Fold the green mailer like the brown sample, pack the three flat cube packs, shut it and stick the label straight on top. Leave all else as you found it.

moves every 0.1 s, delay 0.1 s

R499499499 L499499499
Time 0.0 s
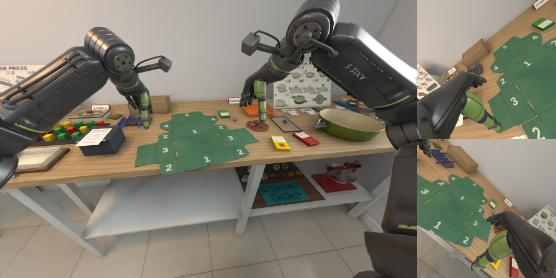C535 R534545352499600500474500597096t515488623i521606624m504606625r487607622l472604602e603534305 L450554361500600500526500403096t515512623i521394624m504394625r487393622l472396602e408540288 E485535

R499497499 L499497499
R499493499e500494500 L500493499e500494500
R500487498e500488500 L500487498e500488500
R500481498e500483500 L499481498e500483500
R499477498e499480501 L499477498e501480500
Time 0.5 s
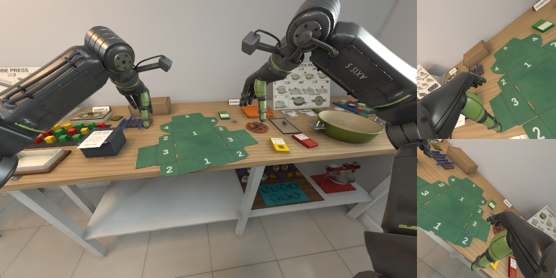C535 R534544352499600500474500597096t515488623i521606624m504606625r487607622l472604602e603535305 L450553361500600500525500403096t515512623i521394624m504394625r487393622l472396602e408540288 E485535

R499472499e498476501 L499472499e502476500
R499475499e499478501 L499475499e501478500
R499477499e499478500 L499477499e500479500
R499480499e500480500 L499481499e500481500
R499479498e500480500 L499480499e500480500
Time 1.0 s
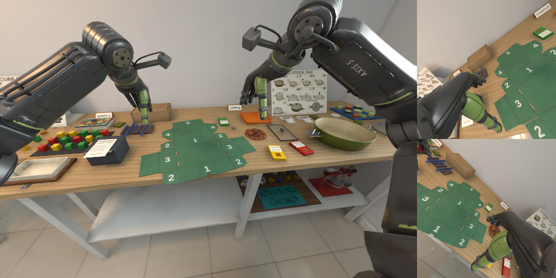C535 R534543352499600500474500597096t515488623i521606624m504606625r487607622l472604602e603533305 L450552361500600500525500403096t515512623i521394624m504394625r487393622l472396602e409539288 E485535

R499478498e500480501 L499478498e500480500
R499477498e500479501 L499477498e500479500
R499477499e500478500 L500478498e500479500
R499478499e500479500 L499479499e500479500
R499478498e500480500 L499478499e500480500
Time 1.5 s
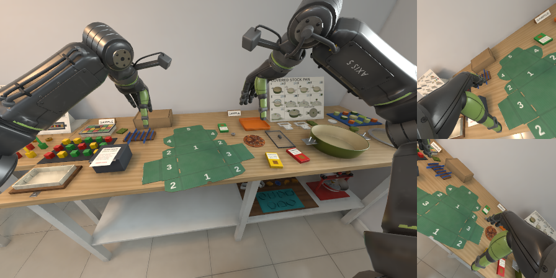C535 R534543352499600500474500597096t515488623i521606624m504606625r487607622l472604602e603534305 L450552361500600500526500403096t515512623i521394624m504394625r487393622l472396602e409540288 E485535

R499479498e500480500 L499479498e500480500
R500478498e500480500 L500478498e501480500
R500479499e500481501 L499480498e501481501
R499479499e500480501 L499479499e500480501
R499479499e500479500 L499478499e500479500
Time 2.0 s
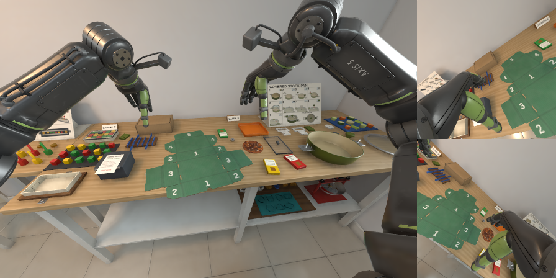C535 R534543352499600500474500596096t515488623i521606624m504606625r487607622l472604602e603533305 L450552361500600500526500403096t515512623i521394624m504394625r487393622l472396602e409539287 E485535

R499481498e500481500 L499481498e500481500
R499485498e501484500 L499486498e499485500
R499491498e501490500 L499492498e499491501
hold
L500499499
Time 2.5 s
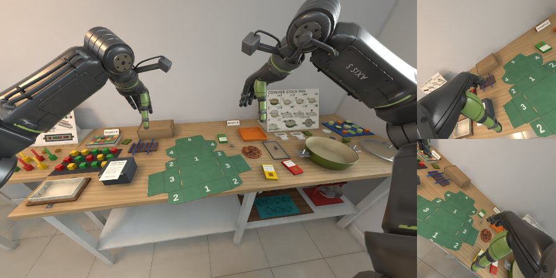C535 R534545352499600500474500596096t515488623i521606624m504606625r487607622l472604602e603534305 L450554361500600500526500403096t515512623i521394624m504394625r487393622l472396602e408540287 E485535

hold
hold
L499498498
E508508
E528528
E551550
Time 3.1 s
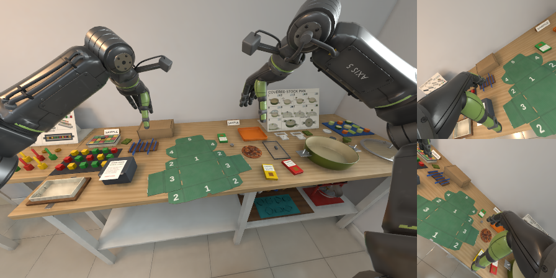C535 R535545352499600500474500597096t515488623i521606624m504606625r487607622l472604602e604534304 L451554361500600500525500403096t515512623i521394624m504394625r487393622l472396602e409540288 E485535

E561560
E550548
hold
hold
hold
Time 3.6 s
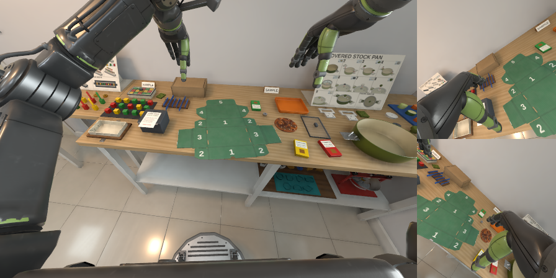C550 R564540342499600500499500600096t515488623i521606624m504606625r487607622l472604602e619529278 L486549372500600500500500400096t515512623i521394624m504394625r487393622l472396602e426535312 E500549

hold
hold
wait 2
B505498496
B515494488
B528489479
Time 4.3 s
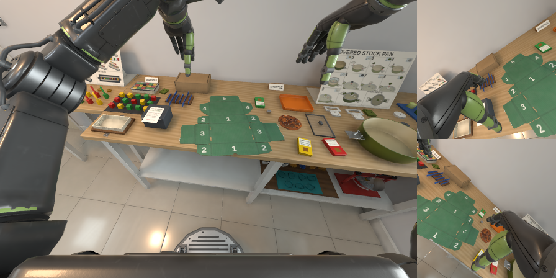C550 R565540341499600500500500600096t515488623i521606624m504606625r487607622l472604602e621529279 L487548373500600500499500400096t515512623i521394624m504394625r487393622l472396602e428535315 E500550

B537485471
B542482468
B540483469
B533486475
B521491483
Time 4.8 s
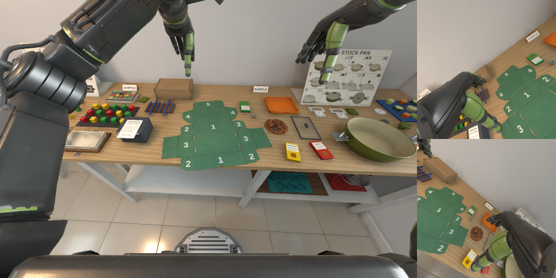C550 R565541342499600500500500600096t515488623i521606624m504606625r487607622l472604602e619529277 L487550373500600500499500400096t515512623i521394624m504394625r487393622l472396602e427535311 E500550

hold
hold
hold
hold
hold
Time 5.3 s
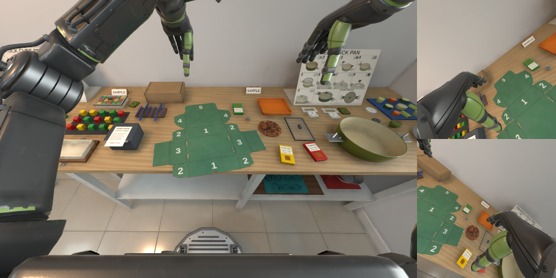C550 R565539340499600501500499600096t515488623i521606624m504606625r487607622l472604602e620529278 L486548371500600501499501400096t515512623i521394624m504394625r487393622l472396602e426535313 E500550

hold
hold
hold
hold
hold
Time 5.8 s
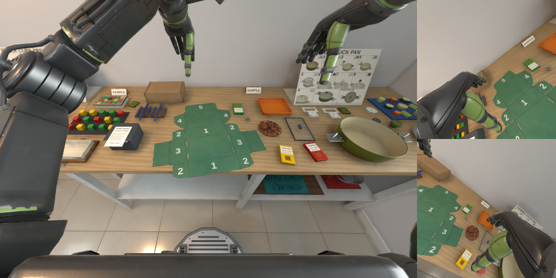C550 R565540341499600500500500600096t515488623i521606624m504606625r487607622l472604602e619529277 L487549372500600500499500400096t515512623i521394624m504394625r487393622l472396602e426535312 E500550

hold
R499501501500500501500
R497502502500501502500 L500500500
R493503501499502504500
R489504502499502507500
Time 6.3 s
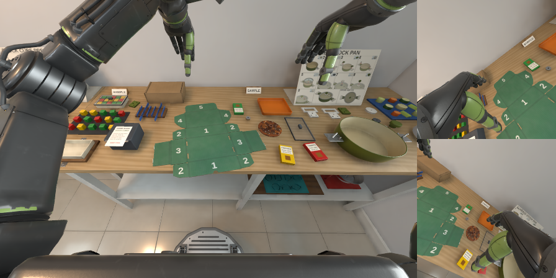C550 R565541342497600500501500600096t515488623i521606624m504606625r487607622l472604602e619530278 L487549372500600500499500400096t515512623i521394624m504394625r487393622l472396602e427535312 E500550

R487506503499503509500
R485509504498504511500
R482511506497506514500
R479512507496507516500
R477513506495508518500
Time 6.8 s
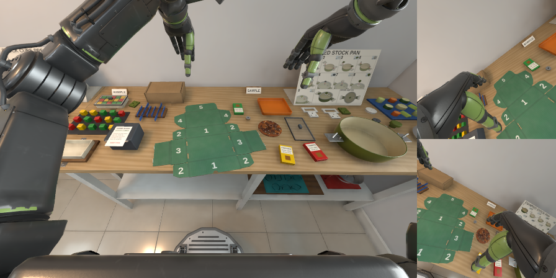C550 R556546345476597497509506599096t515488623i521606624m504606625r487607622l472604602e619534280 L487549372500600500499500400096t515512623i521394624m504394625r487393622l472396602e427535312 E500550

R475514506494509520500
R473515506493510523500
R472514506491511525500e501512503
R472514506489513527500
R472514507486515528500
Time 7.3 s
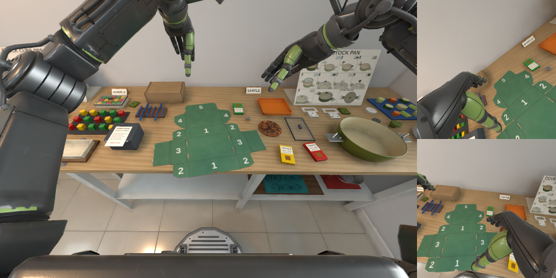C550 R543552348442581492519523595096t515488623i521606624m504606625r487607622l472604602e619539282 L487549372500600500499500400096t515512623i521394624m504394625r487393622l472396602e427535312 E500550

R473514507484516529500
R473513507481517531500
R475513507478519532500
R478513508476520533500
R481513509473520534500
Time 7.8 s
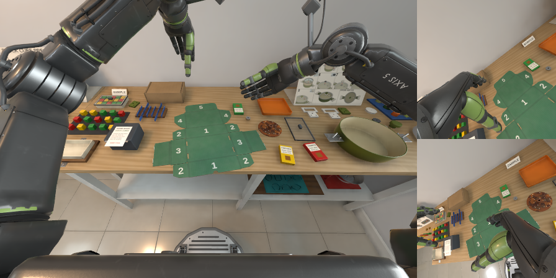C550 R527558352406535497521564574096t515488623i521606624m504606625r487607622l472604602e619549284 L487549372500600500499500400096t515512623i521394624m504394625r487393622l472396602e427535312 E500550

R485514510470521534500
R489516511467522535500
R493518511465522536500
R497521512464522536500
R501524512462522536500
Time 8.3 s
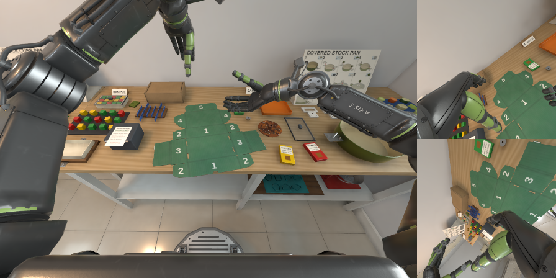C550 R520565360408479533485597521096t515488623i521606624m504606625r487607622l472604602e619560284 L487549372500600500499500400096t515512623i521394624m504394625r487393622l472396602e427535312 E500550

R504526511461521538500e499526495
R506526512459522542500e497529495
R504516515461522547500
R502496519469521548500
R500478523478520547500
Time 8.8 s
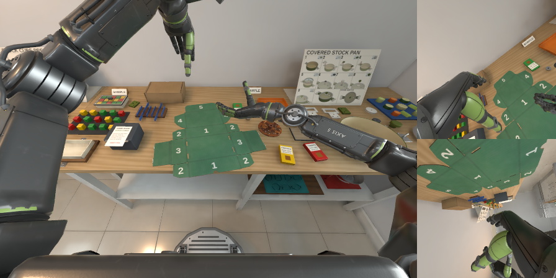C550 R525576369456469584420556478096t515488623i521606624m504606625r487607622l472604602e618573281 L487549372500600500499500400096t515512623i521394624m504394625r487393622l472396602e427535312 E500550

R501466525485521543500e479521515
R504467525487521537500e477518517
R507476523484520532500e475517517
R508489518481519529500e474516516
R505503512477517525500e473515515
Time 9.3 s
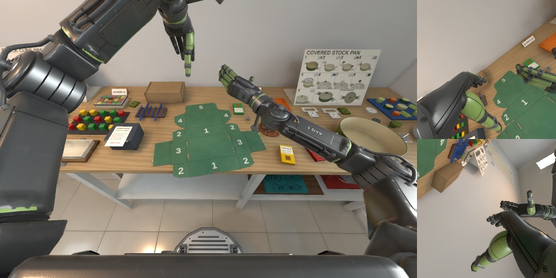C550 R530564385514494599404475512096t515488623i521606624m504606625r487607622l472604602e605585290 L487549372500600500499500400096t515512623i521394624m504394625r487393622l472396602e427535312 E500550

R503514507474516521500e473515514
R503521503472514519500e473514512
R506525500471513518500e475514509
R514527499471514517500e477513506
R523528498472516517500e479514503
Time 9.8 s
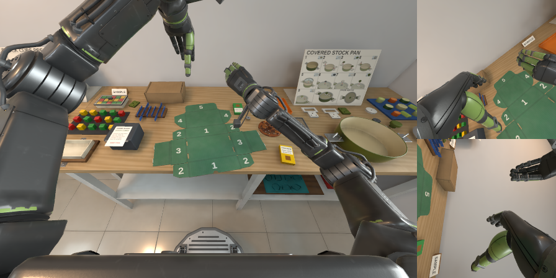C550 R534575387531545583425458551096t515488623i521606624m504606625r487607622l472604602e595591295 L487549372500600500499500400096t515512623i521394624m504394625r487393622l472396602e427535312 E500550

R530529496473518517500e482514501
R531531493474517516500e484513500
R528531489475516515500e485512499
R523529485476514514500e486511498
R518528483478511513500e487510498
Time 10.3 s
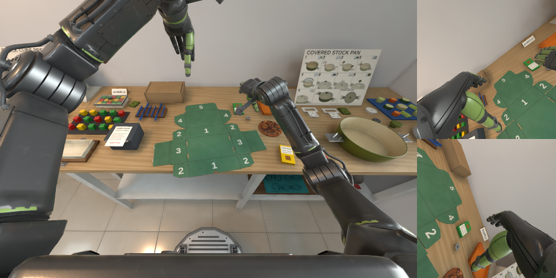C550 R548594383529587540457475587096t515488623i521606624m504606625r487607622l472604602e585598295 L487549372500600500499500400096t515512623i521394624m504394625r487393622l472396602e427535312 E500550

R513526482480509512500e488509498
R509523481481508511500e489508498
R507519482483506510500e491506499
R505516483485505509500e492505499
R503513484487504507500e493505499
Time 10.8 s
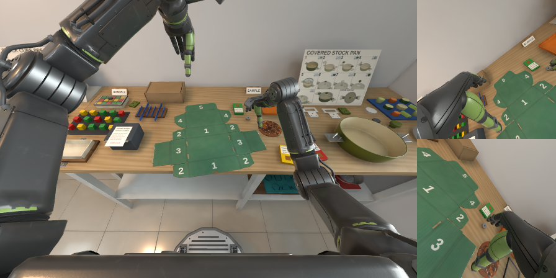C550 R555608373510599501475502597096t515488623i521606624m504606625r487607622l472604602e580603293 L487549372500600500499500400096t515512623i521394624m504394625r487393622l472396602e427535312 E500550

R501510486490502506500e494504499
R501507489492502505500e496503499
R500504493495501503500e497501500
R500502496497500501500
R500500498499500500500
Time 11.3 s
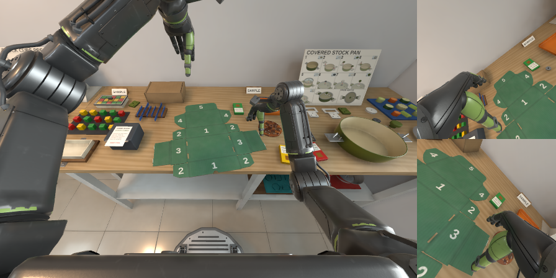C550 R556614366499598482478517596096t515488623i521606624m504606625r487607622l472604602e577605293 L487549372500600500499500400096t515512623i521394624m504394625r487393622l472396602e427535312 E500550

hold
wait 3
R499498498
hold
hold
L498502497
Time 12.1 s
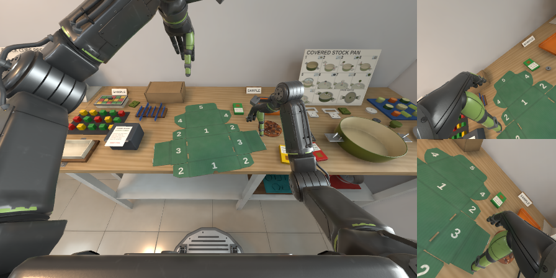C550 R556614365499598482478517596096t515488623i521606624m504606625r487607622l472604602e577605292 L487549372500600500499500400096t515512623i521394624m504394625r487393622l472396602e427535312 E500550

L489517492499499500500
L479533486497498499500
R499498499 L473542482496497498500
L472542482497497498500
L473542482497498499500
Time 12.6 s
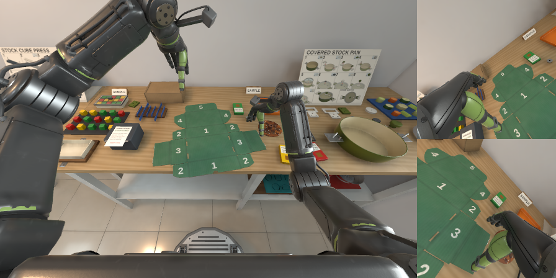C550 R556614365499598482478518596096t515488623i521606624m504606625r487607622l472604602e577605293 L478563366502600496502496400096t515512623i521394624m504394625r487393622l472396602e413547309 E500550

L475542482496498499500e469523485
L476541482496498499500
L475541482496497499500
L474542483497497499500
L474543483497498499500
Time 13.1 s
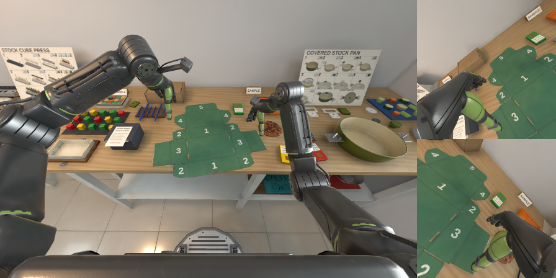C550 R556614365499598482478518596096t515488623i521606624m504606625r487607622l472604602e577605293 L465587357504599490507490401096t515512623i521394624m504394625r487393622l472396602e398559300 E500550

L474542482496498499500
L474542482496498499500
L475541483497497499500
L477539484497497499500
L486524490e489504486
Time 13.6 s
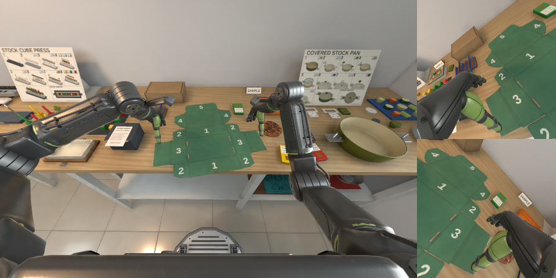C550 R556614365499598482478518596096t515488623i521606624m504606625r487607622l472604602e578605293 L452608349507599485510484402096t515512623i521394624m504394625r487393622l472396602e388567289 E500550

L496507496
hold
hold
hold
hold
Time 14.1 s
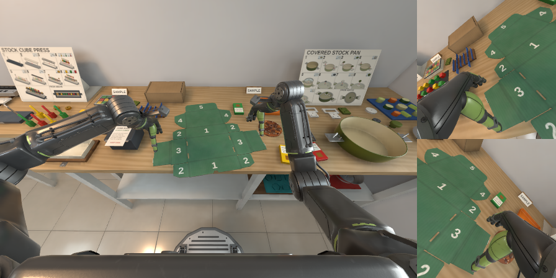C550 R556614366499598482478518596096t515488623i521606624m504606625r487607622l472604602e578605293 L448614347508598483512483402096t515512623i521394624m504394625r487393622l472396602e385568285 E500550

L500498499
L501497499
hold
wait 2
Le502507500
Le504517499
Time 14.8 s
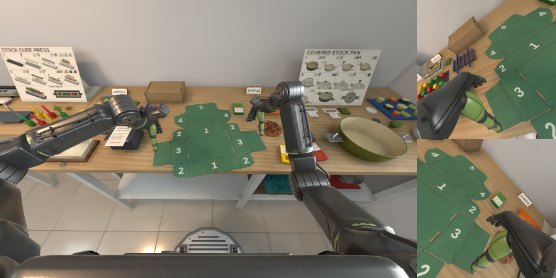C550 R556614365499598482478518596096t515488623i521606624m504606625r487607622l472604602e578605293 L449613347507598483512483402096t515512623i521394624m504394625r487393622l472396602e385568285 E500550

Le507527498
Le509530498
Le511530498
Le514530499
Le516531499
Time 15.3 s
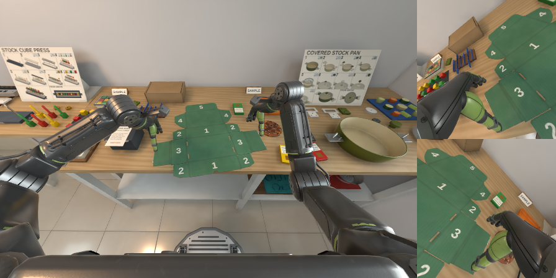C550 R556614365499598482478518596096t515488623i521606624m504606625r487607622l472604602e578605293 L449614347508598484512483402096t515512623i521394624m504394625r487393622l472396602e390584284 E500550

Le519531499
Le522531499
Le524529499
Le526528499
Le529527500
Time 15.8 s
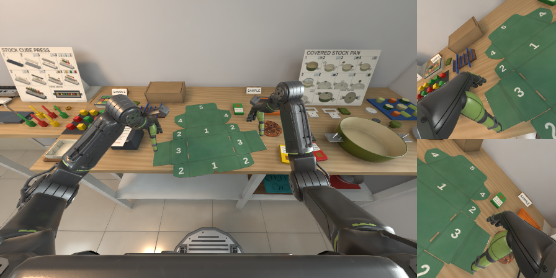C550 R556614366499598482478518596096t515488623i521606624m504606625r487607622l472604602e578605293 L448614347508598484512483402096t515512623i521394624m504394625r487393622l472396602e399597283 E500550

Le529524500
hold
hold
hold
R499514501 L500514500
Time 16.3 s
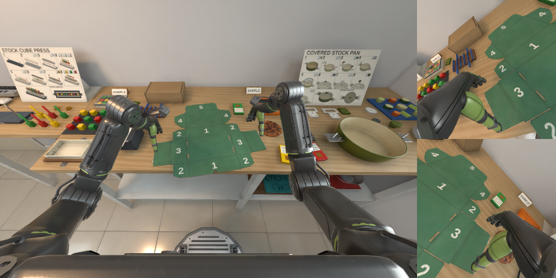C550 R556614366499598482478518596096t515488623i521606624m504606625r487607622l472604602e577605293 L448614347508598484512483402096t515512623i521394624m504394625r487393622l472396602e408607283 E500550

R499528502 L500527502
R500527501 L500527502
R500519500 L500519500
R500514499 L500515499
R500514498 L500513499
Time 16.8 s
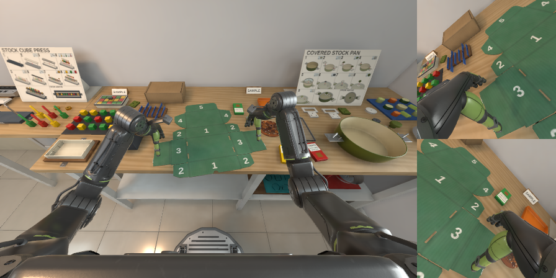C550 R555625367499598482478518596096t515488623i521606624m504606625r487607622l472604602e577610289 L448625348507598484512483402096t515512623i521394624m504394625r487393622l472396602e408611277 E500550

R501508499 L500508498
hold
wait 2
R500499499
L501499500
R500500499 L501500500
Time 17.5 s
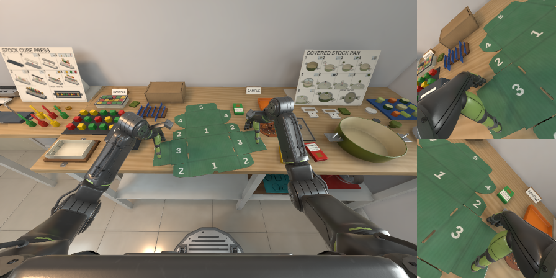C550 R556628367499598482478517596096t515488623i521606624m504606625r487607622l472604602e577611288 L448628348508598484512483402096t515512623i521394624m504394625r487393622l472396602e408611276 E500550

R500501499 L501502499
R500502499 L500502499
R500503499m500501500 L500503499
L500503499
hold
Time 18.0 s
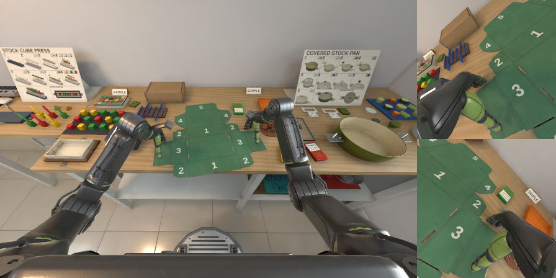C550 R555629367499599483478517596096t515488623i521606624m504606625r487607622l472604602e577611288 L448629349507599485512484402096t515512623i521394624m504394625r487393622l472396602e408612276 E500550

R500503499
L501503498
hold
Rm500502501 Lm500499501
hold
L500503499
R501503496498501500500 L500503498
R502503485498502500500m500503500 L501502492498502500500m501498500
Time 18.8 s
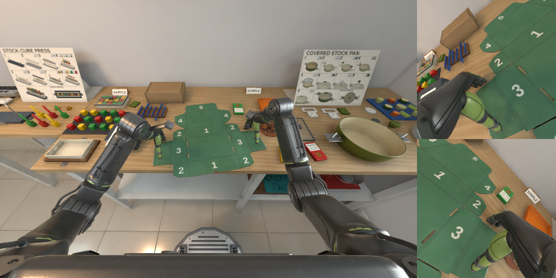C550 R555629367499599484478516596096t515488623i521606624m504606626r487607622l472604602e577611288 L448629349507599486512485402096t515512623i521394624m504394625r487393622l472396602e408612276 E500550

R503502473498503500500 L501502485498504500500
R504502465498504500500m499497501 L501502480498505499500
R504501463498505501500m500494501 L501501479498505499500m500504501
R502501462498505501500m500493501 L500501481498505500500m500506502
R500501465498505500500m500492501 L498501484498505500500m500506502
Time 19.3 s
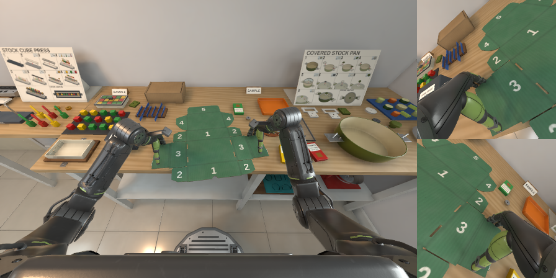C550 R557629352497599484485516598096t515488623i521606624m504611625r487607622l472604602e580617278 L449629341506599485505485401096t515512623i521394624m504389624r487393622l472396602e405612271 E500550

R499501467498505500500 L497501485498505500500m500507502
R499501469498504500500m500494501 L497502486498505500500
R499501471498504500500 L498502487498504500500m500507501
R499501474498504500500 L499502487498504500500
R499501476498504500500m500496502 L499502488498504499500
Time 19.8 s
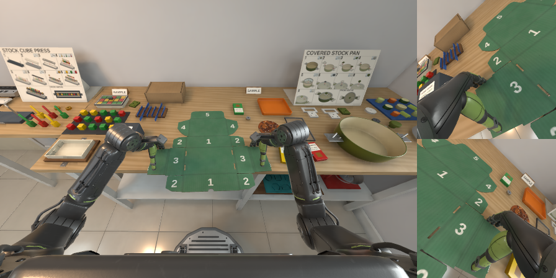C550 R556629337496599484493516599096t515488623i521606624m504606625r487607622l472604602e581623267 L447629335504599484497484401096t515512623i521394624m504392625r487393622l472396602e401612266 E500550

R499501477498503500500 L498501489498503499500m499506501
R500502485 L499501492498502500500
R500502493
hold
Lm500503501
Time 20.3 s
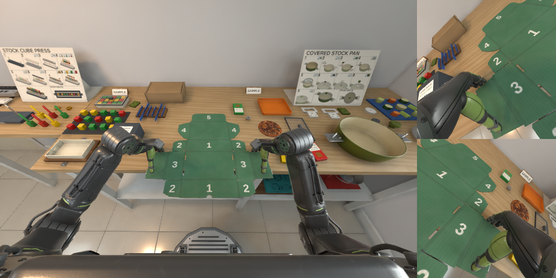C550 R556629330495599484497516599096t515488623i521606624m504607625r487607622l472604602e582625261 L447629332504599484493484402096t515512623i521394624m504395625r487393622l472396602e399612264 E500550

R500500498m500494501 L500500498
R500490500 L501490500m500502501
R500480502499500500500e505491519 L501479503499501500500
R495478501502495500500m500502499e514489515 L502478505502505500500m500498499
R490484497505489500500m500504499e519489506 L502485505504510500500m500497499
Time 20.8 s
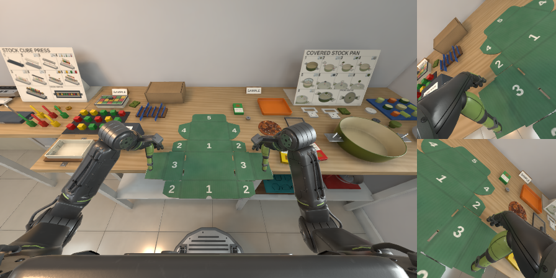C550 R555623330496599484494516599096t515488623i521606624m504602626r487607622l472604602e584622266 L447623333504599484490484402096t515512623i521394624m504397626r487393622l472396602e399610268 E500550

R488488494506486500500m500504499e520490500 L503489504506512500500m500497499
R487490493506485500500e520490499 L503490504506513500500
R486490493506485500500e519491500 L502490504506513500500
R486490493506485500500e513494500 L502490505506513500500
R486490493506486501500 L502490505507513500500
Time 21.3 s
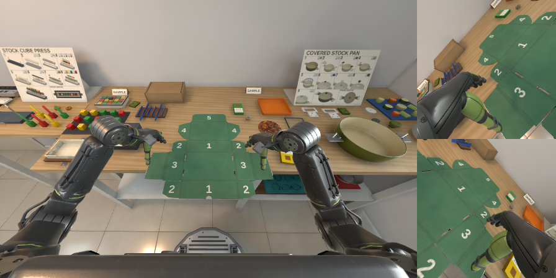C550 R548618328500600493470506595096t515488623i521606624m504606625r487607622l472604602e593618266 L448618336501600493469494405096t515512623i521394624m504394625r487393622l472396602e397608268 E500550

R487491494506487501500 L502491505506512500500
R492494496504491500500 L501494502504507500500
L501497500
R501499499
hold
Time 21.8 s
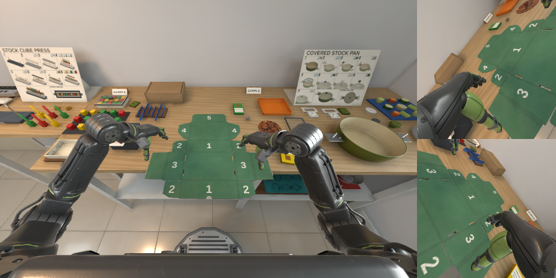C550 R544615327500600500455500589096t515488623i521606624m504606625r487607622l472604602e594617266 L449615339500600500456500410096t515512623i521394624m504394625r487393622l472396602e395606268 E500550

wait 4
R501500499 L500500499
hold
hold
R500499499
Rt505503501i500502499m500501500
Rt533524502i501513494m500508499r500503499
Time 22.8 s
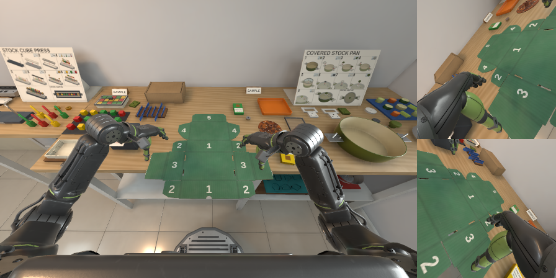C550 R544615327500600500455500589096t515488623i521606624m504606625r487607622l472604602e595617266 L449616338500600500456500410096t515512623i521394624m504394625r487393622l472396602e395606268 E500550

Rt556554489i503523488m500520496r499512496l498504497
Rt551579469i505533476m500538484r497524488l494507495
Rt514586454i504524481m501535480r496527484l491513489
Rt485562463i503515486m501518487r497518487l491515486
Ri501505494m500509491r498510492l494511490
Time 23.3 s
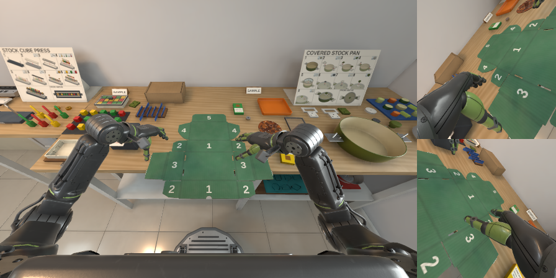C550 R544615327500600500455500589055t580570594i525636605m504644611r485631610l467610599e595617266 L449616338500600500456500410096t515512623i521394624m504394625r487393622l472396602e395606268 E500550

Rt487511494i501503496r499508492l497506493
Rt494504498i500503496
Rt496503500i500502498m500501499l499502497 Lt505497501i500498499m500499500
Rl499503497 Lt533476502i501487494m500492499r500497499
Rt498501500 Lt556446489i503477488m500475494r499488496l498496497
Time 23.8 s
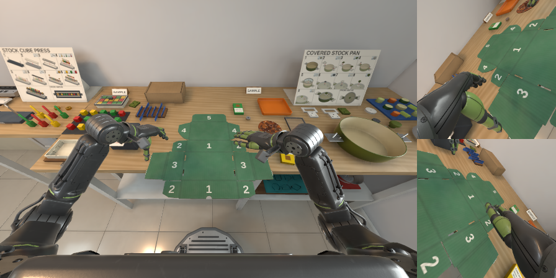C550 R544615327500600500455500589031t557603575i527644597m504653602r483644598l461621587e595617266 L449616338500600500456500410096t516512623i521394624m504394625r487393622l472396602e395606268 E500550

Rt499501499 Lt551421469i505467476m501462484r497476488l494493495
Rt501500499l500501499 Lt514414454i504476481m501466480r496473484l491487489
Rt501500499l500501498 Lt485438463m501484488r497482487l491485486
Rt499500500 Li501495494m500491492r498490491l494489490
Rt499500500 Lt487489494i501497496r499492492l497494493
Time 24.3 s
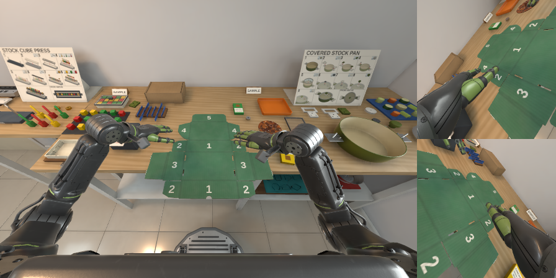C550 R544615327500600500455500589030t556604574i527644597m504653602r483645598l460624585e595617266 L449616338500600500456500410038t571409581i526360602m504351606r484363606l464385595e395606268 E500550

Rl500501499 Lt494496498i501497496r499494494l498497496
R509503501501497502500 L507504492503503501500t496497500i501497496m500498497l499498497
R524509506504491504500 L520513481508508503500i500497496m500498497l499498497
R535513509507486506500l499501498 L530519474511512504500t498499500i500497496
R539514510508485507500 L534520472513513504500t496498500m500499498l500499499
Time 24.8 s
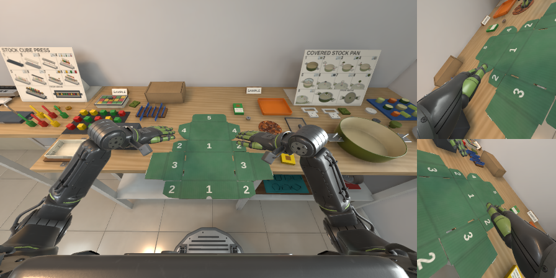C550 R550618328496600503447495585030t555604574i527644597m504653602r483645598l460624585e602616256 L454620334498600508450506414029t557397575i526360601m504347603r482355598l460378586e396610261 E500550

R538515511507485507500e516495474 L533520473513512504500t496498499
R537515513507485507500i500500499l500501499e510496483 L533521473513512504500t498499499
R534514514508485506500 L532520475513512504500t502500499
R533514514508485506500 L532519476513513504500
R529513513507486505500l500501498 L529520478511511504500m500497497
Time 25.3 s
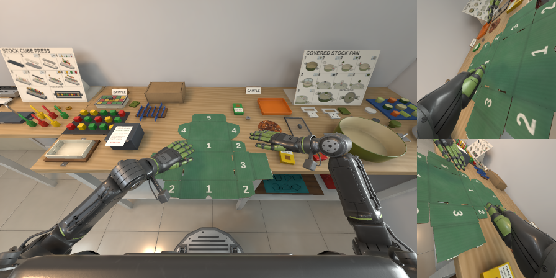C550 R569626336481597514427477564030t555604574i527643597m504653602r483645598l460623585e607613249 L471630321495594533431520431026t555396574i526360601m504349605r482355598l460377585e399617247 E500550

R522509510506489504500 L522523483508508503500t501501500
R512505506503493502500 L513527490506505502500t501501500m500497496
R504501503l500501499 L505528496505503500500t500500501m500498497
L500522500507501499500m500500499
Rl499502498 L498514502512500500500t499500501m500501501
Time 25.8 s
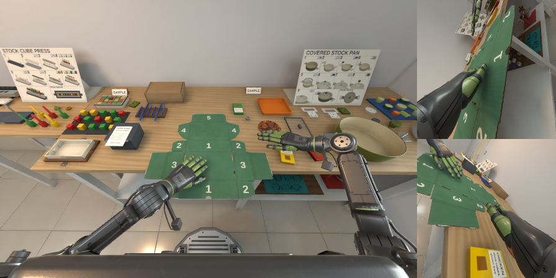C550 R577629340474595517420469552030t555604574i527643596m504653602r483645598l460622586e607612252 L480643316497588547423528443029t555395573i525358599m504345601r482355598l460377585e402619236 E500550

R499501502501500500500l499502498 L498510504516499502500t501501502i503499498
R499503507501499501500 L498508506518499502500t502502502i504499498
R497506517500498501500 L498506507518499502500t503502502i505499498
R495510528500496501500l500499500 L498505507519499503500t502502502
R489512532501494502500l500499501 L498504507517499503500t503502502i504499497
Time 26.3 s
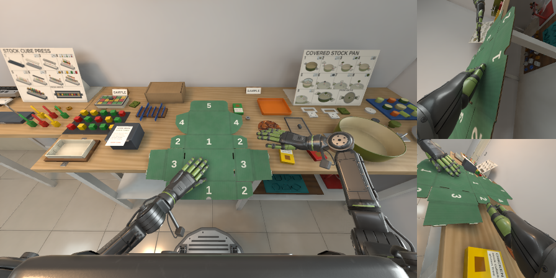C550 R576631344473595517420468550030t555604574i527643596m504653602r483645598l460624584e606612256 L480644319498572570424544452028t554395573i525357598m504347602r482355598l460377585e407621223 E500550

R481512531502494503500 L498504506512499502500t502502502i504499497
R469511527503493504500 L498503504507499502500t502502502i504499497
R457510523503492504500 L498502503503499502500i504499497
R450509520502490504500 Lt503502501i504498496
R448507518502490504500 Lt502502501i504497495
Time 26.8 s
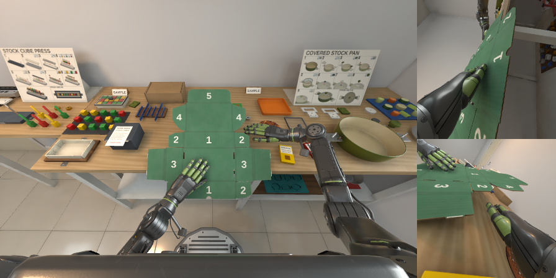C550 R563637359464592516416461539030t555604574i527643596m504653602r483645598l460623585e596612273 L480645321497556583423552462030t555396575i527357597m504347602r482355598l460377585e418623211 E500550

R448505515502489504500 Li503497494
R448504513502488503500 Lt502501501i502497494
R460501510501490502500 L498501500495500500500t501501501i502497493
R480498504500495501500 L498502498488502498500i502497493
R495497500 L497502496483503498500i500500498
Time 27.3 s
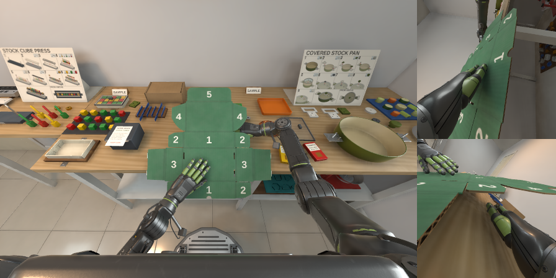C550 R537640367456589510413455520030t555604574i527643596m504653602r483645598l460623585e581610287 L480645320498558581424551461032t556397575i529353593m504346602r482355598l460377585e417622212 E500550

R499496499499499500500 L497502494482504497500t501501501i497503505
R499496499 L497502494481504497500i497506509
R498496498499499500500 L497501495481504497500i498504506
R498496498499499499500 L497501495481504497500i499501502m501502503
R498494499500498499500 L497502495481504497500t500499499m502504504
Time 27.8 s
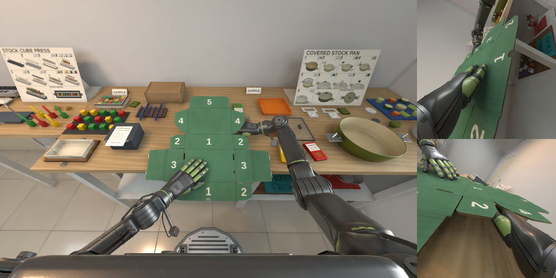C550 R535639366456589507413455519030t555604574i527643596m504653602r483645598l460623585e580609289 L480646316509582556423542452033t556397575i527354593m503344598r482355597l460377585e394613235 E500550

R498494499500498500500 L497502495480504497500t499499499i500502503m503503504
R498495499499499500500 L496503496480504497500i500504505m504504505
R498495499498499499500t502500500 L497503495479503499500i500505506m504506507r501504504
R499495499498498499500 L498502495478502501500r501504505
R500495500498497499500t499501499 L498504495481501502500i500504505m503507509
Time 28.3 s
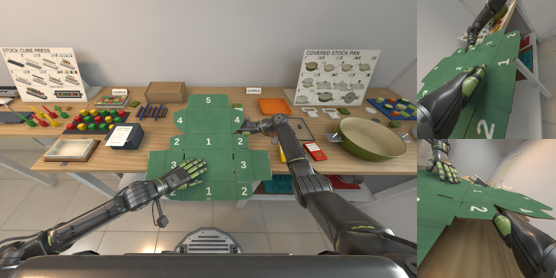C550 R535637366456590505412456517030t556603575i527643596m504653602r483645598l460623585e580608290 L480645314519593530422533447033t555396575i527355595m503341595r482351591l460377585e387605247 E500550

Rt499501499 Lm503511513
R501497500500500500500t499501499 L499509498m503512514r500507509
Lm502513514r500508510l499503503
Lm502513515r500508511l499503504
Lm501514515r500509511
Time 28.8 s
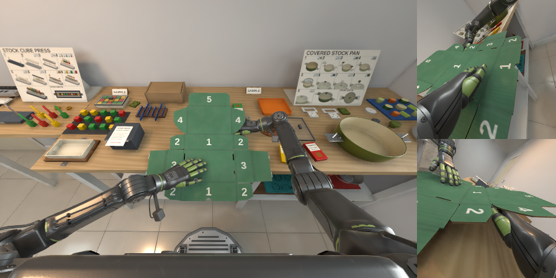C550 R535636366456590503411457516029t555604575i527643596m504653602r483645598l460623585e579607292 L480644312522596519422529445031t555396575i527358599m505342596r483350591l461376583e385602251 E500550

R500498500499499500500 L498509498489500505500i499501501m501514515r500511513l499503503
R501496500498498499500t501501498 L498507496482500505500r500513514l498503503
R502489498495495497500 L498508496480500506500
R504479494491492494500 L498510497i500498498m500514514r499513514
R506471491487491492500t502501497 Li500499499m500515515
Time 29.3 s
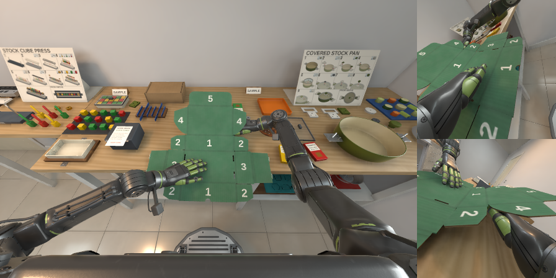C550 R535634365460591496409460513029t554604576i527643596m504653602r483645598l460623585e579602296 L480642311522597507421522442030t555396575i526359600m506344599r483352594l460377586e385600256 E500550

R506470490485490492500 L498512497492499505500i500499499m499515515r499513513
R504474484485491492500t503500498 Li500501500r498512512l500500499
R502478473485492492500 L497510497m498515515r498512512l501499498
R503483465485494493500t504499499e513499496 Li500499498r498512512l501498498
R503487461484495494500e522499492 Li500499499m497515515r498513512
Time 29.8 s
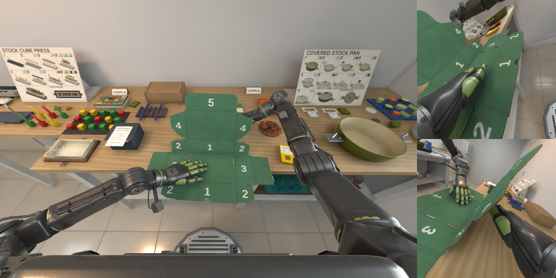C550 R538622357475592469403476507028t553605573i527643596m504653602r483645598l460623585e579594301 L480643311522597505421521442030t555396575i527358598m506346601r483355597l459379586e385600256 E500550

R505495461484495494500e524498491
R506503462485495494500t504498500e522499490
R506509467487496494500t505498501e519499490 Lm497515514r498512511
R505512472490497494500e516499491
R503514478493498494500t503498502e513499493
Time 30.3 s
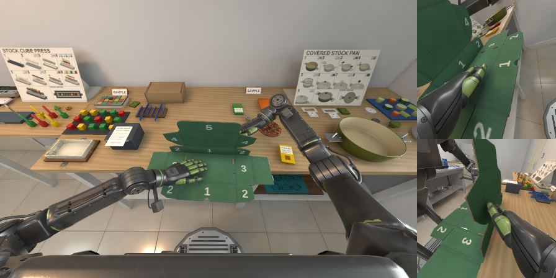C550 R541621334491580441400491503029t557604573i527644596m504653602r483645598l460623585e592594295 L480642311522597505421521442030t555396575i527357597m505346602r482355598l460377585e385600257 E500550

R501515482495499493500e511498494 Lm497515514
R500513488497500494500t498500501i500499502e508498496
R499506495t497501500i500499502
R499502498i500498503
Ri500498502m498497504 Lm497516514r499511511
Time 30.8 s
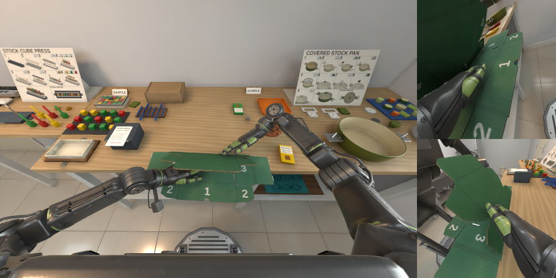C550 R542626328498577436400499502031t556604574i527645596m506656599r483645598l460623585e596593294 L480642311522597505421521442030t555396575i527357597m505346602r482356598l460377585e385600257 E500550

Ri500499501m498496504
Rm498496504 Lr500511511
Rm498496504
hold
R502497506502499500500m498496505
R505492516505500503500m497496505
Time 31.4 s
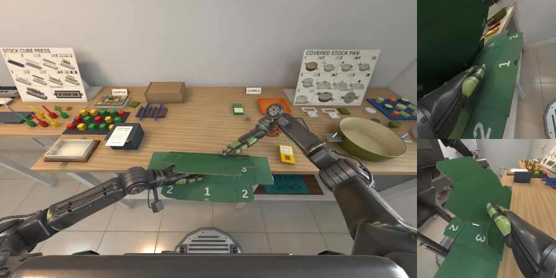C550 R542626328497577436400498502030t556604574i527644597m505655600r483645598l460623585e596593294 L480643311522597505421521442030t555396575i527357597m505346601r482355598l460377585e385600257 E500550

R508491524509501506500m498496505
R510494527511501506500m500499501 Lm497516515
R510499528512501504500m501502498
R510503529514502502500
R511505528514503502500m501502498
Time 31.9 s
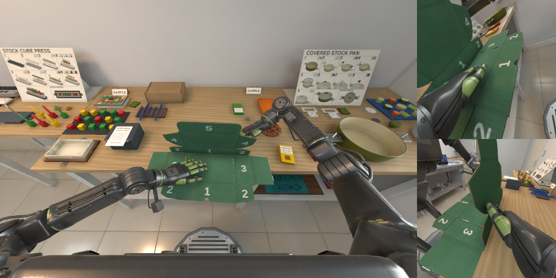C550 R546624340489585448401489503028t555604574i527644597m503651604r483645598l460623585e594590297 L480642311522597505421521442030t555396575i527357597m505346601r482355598l460377585e385600257 E500550

R512506527515504502500
R516508523515505501500 Lr500512510
R520512515516507500500
R524515509517509500500
R525515507517509501500
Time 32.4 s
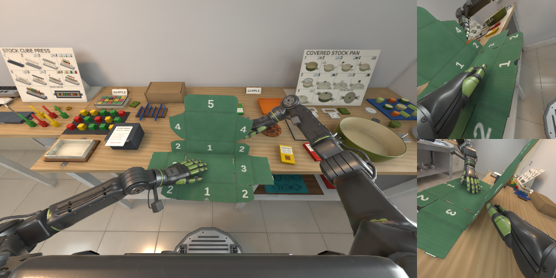C550 R553629354484595474401485508029t555604574i527643597m504653602r483645598l460623585e597589295 L480643311522597505421521442030t555396575i527357597m505346601r482356597l460377585e385600256 E500550

R519511506513507501500 Lr500510510
R508505503 Lm497517515
R500501500502501500500 Lr501510510
Lm497517516r501511511
hold
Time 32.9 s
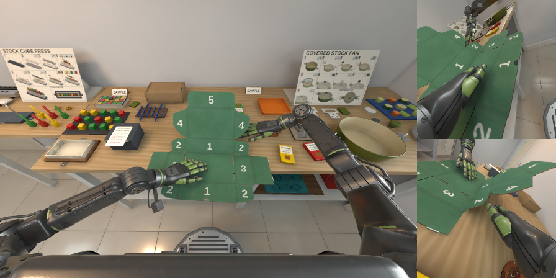C550 R561635358481598494403482515029t555604574i527643597m504653602r483645598l460623585e603593288 L480642311522597505421521442030t555396575i527357597m505346602r482356597l460377585e384600257 E500550

R503502489502500499500 Lr501512512
R508509470505501499500 Lr501511511
R509510458506501499500
R504502459505500500500
R499496465503498500500 Lm496517515r500511510
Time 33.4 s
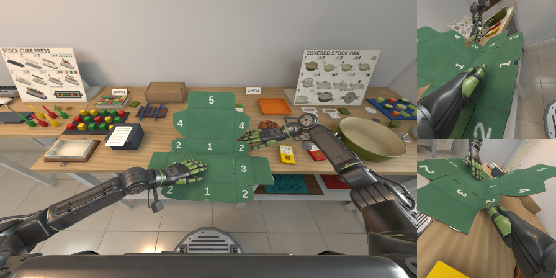C550 R563638347483598500403483515029t555604574i527643597m504653602r483645598l460623585e612595275 L480642311522597506421521442030t555396575i527357597m505347602r483356598l460377585e384600257 E500550

R495493469
R494493471499497500500 Lr501510510
R494494470i502501499
R488496470500501500500
R477499470500508500500i502501499
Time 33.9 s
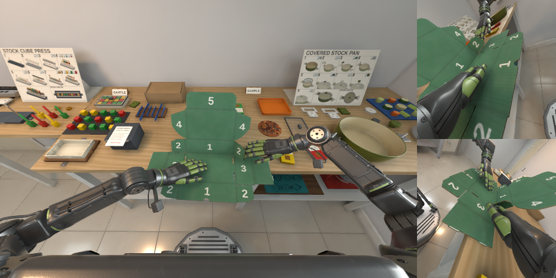C550 R562635330483599502402483512029t555604574i526643598m504653602r483645598l460623585e621592261 L480642311522597506421521442030t555396575i527357597m505347602r482356598l460377585e384600257 E500550

R469501473500513500500
R467501479500516500500
R468501486500517500500i499500500m502501499 Lr501509509
R468501491500517501500 Lm496516515
R467502496500517501500m501501498
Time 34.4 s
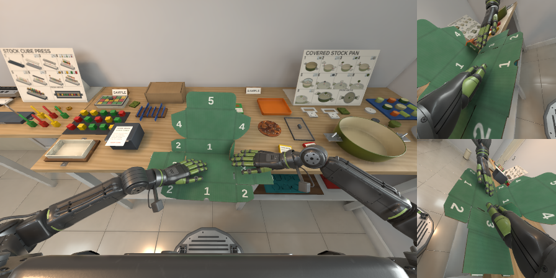C550 R547635317485599506408483535030t555604574i527644596m504653603r483645598l460623585e625590251 L480642311522597506421521442030t555396575i527357597m504347602r482355598l460377585e384600257 E500550

R467504502500518500500m501501498
R475504505500514500500 Lm496516515
R487502504500508500500m499500500
Lm496516515
Rm499499501
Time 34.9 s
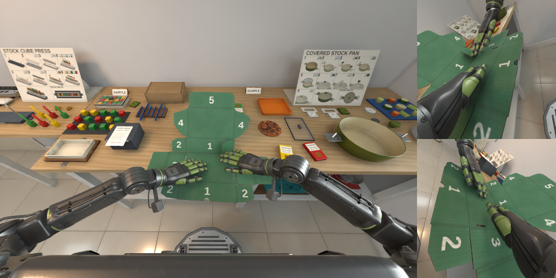C550 R534637317486598510421482558030t555604574i526644597m505654601r483645598l460623585e618601252 L480642311522597505421521442030t555396575i527357597m504346601r482355598l460377585e385600257 E500550

Rr499500499 Lm497516514
Lr501510509
Lm497517515
Rr499501500
R511498496500497500500r499501499
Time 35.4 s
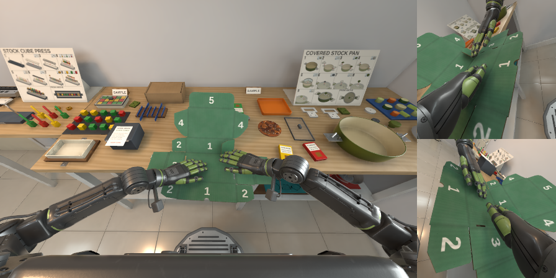C550 R534637317486598511420482558030t555604574i526644597m504653602r483645597l460623585e618601252 L480643311522597505421521442030t555396575i527357597m504346601r482355597l460377585e385600257 E500550

R530494486500491500500r500500501 Lr501510510
R545494479499486500500r500499501
R551498478499484500500
R540501485500487500500
R518501495
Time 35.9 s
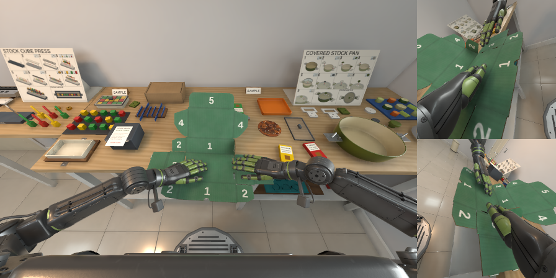C550 R551635309484598507411482542030t555604574i526644597m504653602r482645598l460623585e631579245 L480643311522597505421521442030t555396575i527357597m504346601r482355597l460377585e384600257 E500550

R503500500 Lm497518516r502510510
hold
hold
hold
hold
R498500501
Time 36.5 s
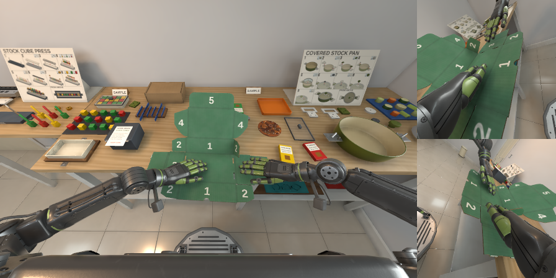C550 R555635308483598506409482537030t555604574i526644597m504653602r482645597l460623585e632574243 L480642311522597505421521442030t555396575i527357597m504346601r482355597l460377585e384600257 E500550

hold
hold
hold
L496512505m496518517
L496512511
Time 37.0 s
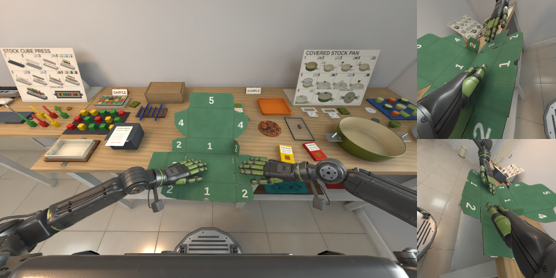C550 R555636308483598506409482537030t555604574i526644597m504653602r482645597l460623585e632574243 L480643311522597505421521442030t555396575i527357597m505346601r483355597l460377585e384600257 E500550

L496512509
L496513506r498508508
Lm492517514r497507508
Lr496506507
Lm491516514r496508507
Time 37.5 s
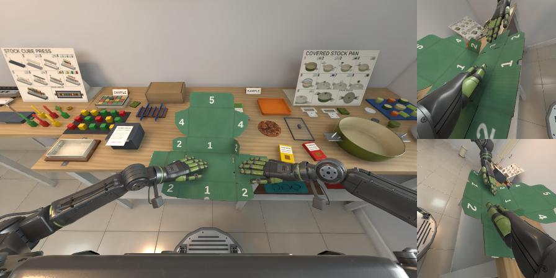C550 R555635308484598507409482537030t555604574i526644597m504653602r482645597l460623585e632574244 L480642314523597506421523443029t555396575i527357597m508349604r486357600l460377585e385600259 E500550

Re498508496 Lm490515512r495506505
R499500502e495518491 Lm489514512r494506505
Re492525488
R499500501e490527488 Lm490514512r495505505
Re487531487
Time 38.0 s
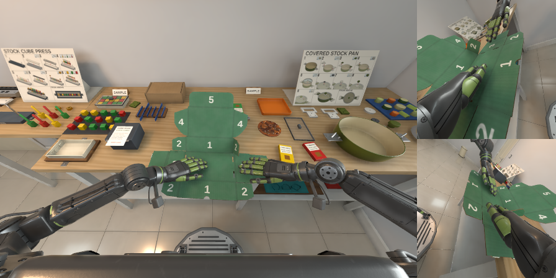C550 R555635308484598507409482537030t555604574i526644597m504653602r482645597l460623585e629584240 L480642314523597506421522443029t555396575i527357597m505348603r483357599l460377585e385600259 E500550

Re483534487 Lm490514512r496505505
R499500502499499500500e480536488 Lr496505505
Re477536490 Lm491514512
R498500501e474535491 Lr496505505
Re471535492 Lm491514512r497505505
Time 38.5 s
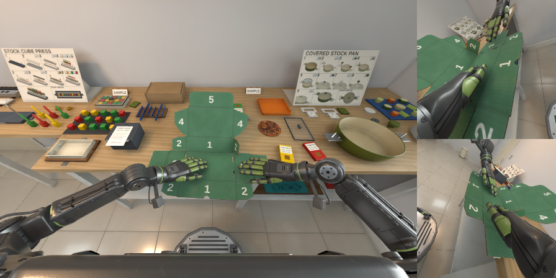C550 R555635308484598507409482536030t555604574i526644597m504653602r482645597l460623585e621599235 L480643314523597506421522443029t555396575i527357597m504347602r482356598l460377585e385600259 E500550

R498500501500500500500e468534495 Lr497505504
Re466533498 Lm492514513
R498500502e464530500 Lm492514513r497505505
Re474520501
Lr498505506
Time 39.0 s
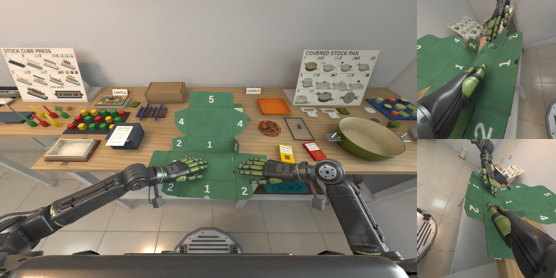C550 R555635308483598507409482537030t555604574i526644597m504653602r482645597l460623585e603617232 L480643314522597506421522443030t555396575i527357597m504346601r481355597l460377585e385600259 E500550

hold
hold
R500495482499500501500 L500496502494502507500
R499491462498500502500 L503481502494506508500m493515514
R493493456498499504500e494495457 L504472504496510509500r500504504
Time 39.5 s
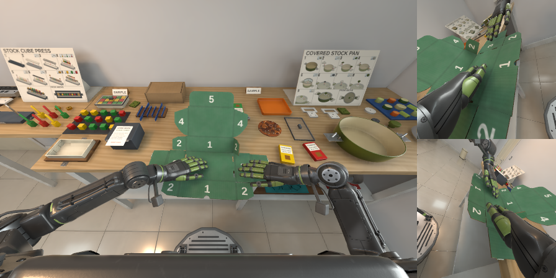C550 R555633299483598506409482537030t555604574i526644597m504653602r482645597l460623585e601617224 L481639314518598503417517447026t555396575i527357597m498353608r480359602l460377585e386599262 E500550

R485497459497499506500e487498461 L503470505499513510500m496508507r502498498
R481500461496499506500e485497462 L504472507501515509500m504497498r502496495
R479502462497500506500e482494462 L505477510502516507500m507491492r502496495
R474506466498501506500e477494461 L507487514501517505500m507490491
R470510469498502506500e472494461 L508496518500518504500m504492492
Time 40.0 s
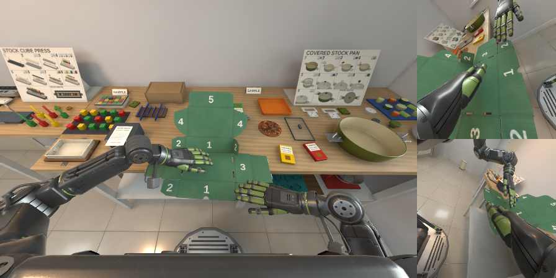C550 R544634279472596501411474538030t555604574i526644597m504653602r482645597l460623585e592615202 L483627318504600502404505473027t555396575i527357597m502352608r482356598l460377585e391594279 E500550

R476509477498502505500 L509500520499518502500m502495494r500499500
R489504490 L508500518499516502500
L505499511500510501500
L503499505
hold
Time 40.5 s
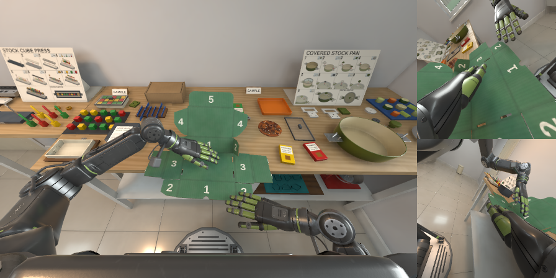C550 R538636273468595500413470540030t555604574i526644597m504653602r482645597l460623585e586613195 L486627325502600500400502495029t555396575i527357597m504347602r482355598l460377585e399594287 E500550

R500500499
R498501498 L500499500500500500500
R494503494500501501500 L501500503500503500500
R494503494 L503500506500506501500
R497501497500500501500
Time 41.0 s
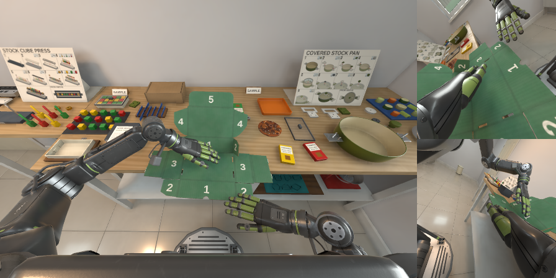C550 R536637272467594500414470541030t555604574i526644597m504653602r482645597l460623585e585613193 L486627326502600500400502498030t555396575i527357597m504347602r482355598l460377585e399594288 E500550

hold
hold
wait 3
R501499500 L500500501
hold
hold
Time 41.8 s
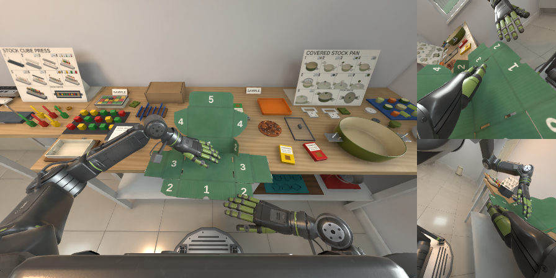C550 R536637271466594500414469540030t555604574i526644597m504653602r482645597l460623585e584612192 L487627327501600500400501500030t555396575i527357597m504347602r482355598l460377585e401593290 E500550

hold
R491505492500501502500 L500499501500502500500
R488506489 L501499503500503500500
R493503493500501501500 L501499502500502500500
L500499501500501500500
L500500500
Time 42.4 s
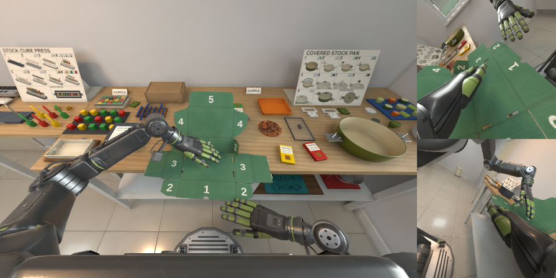C550 R533639269464593501415467541030t555604574i526644597m504653602r482645597l460623585e581611189 L487627328501600500400501503030t555396575i527357597m504347602r482355598l460377585e402593291 E500550

R500499501
hold
R498500498 L500499500
R494502495499500501500 L501499501500502500500
R494502495 L501499503500503500500
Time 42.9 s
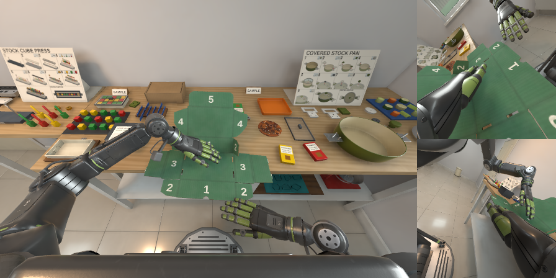C550 R532639268464593501415467541030t555604574i526644597m504653602r482645597l460623585e581611188 L487627328501600500400501504030t555396575i527357597m504347602r482355598l460377585e402593291 E500550

hold
hold
L501500500
hold
R499501499501500501500
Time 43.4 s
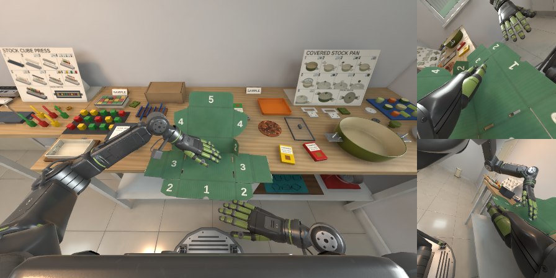C550 R531640267463593500415467542030t555604574i526644597m504653602r482645597l460623585e580610187 L487627329501600500400501506030t555396575i527357597m504347602r482355598l460377585e403593292 E500550

R490510496501501502500
R480520492501501504500e477497488
R475524491502501505500e479496488
R474526492503501506500e494495492
R474532498503501506500e499503502
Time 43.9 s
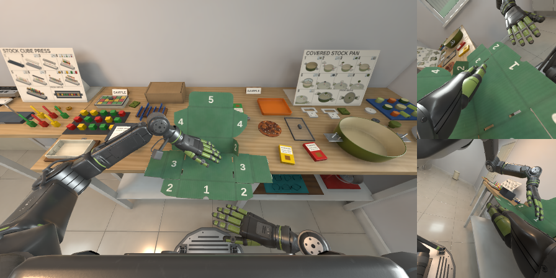C550 R524647265458591502418461542030t555604574i526644597m504653602r482645597l460623585e573609184 L487627329501600500400501506030t555396575i527357597m504347602r482355598l460377585e403593292 E500550

R475534507503500506500e502512513
R474523523502500504500e497523526
R475509534e496528534
R483500526e498519525
hold
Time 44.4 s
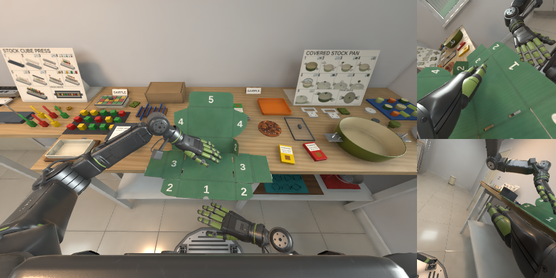C550 R509660275451587506422453541030t555604574i526644597m504653602r482645597l460623585e572619195 L487627329501600500400501506030t555396575i527357597m504347602r482355598l460377585e403593292 E500550

hold
R501499499
L500499499
hold
Lt503502501i500501502m500500501
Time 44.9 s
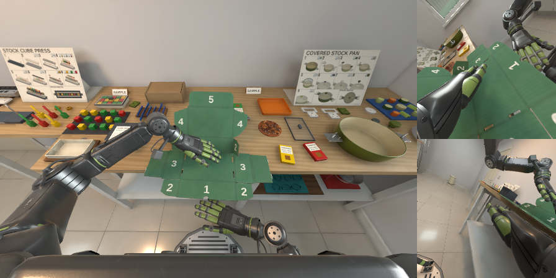C550 R508660275451587506422453541030t556604574i526644597m504653602r482645597l460623585e572619196 L487627329501600500400501506030t555396575i527357597m504347602r482355598l460377585e403593292 E500550

Lt519519511i498509510m500506507r500502502
Lt521547529i496521519m500519515r502511510l502503504
Lt499574543i495529522m500531519r503518515l505507508
Lt456587538i497527516m500532515r504525516l509513513
Lt446569520m500523508r503519511l509514512
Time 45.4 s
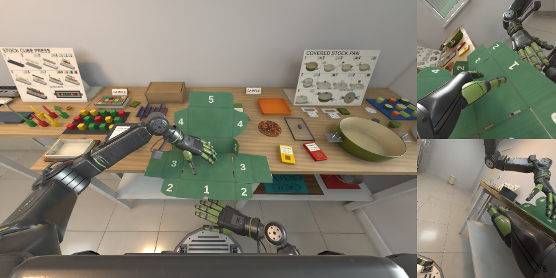C550 R508660275451587506422453541030t556604574i526644597m504653602r482645597l460623585e572619195 L487627329501600500400501506063t571456613i522382619m504373620r485370611l464382591e403593291 E500550

Lt457540503i499508503m500514503r502515507l506510508
Lt480518497m500508501r501511505
Lt491507498l502502502
Lt496503499r500504501
L500503501500500501500
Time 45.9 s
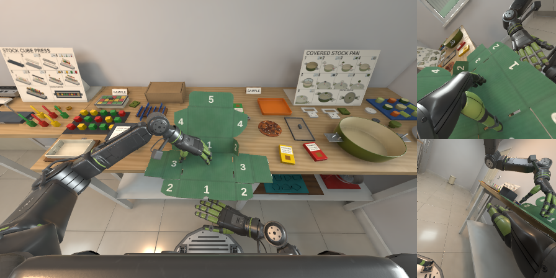C550 R508660275451587506422453541030t556604574i526644597m504653602r482645597l460623585e572619195 L487627329501600500400501506096t517512623i521395624m505393625r487392622l472395602e403593291 E500550

L498509504500500502500t499500500
L498510505
L499505503500501501500
Lm499500500
hold
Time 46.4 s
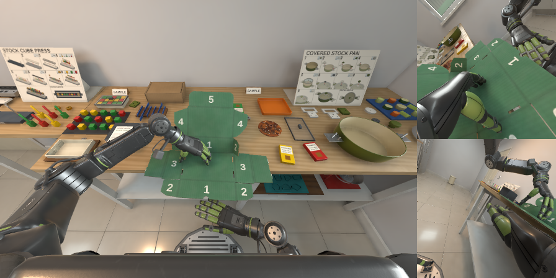C550 R508660275451587506422453541030t556604574i526644597m504653602r482645597l460623585e572619196 L487630331499600500400499507096t515512623i521395624m505393625r487393621l472395602e404594292 E500550

hold
L500502500
L500505500
L500507500
L500508500m498500500
L500509500m498500501
L499509500
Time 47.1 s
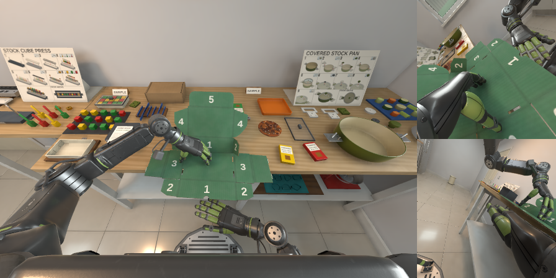C550 R508660276451587506422453541030t556604574i526644597m504653602r482645597l460623585e572619196 L487631331501600501400501507096t515512623i521395624m505394624r487393621l472395602e404594292 E500550

L499509500
L499510500m498500502
hold
hold
R500487507499500499500 L500510500m498500502
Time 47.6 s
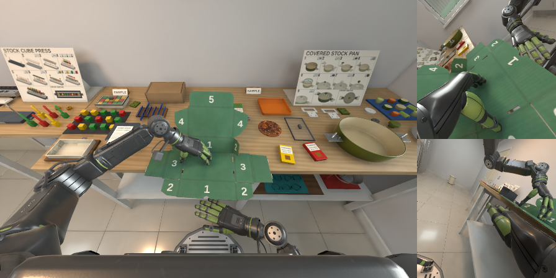C550 R508660276451587506422453541030t556604574i526644597m504653602r482645597l460623585e573619196 L487631331502600501400502507096t515512623i521395624m504394624r487393621l472395602e404595291 E500550

R500474513499500498500 L500511500
R500469512499500498500 Lm498500502
R500469508e498504507
R501468509e497506509
R501468513e498509516 Lm498499502
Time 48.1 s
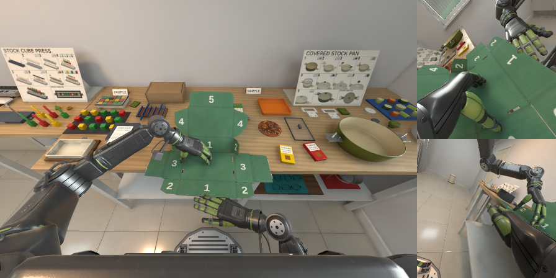C550 R508648279454588505421456542030t556604574i526644597m504653602r482644598l460623585e573621199 L487631331503600501400503507096t515512623i521395624m504394625r487393621l472395602e404595291 E500550

R502471519l501501499e499512524
R502476525e499513530
R502482530l499504495e498514536 Lm498499502
R502489532l497505493
R503497532l496506493e507509535 L499512499m500500502
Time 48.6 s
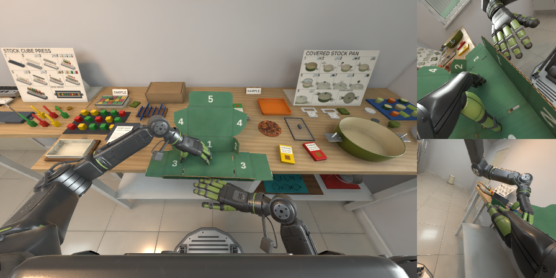C550 R509636289454589505421456542030t556604574i526644597m504653602r482645597l464618590e572627212 L487631331503600501400503507096t515512623i521395624m503393625r487393621l472395602e404595291 E500550

R504503530l496504495e514504532
R504508526l495502497e510502524
R503510522l495502497 Lt500501500m501500502
R502508514l495501498
Rl495500500
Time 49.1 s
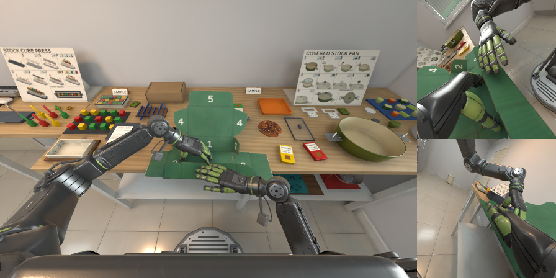C550 R510637303453588506421455541030t555604574i526644597m504653602r482645597l462625582e575630227 L487631331503600502400503507096t515512623i521395624m503393626r487393621l472395602e404595291 E500550

Rl495499501
R502502502 Lt499501500
Rl495498501 Lm501501501
Rl495498502
Rl495498502
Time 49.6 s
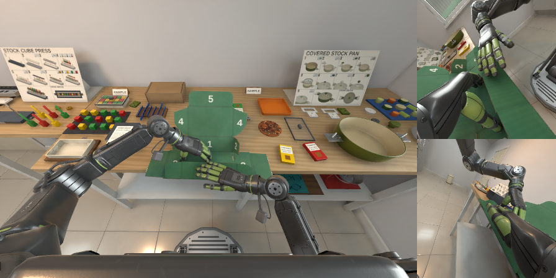C550 R510637303453588506421455541030t556604574i526644597m504653602r482645597l460626582e576630227 L487631332503600502400503507096t515512623i521395624m503393626r487393621l472395602e404595291 E500550

R502501500l495497503 Lm501502502
R501496490l496496504
R502492480
R511494476
R521499478
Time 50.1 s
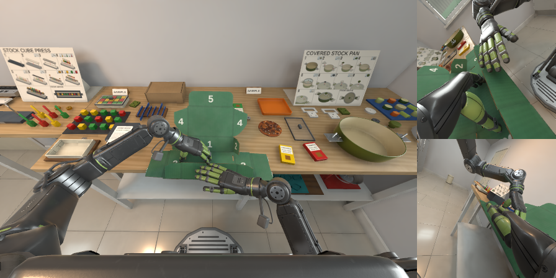C550 R510634297453588506421455541030t556604574i526644597m504653602r482645597l457624583e578628221 L487631331503600501400503506096t515513623i521395624m504392625r487393621l472395602e404595291 E500550

R527502481l499497503e516487474 Lt499500500m500503502
R529503483l500498502
R531502485499500497500
R534499487500498494500
R540496489501496490500l501501499 Lt500499500
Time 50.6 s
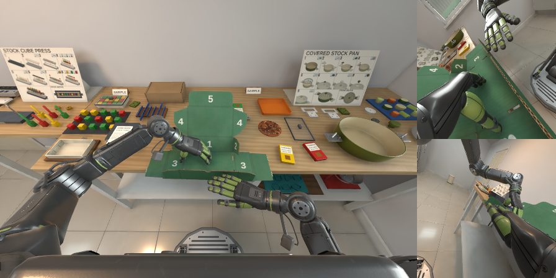C550 R522635288455589506420457541030t556604574i526644597m504653602r482645597l458621587e586622210 L487631331503600502400503506096t515513623i521395624m504393625r487393621l472395602e403595291 E500550

R545493491502495486500e532479496
R547491491503494484500l502502499e531478497
R543491492503494485500e528478497 Lm501503501
R526494495501496490500l501501499e517486499 Lt500498500
R509498499l500501498 Lt500497501
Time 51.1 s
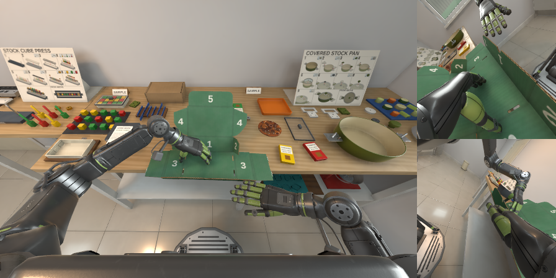C550 R546631282477597507408476531030t556604574i526644597m504653602r482645597l460623585e602610206 L487631331503600501400503507096t515513622i521395624m504393625r487393621l472395602e403595291 E500550

R501500501 Lm501503502
Rl500502498 Lt500496501
Lt500496501m501503503
Rl500501499 Lt500496501
R500500502l500501498 L499512498t500496501
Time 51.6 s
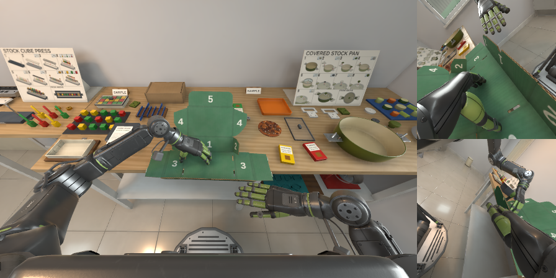C550 R548631281480598507407479530030t556604574i526644597m504653602r482645597l460623585e603609207 L487631331503600502400503506096t515511623i521395624m504393625r487393621l472395602e403595291 E500550

Lt500496501
Lt500497500
Rl500501499
Lm500503502
Lt500498500
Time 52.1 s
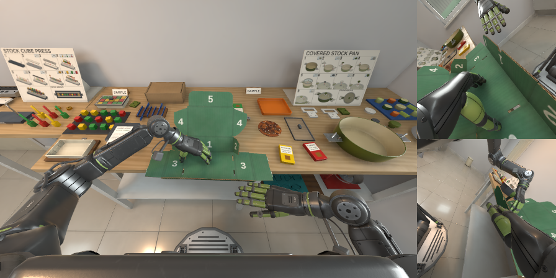C550 R548631281480598507407479530030t556604574i526644597m504653602r482645597l461622586e604609207 L487631332503600502400503506096t515510623i521395624m504393625r487393621l472395602e403595291 E500550

Rl499501498
Rl499502498
Rt500499502i501497503m500497504l500501498
Rt499494508i501489511m500467522r501486512l499500500 Lm500504503
Rt495487514i502482516m500412516r504434523l504468520
Rt487481516i502472519m501395471r507399491l513426511
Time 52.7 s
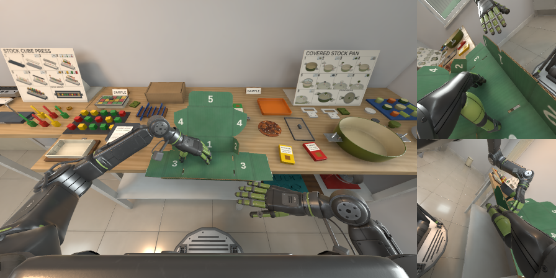C550 R548631282480598507407479530018t554600580i527636604m504630619r483634607l460623586e604609207 L487631332503600502400503507096t515509623i521395624m504394625r487393621l472395602e403595291 E500550

Rt480481511i501478513m501430442r507417447l518419473
Rt483490504l511451452 Lm500503502
Rt492494502i500495503m500498482l507488465
Rt498497502m500500493
Rt500497502m500501495r500501495l501501495
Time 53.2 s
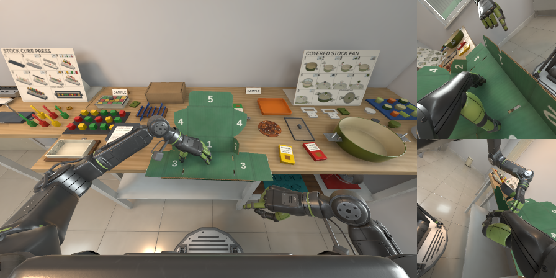C550 R548631282480598507407479530000t533581593i529611621m505539569r490537564l478536559e603609207 L487631332503600502400503507096t515509623i521395624m504394626r487393621l472395602e403595291 E500550

Rt500498500
Rr500500498l500501498 Lm500502501
Rr500500499
hold
hold
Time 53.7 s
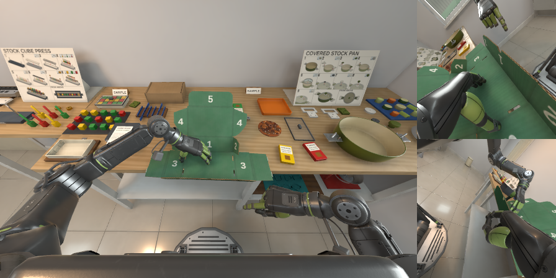C550 R548631282480598507407479530000t533578594i529610622m505540564r490537559l478537555e603609207 L487631331503600502400503507096t515509623i521395624m504394625r487393621l472395602e403595291 E500550

Lm500502502
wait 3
R508497521500494499500
R515493540500487499500 Lt501499500
R519490549500485498500
R518490548499486498500 Lt502499501
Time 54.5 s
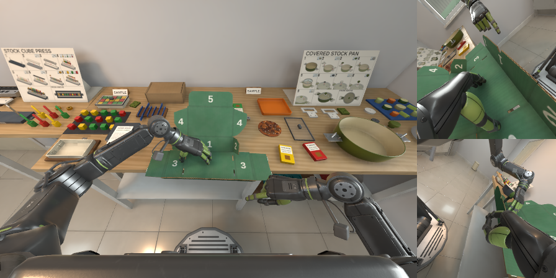C550 R553629294481598504403481516000t533578594i529610622m505540564r490537559l478537555e612609227 L487631331503600502400503507096t515509622i521395624m504394625r487393621l472395602e403595291 E500550

R511492544500489498500
R504495540500493499500 Lm500502503
R499496535500496500500i500501499
R496495534 L498512498
R489495530i499500499 L498512498t500499500m499501502
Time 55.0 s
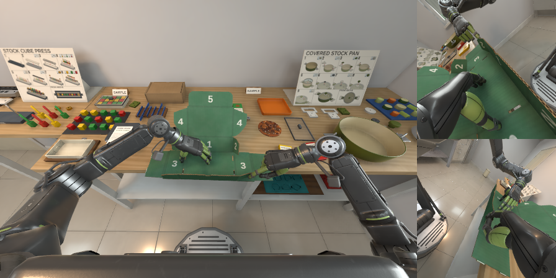C550 R556626313482598500402482504000t533578594i530610621m505540564r490537559l478537555e613607249 L487631331503600502400503507096t516509623i521395624m504394626r487393621l472395602e403595291 E500550

R482495526i499500500
R475496517
R470496509i498500500e483509517
R470497499i499502500
R472499493 Lm499501501
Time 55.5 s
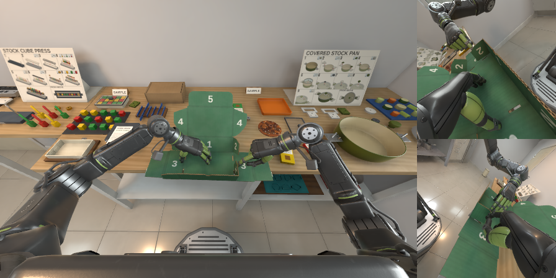C550 R544624322482598501402482504000t533578594i528608622m505540564r490537559l478537555e606610263 L487631331503600501400503507096t516509623i521395624m504394626r487393621l472395602e403595291 E500550

R477501488
R481502486i500502499 Lt499499500m499501501
R489502490i500502499 L498511497
hold
hold
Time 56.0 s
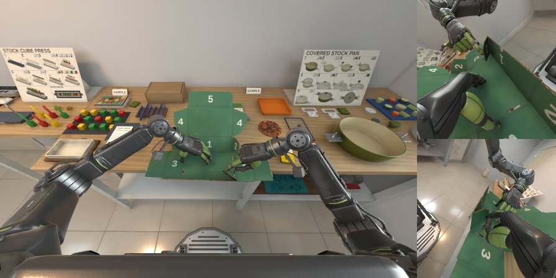C550 R535625317482598501402482505000t533578594i528610621m505540564r490537559l478537555e602613263 L487631331503600501400502507096t515508623i521395624m504393625r487393621l472395602e403595291 E500550

hold
Ri501500499
hold
hold
Ri501499500
Ri501501500
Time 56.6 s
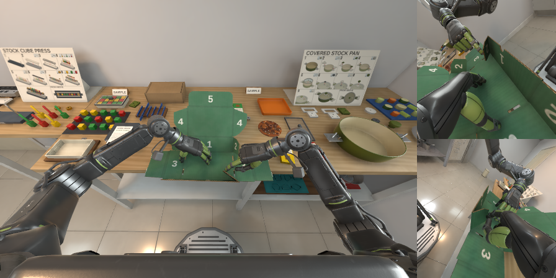C550 R535625317482598501402482505000t533578594i529611620m505540564r490537559l478537555e602613262 L487631331503600501400502507096t515508623i521395624m504393625r487393621l472395602e403595291 E500550

R502499501
R512497509i500500501
R525496515i500499501
R540498507500505502500 L499511498
R547501495500509503500e521494466 Lm500502502
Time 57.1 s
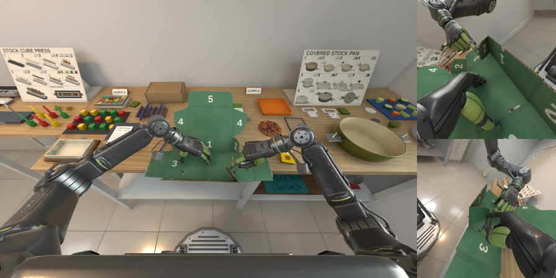C550 R542624321482598501402482505000t533578594i529610621m505540564r490537559l478537555e607610261 L487631331503600501400502507096t515508623i521395624m504393625r487393621l472395602e404595291 E500550

R532502493501506502500e514497473
R511501497
R500500500500500500500 Lt500501500
R499500501
hold
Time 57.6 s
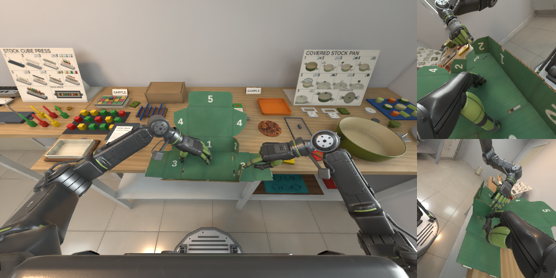C550 R553624319479598503403479512000t533578594i529610621m505540564r490537559l478537555e610609254 L487631331503600501400503507096t515508623i521395624m504394625r487393621l472395602e403595291 E500550

Lm499501502
Lt500499500
hold
hold
hold
hold
hold
hold
Lt501499500
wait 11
Lm500501502
hold
hold
R502504487501505506500 L498508498499500504500
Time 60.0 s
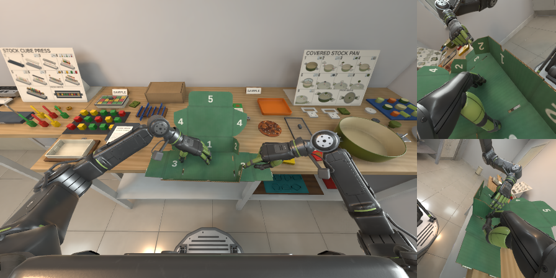C550 R553625319479598503403479512000t533578594i529610621m505540564r490537559l478537555e610610254 L487631331503600501400503507096t516508623i521395624m504394625r487393621l472395602e403595291 E500550

R505508474502510513500 L498504498500500502500
R505509468503512515500 L498499498
R502510469504512515500e482513437 L498493498500499501500
R495513471505512514500e471514439 L497481497t499503501
R488516474506512513500e464512442 L496470496500499501500t499504500m500500498
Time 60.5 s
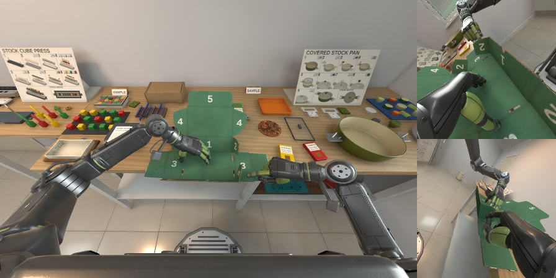C550 R552629305457589516416454529000t533578594i529610621m505540564r490537559l478537555e603615222 L486627330503600501400503506096t516509623i521395624m504394627r487393621l472395602e402594290 E500550

R485517475506513512500e458509445 L495466496499499502500t499503500m500499498
R484517475506513512500 L496466496
R483517475506513512500 L496465497499499501500
R482517478506512512500 L496466495
R476520486507512512500e457496470 L494465489
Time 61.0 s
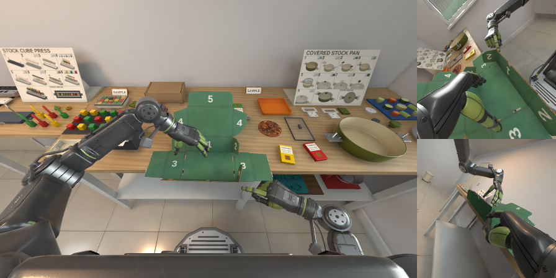C550 R544638293444574538438433540000t533578594i529610621m505540564r490537559l478537555e577617196 L484609328501600500400501505096t515512623i521395624m504394625r487393621l472395602e400586294 E500550

R470523496508512511500e466497482 L492465482500499498500
R467524502509512511500e469500491 L491465478500499497500
R465525504509512510500e467503497 L491464477500500497500
R464525504509512510500e466505502 L491464477499501497500
R466522507510512509500e468507507 L492465477499500497500
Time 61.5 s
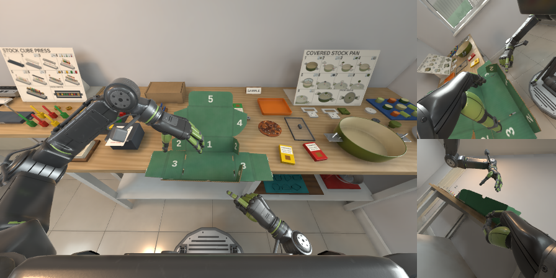C550 R529649295442556559461417539000t533578594i529610621m505540564r490537559l478537555e563617191 L480592318505600501400505504096t515512623i521395624m504394625r487393621l472395602e395580293 E500550

R474514517508509506500e482510515 L495470481
R482505527505506504500e495513521 L498476486
R487500530504504503500e499513522 L501479489
R490497528503504502500e501511520 L502482491
R494488518e503505509 L501488494
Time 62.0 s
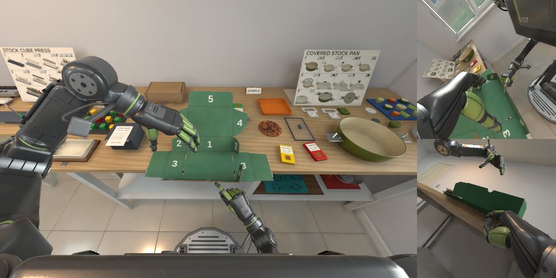C550 R517653307446541573475409533000t533578594i529610621m505540564r490537559l478537555e554623199 L478578310507600500400507504096t515512623i521395624m504394625r487393621l472395602e392573293 E500550

R498480507e506499498
R501477501e507497493
R502476501e507497494
R502477503e507498496
R501479504e508499498
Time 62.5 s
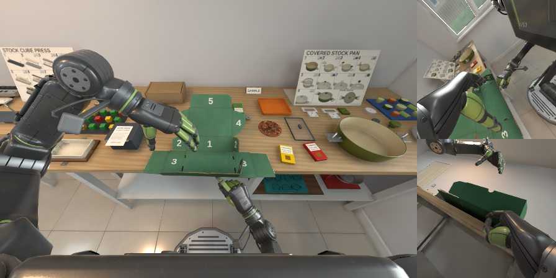C550 R516643311447541574476409533000t533578594i529610622m505540564r490537559l478537555e557623200 L478576309507600500400507504096t515512623i521395624m504394625r487393621l472395602e392572293 E500550

R501481506e508500501
R501483508e508501504
R501483508e508502505
R501483508e509502506
R502483508e511503507
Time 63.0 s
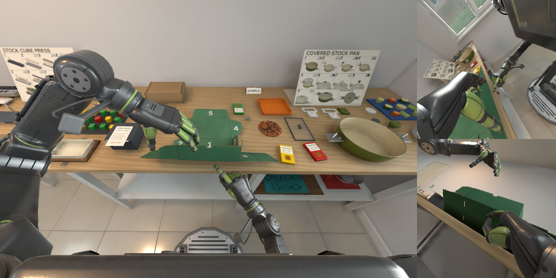C550 R516633314447541574476409533000t533578594i529610622m505540564r490537559l478537555e562624201 L478576309507600500400507504096t515512623i521395624m504394625r487393621l472395602e392572293 E500550

R505482507500500499500e519501507 L501499499
R519480498495497495500e548493504
R534476488490493492500e577479504
R542473484489491490500e589465507
R542472485488491490500e584454511
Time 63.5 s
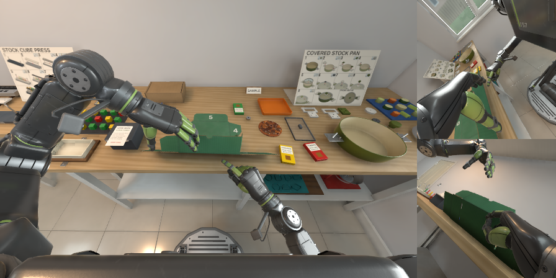C550 R528621312446555563463416540000t533578594i529610622m505540564r490537559l478537555e593616204 L478576309507600500400507504096t515512623i521395624m504394625r487393621l472395602e392572293 E500550

R542472491488492490500e573448515
R544471497487494489500e565440518
R546471504487496488500
R547471510487498487500
R547471514487498487500
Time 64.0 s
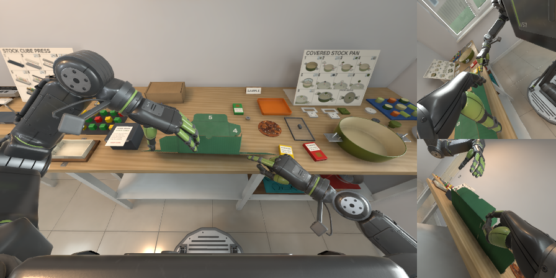C550 R548609309453577544443436551000t533578594i529610622m505540564r490537559l478537555e621591211 L478576309507600500400507504096t515512623i521395624m504394625r487393621l472395602e392572293 E500550

R547471515487498487500
R547471514488499487500
R543472513489499487500
R526481508493499492500
R509493502497500497500
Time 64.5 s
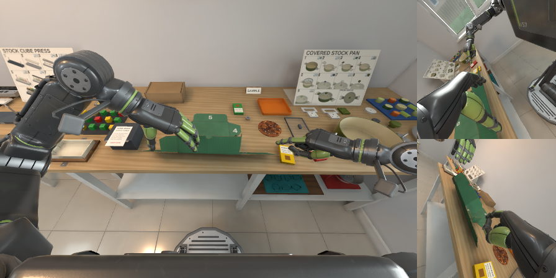C550 R573596316473594523429465560000t533578594i529610622m505540564r490537559l478537555e632572223 L478576308507600500400507504096t515512623i521395624m504394625r487393621l472395602e392572293 E500550

hold
hold
hold
R499499499
R498498499
R498498498
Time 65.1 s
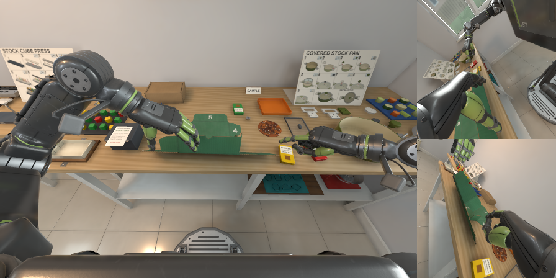C550 R573596316474594523429465561000t533578594i529610622m505540564r490537559l478537555e632572224 L478576309507600500400507504096t515512623i521395624m504394625r487393621l472395602e392572293 E500550

hold
R499499498
hold
hold
hold
Re497511502
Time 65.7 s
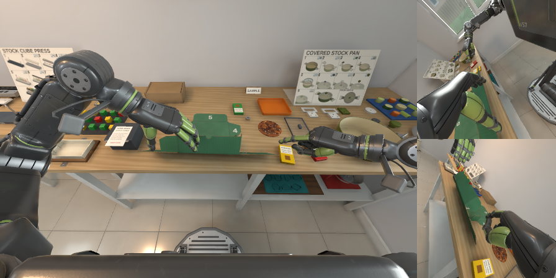C550 R573596315474594523429465561000t533578594i529610622m505540564r490537559l478537555e632572223 L478576309507600500400507504096t515512623i521395624m504394625r487393621l472395602e392572293 E500550

Re494523504
R498499499e492528506
R498499499e490530507
R498499499500499500500e488531509
Re486532511
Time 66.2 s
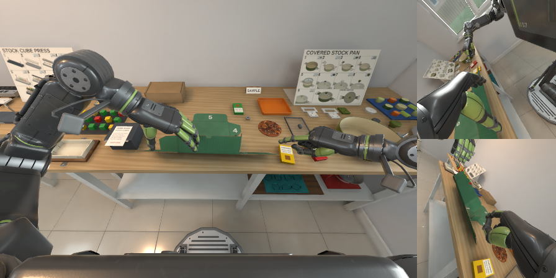C550 R573595316474594523429465561000t533578594i529610622m505540564r490537559l478537555e627587226 L478576309507600500400507504096t515512623i521395624m504394625r487393621l472395602e392572293 E500550

R498499499e484533513
R498499499499500501500e481534516
R498498499e479534518
R498499499e477532520
R498499499e475530522
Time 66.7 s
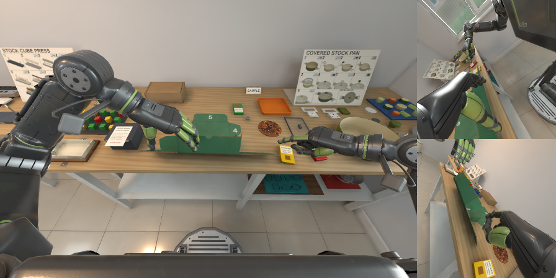C550 R573595316473594522429465561000t533578594i529610622m505540564r490537559l478537555e619601233 L478576308507600500400507504096t515512623i521395624m504394625r487393621l472395602e392572293 E500550

R498499499500499500500e473527524
Re471525525
R499498499e479516519
Re492506508
hold
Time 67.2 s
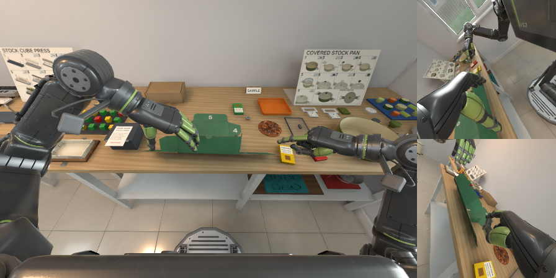C550 R573595316473594522429465561000t533578594i529610622m505540564r490537559l478537555e605615244 L478576308507600500400507504096t515512623i521395624m504394625r487393621l472395602e392572293 E500550

hold
Rt500499502m500500501
Rt499487515i498499501m500498511
Rt494461529i497498502m500506536r500500501l500500501
R499499499t489434528i496496502m500536555r500501503l500501502
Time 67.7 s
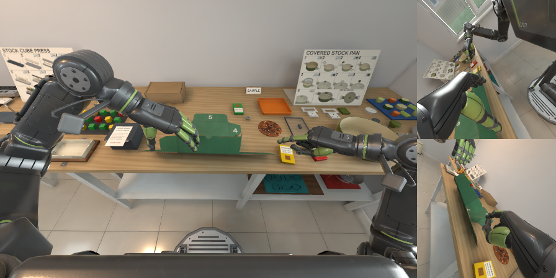C550 R573595316474594522429465561000t533575599i529610622m505539567r490537559l478537555e605615245 L478576308507600500400507504096t515512623i521395624m504394625r487393621l472395602e392572293 E500550

Rt487434515i496496502m501559546r500502506l501501503
Rt488449500m501552522l501500502
Rt492472496m501530503r500502504l500501503
Rm501515499r500501501l500501502
Rr500501501
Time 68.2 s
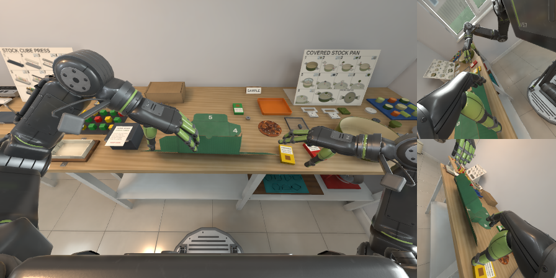C550 R573595316474594522429465561094t517493624i523606624m506598625r490540565l479538558e605615245 L478576308507600500400507504096t515512623i521395624m504394625r487393621l472395602e392572293 E500550

Rm500504500
hold
hold
Li499500500m500510500r500504501
Li497500500m500535493r500523499l500511505
Li495500500m501554471r501557481l504542504
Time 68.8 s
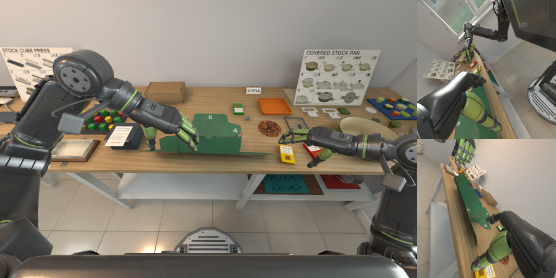C550 R573595315474594522429465561096t515488623i523606624m506606625r491540566l479539559e605615245 L478576308507600500400507504096t515512623i520395624m504401625r487396622l472396602e392572293 E500550

Lm502547457r502558456l507562482
Lm501524463r502534451l506548456
Lm501506480r501510469l503520457
Lm501501491r501501490l500502477
Lr501500498l501500496
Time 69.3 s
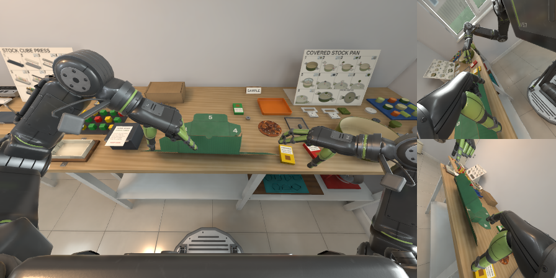C550 R573595316474594522429465561096t515488623i523606624m506606625r491540566l479539559e605615245 L478576308507600500400507504072t515512623i516395624m506456577r490460570l479461562e392572293 E500550

Lr500500498l501500498 B502500499
Lr500500498 B511501497
Lr500500498l500499498 B524503494
Lr500500498 B537504492
Lr500500498 B543505490
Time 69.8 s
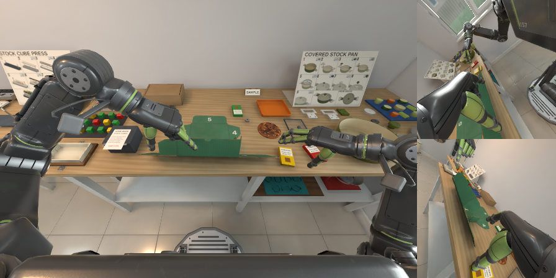C549 R573595316473594523429465561096t515488623i523606624m506606625r491540566l479539559e605615246 L478576309507600501400507504072t515512623i516395624m506456575r490460568l479461560e392572293 E500550

B541505491
B531503492
B517501496
hold
hold
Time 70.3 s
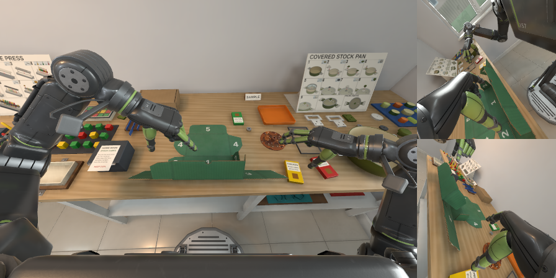C550 R573595314474594522429466561096t515488623i523606624m506606625r491540566l479539559e606615241 L478576307507600499400507504072t515512623i516395624m506456575r490460566l479461560e392571290 E500550

hold
hold
hold
hold
hold
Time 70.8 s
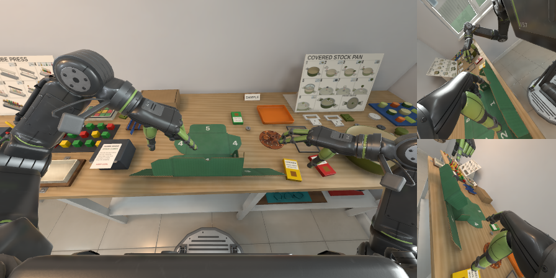C550 R573595316474594522429465561096t515488623i523606624m506606625r491540566l479539559e605615245 L478576309507600500400507504072t515512623i516395624m506456575r490460566l479461560e392572293 E500550

hold
R498498500500499499500t500502500i500499500m500498500
R487498516498493496500t500516501i500488501m500487500
R476498532497487493500i500486501
R470497540496484492500t500507500i500488500m500488500
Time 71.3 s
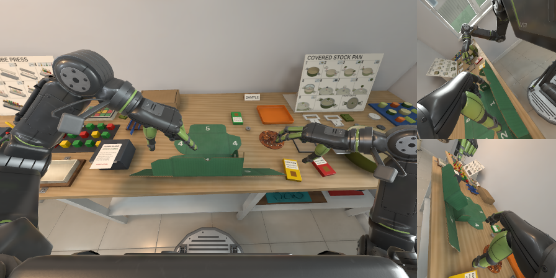C550 R570595320476595519423469557084t515498624i523597626m506598625r491540566l479539559e607613249 L478576309507600500400507504072t515512623i516395624m506456575r490460566l479461560e392572294 E500550

R468497541496483492500t500503500i500496500m500495500e496476561
R468496540496483492500t500504500m500499500e485478562
R466497538496483492500t500502500i500499500m500498500e477479559 L499499498
R462506533498485492500
R458516528499486493500
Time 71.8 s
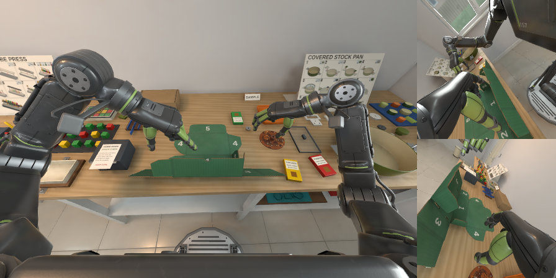C550 R554595341486599504406486532070t515505624i523590625m506590625r491540566l479539559e604600279 L478576308507600500400507504072t515512623i516395624m506456575r490460566l479461560e392572293 E500550

R457522525500487493500
R456524525500487494500
R455524525500487494500
R458524523500489494500 L503501498
R471524514500493496500 L519509492500499501500
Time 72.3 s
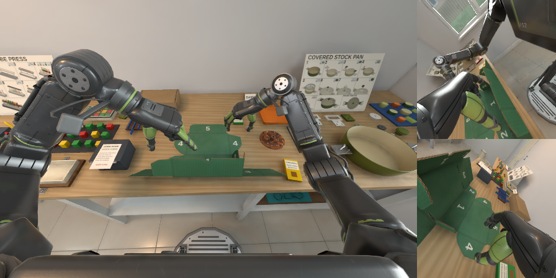C550 R530609357499600500400499507070t515505624i523589625m506589625r491540566l479539559e582594300 L478576308507600500400507504072t515512623i516395624m506456575r490460566l479461560e393572293 E500550

R486525505 L536518485500499503500
R496525500 L546521482501499504500
R499525498 L548522481501498503500
R498524498 L542520483500498502500
R496523499 L533517486500498502500
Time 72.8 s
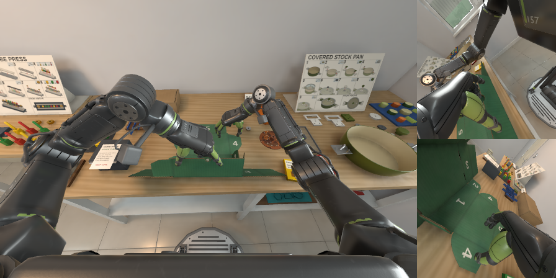C550 R525621358500600500400500504070t515505624i523589625m506589625r491540566l479539559e579598299 L498587300502600500400502502072t515512623i516395624m506456575r490460566l479461560e405575302 E500550

R497521499 L518509492
R498517499 L506502496
R499510498
hold
hold
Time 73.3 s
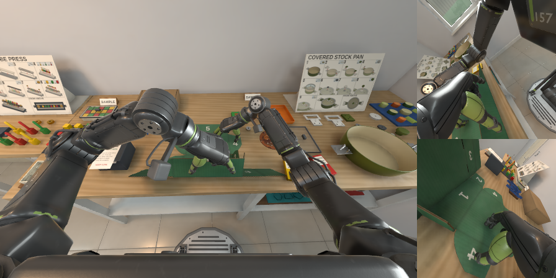C550 R524630358500600500400500504070t515505624i523589625m506589625r490540566l479539559e578601296 L505590298500600500400500500072t515512623i516395624m506456575r490460566l479461560e414576306 E500550

hold
hold
hold
R501498500
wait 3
R500500498
R500503498
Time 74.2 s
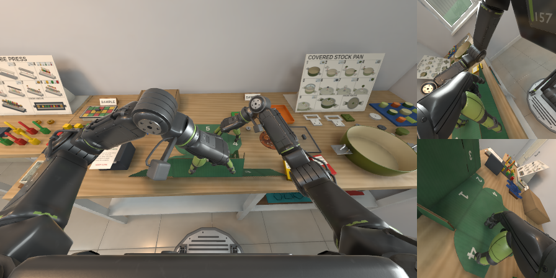C550 R525630358500600500400500504070t515505624i523589625m506589625r491540566l479539559e578601296 L504590298500600500400500500072t515512623i516395624m506456575r490460566l479461560e414576306 E500550

R500506499
R501507499
R501508499 L500500500
R501509499m500501501
Ri501501500
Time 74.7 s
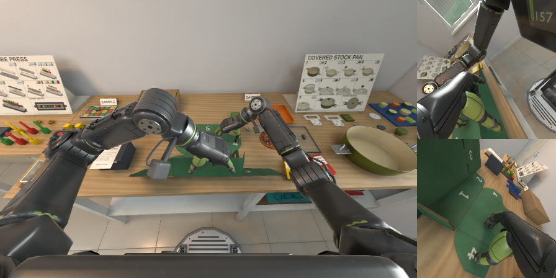C550 R525631359499600500400499504070t515504624i523589625m506589625r491540566l479539559e578602297 L504590298500600500400500500072t515512623i516395624m506456575r490460566l479461560e414576307 E500550

hold
Rt499501501
hold
Rm499502501
R501510499i500501500 L500501504
Rt498501500 L500505512
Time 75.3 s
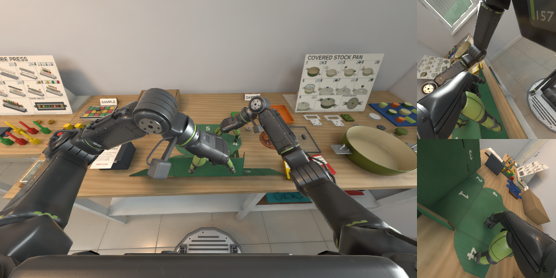C550 R524630359500600500400499504070t516504625i524589625m507588625r490540566l479539559e578602297 L504590299500600500400500500072t515512623i516395624m506456575r490460566l479461560e414577307 E500550

L500506518
Rm499503501 L500504521
L500500522
L500497522
Rt497501500m499504502 L500496522
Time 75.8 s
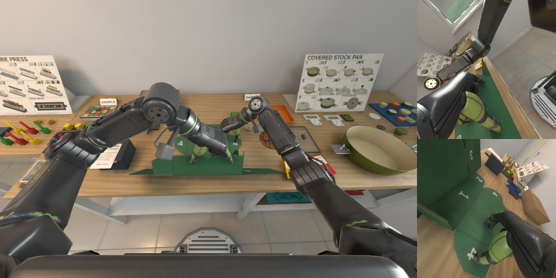C550 R524630359499600501400499504070t516504625i524589625m507588625r491540566l479539559e578602297 L504592310500600500400500500072t515512623i516395624m506456575r490460566l479461560e414577307 E500550

R501509499i499501500 L500499521
L500501521t500501500
L500503522
Ri500499500 L500505521
Rm499505501 L500508520t499500500i499500500
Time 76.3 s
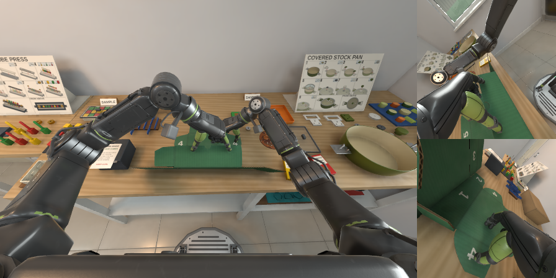C550 R524630359499600501400499504070t516504625i523590625m506588625r491540566l479539559e578602297 L504592320500600500400500500073t516513623i516394624m506456575r490460566l479461560e415577307 E500550

L500507516
hold
Lt499498501i499500500
Rt497501499m500505501
hold
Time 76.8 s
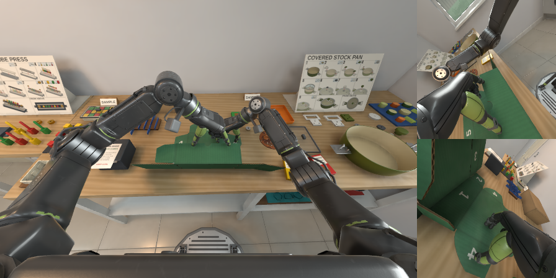C550 R524630359499600501400499504070t515504624i523589625m506589625r490540566l479539559e578602297 L505594326501600500400501500074t514514622i515394624m506456575r490460566l479461560e416577308 E500550

Rm500506501 L500504500t500497501
L500507500
L499509499t501496501
L499510498
Rt497502501i501500500 L499510498t503495502
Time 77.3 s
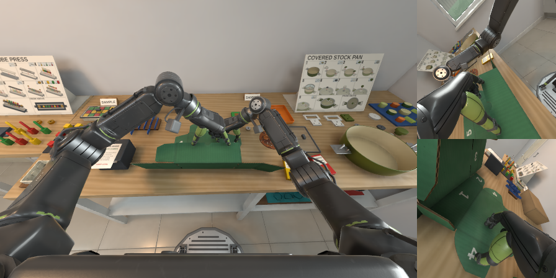C550 R524631359499600501400499505070t515504624i523589625m506589625r491540566l479539559e578602297 L505594326501600501400501500075t512515622i514394623m506456575r490460566l479461560e416578308 E500550

L499510499i502501501
R500510499 L499511499t505493503
R500510499499499499500 Lt506493503
L499511498i503502501
Rt498501500 Lt507492503
Rm501506502 Lt507491503i503503501
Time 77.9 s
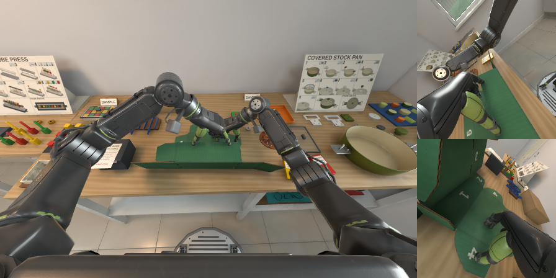C550 R525631359499600501400499504069t515505625i524589625m506589625r490540566l479539559e578602297 L505595326501600502400501500075t512515622i514393623m506456575r490460566l479461560e416578308 E500550

Rt498500500 Lt507491503
Lt507490503
Rt497500500 Li502504502
L499512499t507489504
Rm501507501 Li502505502
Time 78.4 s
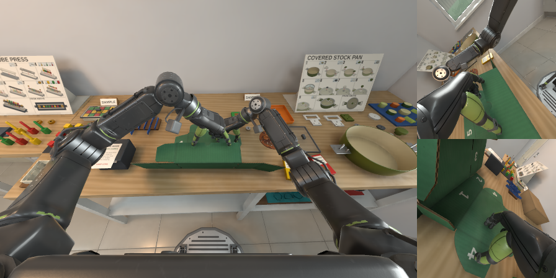C550 R525630360499600501400499504069t515504625i524589625m506589626r491540566l479539559e578602297 L505594326500600502400500500075t514515622i516393623m506456575r490460566l479461560e416578308 E500550

Lt507488504
L498506497499500500500
Rt497500499 L498499495500500500500t505488504i501506502
L498495489500500500500
R500510498 L498493481499500500500t500494502i500505501
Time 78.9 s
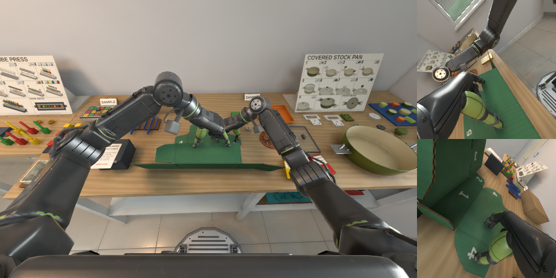C550 R524630359499600501400499505069t515505624i524589625m507589625r491540566l479539559e578602297 L504594325500600502400500500065t520506625i517396624m506456575r490460566l479461560e415577307 E500550

L498493476t498500500i499502500
L499495475499501500500t496507498i499502500
L499499475t496509497i499496499
Rm500507501 L499503474t496507498i499495499
Rt498500501 L499505475
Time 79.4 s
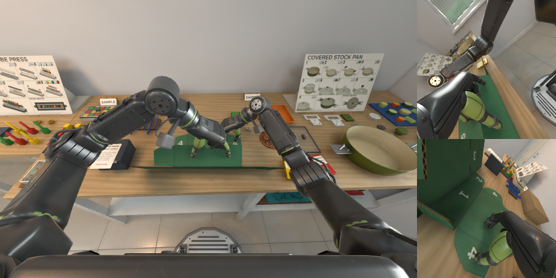C550 R525630359499600501400499504070t514505624i524589625m507589625r490540566l479539559e578602297 L504592311500600501400500501070t516511623i516396624m506456575r490460566l479461560e413578306 E500550

L500506476
L500508484
Rm500507501 L500510493
Rt499499500 L500509505
L500506512
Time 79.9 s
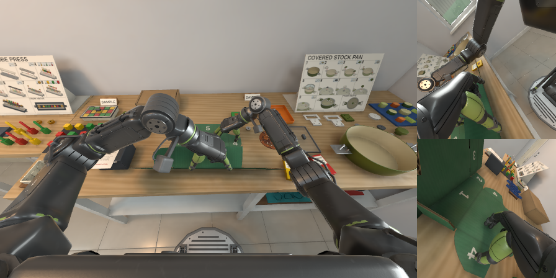C550 R525630359499600501400499504069t514505625i524589625m506589625r491540566l479539559e578602297 L504596304500600500400500501071t515512623i515395624m506456575r490460566l479461560e412580305 E500550

L500504516
L500502516
L500501511
hold
Li500499500
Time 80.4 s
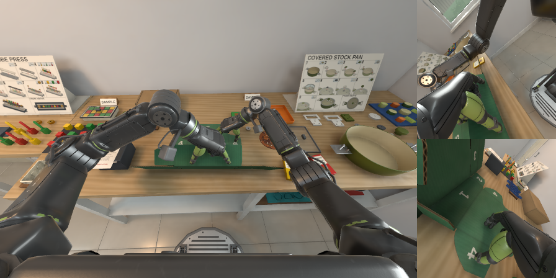C550 R524630359499600501400499504069t514505625i524589625m506589625r491540566l479539559e578602297 L504598311500600500400500501072t516513623i515395624m506456575r490460566l479461560e412581304 E500550

Rt500499499
hold
L500502501
Rt500499500i499500500 L500504502
L500504505t498499500i499498499
L500503508
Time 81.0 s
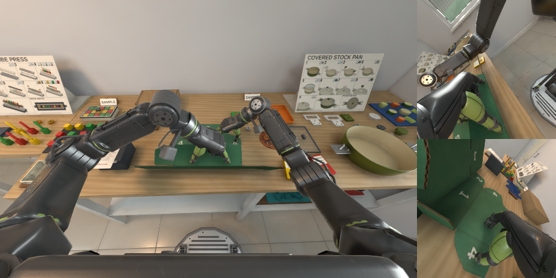C550 R524631359499600501400499504070t514504624i524589625m506589625r491540566l479539559e578602297 L504599312500600500400500501073t516513623i516395624m506456575r490460566l479461560e412581304 E500550

L500502512
Rt501499501 L500502516t497498501
L500503519t497497501
L499505520i499497499
L499506520t497496501
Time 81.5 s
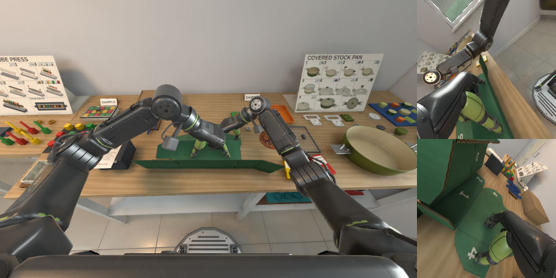C550 R525631360499600501400499504070t514504624i523589625m506589625r491540566l479539559e578602297 L504598318501600500400501502073t516514622i516396624m506456575r490460566l479461560e413581306 E500550

Rt502499500 L500507520500499501500t496496501
Rt502499500 L500507516t494496501
R501511499t502501500i500499500m500502501 L500507510t491496501i497500500
R502512499t501506500i500497500m500497500r500500498l500500499 Lt490495501
Rt501510500i500495500m500496500r500500497l501500497 Lt489495501i496501500
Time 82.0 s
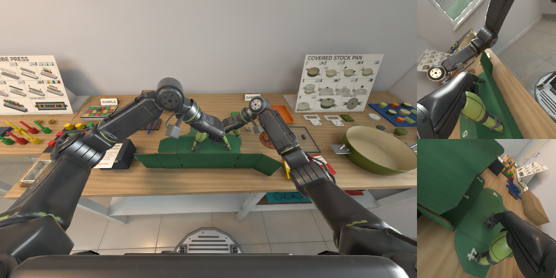C550 R525631360499600501400499504071t514503624i523589625m506589625r491540566l479539559e578602298 L505597324500600500400500501074t520513623i517392623m506456575r490460566l479461560e416579307 E500550

R502512498t501509500i500496500
Rt501507500i500498500m500497500r499500497l501501497 Lt491495501i498502501
Rt501505500i500499500m500499500r499500497 L500508503
Rt501503500r500501498l500501498 L500509503
Ri500500501 L500510502i501503501
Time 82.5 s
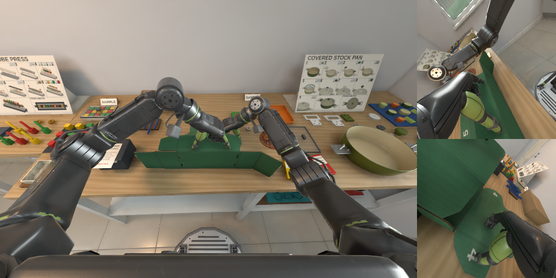C550 R524631360499600501400499504068t514505624i523588625m506588625r490540561l479540555e578602297 L505597325500600501400500500074t514513623i513393623m506456575r490460566l479461560e415579307 E500550

Rt501501501m500500501r500500501l500500501 L500511502t494494501
Rr500500502l500499502 Li503503502
Ri501500500 Lt495493502i503504502
Rt501500500r500500502l500500502 L500511501t497493502i504504502
Lt497492502
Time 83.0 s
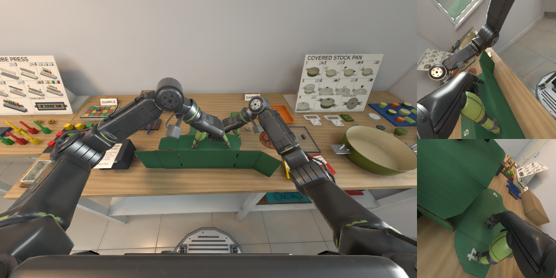C550 R524630360499600501400499504067t514506625i523588626m506589625r490541562l479539556e578602298 L505597325500600501400500500075t513514622i512393623m506456575r490460566l479461560e415580307 E500550

Li504505502
R503511499r500500501 Lt498492502i505505502
Lt498491502
hold
R502511498l501499501 Li504506503
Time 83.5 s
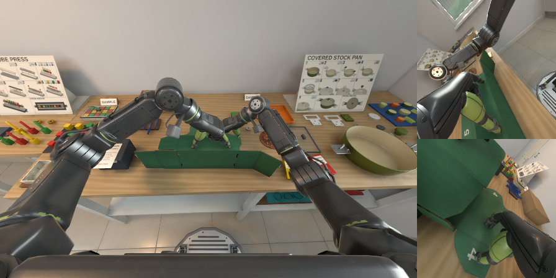C550 R524631360499600501400499504068t515506624i523589625m506589625r490541564l478540558e578602298 L505597326501600501400501499075t514514622i515393623m506456575r490460566l479461560e415580307 E500550

Lt497490503
Li504507502
R503509498 Lt497489503
R507493496499501500500t501499500 Li503507502
R512474494500503501500 Lt497489503i503509503
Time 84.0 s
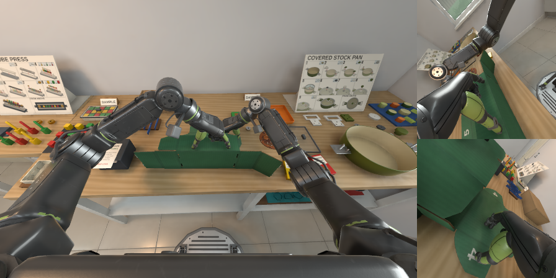C550 R525630359500600501400500504068t515506624i524589625m506589625r490541564l479539559e578602297 L505597325501600501400501499075t516514622i516393623m506456575r490460566l479461560e415580307 E500550

R521461491501505503500t500498500i500501500m501500500r500500502l500500501 Lt495488503i501511504
R531459488500506503500 Li502513504
R530467488499505503500 Li502514504
R516482494 Lt497488503i502514504
R504495498500501500500 Li502514504
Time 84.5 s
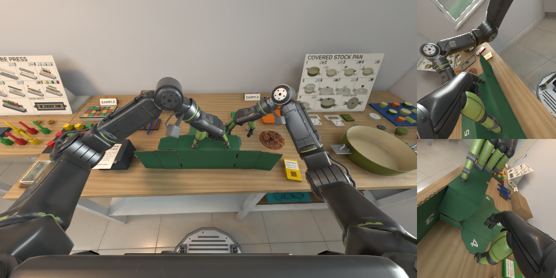C550 R537613354495600501401495512070t515504624i524589626m507589626r490541566l479539560e588599294 L504597325501600501400501499074t515514622i515394624m506456575r490460566l479461560e415579306 E500550

R499500500 Lt498486504
hold
R500499499 Lt498485504
R499499500 Li503514503
R495502503500499500500
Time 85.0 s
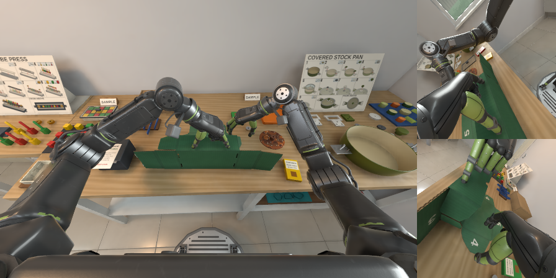C550 R537613354496600502401496513070t515504624i524589626m507589625r490541566l479539560e589599293 L505597325501600501400501499074t514514622i515395624m506456575r490460566l479461560e415580306 E500550

R494502503 Lt499485504
R509486497500502501500 Lt499484504
R526470489500506502500
R535467480500509504500
R535472473501512506500 Lt500484504
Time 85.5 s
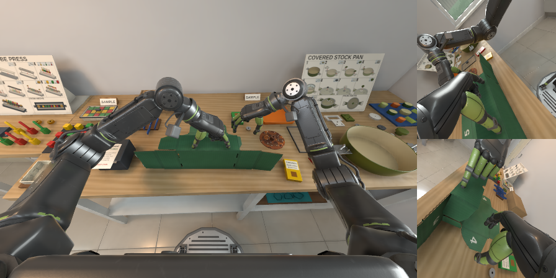C550 R544604350493600502402493520070t515504624i524589626m507589625r490541566l479539560e595598290 L505597325501600501400501500073t514514622i515395623m506456575r490460566l479461560e415580306 E500550

R535475468502514507500 L499512497t500483504
R535477464502515507500 Li503514504
R535478463501516507500
R530481467501514506500e522505462 Lt501483505i504514504
R517489481500508503500
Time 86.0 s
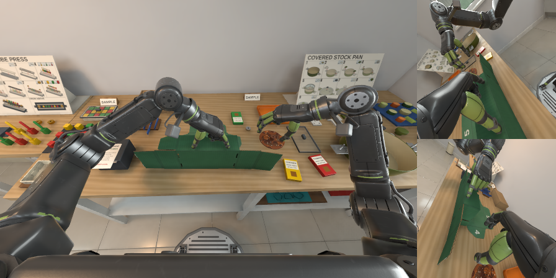C550 R560593334483598509412481543070t515504624i524589626m507589625r490541566l479539560e609600274 L504597325501600501400501500073t514513623i515395624m506456575r490460566l479461560e414580306 E500550

R505496494500503501500 Lt500482504
hold
Li502513503
R499500501 Lt499482504
Li501514503
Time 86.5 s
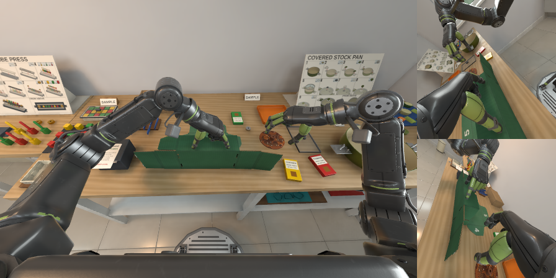C550 R563591330482598511414479547070t515504624i524589626m507589625r490541566l479539560e612601268 L504597325501600501400501500073t516513623i517395624m506456575r490460566l479461560e415580306 E500550

R499501501 L499511498t499481504
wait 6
Li501514503
hold
Lt499482504
Lt499483504i501514504
hold
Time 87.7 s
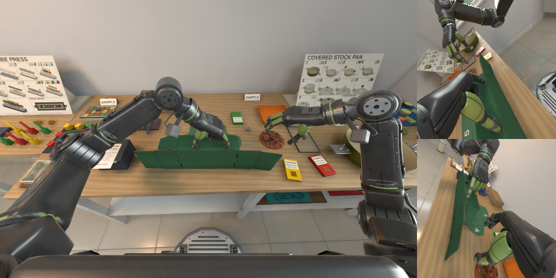C550 R563591331482598510414479547070t515504624i524589626m507589625r490541566l479539560e611601268 L504597325501600501400501500072t515513623i515395623m506456575r490460566l479461560e415579306 E500550

hold
Lt500484504
Lt501484504
Li503513503
Re495504503
R499499500e485511509 Lt501483504
Re476516513 Lt501483504
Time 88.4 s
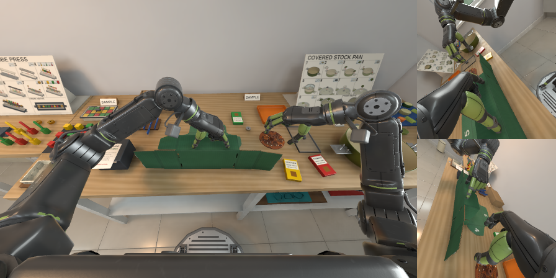C550 R563591331482598510414479547070t515504624i524589626m507589625r490541566l479539560e611602269 L504597325501600501400501500072t514513623i515395624m506456575r490460566l479461560e415580306 E500550

R498499500499499500500e473516515
Re472514515
R499500499e474512514 Lt501483504
Re484507508
hold
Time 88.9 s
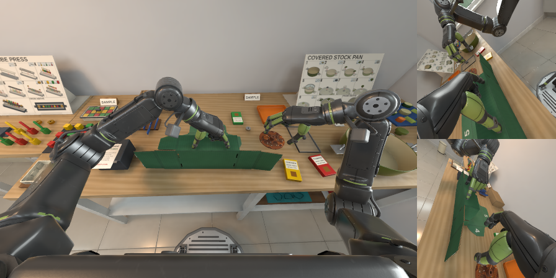C550 R563591331481598510414479547070t515504624i524589626m507589625r490541566l479539560e596610277 L504597325501600501400501500072t515513623i515395624m506456575r490460566l479461560e415579306 E500550

hold
Lt501483504
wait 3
R502501479501502501500e516503476
R505502458502504502500e531505451
R506503448502505503500e535502437
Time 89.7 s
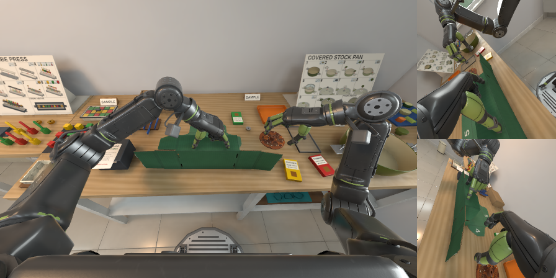C550 R563592327481598510415479548070t515504624i524589626m507589625r490541566l479539560e598610273 L504597325501600501400501500072t515513623i516395624m506456575r490460566l479461560e415579306 E500550

R504505451501505503500e526501436
R501515461501506503500e505511442 Lt501482504
R497527472501506503500e482523448
R494539484501507503500e467528452
R493544492501507502500e461524454
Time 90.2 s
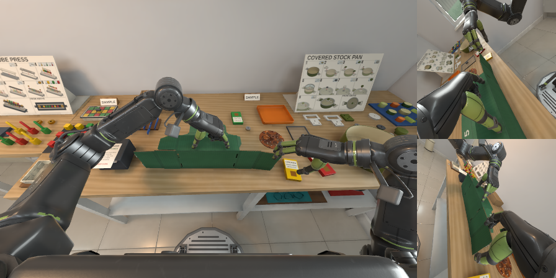C550 R563601305478596517422472556070t515504624i524589626m507589625r490541566l479539560e600619236 L504597326501600501400501500072t515512623i516395624m506456575r490460566l479461560e415580307 E500550

R494540500501506502500e466517465 Li501514504
R497531508502504502500e475511480
R501518518502502502500e489506501 Lt500483504
R504506527e501502519
R503501534501496501500
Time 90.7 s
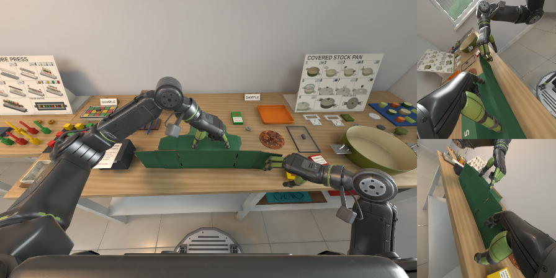C550 R562616307475594521428467561070t515504624i524589626m507589625r490541566l479539560e590625228 L504597326501600501400501500071t515512623i515395624m506456575r490460566l479461560e415579307 E500550

R500500539501493501500m499501500
R496500541500489500500 Lt501484504
R494499541500488500500 L499512498i502513503
R496499527500492500500
hold
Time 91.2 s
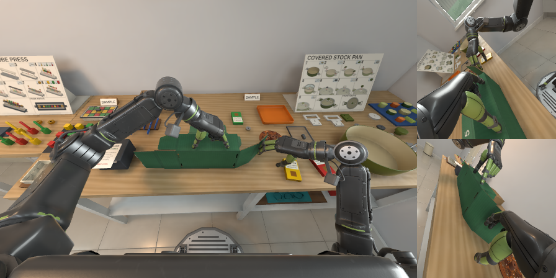C550 R561617327471594518420466549069t515504624i524589626m507587625r490541566l479539560e595622249 L504597325501600501400501500071t516513623i516396624m506456575r490460566l479461560e415579307 E500550

Rm499503500 L499511499t501485504
hold
hold
Lt501486504
hold
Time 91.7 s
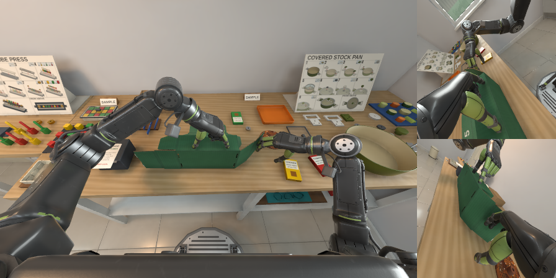C550 R561617329471594517419466548070t515504624i524589626m506589625r490541566l479539560e596621251 L504597325501600501400501500071t515512623i515397624m506456575r490460566l479461560e415580306 E500550

hold
Lt501487503
hold
Re511494495
R500499501m500503499e527484490
Rm501503499e535477488
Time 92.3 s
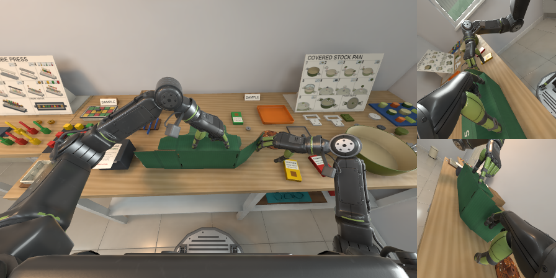C550 R561617329470594517419466547070t515504624i524589626m506589625r490541566l479539560e597620251 L504597325501600501400501500071t515513623i515397624m506456575r490460566l479461560e415580306 E500550

R501500500501501500500e535474489
R501500500e533472490
Rm500501500e531469493 Li502512503
R501499501e529467495
Rm500500501e527465497
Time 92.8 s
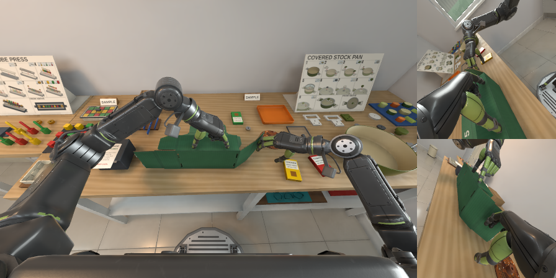C550 R561617329470594517419466547071t515504624i524589626m507591625r490541566l479539560e615606245 L504597325502600501400502500071t515513623i515397624m506456575r490460566l479461560e414580306 E500550

Re524465499
R500499501500500499500e521465500 Lt502486504
Rm499500500e517468501
R500500500m499500500e510480500
Rm499500500
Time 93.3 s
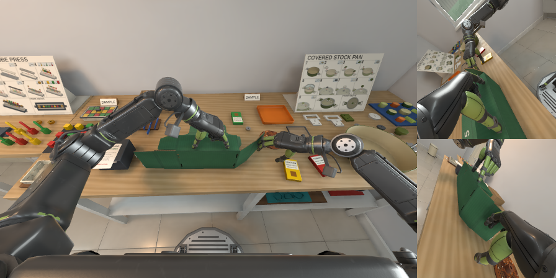C550 R561617329471594517419466547071t515504624i524589626m506590625r490541566l479539560e628587245 L504597325502600501400502500071t515512623i516397624m506456575r490460566l479461560e414580306 E500550

Lt501486504
Li501512503
hold
R499499501500501500500
hold
R497499507499497500500
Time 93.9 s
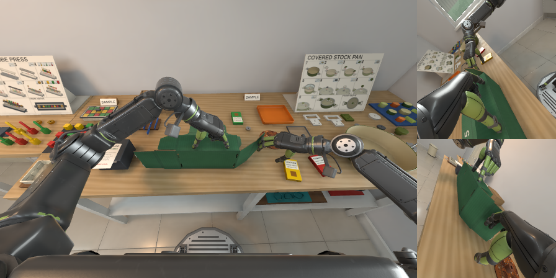C550 R561617329471594517419466548070t515504624i524589626m506589626r490541566l479539560e628585245 L504597325501600501400501500071t515512623i515397624m506456575r490460566l479461560e414580306 E500550

R490500520497489501500e481526533
R484500532496484502500m501501500
R481500536495482502500
R480500534495483501500 Lt501487503
R476499529494485502500
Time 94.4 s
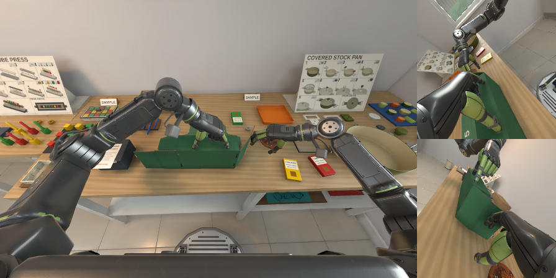C550 R555617342465594504411466530070t515504624i524589626m507589625r490541566l479539560e614596270 L504597325502600501400502500071t515512623i515397624m506456575r490460566l479461560e414580306 E500550

R472499524493487502500
R471499522492488501500
R475499517494490500500m499501499
R487499508497495500500
hold
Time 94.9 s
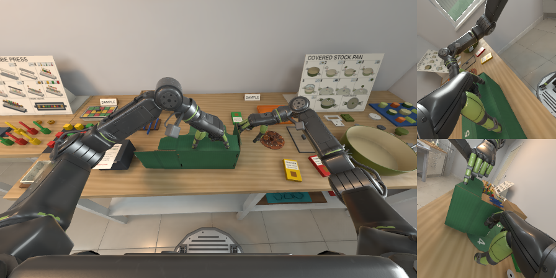C550 R543617352464592485407466514070t515504624i524589626m507589625r490541566l479539560e600595289 L505597325502600501400502500071t515513623i515397624m506456575r490460566l479461560e415580306 E500550

hold
hold
R500500500m500501501
hold
hold
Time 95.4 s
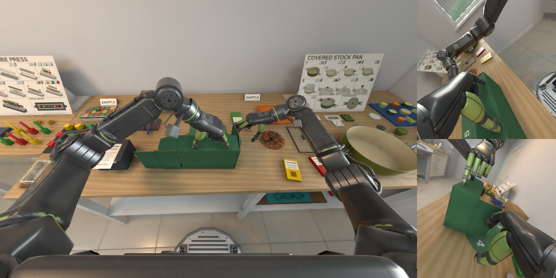C550 R542617353464592484407466514070t515504624i524589626m506590625r490541566l479539560e599595290 L504597325501600501400501500071t515512623i515397624m506456575r490460566l479461560e415580306 E500550

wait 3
Rm500499500 Lt501488503
Lt501489503
hold
Lt500490503
hold
Rm501501500
hold
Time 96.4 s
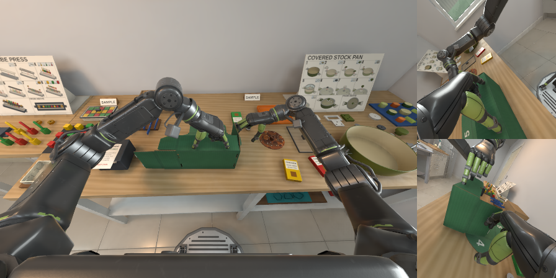C550 R542617353464592484407466514070t515504624i524589626m507589625r490541566l479539560e599595290 L505597325502600501400502500071t515513623i515397625m506456575r490460566l479461560e415580306 E500550

hold
Lt501490503
hold
Lt501489503
hold
Rm500501499
hold
hold
Rm499502500
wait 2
R497499500499499500500m500501501 L498510497499503499500t501488503
R494498501498499500500 L497508495499506495500
R488497504494497499500 L496507493499511494500
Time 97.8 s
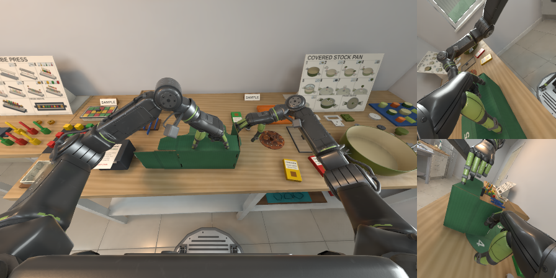C550 R542617353464592483407466513071t515504624i524589626m506590625r490541566l479539560e598595290 L504597325504600501400503503070t515514623i515401626m506456575r490460566l479461560e414580306 E500550

R480497506490494498500 L496509491499515497500i501505501
R474495504488492497500 L498512492499513502500i500501500
R474493497487492496500m501500500 L500514495501507507500t502489503i499490498
R476492490486493497500m500499500 L501516496502503511500t502490503i499487497
R479493484487494498500i501504500 L501517497502500513500i499489497
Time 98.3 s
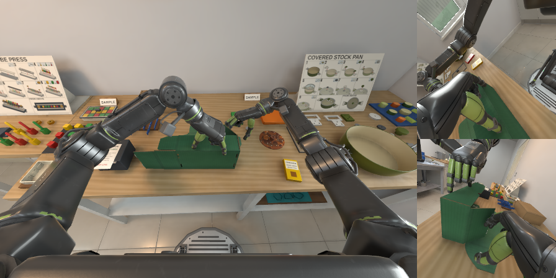C550 R532615353471587461404472509069t515504624i523586626m506590626r490541566l479539560e586590301 L504598322495600502402495520069t515513623i516402626m506456575r490460566l479461560e417579307 E500550

R483494482489494499500i501505499 L500515498502498512500
R488496484491495500500i501505499 L499513499502498511500
R491498488494497500500i501505499 L499509500501498509500
R495499492497499500500i501504500 L500503500500499506500
R498499495 L500499499500500504500
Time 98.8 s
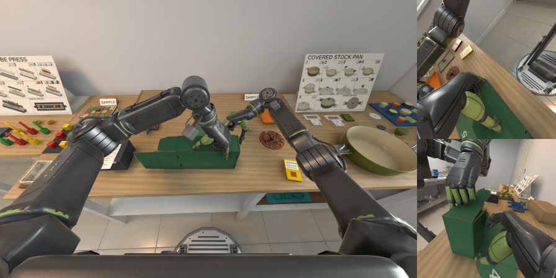C550 R525613345475580445404474505071t515504624i523590625m506590626r490541566l479539560e580590303 L504602322470595506406470517072t516512623i515395624m506456575r490460566l479461560e426573312 E500550

R499499496499500500500 L501496498501500503500
L501495498501500503500m500501499
Ri501500500 Lt499497500
R499500494497498500500 Lt499501499
R499501488493497499500 Lt499506498
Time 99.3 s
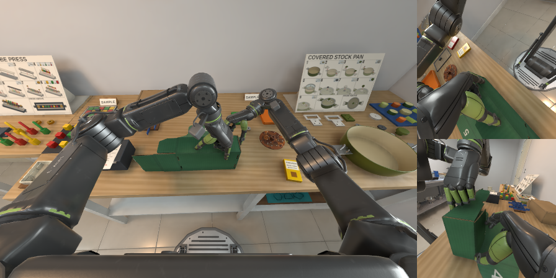C550 R525613344475579444404474506072t515504624i523592625m506590626r490541566l479539560e581591302 L504600321465593507408464517063t516503625i516394624m506457574r490460566l479461560e430570313 E500550

R499502487493497499500i502498501 L498501500500500498500t499508498
R499501490495497499500 L498503500500499496500i498501500
R499500493i502496501 L497506500499499494500t500504499m500499501
R499499495499498500500 L496508501499499493500
Ri503495500 L496507502499499494500i496504501
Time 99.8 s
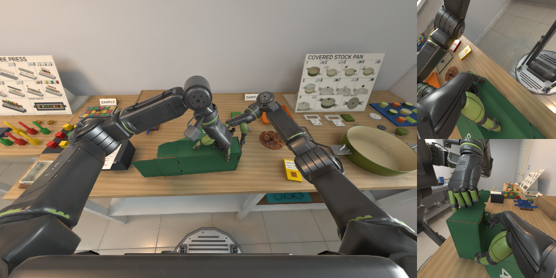C550 R525614340478574436403476505072t515504624i522592626m506590626r490541566l479539560e580592302 L504602321472596505406471518073t514513623i518393623m506457574r490460566l479461560e427572312 E500550

Ri504495500 Li495503501
Ri504495500 L496506502500498499500t503497501
Ri505495500 Lt503496502i494502500
Rt500502500m500499499 Lt504495502
R499499494498497499500t500512500i502486500m500488499 Lt504494502i493502499m499500500
R499500488494495496500t500512500m500488500 L496506502t504494502
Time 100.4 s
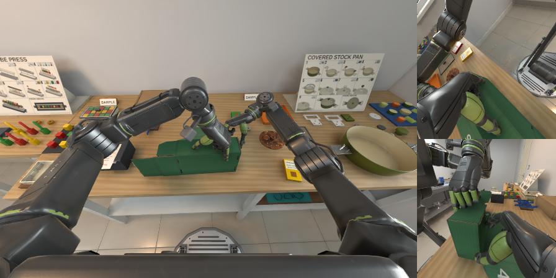C550 R525614340478573436403476505071t515504624i522592625m506589625r490541566l479539560e580592302 L504602321474596505405474519075t513515622i517394624m506456575r490460566l479461560e425574312 E500550

R499501484492493494500t500511500i501486500m500488500e498496504 Lt505493503m500500499
R499502485492493494500t500508500i500488500m500495500e500492505 Lt505492503
R500501489493494494500t500502500i500501500m500495500e499492505 Lt506491503i495500499
R501501494494496494500t500502500e496493505 Lt507490503
R501500496495497495500t500502500i500498500m500499500e497493505 Lt507489503
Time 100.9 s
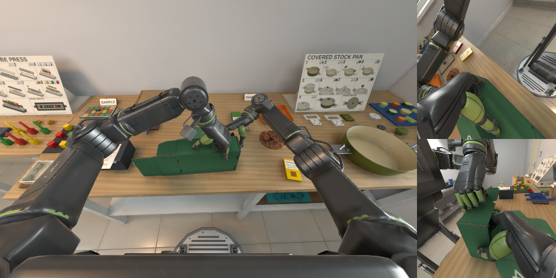C550 R525614334491566425401485498041t515519624i523577625m506574625r490541566l479539560e579589304 L504602322474596506405474519075t512516621i515396624m506456574r490460566l479461560e425574312 E500550

R502499496496497495500t501513497i500489499m500495498r500500498l500500498e497492505 Lt508489504i495499499m500500501
R502500496497497495500m500496498r500500497l500500497e498493504 Lt508489504
R502500496497498495500t501510498i500490499m500495499e499494503 Lt508490503
R502499497498498496500t500501501i500494500r500500497l501500497e500494503
R501499497499498496500t500500501r500500497 Lm500501500
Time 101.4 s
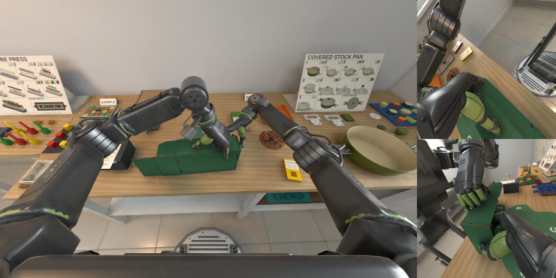C550 R527614332501560420400494494026t516530622i524573625m506568623r490541564l479539557e578586306 L504602322474596506406473519074t513515622i514394624m506456575r490460566l479461560e426573312 E500550

R501499497499498496500t500496501i500497500m500500501l501501498 Lt508491502i497500499
R501499497499498497500t499491501i500501500m500506501r500500502l499501504e500494502 Lt508492502
R501499497499499498500m501506501l499501504 Lt508494502i497501500
Rm500505501 Lt508495501i497501500m500500499
Rm500501501r499500502l500500501
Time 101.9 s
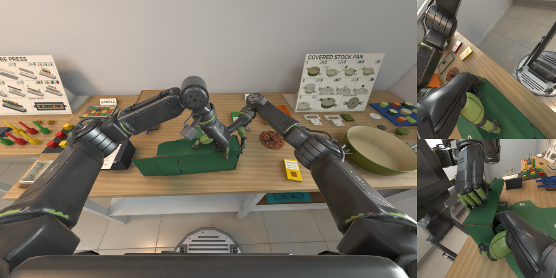C550 R528614330507557418400500491036t515522624i524574625m506573625r491541563l478540558e579583307 L504602322473596506406473519074t514514622i514394623m506457575r490460566l479461560e426573312 E500550

hold
Ri500498501m500499500r500500502 L499499499500500500500t509495501m500499500
Rl501499500 Li498502500
R500499499i500497500
Li499503501
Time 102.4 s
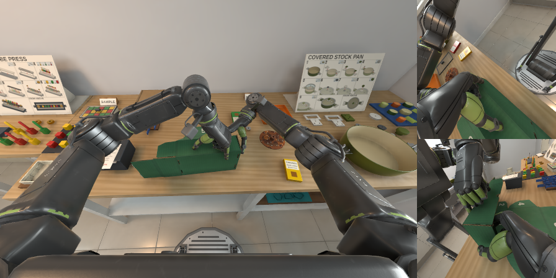C550 R528614330507557418400500491037t515521624i524574626m506573626r490540566l478540559e579583307 L504601321472596506406471520071t520511623i514393623m506456574r490460566l479461560e427572312 E500550

Ri500496499 Lt503497501
Rl500500501 Lt502497501
Li499504501
R499499498500500501500 Lt501496501
R499498498501501502500
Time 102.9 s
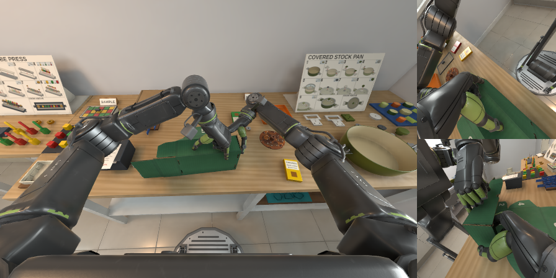C550 R528614330507558418400500491037t515521624i524573626m506573626r490540566l479539560e579583306 L504601321472596506406472520072t520512623i514394623m506456574r490460566l479461560e426573312 E500550

R500498497501501501500i500496499 Lt500496501i499503501
R501498496500499499500r499500501 Lt499496500
R501498497499499498500 Li499503501
hold
Ri499497500 Lt500497501
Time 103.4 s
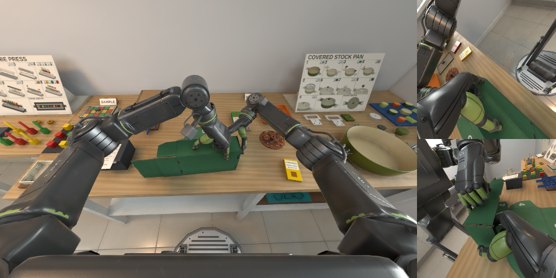C550 R528613329507558419400500491036t515521624i524572625m506573626r490540566l479539560e580584306 L504601321472596506406472520071t518510622i515393623m506456574r490460566l479461560e426573312 E500550

Rr500500501 L500501500
Lt499496501i499504501
R500499498 Lt499496501i499504501
Rt500504501m500495500r501500500
R501499498i500499500 L499498499500500500500i498504501
R503500497t500505500m500495500e503497501 L500495499501501501500t498496501
R504500497t500506500m500499500e504495501 L500493499501501501500
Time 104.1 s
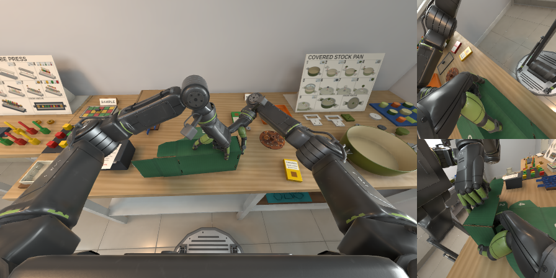C550 R528613329507557418400500491031t515524625i523572626m506569626r490540566l479539560e581583306 L504601321472596506406471520069t517510623i515395624m506456574r490460566l479461560e427572312 E500550

R504500498t500506500e503496500 L500492498501501501500t499499501
Rt500502500e500497501 L500494498500501501500t499503500
R500500498t501513496i500491498m500492497r500500499l500500499 Li499502500
Rt503527489i499483496m499485494r500500497l500500497 Lt499503499i500502500
Rt505538481i498478493m499480491l501500497 Lt500502500
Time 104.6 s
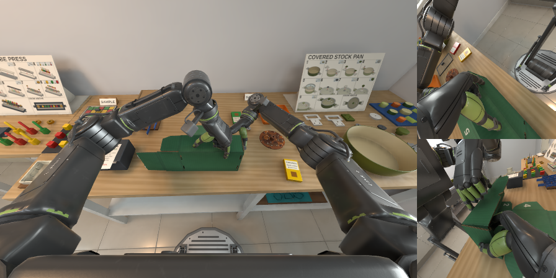C550 R530614329507557418400500491024t515530625i524571626m506567625r490540566l479539560e582582306 L504599321471595507407470522068t515510623i514398625m506456574r490460566l479461560e428571313 E500550

Rt504528486i498485495m499485493r500500497 Li501498500
Rt502520492i499490497m500489496r500500497l501501497 Li501495499
hold
Rt501518492r499500497l500500498
Rt501519492i498490497m499488496r499500497l500500498
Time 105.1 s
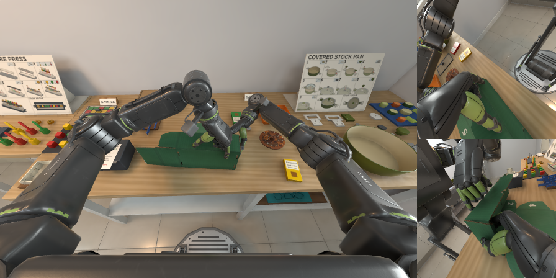C550 R530614329507557418400500491004t516540622i523561624m506559623r491540560l479540555e582582306 L504599321471595507407470521072t515512623i515395624m506456574r490460566l479461560e428571313 E500550

Rl500500498
hold
Rt501522491m500488495r500501498l500501498
hold
hold
Rt501522490i499490497r500502499l500501499
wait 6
R499498498
L499498498
R500498498
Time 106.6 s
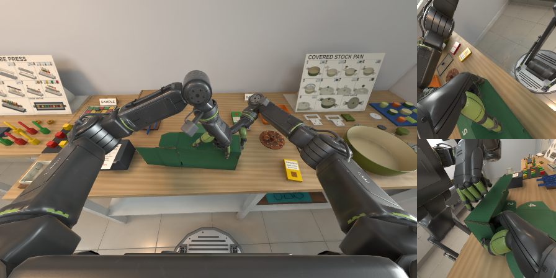C550 R530614329507557418400500491004t515540623i522560624m506558624r490543556l478542551e582582306 L504599321471595507407470521072t515512623i515395624m506456574r490460566l479461560e428571313 E500550

L499499499
hold
Rt500521490m500487494
hold
hold
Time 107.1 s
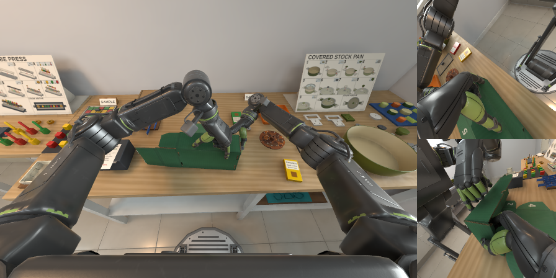C550 R530614329507557418400500491004t516540623i523560624m507558624r490543556l478542551e582582306 L504599321471595507407470521072t515512623i515395624m506456574r490460566l479461560e428571312 E500550

R499499498
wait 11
Rt499521490
hold
hold
hold
hold
hold
hold
hold
hold
hold
L500481499
L497465499
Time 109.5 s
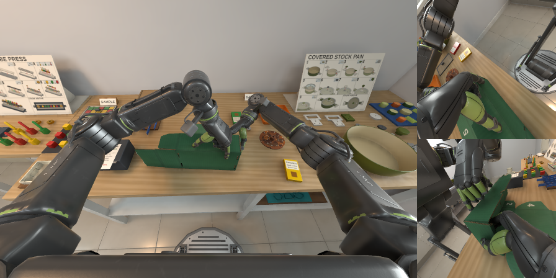C550 R530614328507557418400500491004t515540623i523560624m507558624r490543556l478542551e582582306 L504598321470595507407470522072t515512623i515395624m506456574r490460566l479461560e428571312 E500550

L486466501500498497500
L472477503500496493500
L458486505499494490500
L450492506499494488500
Rt498521491i500491497m498486493 L447495506499493487500
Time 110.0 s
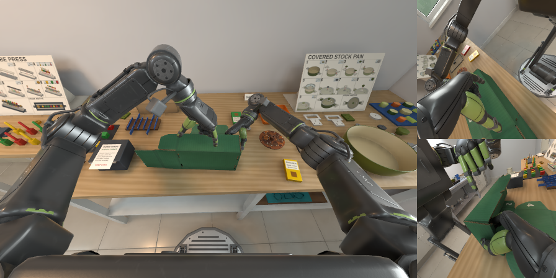C550 R530614328507557418400500491004t515540623i523559624m507558624r490543556l478542551e582582306 L491585323481598505403481515072t515512623i515395624m506456574r490460566l479461560e417567310 E500550

L447495506498493487500
L449495506498493487500
L449495506499493487500
L449495506499493487500
L448496506498494488500
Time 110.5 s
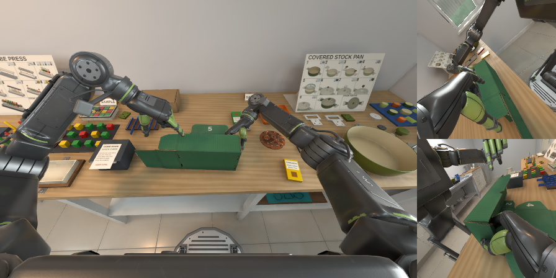C550 R530614328507557418400500491004t515539623i524559624m507558624r490543556l478542551e583582306 L464582327506600502400506503072t515512623i515395624m506456574r490460566l479461560e391573290 E500550

L451503506499497491500
L453511505499500493500e482499471
L454517505499502495500e486498475
L455519504500503497500
L454520504500503498500
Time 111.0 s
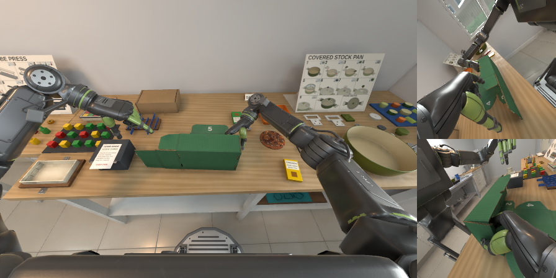C550 R530614329507557418400500491004t515539623i524559624m507558624r490543556l478542551e583582306 L438588331522598500402522500072t515512623i515395624m506456574r490460566l479461560e378574272 E500550

L458518504500503498500
L475511502
L493503500500501500500
hold
hold
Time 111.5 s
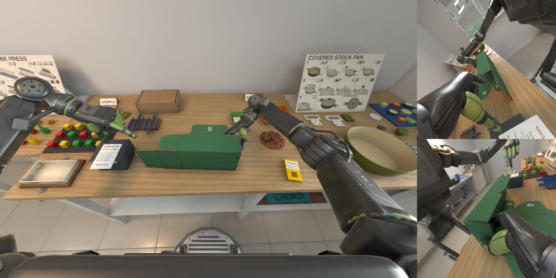C550 R530614329507557418400500491004t515539623i524559624m507558624r490543556l478542551e583582306 L424594332525597499403525503072t515512623i515395624m506456574r490460566l479461560e376574267 E500550

hold
hold
L502499499
hold
hold
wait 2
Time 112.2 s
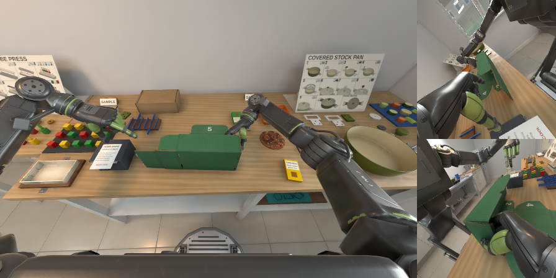C550 R530614329507557418400500491004t515539623i524559624m507558624r490543556l478542551e583582306 L424594332524597499403524503072t515512623i515395624m506456574r490460566l479461560e376574267 E500550

R500495493508500500500
R499492487516499499500
R499491484519498499500t499523489 L502498498
R499492484519498499500t499521490i498492497
R499493485519499499500
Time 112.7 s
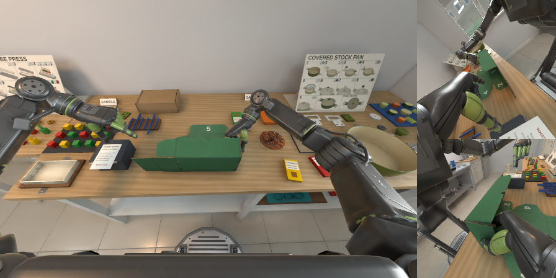C550 R529612324510574433401504490004t515540623i524559624m507558624r490543556l478542551e591581303 L425594332524597499403524503072t515512623i515395624m506456574r490460566l479461560e376574267 E500550

R499495485519499500500
R499497484519498500500t500525488i499490496m498484491
R500498483519498500500t499521491i499492497m498486493
R500499483519498500500
R500501484519499500500m501487493
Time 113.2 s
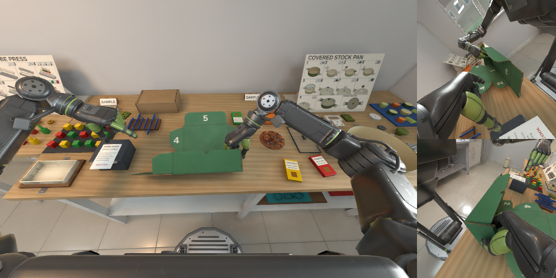C550 R528611317512593464401509489004t514539623i524559624m504558624r490543556l478542551e603579296 L425594332524597499403524503072t515512623i515395624m506456574r490460566l479461560e376574267 E500550

R500503484519499500500e517495487
R500504484518498500500
R501506485518498500500
R501508485518498500500
R501511485518498500500
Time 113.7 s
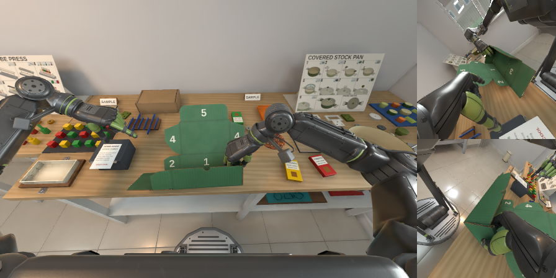C550 R528614311513599498401513491004t514539623i524559624m505558624r490543556l478542551e612577289 L425594333524597499403524503072t515512623i515395624m506456574r490460566l479461560e376574268 E500550

R501512486515499500500
R501514486509499500500
R501517486t501524489i499492497m501486493
R501520488t501522490m501488494
R501520489t500524489m500487494
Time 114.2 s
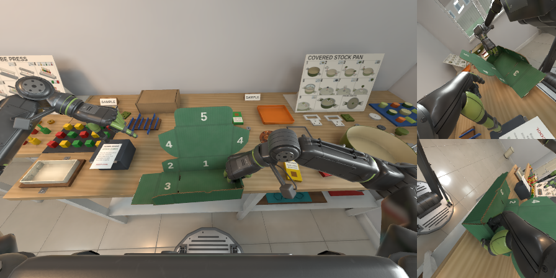C550 R528622304512598517401514491004t515539623i524558624m507557623r490543556l478542551e616580282 L425594333524597499403524503072t515512623i515395624m506456574r490460566l479461560e376574268 E500550

R501512493t499523489i498493497m498488494
Rt500523490
Rt502527487i499492497m499487494
Rt504531484i499490496m500486493
Rt505534482i498488496m500484492
hold
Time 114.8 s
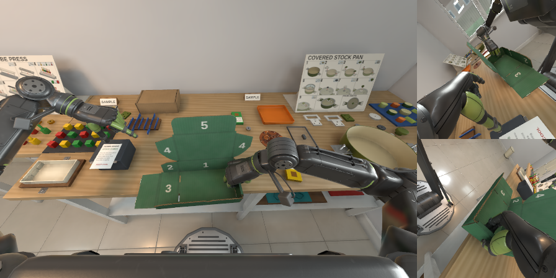C550 R528625302512598517401514491004t514538623i523557623m506556623r490543556l478542551e617582279 L425594333524597499403524503072t515512623i515395624m506456574r490460566l479461560e376574268 E500550

Ri498489495
Rt506534481i499489495
hold
hold
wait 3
R503502499498499507500
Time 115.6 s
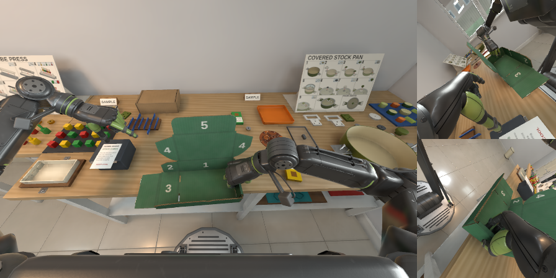C550 R528625302512598517401514491003t512538623i523557623m501556623r490543556l478542551e617582280 L425594333524597499403524503072t515512623i515395624m506456574r490460566l479461560e376574268 E500550

R504501499498498515500t504528487i499492497m504487494
R505500498498498518500t503521491i499495498m505490495
R504500498498498518500t502517494i499497499m504492497
R503500499499499512500t501514495i499497499m502493497
Rt500512496i500498499m500495498
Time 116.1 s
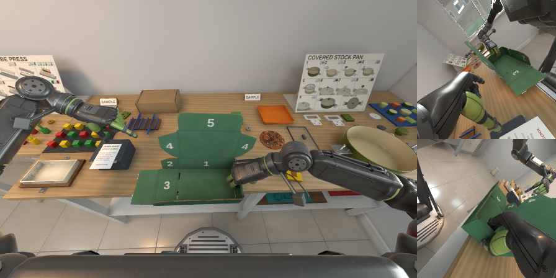C550 R528625302485598515402487487005t514538623i523559624m506557624r490543556l478542551e625579267 L424594333524597499403524503072t515512623i515395624m506456574r490460566l479461560e376574268 E500550

Rt499510497i500498499
Rt499509497m499496498
R500500500t499508497i500499499
Ri500499500
R500502500
R500504500t500507498m500497499
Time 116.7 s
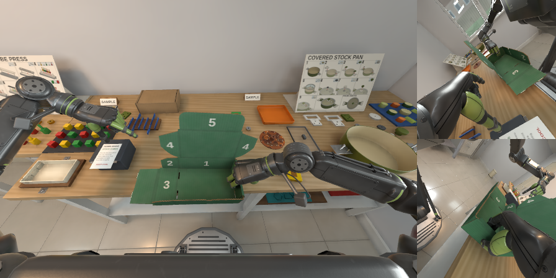C550 R528625302485598515402487487006t514538623i523559624m506557624r490543556l478542551e625579267 L425594333524597499403524503072t515512623i515395624m506456574r490460566l479461560e376574268 E500550

R501507500i500499500
R501509500
R501510500
R501510499t502509497m500498499
R501510499
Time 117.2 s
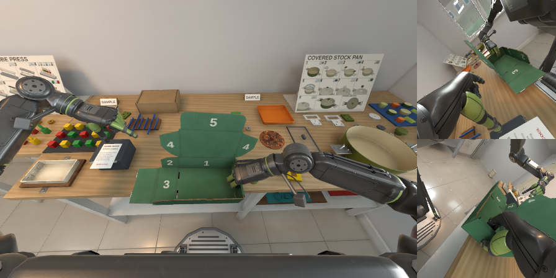C550 R528625302484597516402486487006t514537623i524559624m506557624r490543555l478542550e625580267 L425594333524597499403524503072t515512623i515395624m506456574r490460566l479461560e376575269 E500550

R501511499
hold
hold
R501511499
hold
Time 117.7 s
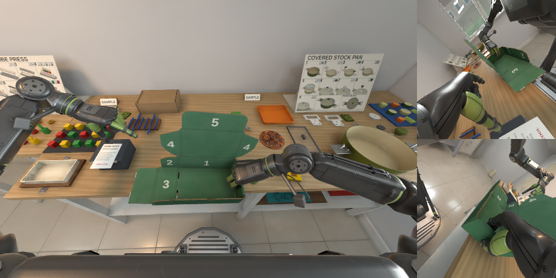C550 R528626302484597517402486487006t514537623i524559624m506557624r490543554l478542550e625580267 L425594333524597499403524503072t515512623i515395624m506456574r490460566l479461560e376575269 E500550

hold
hold
R500511499
R500512499
hold
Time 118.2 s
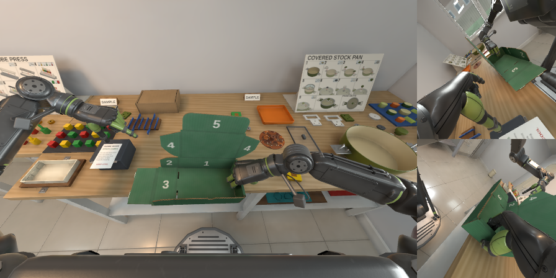C550 R528626302484597517402486487006t514537623i524559624m506557624r490543554l478542550e625580267 L425594333524597499403524503072t515512623i515395624m506456574r490460566l479461560e376575269 E500550

R501511499
hold
hold
hold
R501511499
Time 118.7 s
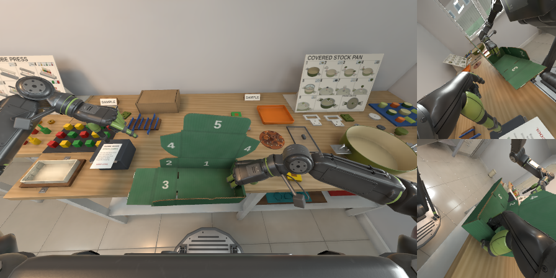C550 R528626302484597517402486487006t514537623i524559624m506557624r490543554l478542550e625580267 L425594333524597499403524503072t515512623i515395624m506456574r490460566l479461560e376575269 E500550

hold
hold
R500511499
hold
hold
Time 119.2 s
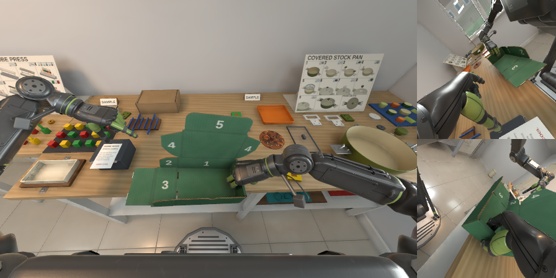C550 R528626302484597517402486487006t514537623i524559624m506557624r490543553l478542550e625580267 L425594333524597499403524503072t515512623i515395624m506456574r490460566l479461560e376575269 E500550

R500511499
hold
hold
R500510499
hold
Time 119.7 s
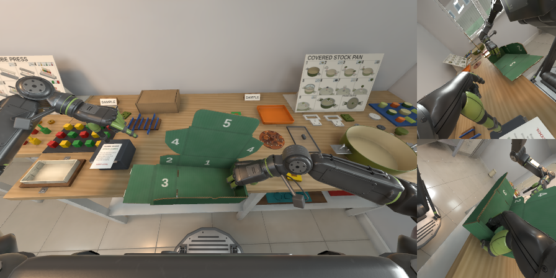C550 R528627302484597516402486487006t514537623i524559624m506557623r490543553l478542550e625580266 L424594333524597499403524503072t515512623i515395624m506456574r490460566l479461560e376575269 E500550

R499509499
R499508499
R499507499i499499499
R500507499
R500508499
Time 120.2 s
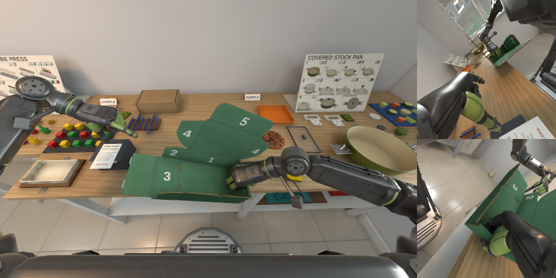C550 R528629302484598515402486487007t515536623i523559624m506558624r490543555l478542551e625581266 L425594333524597499403524503072t515512623i515395624m506456574r490460566l479461560e376574268 E500550

R501509499
R501510499
R501510499499500499500
hold
hold
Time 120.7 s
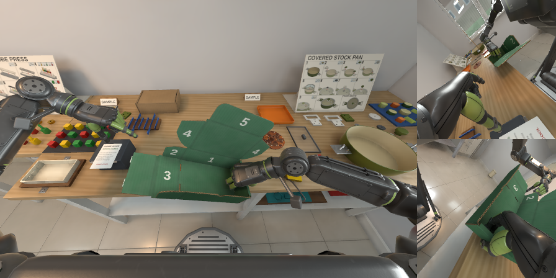C550 R528630302484597515402486487006t515536623i522558623m506557623r490544555l478542551e625581266 L425594333524597499403524503072t515512623i515395624m506456574r490460566l479461560e376575269 E500550

hold
hold
hold
hold
hold
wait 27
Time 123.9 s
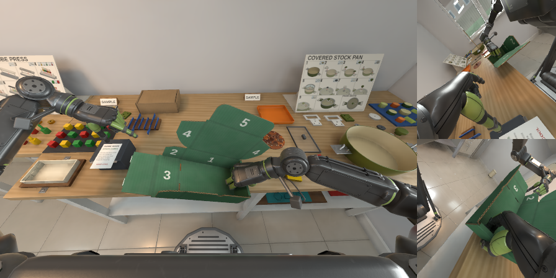C550 R528630302484597516402486487007t515536623i522558623m506557624r490544555l478542551e625582266 L425594333524597499403524503072t515512623i515395624m506456574r490460566l479461560e376575269 E500550

hold
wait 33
R504504499500500499500
R504498499501500499500
R502498499501500497500
R499498499501500494500
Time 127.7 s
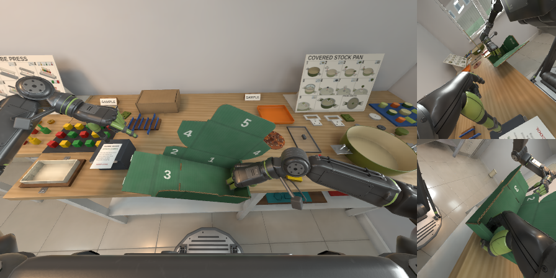C550 R528630301484597516402487486007t515537623i523559623m506558624r490544556l478542551e625581266 L425594333524597499403524503072t515512623i515395624m506456574r490460566l479461560e376574268 E500550

R496498498501500493500t501507498m500498499
R496498498500500493500t501505499i500500501m500499500
R496498499500500494500
R496498499501500494500t500506498
R496499499501500493500t500507498i500499500
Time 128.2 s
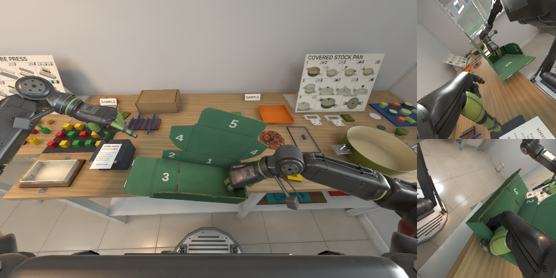C550 R527629301497598518401500486008t516536624i523560624m506557624r490543556l478542551e621583272 L425594333524597499403524503072t515512623i515395624m506456574r490460566l479461560e376574268 E500550

R496499499500500493500m500499500
R497500499500500493500t499507498m500498499
R497500498501500494500
R497500498501500494500m500499500
R497500498500500494500
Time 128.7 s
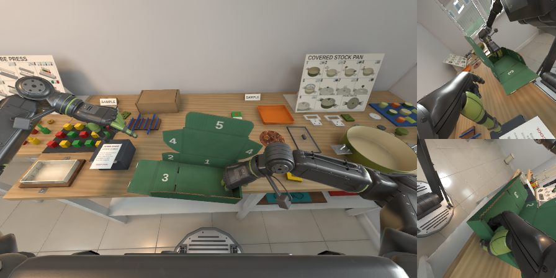C550 R526629301509598519402512486007t516536624i523559624m506556624r490543556l478542551e616585278 L425594333524597499403524503072t515512623i515395624m506456574r490460566l479461560e376574268 E500550

R498500499500500496500t499508497
Rt499510497i500498499
Rt499511497m500499499
hold
Rt499507498i500499500m500501500
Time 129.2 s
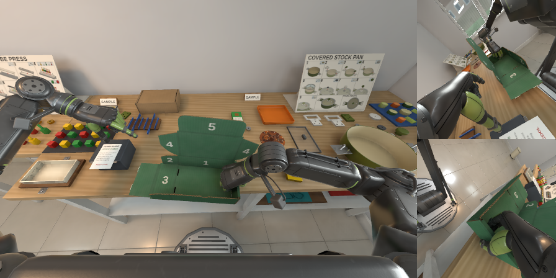C550 R525629301515597519403518486007t516536624i523559624m506556624r490543556l478542551e613586282 L425594333524597499403524503072t515512623i515395624m506456574r490460566l479461560e376574268 E500550

hold
hold
Rt499508497i500498499m500498499
Rt498507498m500498500
Rm500499500
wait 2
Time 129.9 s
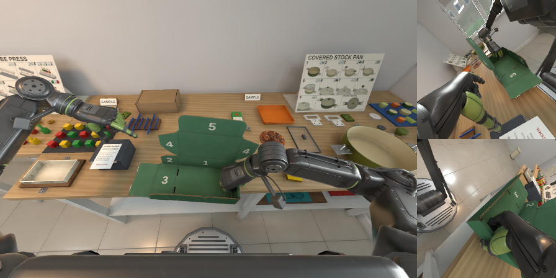C550 R525629301515597519403518486007t515536624i523560624m506556624r490543556l478542551e613586282 L425594333524597499403524503072t515512623i515395624m506456574r490460566l479461560e376574268 E500550

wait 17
Rm500501501
hold
hold
Ri500499500m500498499
hold
Ri500498500m500499499
hold
hold
Rt498509497i500497499
Rt498507497i500498499
hold
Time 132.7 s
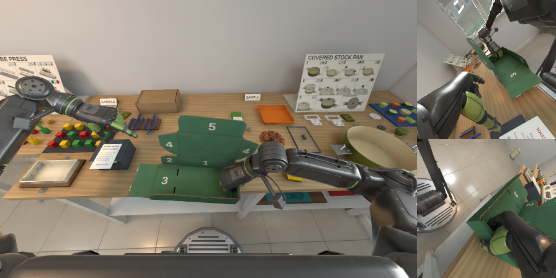C550 R525629301515597519403518486007t515536624i523559624m506557624r490543556l478542551e613586282 L425594333524597499403524503072t515512623i515395624m506456574r490460566l479461560e376574268 E500550

Rt498507498m500500501
hold
hold
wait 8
R500500499500500498500
R499500499500500496500
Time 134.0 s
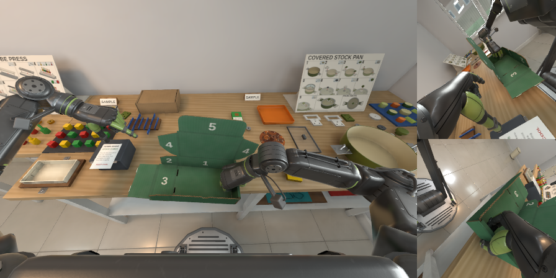C550 R525629301515597519403518486007t515536624i523559624m506557625r490543556l478542551e613586282 L425594333524597499403524503072t515512623i515395624m506456574r490460566l479461560e376574268 E500550

R499500499500500495500
R499500499500500495500t498508497m500500499
R499500499500500496500t498507498
R500500499500500496500
R500500499t499507498m500498499
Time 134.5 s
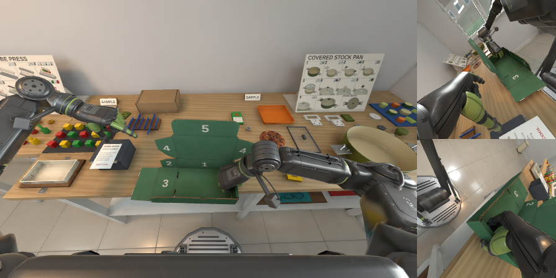C550 R524630301523595518404526486007t515536624i523559624m506557625r490543556l478542551e609587287 L425594333524597499403524503072t515512623i515395624m506456574r490460566l479461560e376574268 E500550

Rt499509497m500497499
Rt499508498m500498500
Rt498509497m500499500
Rt499510496i499497499
Rt499511496m500498499
hold
Rt498509497m500499499
Rt498510497i500496499
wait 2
Rt499509497i500497499m500499500
Rt498508497i500498499m499500500
Rt498507498i500499500
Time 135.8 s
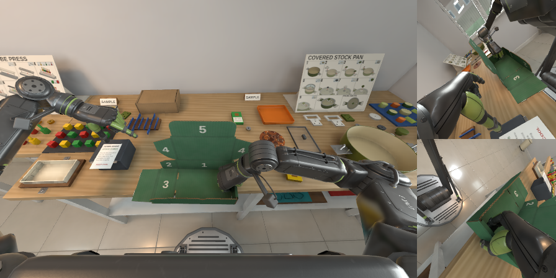C550 R524630301526595518405528486007t515536624i523559624m506557624r490543556l478542551e607587288 L425594333524597499403524503072t515512623i515395624m506456574r490460566l479461560e376574268 E500550

hold
Rt498508498m501500500
Rt499508497m500498499
Rt499510497i499498499
Rt499511496i499497499m500498499
Rt499509497i500498499m500499500
Rt499508498m500500501
hold
Rt499509497m500499499
Rt499511496i499497499m500498498
Rm500498499
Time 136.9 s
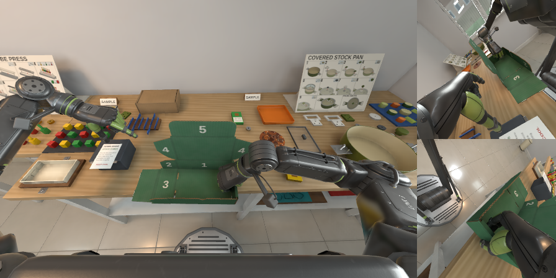C550 R524630301526595518405528486007t515536624i523559624m506557625r490543556l478542551e607587288 L425594333524597499403524503072t515512623i515395624m506456574r490460566l479461560e376574268 E500550

Rt498507498i500498500m500500501
hold
Rt498508498m500499500
Rt499510497i500497499m500498499
hold
Rt499511496i499497499
Rt499509497i499498499m500500499
Rt499510496i499497499m500499499
hold
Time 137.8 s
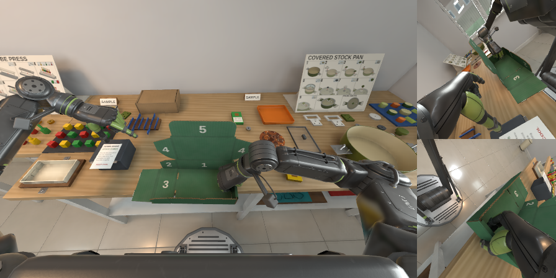C550 R524630301526595518405528486007t515536624i523559624m506557624r490543556l478542551e607587288 L425594333524597499403524503072t515512623i515395624m506456574r490460566l479461560e376574268 E500550

hold
Rt498507498i500498500m500500501
hold
Rt498508498
Rt498509497i500498499m500499499
Rt499510497m500498499
Rt499509497m500499499
Rt498507498i500499500m500501500
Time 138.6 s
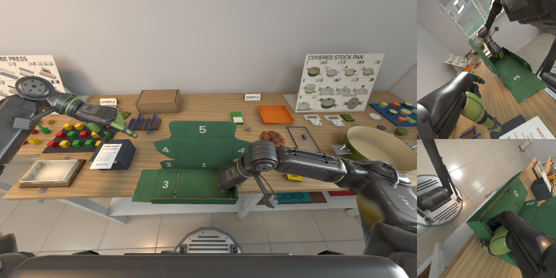C550 R524630301526595518405528486008t515536624i523559624m506557625r490543556l478542551e607587288 L425594333524597499403524503072t515512623i515395624m506456574r490460566l479461560e376574268 E500550

hold
Rt498508498i500498500m500499500
Rt499509497m500497498
Rt500510496i500498499
Rt499511496i500497499m500498499
Rt499509497i500498499m500500501
Rt499507498m500501501
Rt499508497m500499500
Rt499507498i500499500m500500499
hold
Rm500501500
Rt499508498m500498500
Rt499510497i500498499m500497499
Rt499511496i499497499
Rt499509497m500499500
Rt499507498i500498500m500500501
hold
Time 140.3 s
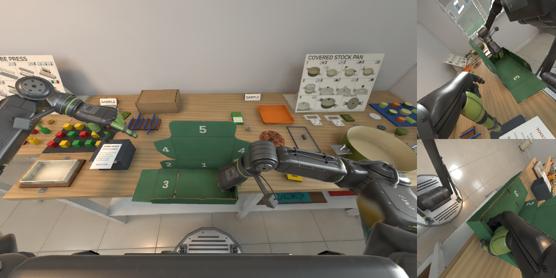C550 R524630301526595518405528486007t515536624i523559624m506557625r490543556l478542551e607587288 L425594333524597499403524503072t515512623i515395624m506456574r490460566l479461560e376574268 E500550

hold
Rt499509497m500499499
Rt499510497i499497499m500498499
Rt499506498i500498499m500499499
Rt500501500i500499500m500500501
Rt500498500i500502500m500502500
Rt500496500i500504500m500505500
Rt500492500i500509501m500510500r500499502l500499501
Ri501511502r500498504l500499504
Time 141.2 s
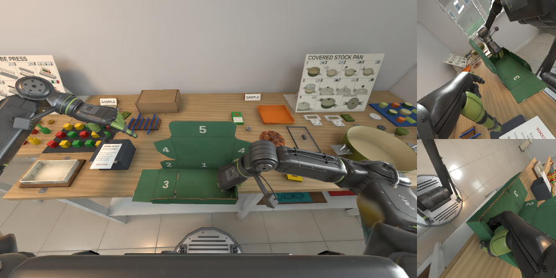C550 R524630301525595518405528486013t515532624i523560624m507560625r490543556l478542551e607587288 L425594333524597499403524503072t515512623i515395624m506456574r490460566l479461560e376574268 E500550

Rt500496500i501512502l500499503
Ri501513502r500498507l501499505
Ri501514502r500499506
Ri501514502r500500507l500500503
R501499499i502514502r500500503l500500502
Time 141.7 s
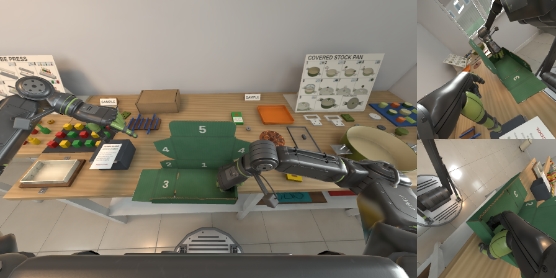C550 R524629301525595518405528486025t515527624i523567624m507567625r490540565l478540557e607587288 L425594333524597499403524503072t515512623i515395624m506456574r490460566l479461560e376574268 E500550

R501497500499501501500i502513502
R501490501498503505500i502512501
R501479502495506509500i501508501l501500501
R502470503493508512500i500495500
R503467504493509513500i499488500
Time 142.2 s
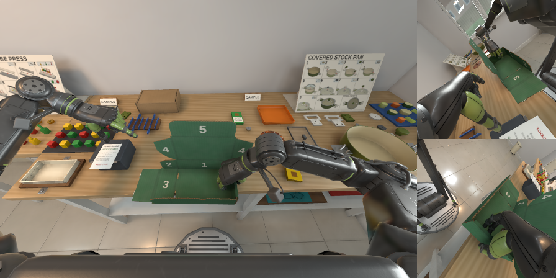C550 R524623302518598512402519491032t515527624i525580626m507567625r490540567l479540559e610585286 L425594333524597499403524503072t515512623i515395624m506456574r490460566l479461560e376574268 E500550

R500469503493508513500i499489499l500499501
R492474501494506511500
R479481500496505507500
R464491497498502503500i500499500
R463497495
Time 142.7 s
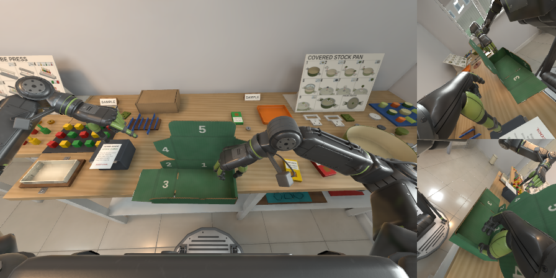C550 R515610302500600500400500502025t515527624i524567625m507567625r490540567l479539560e609583289 L424594333524597499403524503072t515512623i515395624m506456574r490460566l479461560e376574268 E500550

R479500496500500500500
hold
hold
hold
hold
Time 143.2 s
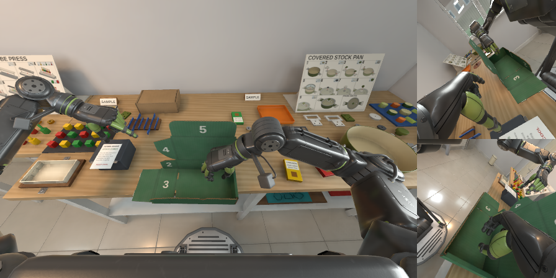C550 R510610302500600500400500502025t515527624i524567625m507567625r490540567l479539560e604584292 L425594333524597499403524503072t515512623i515395624m506456574r490460566l479461560e376574268 E500550

hold
R501499500
R502499500
hold
hold
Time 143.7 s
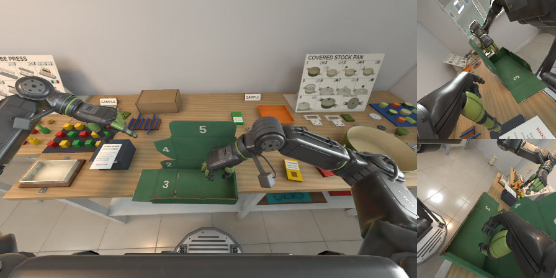C550 R510610302500600500400500502025t515527624i524567625m507567625r490540567l479539560e605584292 L425594333524597499403524503072t515512623i515395624m506456574r490460566l479461560e376574268 E500550

R501500499
hold
hold
B496501501
B485503504
B472506507
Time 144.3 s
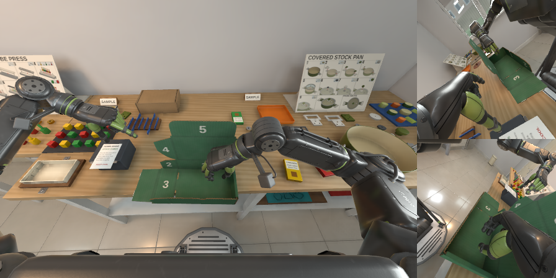C550 R510610302500600500400500502025t515527624i524567625m507567625r490540567l479539560e604584291 L425594332524597499403524503072t515512623i515395624m506456574r490460566l479461560e376574267 E500550

B465508509
B470507508
B484503504
hold
hold
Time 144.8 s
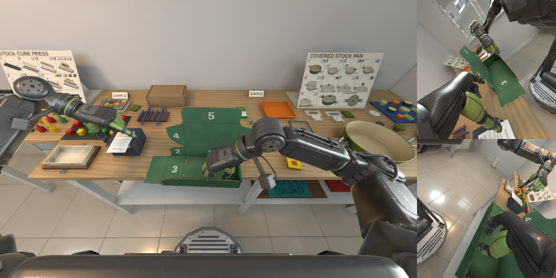C549 R510610303500600502400500502025t515527624i524567625m507567625r490540567l479539560e606585296 L425593334524597500403524503072t515512623i515395624m506456574r490460566l479461560e377575272 E500550

hold
hold
hold
L499497494501500500500
hold
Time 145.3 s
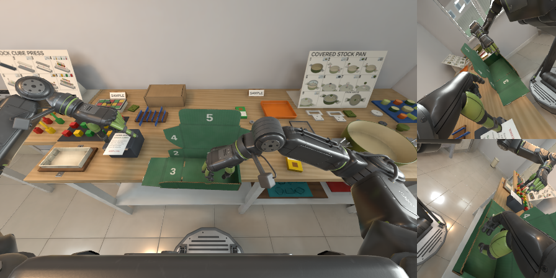C550 R510610301500600500400500502025t515527624i524567625m507567625r490540567l479539560e605584292 L425594332524597499403524503072t515512623i515395624m506456574r490460566l479461560e376574267 E500550

hold
hold
hold
hold
hold
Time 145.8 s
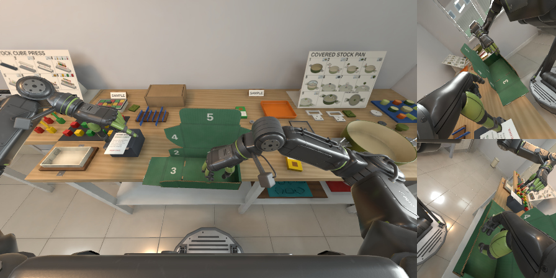C550 R510610302500600500400500502025t515527624i524567625m507567625r490540567l479539560e605584292 L425594333524597499403524503072t515512623i515395624m506456574r490460566l479461560e376574268 E500550

Lt501499500i500501501
L501499499t524484503i502491497m500500510r500500502
Lt552455494i505480490m498483538r499499520l500502507
Lt556427475i509468479m497435549r495468550l495488533
Lt526414457i509472478m498402521r493415541l485451542
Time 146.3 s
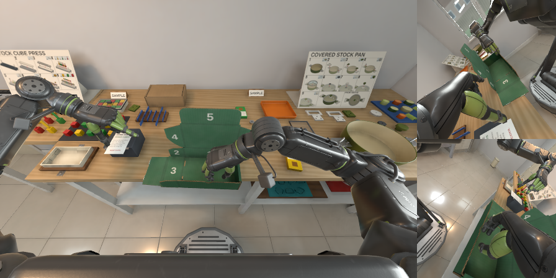C550 R510610302500600500400500502025t515527624i524567625m507567625r490540567l479539560e605584292 L425594333524597499403524503059t544495625i517386620m506455591r490461573l479462562e376574268 E500550

Lt489428458i507480482m501412486r493400505l481423518
Li503493492m501455476r497432479l485433491
Lt487486492m501491492r501484490l494473489
Lt495500503i501503503m500516512r501503502l500494496
Lt494509512i502511510m500562521r502533518l502513508
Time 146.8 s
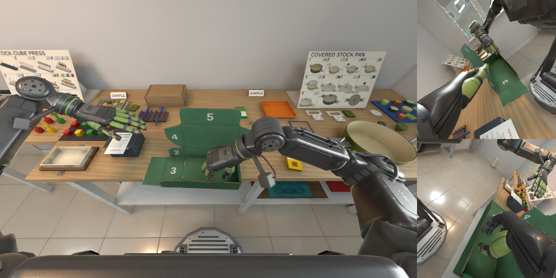C550 R510610302500600500400500502025t515527624i524567625m507567625r490540567l479539560e605584292 L425594333524597499403524503030t560399576i526360601m504350605r483360602l459384591e376574268 E500550

Lt486515515i503517514m501599490r505582504l510551510
Lt477519513i502520513m501585447r506593461l517575482
Lt480512507i501515508m502542444r505559438l514558457
Lt488506502r502515454l511523459
Lt497503500i500505502
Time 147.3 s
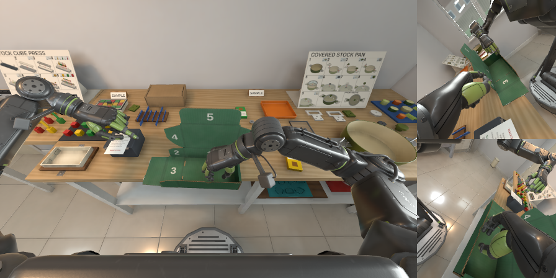C550 R510610302500600500400500502025t515527624i524567625m507567625r490540567l479539560e605584292 L425594333524597499403524503000t536418594i529384619m506460575r490463576l476461577e376574268 E500550

Li500503501m500499494r500499496l501500494
Lt500502500l500499495
Re493515497 Li500501500l500500498
R500499498e487527494 Ll500500498
Re484530492 Ll500500499
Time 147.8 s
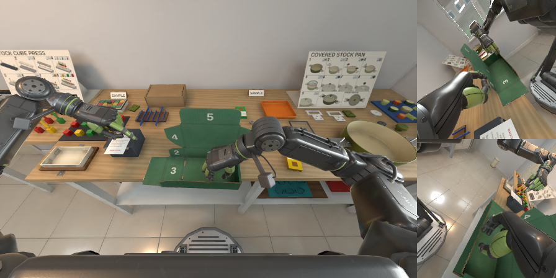C550 R510610302500600500400500502025t515527624i524567625m507567625r490540567l479539560e604587292 L425594333524597499403524503000t533422594i529390621m505460564r490462559l478463556e376574268 E500550

Re483529492
Re481529491
Re484522493
hold
hold
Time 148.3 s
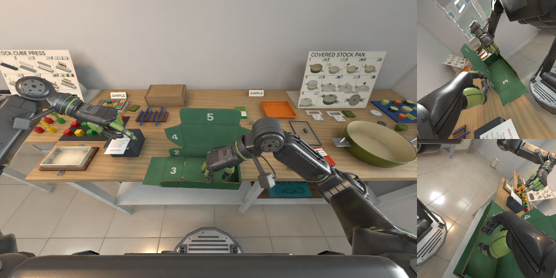C550 R510610302500600501400500502025t515527624i524567625m507567625r490540567l479539560e595601287 L425594333524597499403524503000t533422595i529390621m505460564r490462559l478463555e376574268 E500550

hold
R506499519500501500500
R510501537499502500500
R510513535
R507525522500501500500 L501500500
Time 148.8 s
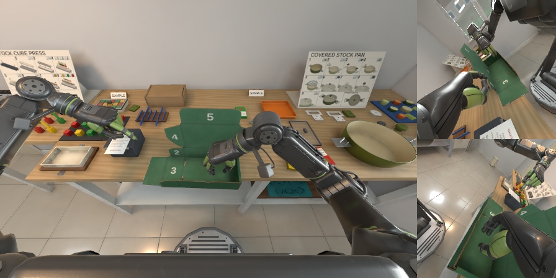C550 R512611310500600500400500503025t515527624i524567625m507567625r490540567l479539560e595600288 L425594333524597499403524503000t533422595i529390621m505460564r490462559l478463555e376574268 E500550

R504528509 L503504501
R502523501 L506509503
R501515498 L509514506
R500508499 L510518509
R500505500 L511520510500499500500
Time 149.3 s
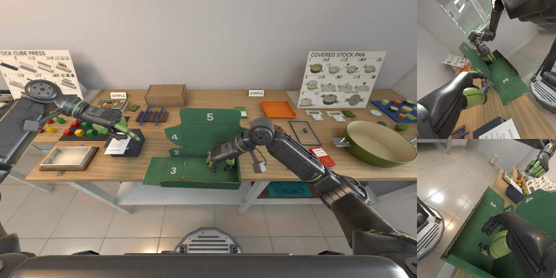C550 R513622316500600500400500504025t515527624i524567625m507567625r490540567l479539560e596604284 L426598335524597499403524503000t533422595i529390621m505460564r490462559l478463555e378576269 E500550

R501505499 L511519510
R501505498 L511518509
R501505499 L511518509
R501505499 L510519509500499499500
R501505499 L510519510
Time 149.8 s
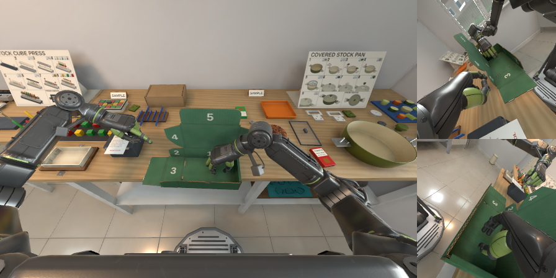C550 R513626316500600500400500504025t515527624i524567625m507567625r490540567l479539560e597605282 L432610341525597499403525502000t533422595i529390621m505460564r490462559l478463555e383583274 E500550

R501505499 L510519510
R501505499 L511519509
R501504499 L511519509
R501504499 L510518509
L506510506501499500500
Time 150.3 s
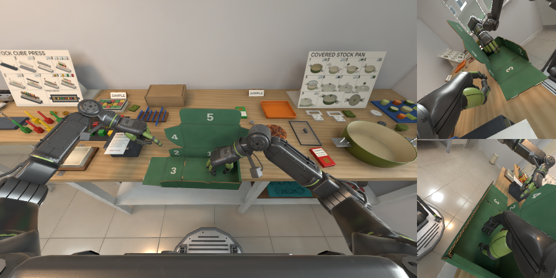C550 R513629316500600500400500504025t515527624i524567625m507567625r490540567l479539560e597606281 L437620346526597499403526502000t533422595i529390621m505460564r490462559l478463555e387588278 E500550

hold
R501499499
hold
L501499499
hold
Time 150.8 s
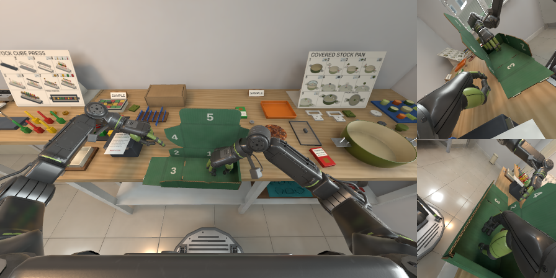C550 R513630316500600500400500504025t515527624i524567625m507567625r490540567l479539560e597606281 L439623348526597500403526501000t533422595i529390621m505460564r490462559l478463555e389589279 E500550

R501501499
R501503499
R501505499
R501507499
R501508499
R501509499
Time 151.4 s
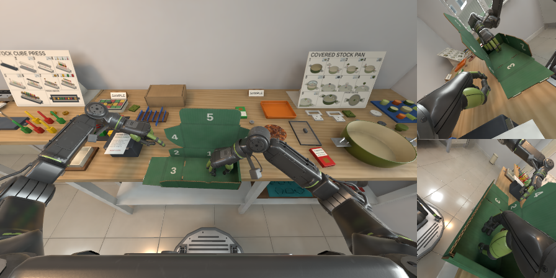C550 R513630316500600500400500504025t515527624i524567625m507567625r490540567l479539560e597606281 L439623348526597500403526501000t533422595i529390621m505460564r490462559l478463555e389589279 E500550

R501510499
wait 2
Rt500505499i500498499m500498499r500500498l500500499
Rt500509498i499496499m500496499r500500497l501500497
Rt500510498r500500497
Rt500511498i499496500m499497499r500500497l501501497
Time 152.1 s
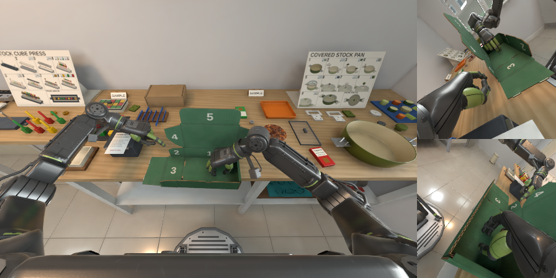C550 R513631317500600500400500504022t516527624i523564624m507564624r490540564l479539558e596606281 L439623348526597500403526501000t533422595i529390621m505460564r490462559l478463555e389589280 E500550

Rr500500497
Rt500509499i500498500m500499500r500500497l501500498 Le507511500
Rt500504499i500501500m500501500r500500497l500500498 Le513518501
Rt500501500m500502501l500500498 Le516521502
Rt500499501i500502501r500501498l500501499 Le517519502
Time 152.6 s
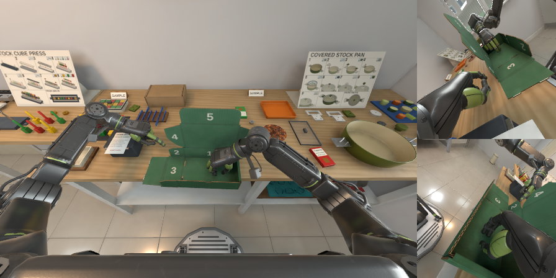C550 R513631316500600500400500504015t515532623i523562624m506562624r490540560l479539555e597606281 L439623348526597500403526501000t533422595i529390621m505460564r490462559l478463555e392593280 E500550

Rt500498501i500503501m500502501r500502499l500501500 Le519519503
Rr500501501l500500501 Le520518504
Rt500497501r500500502l500500502 Le521517505
Rm500502501r500499503l500499502 Le522515506
Rt500496501i501504501l500499502
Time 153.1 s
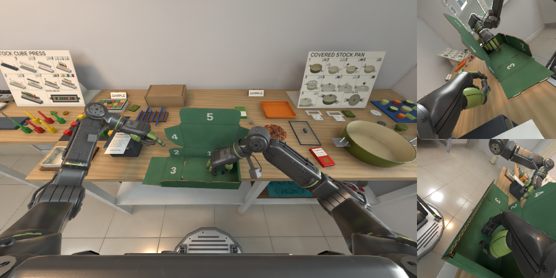C550 R513631316500600500400500504016t515532623i523562624m506564624r491541560l479540555e596606281 L438623348526597500403526501000t533422595i529390621m505460564r490462559l478463555e402603281 E500550

Rr499500502 Le507503502
Rr499500502l501500502
Rr500500502
R501510498
L502499499
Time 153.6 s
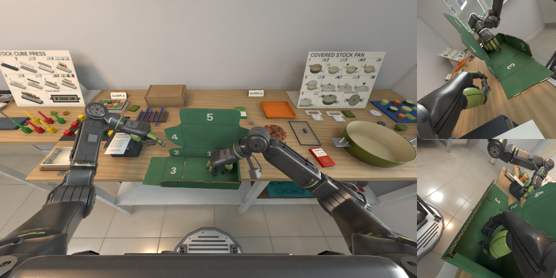C550 R513631316500600500400500504016t516532623i523562624m506564624r490540564l479539558e596606281 L438623348526597500403526501000t533422595i529390621m505460564r490462559l478463555e406606282 E500550

L513504498e498502498
L525509496e500505495
L525509488500498500500e500511486
L519505479500496500500
L512502470500491500500
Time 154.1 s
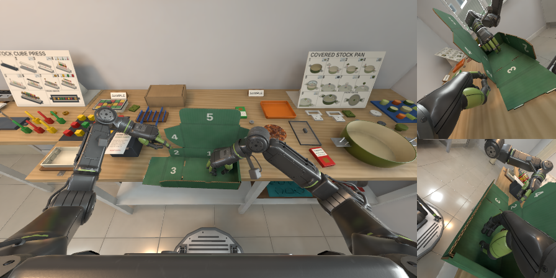C550 R513631316499600500400499504016t516532623i523562624m506564624r490541564l479539558e596606281 L447626344525597500403525499000t533422595i529390621m505460564r490462559l478463555e406608279 E500550

L508499466500487500500
Rr500500501 L509499468500484500500
L512499473500483500500
L515499478500482500500
L515499481500482500500
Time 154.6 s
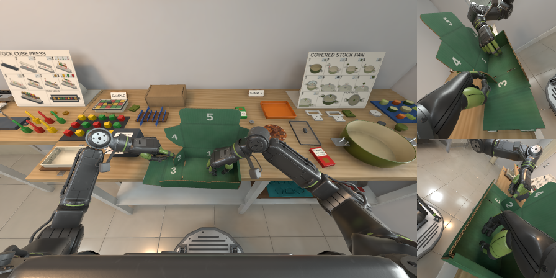C550 R513631317500600500400500504016t516532623i523562624m506564624r490540565l479539558e596606281 L453627329524597507407525473000t533422595i528391621m505460564r490462559l478463555e403616259 E500550

L515499484500482500500
L516499485500483500500
L519499487500482500500i501499500e517513476
L522500490500482500500i502498500e523514481
L524500494500482500500e526514486
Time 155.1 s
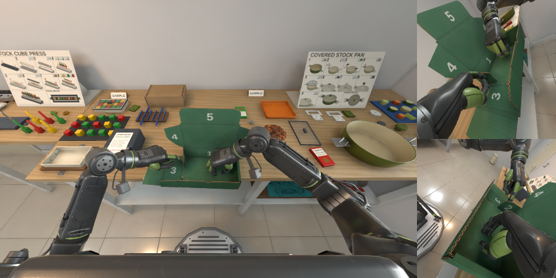C550 R513631317500600500400500504016t515532623i523562624m506564624r490540565l479539558e596606281 L462626321520597516424525440000t533422595i529391622m505460564r490462559l478463555e410624242 E500550

L525500497500482500500e529514490
L525500501501482500500e534514495
L525500505501483500500i500500499e537513499
L517500505500489500500e526508501
Li500497498
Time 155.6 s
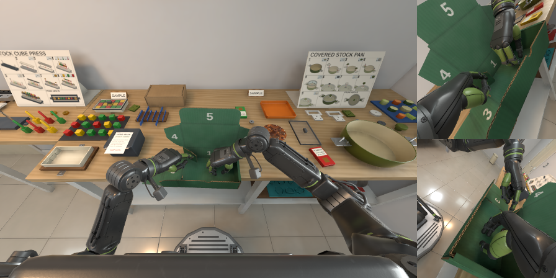C550 R513630317499600501400499504016t515532623i523562624m506564624r490540565l479539558e596606281 L474626321515596521444526421000t533422595i529392622m505460564r490462559l478463555e424630239 E500550

hold
L499500501i500497499
hold
hold
Li499499500
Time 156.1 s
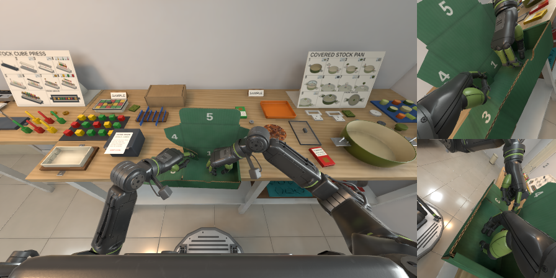C550 R513631317499600501400499504016t515532623i523563624m506564624r490540565l479539558e596606281 L474626322515597521445526421000t533422595i529389621m505460564r490462559l478463555e427630239 E500550

hold
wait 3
L498500500i499500500
L489500498500507500500
L480499495500514500500
L474497494500518500500
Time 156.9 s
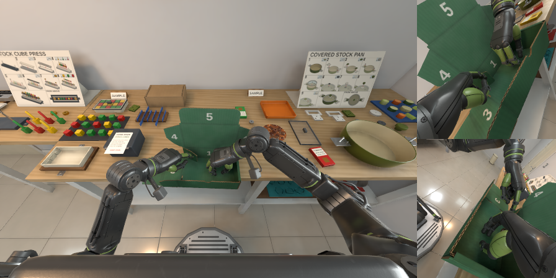C550 R513631317499600501400499504016t515532623i523563624m506564624r490540565l479539558e596606281 L471626321516597520440526425000t533422595i528390621m505460564r490462559l478463555e423630239 E500550

L474495495500518500500
L475493498500518500500
L476492499499518500500i501500500e473484510
L479491497499518500500e478485511
L481489494499518500500e479485511
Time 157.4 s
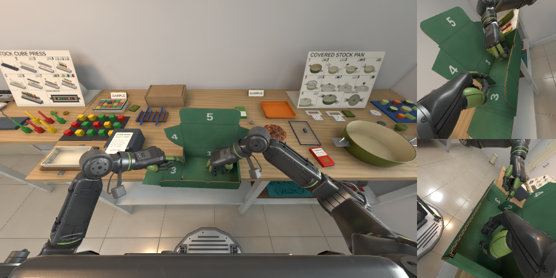C550 R513631317499600500400499504016t515532623i523562624m506564624r490540565l479539558e596607281 L458623319521597514418526449000t533422595i529390621m505460564r490462559l478463555e405621241 E500550

L483487489499518501500e480485510
L485486487499517502500e483486510
L491490490499512502500
hold
hold
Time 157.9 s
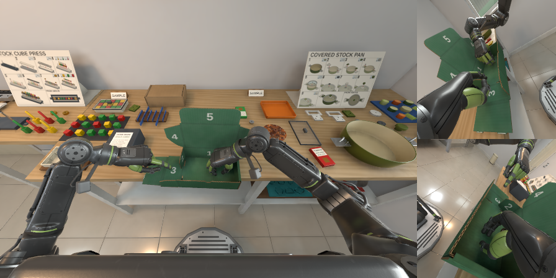C550 R513631317500600500400500504016t515532623i523562624m506564624r490540565l479539558e596606281 L451618313522597507407523473000t533422595i529390621m505460564r490462559l478463555e395614246 E500550

hold
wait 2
L500500501
L500501502
L500501501
hold
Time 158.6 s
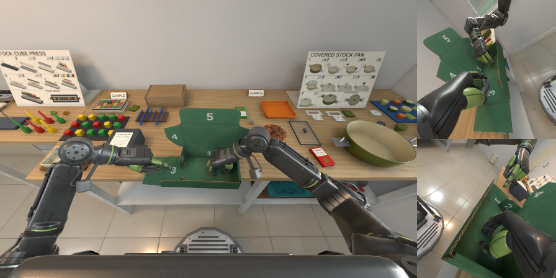C550 R513631317500600500400499504016t515532623i523562624m506564624r490540565l479539558e596606281 L451618314522597507407523473000t533422595i529390621m505460564r490462559l478463555e395614247 E500550

hold
L495493494500507501500
L490489487499515502500
L489495482499518503500
L493506479499517504500
L497518485499513503500
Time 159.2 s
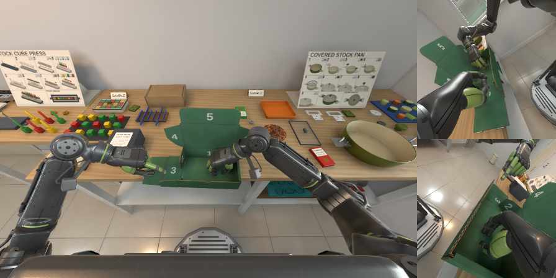C550 R513631317500600500400499504016t515532623i523562624m506564624r490540565l479539558e596606281 L447616309520598503403520489000t533422595i529390621m505460564r490462559l478463555e392610248 E500550

L500525495499510502500
L503520510
L506511522500502500500
L511504529
L517500529i499501500
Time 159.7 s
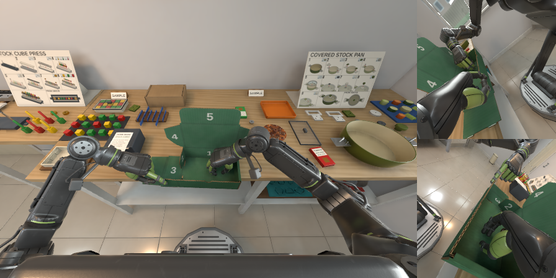C550 R513631317500600501400500504016t515532623i523562624m506564624r490540565l479539558e597606281 L448625311517598499402517504000t533422595i530390621m505460564r490462559l478463555e394611254 E500550

L525498522e518507527
L530498515
L532499504
L531500494i498498500
L527500487
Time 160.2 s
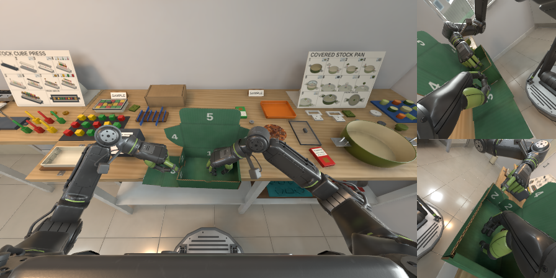C550 R513631317500600500400500504016t515532623i523562624m506564624r490540565l479539558e596606281 L460625318517599499402517504000t533422595i529392622m505460564r490462559l478463555e401614263 E500550

L520500484i500497499
L511500489i501497499
hold
Li501498499
Li501498499
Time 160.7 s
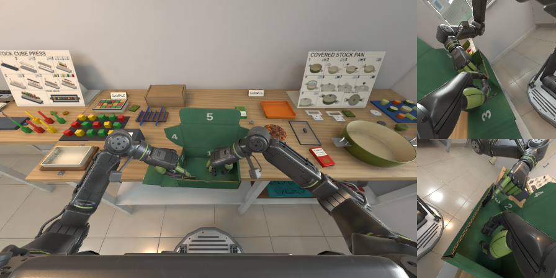C550 R513631317499600500400499504016t515532623i523562624m506564624r490540565l479539558e596606281 L469625313517598499402517504000t533422595i528390621m505460564r490462559l478463555e404616261 E500550

Li502499499
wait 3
Li501500500
hold
L501499499
L499499501i501500501
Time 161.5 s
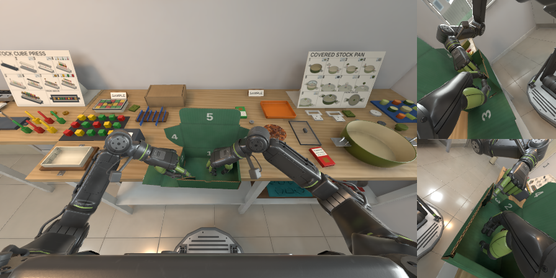C550 R513631317499600500400499504016t515532623i523562624m506564624r490540565l479539558e596606281 L469625313517598499402517504000t533422595i529389621m505460564r490462559l478463555e404616261 E500550

L489499510i501500501
L477499518
L462499513500496498500i500501500e486493491
L454498503500491496500e481494473
L459498490501487494500e482498459
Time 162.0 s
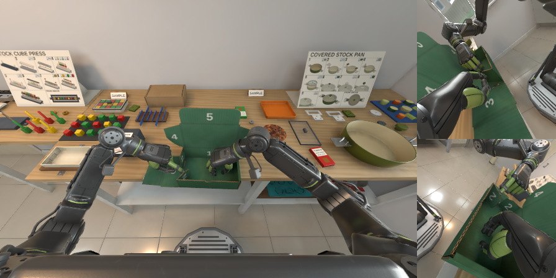C550 R513631316499600500400499504016t516532623i523563624m506564624r490540565l479539558e596606281 L457625318519598500402519500000t533422595i529390622m505460564r490462559l478463555e398614257 E500550

L472498482502485492500i499500500
L480498479502485490500
L482497479502485490500
L483498478502484490500
L484498480502485491500
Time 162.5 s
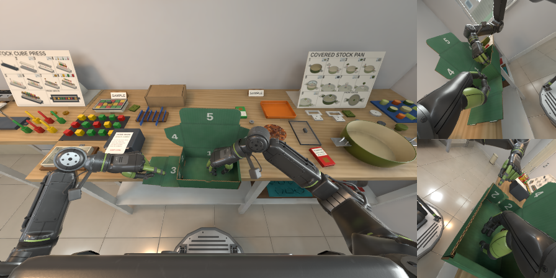C550 R513631317500600500400499504016t515532623i523562624m506564624r490540565l479539558e596606281 L444624310533594509409534477000t533422595i529390622m505460564r490462559l478463555e396615236 E500550

L490499488501491495500
hold
L500500501
hold
hold
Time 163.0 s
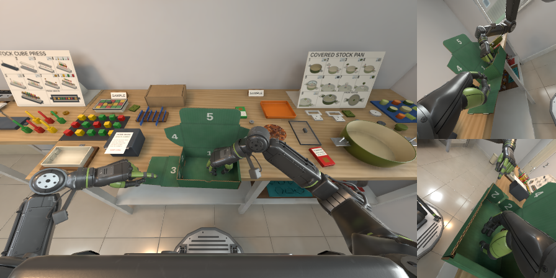C550 R513631317499600501400499504016t515532623i523562624m506564624r490540565l479539558e596606281 L440623305539591516416542465000t533422595i529390622m505460564r490462559l478463555e400616223 E500550

Lt500507508m500501505
Lt497528524i498502501m500500523r500500501
Lt491556531i496504503m500474553r500499503l501499501
Lt485576519i496506503m501441553r500500503l501499503
Lt487556506i497503502m501443533r500498505
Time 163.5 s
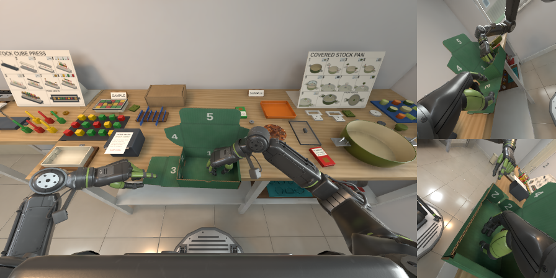C550 R513631317500600501400499504016t515532623i523562624m506564624r490540565l479539558e596606281 L440623305539591516416542466027t527463624i526392623m505449607r490462561l478462555e400616223 E500550

Lt491535496m501465507
Lt496515497m500483500r500499503l500500501
Ll500500501
Lt499503499r500500501
L501501499500499499500t499494501i500507501m500506499l500499502
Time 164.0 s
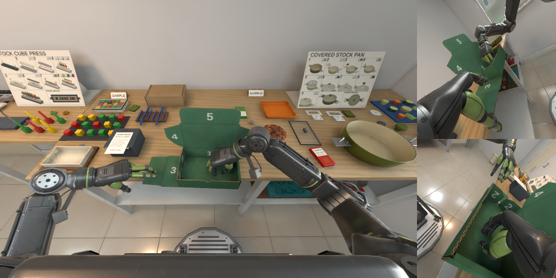C550 R513631317500600501400499504016t515532623i523562624m506564624r490540565l479539558e596606281 L440623305539591516416542466096t516511623i524395624m506395626r490460565l478462558e400616223 E500550

L499507489501496493500t500484501i500514501m500511499
L497514479502492487500i500513501m500511500
L497518474502491484500t500496500i500501500m500502500l501500500
L498519474502491484500t500483500i500508500m500511500r500499498l501500498
L498519475501491484500t500494500i500501500m500502500r500499500l501500500
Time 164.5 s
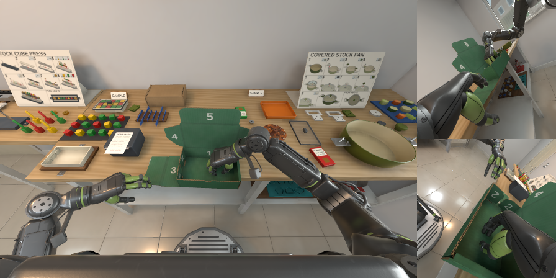C550 R513631317499600501400499504016t515532623i523562624m506564624r490540565l479539558e596606281 L439630295555580525433560457072t515495625i523408626m506407625r490460565l479461559e415619206 E500550

L499521477501491484500t501483499i500507500m500508500r500500499l500499499
L503531487504490486500t500507499i500499499m501500500r500500501l500500501e532501483
L506541500505489488500t499509500e519501492
R501511499 L507537513504491491500t499511500i500498500m500498500e506503503
L505526522503494494500e497506512
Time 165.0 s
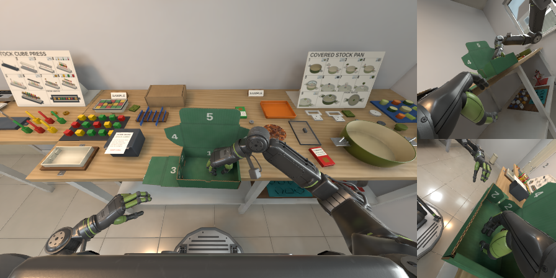C550 R513631317499600501400499504016t515532623i523563624m506564624r490540565l479539558e596607282 L441647292567562541458577452068t515494624i523411625m507411625r490460566l479461560e428620199 E500550

L504511529e493509519
L502499531500499500500e492509520
L500485522e492503511
L498472510500501501500
R502511498 L499462505501505502500
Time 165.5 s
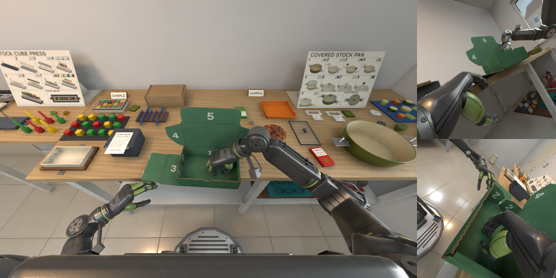C550 R513631317499600501400499504017t515531623i523563624m506564624r490540565l479539558e596606281 L442645303568560543461579452070t515496624i523411626m507411625r490460566l479461560e425623206 E500550

L501457506502510503500
Rt500498501i500502501r500500499 L504461508500513506500
Rl500500499 L507467508498514509500m500498500
Rr500500498 L509470507497515511500
L509471508497515511500m500498500
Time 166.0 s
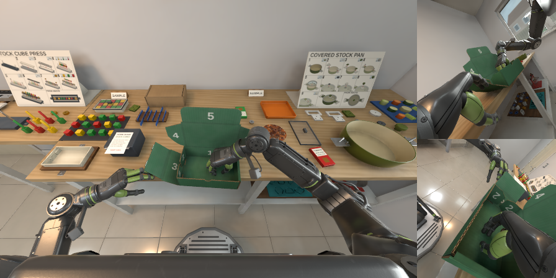C550 R513631317499600501400499504018t514531623i523563624m506565625r490540564l479539557e597606281 L444624305567569527441572463070t515496624i523411626m506411625r490460566l479461560e407618215 E500550

L511473513499515511500
L515476517501515511500
Rt501497501 L517478521501515512500
Rr500500501 L518479522501515512500
Ri500503501l500500501 L521480521501514511500
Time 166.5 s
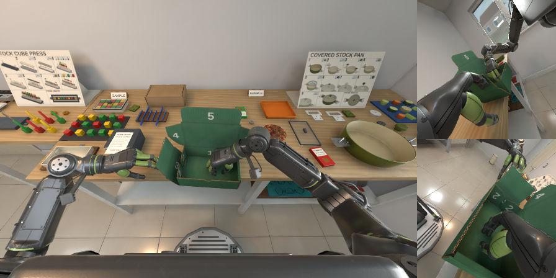C550 R513631317499600500400499504018t514531623i523563624m506565625r490540563l479539557e597606281 L450613312557581510421558481070t515496624i523411626m506411625r490460566l479461560e394613234 E500550

L524481519501514511500
L528483516500513512500
L531486513500510512500
L534491509500507510500
R502510498 L534498505501504508500
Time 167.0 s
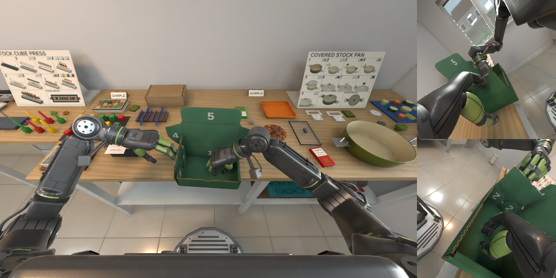C550 R513631317499600500400499504018t514531623i523563624m506564625r490540564l479539558e597606281 L465605320538593499407538502070t515496624i523411626m506410625r490460566l479461560e394605267 E500550

L533507502501502504500
L530515500i500498500
L524523499500500500500
L517526498i500497499
L510518499m500499500
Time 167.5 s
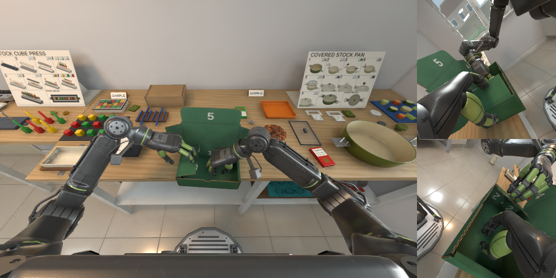C550 R513631317499600500400499504018t514531623i523563624m506564625r490540564l479539558e596606281 L479614320534594498406534504070t515496624i523411625m506410625r490460566l479461560e401610271 E500550

hold
hold
Li500501500m500501500
L500501499500500501500t500494500i500508500m500506500
L502506498501500504500t500488500i500514500m500512500
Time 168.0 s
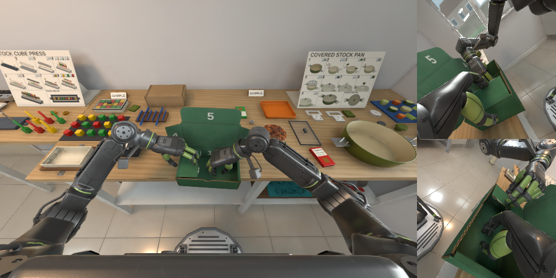C550 R513631317499600500400499504018t514531623i523563624m506565625r490540564l479539558e596606281 L479616320534594499406534504071t515496624i523411625m506410625r490460566l479461560e401610271 E500550

L503512497503499507500t500488500i500513500m500512500
L502513497504499508500t500494500i500506500m500512500
L500511497504499509500t500504500i500501500m500501500
L499509498504499509500t501494499i500502500m500501499r500500499l500500499
L497507498505499508500l500500498
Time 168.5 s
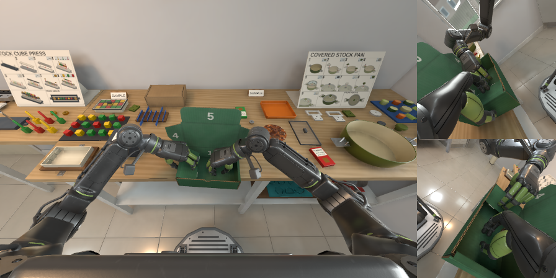C550 R513631317499600500400499504018t514531623i523563624m506565625r490540564l479539558e596606281 L480621319521598505402521504051t514488624i523423625m506422625r490460566l479461560e401610270 E500550

L497505499505499508500t501492500i500504500m500503500r500500498
L497504499505500508500t500495500i500505500m500504500
L497503499505500507500t500496500i500505500m500504500l500499499
L496501500505500507500t500496500i500505500m500504500
L496501500504500507500i500506500m500503500r499500499
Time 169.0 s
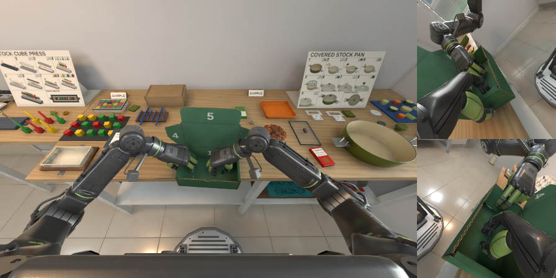C550 R513631317499600500400499504018t514531623i523563624m506565625r490540564l479539558e596607281 L477624319507599515400506505036t515477624i523426625m506426625r491460564l479460557e399608271 E500550

L497501499503500505500t500497500m500503500
Lt499502501i500501500m500501501r500500502l500501502
Rr500500499l500500499
Lt500503500
L500499499499500499500r500500501
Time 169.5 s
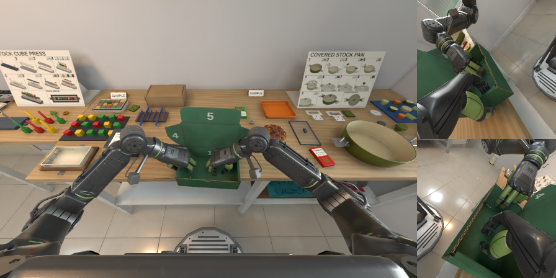C550 R513631317499600500400499504018t514531623i523564624m506565625r490540564l478539557e596607281 L476624319502598518400501505036t515478625i524426626m506427626r490460565l478461559e399608272 E500550

L501498499498500497500i500502500
L500498499499500499500i500503499
L498500499502500502500m500501499
L497500499503500505500
L497500499503500506500
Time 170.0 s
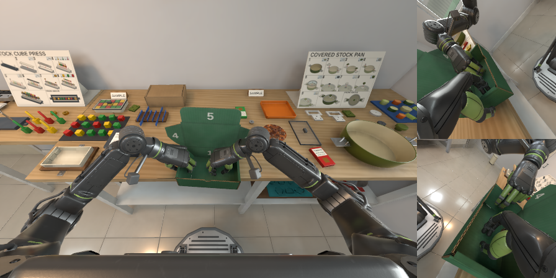C550 R513631316499600500400499504018t514531623i523564624m506565625r490540563l478539557e596607281 L476624318502598518400501505037t515479624i524427625m506427626r490460566l478461559e399608271 E500550

L498500500503500504500i500503499
L498500500i500504499
Li500504500
hold
Lm500502499
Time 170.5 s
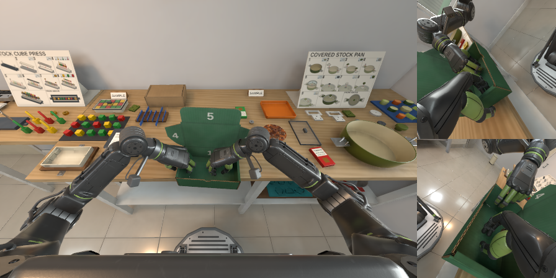C550 R513631317499600500400499504018t514531623i523564624m506565625r490540563l478539557e596607281 L475624318498598521400497504037t515479624i524427625m506427625r490460566l478461559e399607272 E500550

hold
Lt500496500i499502500m500501500
L498499500i500501500m500499501
L497498500t500496500
L497498501t500496500i500501500
L497498501
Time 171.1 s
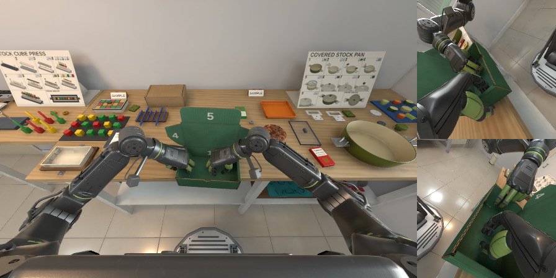C550 R513631317499600500400499504018t514531623i523564624m506565625r490540563l478539557e596607281 L475624318498598521400497504034t515475624i524426626m506426626r490460566l478461559e398607272 E500550

Lt500497500
Lt500497500
Lt500497500
Lt499497500
hold
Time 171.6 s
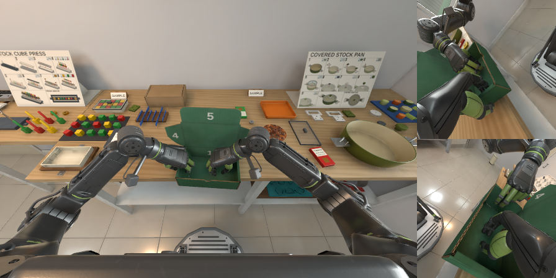C550 R513631317499600500400499504018t514531623i523564624m506565625r490540563l478539557e596607281 L474623319498598521400497504030t516470624i524425626m506425626r490460566l478461559e398607272 E500550

Lt500498500
Lt500500501
Lt501493498i499507499m500506498r500500499
Lt502479492i498515497m500513496r500500497l501499498
Lt504468484i498521494m499519493
Lt504470483i498521493m499518492r500500497l501499497
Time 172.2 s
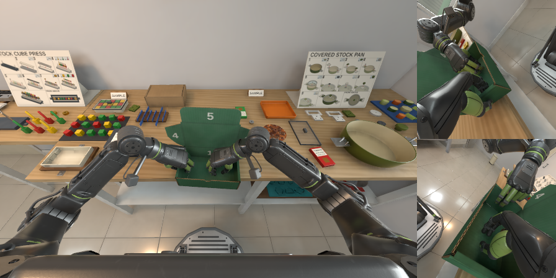C550 R513631317499600500400499504018t514531623i523564624m506565625r490540563l478539557e596607281 L474624319497598521400496504017t516461622i523429625m506430625r490460564l479461558e398607272 E500550

Lt504469483i498521493m499519492r500500497
Li498520494m499519493r500500497l500500498
Lr500500497l500500498
Lt504471484i498513496m500513495l500500498
Li498513496r500499497l500499498
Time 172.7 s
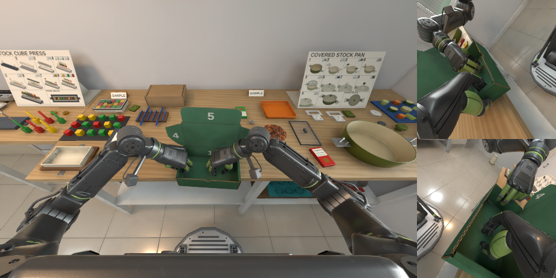C550 R513631316499600500400499504018t514531623i523563624m506564625r490540563l478539557e597606281 L474624319497598521400496504004t516456621i523438623m505437623r490460560l479460554e398606272 E500550

hold
Lt504471482i498514495m499514494l500499498
Lr499499499
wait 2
L502500500t503477488i499511497m500511496r500499499
L502503500t502483492i500507498m500507497
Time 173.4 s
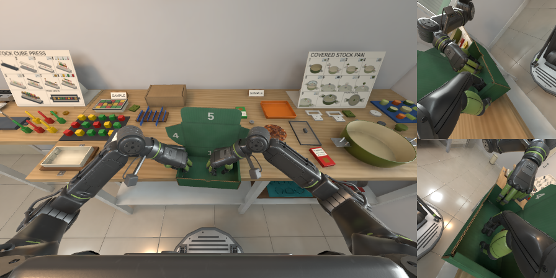C550 R513631317499600500400499504018t514531623i523563624m506564625r490540563l478539557e597606281 L474624319497598521400496504004t516456621i523438624m506437623r490458557l478459551e398606272 E500550

L502505500t501487495i500505499m500505499r500499499
L502508500t500490496i499504499m499504499
L502510500t500492497i499502500m499503500
L502510500t501493498m500502500
R502511499 L501510500t501493498i500501500m500501500
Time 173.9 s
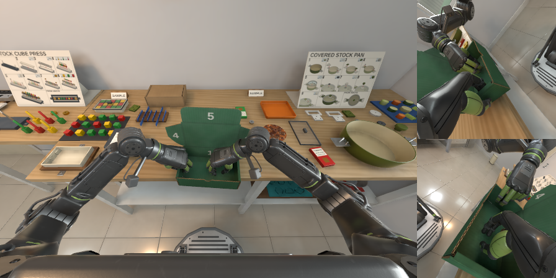C550 R513631317499600501400499504018t514531623i523563624m506564625r490540563l478539557e597607281 L474625319498598522400497504006t515458622i523437625m506437624r490457555l478459551e398607271 E500550

L501511499t501494498i501500500
L501511499i500502499
L500511499
Rt501498501i501502501 L500512499t501494498i500501500
L500512499
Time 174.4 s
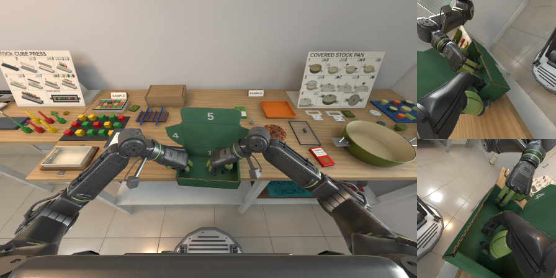C550 R513631317499600501400499504018t514531623i523563624m506565625r490540563l478539557e596607281 L474625319498597523400497504006t515459623i523438624m506437624r490457554l478459551e397607271 E500550

L500512499
L500513499
Rt501497501i500503501 Lt501494498
hold
Rr500500501l501500501
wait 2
R502503499
R502496498500501500500
R500494499500507500500
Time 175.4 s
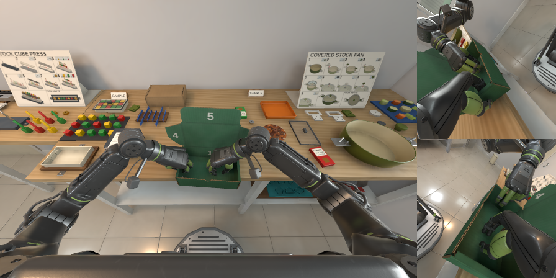C550 R513630316500600500400500504021t515530623i523565625m506566625r490540564l479539558e596606281 L474626319499597524400497504007t515460623i523439624m506438624r490457554l478459551e397607270 E500550

R498494501499513499500t500498501i501501500m501501500r500500502l500500502
R496497501499516498500
R495498501499518498500m500501500
R495499500499518498500
R495498501499517498500
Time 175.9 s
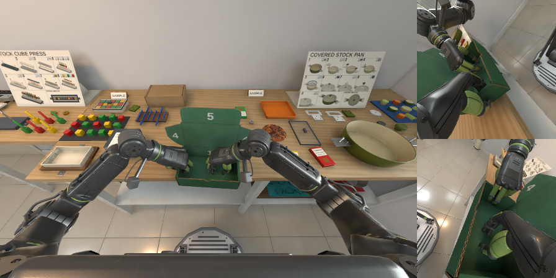C550 R512628316502600499405502530025t515527624i524566625m506567625r491540566l479539560e596608280 L474626319498597524400497504007t515460623i523439624m506438624r490457553l478459551e397607270 E500550

R495499501499517497500
R496499501498518497500
R496499501498518498500
R496499501499517498500
R495499501499517497500
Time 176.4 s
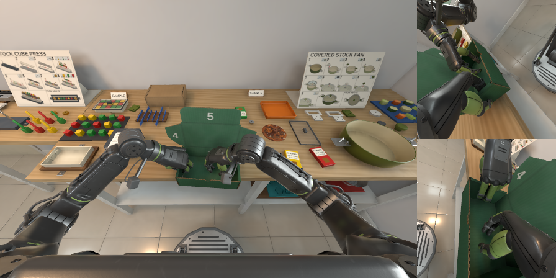C550 R509628317505600495420507560025t515527624i524567625m506567625r491540566l479539560e590611281 L474626319498597524400497504007t515460623i523439624m506438624r490457553l478459551e397607270 E500550

R496499501499516497500
R497504501499512498500
R499510500500506499500
R500508500500502500500 Lt501492498i500502500m500502500
hold
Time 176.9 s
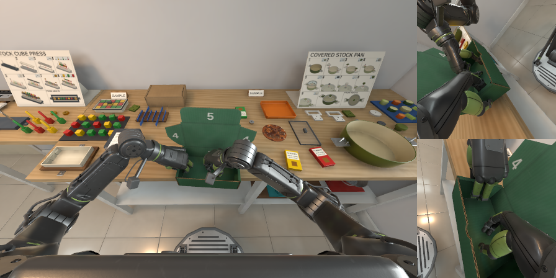C550 R508630317506600493435510575024t515527624i524566625m506567625r491540566l479539560e584614281 L474626319498597524400497504007t515460623i523439624m506438624r490457554l478459551e397607270 E500550

hold
hold
R501502503i500501501 L499511500
R501503513 L499504507498499501500
R502504525499499499500 L499498516500498500500
R502504532499498499500i500504501 L500498525t501491497i499503499m500503499
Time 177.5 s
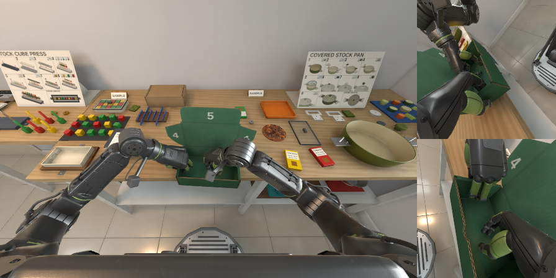C550 R508630320506600492435510575023t515527624i524563625m506566625r491540566l479539560e584613282 L474625321498597524400497504006t515459623i524438625m506438625r490457555l478459551e398607271 E500550

R502504533500497499500i500506501m501501501 L501499528500498500500i499505498
R503504532 L501498528500497500500m500505498
R503504531500498499500i500509502m501503501 L501497527500497500500
R503504531500497500500i500509502 L501497526500498500500i499504499
R503504529m500504502 L501498524500498500500
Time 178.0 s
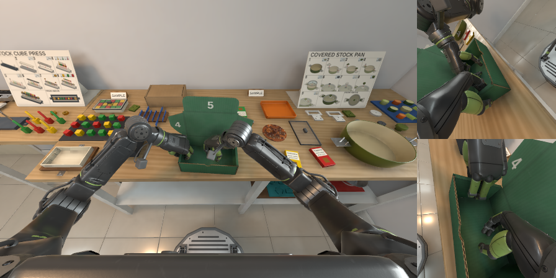C550 R508630336507599492431510572022t515527625i523563624m507565624r491540566l479539560e582609288 L474625335497597523400497499006t515459623i523439625m506438625r490457555l478459551e402606278 E500550

R503504518500499499500i501510503 L501499515
Rm499504502
R502504500i501510502m499504501
R502505499
hold
R502508499
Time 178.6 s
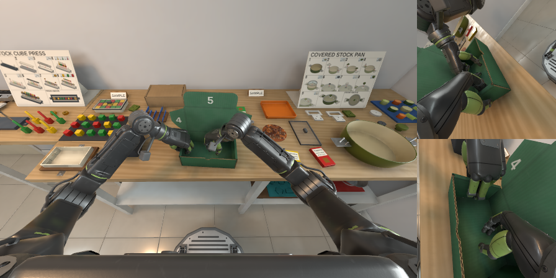C550 R508630343506600493430509571025t515527624i523566625m506568625r491540566l479539560e580607291 L474625341497597523400497498006t515459623i523439625m506438625r490457555l478459551e405605282 E500550

R502511499i501510502
R502512499
R503513499m501503501
R503514499i502512502
R503515498i502513502
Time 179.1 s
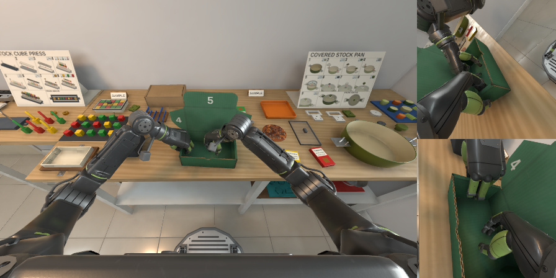C550 R508630343505600494430508571023t515527624i523564625m506567625r491540566l479539560e580607291 L474625341497597524400497498006t515459623i523439625m506438625r490457555l478459551e405605282 E500550

R503515498i502514503
Ri502515503m500504502
Ri502516503m500504503
Ri502517503
Ri502518503
Ri502519503m501505503 Li500502499
Lt502494498m500504498
R504516498i502520504 Lt501498500i500501500m500501500
Ri502521504m500506504 L500498499t500501500i500499500m500499500
Lt500503500i500497500m500497500
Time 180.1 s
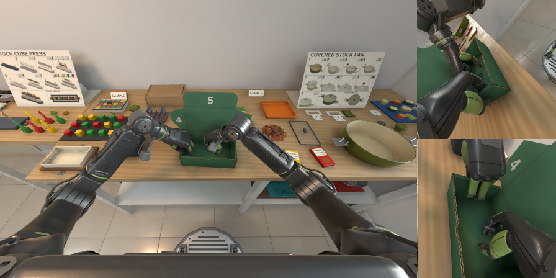C550 R507630344505600495430507571023t515527625i523563624m506566624r491540566l479539560e580607291 L474625341497597524400497498007t514460624i523439625m506438625r490457555l478459551e405605282 E500550

Ri502522503 Lt500504500i500495500m500495500
Ri502522502 Lt501511500i500495500m500495500r500502504l500501501
Ri502523502 Li500498500m500499500r500501503l501502505
Lr500502506l500501504
Ri503524502m501505502 Li500500501r500501504
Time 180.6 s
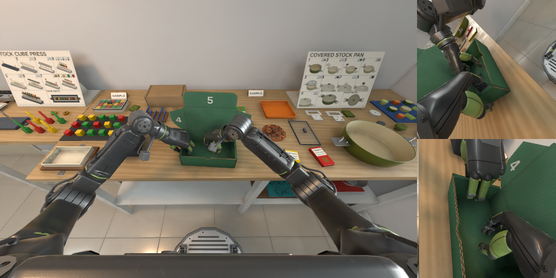C550 R508630344505600495430507571024t515527625i523564625m506567626r491540566l479539560e580607291 L474625341497597524400497498022t515470624i523433625m506432625r490459558l478460553e405605283 E500550

Ll500500502
L500499502t500501501r500500502
R502517499i503525501 L501491503496500499500r500500502l501500502
L501482504492501499500r500500502
L502471506487501498500r500500502l501500502
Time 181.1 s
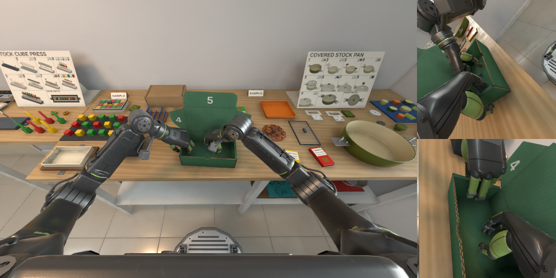C550 R508630344505600495430507571024t515527624i524565625m507568625r491540566l479539560e580607291 L474623341497598522400497498025t515473625i523433626m506434625r490460563l478460557e405604284 E500550

Ri502524502 L500463508484501497500r500500502
L489468507488499493500
L476479505494496488500
Ri502521502m500504502 L465488504498494485500
L460493504500492484500
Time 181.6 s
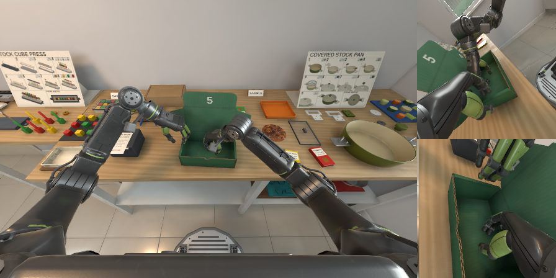C550 R507630344504600495430506571026t515527624i524569625m507567625r491540566l479539560e580608291 L468607343511599502401511496025t515473625i523433626m506434625r490460566l479460559e403598288 E500550

Ri502520502 L460495504501491483500
L463495503501492485500
Ri502520502 L477497503501496491500
Ri502519503 L492500502500499497500
hold
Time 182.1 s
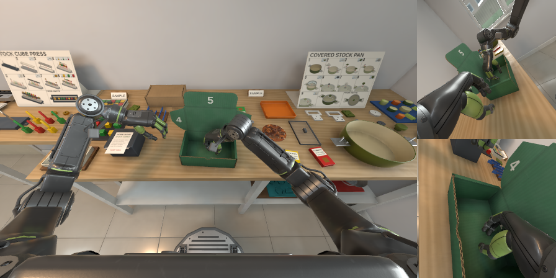C550 R508630344505600495430507571026t515527624i524568625m506567625r491540566l479539560e581607291 L452604344534594506407535485025t515473625i523433626m506434625r490460566l479460559e396601278 E500550

Ri502518502
R503517498 L501500502
hold
Rm500503501 L499502511500502497500
Ri502518502 L495505528501507490500
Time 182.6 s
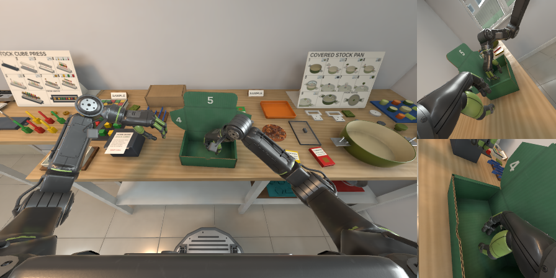C550 R508630344504600495430506571026t515527624i524568626m506568626r491540566l479539560e581607291 L452604344534594506407534485025t515473625i523433626m506434625r490460566l479460559e396601278 E500550

L493506539501510487500
L495506540501510488500
Ri502517501m500502500 L498506537501510490500
Rm500502500 L503505531500508495500
L507504526500507499500
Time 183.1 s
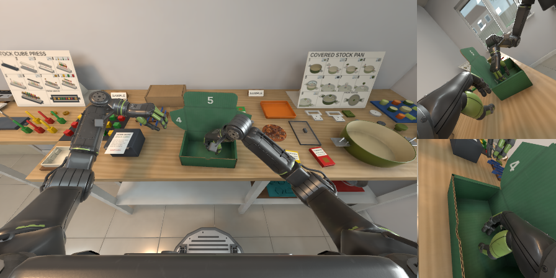C550 R508630344504600495430506571026t515527624i524568626m506568626r491540566l479539560e581607291 L451607361552585500415552500025t515473625i523433626m506434625r490460566l479460559e407595293 E500550

Ri502517502m500502501 L509503523500506500500
L511502520500506500500
L521501511
Ri502516503m500501501 L528500499
L521501484500498501500
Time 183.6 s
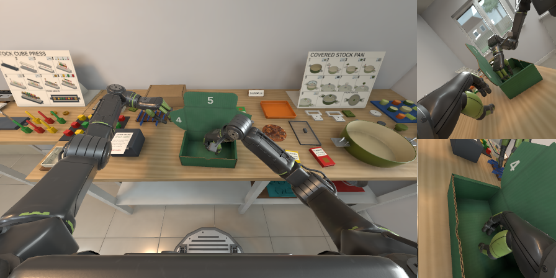C550 R507630344504600495430507571025t515527624i524567625m506567625r491540566l479539560e581608290 L457608371554584494416554509025t515473625i523433626m506434625r490460566l479460559e420582308 E500550

L509500473500496501500
L502500468500492500500i501500500
L500500468500489499500
L501500470500486499500
L504500473500483500500
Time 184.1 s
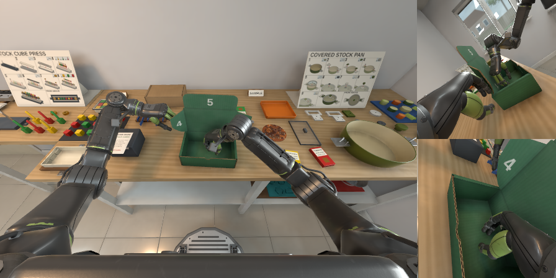C550 R507630344504600495430506571025t515527624i524567625m506567626r491540566l479539560e581608290 L463608359553585500415553500024t515473625i523434625m506434625r490460566l479460559e412601292 E500550

L509499480500482500500i501498500
L512499487500482500500
Ri502516502m501500500 L515500491500482500500
L516500493500482500500
L517500496500481500500i500498500
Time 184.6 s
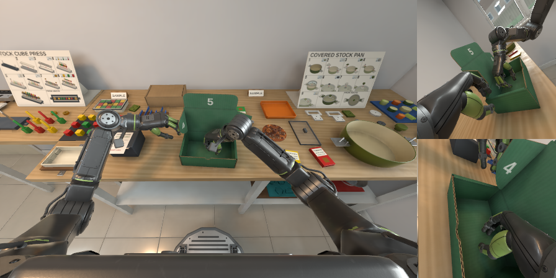C550 R508630344504600495430506571025t515527624i524567626m506567626r491540566l479539560e581608291 L467608350550585517420553472024t515473625i524434625m506434625r490460566l479460559e405612273 E500550

L518500500500481500500i500498500
L518500503500482500500
Ri502515502m499500500 L518500504500481500500i500497501
L516501505500481500500m500499501
L515501506500481500500
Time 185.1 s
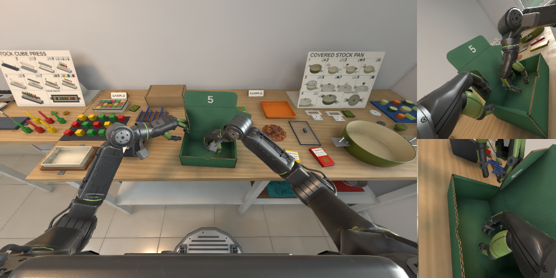C550 R508630344504600495430506571025t515527624i524567626m507567626r491540566l479539560e581608291 L476608350541585534434553446025t515473625i524433625m506434625r490460566l479460559e409618266 E500550

L514501507500481500500i500501500
L514501507500482501500
L510501506499488501500m500497501
L505501504499495500500m500496501
Ri502514502 Li500501500
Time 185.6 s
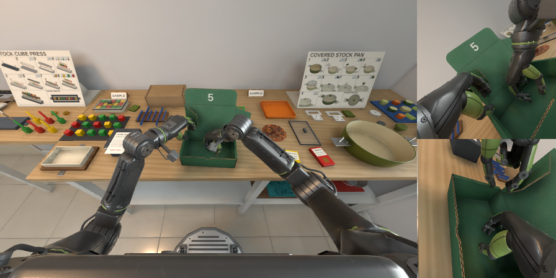C550 R507630344504600495430506571025t515527624i524568626m506567626r491540566l479539560e580608291 L482607352529584545454554429024t515473625i524432626m506435625r490460566l479460559e423625264 E500550

hold
L495501500500506501500m501496501
L488501497500512501500m501496501
Ri502513502 L484501496499516500500
L483501496499516500500
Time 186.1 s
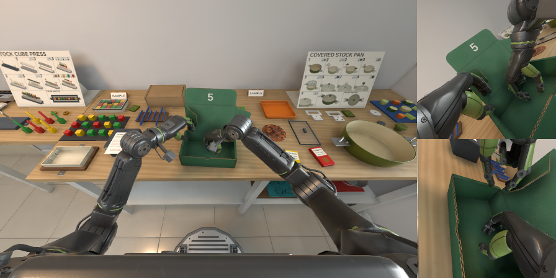C550 R507630344504600495430506571026t515527624i524568626m506567626r491540566l479539560e580608291 L480608352532584543449554433025t515473625i524433626m507433626r490460566l479460559e418623264 E500550

R503516498 L478499495500516500500e468482499
L473498493500516500500e470482496
L466496491499516500500m500501500e470481494
L462494489499515500500e473482493
Ri502513502m500499500 L473494492500510499500m499502500
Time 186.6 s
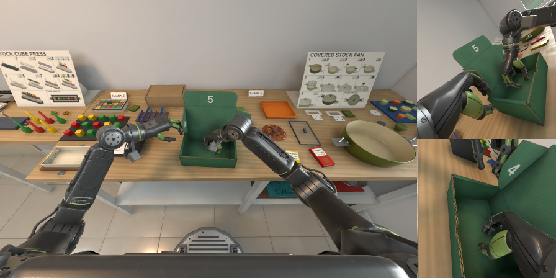C550 R508630344504600495430506571025t515527624i524567625m506567625r491540566l479539560e581608291 L465607347544585530430553452026t515473625i524434626m507431626r490460566l479460559e398612261 E500550

L489497497
L500500500499501500500
Rm501500500
hold
R504510497498500498500
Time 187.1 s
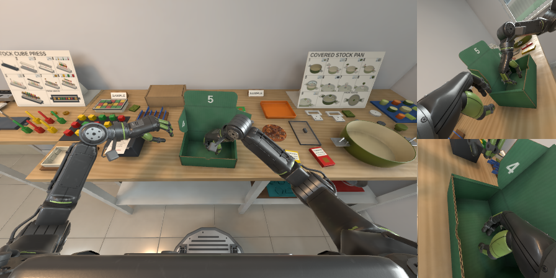C550 R508630344504600495430506571025t515527624i524567625m506566625r491540566l479539560e581608291 L460605345546585527427553457025t515473625i524434626m506433626r490460566l479460559e396611261 E500550

R504502496499500499500
R503493493501501500500i501512502 L502498496497499505500
R501483491502502501500i501509502m499501500 L504496490493498511500
R500475489502503502500i499496500 L505495486491497514500
R501473487502503502500i499489498 L506494485491496514500
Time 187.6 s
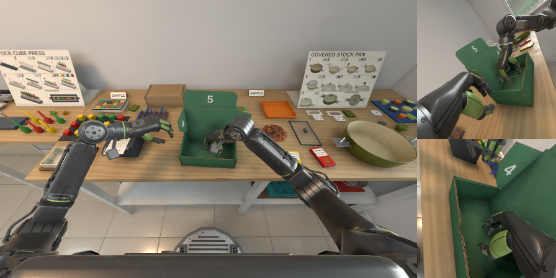C550 R508625340503600497432504573031t515527624i525579628m506567625r491540566l479539560e583607289 L460605341536591522423542452025t515473625i524434626m506433626r490460566l479460559e393606263 E500550

R502474487502502502500i499489498 L506495485491496514500
R504474488502502502500 L507496486490496515500
R517475488503498503500 L515498490491495513500
R535476486503492504500 L525499494492494511500
R546477485503489504500 L531500494493494509500
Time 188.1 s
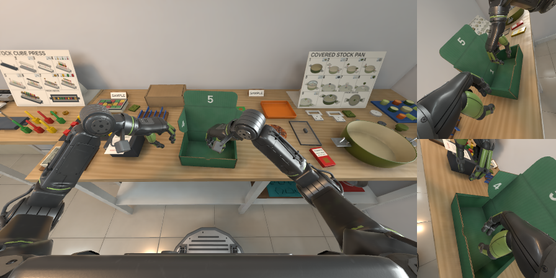C550 R513612334498600502432497573025t515527625i524567626m506567625r491540566l479539560e591605287 L465604335511599508421513440025t515473625i524434626m506433626r490460566l479460559e396600276 E500550

R548478485504488505500 L532501495494495508500
R545484491504487507500 L532503497496497506500
R540493499504486508500 L532504500
R539499505505486509500 L532505502
R539500506506486510500e522497468 L532504503
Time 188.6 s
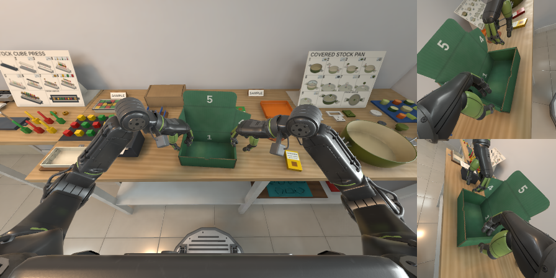C550 R535604330486599508417484554025t515527625i524567626m506567625r491540566l479539560e611599270 L481606333500600500424500435025t515473625i524434626m506433626r490460566l479460559e409601289 E500550

R539500506506486510500 L532504503
R537499506505486510500 L532505502
R526499504504490507500 L524517506498500502500
R513499501503495503500 L513532512496500504500
R503499499501498501500 L504536511496500504500
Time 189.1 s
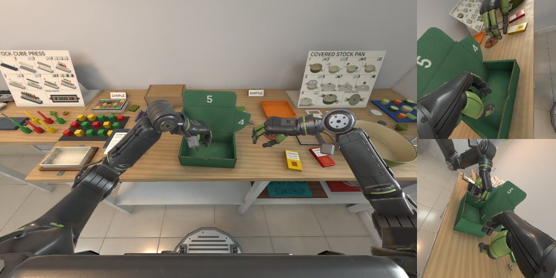C550 R552604333468594512412466533025t515527625i524567626m506567625r491540566l479539560e616599261 L496612336498600498424497435025t515473625i524434626m506433626r490460566l479460559e420603294 E500550

R499499499500499500500 L500531505498500503500
L499527502499500502500
L500525501499500502500
L500516500
L499506500
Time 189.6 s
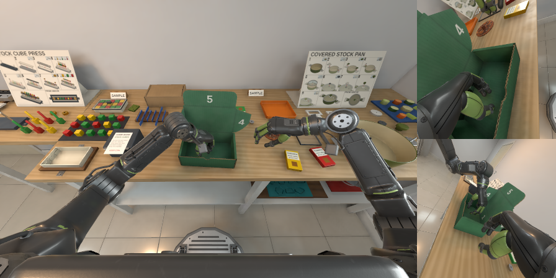C550 R553604333467594511412465531025t515527625i524567626m506567625r491540566l479539560e616599261 L497629339492599493424490436025t515473625i524434626m506433626r490460566l479460559e422607291 E500550

hold
hold
hold
hold
L499498498
R498498499 L498497498
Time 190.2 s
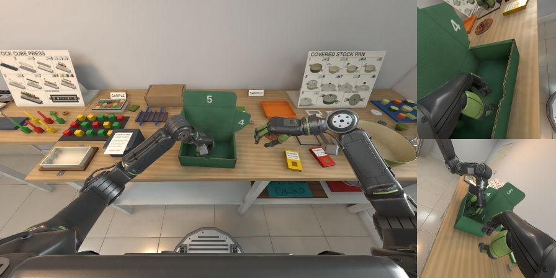C550 R553604333468594511412466532025t515527625i524567626m506567625r491540566l479539560e616599261 L497629339492599493424490435025t515473625i524434626m506433626r490460566l479460559e421607291 E500550

hold
hold
hold
L499500499
L499503499
L499505499
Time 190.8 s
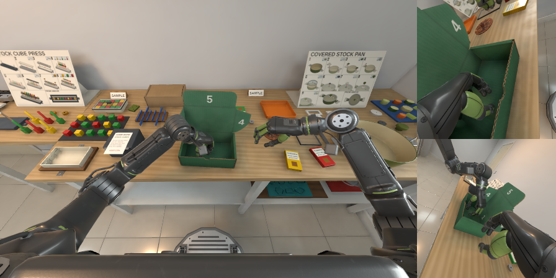C550 R553604333468594511412466531025t515527625i524567626m506567625r491540566l479539560e616599261 L497629339492599494424490435025t515473625i524434626m506433626r490460566l479460559e421607291 E500550

L499506499
L499509498i500499500m501500500
L498511498i500498500m501499500
L498512498i500496501m501498500
L497513497m500497501
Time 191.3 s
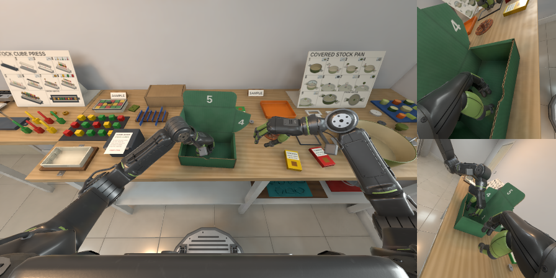C550 R553604334468594512412466531025t515527625i524567626m506567625r491540566l479539560e616599262 L497630340494600495424492435022t515473625i523437624m506436624r490460566l479460559e421608291 E500550

L496514497i500494502m500496501
L496514497i501493503m500495502
Li501492503m500494502
Li501491503
Li502489503m500494503
R500500505500498502500
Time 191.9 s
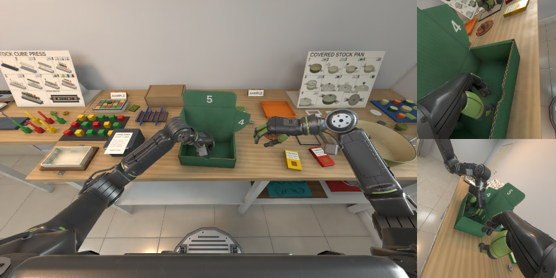C550 R552604334468594512412466531025t515527625i524567626m506567625r491540566l479539560e616599262 L498630341495600496424493435022t515473625i523438624m506435624r490460566l479460559e421608291 E500550

R505503522502494507500 L496516497i502488503m501493503
R509506539503490511500 Li502487503
R509508547503488513500 Li502486503
R506507547503487511500 Lm500493503
R499506546502487506500 Li502485503
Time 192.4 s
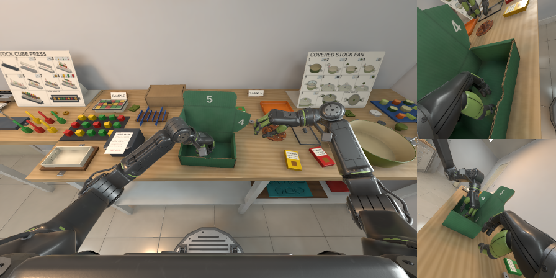C550 R556606352449586508416448514025t515527625i524567626m506567625r491540566l479539560e605600279 L497630341495600496424493435022t515473625i523437624m506435624r490460566l479460559e421608291 E500550

R491505543501488501500 Li502484503m500492503
R480503528500492499500 Li502483503
R470501511 Li503482503
R473500491500502499500 Lm500491503
R483500476500504499500 Li503481503
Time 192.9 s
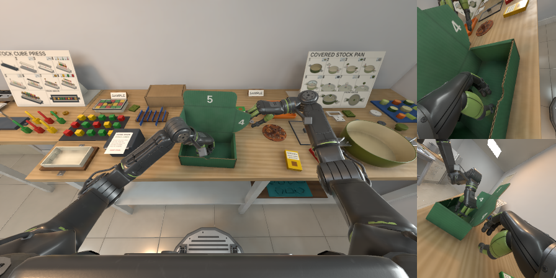C550 R547608363447585502415447503025t515527625i524567626m506567625r491540566l479539560e594594295 L498630340495600496424494435023t515473625i523437624m506434624r490460566l479460559e421608290 E500550

R493500469500508500500 Li503481504m500491504
R497500468500511501500i500500499 Li503480503
R496500470500514501500 Li503479503
R493500474499517500500
R490500482499518500500 Li503478503
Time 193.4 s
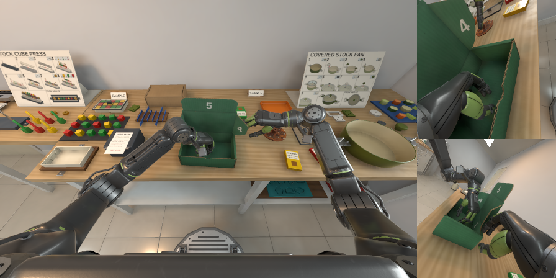C550 R543608348449585513417447519024t515527625i523565625m506567625r491540566l479539560e602606276 L497630340495600496424494435023t515473625i523436625m506433625r490460566l479460559e421608291 E500550

R487500489500519500500i501502501 L498516498i503477502
R485501494500519500500i501503501
R484501496500519500500 Li503477502m501493503
R483501499500519500500 Li503477502
R482501503500518500500
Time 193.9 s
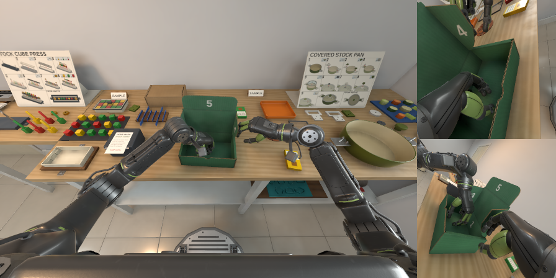C550 R536608343457585530429447547025t515527625i524567625m506567625r491540566l479539560e606611262 L497630341495600496424493435025t515473625i524434625m506432625r490460566l479460559e421608291 E500550

R482501505500518500500 Lm501494503
R482501507500519500500
R484501508500519500500
R485502508499519499500i500501500 Lm501495503
R485502509499518499500i499499500m501502501 Li503477502
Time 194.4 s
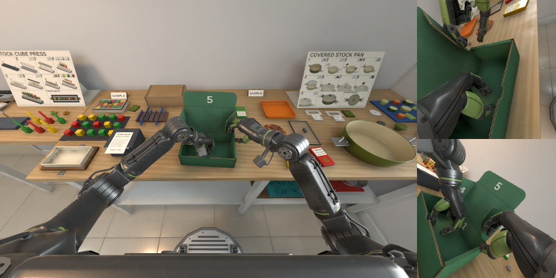C550 R528607346468584543450446568024t515527624i524568626m506565625r491540566l479539560e595619260 L497630341495600496424493435025t515473625i524434625m506432625r490460566l479460559e421608291 E500550

R485502509499518499500
R490502507500512499500i500499500m501503501
Rm501504501 Lm500496503
R500502503499501500500
R501502503499500500500m500504501 Li502480501
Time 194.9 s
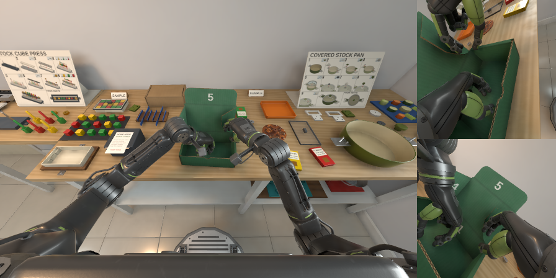C550 R524607349479584549466446577024t515527624i524567626m507565625r491540566l479539560e579626260 L498630341495600496424494435027t515473625i524431626m506432626r490460566l479460559e421608291 E500550

R505502501499494500500m500504501 Li502480501
R512502498499488499500m500504501 Li502481501m501497502
R517501496500485500500
R518501495500484500500e540482495 Li501483501
R522500493499484500500e541478493 Li501485501m501497501
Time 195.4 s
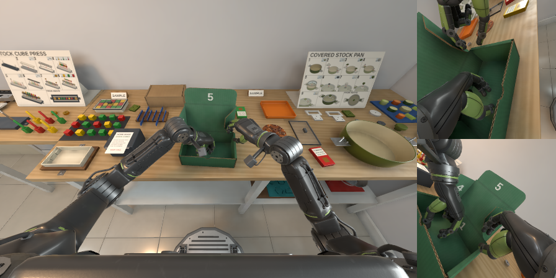C550 R528607346471584545453446570025t515527624i524567626m507568626r491540566l479539560e590622259 L498630341495600497424494435027t515473625i525429626m506433626r490460566l479460559e421608291 E500550

R527498490499484500500 Li501485502
R535495487500485501500m500499500 Li501486502
R539494485500486501500m500498500 Lm500496501
R527494489499490501500m500498499 Li501487502
R511497496 L497517498i501487502
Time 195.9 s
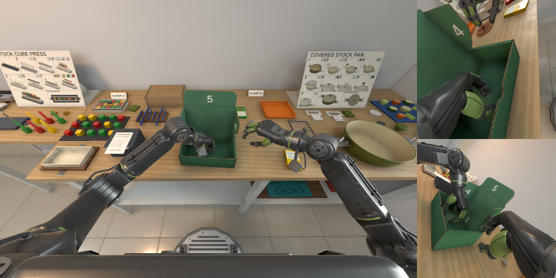C550 R544606339460585535435447555025t515527624i524567625m507568626r491540566l479539560e612607252 L498630341495600496424494435027t515473625i524430626m507433626r490460566l479460559e421608291 E500550

Li501488502m500497501
hold
Li501489502m500498501
hold
R499501502 Li502490502
R499501504
Li502490502
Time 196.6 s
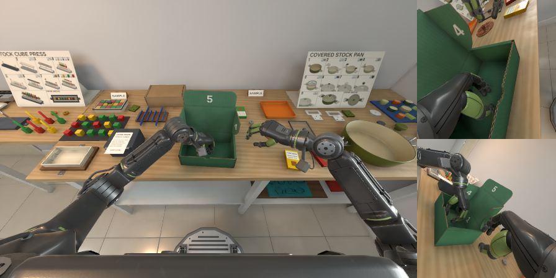C550 R545605338459585534435447554025t515527624i524567625m507567625r491540566l479539560e615605251 L498630341496600496424494435026t515473625i524431626m506432626r490460566l479460559e421608291 E500550

hold
Li501491502m500498500
Lm500499500
L496516497
L496510497498500502500i501491502
L495501497500500500500m500501500
L495483495501500499500i501493501
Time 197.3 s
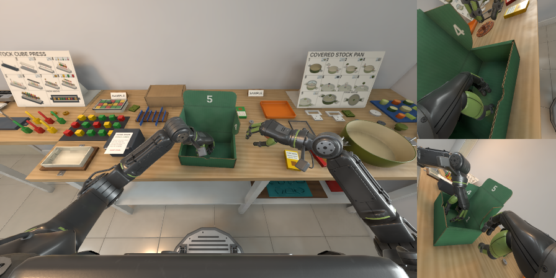C550 R545606338459585533435447554025t515527624i524567625m507567625r491540566l479539560e615605251 L497630340496600496424495435027t515473625i524431626m506432626r490460566l479460559e420608290 E500550

L495463492503500498500i501496500
L492452484504500496500i500506499
L489455476504499495500i499508498
R499499498 L485459470504500495500i499507498
L483464468504500495500
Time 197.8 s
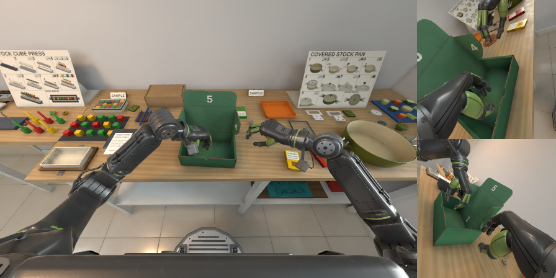C550 R545606338459585533435447554025t515527624i524567625m507567625r491540566l479539560e615605250 L493610332503600503424504435026t515473625i524431626m506433626r490460566l479460559e413604290 E500550

L488478478
L495492491i500501500
hold
hold
hold
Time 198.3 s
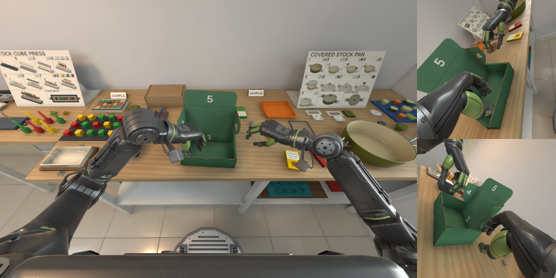C550 R545606338459585533435447554025t515527624i524567625m507567625r491540566l479539560e615605250 L490603325507600505424509435025t515473625i524433625m506433626r490460566l479460559e410603289 E500550

hold
Re503496500
Re513483501
R500499500e522471502
R501499500501500499500e523467503
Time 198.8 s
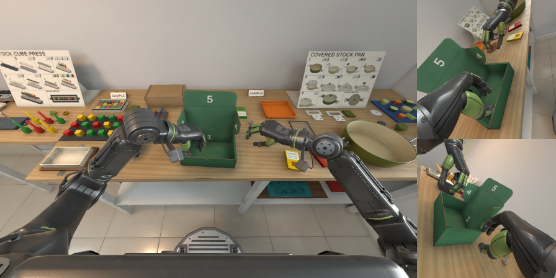C550 R544606338459585533434447554025t515527624i524567625m507567625r491540566l479539560e620598250 L490603325507600505424509435025t515473625i524433625m506433626r490460566l479460559e411603289 E500550

Re520467503
Re517468504
Re513471505
Re511474504
Re509475505
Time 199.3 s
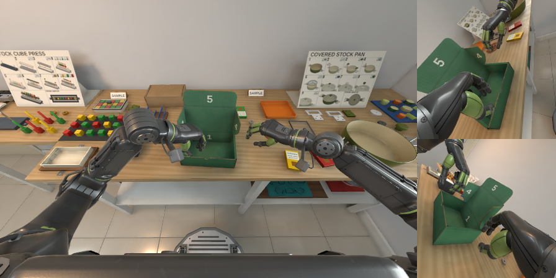C550 R544606338459585533434447554025t515527624i524567625m507567625r491540566l479539560e628582253 L490603325507600505424508435025t515473625i524433625m506433626r490460566l479460559e410603289 E500550

R500498499e507478505
Re504484504
hold
hold
hold
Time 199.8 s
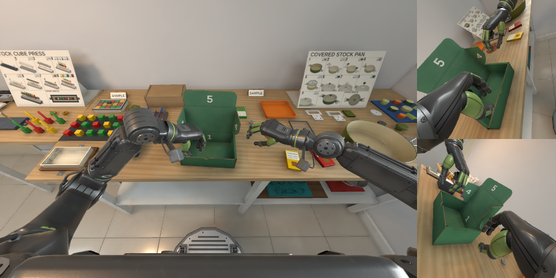C550 R545606338459585533434447554025t515527624i524567625m507567625r491540566l479539560e630575254 L490603325507600505424508435025t515473625i524433625m506433626r490460566l479460559e410603289 E500550

R509493505499508501500t500490500i500509500m500509500
R519488510497516501500t500478500i500521500m500521500
R524485512496518501500t500472500i500528500m500527500
R523485512496518501500
R523485512496519501500
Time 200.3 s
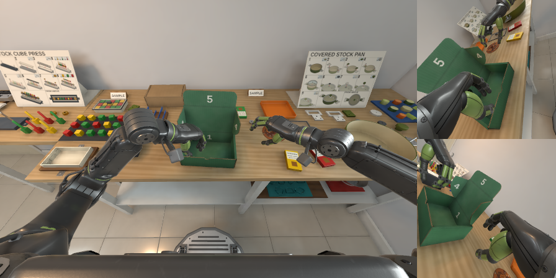C550 R552602342464586537446449567065t515507625i524588626m507587625r491540566l479539560e632571252 L490603325507600505424508435025t515473625i524433625m506433626r490460566l479460559e410603289 E500550

R523485512496519501500
R523486512496519502500
R523485513496519502500
R523486513495519501500
R522486513495518501500
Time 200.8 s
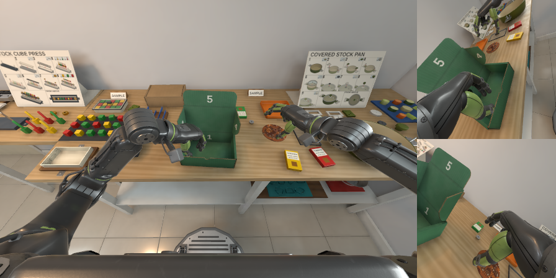C550 R565595349476588541474454585085t515497625i524597626m507596625r491540566l479539560e632571251 L490603325507600505424508435025t515473625i524433625m506433626r490460566l479460559e410603289 E500550

R522485512496518501500
R522485512496519500500e496504514
R523485513496519500500
R522486513496518501500
R522490509496518501500
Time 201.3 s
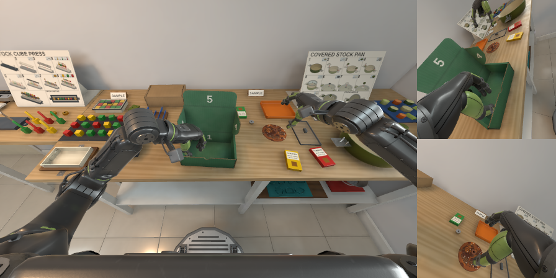C550 R579588357489591540506461592085t515497625i524597626m507596625r491540566l479539560e629574258 L490603325507600505424508435025t515473625i524433625m506433626r490460566l479460559e410603289 E500550

R522493503496518501500
R521500494496518500500
R520508486495519500500
R521512482495519501500
R521512481496519501500
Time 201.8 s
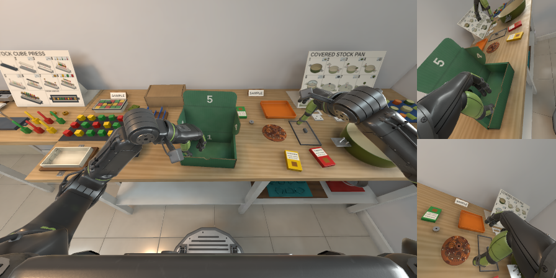C550 R593588356501594533541469586085t515497625i524597626m507596625r491540566l479539560e628575261 L490603325507600505424508435025t515473625i524433625m506433626r490460566l479460559e410603288 E500550

R521511482496518500500
R521511482495518500500
R521511482495519501500
R521511482495519501500
R521512482495518501500
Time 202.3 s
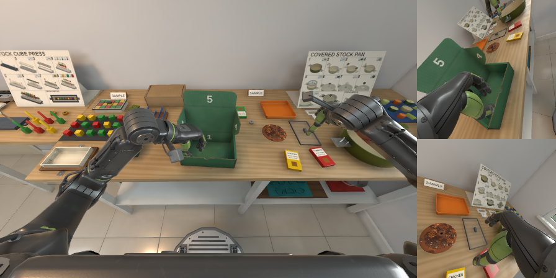C550 R604594347508596525566476571085t515497625i524597626m507596625r491540566l479539560e629575259 L490603325507600505424508435025t515473625i524433625m506433626r490460566l479460559e410603288 E500550

R521511483496518501500
R521511483496518500500
R522511482495518500500
R522511482495519501500
R522511482496519501500
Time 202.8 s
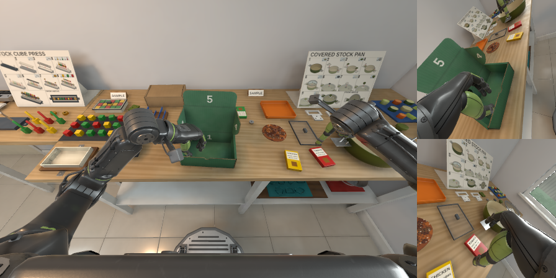C550 R616601338513598514587482546085t515497625i524597626m507596625r491540566l479539560e629576257 L490603325507600505424508435025t515473625i524433625m506433626r490460566l479460559e410603289 E500550

R521512483496518501500
R520510483496517501500e501497499
R511506489497511500500
hold
R499499499
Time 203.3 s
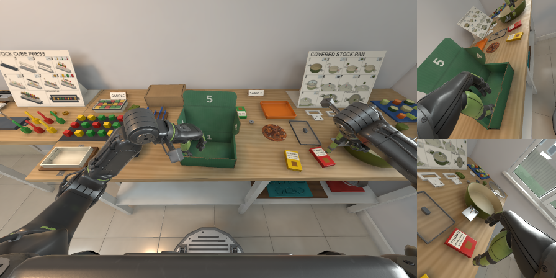C550 R627607330514599503597486518085t515497625i524597626m507596625r491540566l479539560e629575256 L489603325507600505424508435025t515473625i524433625m506433626r490460566l479460559e410603289 E500550

hold
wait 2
R499498498
R499497497
hold
hold
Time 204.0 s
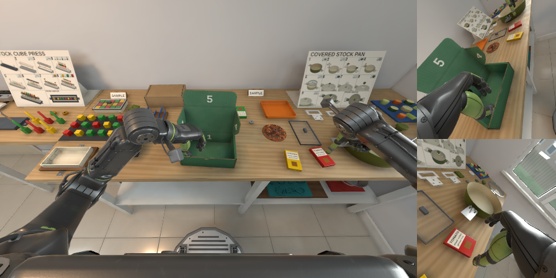C550 R627607329514599502597486518085t515497625i524597626m507596625r491540566l479539560e630575256 L489603325507600505424508435025t515473625i524433625m506433626r490460566l479460559e410603289 E500550

R499501500500500501500m500498500
R500516503499499505500t500504500i500496500m500496500
R500532506498499509500
R500538507498499509500t500499500i500501500m500499500
R500534505499499507500t500507500i500498500m500496500r500500499l500500499
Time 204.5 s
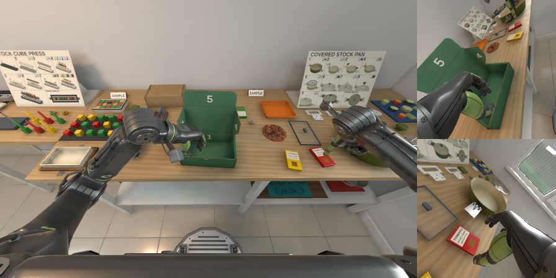C550 R627614331507600501598493519078t515500625i524594626m507593625r491540566l479539560e629577256 L490603325507600505424508435025t515473625i524433625m506433626r490460566l479460559e410603289 E500550

R499527502t500500499i500501500m500499500r499500500l500499500
R498520500t500508500i499496500m500496500r500500499l500500499
R499515499t500498500i500499500m500502500r500500501l500500501
R499512499l500501500
Rl500500501
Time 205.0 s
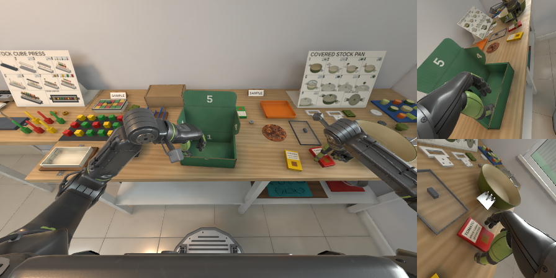C550 R627628332500600500598500520072t515504625i523592626m507590625r490540566l479539559e628582255 L489603325507600505424508435025t515473625i524433625m506433626r490460566l479460559e410603289 E500550

R499501499
hold
Rl500500499
Rt500504500i500496500m500495500
hold
Rt500504500m500495500
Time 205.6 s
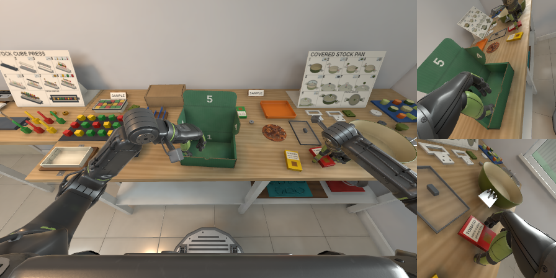C550 R627630332500600500598500520072t515503625i524590626m507590625r490540567l478539559e627582255 L489603325507600505424508435025t515473625i524433625m506433626r490460566l479460559e410603289 E500550

Rt500504500i500496500m500495500
Rt500504500m500495500
Rt500504500i500496500m500495500
Rt500504500i500496500m500495500
Rt500504500i500496500m500495500
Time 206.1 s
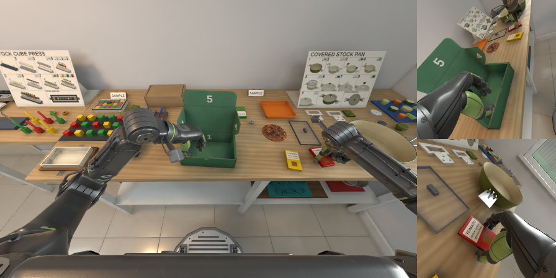C550 R627630332500600500598500520059t515509625i524585626m507582625r490540567l478539559e627582255 L489603325507600505424508435025t515473625i524433625m506433626r490460566l479460559e410603289 E500550

Rt500504500i500496500m500495500
Rt500504500i500495500m500495500
Rt500499500i500495500m500501500
Ri500499500m500499500
Rt500505499i500499499m500497499r500500499
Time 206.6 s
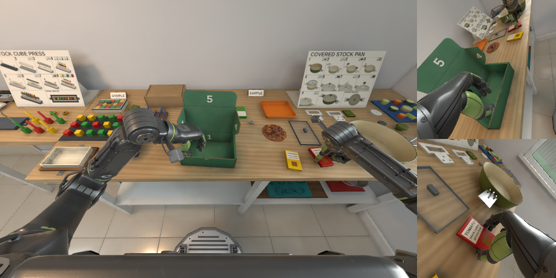C550 R627630332500600500598500520054t515510625i524579626m507579625r490540567l478539559e627582255 L489603325507600505424508435025t515473625i524433625m506433626r490460566l479460559e410603289 E500550

Rt500511499i500497499m500495499r500500497l501500498
Rt501513499i499495500m500494499
Ri499495500r500500497l501501497
Rt501512499i499493500m499493499r500500497
Rr500500497l500500498
Ri500494499r500500497l500500498
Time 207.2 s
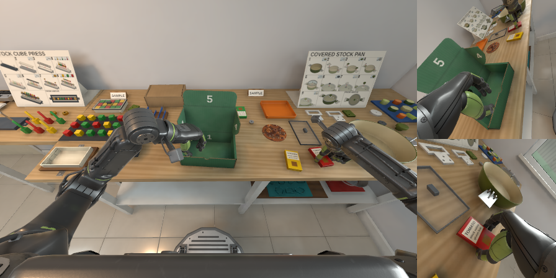C550 R627630332500600500598500520050t515513624i523579626m507577625r490540562l479540556e627582255 L489603325507600505424508435025t515473625i524433625m506433626r490460566l479460559e410603289 E500550

hold
Rr500500497l500501498
hold
Rr500501498l500501498
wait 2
R499485499t500512499r499501499l500501499
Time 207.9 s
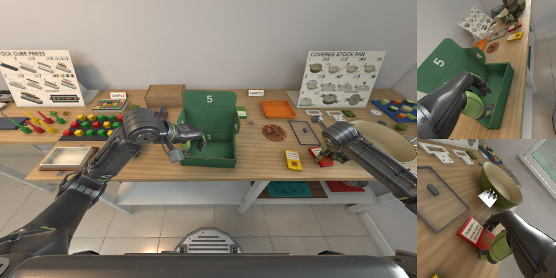C550 R627630332500600500598500520050t515513624i524578625m506577625r491541558l479541552e627582255 L489603325507600505424508435025t515473625i524433625m506433626r490460566l479460559e410603289 E500550

R499471498
R499459493501500497500
R498454488502500493500r500501499
R497450485502500491500
R498453485501500491500
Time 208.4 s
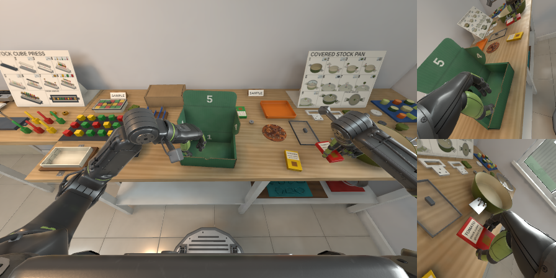C550 R627615330505600501598494520050t515513624i524578625m506577625r490542556l478542551e629577254 L489603325507600505424508435025t515473625i524433625m506433626r490460566l479460559e410603288 E500550

R499469490
hold
R499499499500500500500
hold
L495499498
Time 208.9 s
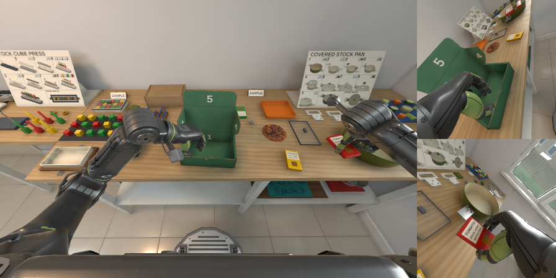C550 R627603326513599503597486520050t515513624i524578625m506577625r490542556l478542551e631573253 L489603325507600505424508435025t515473625i524433625m506433626r490460566l479460559e410603289 E500550

L477498497501500499500
L457497496502499498500
L448496495
L446496495501500498500
L447497496501500498500
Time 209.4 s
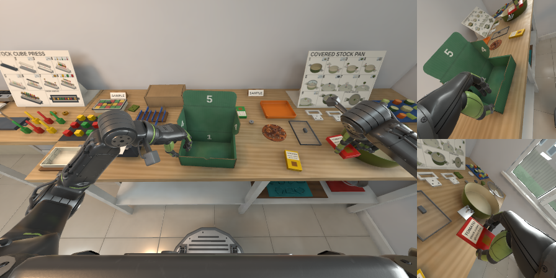C550 R627603326513599503597486520050t515513624i524578625m506577625r490542556l478542551e631573253 L475602324508599507425511435025t515473625i524433625m506433626r490460566l479460559e397601278 E500550

L448497496502499499500e465484454
L448497496502499499500
L447497496501499499500
L447497496501499499500e481483456
L448497496501499498500e491494461
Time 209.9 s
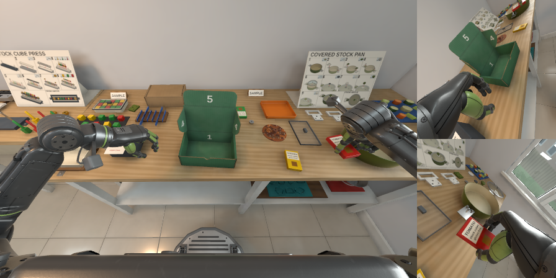C550 R627603326513599503597486520050t515513624i524578625m506577625r490542556l478542551e631573254 L447601323511599510426515434025t515473625i524433625m506433626r490460566l479460559e378591253 E500550

L448497496501499498500e499503469
L448497497501499499500
L448498496501499499500
L448498496501499499500
L448498496501499499500
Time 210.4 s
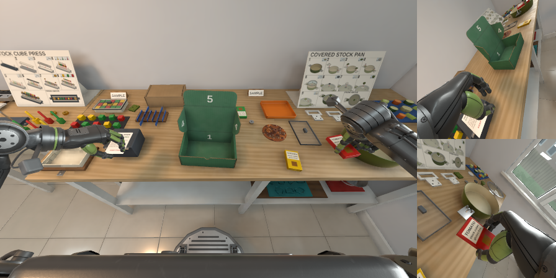C550 R627603326513599503597486520050t515513624i524578625m506577625r490542556l478542551e631573254 L419599321514598513428520433025t515473625i524433625m506433626r490460566l479460559e377592237 E500550

L447497496501499499500
L448498496
L448498496501499499500
L448498496
L449497496501499499500
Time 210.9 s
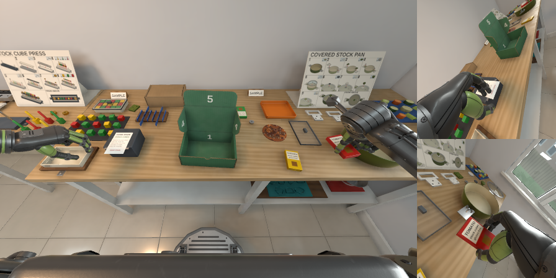C550 R627603326513599503597486520050t515513624i524578625m506577625r490542556l478542551e631573254 L391598320517597516430523433025t515473625i524433625m506433626r490460566l479460559e377592235 E500550

L448497497501499499500
L453498497501499499500
L470498497
hold
R501499499
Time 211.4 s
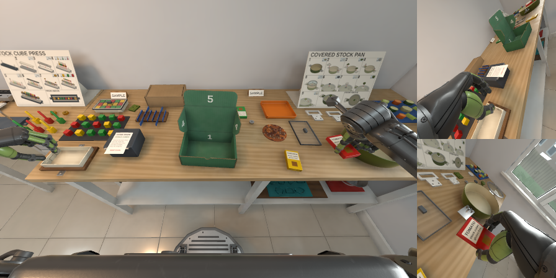C550 R627603326514599503597486520050t515513624i524578625m506577625r490542556l478542551e632573254 L366597318519596519431527432025t515473625i524433625m506433626r490460566l479460559e374586238 E500550

L502499500
B499499500
B492495500
B482488500
B475484499
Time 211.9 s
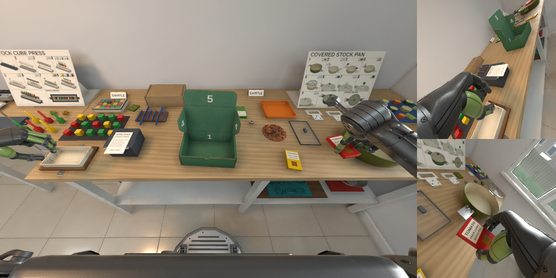C550 R627603326514599502597486520050t515513624i524578625m506577625r490542556l478542551e633572250 L367597318519597518431526432025t515473625i524433625m506433626r490460566l479460559e376586235 E500550

B477485499
B487492499
hold
hold
hold
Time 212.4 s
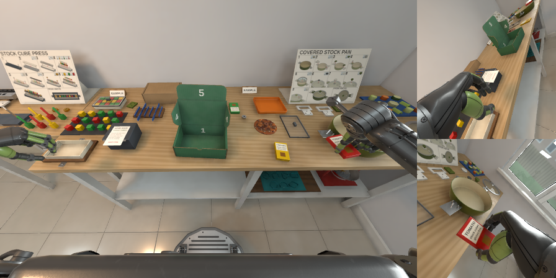C549 R626603327513599503597487520050t515513624i524578625m506577625r490542556l478542551e630573257 L366595319518596519431526432025t515473625i524433625m506433626r490460566l479460559e372586241 E500550

hold
hold
hold
hold
hold
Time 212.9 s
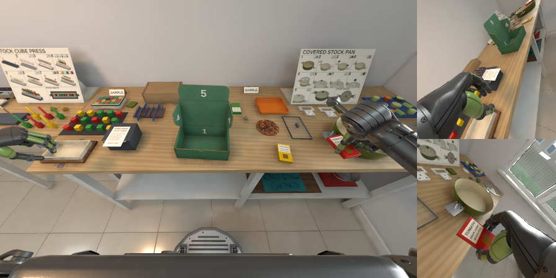C550 R627602326514599503597486520050t515513624i524578625m506577625r490542556l478542551e631572254 L367596318518597519431526432025t515473625i524433625m506433626r490460566l479460559e374586238 E500550

hold
R488499501500492500500
R478499500500484500500
R473499500500481500500
R473499501500481500500
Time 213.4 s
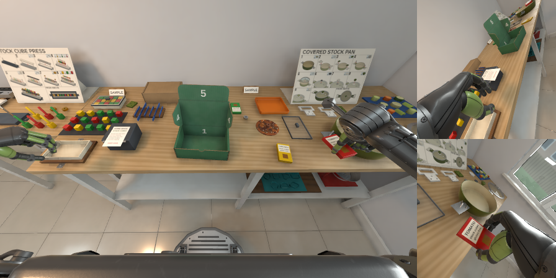C550 R622603326513599504594486531050t515513624i524578625m506577625r490542556l478542551e632572252 L367597319518597518431526432025t515473625i524433625m506433626r490460566l479460559e374586238 E500550

R473500501500481501500
R474500501500481501500
R474499501500481500500
R473499501500481500500
R473500501500481501500
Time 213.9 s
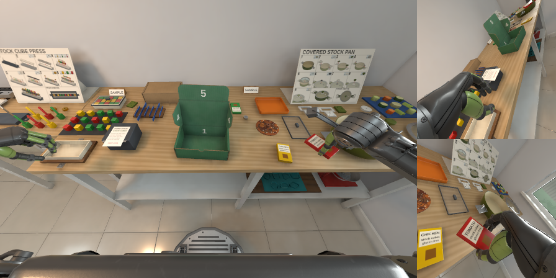C550 R607603327511599508577486562050t515513624i524578625m506577625r490542556l478542551e633570251 L367597319518597518431526432025t515473625i524433625m506433626r490460566l479460559e374586238 E500550

R474500501500481501500
R474499501500481500500
R474499501499481500500
R473499502499481501500
R473500502500482501500i499494499m501494498r500501500
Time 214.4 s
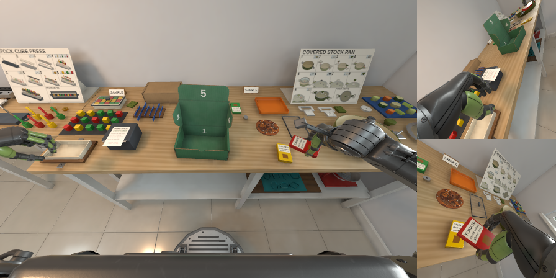C550 R591603328508599510547488587050t515513624i524578625m506577625r490542556l478542551e632571251 L367597319518597518431526432025t515473625i524433625m506433626r490460566l479460559e374586238 E500550

R474500501500482501500
R474499501500481501500
R474499502500481500500
R473500502500481500500
R474500501500481501500
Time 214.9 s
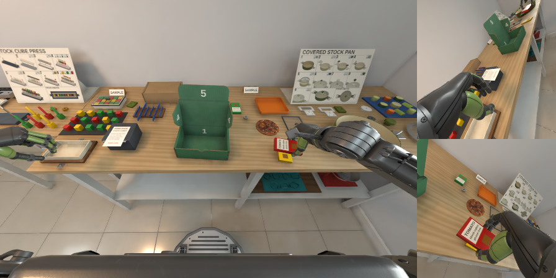C550 R578603329504599511518488598049t515513624i523578625m507577625r490543556l478542551e631574254 L367597319518597518431526432025t515473625i524433625m506433626r490460566l479460559e374586238 E500550

R474499501500481501500
R474499502500481501500
R473500502500481501500t502513499i499495500
R474500501500481500500
R474499501500481500500
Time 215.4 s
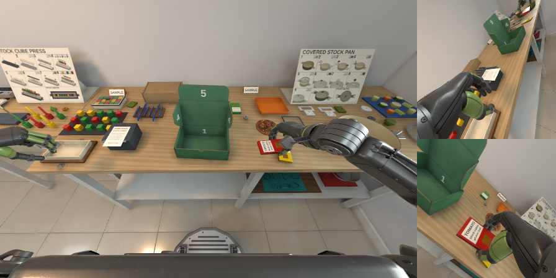C550 R563604330499599511483489598049t515513624i523578625m507577625r490543556l478542551e628579259 L367597319518597518431526432025t515473625i524433625m506433626r490460566l479460559e374586238 E500550

R473499501500481501500
R473500501500482501500
R474499502500482500500
R474499502500481500500
R473499501500481501500
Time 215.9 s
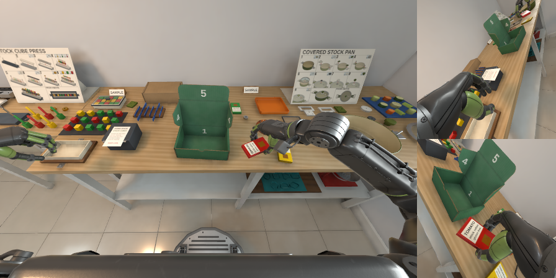C550 R547604331495599509447490584049t516513625i523578626m507577625r490543556l478542551e622585269 L367597319518597518431526432025t515473625i524433625m506433626r490460566l479460559e374586238 E500550

R473500501500483501500
R468501502500493501500
R463502502501505501500t500512498
R459502502502513501500
R457501502503517501500
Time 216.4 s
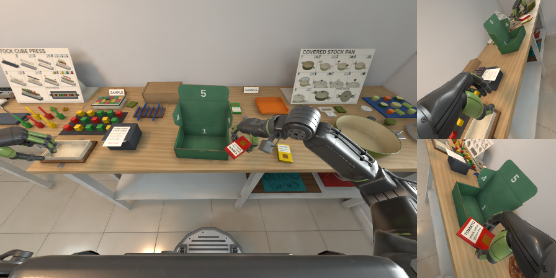C550 R531605332493599509435489576049t516513624i523578626m507577625r490543556l478542551e612591280 L367597319518597518431526432025t515473625i524433625m506433626r490460566l479460559e374586238 E500550

R456502502503518502500
R456502504504519502500
R463503510503519501500
R469503517502519500500
R474505522501519500500e456499518
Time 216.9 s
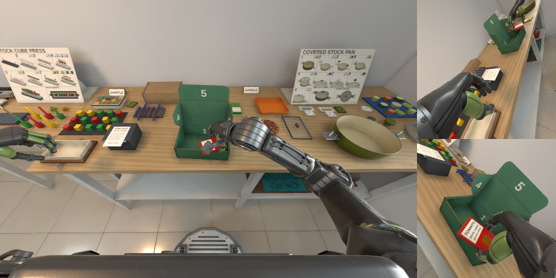C550 R507606337495599516468483593049t516513624i523578626m507577625r490543556l478542551e581600296 L367597319518597518431526432025t515473625i524433625m506433626r490460566l479460559e375586238 E500550

R477506523500519500500
R484512523498518500500
R492519520495516500500
R499527516492513500500
R504531512491510500500
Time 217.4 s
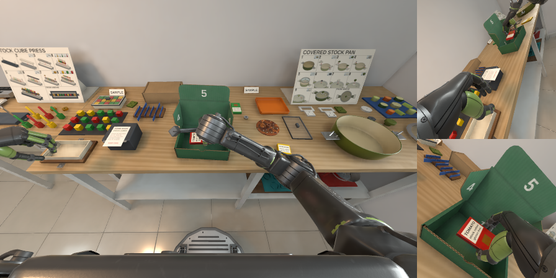C550 R498614349500599511500489599050t516513624i523578626m507577625r490543556l478542551e565601300 L367597318518597518431526432025t515473625i524433625m506433626r490460566l479460559e375586238 E500550

R504533506492506500500t499512499i500495499m499494499
R502531501494502500500
R501519499
hold
hold
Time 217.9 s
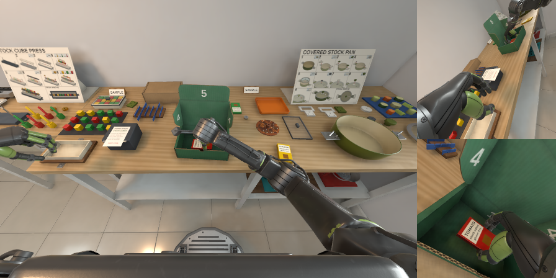C550 R499629352501600500507500600050t514513624i523578625m506577625r490543556l478542551e563605298 L367597318518597518431526432025t515473625i524433625m506433626r490460566l479460559e375586238 E500550

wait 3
R502499499
R503498499
hold
Rt502512499
R501499500
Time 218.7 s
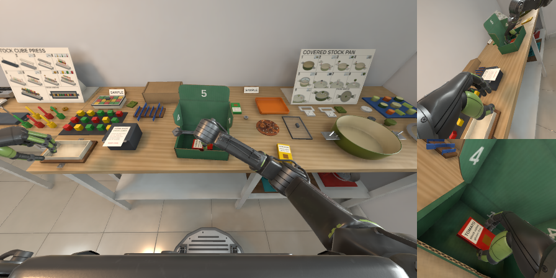C550 R499628352501600500507500600050t514513624i523578625m506577625r490543556l478542551e564605297 L367597318518597518431526432025t515473625i524433625m506433626r490460566l479460559e375586238 E500550

hold
R501500499
R501501499
R501503499
R501504499
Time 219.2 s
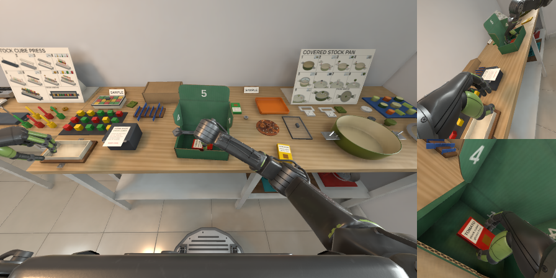C550 R499629352501600500507500600050t515513624i523578625m506577625r490543556l478542551e564605297 L367597318518597518431526432025t515473625i524433625m506433626r490460566l479460559e375586238 E500550

R501504499
R501504499
R501499499
hold
R501499499
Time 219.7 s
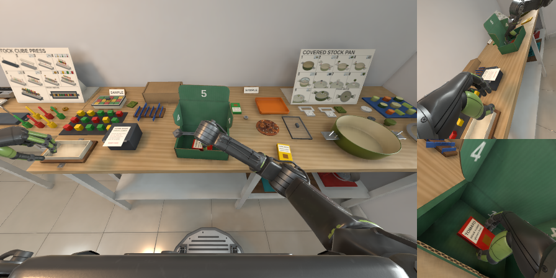C550 R499630352500600500507500600050t515513624i523578625m506577625r490543556l478542551e564605297 L367597319518597518431526432025t515473625i524433625m506433626r490460566l479460559e375586238 E500550

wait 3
Rt500507500i500497500m500497500
Rt500501500i500499500m500499500
Rt500498500i500502500m500502500
Rt500496500i500504500m500504500
Rt500492500i500509500m500511500r500499502l500499501
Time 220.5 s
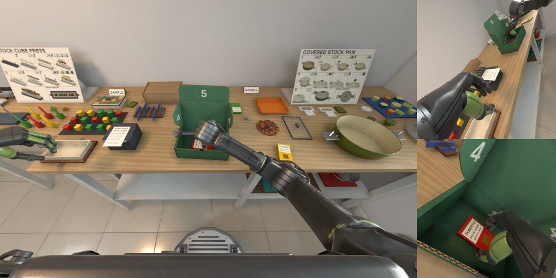C550 R499630352501600500507500600054t516511624i524580625m506579625r490543556l478542551e564605297 L367597318518597518431526432025t515473625i524433625m506433626r490460566l479460559e375586238 E500550

Ri500508500r500497503l500498503
Rt500497500m500506500r500499503l501498506
Rr500499506l500499504
R501498499l500500502
Rr500499504l500500502
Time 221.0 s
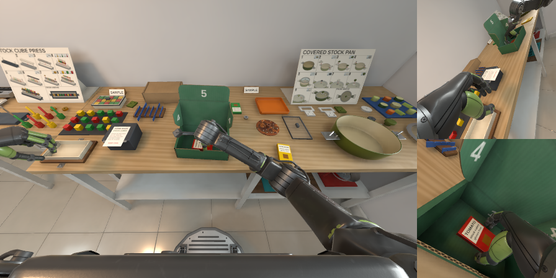C550 R499630352501600500507500600069t515504624i524588625m506588625r490541562l478540556e564605297 L367597318518597518431526432025t515473625i524433625m506433626r490460566l479460559e375586238 E500550

Rt500501500
Rr500500502
R500489498501500501500l501500501
R500469497504500501500
R499456494507498500500
R498458489509493500500l500499501
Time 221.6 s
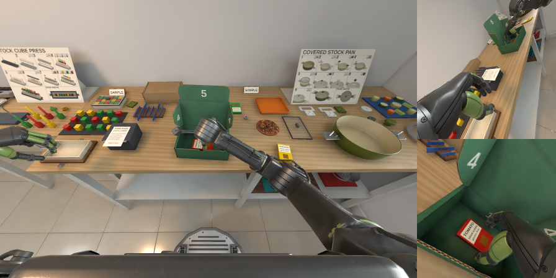C550 R499624351500600503507497600068t515505624i524588625m506588625r490540566l479540559e564604298 L367597318518597518431526432025t515473625i524433625m506433626r490460566l479460559e375586238 E500550

R500467484509488500500e514490506
R506476481508485500500e525490504
R513483479505484500500e530494498
R520490476501483501500e534499491
R524493476499483501500e538499487
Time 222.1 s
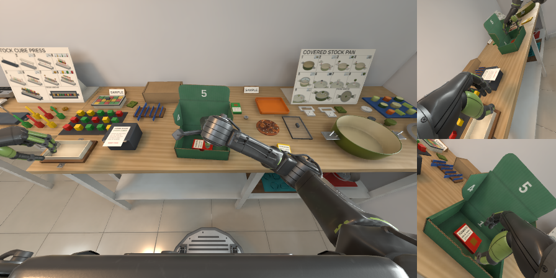C550 R502608343497598517483482597068t515505624i524588625m506588625r490540566l479539559e577599299 L367597318518597518431526432025t515473625i524433625m506433626r490460566l479460559e375586238 E500550

R526494478499483500500
R530494483499482500500
R537496489498482499500
R542496494497483499500
R543496496497483499500
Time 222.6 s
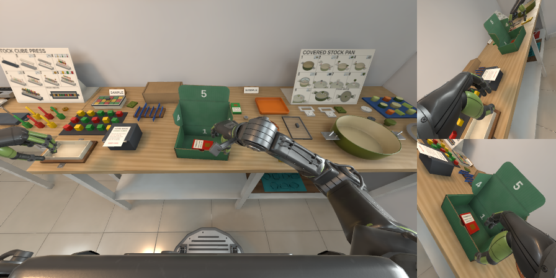C550 R516606334493599514454484588068t515505624i524588625m506588625r490540566l479539559e597597290 L367597319519597518431526432025t515473625i524433625m506433626r490460566l479460559e375586238 E500550

R543496496497483499500
R542497496497483499500
R534496497498486500500
R519497498
hold
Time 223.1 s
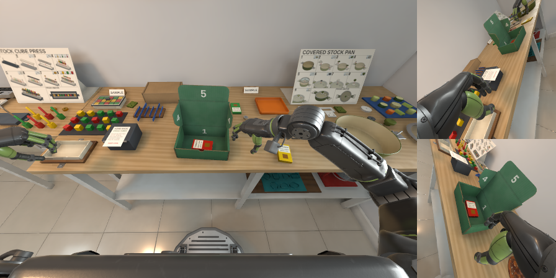C550 R536604332492599507430489570068t515505624i524588625m506588625r490540566l479539559e618586275 L367597319518597518431526432025t515473625i524433625m506433626r490460566l479460559e374586238 E500550

hold
hold
hold
R501500499
hold
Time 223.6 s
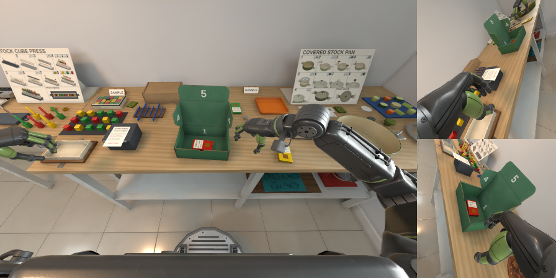C550 R537604331492599507429489570068t515505624i524588625m506588625r490540566l479539559e619586274 L367597319518597518431526432025t515473625i524433625m506433626r490460566l479460559e374586238 E500550

hold
hold
R521501500501493500500t500492500i500508500m500508500
R541502501501487501500
R550502502501485501500i500506500
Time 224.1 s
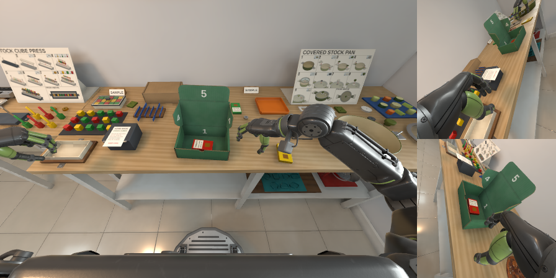C550 R546605331491599507423489562080t515499624i524595625m506595626r490540566l479539559e624582268 L367597319519597518431526432025t515473625i524433625m506433626r490460566l479460559e375586238 E500550

R550502502501485501500m500502500
R548502502501484501500
R547502502500484501500
R547502502500484501500
R548502501501484501500
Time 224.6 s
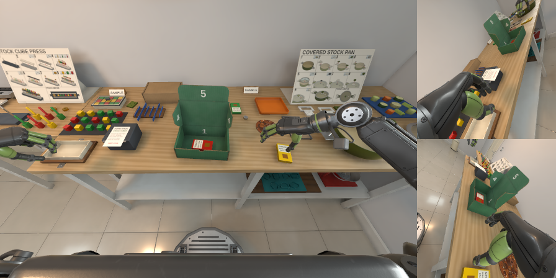C550 R568606333488599504409487540084t515497624i524597625m506596626r490540566l479539559e629576259 L367597319518597518431526432025t515473625i524433625m506433626r490460566l479460559e374586238 E500550

R547503501501484500500
R544503501500485500500
R526501500500491500500
R509500500
R501499499500499499500
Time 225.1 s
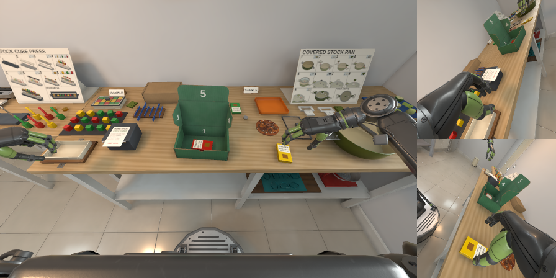C550 R587607333485599502403485518084t515497624i524597625m506596626r490540566l479539559e629576260 L367597319518597518431526432025t515473625i524433625m506433626r490460566l479460559e374586238 E500550

R499499499
hold
hold
hold
R500516508499501495500t500503500i500499500m500499500
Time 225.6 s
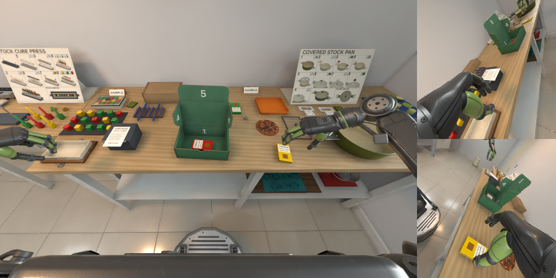C550 R587607334486599502403486518084t515497624i524597625m506596626r490540566l479539559e629576260 L367597319518597518431526432025t515473625i524433625m506433626r490460566l479460559e374586238 E500550

R499533516498502491500t500508501i500497501m500497500r500500499l500500499
R499538517498502491500t500502500i500499500m500499500r499500500l501500500
R500534513499502492500t500505500i500497500m500497499r500500499l500500499
R500529507t499500500i500502500m500499500r500500501l500500501
R500523501t500505500i500499500m500497500r500500499l500500499
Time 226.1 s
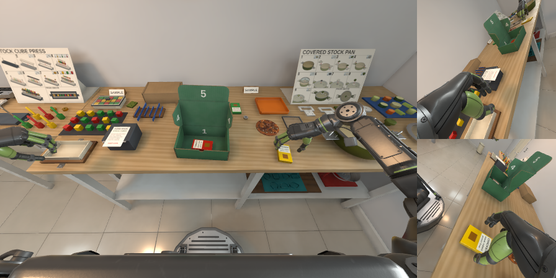C550 R588625341499600499402499521075t515503625i524594626m506593625r490540565l478539559e624583267 L367597318518597518431526432025t515473625i524433625m506433626r490460566l479460559e374586238 E500550

R501518498t500498500i500498500m500499501r500500501l500500501
R501513498m500499500
R500507499
hold
hold
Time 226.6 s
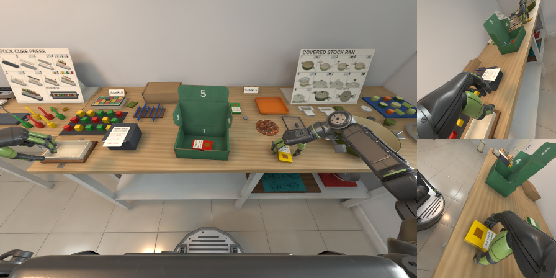C550 R587631341499600500402499521075t515502625i524592626m506592625r490540566l478539560e623585266 L367597319518597518431526432025t515473625i524433625m506433626r490460566l479460559e374586238 E500550

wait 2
Rt500503500i500497500m500495500
hold
Rt500503500i500497500m500495500
Rt500503500i500497500m500495500
Rt500503500i500497500m500495500
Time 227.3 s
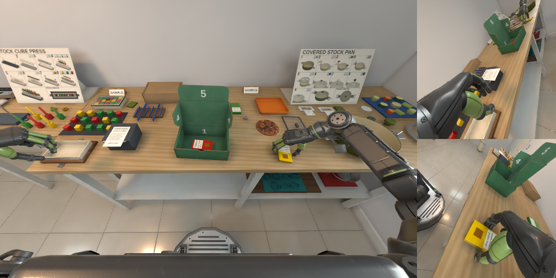C550 R588631341499600500402499521067t515505625i524589626m506585625r490540566l478539560e623585266 L367597319518597518431526432025t515473625i524433625m506433626r490460566l479460559e374586238 E500550

Rt500503500i500497500m500495500
Rt500503500i500497500m500495500
Rt500504500i500496500m500495500
Rm500495500
Rt500504500i500496500m500495500
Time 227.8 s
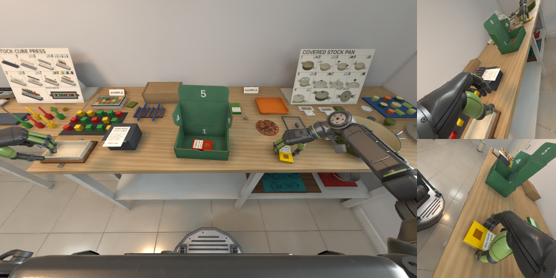C550 R588631341499600500402499521057t515510625i523584626m506579625r490540566l478539560e623585266 L367597319518597518431526432025t515473625i524433625m506433626r490460566l479460559e374586238 E500550

Rt500499500i500496500m500500499
Ri500496500
Ri500495500
Ri500495500
Ri500494500m500501501
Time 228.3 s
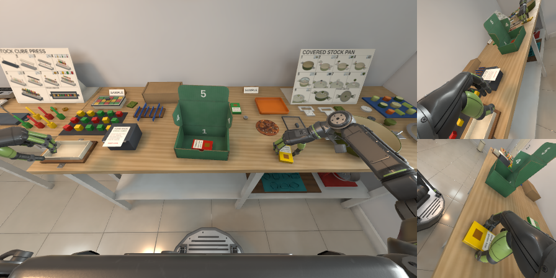C550 R588631341499600500402499521054t515509625i524578626m506578625r490540566l478539560e623585266 L367597319518597518431526432025t515473625i524433625m506433626r490460566l479460559e374586238 E500550

Rt500503500i500499500m500500501
Rt500508500i500498499m500497500r500500498l501500498
Rt501513499i500496499m500495499r500500497
Ri499494499m500495499r500500497l501501497
Rt501512499i499492499m500494499r500500497
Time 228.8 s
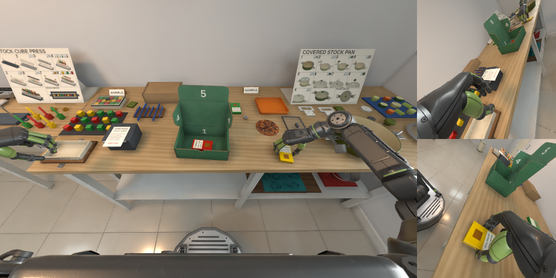C550 R588631341499600500402499521051t515511625i524577626m506577625r490540564l479539558e623585266 L367597319518597518431526432025t515473625i524433625m506433626r490460566l479460559e374586238 E500550

Ri499491499m500493499r500500497l501500497
Rm500494499r500500497l500500498
Rt501512499r500500497l500500498
Rr500500497l500500498
hold
Rr500501498l500501498
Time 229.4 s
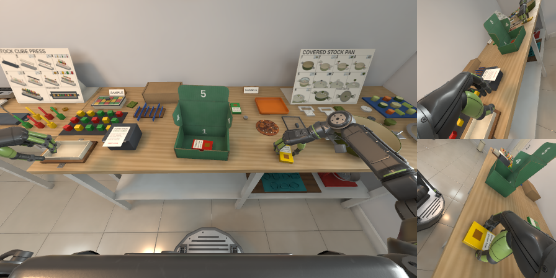C550 R588631341499600500402499521050t515511625i524575626m506576625r490540559l479540553e623585266 L367597319518597518431526432025t515473625i524433625m506433626r490460566l479460559e374586238 E500550

hold
hold
R501486499t501513499r499501499l500501499
R501471499
R501459494501500503500e509484495
R502454488502500507500r500502499e512482489
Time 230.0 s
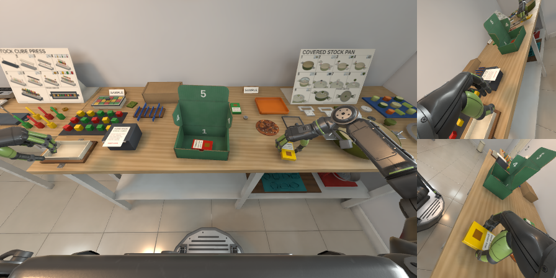C550 R587623340499600500402499521050t515511625i524576626m506576625r490541557l478541551e624583266 L367597319518597518431526432025t515473625i524433625m506433626r490460566l479460559e374586238 E500550

R503451484502501509500e513481485
R502454485502500509500
R501471490501500506500
hold
hold
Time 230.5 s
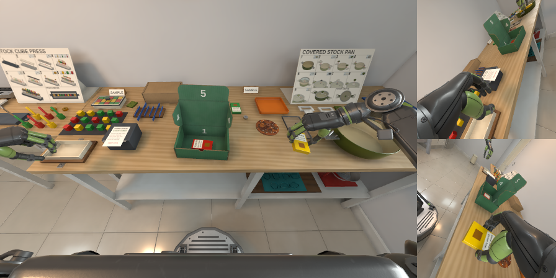C550 R588603334487599503403486521050t515511625i524576626m506576625r490543556l478541551e629574261 L367597319518597518431526432025t515473625i524433625m506433626r490460566l479460559e374586239 E500550

hold
hold
hold
R480499499500507501500
R459500499500515501500
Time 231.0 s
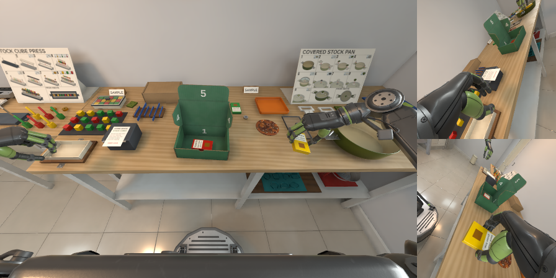C550 R587603335486599503404486523050t515511625i524575626m506576625r490543556l478541551e629574260 L367597319518597518431526432025t515473625i524433625m506433626r490460566l479460559e374586238 E500550

R449500499501518500500
R449500499501518500500
R449500498501518501500
R448501498501518501500
R449501499500518501500
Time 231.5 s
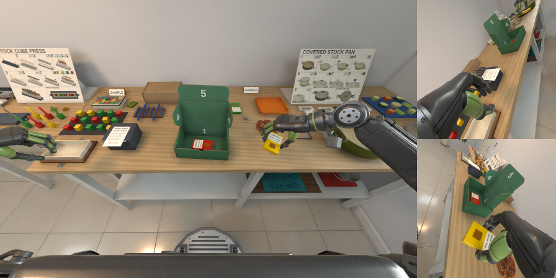C550 R557604334488599508418486555050t515511625i524575626m506576625r490543556l478541551e628577261 L367597319518597518431526432025t515473625i524433625m506433626r490460566l479460559e374586238 E500550

R448501499500518501500
R448500498501518501500
R448500498501518501500
R449501499501518501500
R449501499501519501500
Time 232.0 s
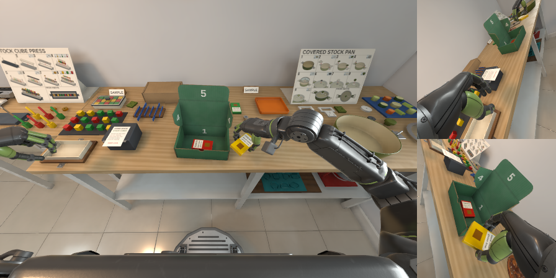C550 R529606334490599513441484579050t515511625i524575626m506576625r490543556l478541551e612591279 L367597319518597518431526432025t515473625i524433625m506433626r490460566l479460559e374586238 E500550

R450500498501519500500
R451500499501518500500
R459501506501518500500
R467503514501518500500
R474504520500518500500
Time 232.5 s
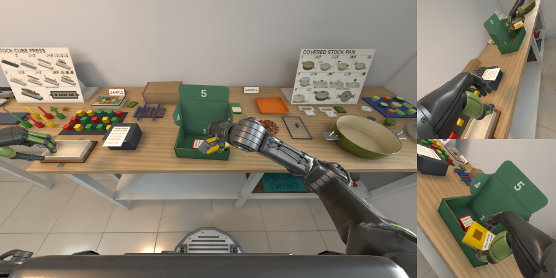C550 R506607338495599516471483594050t515511625i524575626m506576625r490543556l478541551e583599296 L367597319518597518431526432025t515473625i524433625m506433626r490460566l479460559e375586238 E500550

R478505523500518500500
R482509522498517500500
R486513521496516500500
R492519519493514499500
R496524516491512500500e481499502
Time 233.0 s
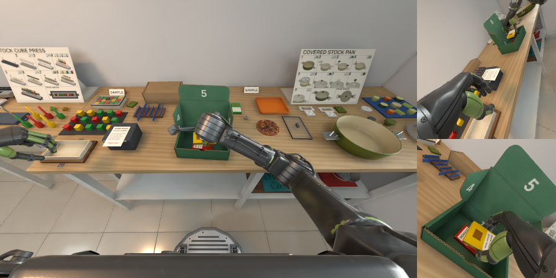C550 R497614350500600510501490600050t515511625i524575626m506576625r490543556l478541551e564600301 L367597318518597518431526432025t515473625i524433625m506433626r490460566l479460559e375586238 E500550

R500528509491507500500
R501528503493502501500
R502518499
R502505499
hold
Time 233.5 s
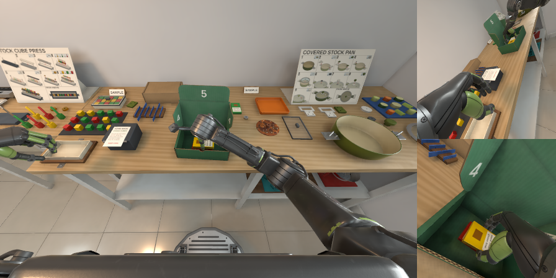C550 R497625352499600500507500600050t515511625i524575626m506576625r490543556l478541551e562602300 L367597318518597518431526432025t515473625i524433625m506433626r490460566l479460559e375586238 E500550

hold
hold
hold
R501498499
R501497499
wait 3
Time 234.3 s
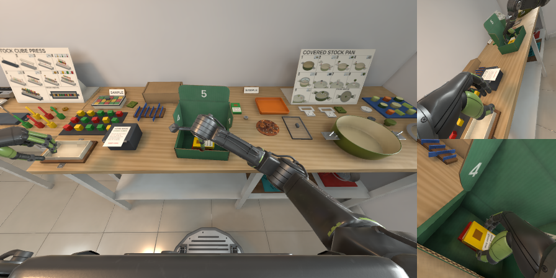C550 R497625352499600500507500600050t515511625i524575626m506576625r490543556l478541551e562602300 L367597318518597518431526432025t515473625i524433625m506433626r490460566l479460559e375586238 E500550

R501500499
R501502499
R501503499
R501503499
R501504499
R501504499
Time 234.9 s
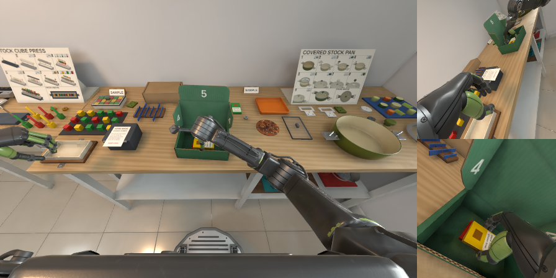C550 R497627352499600500507500600050t515511625i524575626m506576625r490543556l478541551e562603299 L367597318518597518431526432025t515473625i524433625m506433626r490460566l479460559e375586238 E500550

R501503499
R501498499
hold
hold
R501499499
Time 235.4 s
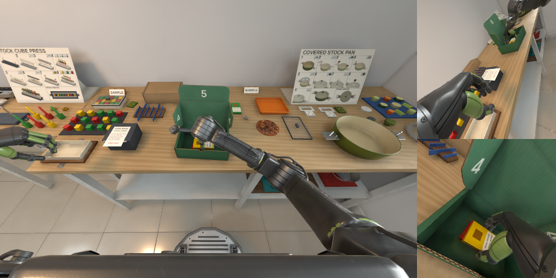C550 R497627352499600500507500600050t515511625i524575626m506576625r490543556l478541551e562603299 L367597319518597518431526432025t515473625i524433625m506433626r490460566l479460559e375586238 E500550

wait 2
Rt501507500i500496500m500497500
Rt500499500i500499500m500499500
Rt500498500i500502500m500502500
Rt500496500i500504500m500504500
Rt500492500i500513500m500513500r500499502l500499501
Rt500493500m500511500r500500504l501497503
Rt500499500i500507500m500506500r500499504l501498505
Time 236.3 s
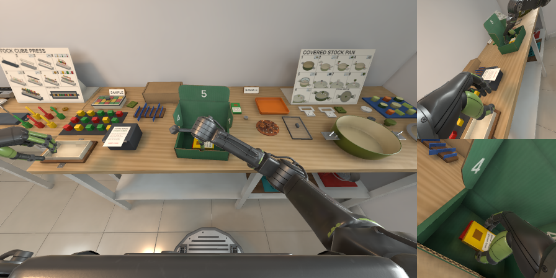C550 R497627352499600500507500600062t515505625i524582626m507582626r490543556l478541551e562603299 L367597318518597518431526432025t515473625i524433625m506433626r490460566l479460559e375586238 E500550

Rt500503500r500497504
Rr500498504l500500503
Rr500499505
Rl500500502
hold
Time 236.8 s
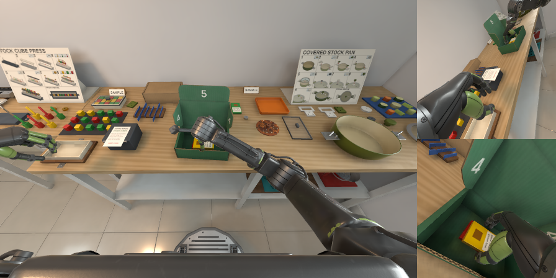C550 R497627352499600500507500600069t515505625i524589626m507588626r490540565l478539557e562603299 L367597318518597518431526432025t515473625i524433625m506433626r490460566l479460559e375586238 E500550

Rl501500502
R501498499
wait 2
R501488498502500499500
R501469497505499499500
R501460493508496499500
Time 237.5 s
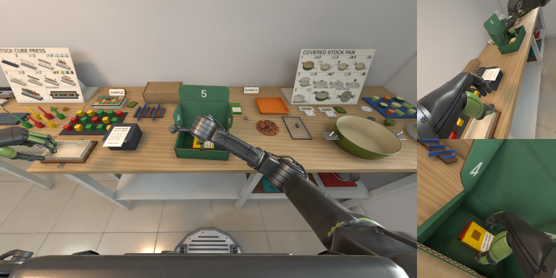C550 R497623352500600502507498600069t515505625i524589626m507588626r490540566l479539559e562602299 L367597318518597518431526432025t515473625i524433625m506433626r490460566l479460559e375586238 E500550

R503465486510491500500
R507475481509487500500
R513483479506485500500
R518489477503484501500e533499494
R522492476501483501500
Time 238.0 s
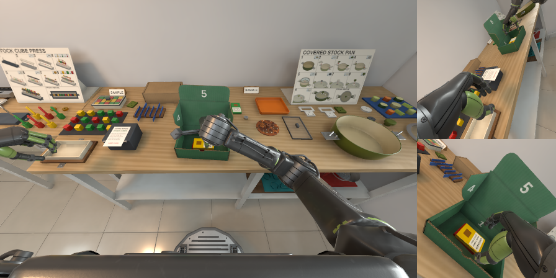C550 R500609344498599517487483598069t515505625i524589626m507588626r490540566l479539559e570600300 L367597318518597518431526432025t515473625i524433625m506433626r490460566l479460559e375586238 E500550

R525493477500483500500
R526493480499483500500
R531495484498483500500
R537496491497483499500
R541496495497483499500
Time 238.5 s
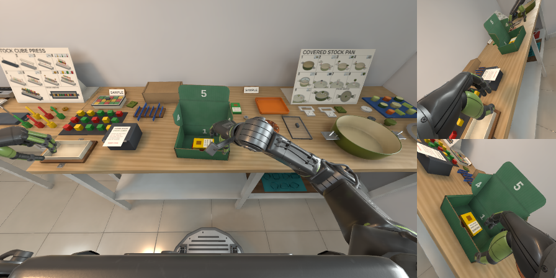C550 R514605334494599515456484589069t515505625i524589626m507588626r490540566l479539559e592598293 L367597319519597518431526432025t515473625i524433625m506433626r490460566l479460559e375586238 E500550

R542496496497483499500
R543496496497484499500
R543496496497484499500
R532496496498487500500
R516497497
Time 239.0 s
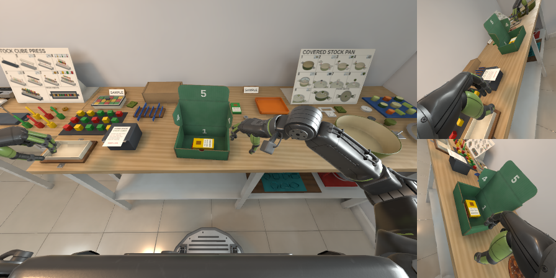C550 R536604332493599508431490572068t515505625i524589626m507588626r490540566l479539559e615588278 L367597319518597518431526432025t515473625i524433625m506433626r490460566l479460559e374586238 E500550

R504499499500498500500
hold
hold
R520496511501501501500t500492500i500508500m500509500
R540492523503501503500
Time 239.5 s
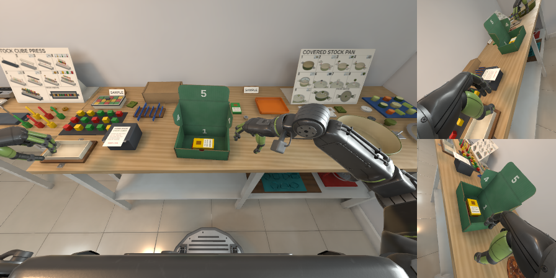C550 R540603333493599508429489569073t515503625i524591626m507590626r490540566l479539559e620585273 L367597319519597518431526432025t515473625i524433625m506433626r490460566l479460559e375586238 E500550

R550490529504501504500i500505499
R549491528504501504500
R548491529504501504500
R547490529504501504500
R546491528504501504500
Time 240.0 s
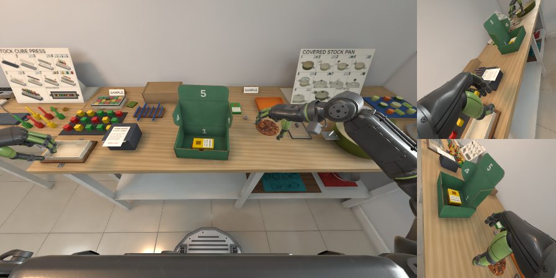C550 R565598349485598515431479569085t515497625i524596625m507597626r490540566l479539559e626579266 L367597319518597518431526432025t515473625i524433625m506433626r490460566l479460559e374586238 E500550

R543492525504500503500
R528495516503500502500
R510497505
hold
hold
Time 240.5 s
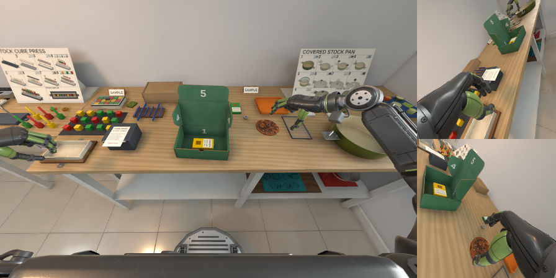C550 R577596357481597518432474568085t515497625i524596625m507597626r490540566l479539559e625579266 L367597319518597518431526432025t515473625i524433625m506433626r490460566l479460559e374586238 E500550

hold
hold
R500500499
hold
R500500499
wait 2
B501499504
B505497516
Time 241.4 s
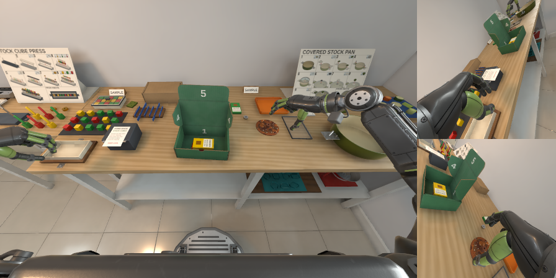C550 R576596357482597518432474568085t515497625i524596625m507597626r490540566l479539559e626579266 L367597319518597518431526432025t515473625i524433625m506433626r490460566l479460559e374586238 E500550

B511494534
B517492550
B521490560
B522489565
B522489566
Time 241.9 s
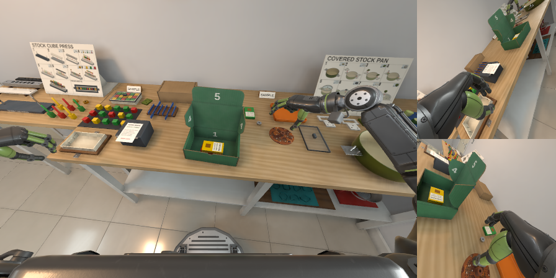C550 R576596357482597519432474568085t515497625i524596625m507597626r490540566l479539559e626579267 L367597319518597519431526432025t515473625i524433625m506433626r490460566l479460559e374586239 E500550

B520490562
B517491553
B512494538
B507497521
hold
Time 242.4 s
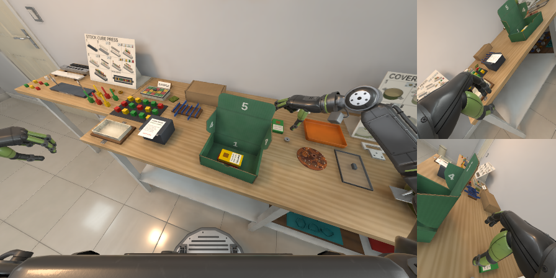C550 R576596356482597518432474568085t515497625i524596625m507597626r490540566l479539559e625579265 L367597318518597518431526432025t515473625i524433625m506433626r490460566l479460559e374586237 E500550

hold
hold
hold
hold
R510505509502495497500 L501499500
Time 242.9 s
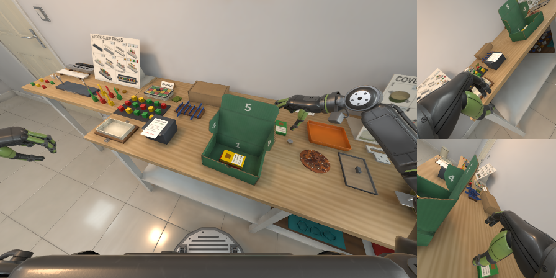C550 R576596357482597519432474568085t515497625i524596625m507597626r490540566l479539559e626579266 L367597319518597519431526432025t515473625i524433625m506433626r490460566l479460559e374586239 E500550

R518509516504490493500
R521511519504488492500
R522512519504487492500
R522512519504487492500
R521511519505488492500
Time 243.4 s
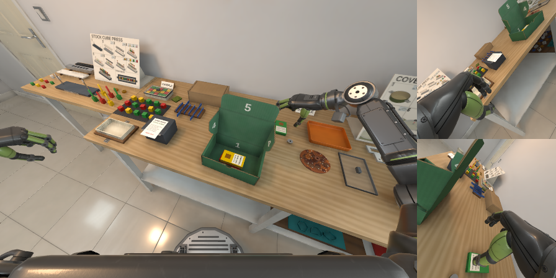C550 R585601365489597521419478555085t515497625i524596625m507597626r490540566l479539559e621581274 L367597318518597518431526432025t515473625i524433625m506433626r490460566l479460559e374586238 E500550

R521511519505488491500
R520510517504489492500
R513506511503493495500
hold
hold
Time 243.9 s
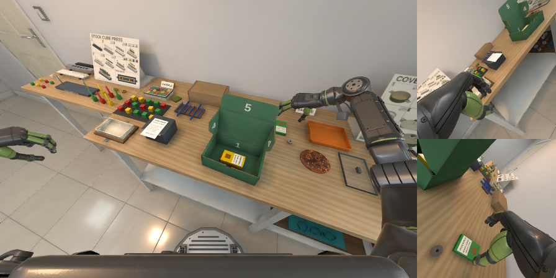C550 R595607375496596527408486536085t515497625i524596625m507597626r490540566l479539559e614579285 L367597318518597518431526432025t515473625i524433625m506433626r490460566l479460559e374586238 E500550

hold
hold
hold
R503516507498499495500t500504500i500496500m500496500
R505532515497497491500
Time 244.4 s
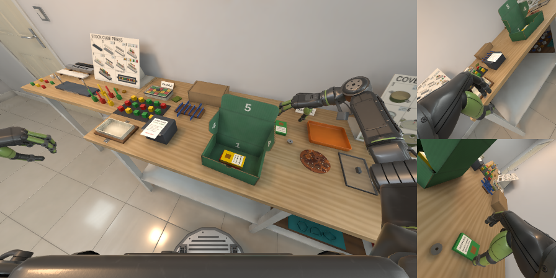C550 R595607375496596527408486536085t515497625i524596625m507597626r490540566l479539559e614579285 L367597318518597518431526432025t515473625i524433625m506433626r490460566l479460559e374586238 E500550

R504537515497497491500t499500500i500499500m500500499
R503533511498498493500t500505500i500496500m500498499r500500499l500500499
R503528505499499496500t500499500i500499500m499500500r500500501l500500501
R502522501t500504500i500497500m500497500r500500499l500501500
R501517498t500499499i500501500m500499500r500500501l500500501
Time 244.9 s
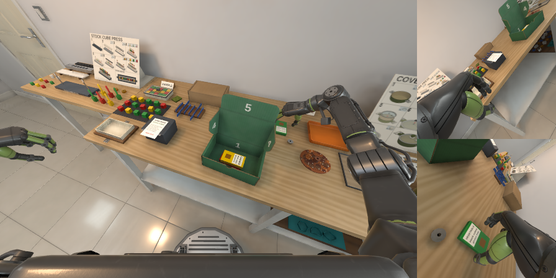C550 R598624381508597523405500532075t515502625i524591625m506593625r490540566l479539559e606580293 L367597318518597518431526432025t515473625i524433625m506433626r490460566l479460559e374586238 E500550

R501513498
R501507499t500499500
hold
hold
R500499499
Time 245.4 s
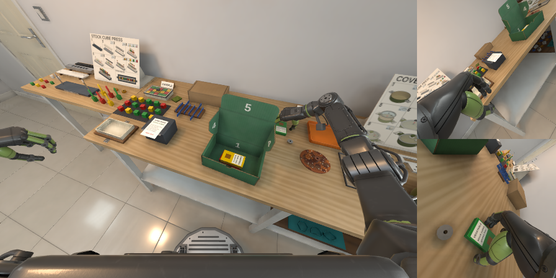C550 R598630381508597523405500533076t515501624i524592625m506592625r490540567l479539560e604582293 L367597318518597518431526432025t515473625i524433625m506433626r490460566l479460559e374586238 E500550

Rt500504500i500494500m500495500
hold
Rt500504500i500494500m500495500
Rt500504500i500494500m500495500
Rt500504500i500495500m500495500
Rt500504500i500495500m500495500
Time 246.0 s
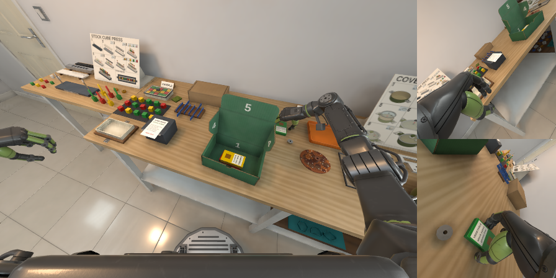C550 R598630381508597523405500533064t515506625i524584625m506586625r490540567l479539560e604582293 L367597318518597518431526432025t515473625i524433625m506433626r490460566l479460559e374586238 E500550

Rt500504500i500495500m500495500
Rt500504500i500495500m500495500
Rt500504500i500495500m500495500
Rt500499500i499500500m500495500
Rt500502500i499499500m500499500r500500499
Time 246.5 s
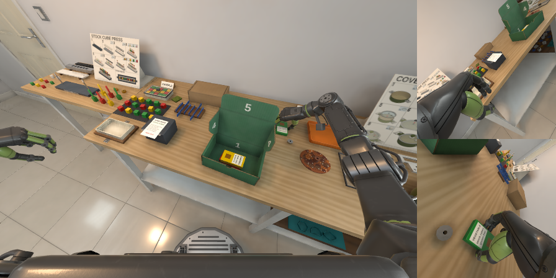C550 R598630381508597523405500533053t515510625i524578625m506578625r490540567l479539560e604582293 L367597318518597518431526432025t515473625i524433625m506433626r490460566l479460559e374586238 E500550

Rt500508500i500497500m500499500r500500498l500500498
Rt500513499i500495499m500497499r500500497l501500497
Rt500513499i500494499m500496499r500500497
Rt501513499i499493499m500494499r500500497l501501497
Rr500500497
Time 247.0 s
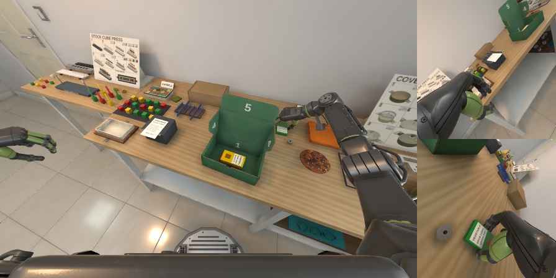C550 R598630381508597523405500533050t515512625i524577625m506578625r490540563l479539557e604582293 L367597318518597518431526432025t515473625i524433625m506433626r490460566l479460559e374586238 E500550

Rr500500497l500500498
Rr500500497l500500498
hold
Rr500501497l500501498
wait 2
R501485499r499501499l500501499
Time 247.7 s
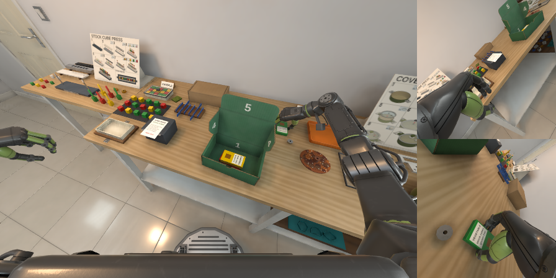C550 R598630381508597523405500533050t515512625i523577625m506577625r490541558l479540553e604582293 L367597318518597518431526432025t515473625i524433625m506433626r490460566l479460559e374586238 E500550

R500471498
R499459494501499503500
R498455489502499507500r500501499l500501499e515490491
R497450486503498509500e517489488
R497454486503498509500
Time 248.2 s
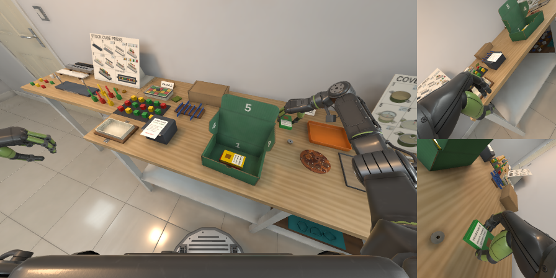C550 R597615379503597525405495532050t515512625i523577625m506577625r490542557l478542552e609578291 L367597318518597518431526432025t515473625i524433625m506433626r490460566l479460559e374586238 E500550

R499471491
R500490496500499502500
R500499499
hold
B500500499
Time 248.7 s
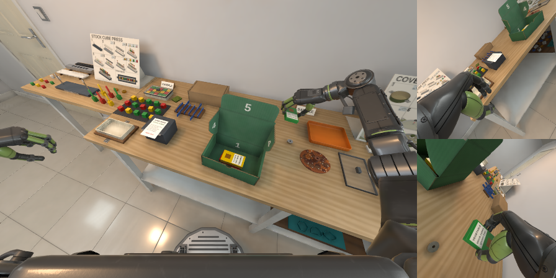C550 R596603375495596527405487529050t515512625i523577625m506577625r490542556l478542551e613576288 L367597318518597518431526432025t515473625i524433625m506433626r490460566l479460559e374586238 E500550

B497502491
B492505476
B487508458
B483511445
B481513436
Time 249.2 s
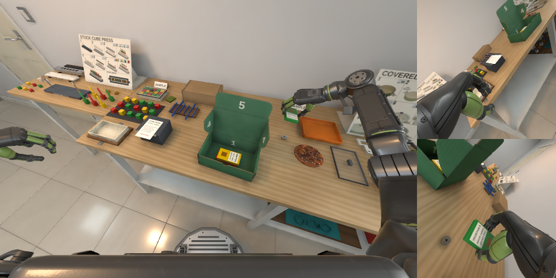C550 R596603375495596527405487529050t515512625i523577625m506577625r490542556l478542551e613576283 L367597318518597518431526432025t515473625i524433625m506433626r490460566l479460559e374586239 E500550

B480514432
B480513434
B482512441
B486509453
B490506468
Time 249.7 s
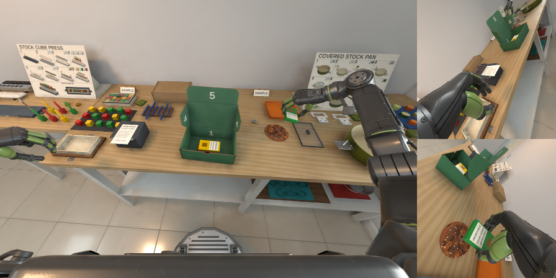C550 R596603376495596527405487529050t515512625i523577625m506577625r490542556l478542551e613576289 L367597318518597518431526432025t515473625i524433625m506433626r490460566l479460559e374586238 E500550

B495503485
hold
hold
hold
hold
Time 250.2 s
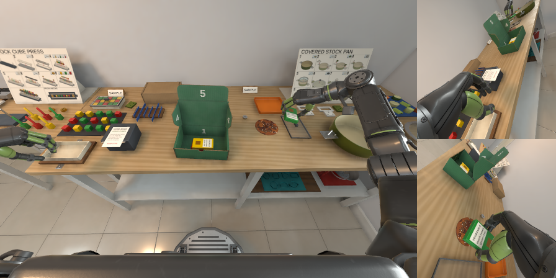C550 R596603376495596527405487529050t515512625i523577625m506577625r490542556l478542551e613576288 L367597318518597518431526432025t515473625i524433625m506433626r490460566l479460559e374586238 E500550

hold
hold
hold
hold
hold
R485499488500504500500
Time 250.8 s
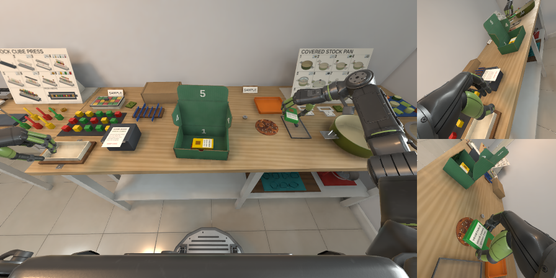C550 R596603376495596527405487529050t515512625i523577625m506577625r490542556l478542551e613576288 L367597318518597518431526432025t515473625i524433625m506433626r490460566l479460559e374586238 E500550

R469499475500507500500
R461499467500508499500
R458499467500509500500
R457499468500509500500
R457500468500509500500
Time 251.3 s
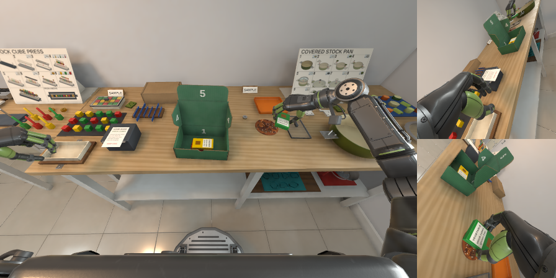C550 R580603364500596527409488540050t515512625i523577625m506577625r490542556l478542551e620581276 L367597318518597518431526432025t515473625i524433625m506433626r490460566l479460559e374586238 E500550

R457500468500509500500
R456499467499509501500
R457499466499509501500
R457499466499509500500
R457499467499508500500
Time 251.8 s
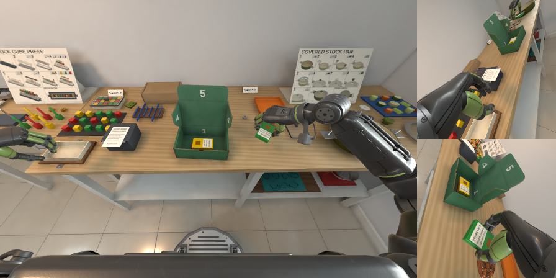C550 R555604345505596526418489557050t515512625i523577625m506577625r490542556l478542551e622584270 L367597319518597518431526432025t515473625i524433625m506433626r490460566l479460559e374586238 E500550

R457500468499508500500
R457501475500510500500
R456501483501513500500
R456502492501515501500
R455501500502517502500
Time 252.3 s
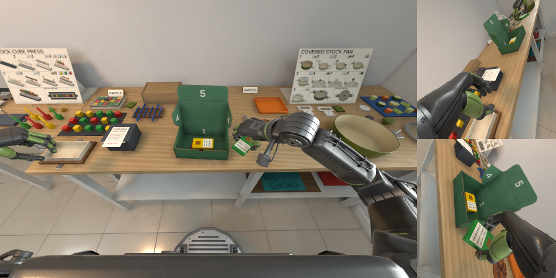C550 R534604333510596525429489570050t515512625i523577625m506577625r490542556l478542551e611592281 L367597319518597518431526432025t515473625i524433625m506433626r490460566l479460559e374586238 E500550

R455502503503518502500
R456502504503518501500
R461502507502518501500
R465503512502518501500
R471504518502518500500
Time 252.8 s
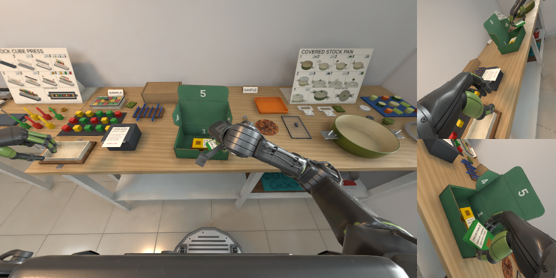C550 R509606336516596524460484590050t515512625i523577625m506577625r490542556l478542551e575601298 L367597318518597518431526432025t515473625i524433625m506433626r490460566l479460559e375586238 E500550

R475504522501518499500
R479506523499518500500
R483507522498517500500
R489511520495516500500
R495514517492515500500e476493504
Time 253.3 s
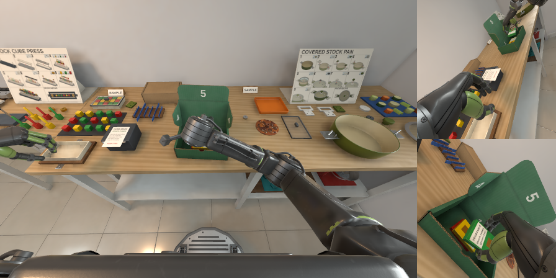C550 R498610346523596516488486598050t515512625i523577625m506577625r490542556l478542551e558599302 L367597318518597518431526432025t515473625i524433625m506433626r490460566l479460559e375586238 E500550

R499520511491511500500e487492504
R501525506492507500500e495495503
R501518502495503501500e499499500
R501507500
hold
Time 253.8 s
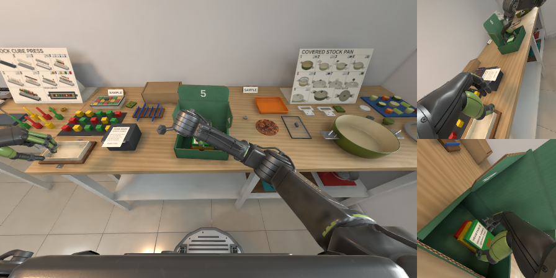C550 R496620352524597498506500600050t515512625i523577625m506577625r490542556l478542551e551597303 L367597318518597518431526432025t515473625i524433625m506433626r490460566l479460559e375586238 E500550

Rt502513499m500494498r500501500
hold
hold
R502498499
hold
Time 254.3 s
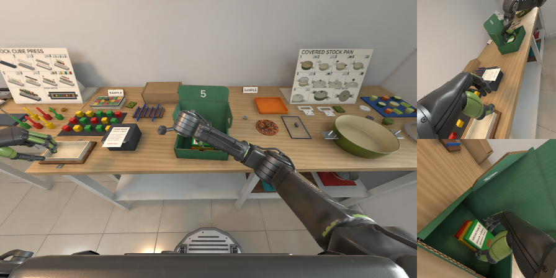C550 R496621352524597498506500600050t517512625i523577625m506577625r490543556l478542551e552597303 L367597318518597518431526432025t515473625i524433625m506433626r490460566l479460559e375586238 E500550

Rt500513499
hold
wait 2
R501501499
R501503499
R501504499
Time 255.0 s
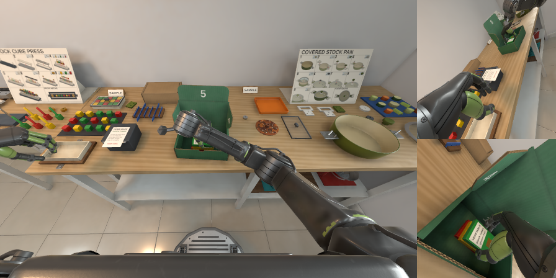C550 R496621352524597498506500600050t516512625i523577625m506577625r490543556l478542551e552597303 L367597318518597518431526432025t515473625i524433625m506433626r490460566l479460559e375586238 E500550

R501503499t499513499
R501503499
R501503499
hold
R501498499
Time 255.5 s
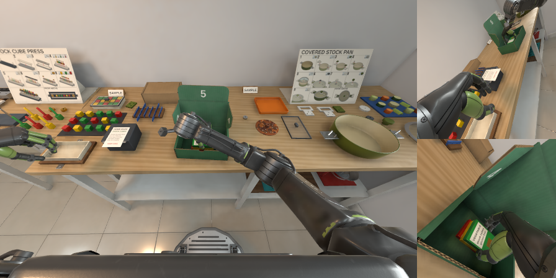C550 R496623352524597498506500600050t515512625i523577625m506577625r490543556l478542551e552598303 L367597318518597518431526432025t515473625i524433625m506433626r490460566l479460559e375586238 E500550

hold
hold
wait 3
Rt501507500i500497500m500497500
Rt500501500i500499500m500499500
Rt500498500i500502500m500502500
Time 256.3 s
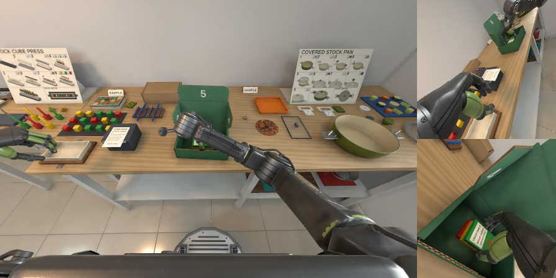C550 R496623352524597498506500600051t515511625i524577625m506577625r490543556l478542551e552598303 L367597318518597518431526432025t515473625i524433625m506433626r490460566l479460559e375586238 E500550

Rt500496500i500504500m500504500
Rt500492500i500511500m500510500r500499502l500499501
Rt500494500i500509500m500509500r500497503l501498503
Rt500498500r500498506l501498506
Rr500499505l500499504
Rr500499504
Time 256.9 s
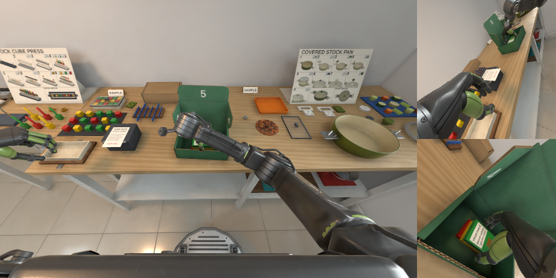C550 R496623352524597498506500600069t515504625i524588625m506588625r490540560l478540554e552598303 L367597318518597518431526432025t515473625i524433625m506433626r490460566l479460559e375586238 E500550

Rr500500502l500500502
Rr500500502
Rr500500502
R502491498502500500500r500500502l501500501
R502476495506498499500
R502468492509494499500l500500501
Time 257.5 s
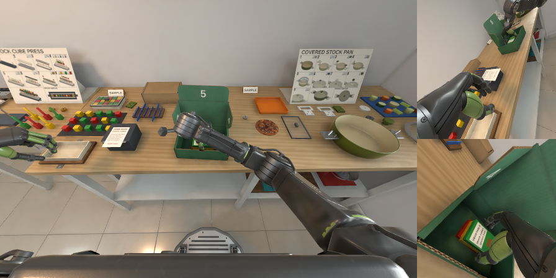C550 R496622352524597499506499600068t515505625i524588625m506588625r490540565l478540558e552598303 L367597318518597518431526432025t515473625i524433625m506433626r490460566l479460559e375586238 E500550

R502472488510490500500l500499501
R505481485508487501500
R510487482506486500500
R516491480503485500500
R519493478501484500500
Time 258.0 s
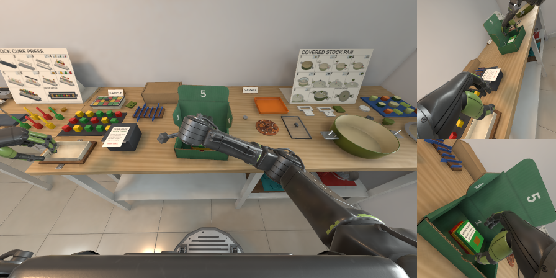C550 R498609346522596519487484598068t515505625i524588625m506588625r490540566l479539559e560597304 L367597318519597518431526432025t515473625i524433625m506433626r490460566l479460559e375586238 E500550

R522493477500484500500e535500494
R523494476499484500500
R518495481499487500500
R509497490
hold
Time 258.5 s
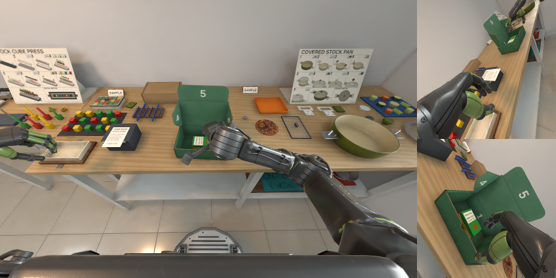C550 R508606335516595525460483590069t515505625i524588625m506588625r490540566l479539559e578598300 L367597318518597518431526432025t515473625i524433625m506433626r490460566l479460559e375586238 E500550

R500499499500500500500
R501499499
hold
Lt503499500i500496501
Lt526487497i501481501m500489503r500500502l500501501
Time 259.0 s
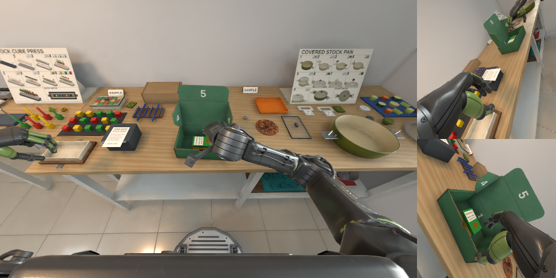C550 R509606334516595526459483590069t515505625i524588625m506588625r490540566l479539559e580598299 L367597318518597518431526432025t515473625i524433625m506433626r490460566l479460559e375586238 E500550

Lt546468486i503453493m500464504r499494531l500501513
Lt545451470i502440480m499434490r494455554l493483538
Lt521444458i501448473m498438480r495409535l484442539
Lt495453462i500474482m498455473r496409500l481423513
Lt487472477i500491492r495444478l485440488
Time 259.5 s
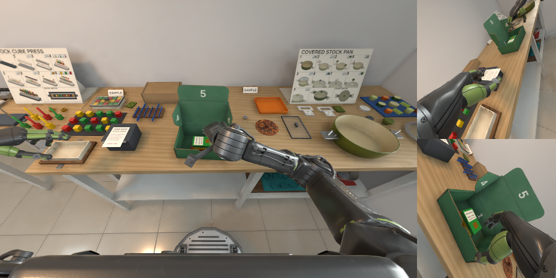C550 R509606334516595525459483590069t515505625i524588625m506588625r490540566l479539559e579598299 L367597318518597518431526432041t570424596i527368609m506368620r487413622l472441600e375586238 E500550

Lt493491493i500498497m499496497r499489493l496480490
Lt498503506i501505504m500519514r499506504l498496496
Lt494511514i502517514m500576519r502545518l502517510
Lt485517517i502523517m501604480r505588495l512559506
Lt477517512i501523514m501579444r506586456l519576475
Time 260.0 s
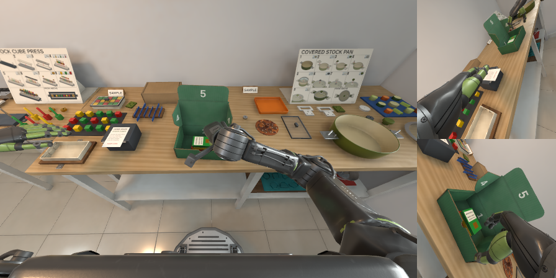C550 R509606334516595525459483590069t515505625i524588625m506588625r490540566l479539559e579598299 L367597318518597518431526432002t555405586i528371610m504405626r485393619l460396599e375586238 E500550

Lt481511505m501532448r505547441l515554455
Lt491507503i500507503m500504477r502511463l509516460
Lt498503500m500500493l503501485
Lt500503500m500499495r500500494l501499495
Ri500501500 Ll500499497
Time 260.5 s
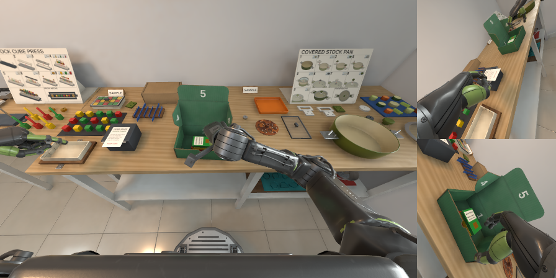C550 R509606334516595525459483590069t515505625i524588625m506588625r490540566l479539559e579598299 L367597318518597518431526432000t534420594i529390621m505460567r491463562l479464557e375586238 E500550

Rt500497500i500505501m500503501r500500503l500500501 Lr500500498
Rt500491500i499509501m499508501r499499521l501497511 Lt499501500r500500499
Rt500486499i498513499m498514500r497522548l500508536
Rt500487498i498511498m498514499r498551551l494539546
Ri498507498r498562529l492561530
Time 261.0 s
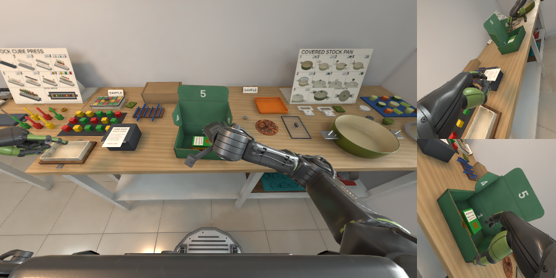C550 R509606334516595525459483590087t515495625i523598626m505597626r489541593l479536576e579598299 L367597318518597518431526432000t533422594i529390621m505460564r490463559l478463555e375586238 E500550

Ri499503499r500544506l493553505
Rr500520498l499525494
Rr500507498l500511495
Rr500503499l500506497
hold
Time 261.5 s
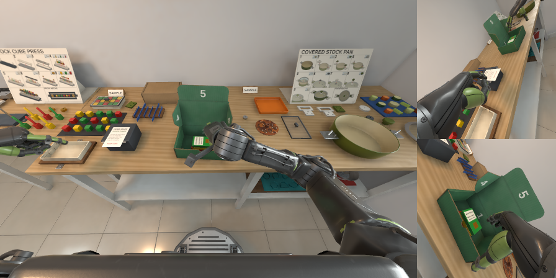C550 R509606334516595525459483590096t515488623i521605624m504606625r487605622l473599605e579598299 L367597318518597518431526432000t533422594i529390621m505460564r490463558l478463555e375586238 E500550

hold
hold
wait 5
R500497500500500501500t500502501i500499501m500498500r500498500l500499500 L505499500501500500500
R497487502502501507500t500516501i500484501m500488500r500487500l501491504 L523500503505498497500
R494476504505502513500t500513501i500484501m500488500 L543501507509496495500
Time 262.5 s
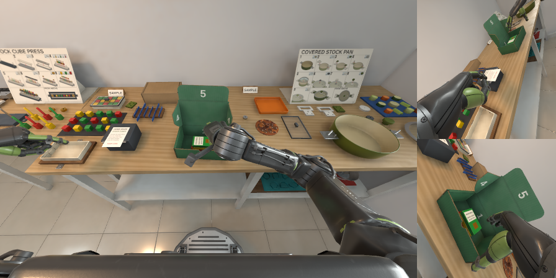C550 R508605334515596526460482590096t514489623i521605625m504604625r488605621l472603603e579598299 L369597319519596520432527432000t533422594i529390621m505460564r490463558l478463555e375587238 E500550

R493470504507503516500t501512500m500488500r500488500l500494503 L553502509511496494500
R493469504507503516500t501505500m500495500r500495500l500494503 L554501509511496493500
R492469505507503515500t500505498i500509500m500513500r500514500l500509496 L553502509511496493500
R491468507507503514500t500507498i500513500m500514500l500510495 L552503509512495493500
R490464513508503510500t500499500i500497500m500495500r500497499l500498501e488489511 L552503509512495493500
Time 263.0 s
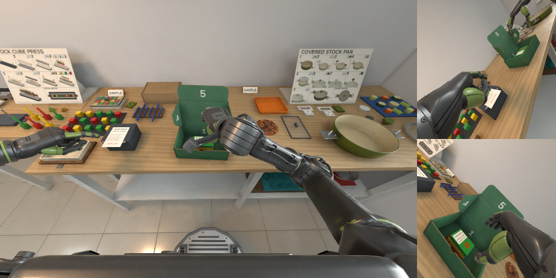C550 R502589338490592537472461588077t515506624i521596626m504600626r487601622l472600605e577598300 L396598325527588540442548435000t533422594i529390621m505460564r490463558l478463555e387605234 E500550

R491461518508504506500t500500501i500492500m500492500r500485500l500490505e485481516 L553503510511496493500
R491459520509505504500t500504501i500490500m500493500 L553503510511496493500
R492460521509505503500t500498500i500499500m500497500r500497500l500499501e488473517 L553503510512496493500
R495469527507504503500t500499500m500499500r500499500l500499501e499471515 L554503509512496494500
R499480535504502502500t500504500i500498500m500498500e503479509 L555502509511496494500
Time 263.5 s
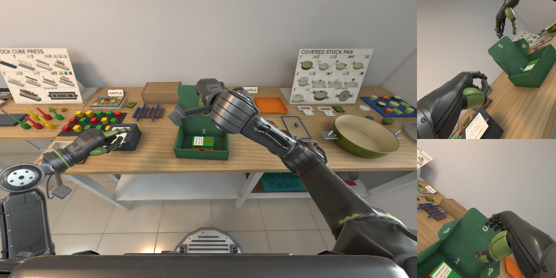C550 R497568351484584552484445582069t515507625i521590626m504592626r488591622l472593608e571585309 L428600332534572561455569443000t533422594i529390621m505460564r490463558l478463555e412624230 E500550

R503491543502501501500t500499500i500501500m499500500e503490504 L554503509511496493500
R505497544501501501500t500503500i500498500m500498500e502494502 L554503510512496493500e542513491
R504500528t500495499i500500499m500497499 L553503510512496494500e527506486
L553502509511496494500e516501487
Ri500501500m500499500 L553503508511496493500e511501492
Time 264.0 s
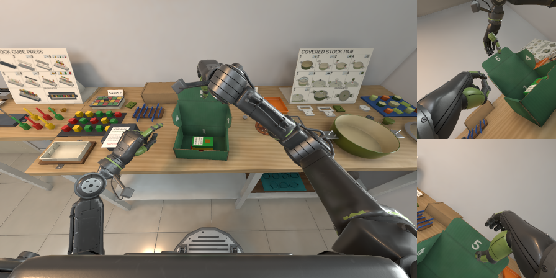C550 R497566368484583554486444582068t515506624i521589625m504589625r488590622l472592608e571581310 L456602338536553577469584456000t533422594i529390621m505460564r490463558l478463555e429630225 E500550

R501500498 L554503509512495493500e506502499
L554504510512495493500e506503506
L551503509511496494500
L531502505506498496500
L511500501
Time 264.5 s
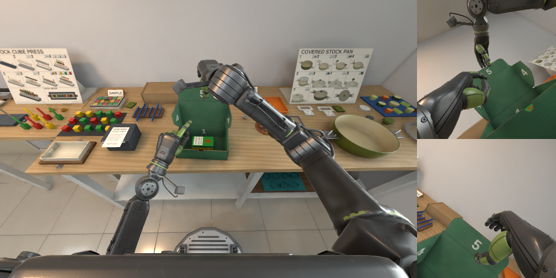C550 R497566368484583554486444582070t515504624i521589626m504589625r488590622l472592608e571582310 L481603343534534587482594470000t533422594i529390621m505460564r490463558l478463555e434631227 E500550

hold
hold
hold
hold
L501499500
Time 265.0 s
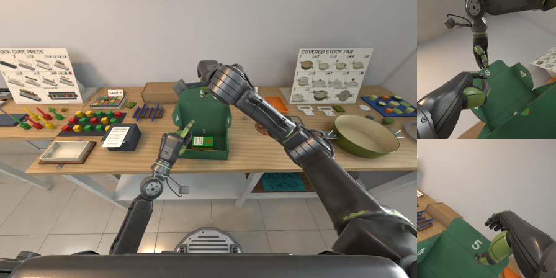C550 R497566368484583554486444582070t515504624i521589626m504589625r488590622l472592608e571582310 L481603343535534587482594471000t533422594i529390621m505460564r490463558l478463555e434631227 E500550

L501499500501500500500
hold
hold
hold
Re488514496
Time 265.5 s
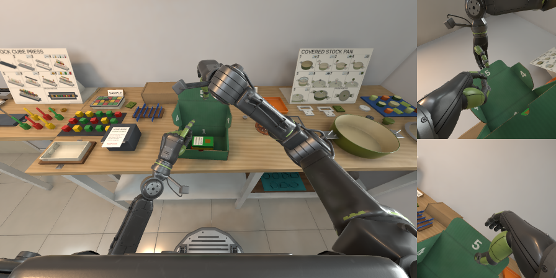C550 R497566368484583554486444582070t515504624i521589626m504589625r488590622l472592608e571582310 L481603344535533588482594471000t533422594i529390621m505460564r490463558l478463555e433631228 E500550

R499499498e474528491
Re467533488
Re464531486
R499499499e462527484
Re460523483
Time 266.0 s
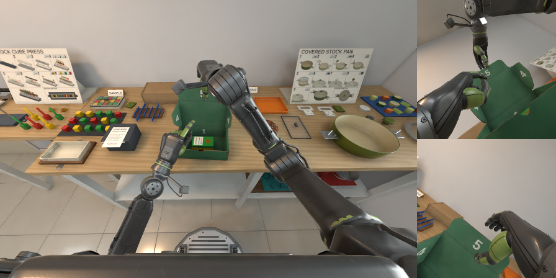C550 R497566368484583554487444582070t515504624i521589626m504589625r488590622l472592608e558594305 L481603344535533588482594471000t533422594i529390621m505460564r490463558l478463555e433631228 E500550

R500499498501499499500e459520481
R500499498e458516480
Re457510479
Re468506484
R500499499
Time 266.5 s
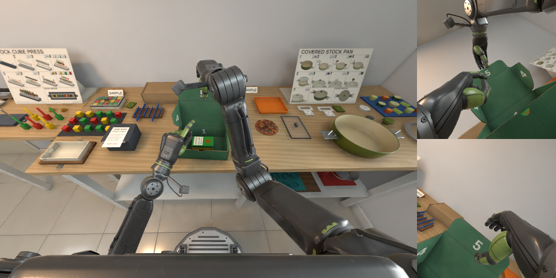C550 R498566368484583554486444582070t515504624i521589626m504589625r488590622l472592608e533604294 L482603344535533588482594471000t533422594i529390621m505460564r490463558l478463555e433631228 E500550

hold
hold
hold
R501508497499500500500e508505499 L509498510
R501518497e518510498 L517498521
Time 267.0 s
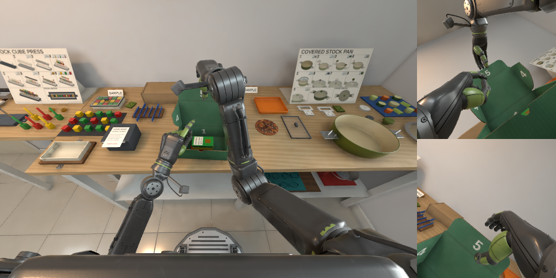C550 R497566368484583554486444581070t515504624i521589626m504589625r488590622l472592608e533604293 L482603344535534588482594471000t533422594i529390621m505460564r490463558l478463555e433631228 E500550

R502523498499500500500e523511497 L521498526
R502521496e523509497 L519498523
R500513486e520507498 L512498514
R499505476e517505499
R498500470e515502501
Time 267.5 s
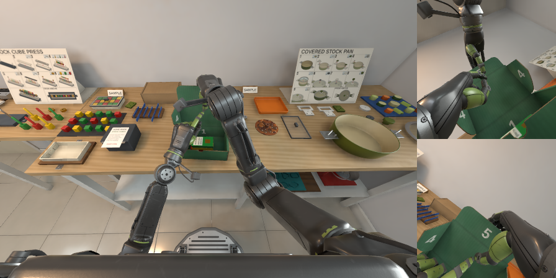C550 R497576364484583553486445582070t515504624i521590626m504589625r488590622l472592608e543610291 L490602355535534588482594471000t533422594i529390621m505460564r490463558l478463555e444633238 E500550

R498500470499500500500e514500502
R499501472e513499503
R499501472500500500500e514499503
R498504472503500500500e517501500
R498508473505500501500e521504496
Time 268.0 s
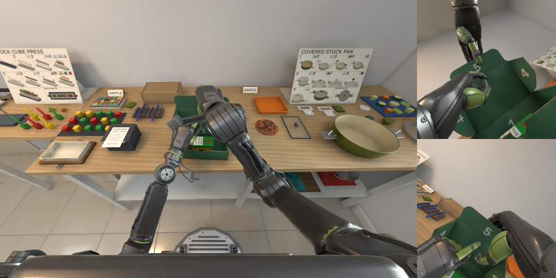C550 R496577347484582555486443581071t515504624i521591625m504589625r488590622l472592608e553610292 L490602355535533588482594471000t533422594i529390621m505460564r490463558l478463555e444633239 E500550

R500516477508499504500i501498500e530510488
R500520481509496506500i501495500e537514482 L499500499
R500520487507496505500i501493500e530513481 L493503496498500502500i499499500
R500516493503497503500i501492500m500496500 L485505491495501503500i499496499
R499514498i500492501 L478508485494501503500
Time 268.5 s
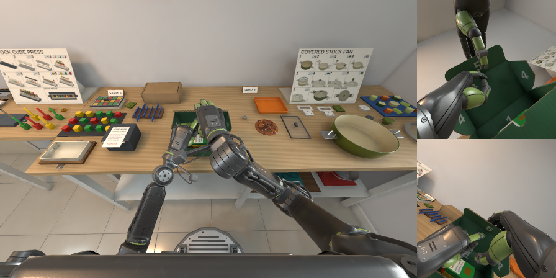C550 R495584340476573564488433573073t515504624i521593625m504592625r487591622l472592608e566615286 L487603353535535587480593470000t533422594i529392622m505460564r490463558l478463555e442633238 E500550

R499513501i500492501m500495500 L475510482494501503500i500499500
R499512502i500492501m500495500 L475510482494502504500e474496482
R499511502m500495500 L476508483493503504500e467494486
R499509503i500493500m500495500r500499500 L478503484491504507500e475495491
R500508503500500499500m500494500 L480499485489506510500e483496498
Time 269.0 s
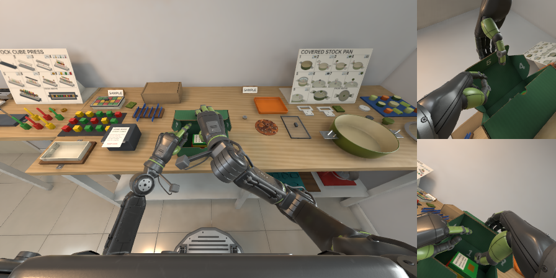C550 R495589341476573564488432573071t515504624i521589625m504591625r487590622l472592608e570618282 L474609344535550579470586459000t533422594i529390621m505460564r490463558l478463555e430630228 E500550

R500508503 L481497486488507511500
R500508505499501498500 L480496487487507510500
R500508505i500496501 L481496488487507510500
R500508506 L481495490487508511500
R501509506498501499500i500499501m501495501 L482494493487508511500
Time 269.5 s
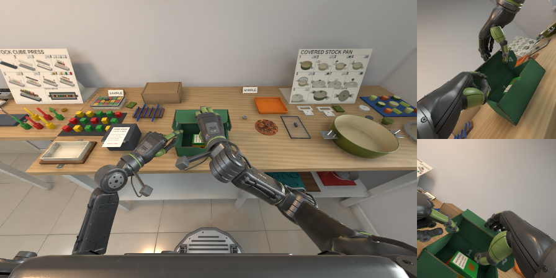C550 R495591342477572565488432572068t515504624i521585626m504589625r487590622l472592608e570618282 L465608337533571562450569447000t533422594i529390622m505460564r490463558l478463555e420628232 E500550

R501508507i500501500m501495501 L482492496487509510500
R501507507498501498500i500504499 L482489501487509509500e465479535
R500507506i500504499 L481485506488510508500e468475540
R500506506499501499500i500503500 L481484509488510508500
R501506506499501499500m500496501 L482484509487510508500
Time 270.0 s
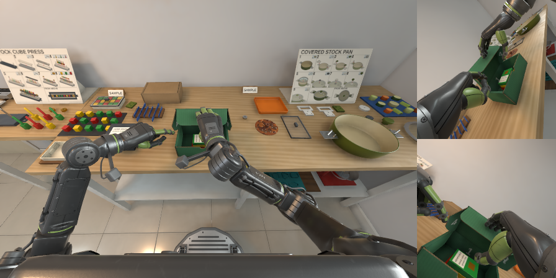C550 R495593345480573565488432572069t515504624i521589625m504588625r487590622l472592608e570618282 L453603336527589536429544445000t533422594i529390622m505460564r490463558l478463555e397614252 E500550

R501506505m500497501 L482484510487511508500
R501506505498501499500 L482483510488511508500
R501506506 L483484510488510509500
R501505505499501499500m499496500 L485485509489509508500
R502503504 L492490505493506505500
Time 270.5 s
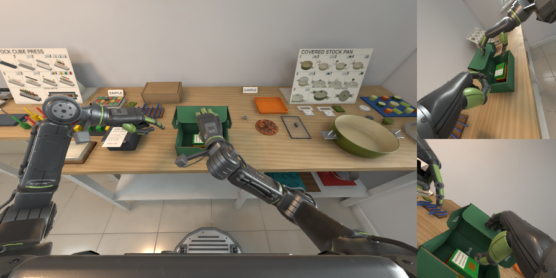C550 R496595346482573566488432572069t515504624i521589626m504589626r487590622l472592608e570618281 L443595340517598510414520453000t533422594i529390622m505460564r490463558l478463555e390597272 E500550

R502502502m499497500 L498495501
hold
R502500499m500498500 L501498500501500499500
R502495492499499500500m500499500 L497497505503503494500
R501490485 L493495511505506489500
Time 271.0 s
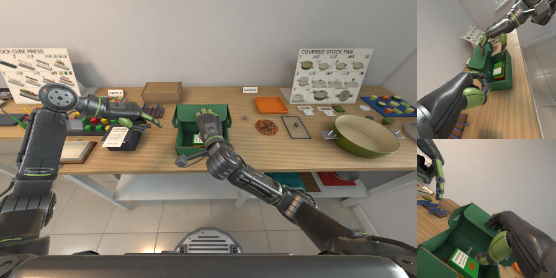C550 R496595345482574565487432573069t515504624i521589626m504588625r487590622l472592608e570618281 L442594342519598509413521456000t533422594i529390622m505460564r490463558l478463555e390596274 E500550

R500487481499498500500e496498503 L491494513506507487500
R500486481m500499500 L492493514506508487500
R507484485500496500500m500499500 L497491515505508487500
R514483490500493500500m500500499e514497500 L502489516505508487500
R523481496500490500500m500501500e526493500 L508487516504509487500
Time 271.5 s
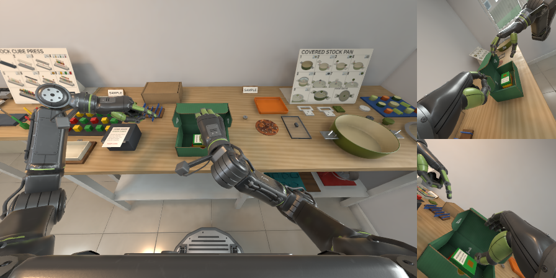C550 R497588337478574564483433572069t515504624i521589626m504587625r487590622l472592608e570618282 L439590349541590514415544470000t533422594i529390622m505460564r490463558l478463555e394598276 E500550

R528479499500488500500m500502500e537486502 L512486517504509487500
R530478501500487501500e545480503 L514486517504509487500
R527479501500488501500 L513487516503508488500
R517486500 L508491510502505493500
R506494499500498500500
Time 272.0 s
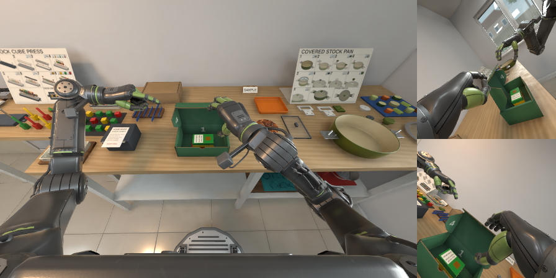C550 R510578336466574558468433567070t515504624i521589626m504589625r487590622l472592608e591609282 L445583358563577510424564487000t533422594i529390622m505460564r490463558l478463555e403596288 E500550

hold
hold
hold
hold
L502499499
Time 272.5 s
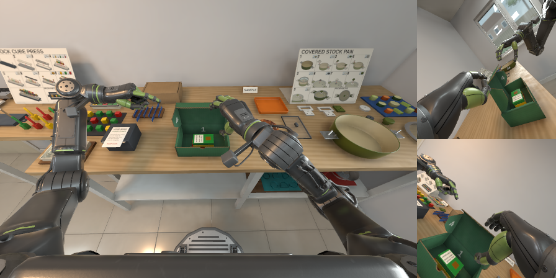C550 R510578336466574558468433567070t515504624i521589626m504589625r487590622l472592608e591609282 L446583358563577511424564487000t533422594i529390622m505460564r490463558l478463555e404596289 E500550

R501500499 L502499498
hold
R501500499
L501499499
hold
Lt500501503m500500501
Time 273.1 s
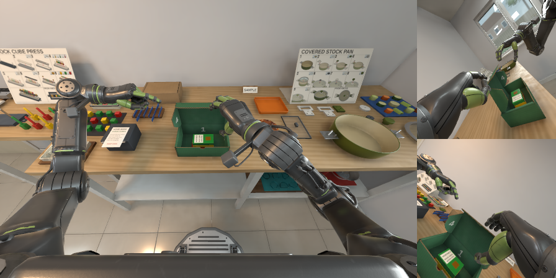C550 R510578336465574558468433567070t515504624i521589626m504589625r487590622l472592608e591609282 L446583358563577511424564487000t533422594i529390622m505460564r490463558l478463555e404597288 E500550

Lt499515516i499501501m500502512r500499501
Lt494541529i497503502m500490540r500499503l500500501
Lt489568528i496504503m500459556
Lt486566514i496503502m502436544r500498505l501499504
Lt487550499i498502501m501446518r500499504
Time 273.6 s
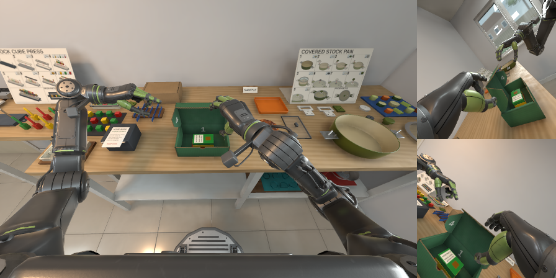C550 R510578336466574558468433567070t515504624i521589626m504589625r487590622l472592608e591609282 L446583358563577511424564487046t525475628i525393624m506436617r490462561l478463556e404597288 E500550

Lm500471502r500500502l501500502
Lr500500502l500499501
Lr500499501l500499501
hold
R508498503500496500500t500506500i500497500m500495500r500495500l500493501 Lt500489501i500512501m500511500r500499501
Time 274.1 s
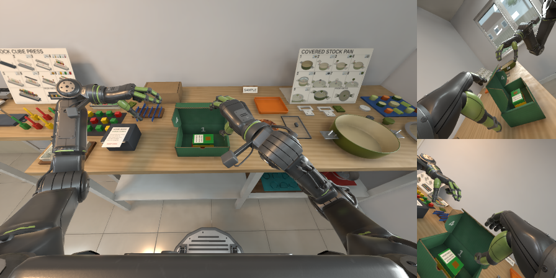C550 R510578336466574558468433567070t515504624i521589626m504589625r487590622l472592608e591609282 L446583358563577511424564487096t515512623i524396625m506394626r490460565l479461559e404597288 E500550

R522496512501489500500
R534494519502484500500t500506500i500496500m500495500r500495500 Lt500486501i500511500m500511500
R537492520502483500500i500496500m500496500r500497500 Lt500489500i500509499m500511500
R535491518502484501500i500496500 Lt500489500i500510500m500511500
R530492517502486501500t500503500i500499500m500499500 Lt500496500i500501500m500502500
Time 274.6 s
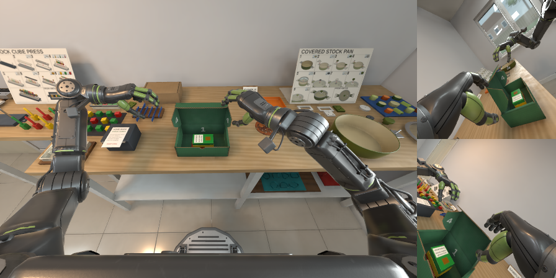C550 R523576345452573548450432554056t515511624i521583626m504582625r488583622l472585609e615592273 L446583358563577511424564487063t515492625i524415625m506413626r491460566l479461559e403597288 E500550

R526493516502488500500t500501500i500499500 Li500502500m500502500
R521495516502488500500e511479498 L503498499500500499500t500492500i500505500m500505499r500500499
R518496516501486501500t500499500e498498505 L507497500t501476497i499513499m500514498r500500497l500500498
R509498514501484501500 L514495501501500498500t500499500i500501500m500503500r499500500l501500500
R497502512501483501500 L522492502501500497500t500507500l500500501
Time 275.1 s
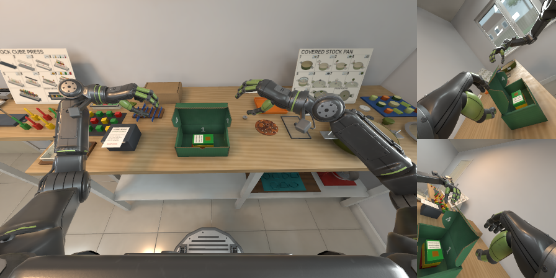C550 R533574353441572537439431538055t515512624i521582626m504582625r488583622l472585609e619584273 L449582359564576511425565487039t515477624i523423625m506423625r490460564l479461558e405598289 E500550

R490503511501482501500 L526491503501500496500r500500502
R488504510501482501500 L526490503501500496500
R488503510501483501500 L526490502501500496500
R488503510501483501500 L527490502501500496500
R491502507501487501500 L520492501501499496500
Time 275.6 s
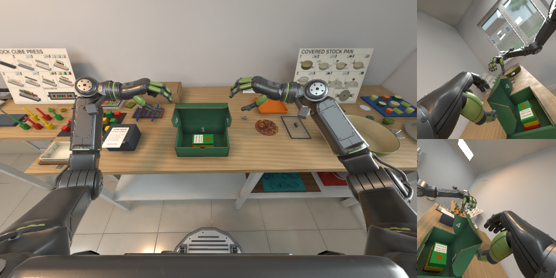C550 R528576359430570517432429516055t515512624i521582626m504582625r488583622l472585609e605590288 L463577360570571512430571488055t515488624i523418626m506419625r490460566l478461560e412600292 E500550

L509496500
R499499499500499500500
hold
hold
hold
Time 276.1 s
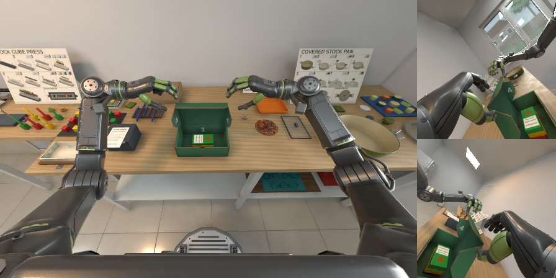C550 R527577360429569513432428512055t515512624i521582626m504582625r488583622l472585609e602590290 L466576360571569513432572488055t515488624i523418626m506419625r490460566l478461560e413601292 E500550

hold
L499500499
R499498499
L499499499
hold
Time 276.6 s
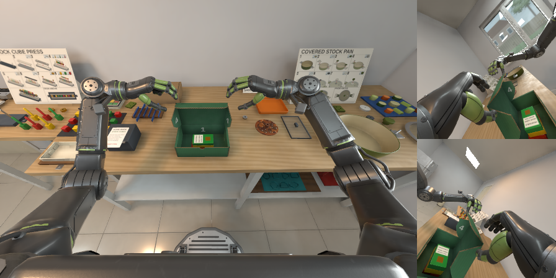C550 R527577360429569513432428512055t515512624i521582626m504582625r488583622l472585609e602590290 L465577361571569513432572488055t515488624i523418626m506419625r490460566l478461560e413601292 E500550

hold
R488510501500494502500 L512510501500507498500
R477521502500488503500 L522520502500512497500
R478521501501490502500 L521520501501510498500
R486513498502496501500 L513513498502504499500
R493511491504502500500 L507511491504498500500
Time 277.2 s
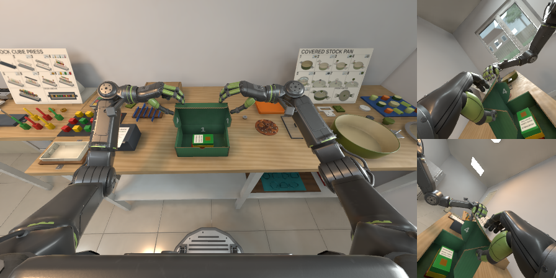C550 R520583361426567505433426504055t515512624i521582626m504582625r488583622l472585609e594592294 L472583361574567504433574496055t515488624i523418626m506419625r490460566l478461560e419601294 E500550

R498512486506505500500e511512484 L503513486506495500500
R501513485508508500500 L501514485508492500500i500501500
R501514485510509499500 L501514485510491501500i500502500
R500513484511510499500 L501513484511490502500
R499514483511510498500m500498500 L502514482510490502500
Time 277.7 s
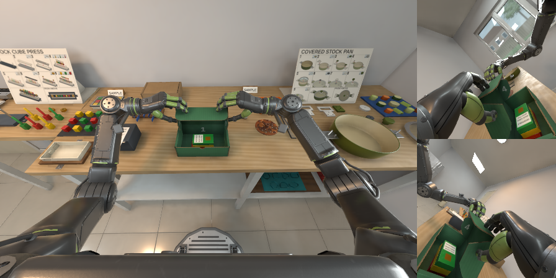C550 R518590355428565523433426501057t515512624i521583626m504584625r488583622l472585609e601601283 L474590356572565523433574500057t515489624i524418626m506416625r490460566l478461560e417613282 E500550

R499515482509510498500t500502500m500499500r500496500l500496500 L503515481509490502500m500503500
R499516481507509497500t500506500i500497500m500497500 L502516480508491503500m500504500
R500517480505507493500t500508500 L501516479505494507500t500499500m500505500
R500517480502504490500 L500516479501496510500m500506500
R501515481498502487500 L499515480497498513500i500499500m500506500
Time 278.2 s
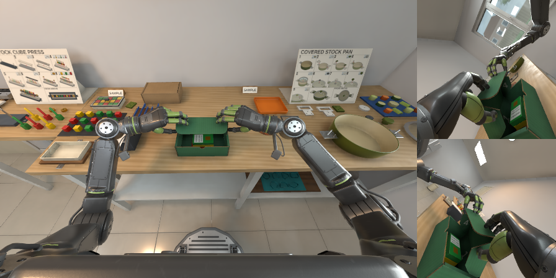C550 R518596346436564543429429500054t515516624i521581626m504587625r488579622l472581609e607604271 L474596347564564542429571500057t515489624i524419626m506415625r490460566l478461560e416621268 E500550

R501514483494501485500 L498514482494499514500
R500510487491499485500t500493500i500502500m500495500r500503500l500504500 L498511487492500515500m500505500
R499508491489498485500m500494500 L500509491490502515500m500504499
R499506493488498485500 L501506493489502515500
R499506494489499486500m500495500 L501505494489502514500
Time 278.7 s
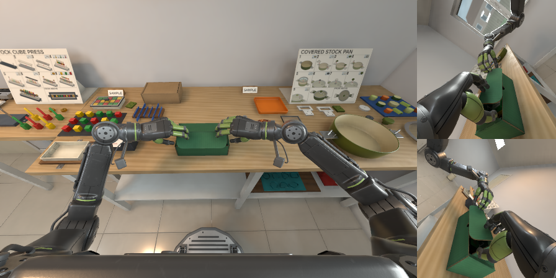C550 R518604338455582535414450507054t515514624i521582626m504584625r488581622l472584609e613595273 L473604338545582534414550494054t515488624i524418626m507420625r490460566l478461560e408617266 E500550

R499504496493499491500 L501503496493501509500m500499500
R500498499 L500498499m500497501
R502484505499501500500m499496499 L499484505498499500500
R502470512498502501500 L498469512498499499500m500498500
R502463516497502501500m500498500 L497463515498498499500
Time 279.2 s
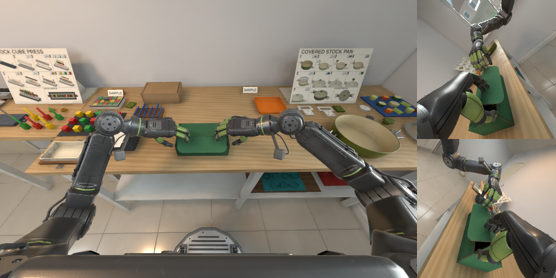C550 R519603337466591525408463511054t515512624i521582626m504580625r488582622l472585609e612591279 L473603337534591524408537489054t515488624i524418626m507419626r490460566l478461560e406612273 E500550

R502462516497502500500 L497463516497498499500
R503461515497502500500m500501500 L497463516497498500500
R503464513498501501500m500503500e494481517 L497465513498498500500
R502477507499501501500 L498477507
hold
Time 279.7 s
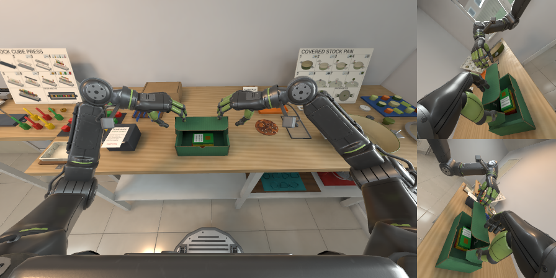C550 R521583345466592521409462516054t515512624i521582626m504581625r488582622l472585609e608581289 L471583346534592520409537484055t515488624i524418626m507418625r490460566l478461560e407599289 E500550

R500499499500500500500 L500499499500500500500
R500499499
B501500500
B508500501
B519501502
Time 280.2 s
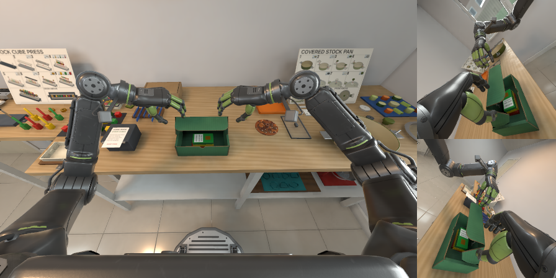C550 R521583346466592521409463517055t515512624i521582626m504582625r488582622l472585609e608581290 L471583346534592520409537484055t515488624i524418626m507418625r490460566l478461560e407599289 E500550

B527502503
B527502503
B517501502
hold
hold
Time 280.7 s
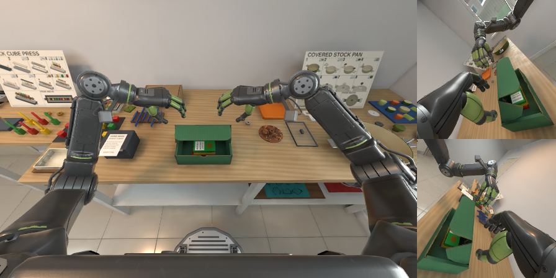C550 R521584345466592520409463517055t515512624i521582626m504582625r488582622l472585609e608581287 L471584346534592519409537484055t515488624i524418626m507418625r490460566l478461560e408599287 E500550

L501495490501500500500
hold
hold
hold
hold
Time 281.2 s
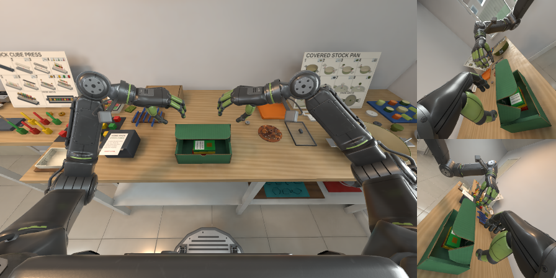C550 R521583346466592521409463517055t515512624i521582626m504582625r488582622l472585609e608581290 L471583347534592520409537484055t515488624i524418626m507418625r490460566l478461560e407599290 E500550

hold
hold
R501498497500501500500 L499499500499500500500
R503494492497507501500 L492500511493500497500
R505489485495513502500 L485500521486500495500
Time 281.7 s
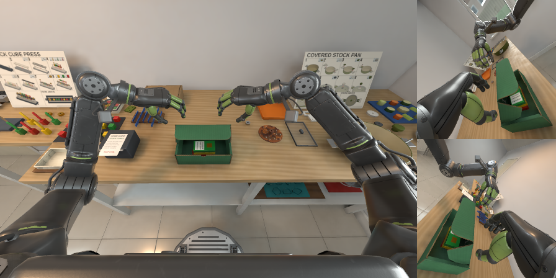C550 R521582345466592521409462518055t515512624i521582626m504582625r488582622l472585609e610581289 L471583347534592518409537483055t515488624i524418626m507418625r490460566l478461560e408599290 E500550

R507487480494516503500 L482500524484501494500
R507487479494517503500 L483501524484501494500
R504490483495517502500 L489506522486500494500
R499493488496517501500 L497513520490498495500
R492498494497517501500 L509523518495497496500
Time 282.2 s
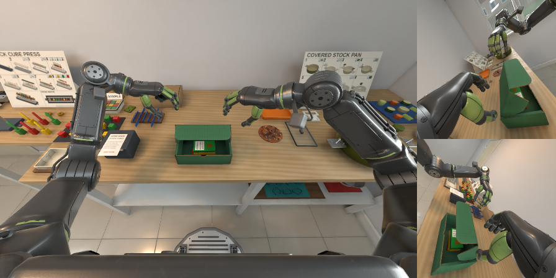C550 R524577337468592521419462545055t515512624i521582626m504582625r488582622l472585609e616577283 L463584358544590494413541474055t515488624i524418626m507418625r490460566l478461560e411593297 E500550

R486501499498518500500 L519530515499497497500
R484503501499518500500 L523534514501497497500
R483503501500518500500 L523533513502497497500
R481503500500517500500 L526533511502500498500
R477502500500517499500 L530533508501505499500
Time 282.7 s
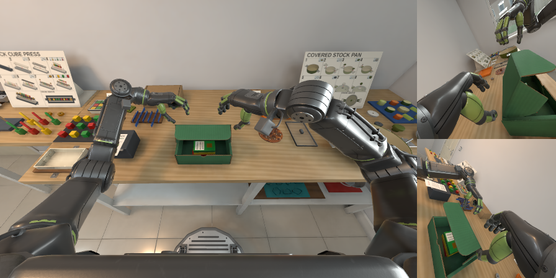C550 R518578337476593528439463570055t515512624i521582626m504582625r488582622l472585609e609578290 L473600367550586493417546468055t515488624i524418626m507418625r490460566l478461560e419598297 E500550

R471502501499517499500 L534535506501510499500
R468502501499516499500 L536533504501514500500
R467504500499515498500 L536530501501515500500
R470506499498514498500 L531526497501513500500
R475511499498511499500 L520518490500507500500
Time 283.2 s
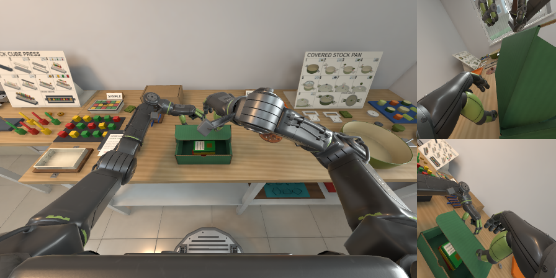C550 R502580338487594532465466587055t515512624i521582626m504582625r488582622l472585609e581579307 L493620370549585483413547487055t515488624i524418626m507418625r490460566l478461560e438593305 E500550

R482514499498508499500 L509508485
R490510499498504499500 L503503488
R496503499
hold
Lt501501500i500501500
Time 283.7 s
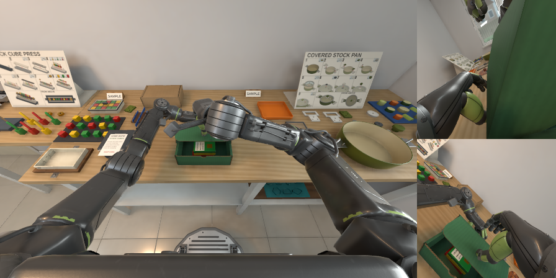C550 R495585338491595530474469591055t515512624i521582626m504582625r488582622l472585609e574580309 L497624366548586481412547490055t514488624i523418626m507418625r490460566l478461560e439597303 E500550

hold
hold
L500498498
hold
hold
R501511500499500499500e504503498
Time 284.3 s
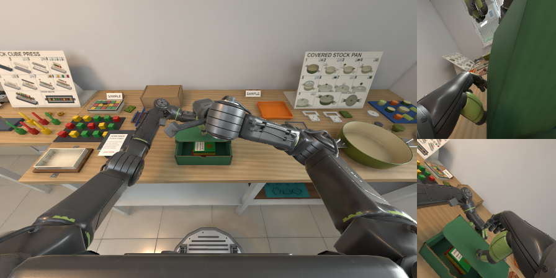C550 R495585338491595530474469591055t515512624i521582626m504582625r488582622l472585609e574580309 L497624366548586481412547490055t515488624i523418626m507418625r490460566l478461560e438597303 E500550

R501522501498500499500e506508495
R501526502498500499500 Li501500500
R501525503
R501524504499500500500
R500523503 Lt502500500
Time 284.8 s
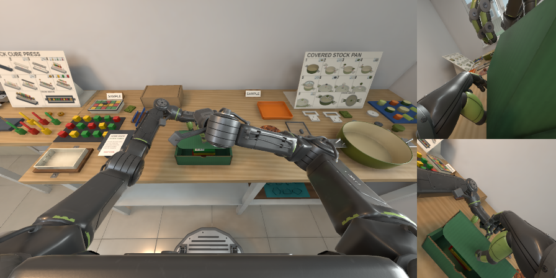C550 R495596339493596527473472592057t516510624i521582626m504582625r488582622l472585609e576585307 L497624366548586481412547490055t514488624i524418626m507418625r490460566l478461560e438597303 E500550

R500520501t498503500
R501519499499500499500
R501519497494501498500t497506501
R500519496490501497500t497507501 Li500500499
R499515495487500496500t498507500e494498503
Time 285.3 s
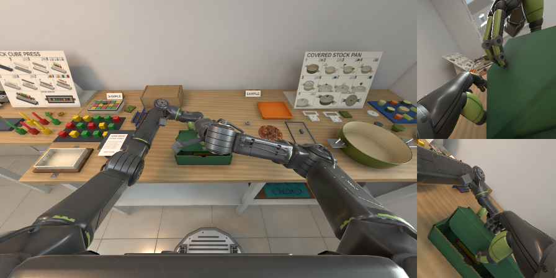C550 R495607339494598520473479594059t515508625i521583626m504582625r488582622l472585609e577590304 L497624366548586481412547490055t515488624i524418626m507418625r490460566l478461560e438597303 E500550

R499513493484500496500t498508500i500498500
R500509491488500497500t499509500
R500508488t499511500i500495500
R503507485t498513499i500493500m501495501 Lt502500501i501499501
R506506484499499499500i500492500m501493501
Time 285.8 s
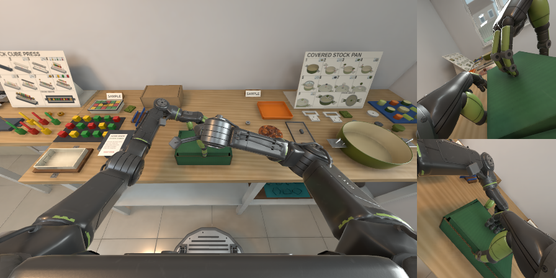C550 R496612333498600504473495596057t514513625i521584625m504585625r488582622l472585609e575591304 L497624366548585481412547490055t515488624i524418625m507418625r490460566l478461560e438597303 E500550

R511505486501499500500i500494499m501494500
R513504488502500501500t501498500i500498500 Li500501500
R510503492t502494500i500502500
R504502495 Lt501501499
Rt501496500i500502500m499498500 Li499500500
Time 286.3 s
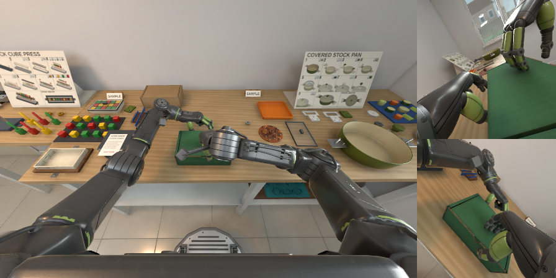C550 R500614329498600507473493596052t515514624i521581625m505581625r488582622l472585609e580593302 L497624366548586481412547490055t516488625i524418625m507418625r490460566l478461560e438597303 E500550

hold
Rm499499500
R500502499
R501504499
R501504498
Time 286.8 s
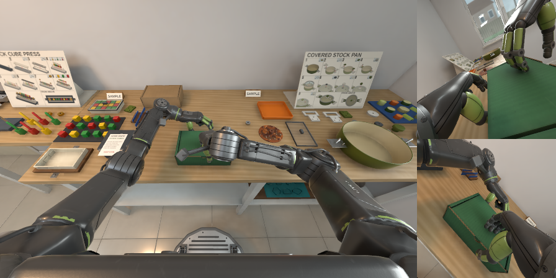C550 R500614329498600507473493596054t515512624i521581625m504580625r488582622l472585609e580593301 L497624366548586481412547490056t516489624i523418625m507418625r490460566l478461560e438597303 E500550

R501503498500500499500m500501500 Lt500500501
R501504499
R501505499
R501506499m500501501 Lt500499500
Ri501501501 Li501500500
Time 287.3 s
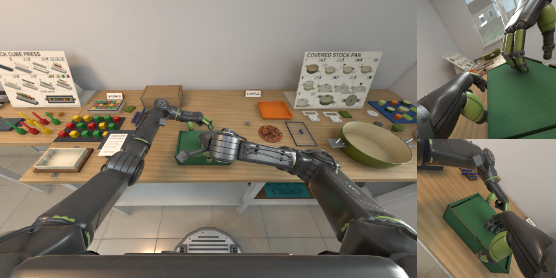C550 R500615329498600508473491596054t515512624i521581625m504580625r488582622l472585609e580593301 L497624366548586481412547490055t515489625i523418625m507418625r490460566l478461560e438597304 E500550

Rm500502501
Lt501500499
hold
Rm500503501
R501503498498500499500 L499498501
R502486496499500499500 L493492508
R506468494500500500500i500501500 L484484513500498501500
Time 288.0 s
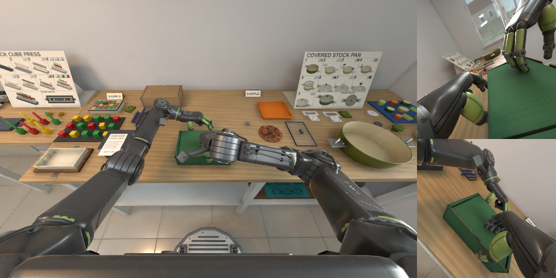C550 R500614329498600508473491596055t515512624i521582626m504582625r488582622l472585609e580593301 L496624367548586481412547490055t515488624i524418625m507418625r490460566l478461560e438597304 E500550

R515464494503500501500 L470475507500493503500
R524474494504500501500i499499499m500499499 L460469496499489504500t499500500
R528480494505500501500 L456467491499487504500
R530482496505500501500 L456466491499487504500
R531483497504500502500e533489487 L456466492499487504500
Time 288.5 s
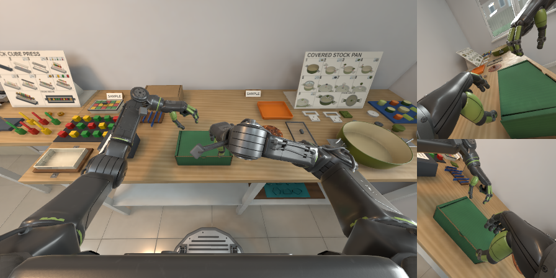C550 R513599327496599516473483595055t515512624i521581625m504582625r488582622l472585609e591588300 L475607368545588489413541473055t515488624i524418625m507418625r490460566l478461560e422597299 E500550

R528484498504500502500 L460469493499488504500
R518489498 L475481495499492503500
L492492497
hold
L501499500
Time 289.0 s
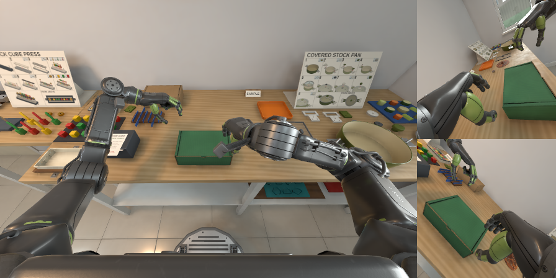C550 R520595326494598520473479594055t515512624i521581625m504582625r488582622l472585609e599585296 L464599366543590493415537462055t515488624i524418625m507418625r490460566l478461560e414596296 E500550

hold
R500499499
B497497500
B488488500
R502498498501500500500 B478477500
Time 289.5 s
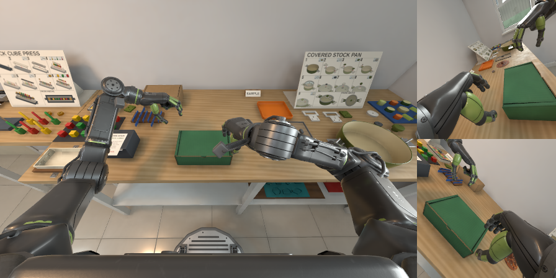C550 R521595326495598519473480594055t515512624i521581625m504582625r488582622l472585609e601584294 L464600366543590493415538462055t515488624i524418625m507418625r490460566l478461560e416596294 E500550

B472470500
R506498494 B473471499
B482481499
hold
hold
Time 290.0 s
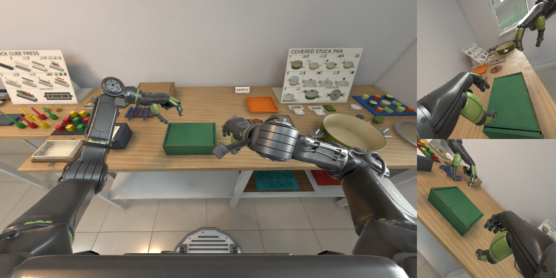C550 R519595327494598521473478594055t515512624i521581625m504582625r488582622l472585609e596585299 L463598367542591494415537463055t515488624i524418625m507418625r490460566l478461560e410597299 E500550

hold
hold
hold
hold
hold
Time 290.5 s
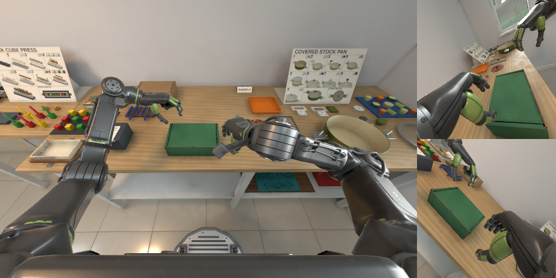C550 R520595326495598520473479594055t515512624i521581625m504582625r488582622l472585609e599584296 L464599366543590493415538462055t515488624i524418625m507418625r490460566l478461560e414596296 E500550

hold
hold
hold
L484497491501492501500t500495500i500505500m500505500
L469496482502485502500
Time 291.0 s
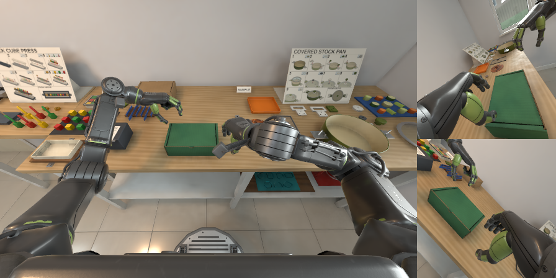C550 R520595326494598520473479594055t515512624i521581625m504582625r488582622l472585609e599585296 L464599366543590493416537461055t515488624i524418625m507419625r490460566l478461560e414596296 E500550

L461496478503482503500t500495500i500505500m500505500
L462496479503482503500t500496500i500504500m500503500
L463497481503482502500t501493499i499504499m500504499r500500499l500500499
L464497482502482502500t500498500i500501500m500501500r500500499
L464496481502482503500t500494500i499504500m500504500
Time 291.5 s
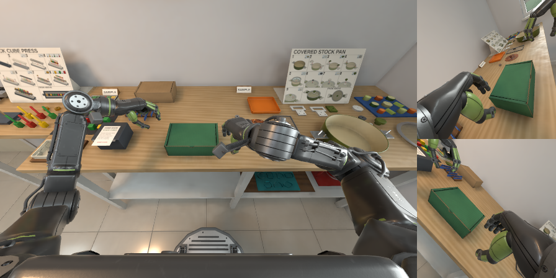C550 R520595326494598520473479594055t515512624i521581625m504582625r488582622l472585609e599585296 L441598356537592514434537435038t515479623i524426625m507426625r490460566l478461559e396603273 E500550

L464496481503482503500t500502501i500499501m500499501r500500501l501500500
L465497480503482503500i500499500r500500501
L464497480502482503500e489504465
L464496481502482503500
L464496482502482502500
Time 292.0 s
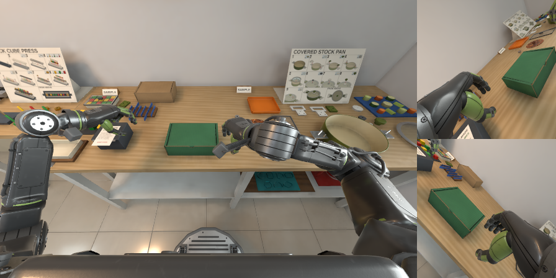C550 R520595326494598520473479594055t515512624i521581625m504582625r488582622l472585609e599585296 L420596347525592529458538418040t515480624i524426625m507425626r490460566l479461559e388605254 E500550

L465496482502482502500
L465497481503481503500
L465497481503481503500
L465497482502482503500
L465496482502482503500
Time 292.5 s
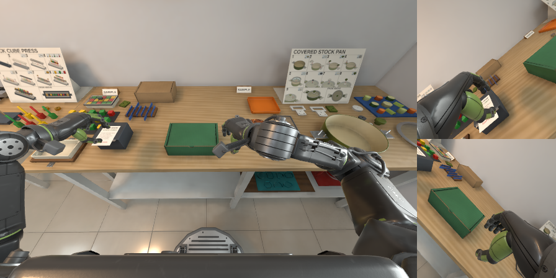C550 R520595327494598520473479594055t515512624i521581625m504582625r488582622l472585609e599585296 L402595339511591539484541410040t515481624i524426625m507425626r490460566l479461559e389608241 E500550

L467497483502483503500
L480498489501489502500
L494498495
L501498499
hold
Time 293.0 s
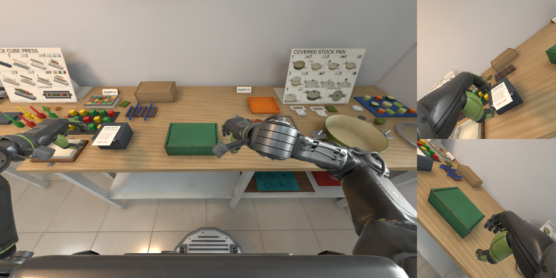C550 R520595327495598520473479594055t515512624i521581625m504582625r488582622l472585609e599585296 L390594333500591542501542409040t515481624i524426625m507425626r490460566l479461559e391610235 E500550

hold
hold
L502499499
hold
L502498499
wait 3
L502506497507500500500t500495500i500505500m500505500
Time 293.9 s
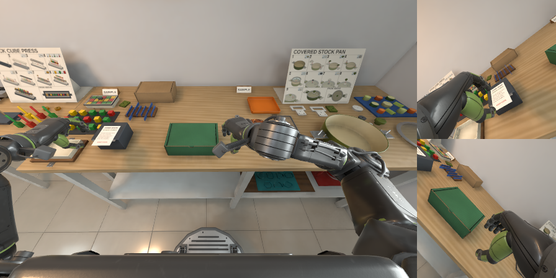C550 R520595327495598520473479594055t515512624i521581625m504582625r488582622l472585609e599585296 L390594333500591542500542409040t515481624i524426625m507425626r490460566l479461559e391610235 E500550

L502513493514501500500e536528480
L502516491517501500500i500501500m500502500e544530475
L502515491518500500500t501487497i499505499m499506498r500500498l500500499
L501515491517500501500t500496499i500502500m500503499r500500499l499500500
L501516492517500501500t499503500i500501500m500500501r499500500l500500501
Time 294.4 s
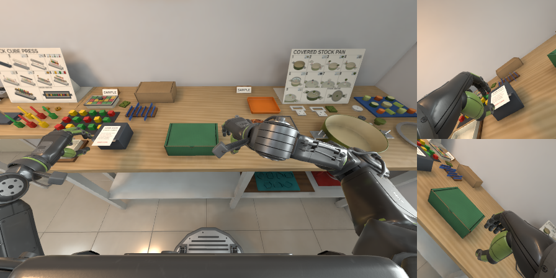C550 R520595327494598520473479594055t515512624i521581625m504582625r488582622l472585609e599585296 L391602331501575566499566425021t516469623i523432625m506433624r490460565l479461559e411623222 E500550

L501516492517500500500m500498501r500500501l500500501
L501517493517500500500
L500519499517500500500t500501501
L500521506516500500500
L501517512513500500500e523512518
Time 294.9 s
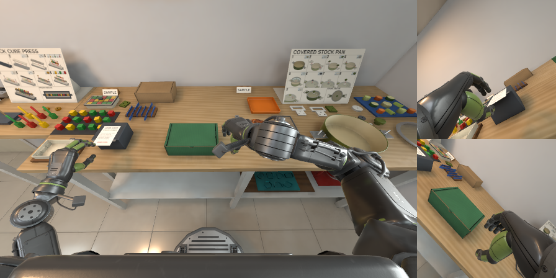C550 R520595327495598520473479594055t515512624i521581625m504582625r488582622l472585609e599585297 L390610330500553585500585447030t515476624i523431625m506431625r490460566l478461560e424626216 E500550

L501511515509500501500e509506515
L500505515504500501500e495501509
L500503515e487498505
L501501515e488499507
L501500514e493500510
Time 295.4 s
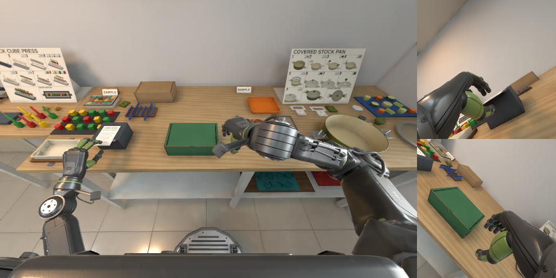C550 R520595327494598520473479594055t515512624i521581625m504582625r488582622l472585609e599585296 L390615338500544590500590456029t515475625i523431625m506431625r490460566l478461560e428629222 E500550

L501500509e497500507
hold
hold
hold
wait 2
L500499499
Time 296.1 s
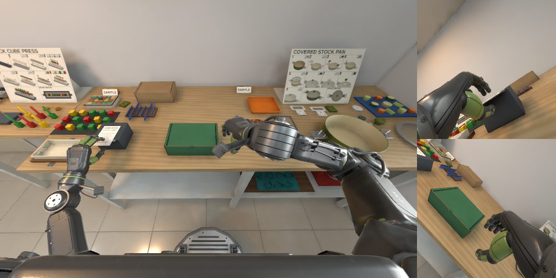C550 R520595327494598520473479594055t515512624i521581625m504582625r488582622l472585609e599585296 L390615341500544590500590456029t515475625i523431625m506431625r490460566l478461560e426629225 E500550

hold
L500499499
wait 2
Lt500494500i500504500m500505500
hold
Lt500494500i500504500m500505500
Lt500495500i500504500m500505500
Lt500495500i500504500m500505500
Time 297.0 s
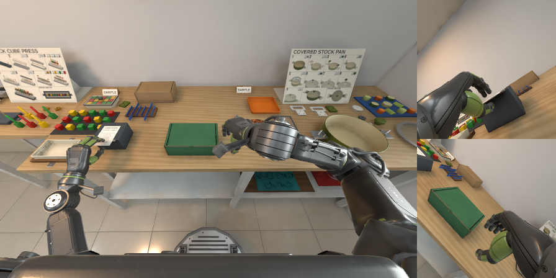C550 R520595327495598520473479594055t515512624i521581625m504582625r488582622l472585609e599585296 L390615341500544590500590456016t515468625i523436625m506437625r490460566l478461560e426629225 E500550

Lt500495500i500504500m500505500
Lt500495500i500504500m500505500
Lt500495500i500504500m500505500
Lt500495500i500505500m500506500
Lt500495500i500505500m500506500
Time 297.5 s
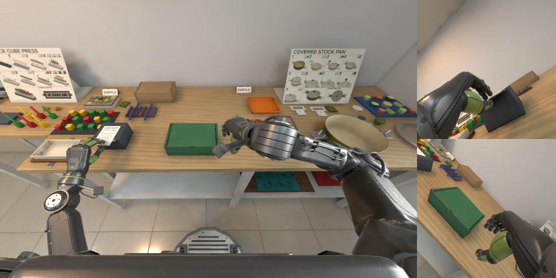C550 R520595327494598520473479594055t515512624i521581625m504582625r488582622l472585609e599585296 L390615341500544590500590456002t515461625i523443625m506445626r490460566l478461560e426629225 E500550

Lt500498499i500505500m500501499
Li500505500
Lt500493498i500501499m500505498
Lt501488497i499502499m500507498r500500497l501500497
Lt501487496i499502498
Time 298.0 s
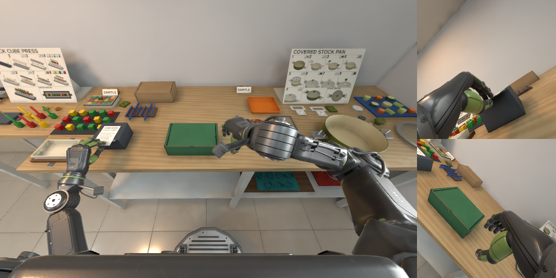C550 R520595327494598520473479594055t515512624i521581625m504582625r488582622l472585609e599585296 L390615341500544590500590456000t515461625i524446626m507446626r490460566l478461560e426629225 E500550

Lt501489496i499503498r500500497
Li499504498r500500497l501500497
hold
Lr500500497l500500498
Li500503499r500500497l500500498
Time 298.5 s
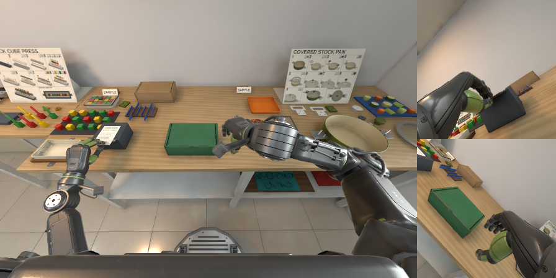C550 R520595327494598520473479594055t515512624i521581625m504582625r488582622l472585609e599585296 L390615341500544590500590456000t515459625i523446625m507446626r491460561l479461555e426629225 E500550

hold
Lr499499498l500499498
hold
hold
L501495499r500499499l500499499
L501490498
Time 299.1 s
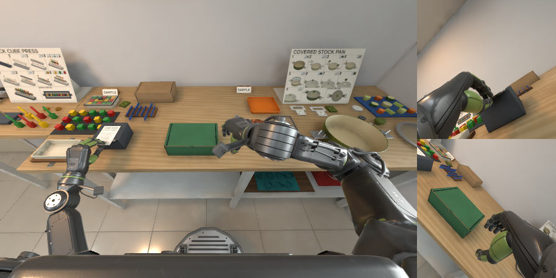C550 R520595327494598520473479594055t515512624i521581625m504582625r488582622l472585609e599585296 L390615341500544590500590456000t515459624i524446625m507447626r490459557l479459552e426629225 E500550

L501487497
L500483496t501491497m499507497r500499499l500499499
L500477493
L500473491
L501471492
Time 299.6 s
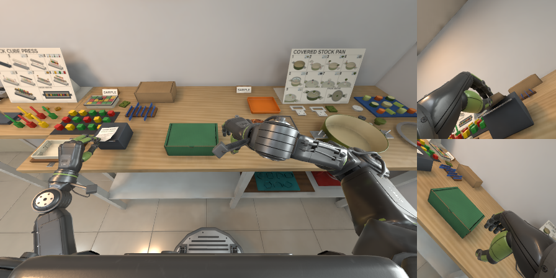C550 R520595327494598520473479594055t515512624i521581625m504582625r488582622l472585609e599585296 L390607339500544590500590456000t516458624i524446625m507448626r490458556l478458551e421627222 E500550

L501471493e475485485
L501472493
L501473493
L501483495
hold
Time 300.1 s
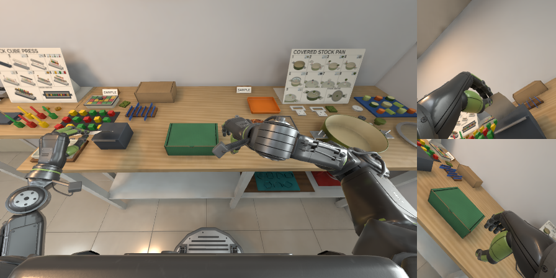C550 R520595327494598520473479594055t515512624i521581625m504582625r488582622l472585609e599585296 L390593336500544590500590456000t516458624i524446625m507448626r490458556l478458551e409619215 E500550

L501498499
hold
hold
hold
Rt500497500i501504501m500501500r500499500
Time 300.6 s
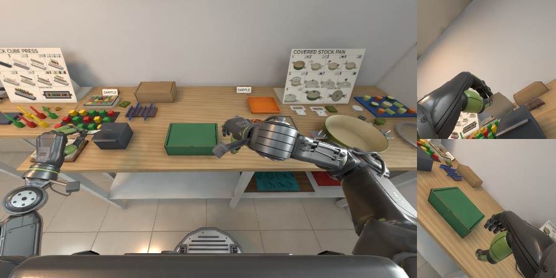C550 R520595327495598520473479594055t515512624i521581625m504582625r488582622l472585609e599585296 L390592336500544590500590456000t516458624i524446625m507448626r490458556l478458551e408618214 E500550

Rt500490501i501512502m500507501r500485495l501493500
Rt500484500i502516501m501516501r501465478l504472494
Rt500483499i502518498m502519500r502463458l507458475
Rt501490499m502516499r503478453l505465454
Rt500492498l503485463
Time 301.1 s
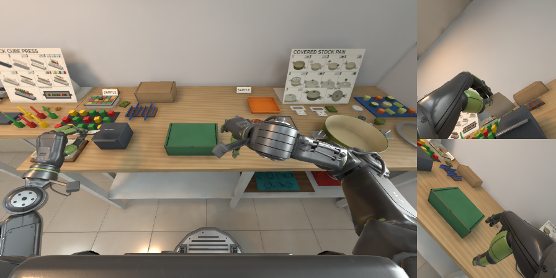C550 R520595327495598520473479594092t515494624i523602625m506600626r489542587l478545592e599585296 L390592336500544590500590456000t516458624i524446625m507448626r490458556l478458551e408618214 E500550

Rt500495499l500499479
Rl500502494
Rr500500499l500501497 Lt501493498i498504499r500499500
Rl500500498
Le495496497
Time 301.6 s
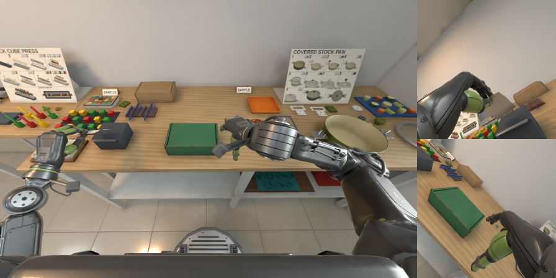C550 R520595327495598520473479594096t515488623i523605624m506606625r490540567l478539561e599585296 L390592336500544590500590456000t515459624i523446625m507448626r490457556l478458551e408618214 E500550

Le486488492
Le479481489
Le479480490
Le483483492
Rt500502501i500497501m500497500 Le487487495
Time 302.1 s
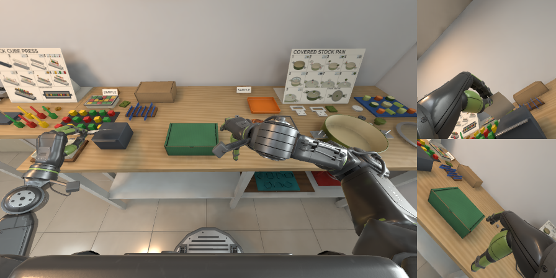C550 R520595327495598520473479594096t515488623i523605624m506606625r490540566l478539560e599585297 L390592336500544590500590456000t515459624i523446625m507448626r490457556l478458551e400611210 E500550

R501500506499495499500t500512501i500486501m500487500 L516498503
R501500515498489498500t500511501 L536498506e468465500
R502500521497485497500t500513500i501490499m500488500 L549498508e464462510
R502501522497484497500t500512500i501490500m500488500 L551499508500500500500e469471521
R501501521497484498500t500513500i500488500m500488500 L550499508
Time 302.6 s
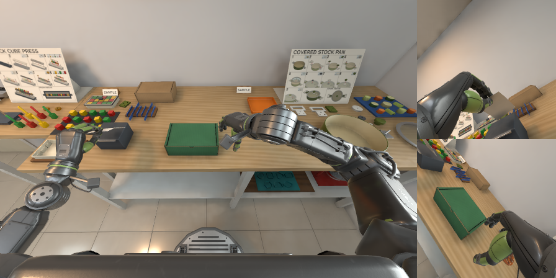C550 R520596333496599516457484589072t515503624i524590625m506591625r490540566l478539560e602583295 L405592338500544590500590456000t515459624i523446625m507448626r490457556l478458551e387597211 E500550

R500501521497484498500t500513500i500488500m500488500 L549498508500501500500
R500500521497484498500t500511500i500488500m500488500 L549498508e495507536
R500500521497484497500t500510500i500489500m500488500 L550498508e506520537
R500501520497484497500t500509500i500495500m500495500 L549498508e515529535
R500501520497484497500t500502500i500497500m500496500 L550499508
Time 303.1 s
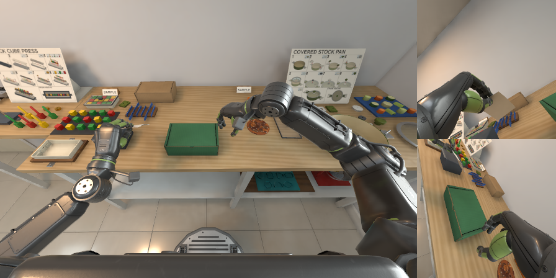C550 R520597346498600507429493571033t515522624i524570626m506570625r490540566l478539560e602578297 L434592343501544590500590456000t515459624i523446625m507448626r490457556l478458551e383601232 E500550

R500500520497484498500t500503500 L550499507
R500500519497484498500t500502499i500497499r500500499 L551498507
R500501519498484497500t500501500i500499500r499500500 L550498507
R500501520498484496500t500502500i500498500m500499500 L550498508501502500500e547533525
R500501520497484497500t500506499i499497500m500497499r500500498l501500498 L549498508e549529521
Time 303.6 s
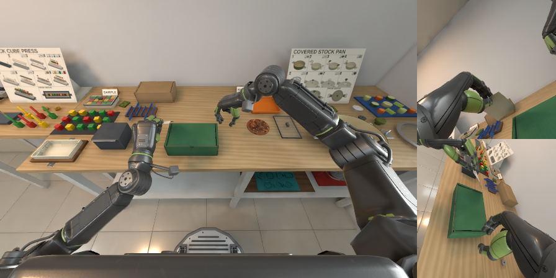C550 R519597355501600502413500549028t515525624i524568625m506568625r490540566l478539560e597576301 L458592347501544590500590456000t515459624i523446625m507448626r490457556l478458551e398615246 E500550

R499501519497484497500t500501500i500501500m501500500r501500500l501500500 L550499507t500492498m499504498e548522523
R499500513498489498500i500502500m500501500 L549498507e545515523
R500499505500495499500r500500501l500500501 L548498507e545512521
Rt500498500 L534498504500501500500e531506514
hold
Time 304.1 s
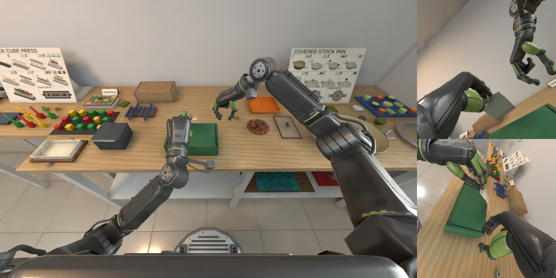C550 R519598362504600498405505531027t515526624i524568625m506568625r490540566l479539560e588572307 L484591352502544590499590456000t515458625i523446625m506448626r490457556l478458551e424627258 E500550

L501499499
hold
hold
hold
hold
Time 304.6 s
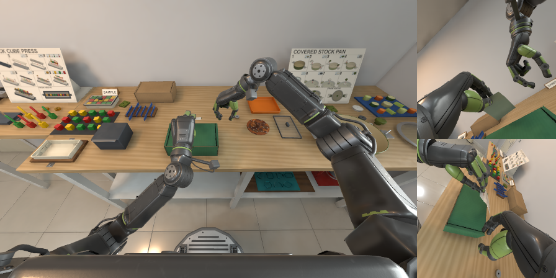C550 R519598362504600499405505531028t515525624i524568625m506568625r490540566l479539560e589573307 L486591352503544590499590456000t515458625i523446625m506448626r490457556l478458551e427627259 E500550

L499500499
hold
hold
hold
L500508499
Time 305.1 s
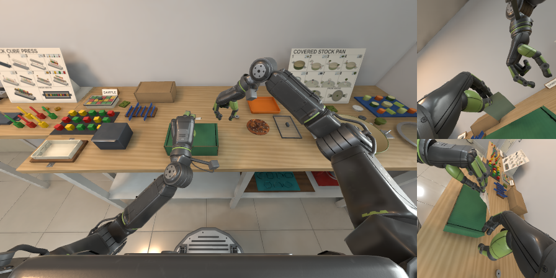C550 R519598362504600499405505531028t515525624i524568625m506568625r490540566l479539560e589573307 L486592352503544590499590456000t515458625i523446625m506448626r490457556l478458551e426627259 E500550

L500516498
R498499499 L500519496
R496501499 L500518496
R492505500 L499516494
R489508501 L499513492
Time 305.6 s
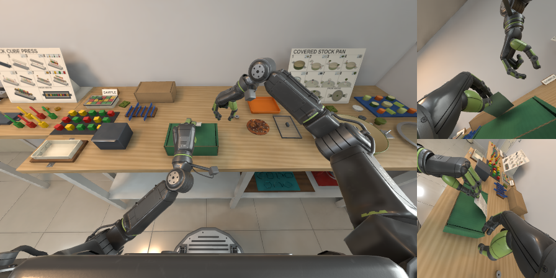C550 R518599363504600499405505531028t515525624i524568625m506568625r490540566l479539560e587573307 L485601351503544590499590456000t515458625i523446625m506448626r490457556l478458551e425628253 E500550

R487509502 L500511492
R488509501 L500510492
R492505500 L500506494
hold
R500499499 L500499499
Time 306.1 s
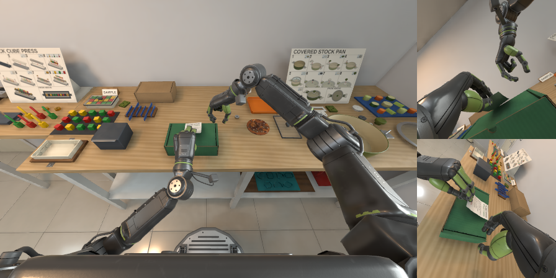C550 R513603364504600498405505531028t515525624i524568625m506568625r490540566l479539560e584575308 L486605348503544590499590456000t515458625i523446625m506448626r490457556l478458551e424629249 E500550

hold
hold
Lt499493497i500505498
hold
R500498498
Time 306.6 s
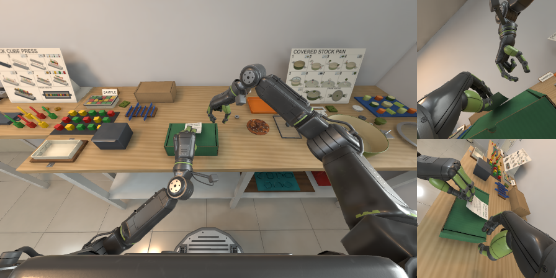C550 R513603364504600499405505531028t515525624i524568625m506568625r490540566l479539560e584575308 L486606348503544590499590456000t515459625i523446625m506448626r490457556l478458551e424629249 E500550

hold
hold
hold
R494500499 L499500499
R488502500 L498501498500501500500
R486503500 L498501497
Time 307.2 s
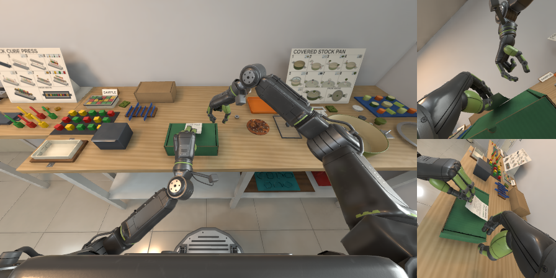C550 R511603363504600498405504531028t515525624i524568625m506568625r490540566l479539560e582575309 L485606348503544590499590456000t515459624i524447625m506448626r490457556l478458551e423629249 E500550

R486502500 L498500497500501500500
R486502499 L498500496500501500500
R487502499 L498501496500501500500
R487503499 L499501497500501500500
R487503500 L499501497500501500500
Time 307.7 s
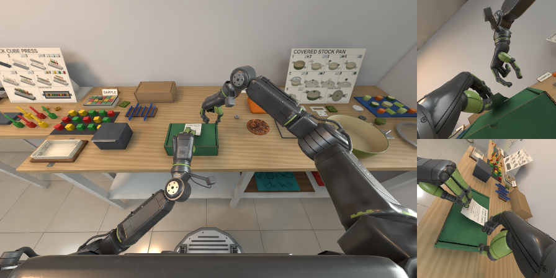C550 R504605364504600498405505531028t515525624i524568625m506568625r490540566l479539560e577575310 L484607346505544590498590456000t515459624i524447625m506448626r490457556l478458551e421628248 E500550

R486503500 L499501497
R485504500 L499502497500501500500
R482505499 L499504497
R480506498 L499505497
R480507499 L500505497
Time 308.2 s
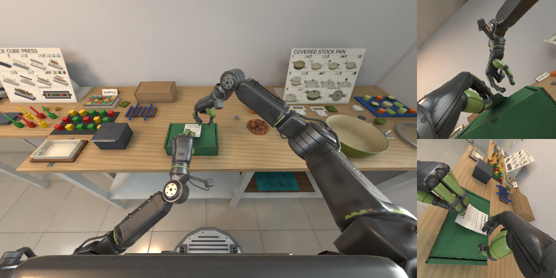C550 R497608364504600498405505531028t515525624i524568625m506568625r490540566l479539560e572576311 L484608345506544590497590456000t515459624i524447625m506448626r490457556l478458551e420628247 E500550

R482508499 L501505498
R489509499
R497509499e498501500
R501506499
Lt501492497m500505497
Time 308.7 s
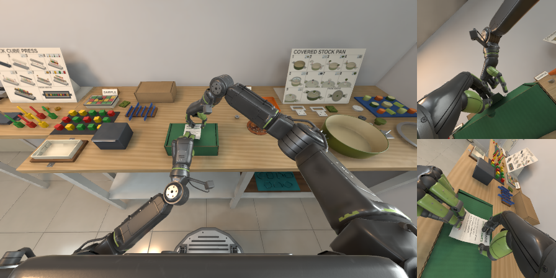C550 R489613364504600498405505531028t515525624i524568625m506568625r490540566l479539560e566577312 L484610345506544590497590456000t515459624i524447625m506448626r490457556l478458551e420628246 E500550

hold
L500499499
hold
hold
hold
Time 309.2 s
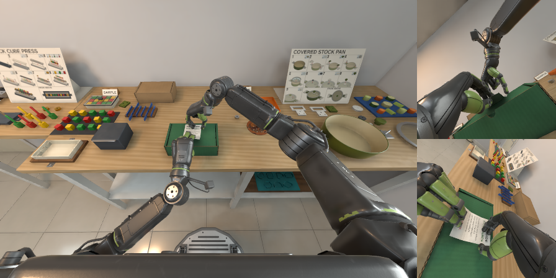C550 R489613364504600498405504531028t515525624i524568625m506568625r490540566l479539560e566577312 L484610345506544590497590456000t515459624i524447625m507448626r490457556l478458551e420628246 E500550

R501500499 L501498498
hold
hold
hold
R501501499500500499500
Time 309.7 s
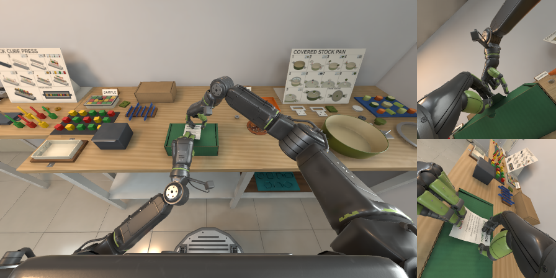C550 R489613364504600498405504531028t515525624i524568625m506568625r490540566l479539560e567578312 L484610345506544590497590456000t515459624i524447625m507448626r490457556l478458551e420628246 E500550

R501504499
R501506499m500500501
R502507499
R502508499
R502509499i501501501m500502501
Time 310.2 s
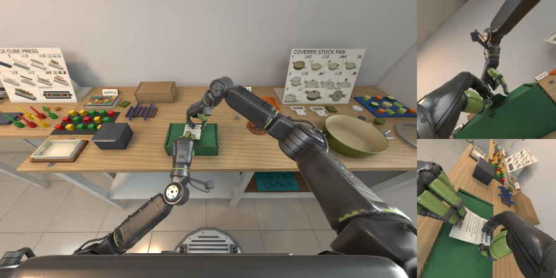C550 R489614365504600499405504531027t515525624i523567625m506567625r490540566l479539560e566578312 L484610345506544590497590456000t515459624i524447625m507448626r490457556l478458551e420628246 E500550

Ri501502501
R503509499i501503502m501504502
hold
Ri500504502
Ri500505501m500504501
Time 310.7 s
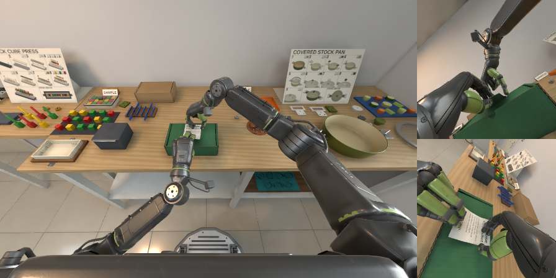C550 R489613365503600499405503531026t515525624i524566625m507567625r490540566l479539560e566578312 L484610345506544590497590456000t515459624i524447625m507448626r490457556l478458551e420628246 E500550

Rm500505501 Lt500496499i499502499m500503499
Ri500506501 Lt499500500i500501500m500501500
Rm500505502 Lt500502500i500498500m500498500
R502510499 Lt500504500i500495500m500495500
L500499500t500507499i500492500m500490499r500501502l500501501
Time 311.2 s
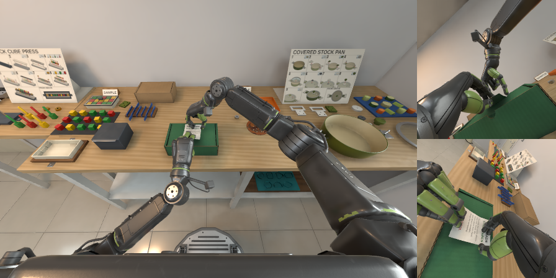C550 R489613365503600499405503531027t515525624i523567625m506568625r490540566l479539560e566578313 L484610345506544590497590456000t515461625i524447625m507447626r490457556l478458551e420628247 E500550

Ri501506501 Lt500508500m500492500r500502504l501503503
Lm500496500r500501503l500501504
Ri501507501 Lt500504500i500499501r500501506l500501503
Ll501501505
L500498499t500501499r500501505
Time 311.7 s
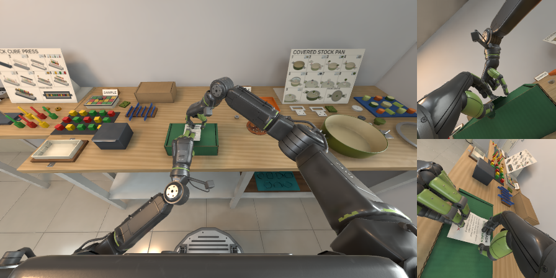C550 R489614365503600499405503531027t515525624i524567625m506568625r490540566l479539560e566578313 L484610345506544590497590456016t515470625i524439625m507438626r490459561l478460555e420628247 E500550

Ri501508502 Lt500499500r500500502l501500504
Rm500505503 L500498499r500500502l500500502
L500498497t500498500
L500498494t500498500
Ri501508502 L500499491t500497499
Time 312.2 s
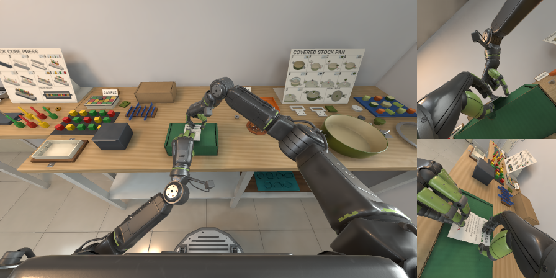C550 R489613365503600499405503531027t515525624i524567625m506568625r490540566l479539560e566578313 L484610345506544590497590456017t515471625i524439626m507438626r490460566l479461560e420628247 E500550

Ri501509502 L500498488
L500496483
Ri501509501 L499497483
Ri501509501m500505502 L498496482t500500501
L495494480
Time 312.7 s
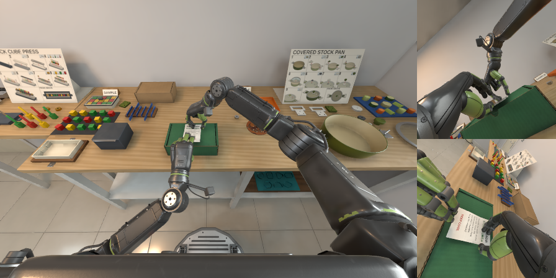C550 R489613365503600500405503531028t515525624i523568626m506569625r490540566l479539560e566578313 L484609339506544590497590456014t515468624i524439626m507438626r490460566l479461560e418628242 E500550

L483492480
L466491482
L454491484
L452491485
Rm500504502 L463492489
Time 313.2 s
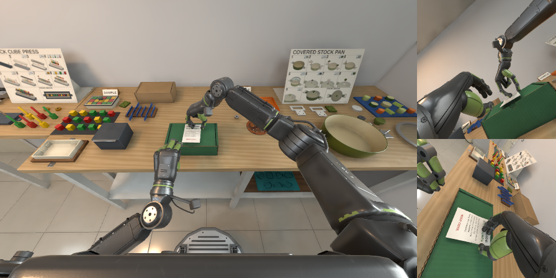C550 R489613365503600500405503531029t515525624i524569625m506569625r490540566l479539560e566578313 L471605329506544590497590456014t515468625i524439626m507438626r490460566l479461560e404621233 E500550

L483496495
hold
hold
hold
hold
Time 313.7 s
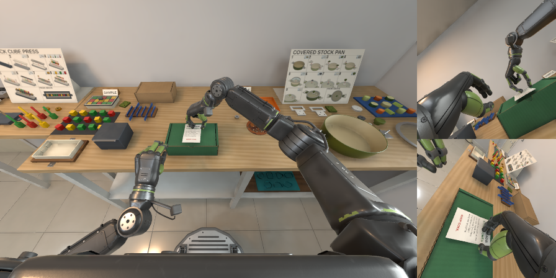C550 R489613365503600500405503531028t515525624i523568625m506569625r490540566l479539560e566578313 L462603325506544590497590456014t515468625i524439626m507438626r490460566l479461560e394612229 E500550

Rm501504502 L500500502
Rm501504503 L500500503
hold
hold
Ri501507501
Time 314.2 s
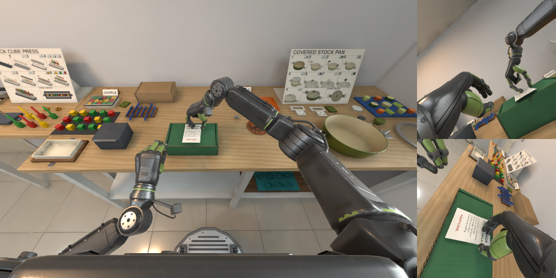C550 R489613365503600500405503531028t515525624i524569625m506568625r490540566l479539560e566578313 L462603326506544590497590456014t515468625i524439626m507438626r490460566l479461560e394613229 E500550

hold
R502507498
R503500497
R503496491 L501500500
R501497481i500497500m500503501
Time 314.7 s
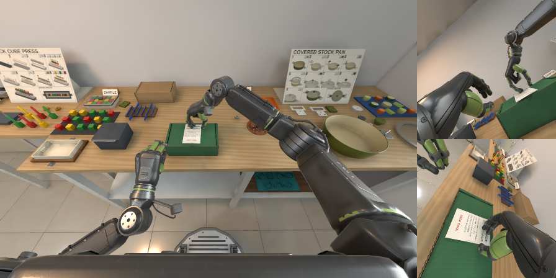C550 R490613364504600499405504532033t515525624i525575626m507570627r490540566l479539560e567578312 L462603326506544590497590456014t515468625i524439626m507438626r490460566l479461560e394613229 E500550

R500502478i499494499
R501509487i499494499m500500499
R501511496m500499499 L501499499
R502511499m500499500
R503506498m500499500
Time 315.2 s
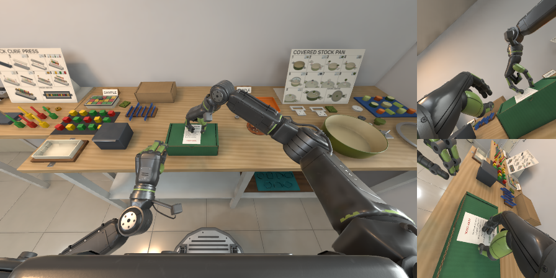C550 R489614359503600500405503531029t515525624i524568625m506570625r490540566l479539560e570580311 L462603326506544590497590456014t515468625i524439626m507438626r490460566l479461560e395613229 E500550

R503499496
R503495491m501499501
R502495482
R501500480500500500500m500499500
R500508487
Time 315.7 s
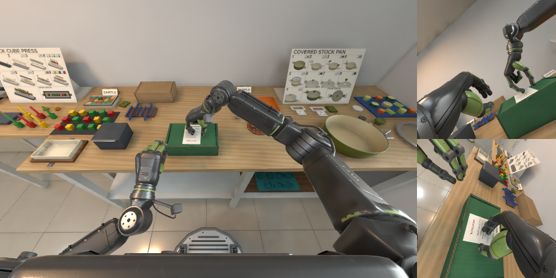C550 R490613353505600499405505531029t515525624i524569625m507569626r490540566l479539560e572580310 L462603326506544590497590456014t515468625i524439626m507438626r490460566l479461560e395613228 E500550

R501510496
R502509499
R502505499
R502498497m500502501
R502494491i501501501m500502501
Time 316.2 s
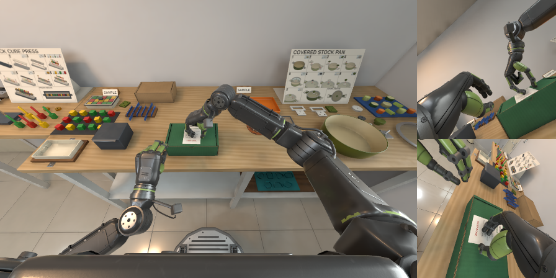C550 R490614351504600499405504532028t515525624i523568625m506568625r490540566l479539560e573582310 L462603326506544590497590456014t515468625i524439626m507438626r490460566l479461560e395613229 E500550

R501494481m500502501
R501500479m500501500
R501509487m500500499
R501512496
hold
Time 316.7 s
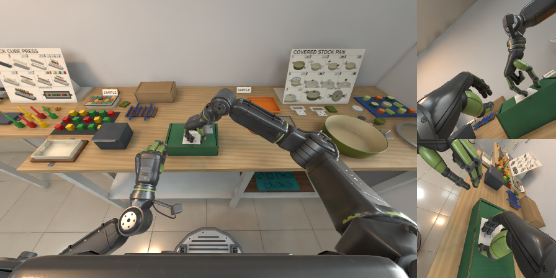C550 R489614345504600499405504532028t515525624i524568625m506569625r490540566l479539560e576583308 L462603326506544590497590456014t515468625i524439626m507438626r490460566l479461560e394613229 E500550

Ri500501500
Ri500502500m500500501
hold
Ri500503501
hold
R503502500t500488500i500517501m501514501
R503490500t500484500i500525500m501522501
R509480500i500526499m501523500
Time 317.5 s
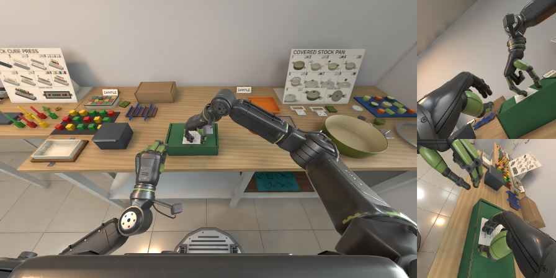C550 R490614345504600499405504531041t515519624i523575625m506574625r490540566l479539560e576584308 L462603326506544590497590456014t515468625i524439626m507438626r490460566l479461560e395613229 E500550

R523474501i500509499m500509500e518485501
R537476501i500496500m499498500
R544478501i500493501m499494500
R546479502i500495501
R547480502m500498500
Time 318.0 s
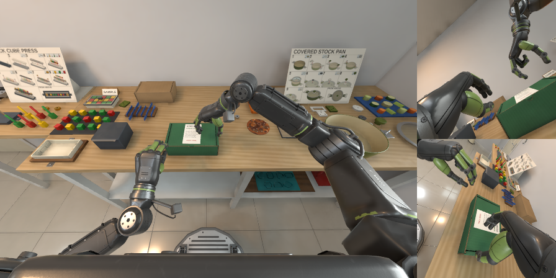C550 R505602346505600499405505532062t515509624i523586625m506586625r490540566l479539560e586577307 L462603326506544590497590456014t515468625i524439626m507438626r490460566l479461560e394613229 E500550

R546480502
R545480502
R545479502499500501500
R545480501
R538484501
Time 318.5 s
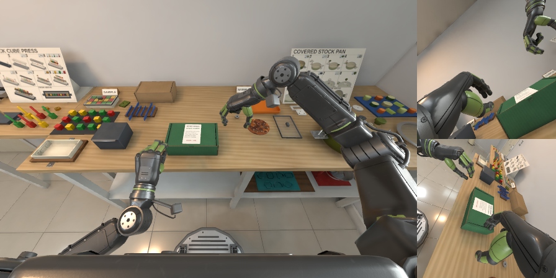C550 R532590347504600498405504531061t515509624i523585625m506585625r490540566l479539560e604572298 L462603326506544590497590456014t515468625i524439626m507438626r490460566l479461560e394613229 E500550

R519492500
hold
hold
hold
hold
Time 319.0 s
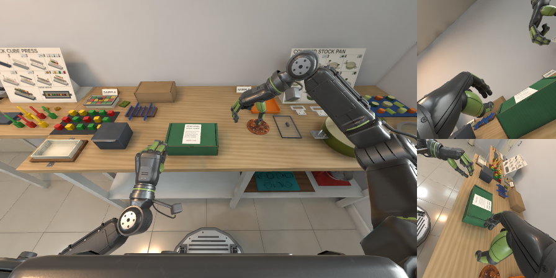C550 R537589347504600498405505531061t515509624i523585625m506585625r490540566l479539560e606571296 L462603326506544590497590456014t515468625i524439626m507438626r490460566l479461560e394613229 E500550

hold
R499499499
hold
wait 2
L491495497t500510500i500490500m500491500
L483491495t500522500i500479500m500479500
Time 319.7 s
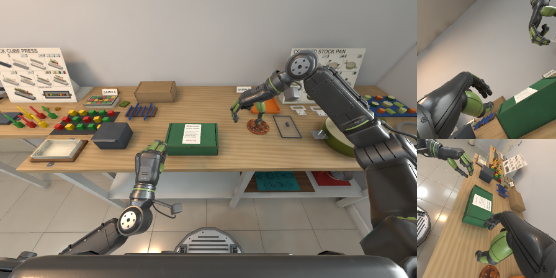C550 R537589347504600498405505531061t515509624i523585625m506585625r490540566l479539560e606571296 L462603326506544590497590456014t515468625i524439626m507438626r490460566l479461560e394613229 E500550

L479489495t500521500i500479500m500479500
L480491496
L488494498501500500500
L497498499
hold
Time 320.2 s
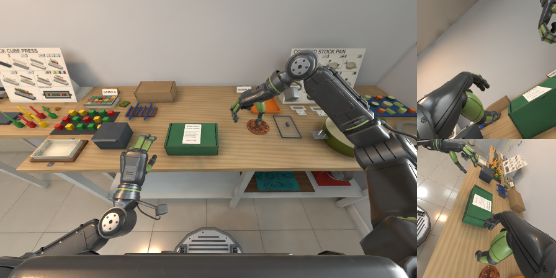C550 R537589347504600498405505531061t515509624i523585625m506585625r490540566l479539560e606571296 L453599324506544590497590457059t515490625i524416626m507416626r490460566l479461560e385603227 E500550

hold
hold
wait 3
L500499498
L500499497
hold
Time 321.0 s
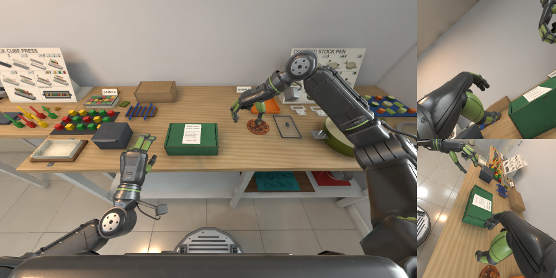C550 R537589347504600498405505531061t515509624i523585625m506585625r490540566l479539560e606571296 L453599324506543590497590457060t515491625i524416626m507415626r490460566l479461560e385603227 E500550

hold
hold
hold
hold
hold
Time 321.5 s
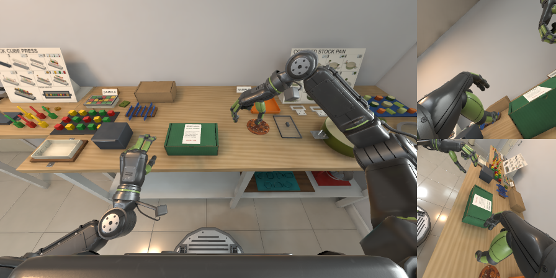C550 R537589347504600498405505531061t515509624i523585625m506585625r490540566l479539560e606571296 L453599324506543590497590457060t515491625i524416626m507415626r490460566l479461560e385602227 E500550

hold
hold
hold
hold
hold
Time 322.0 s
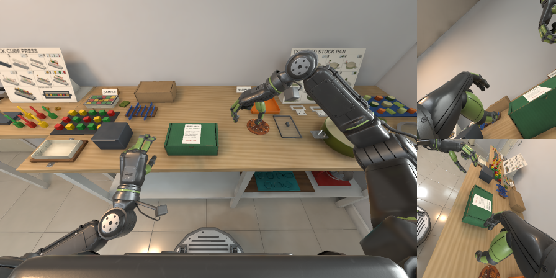C550 R537589347504600498405505531061t515509624i523585625m506585625r490540566l479539560e606571296 L453599324506543590497590457060t515491625i524416626m507415626r490460566l479461560e385602227 E500550

done
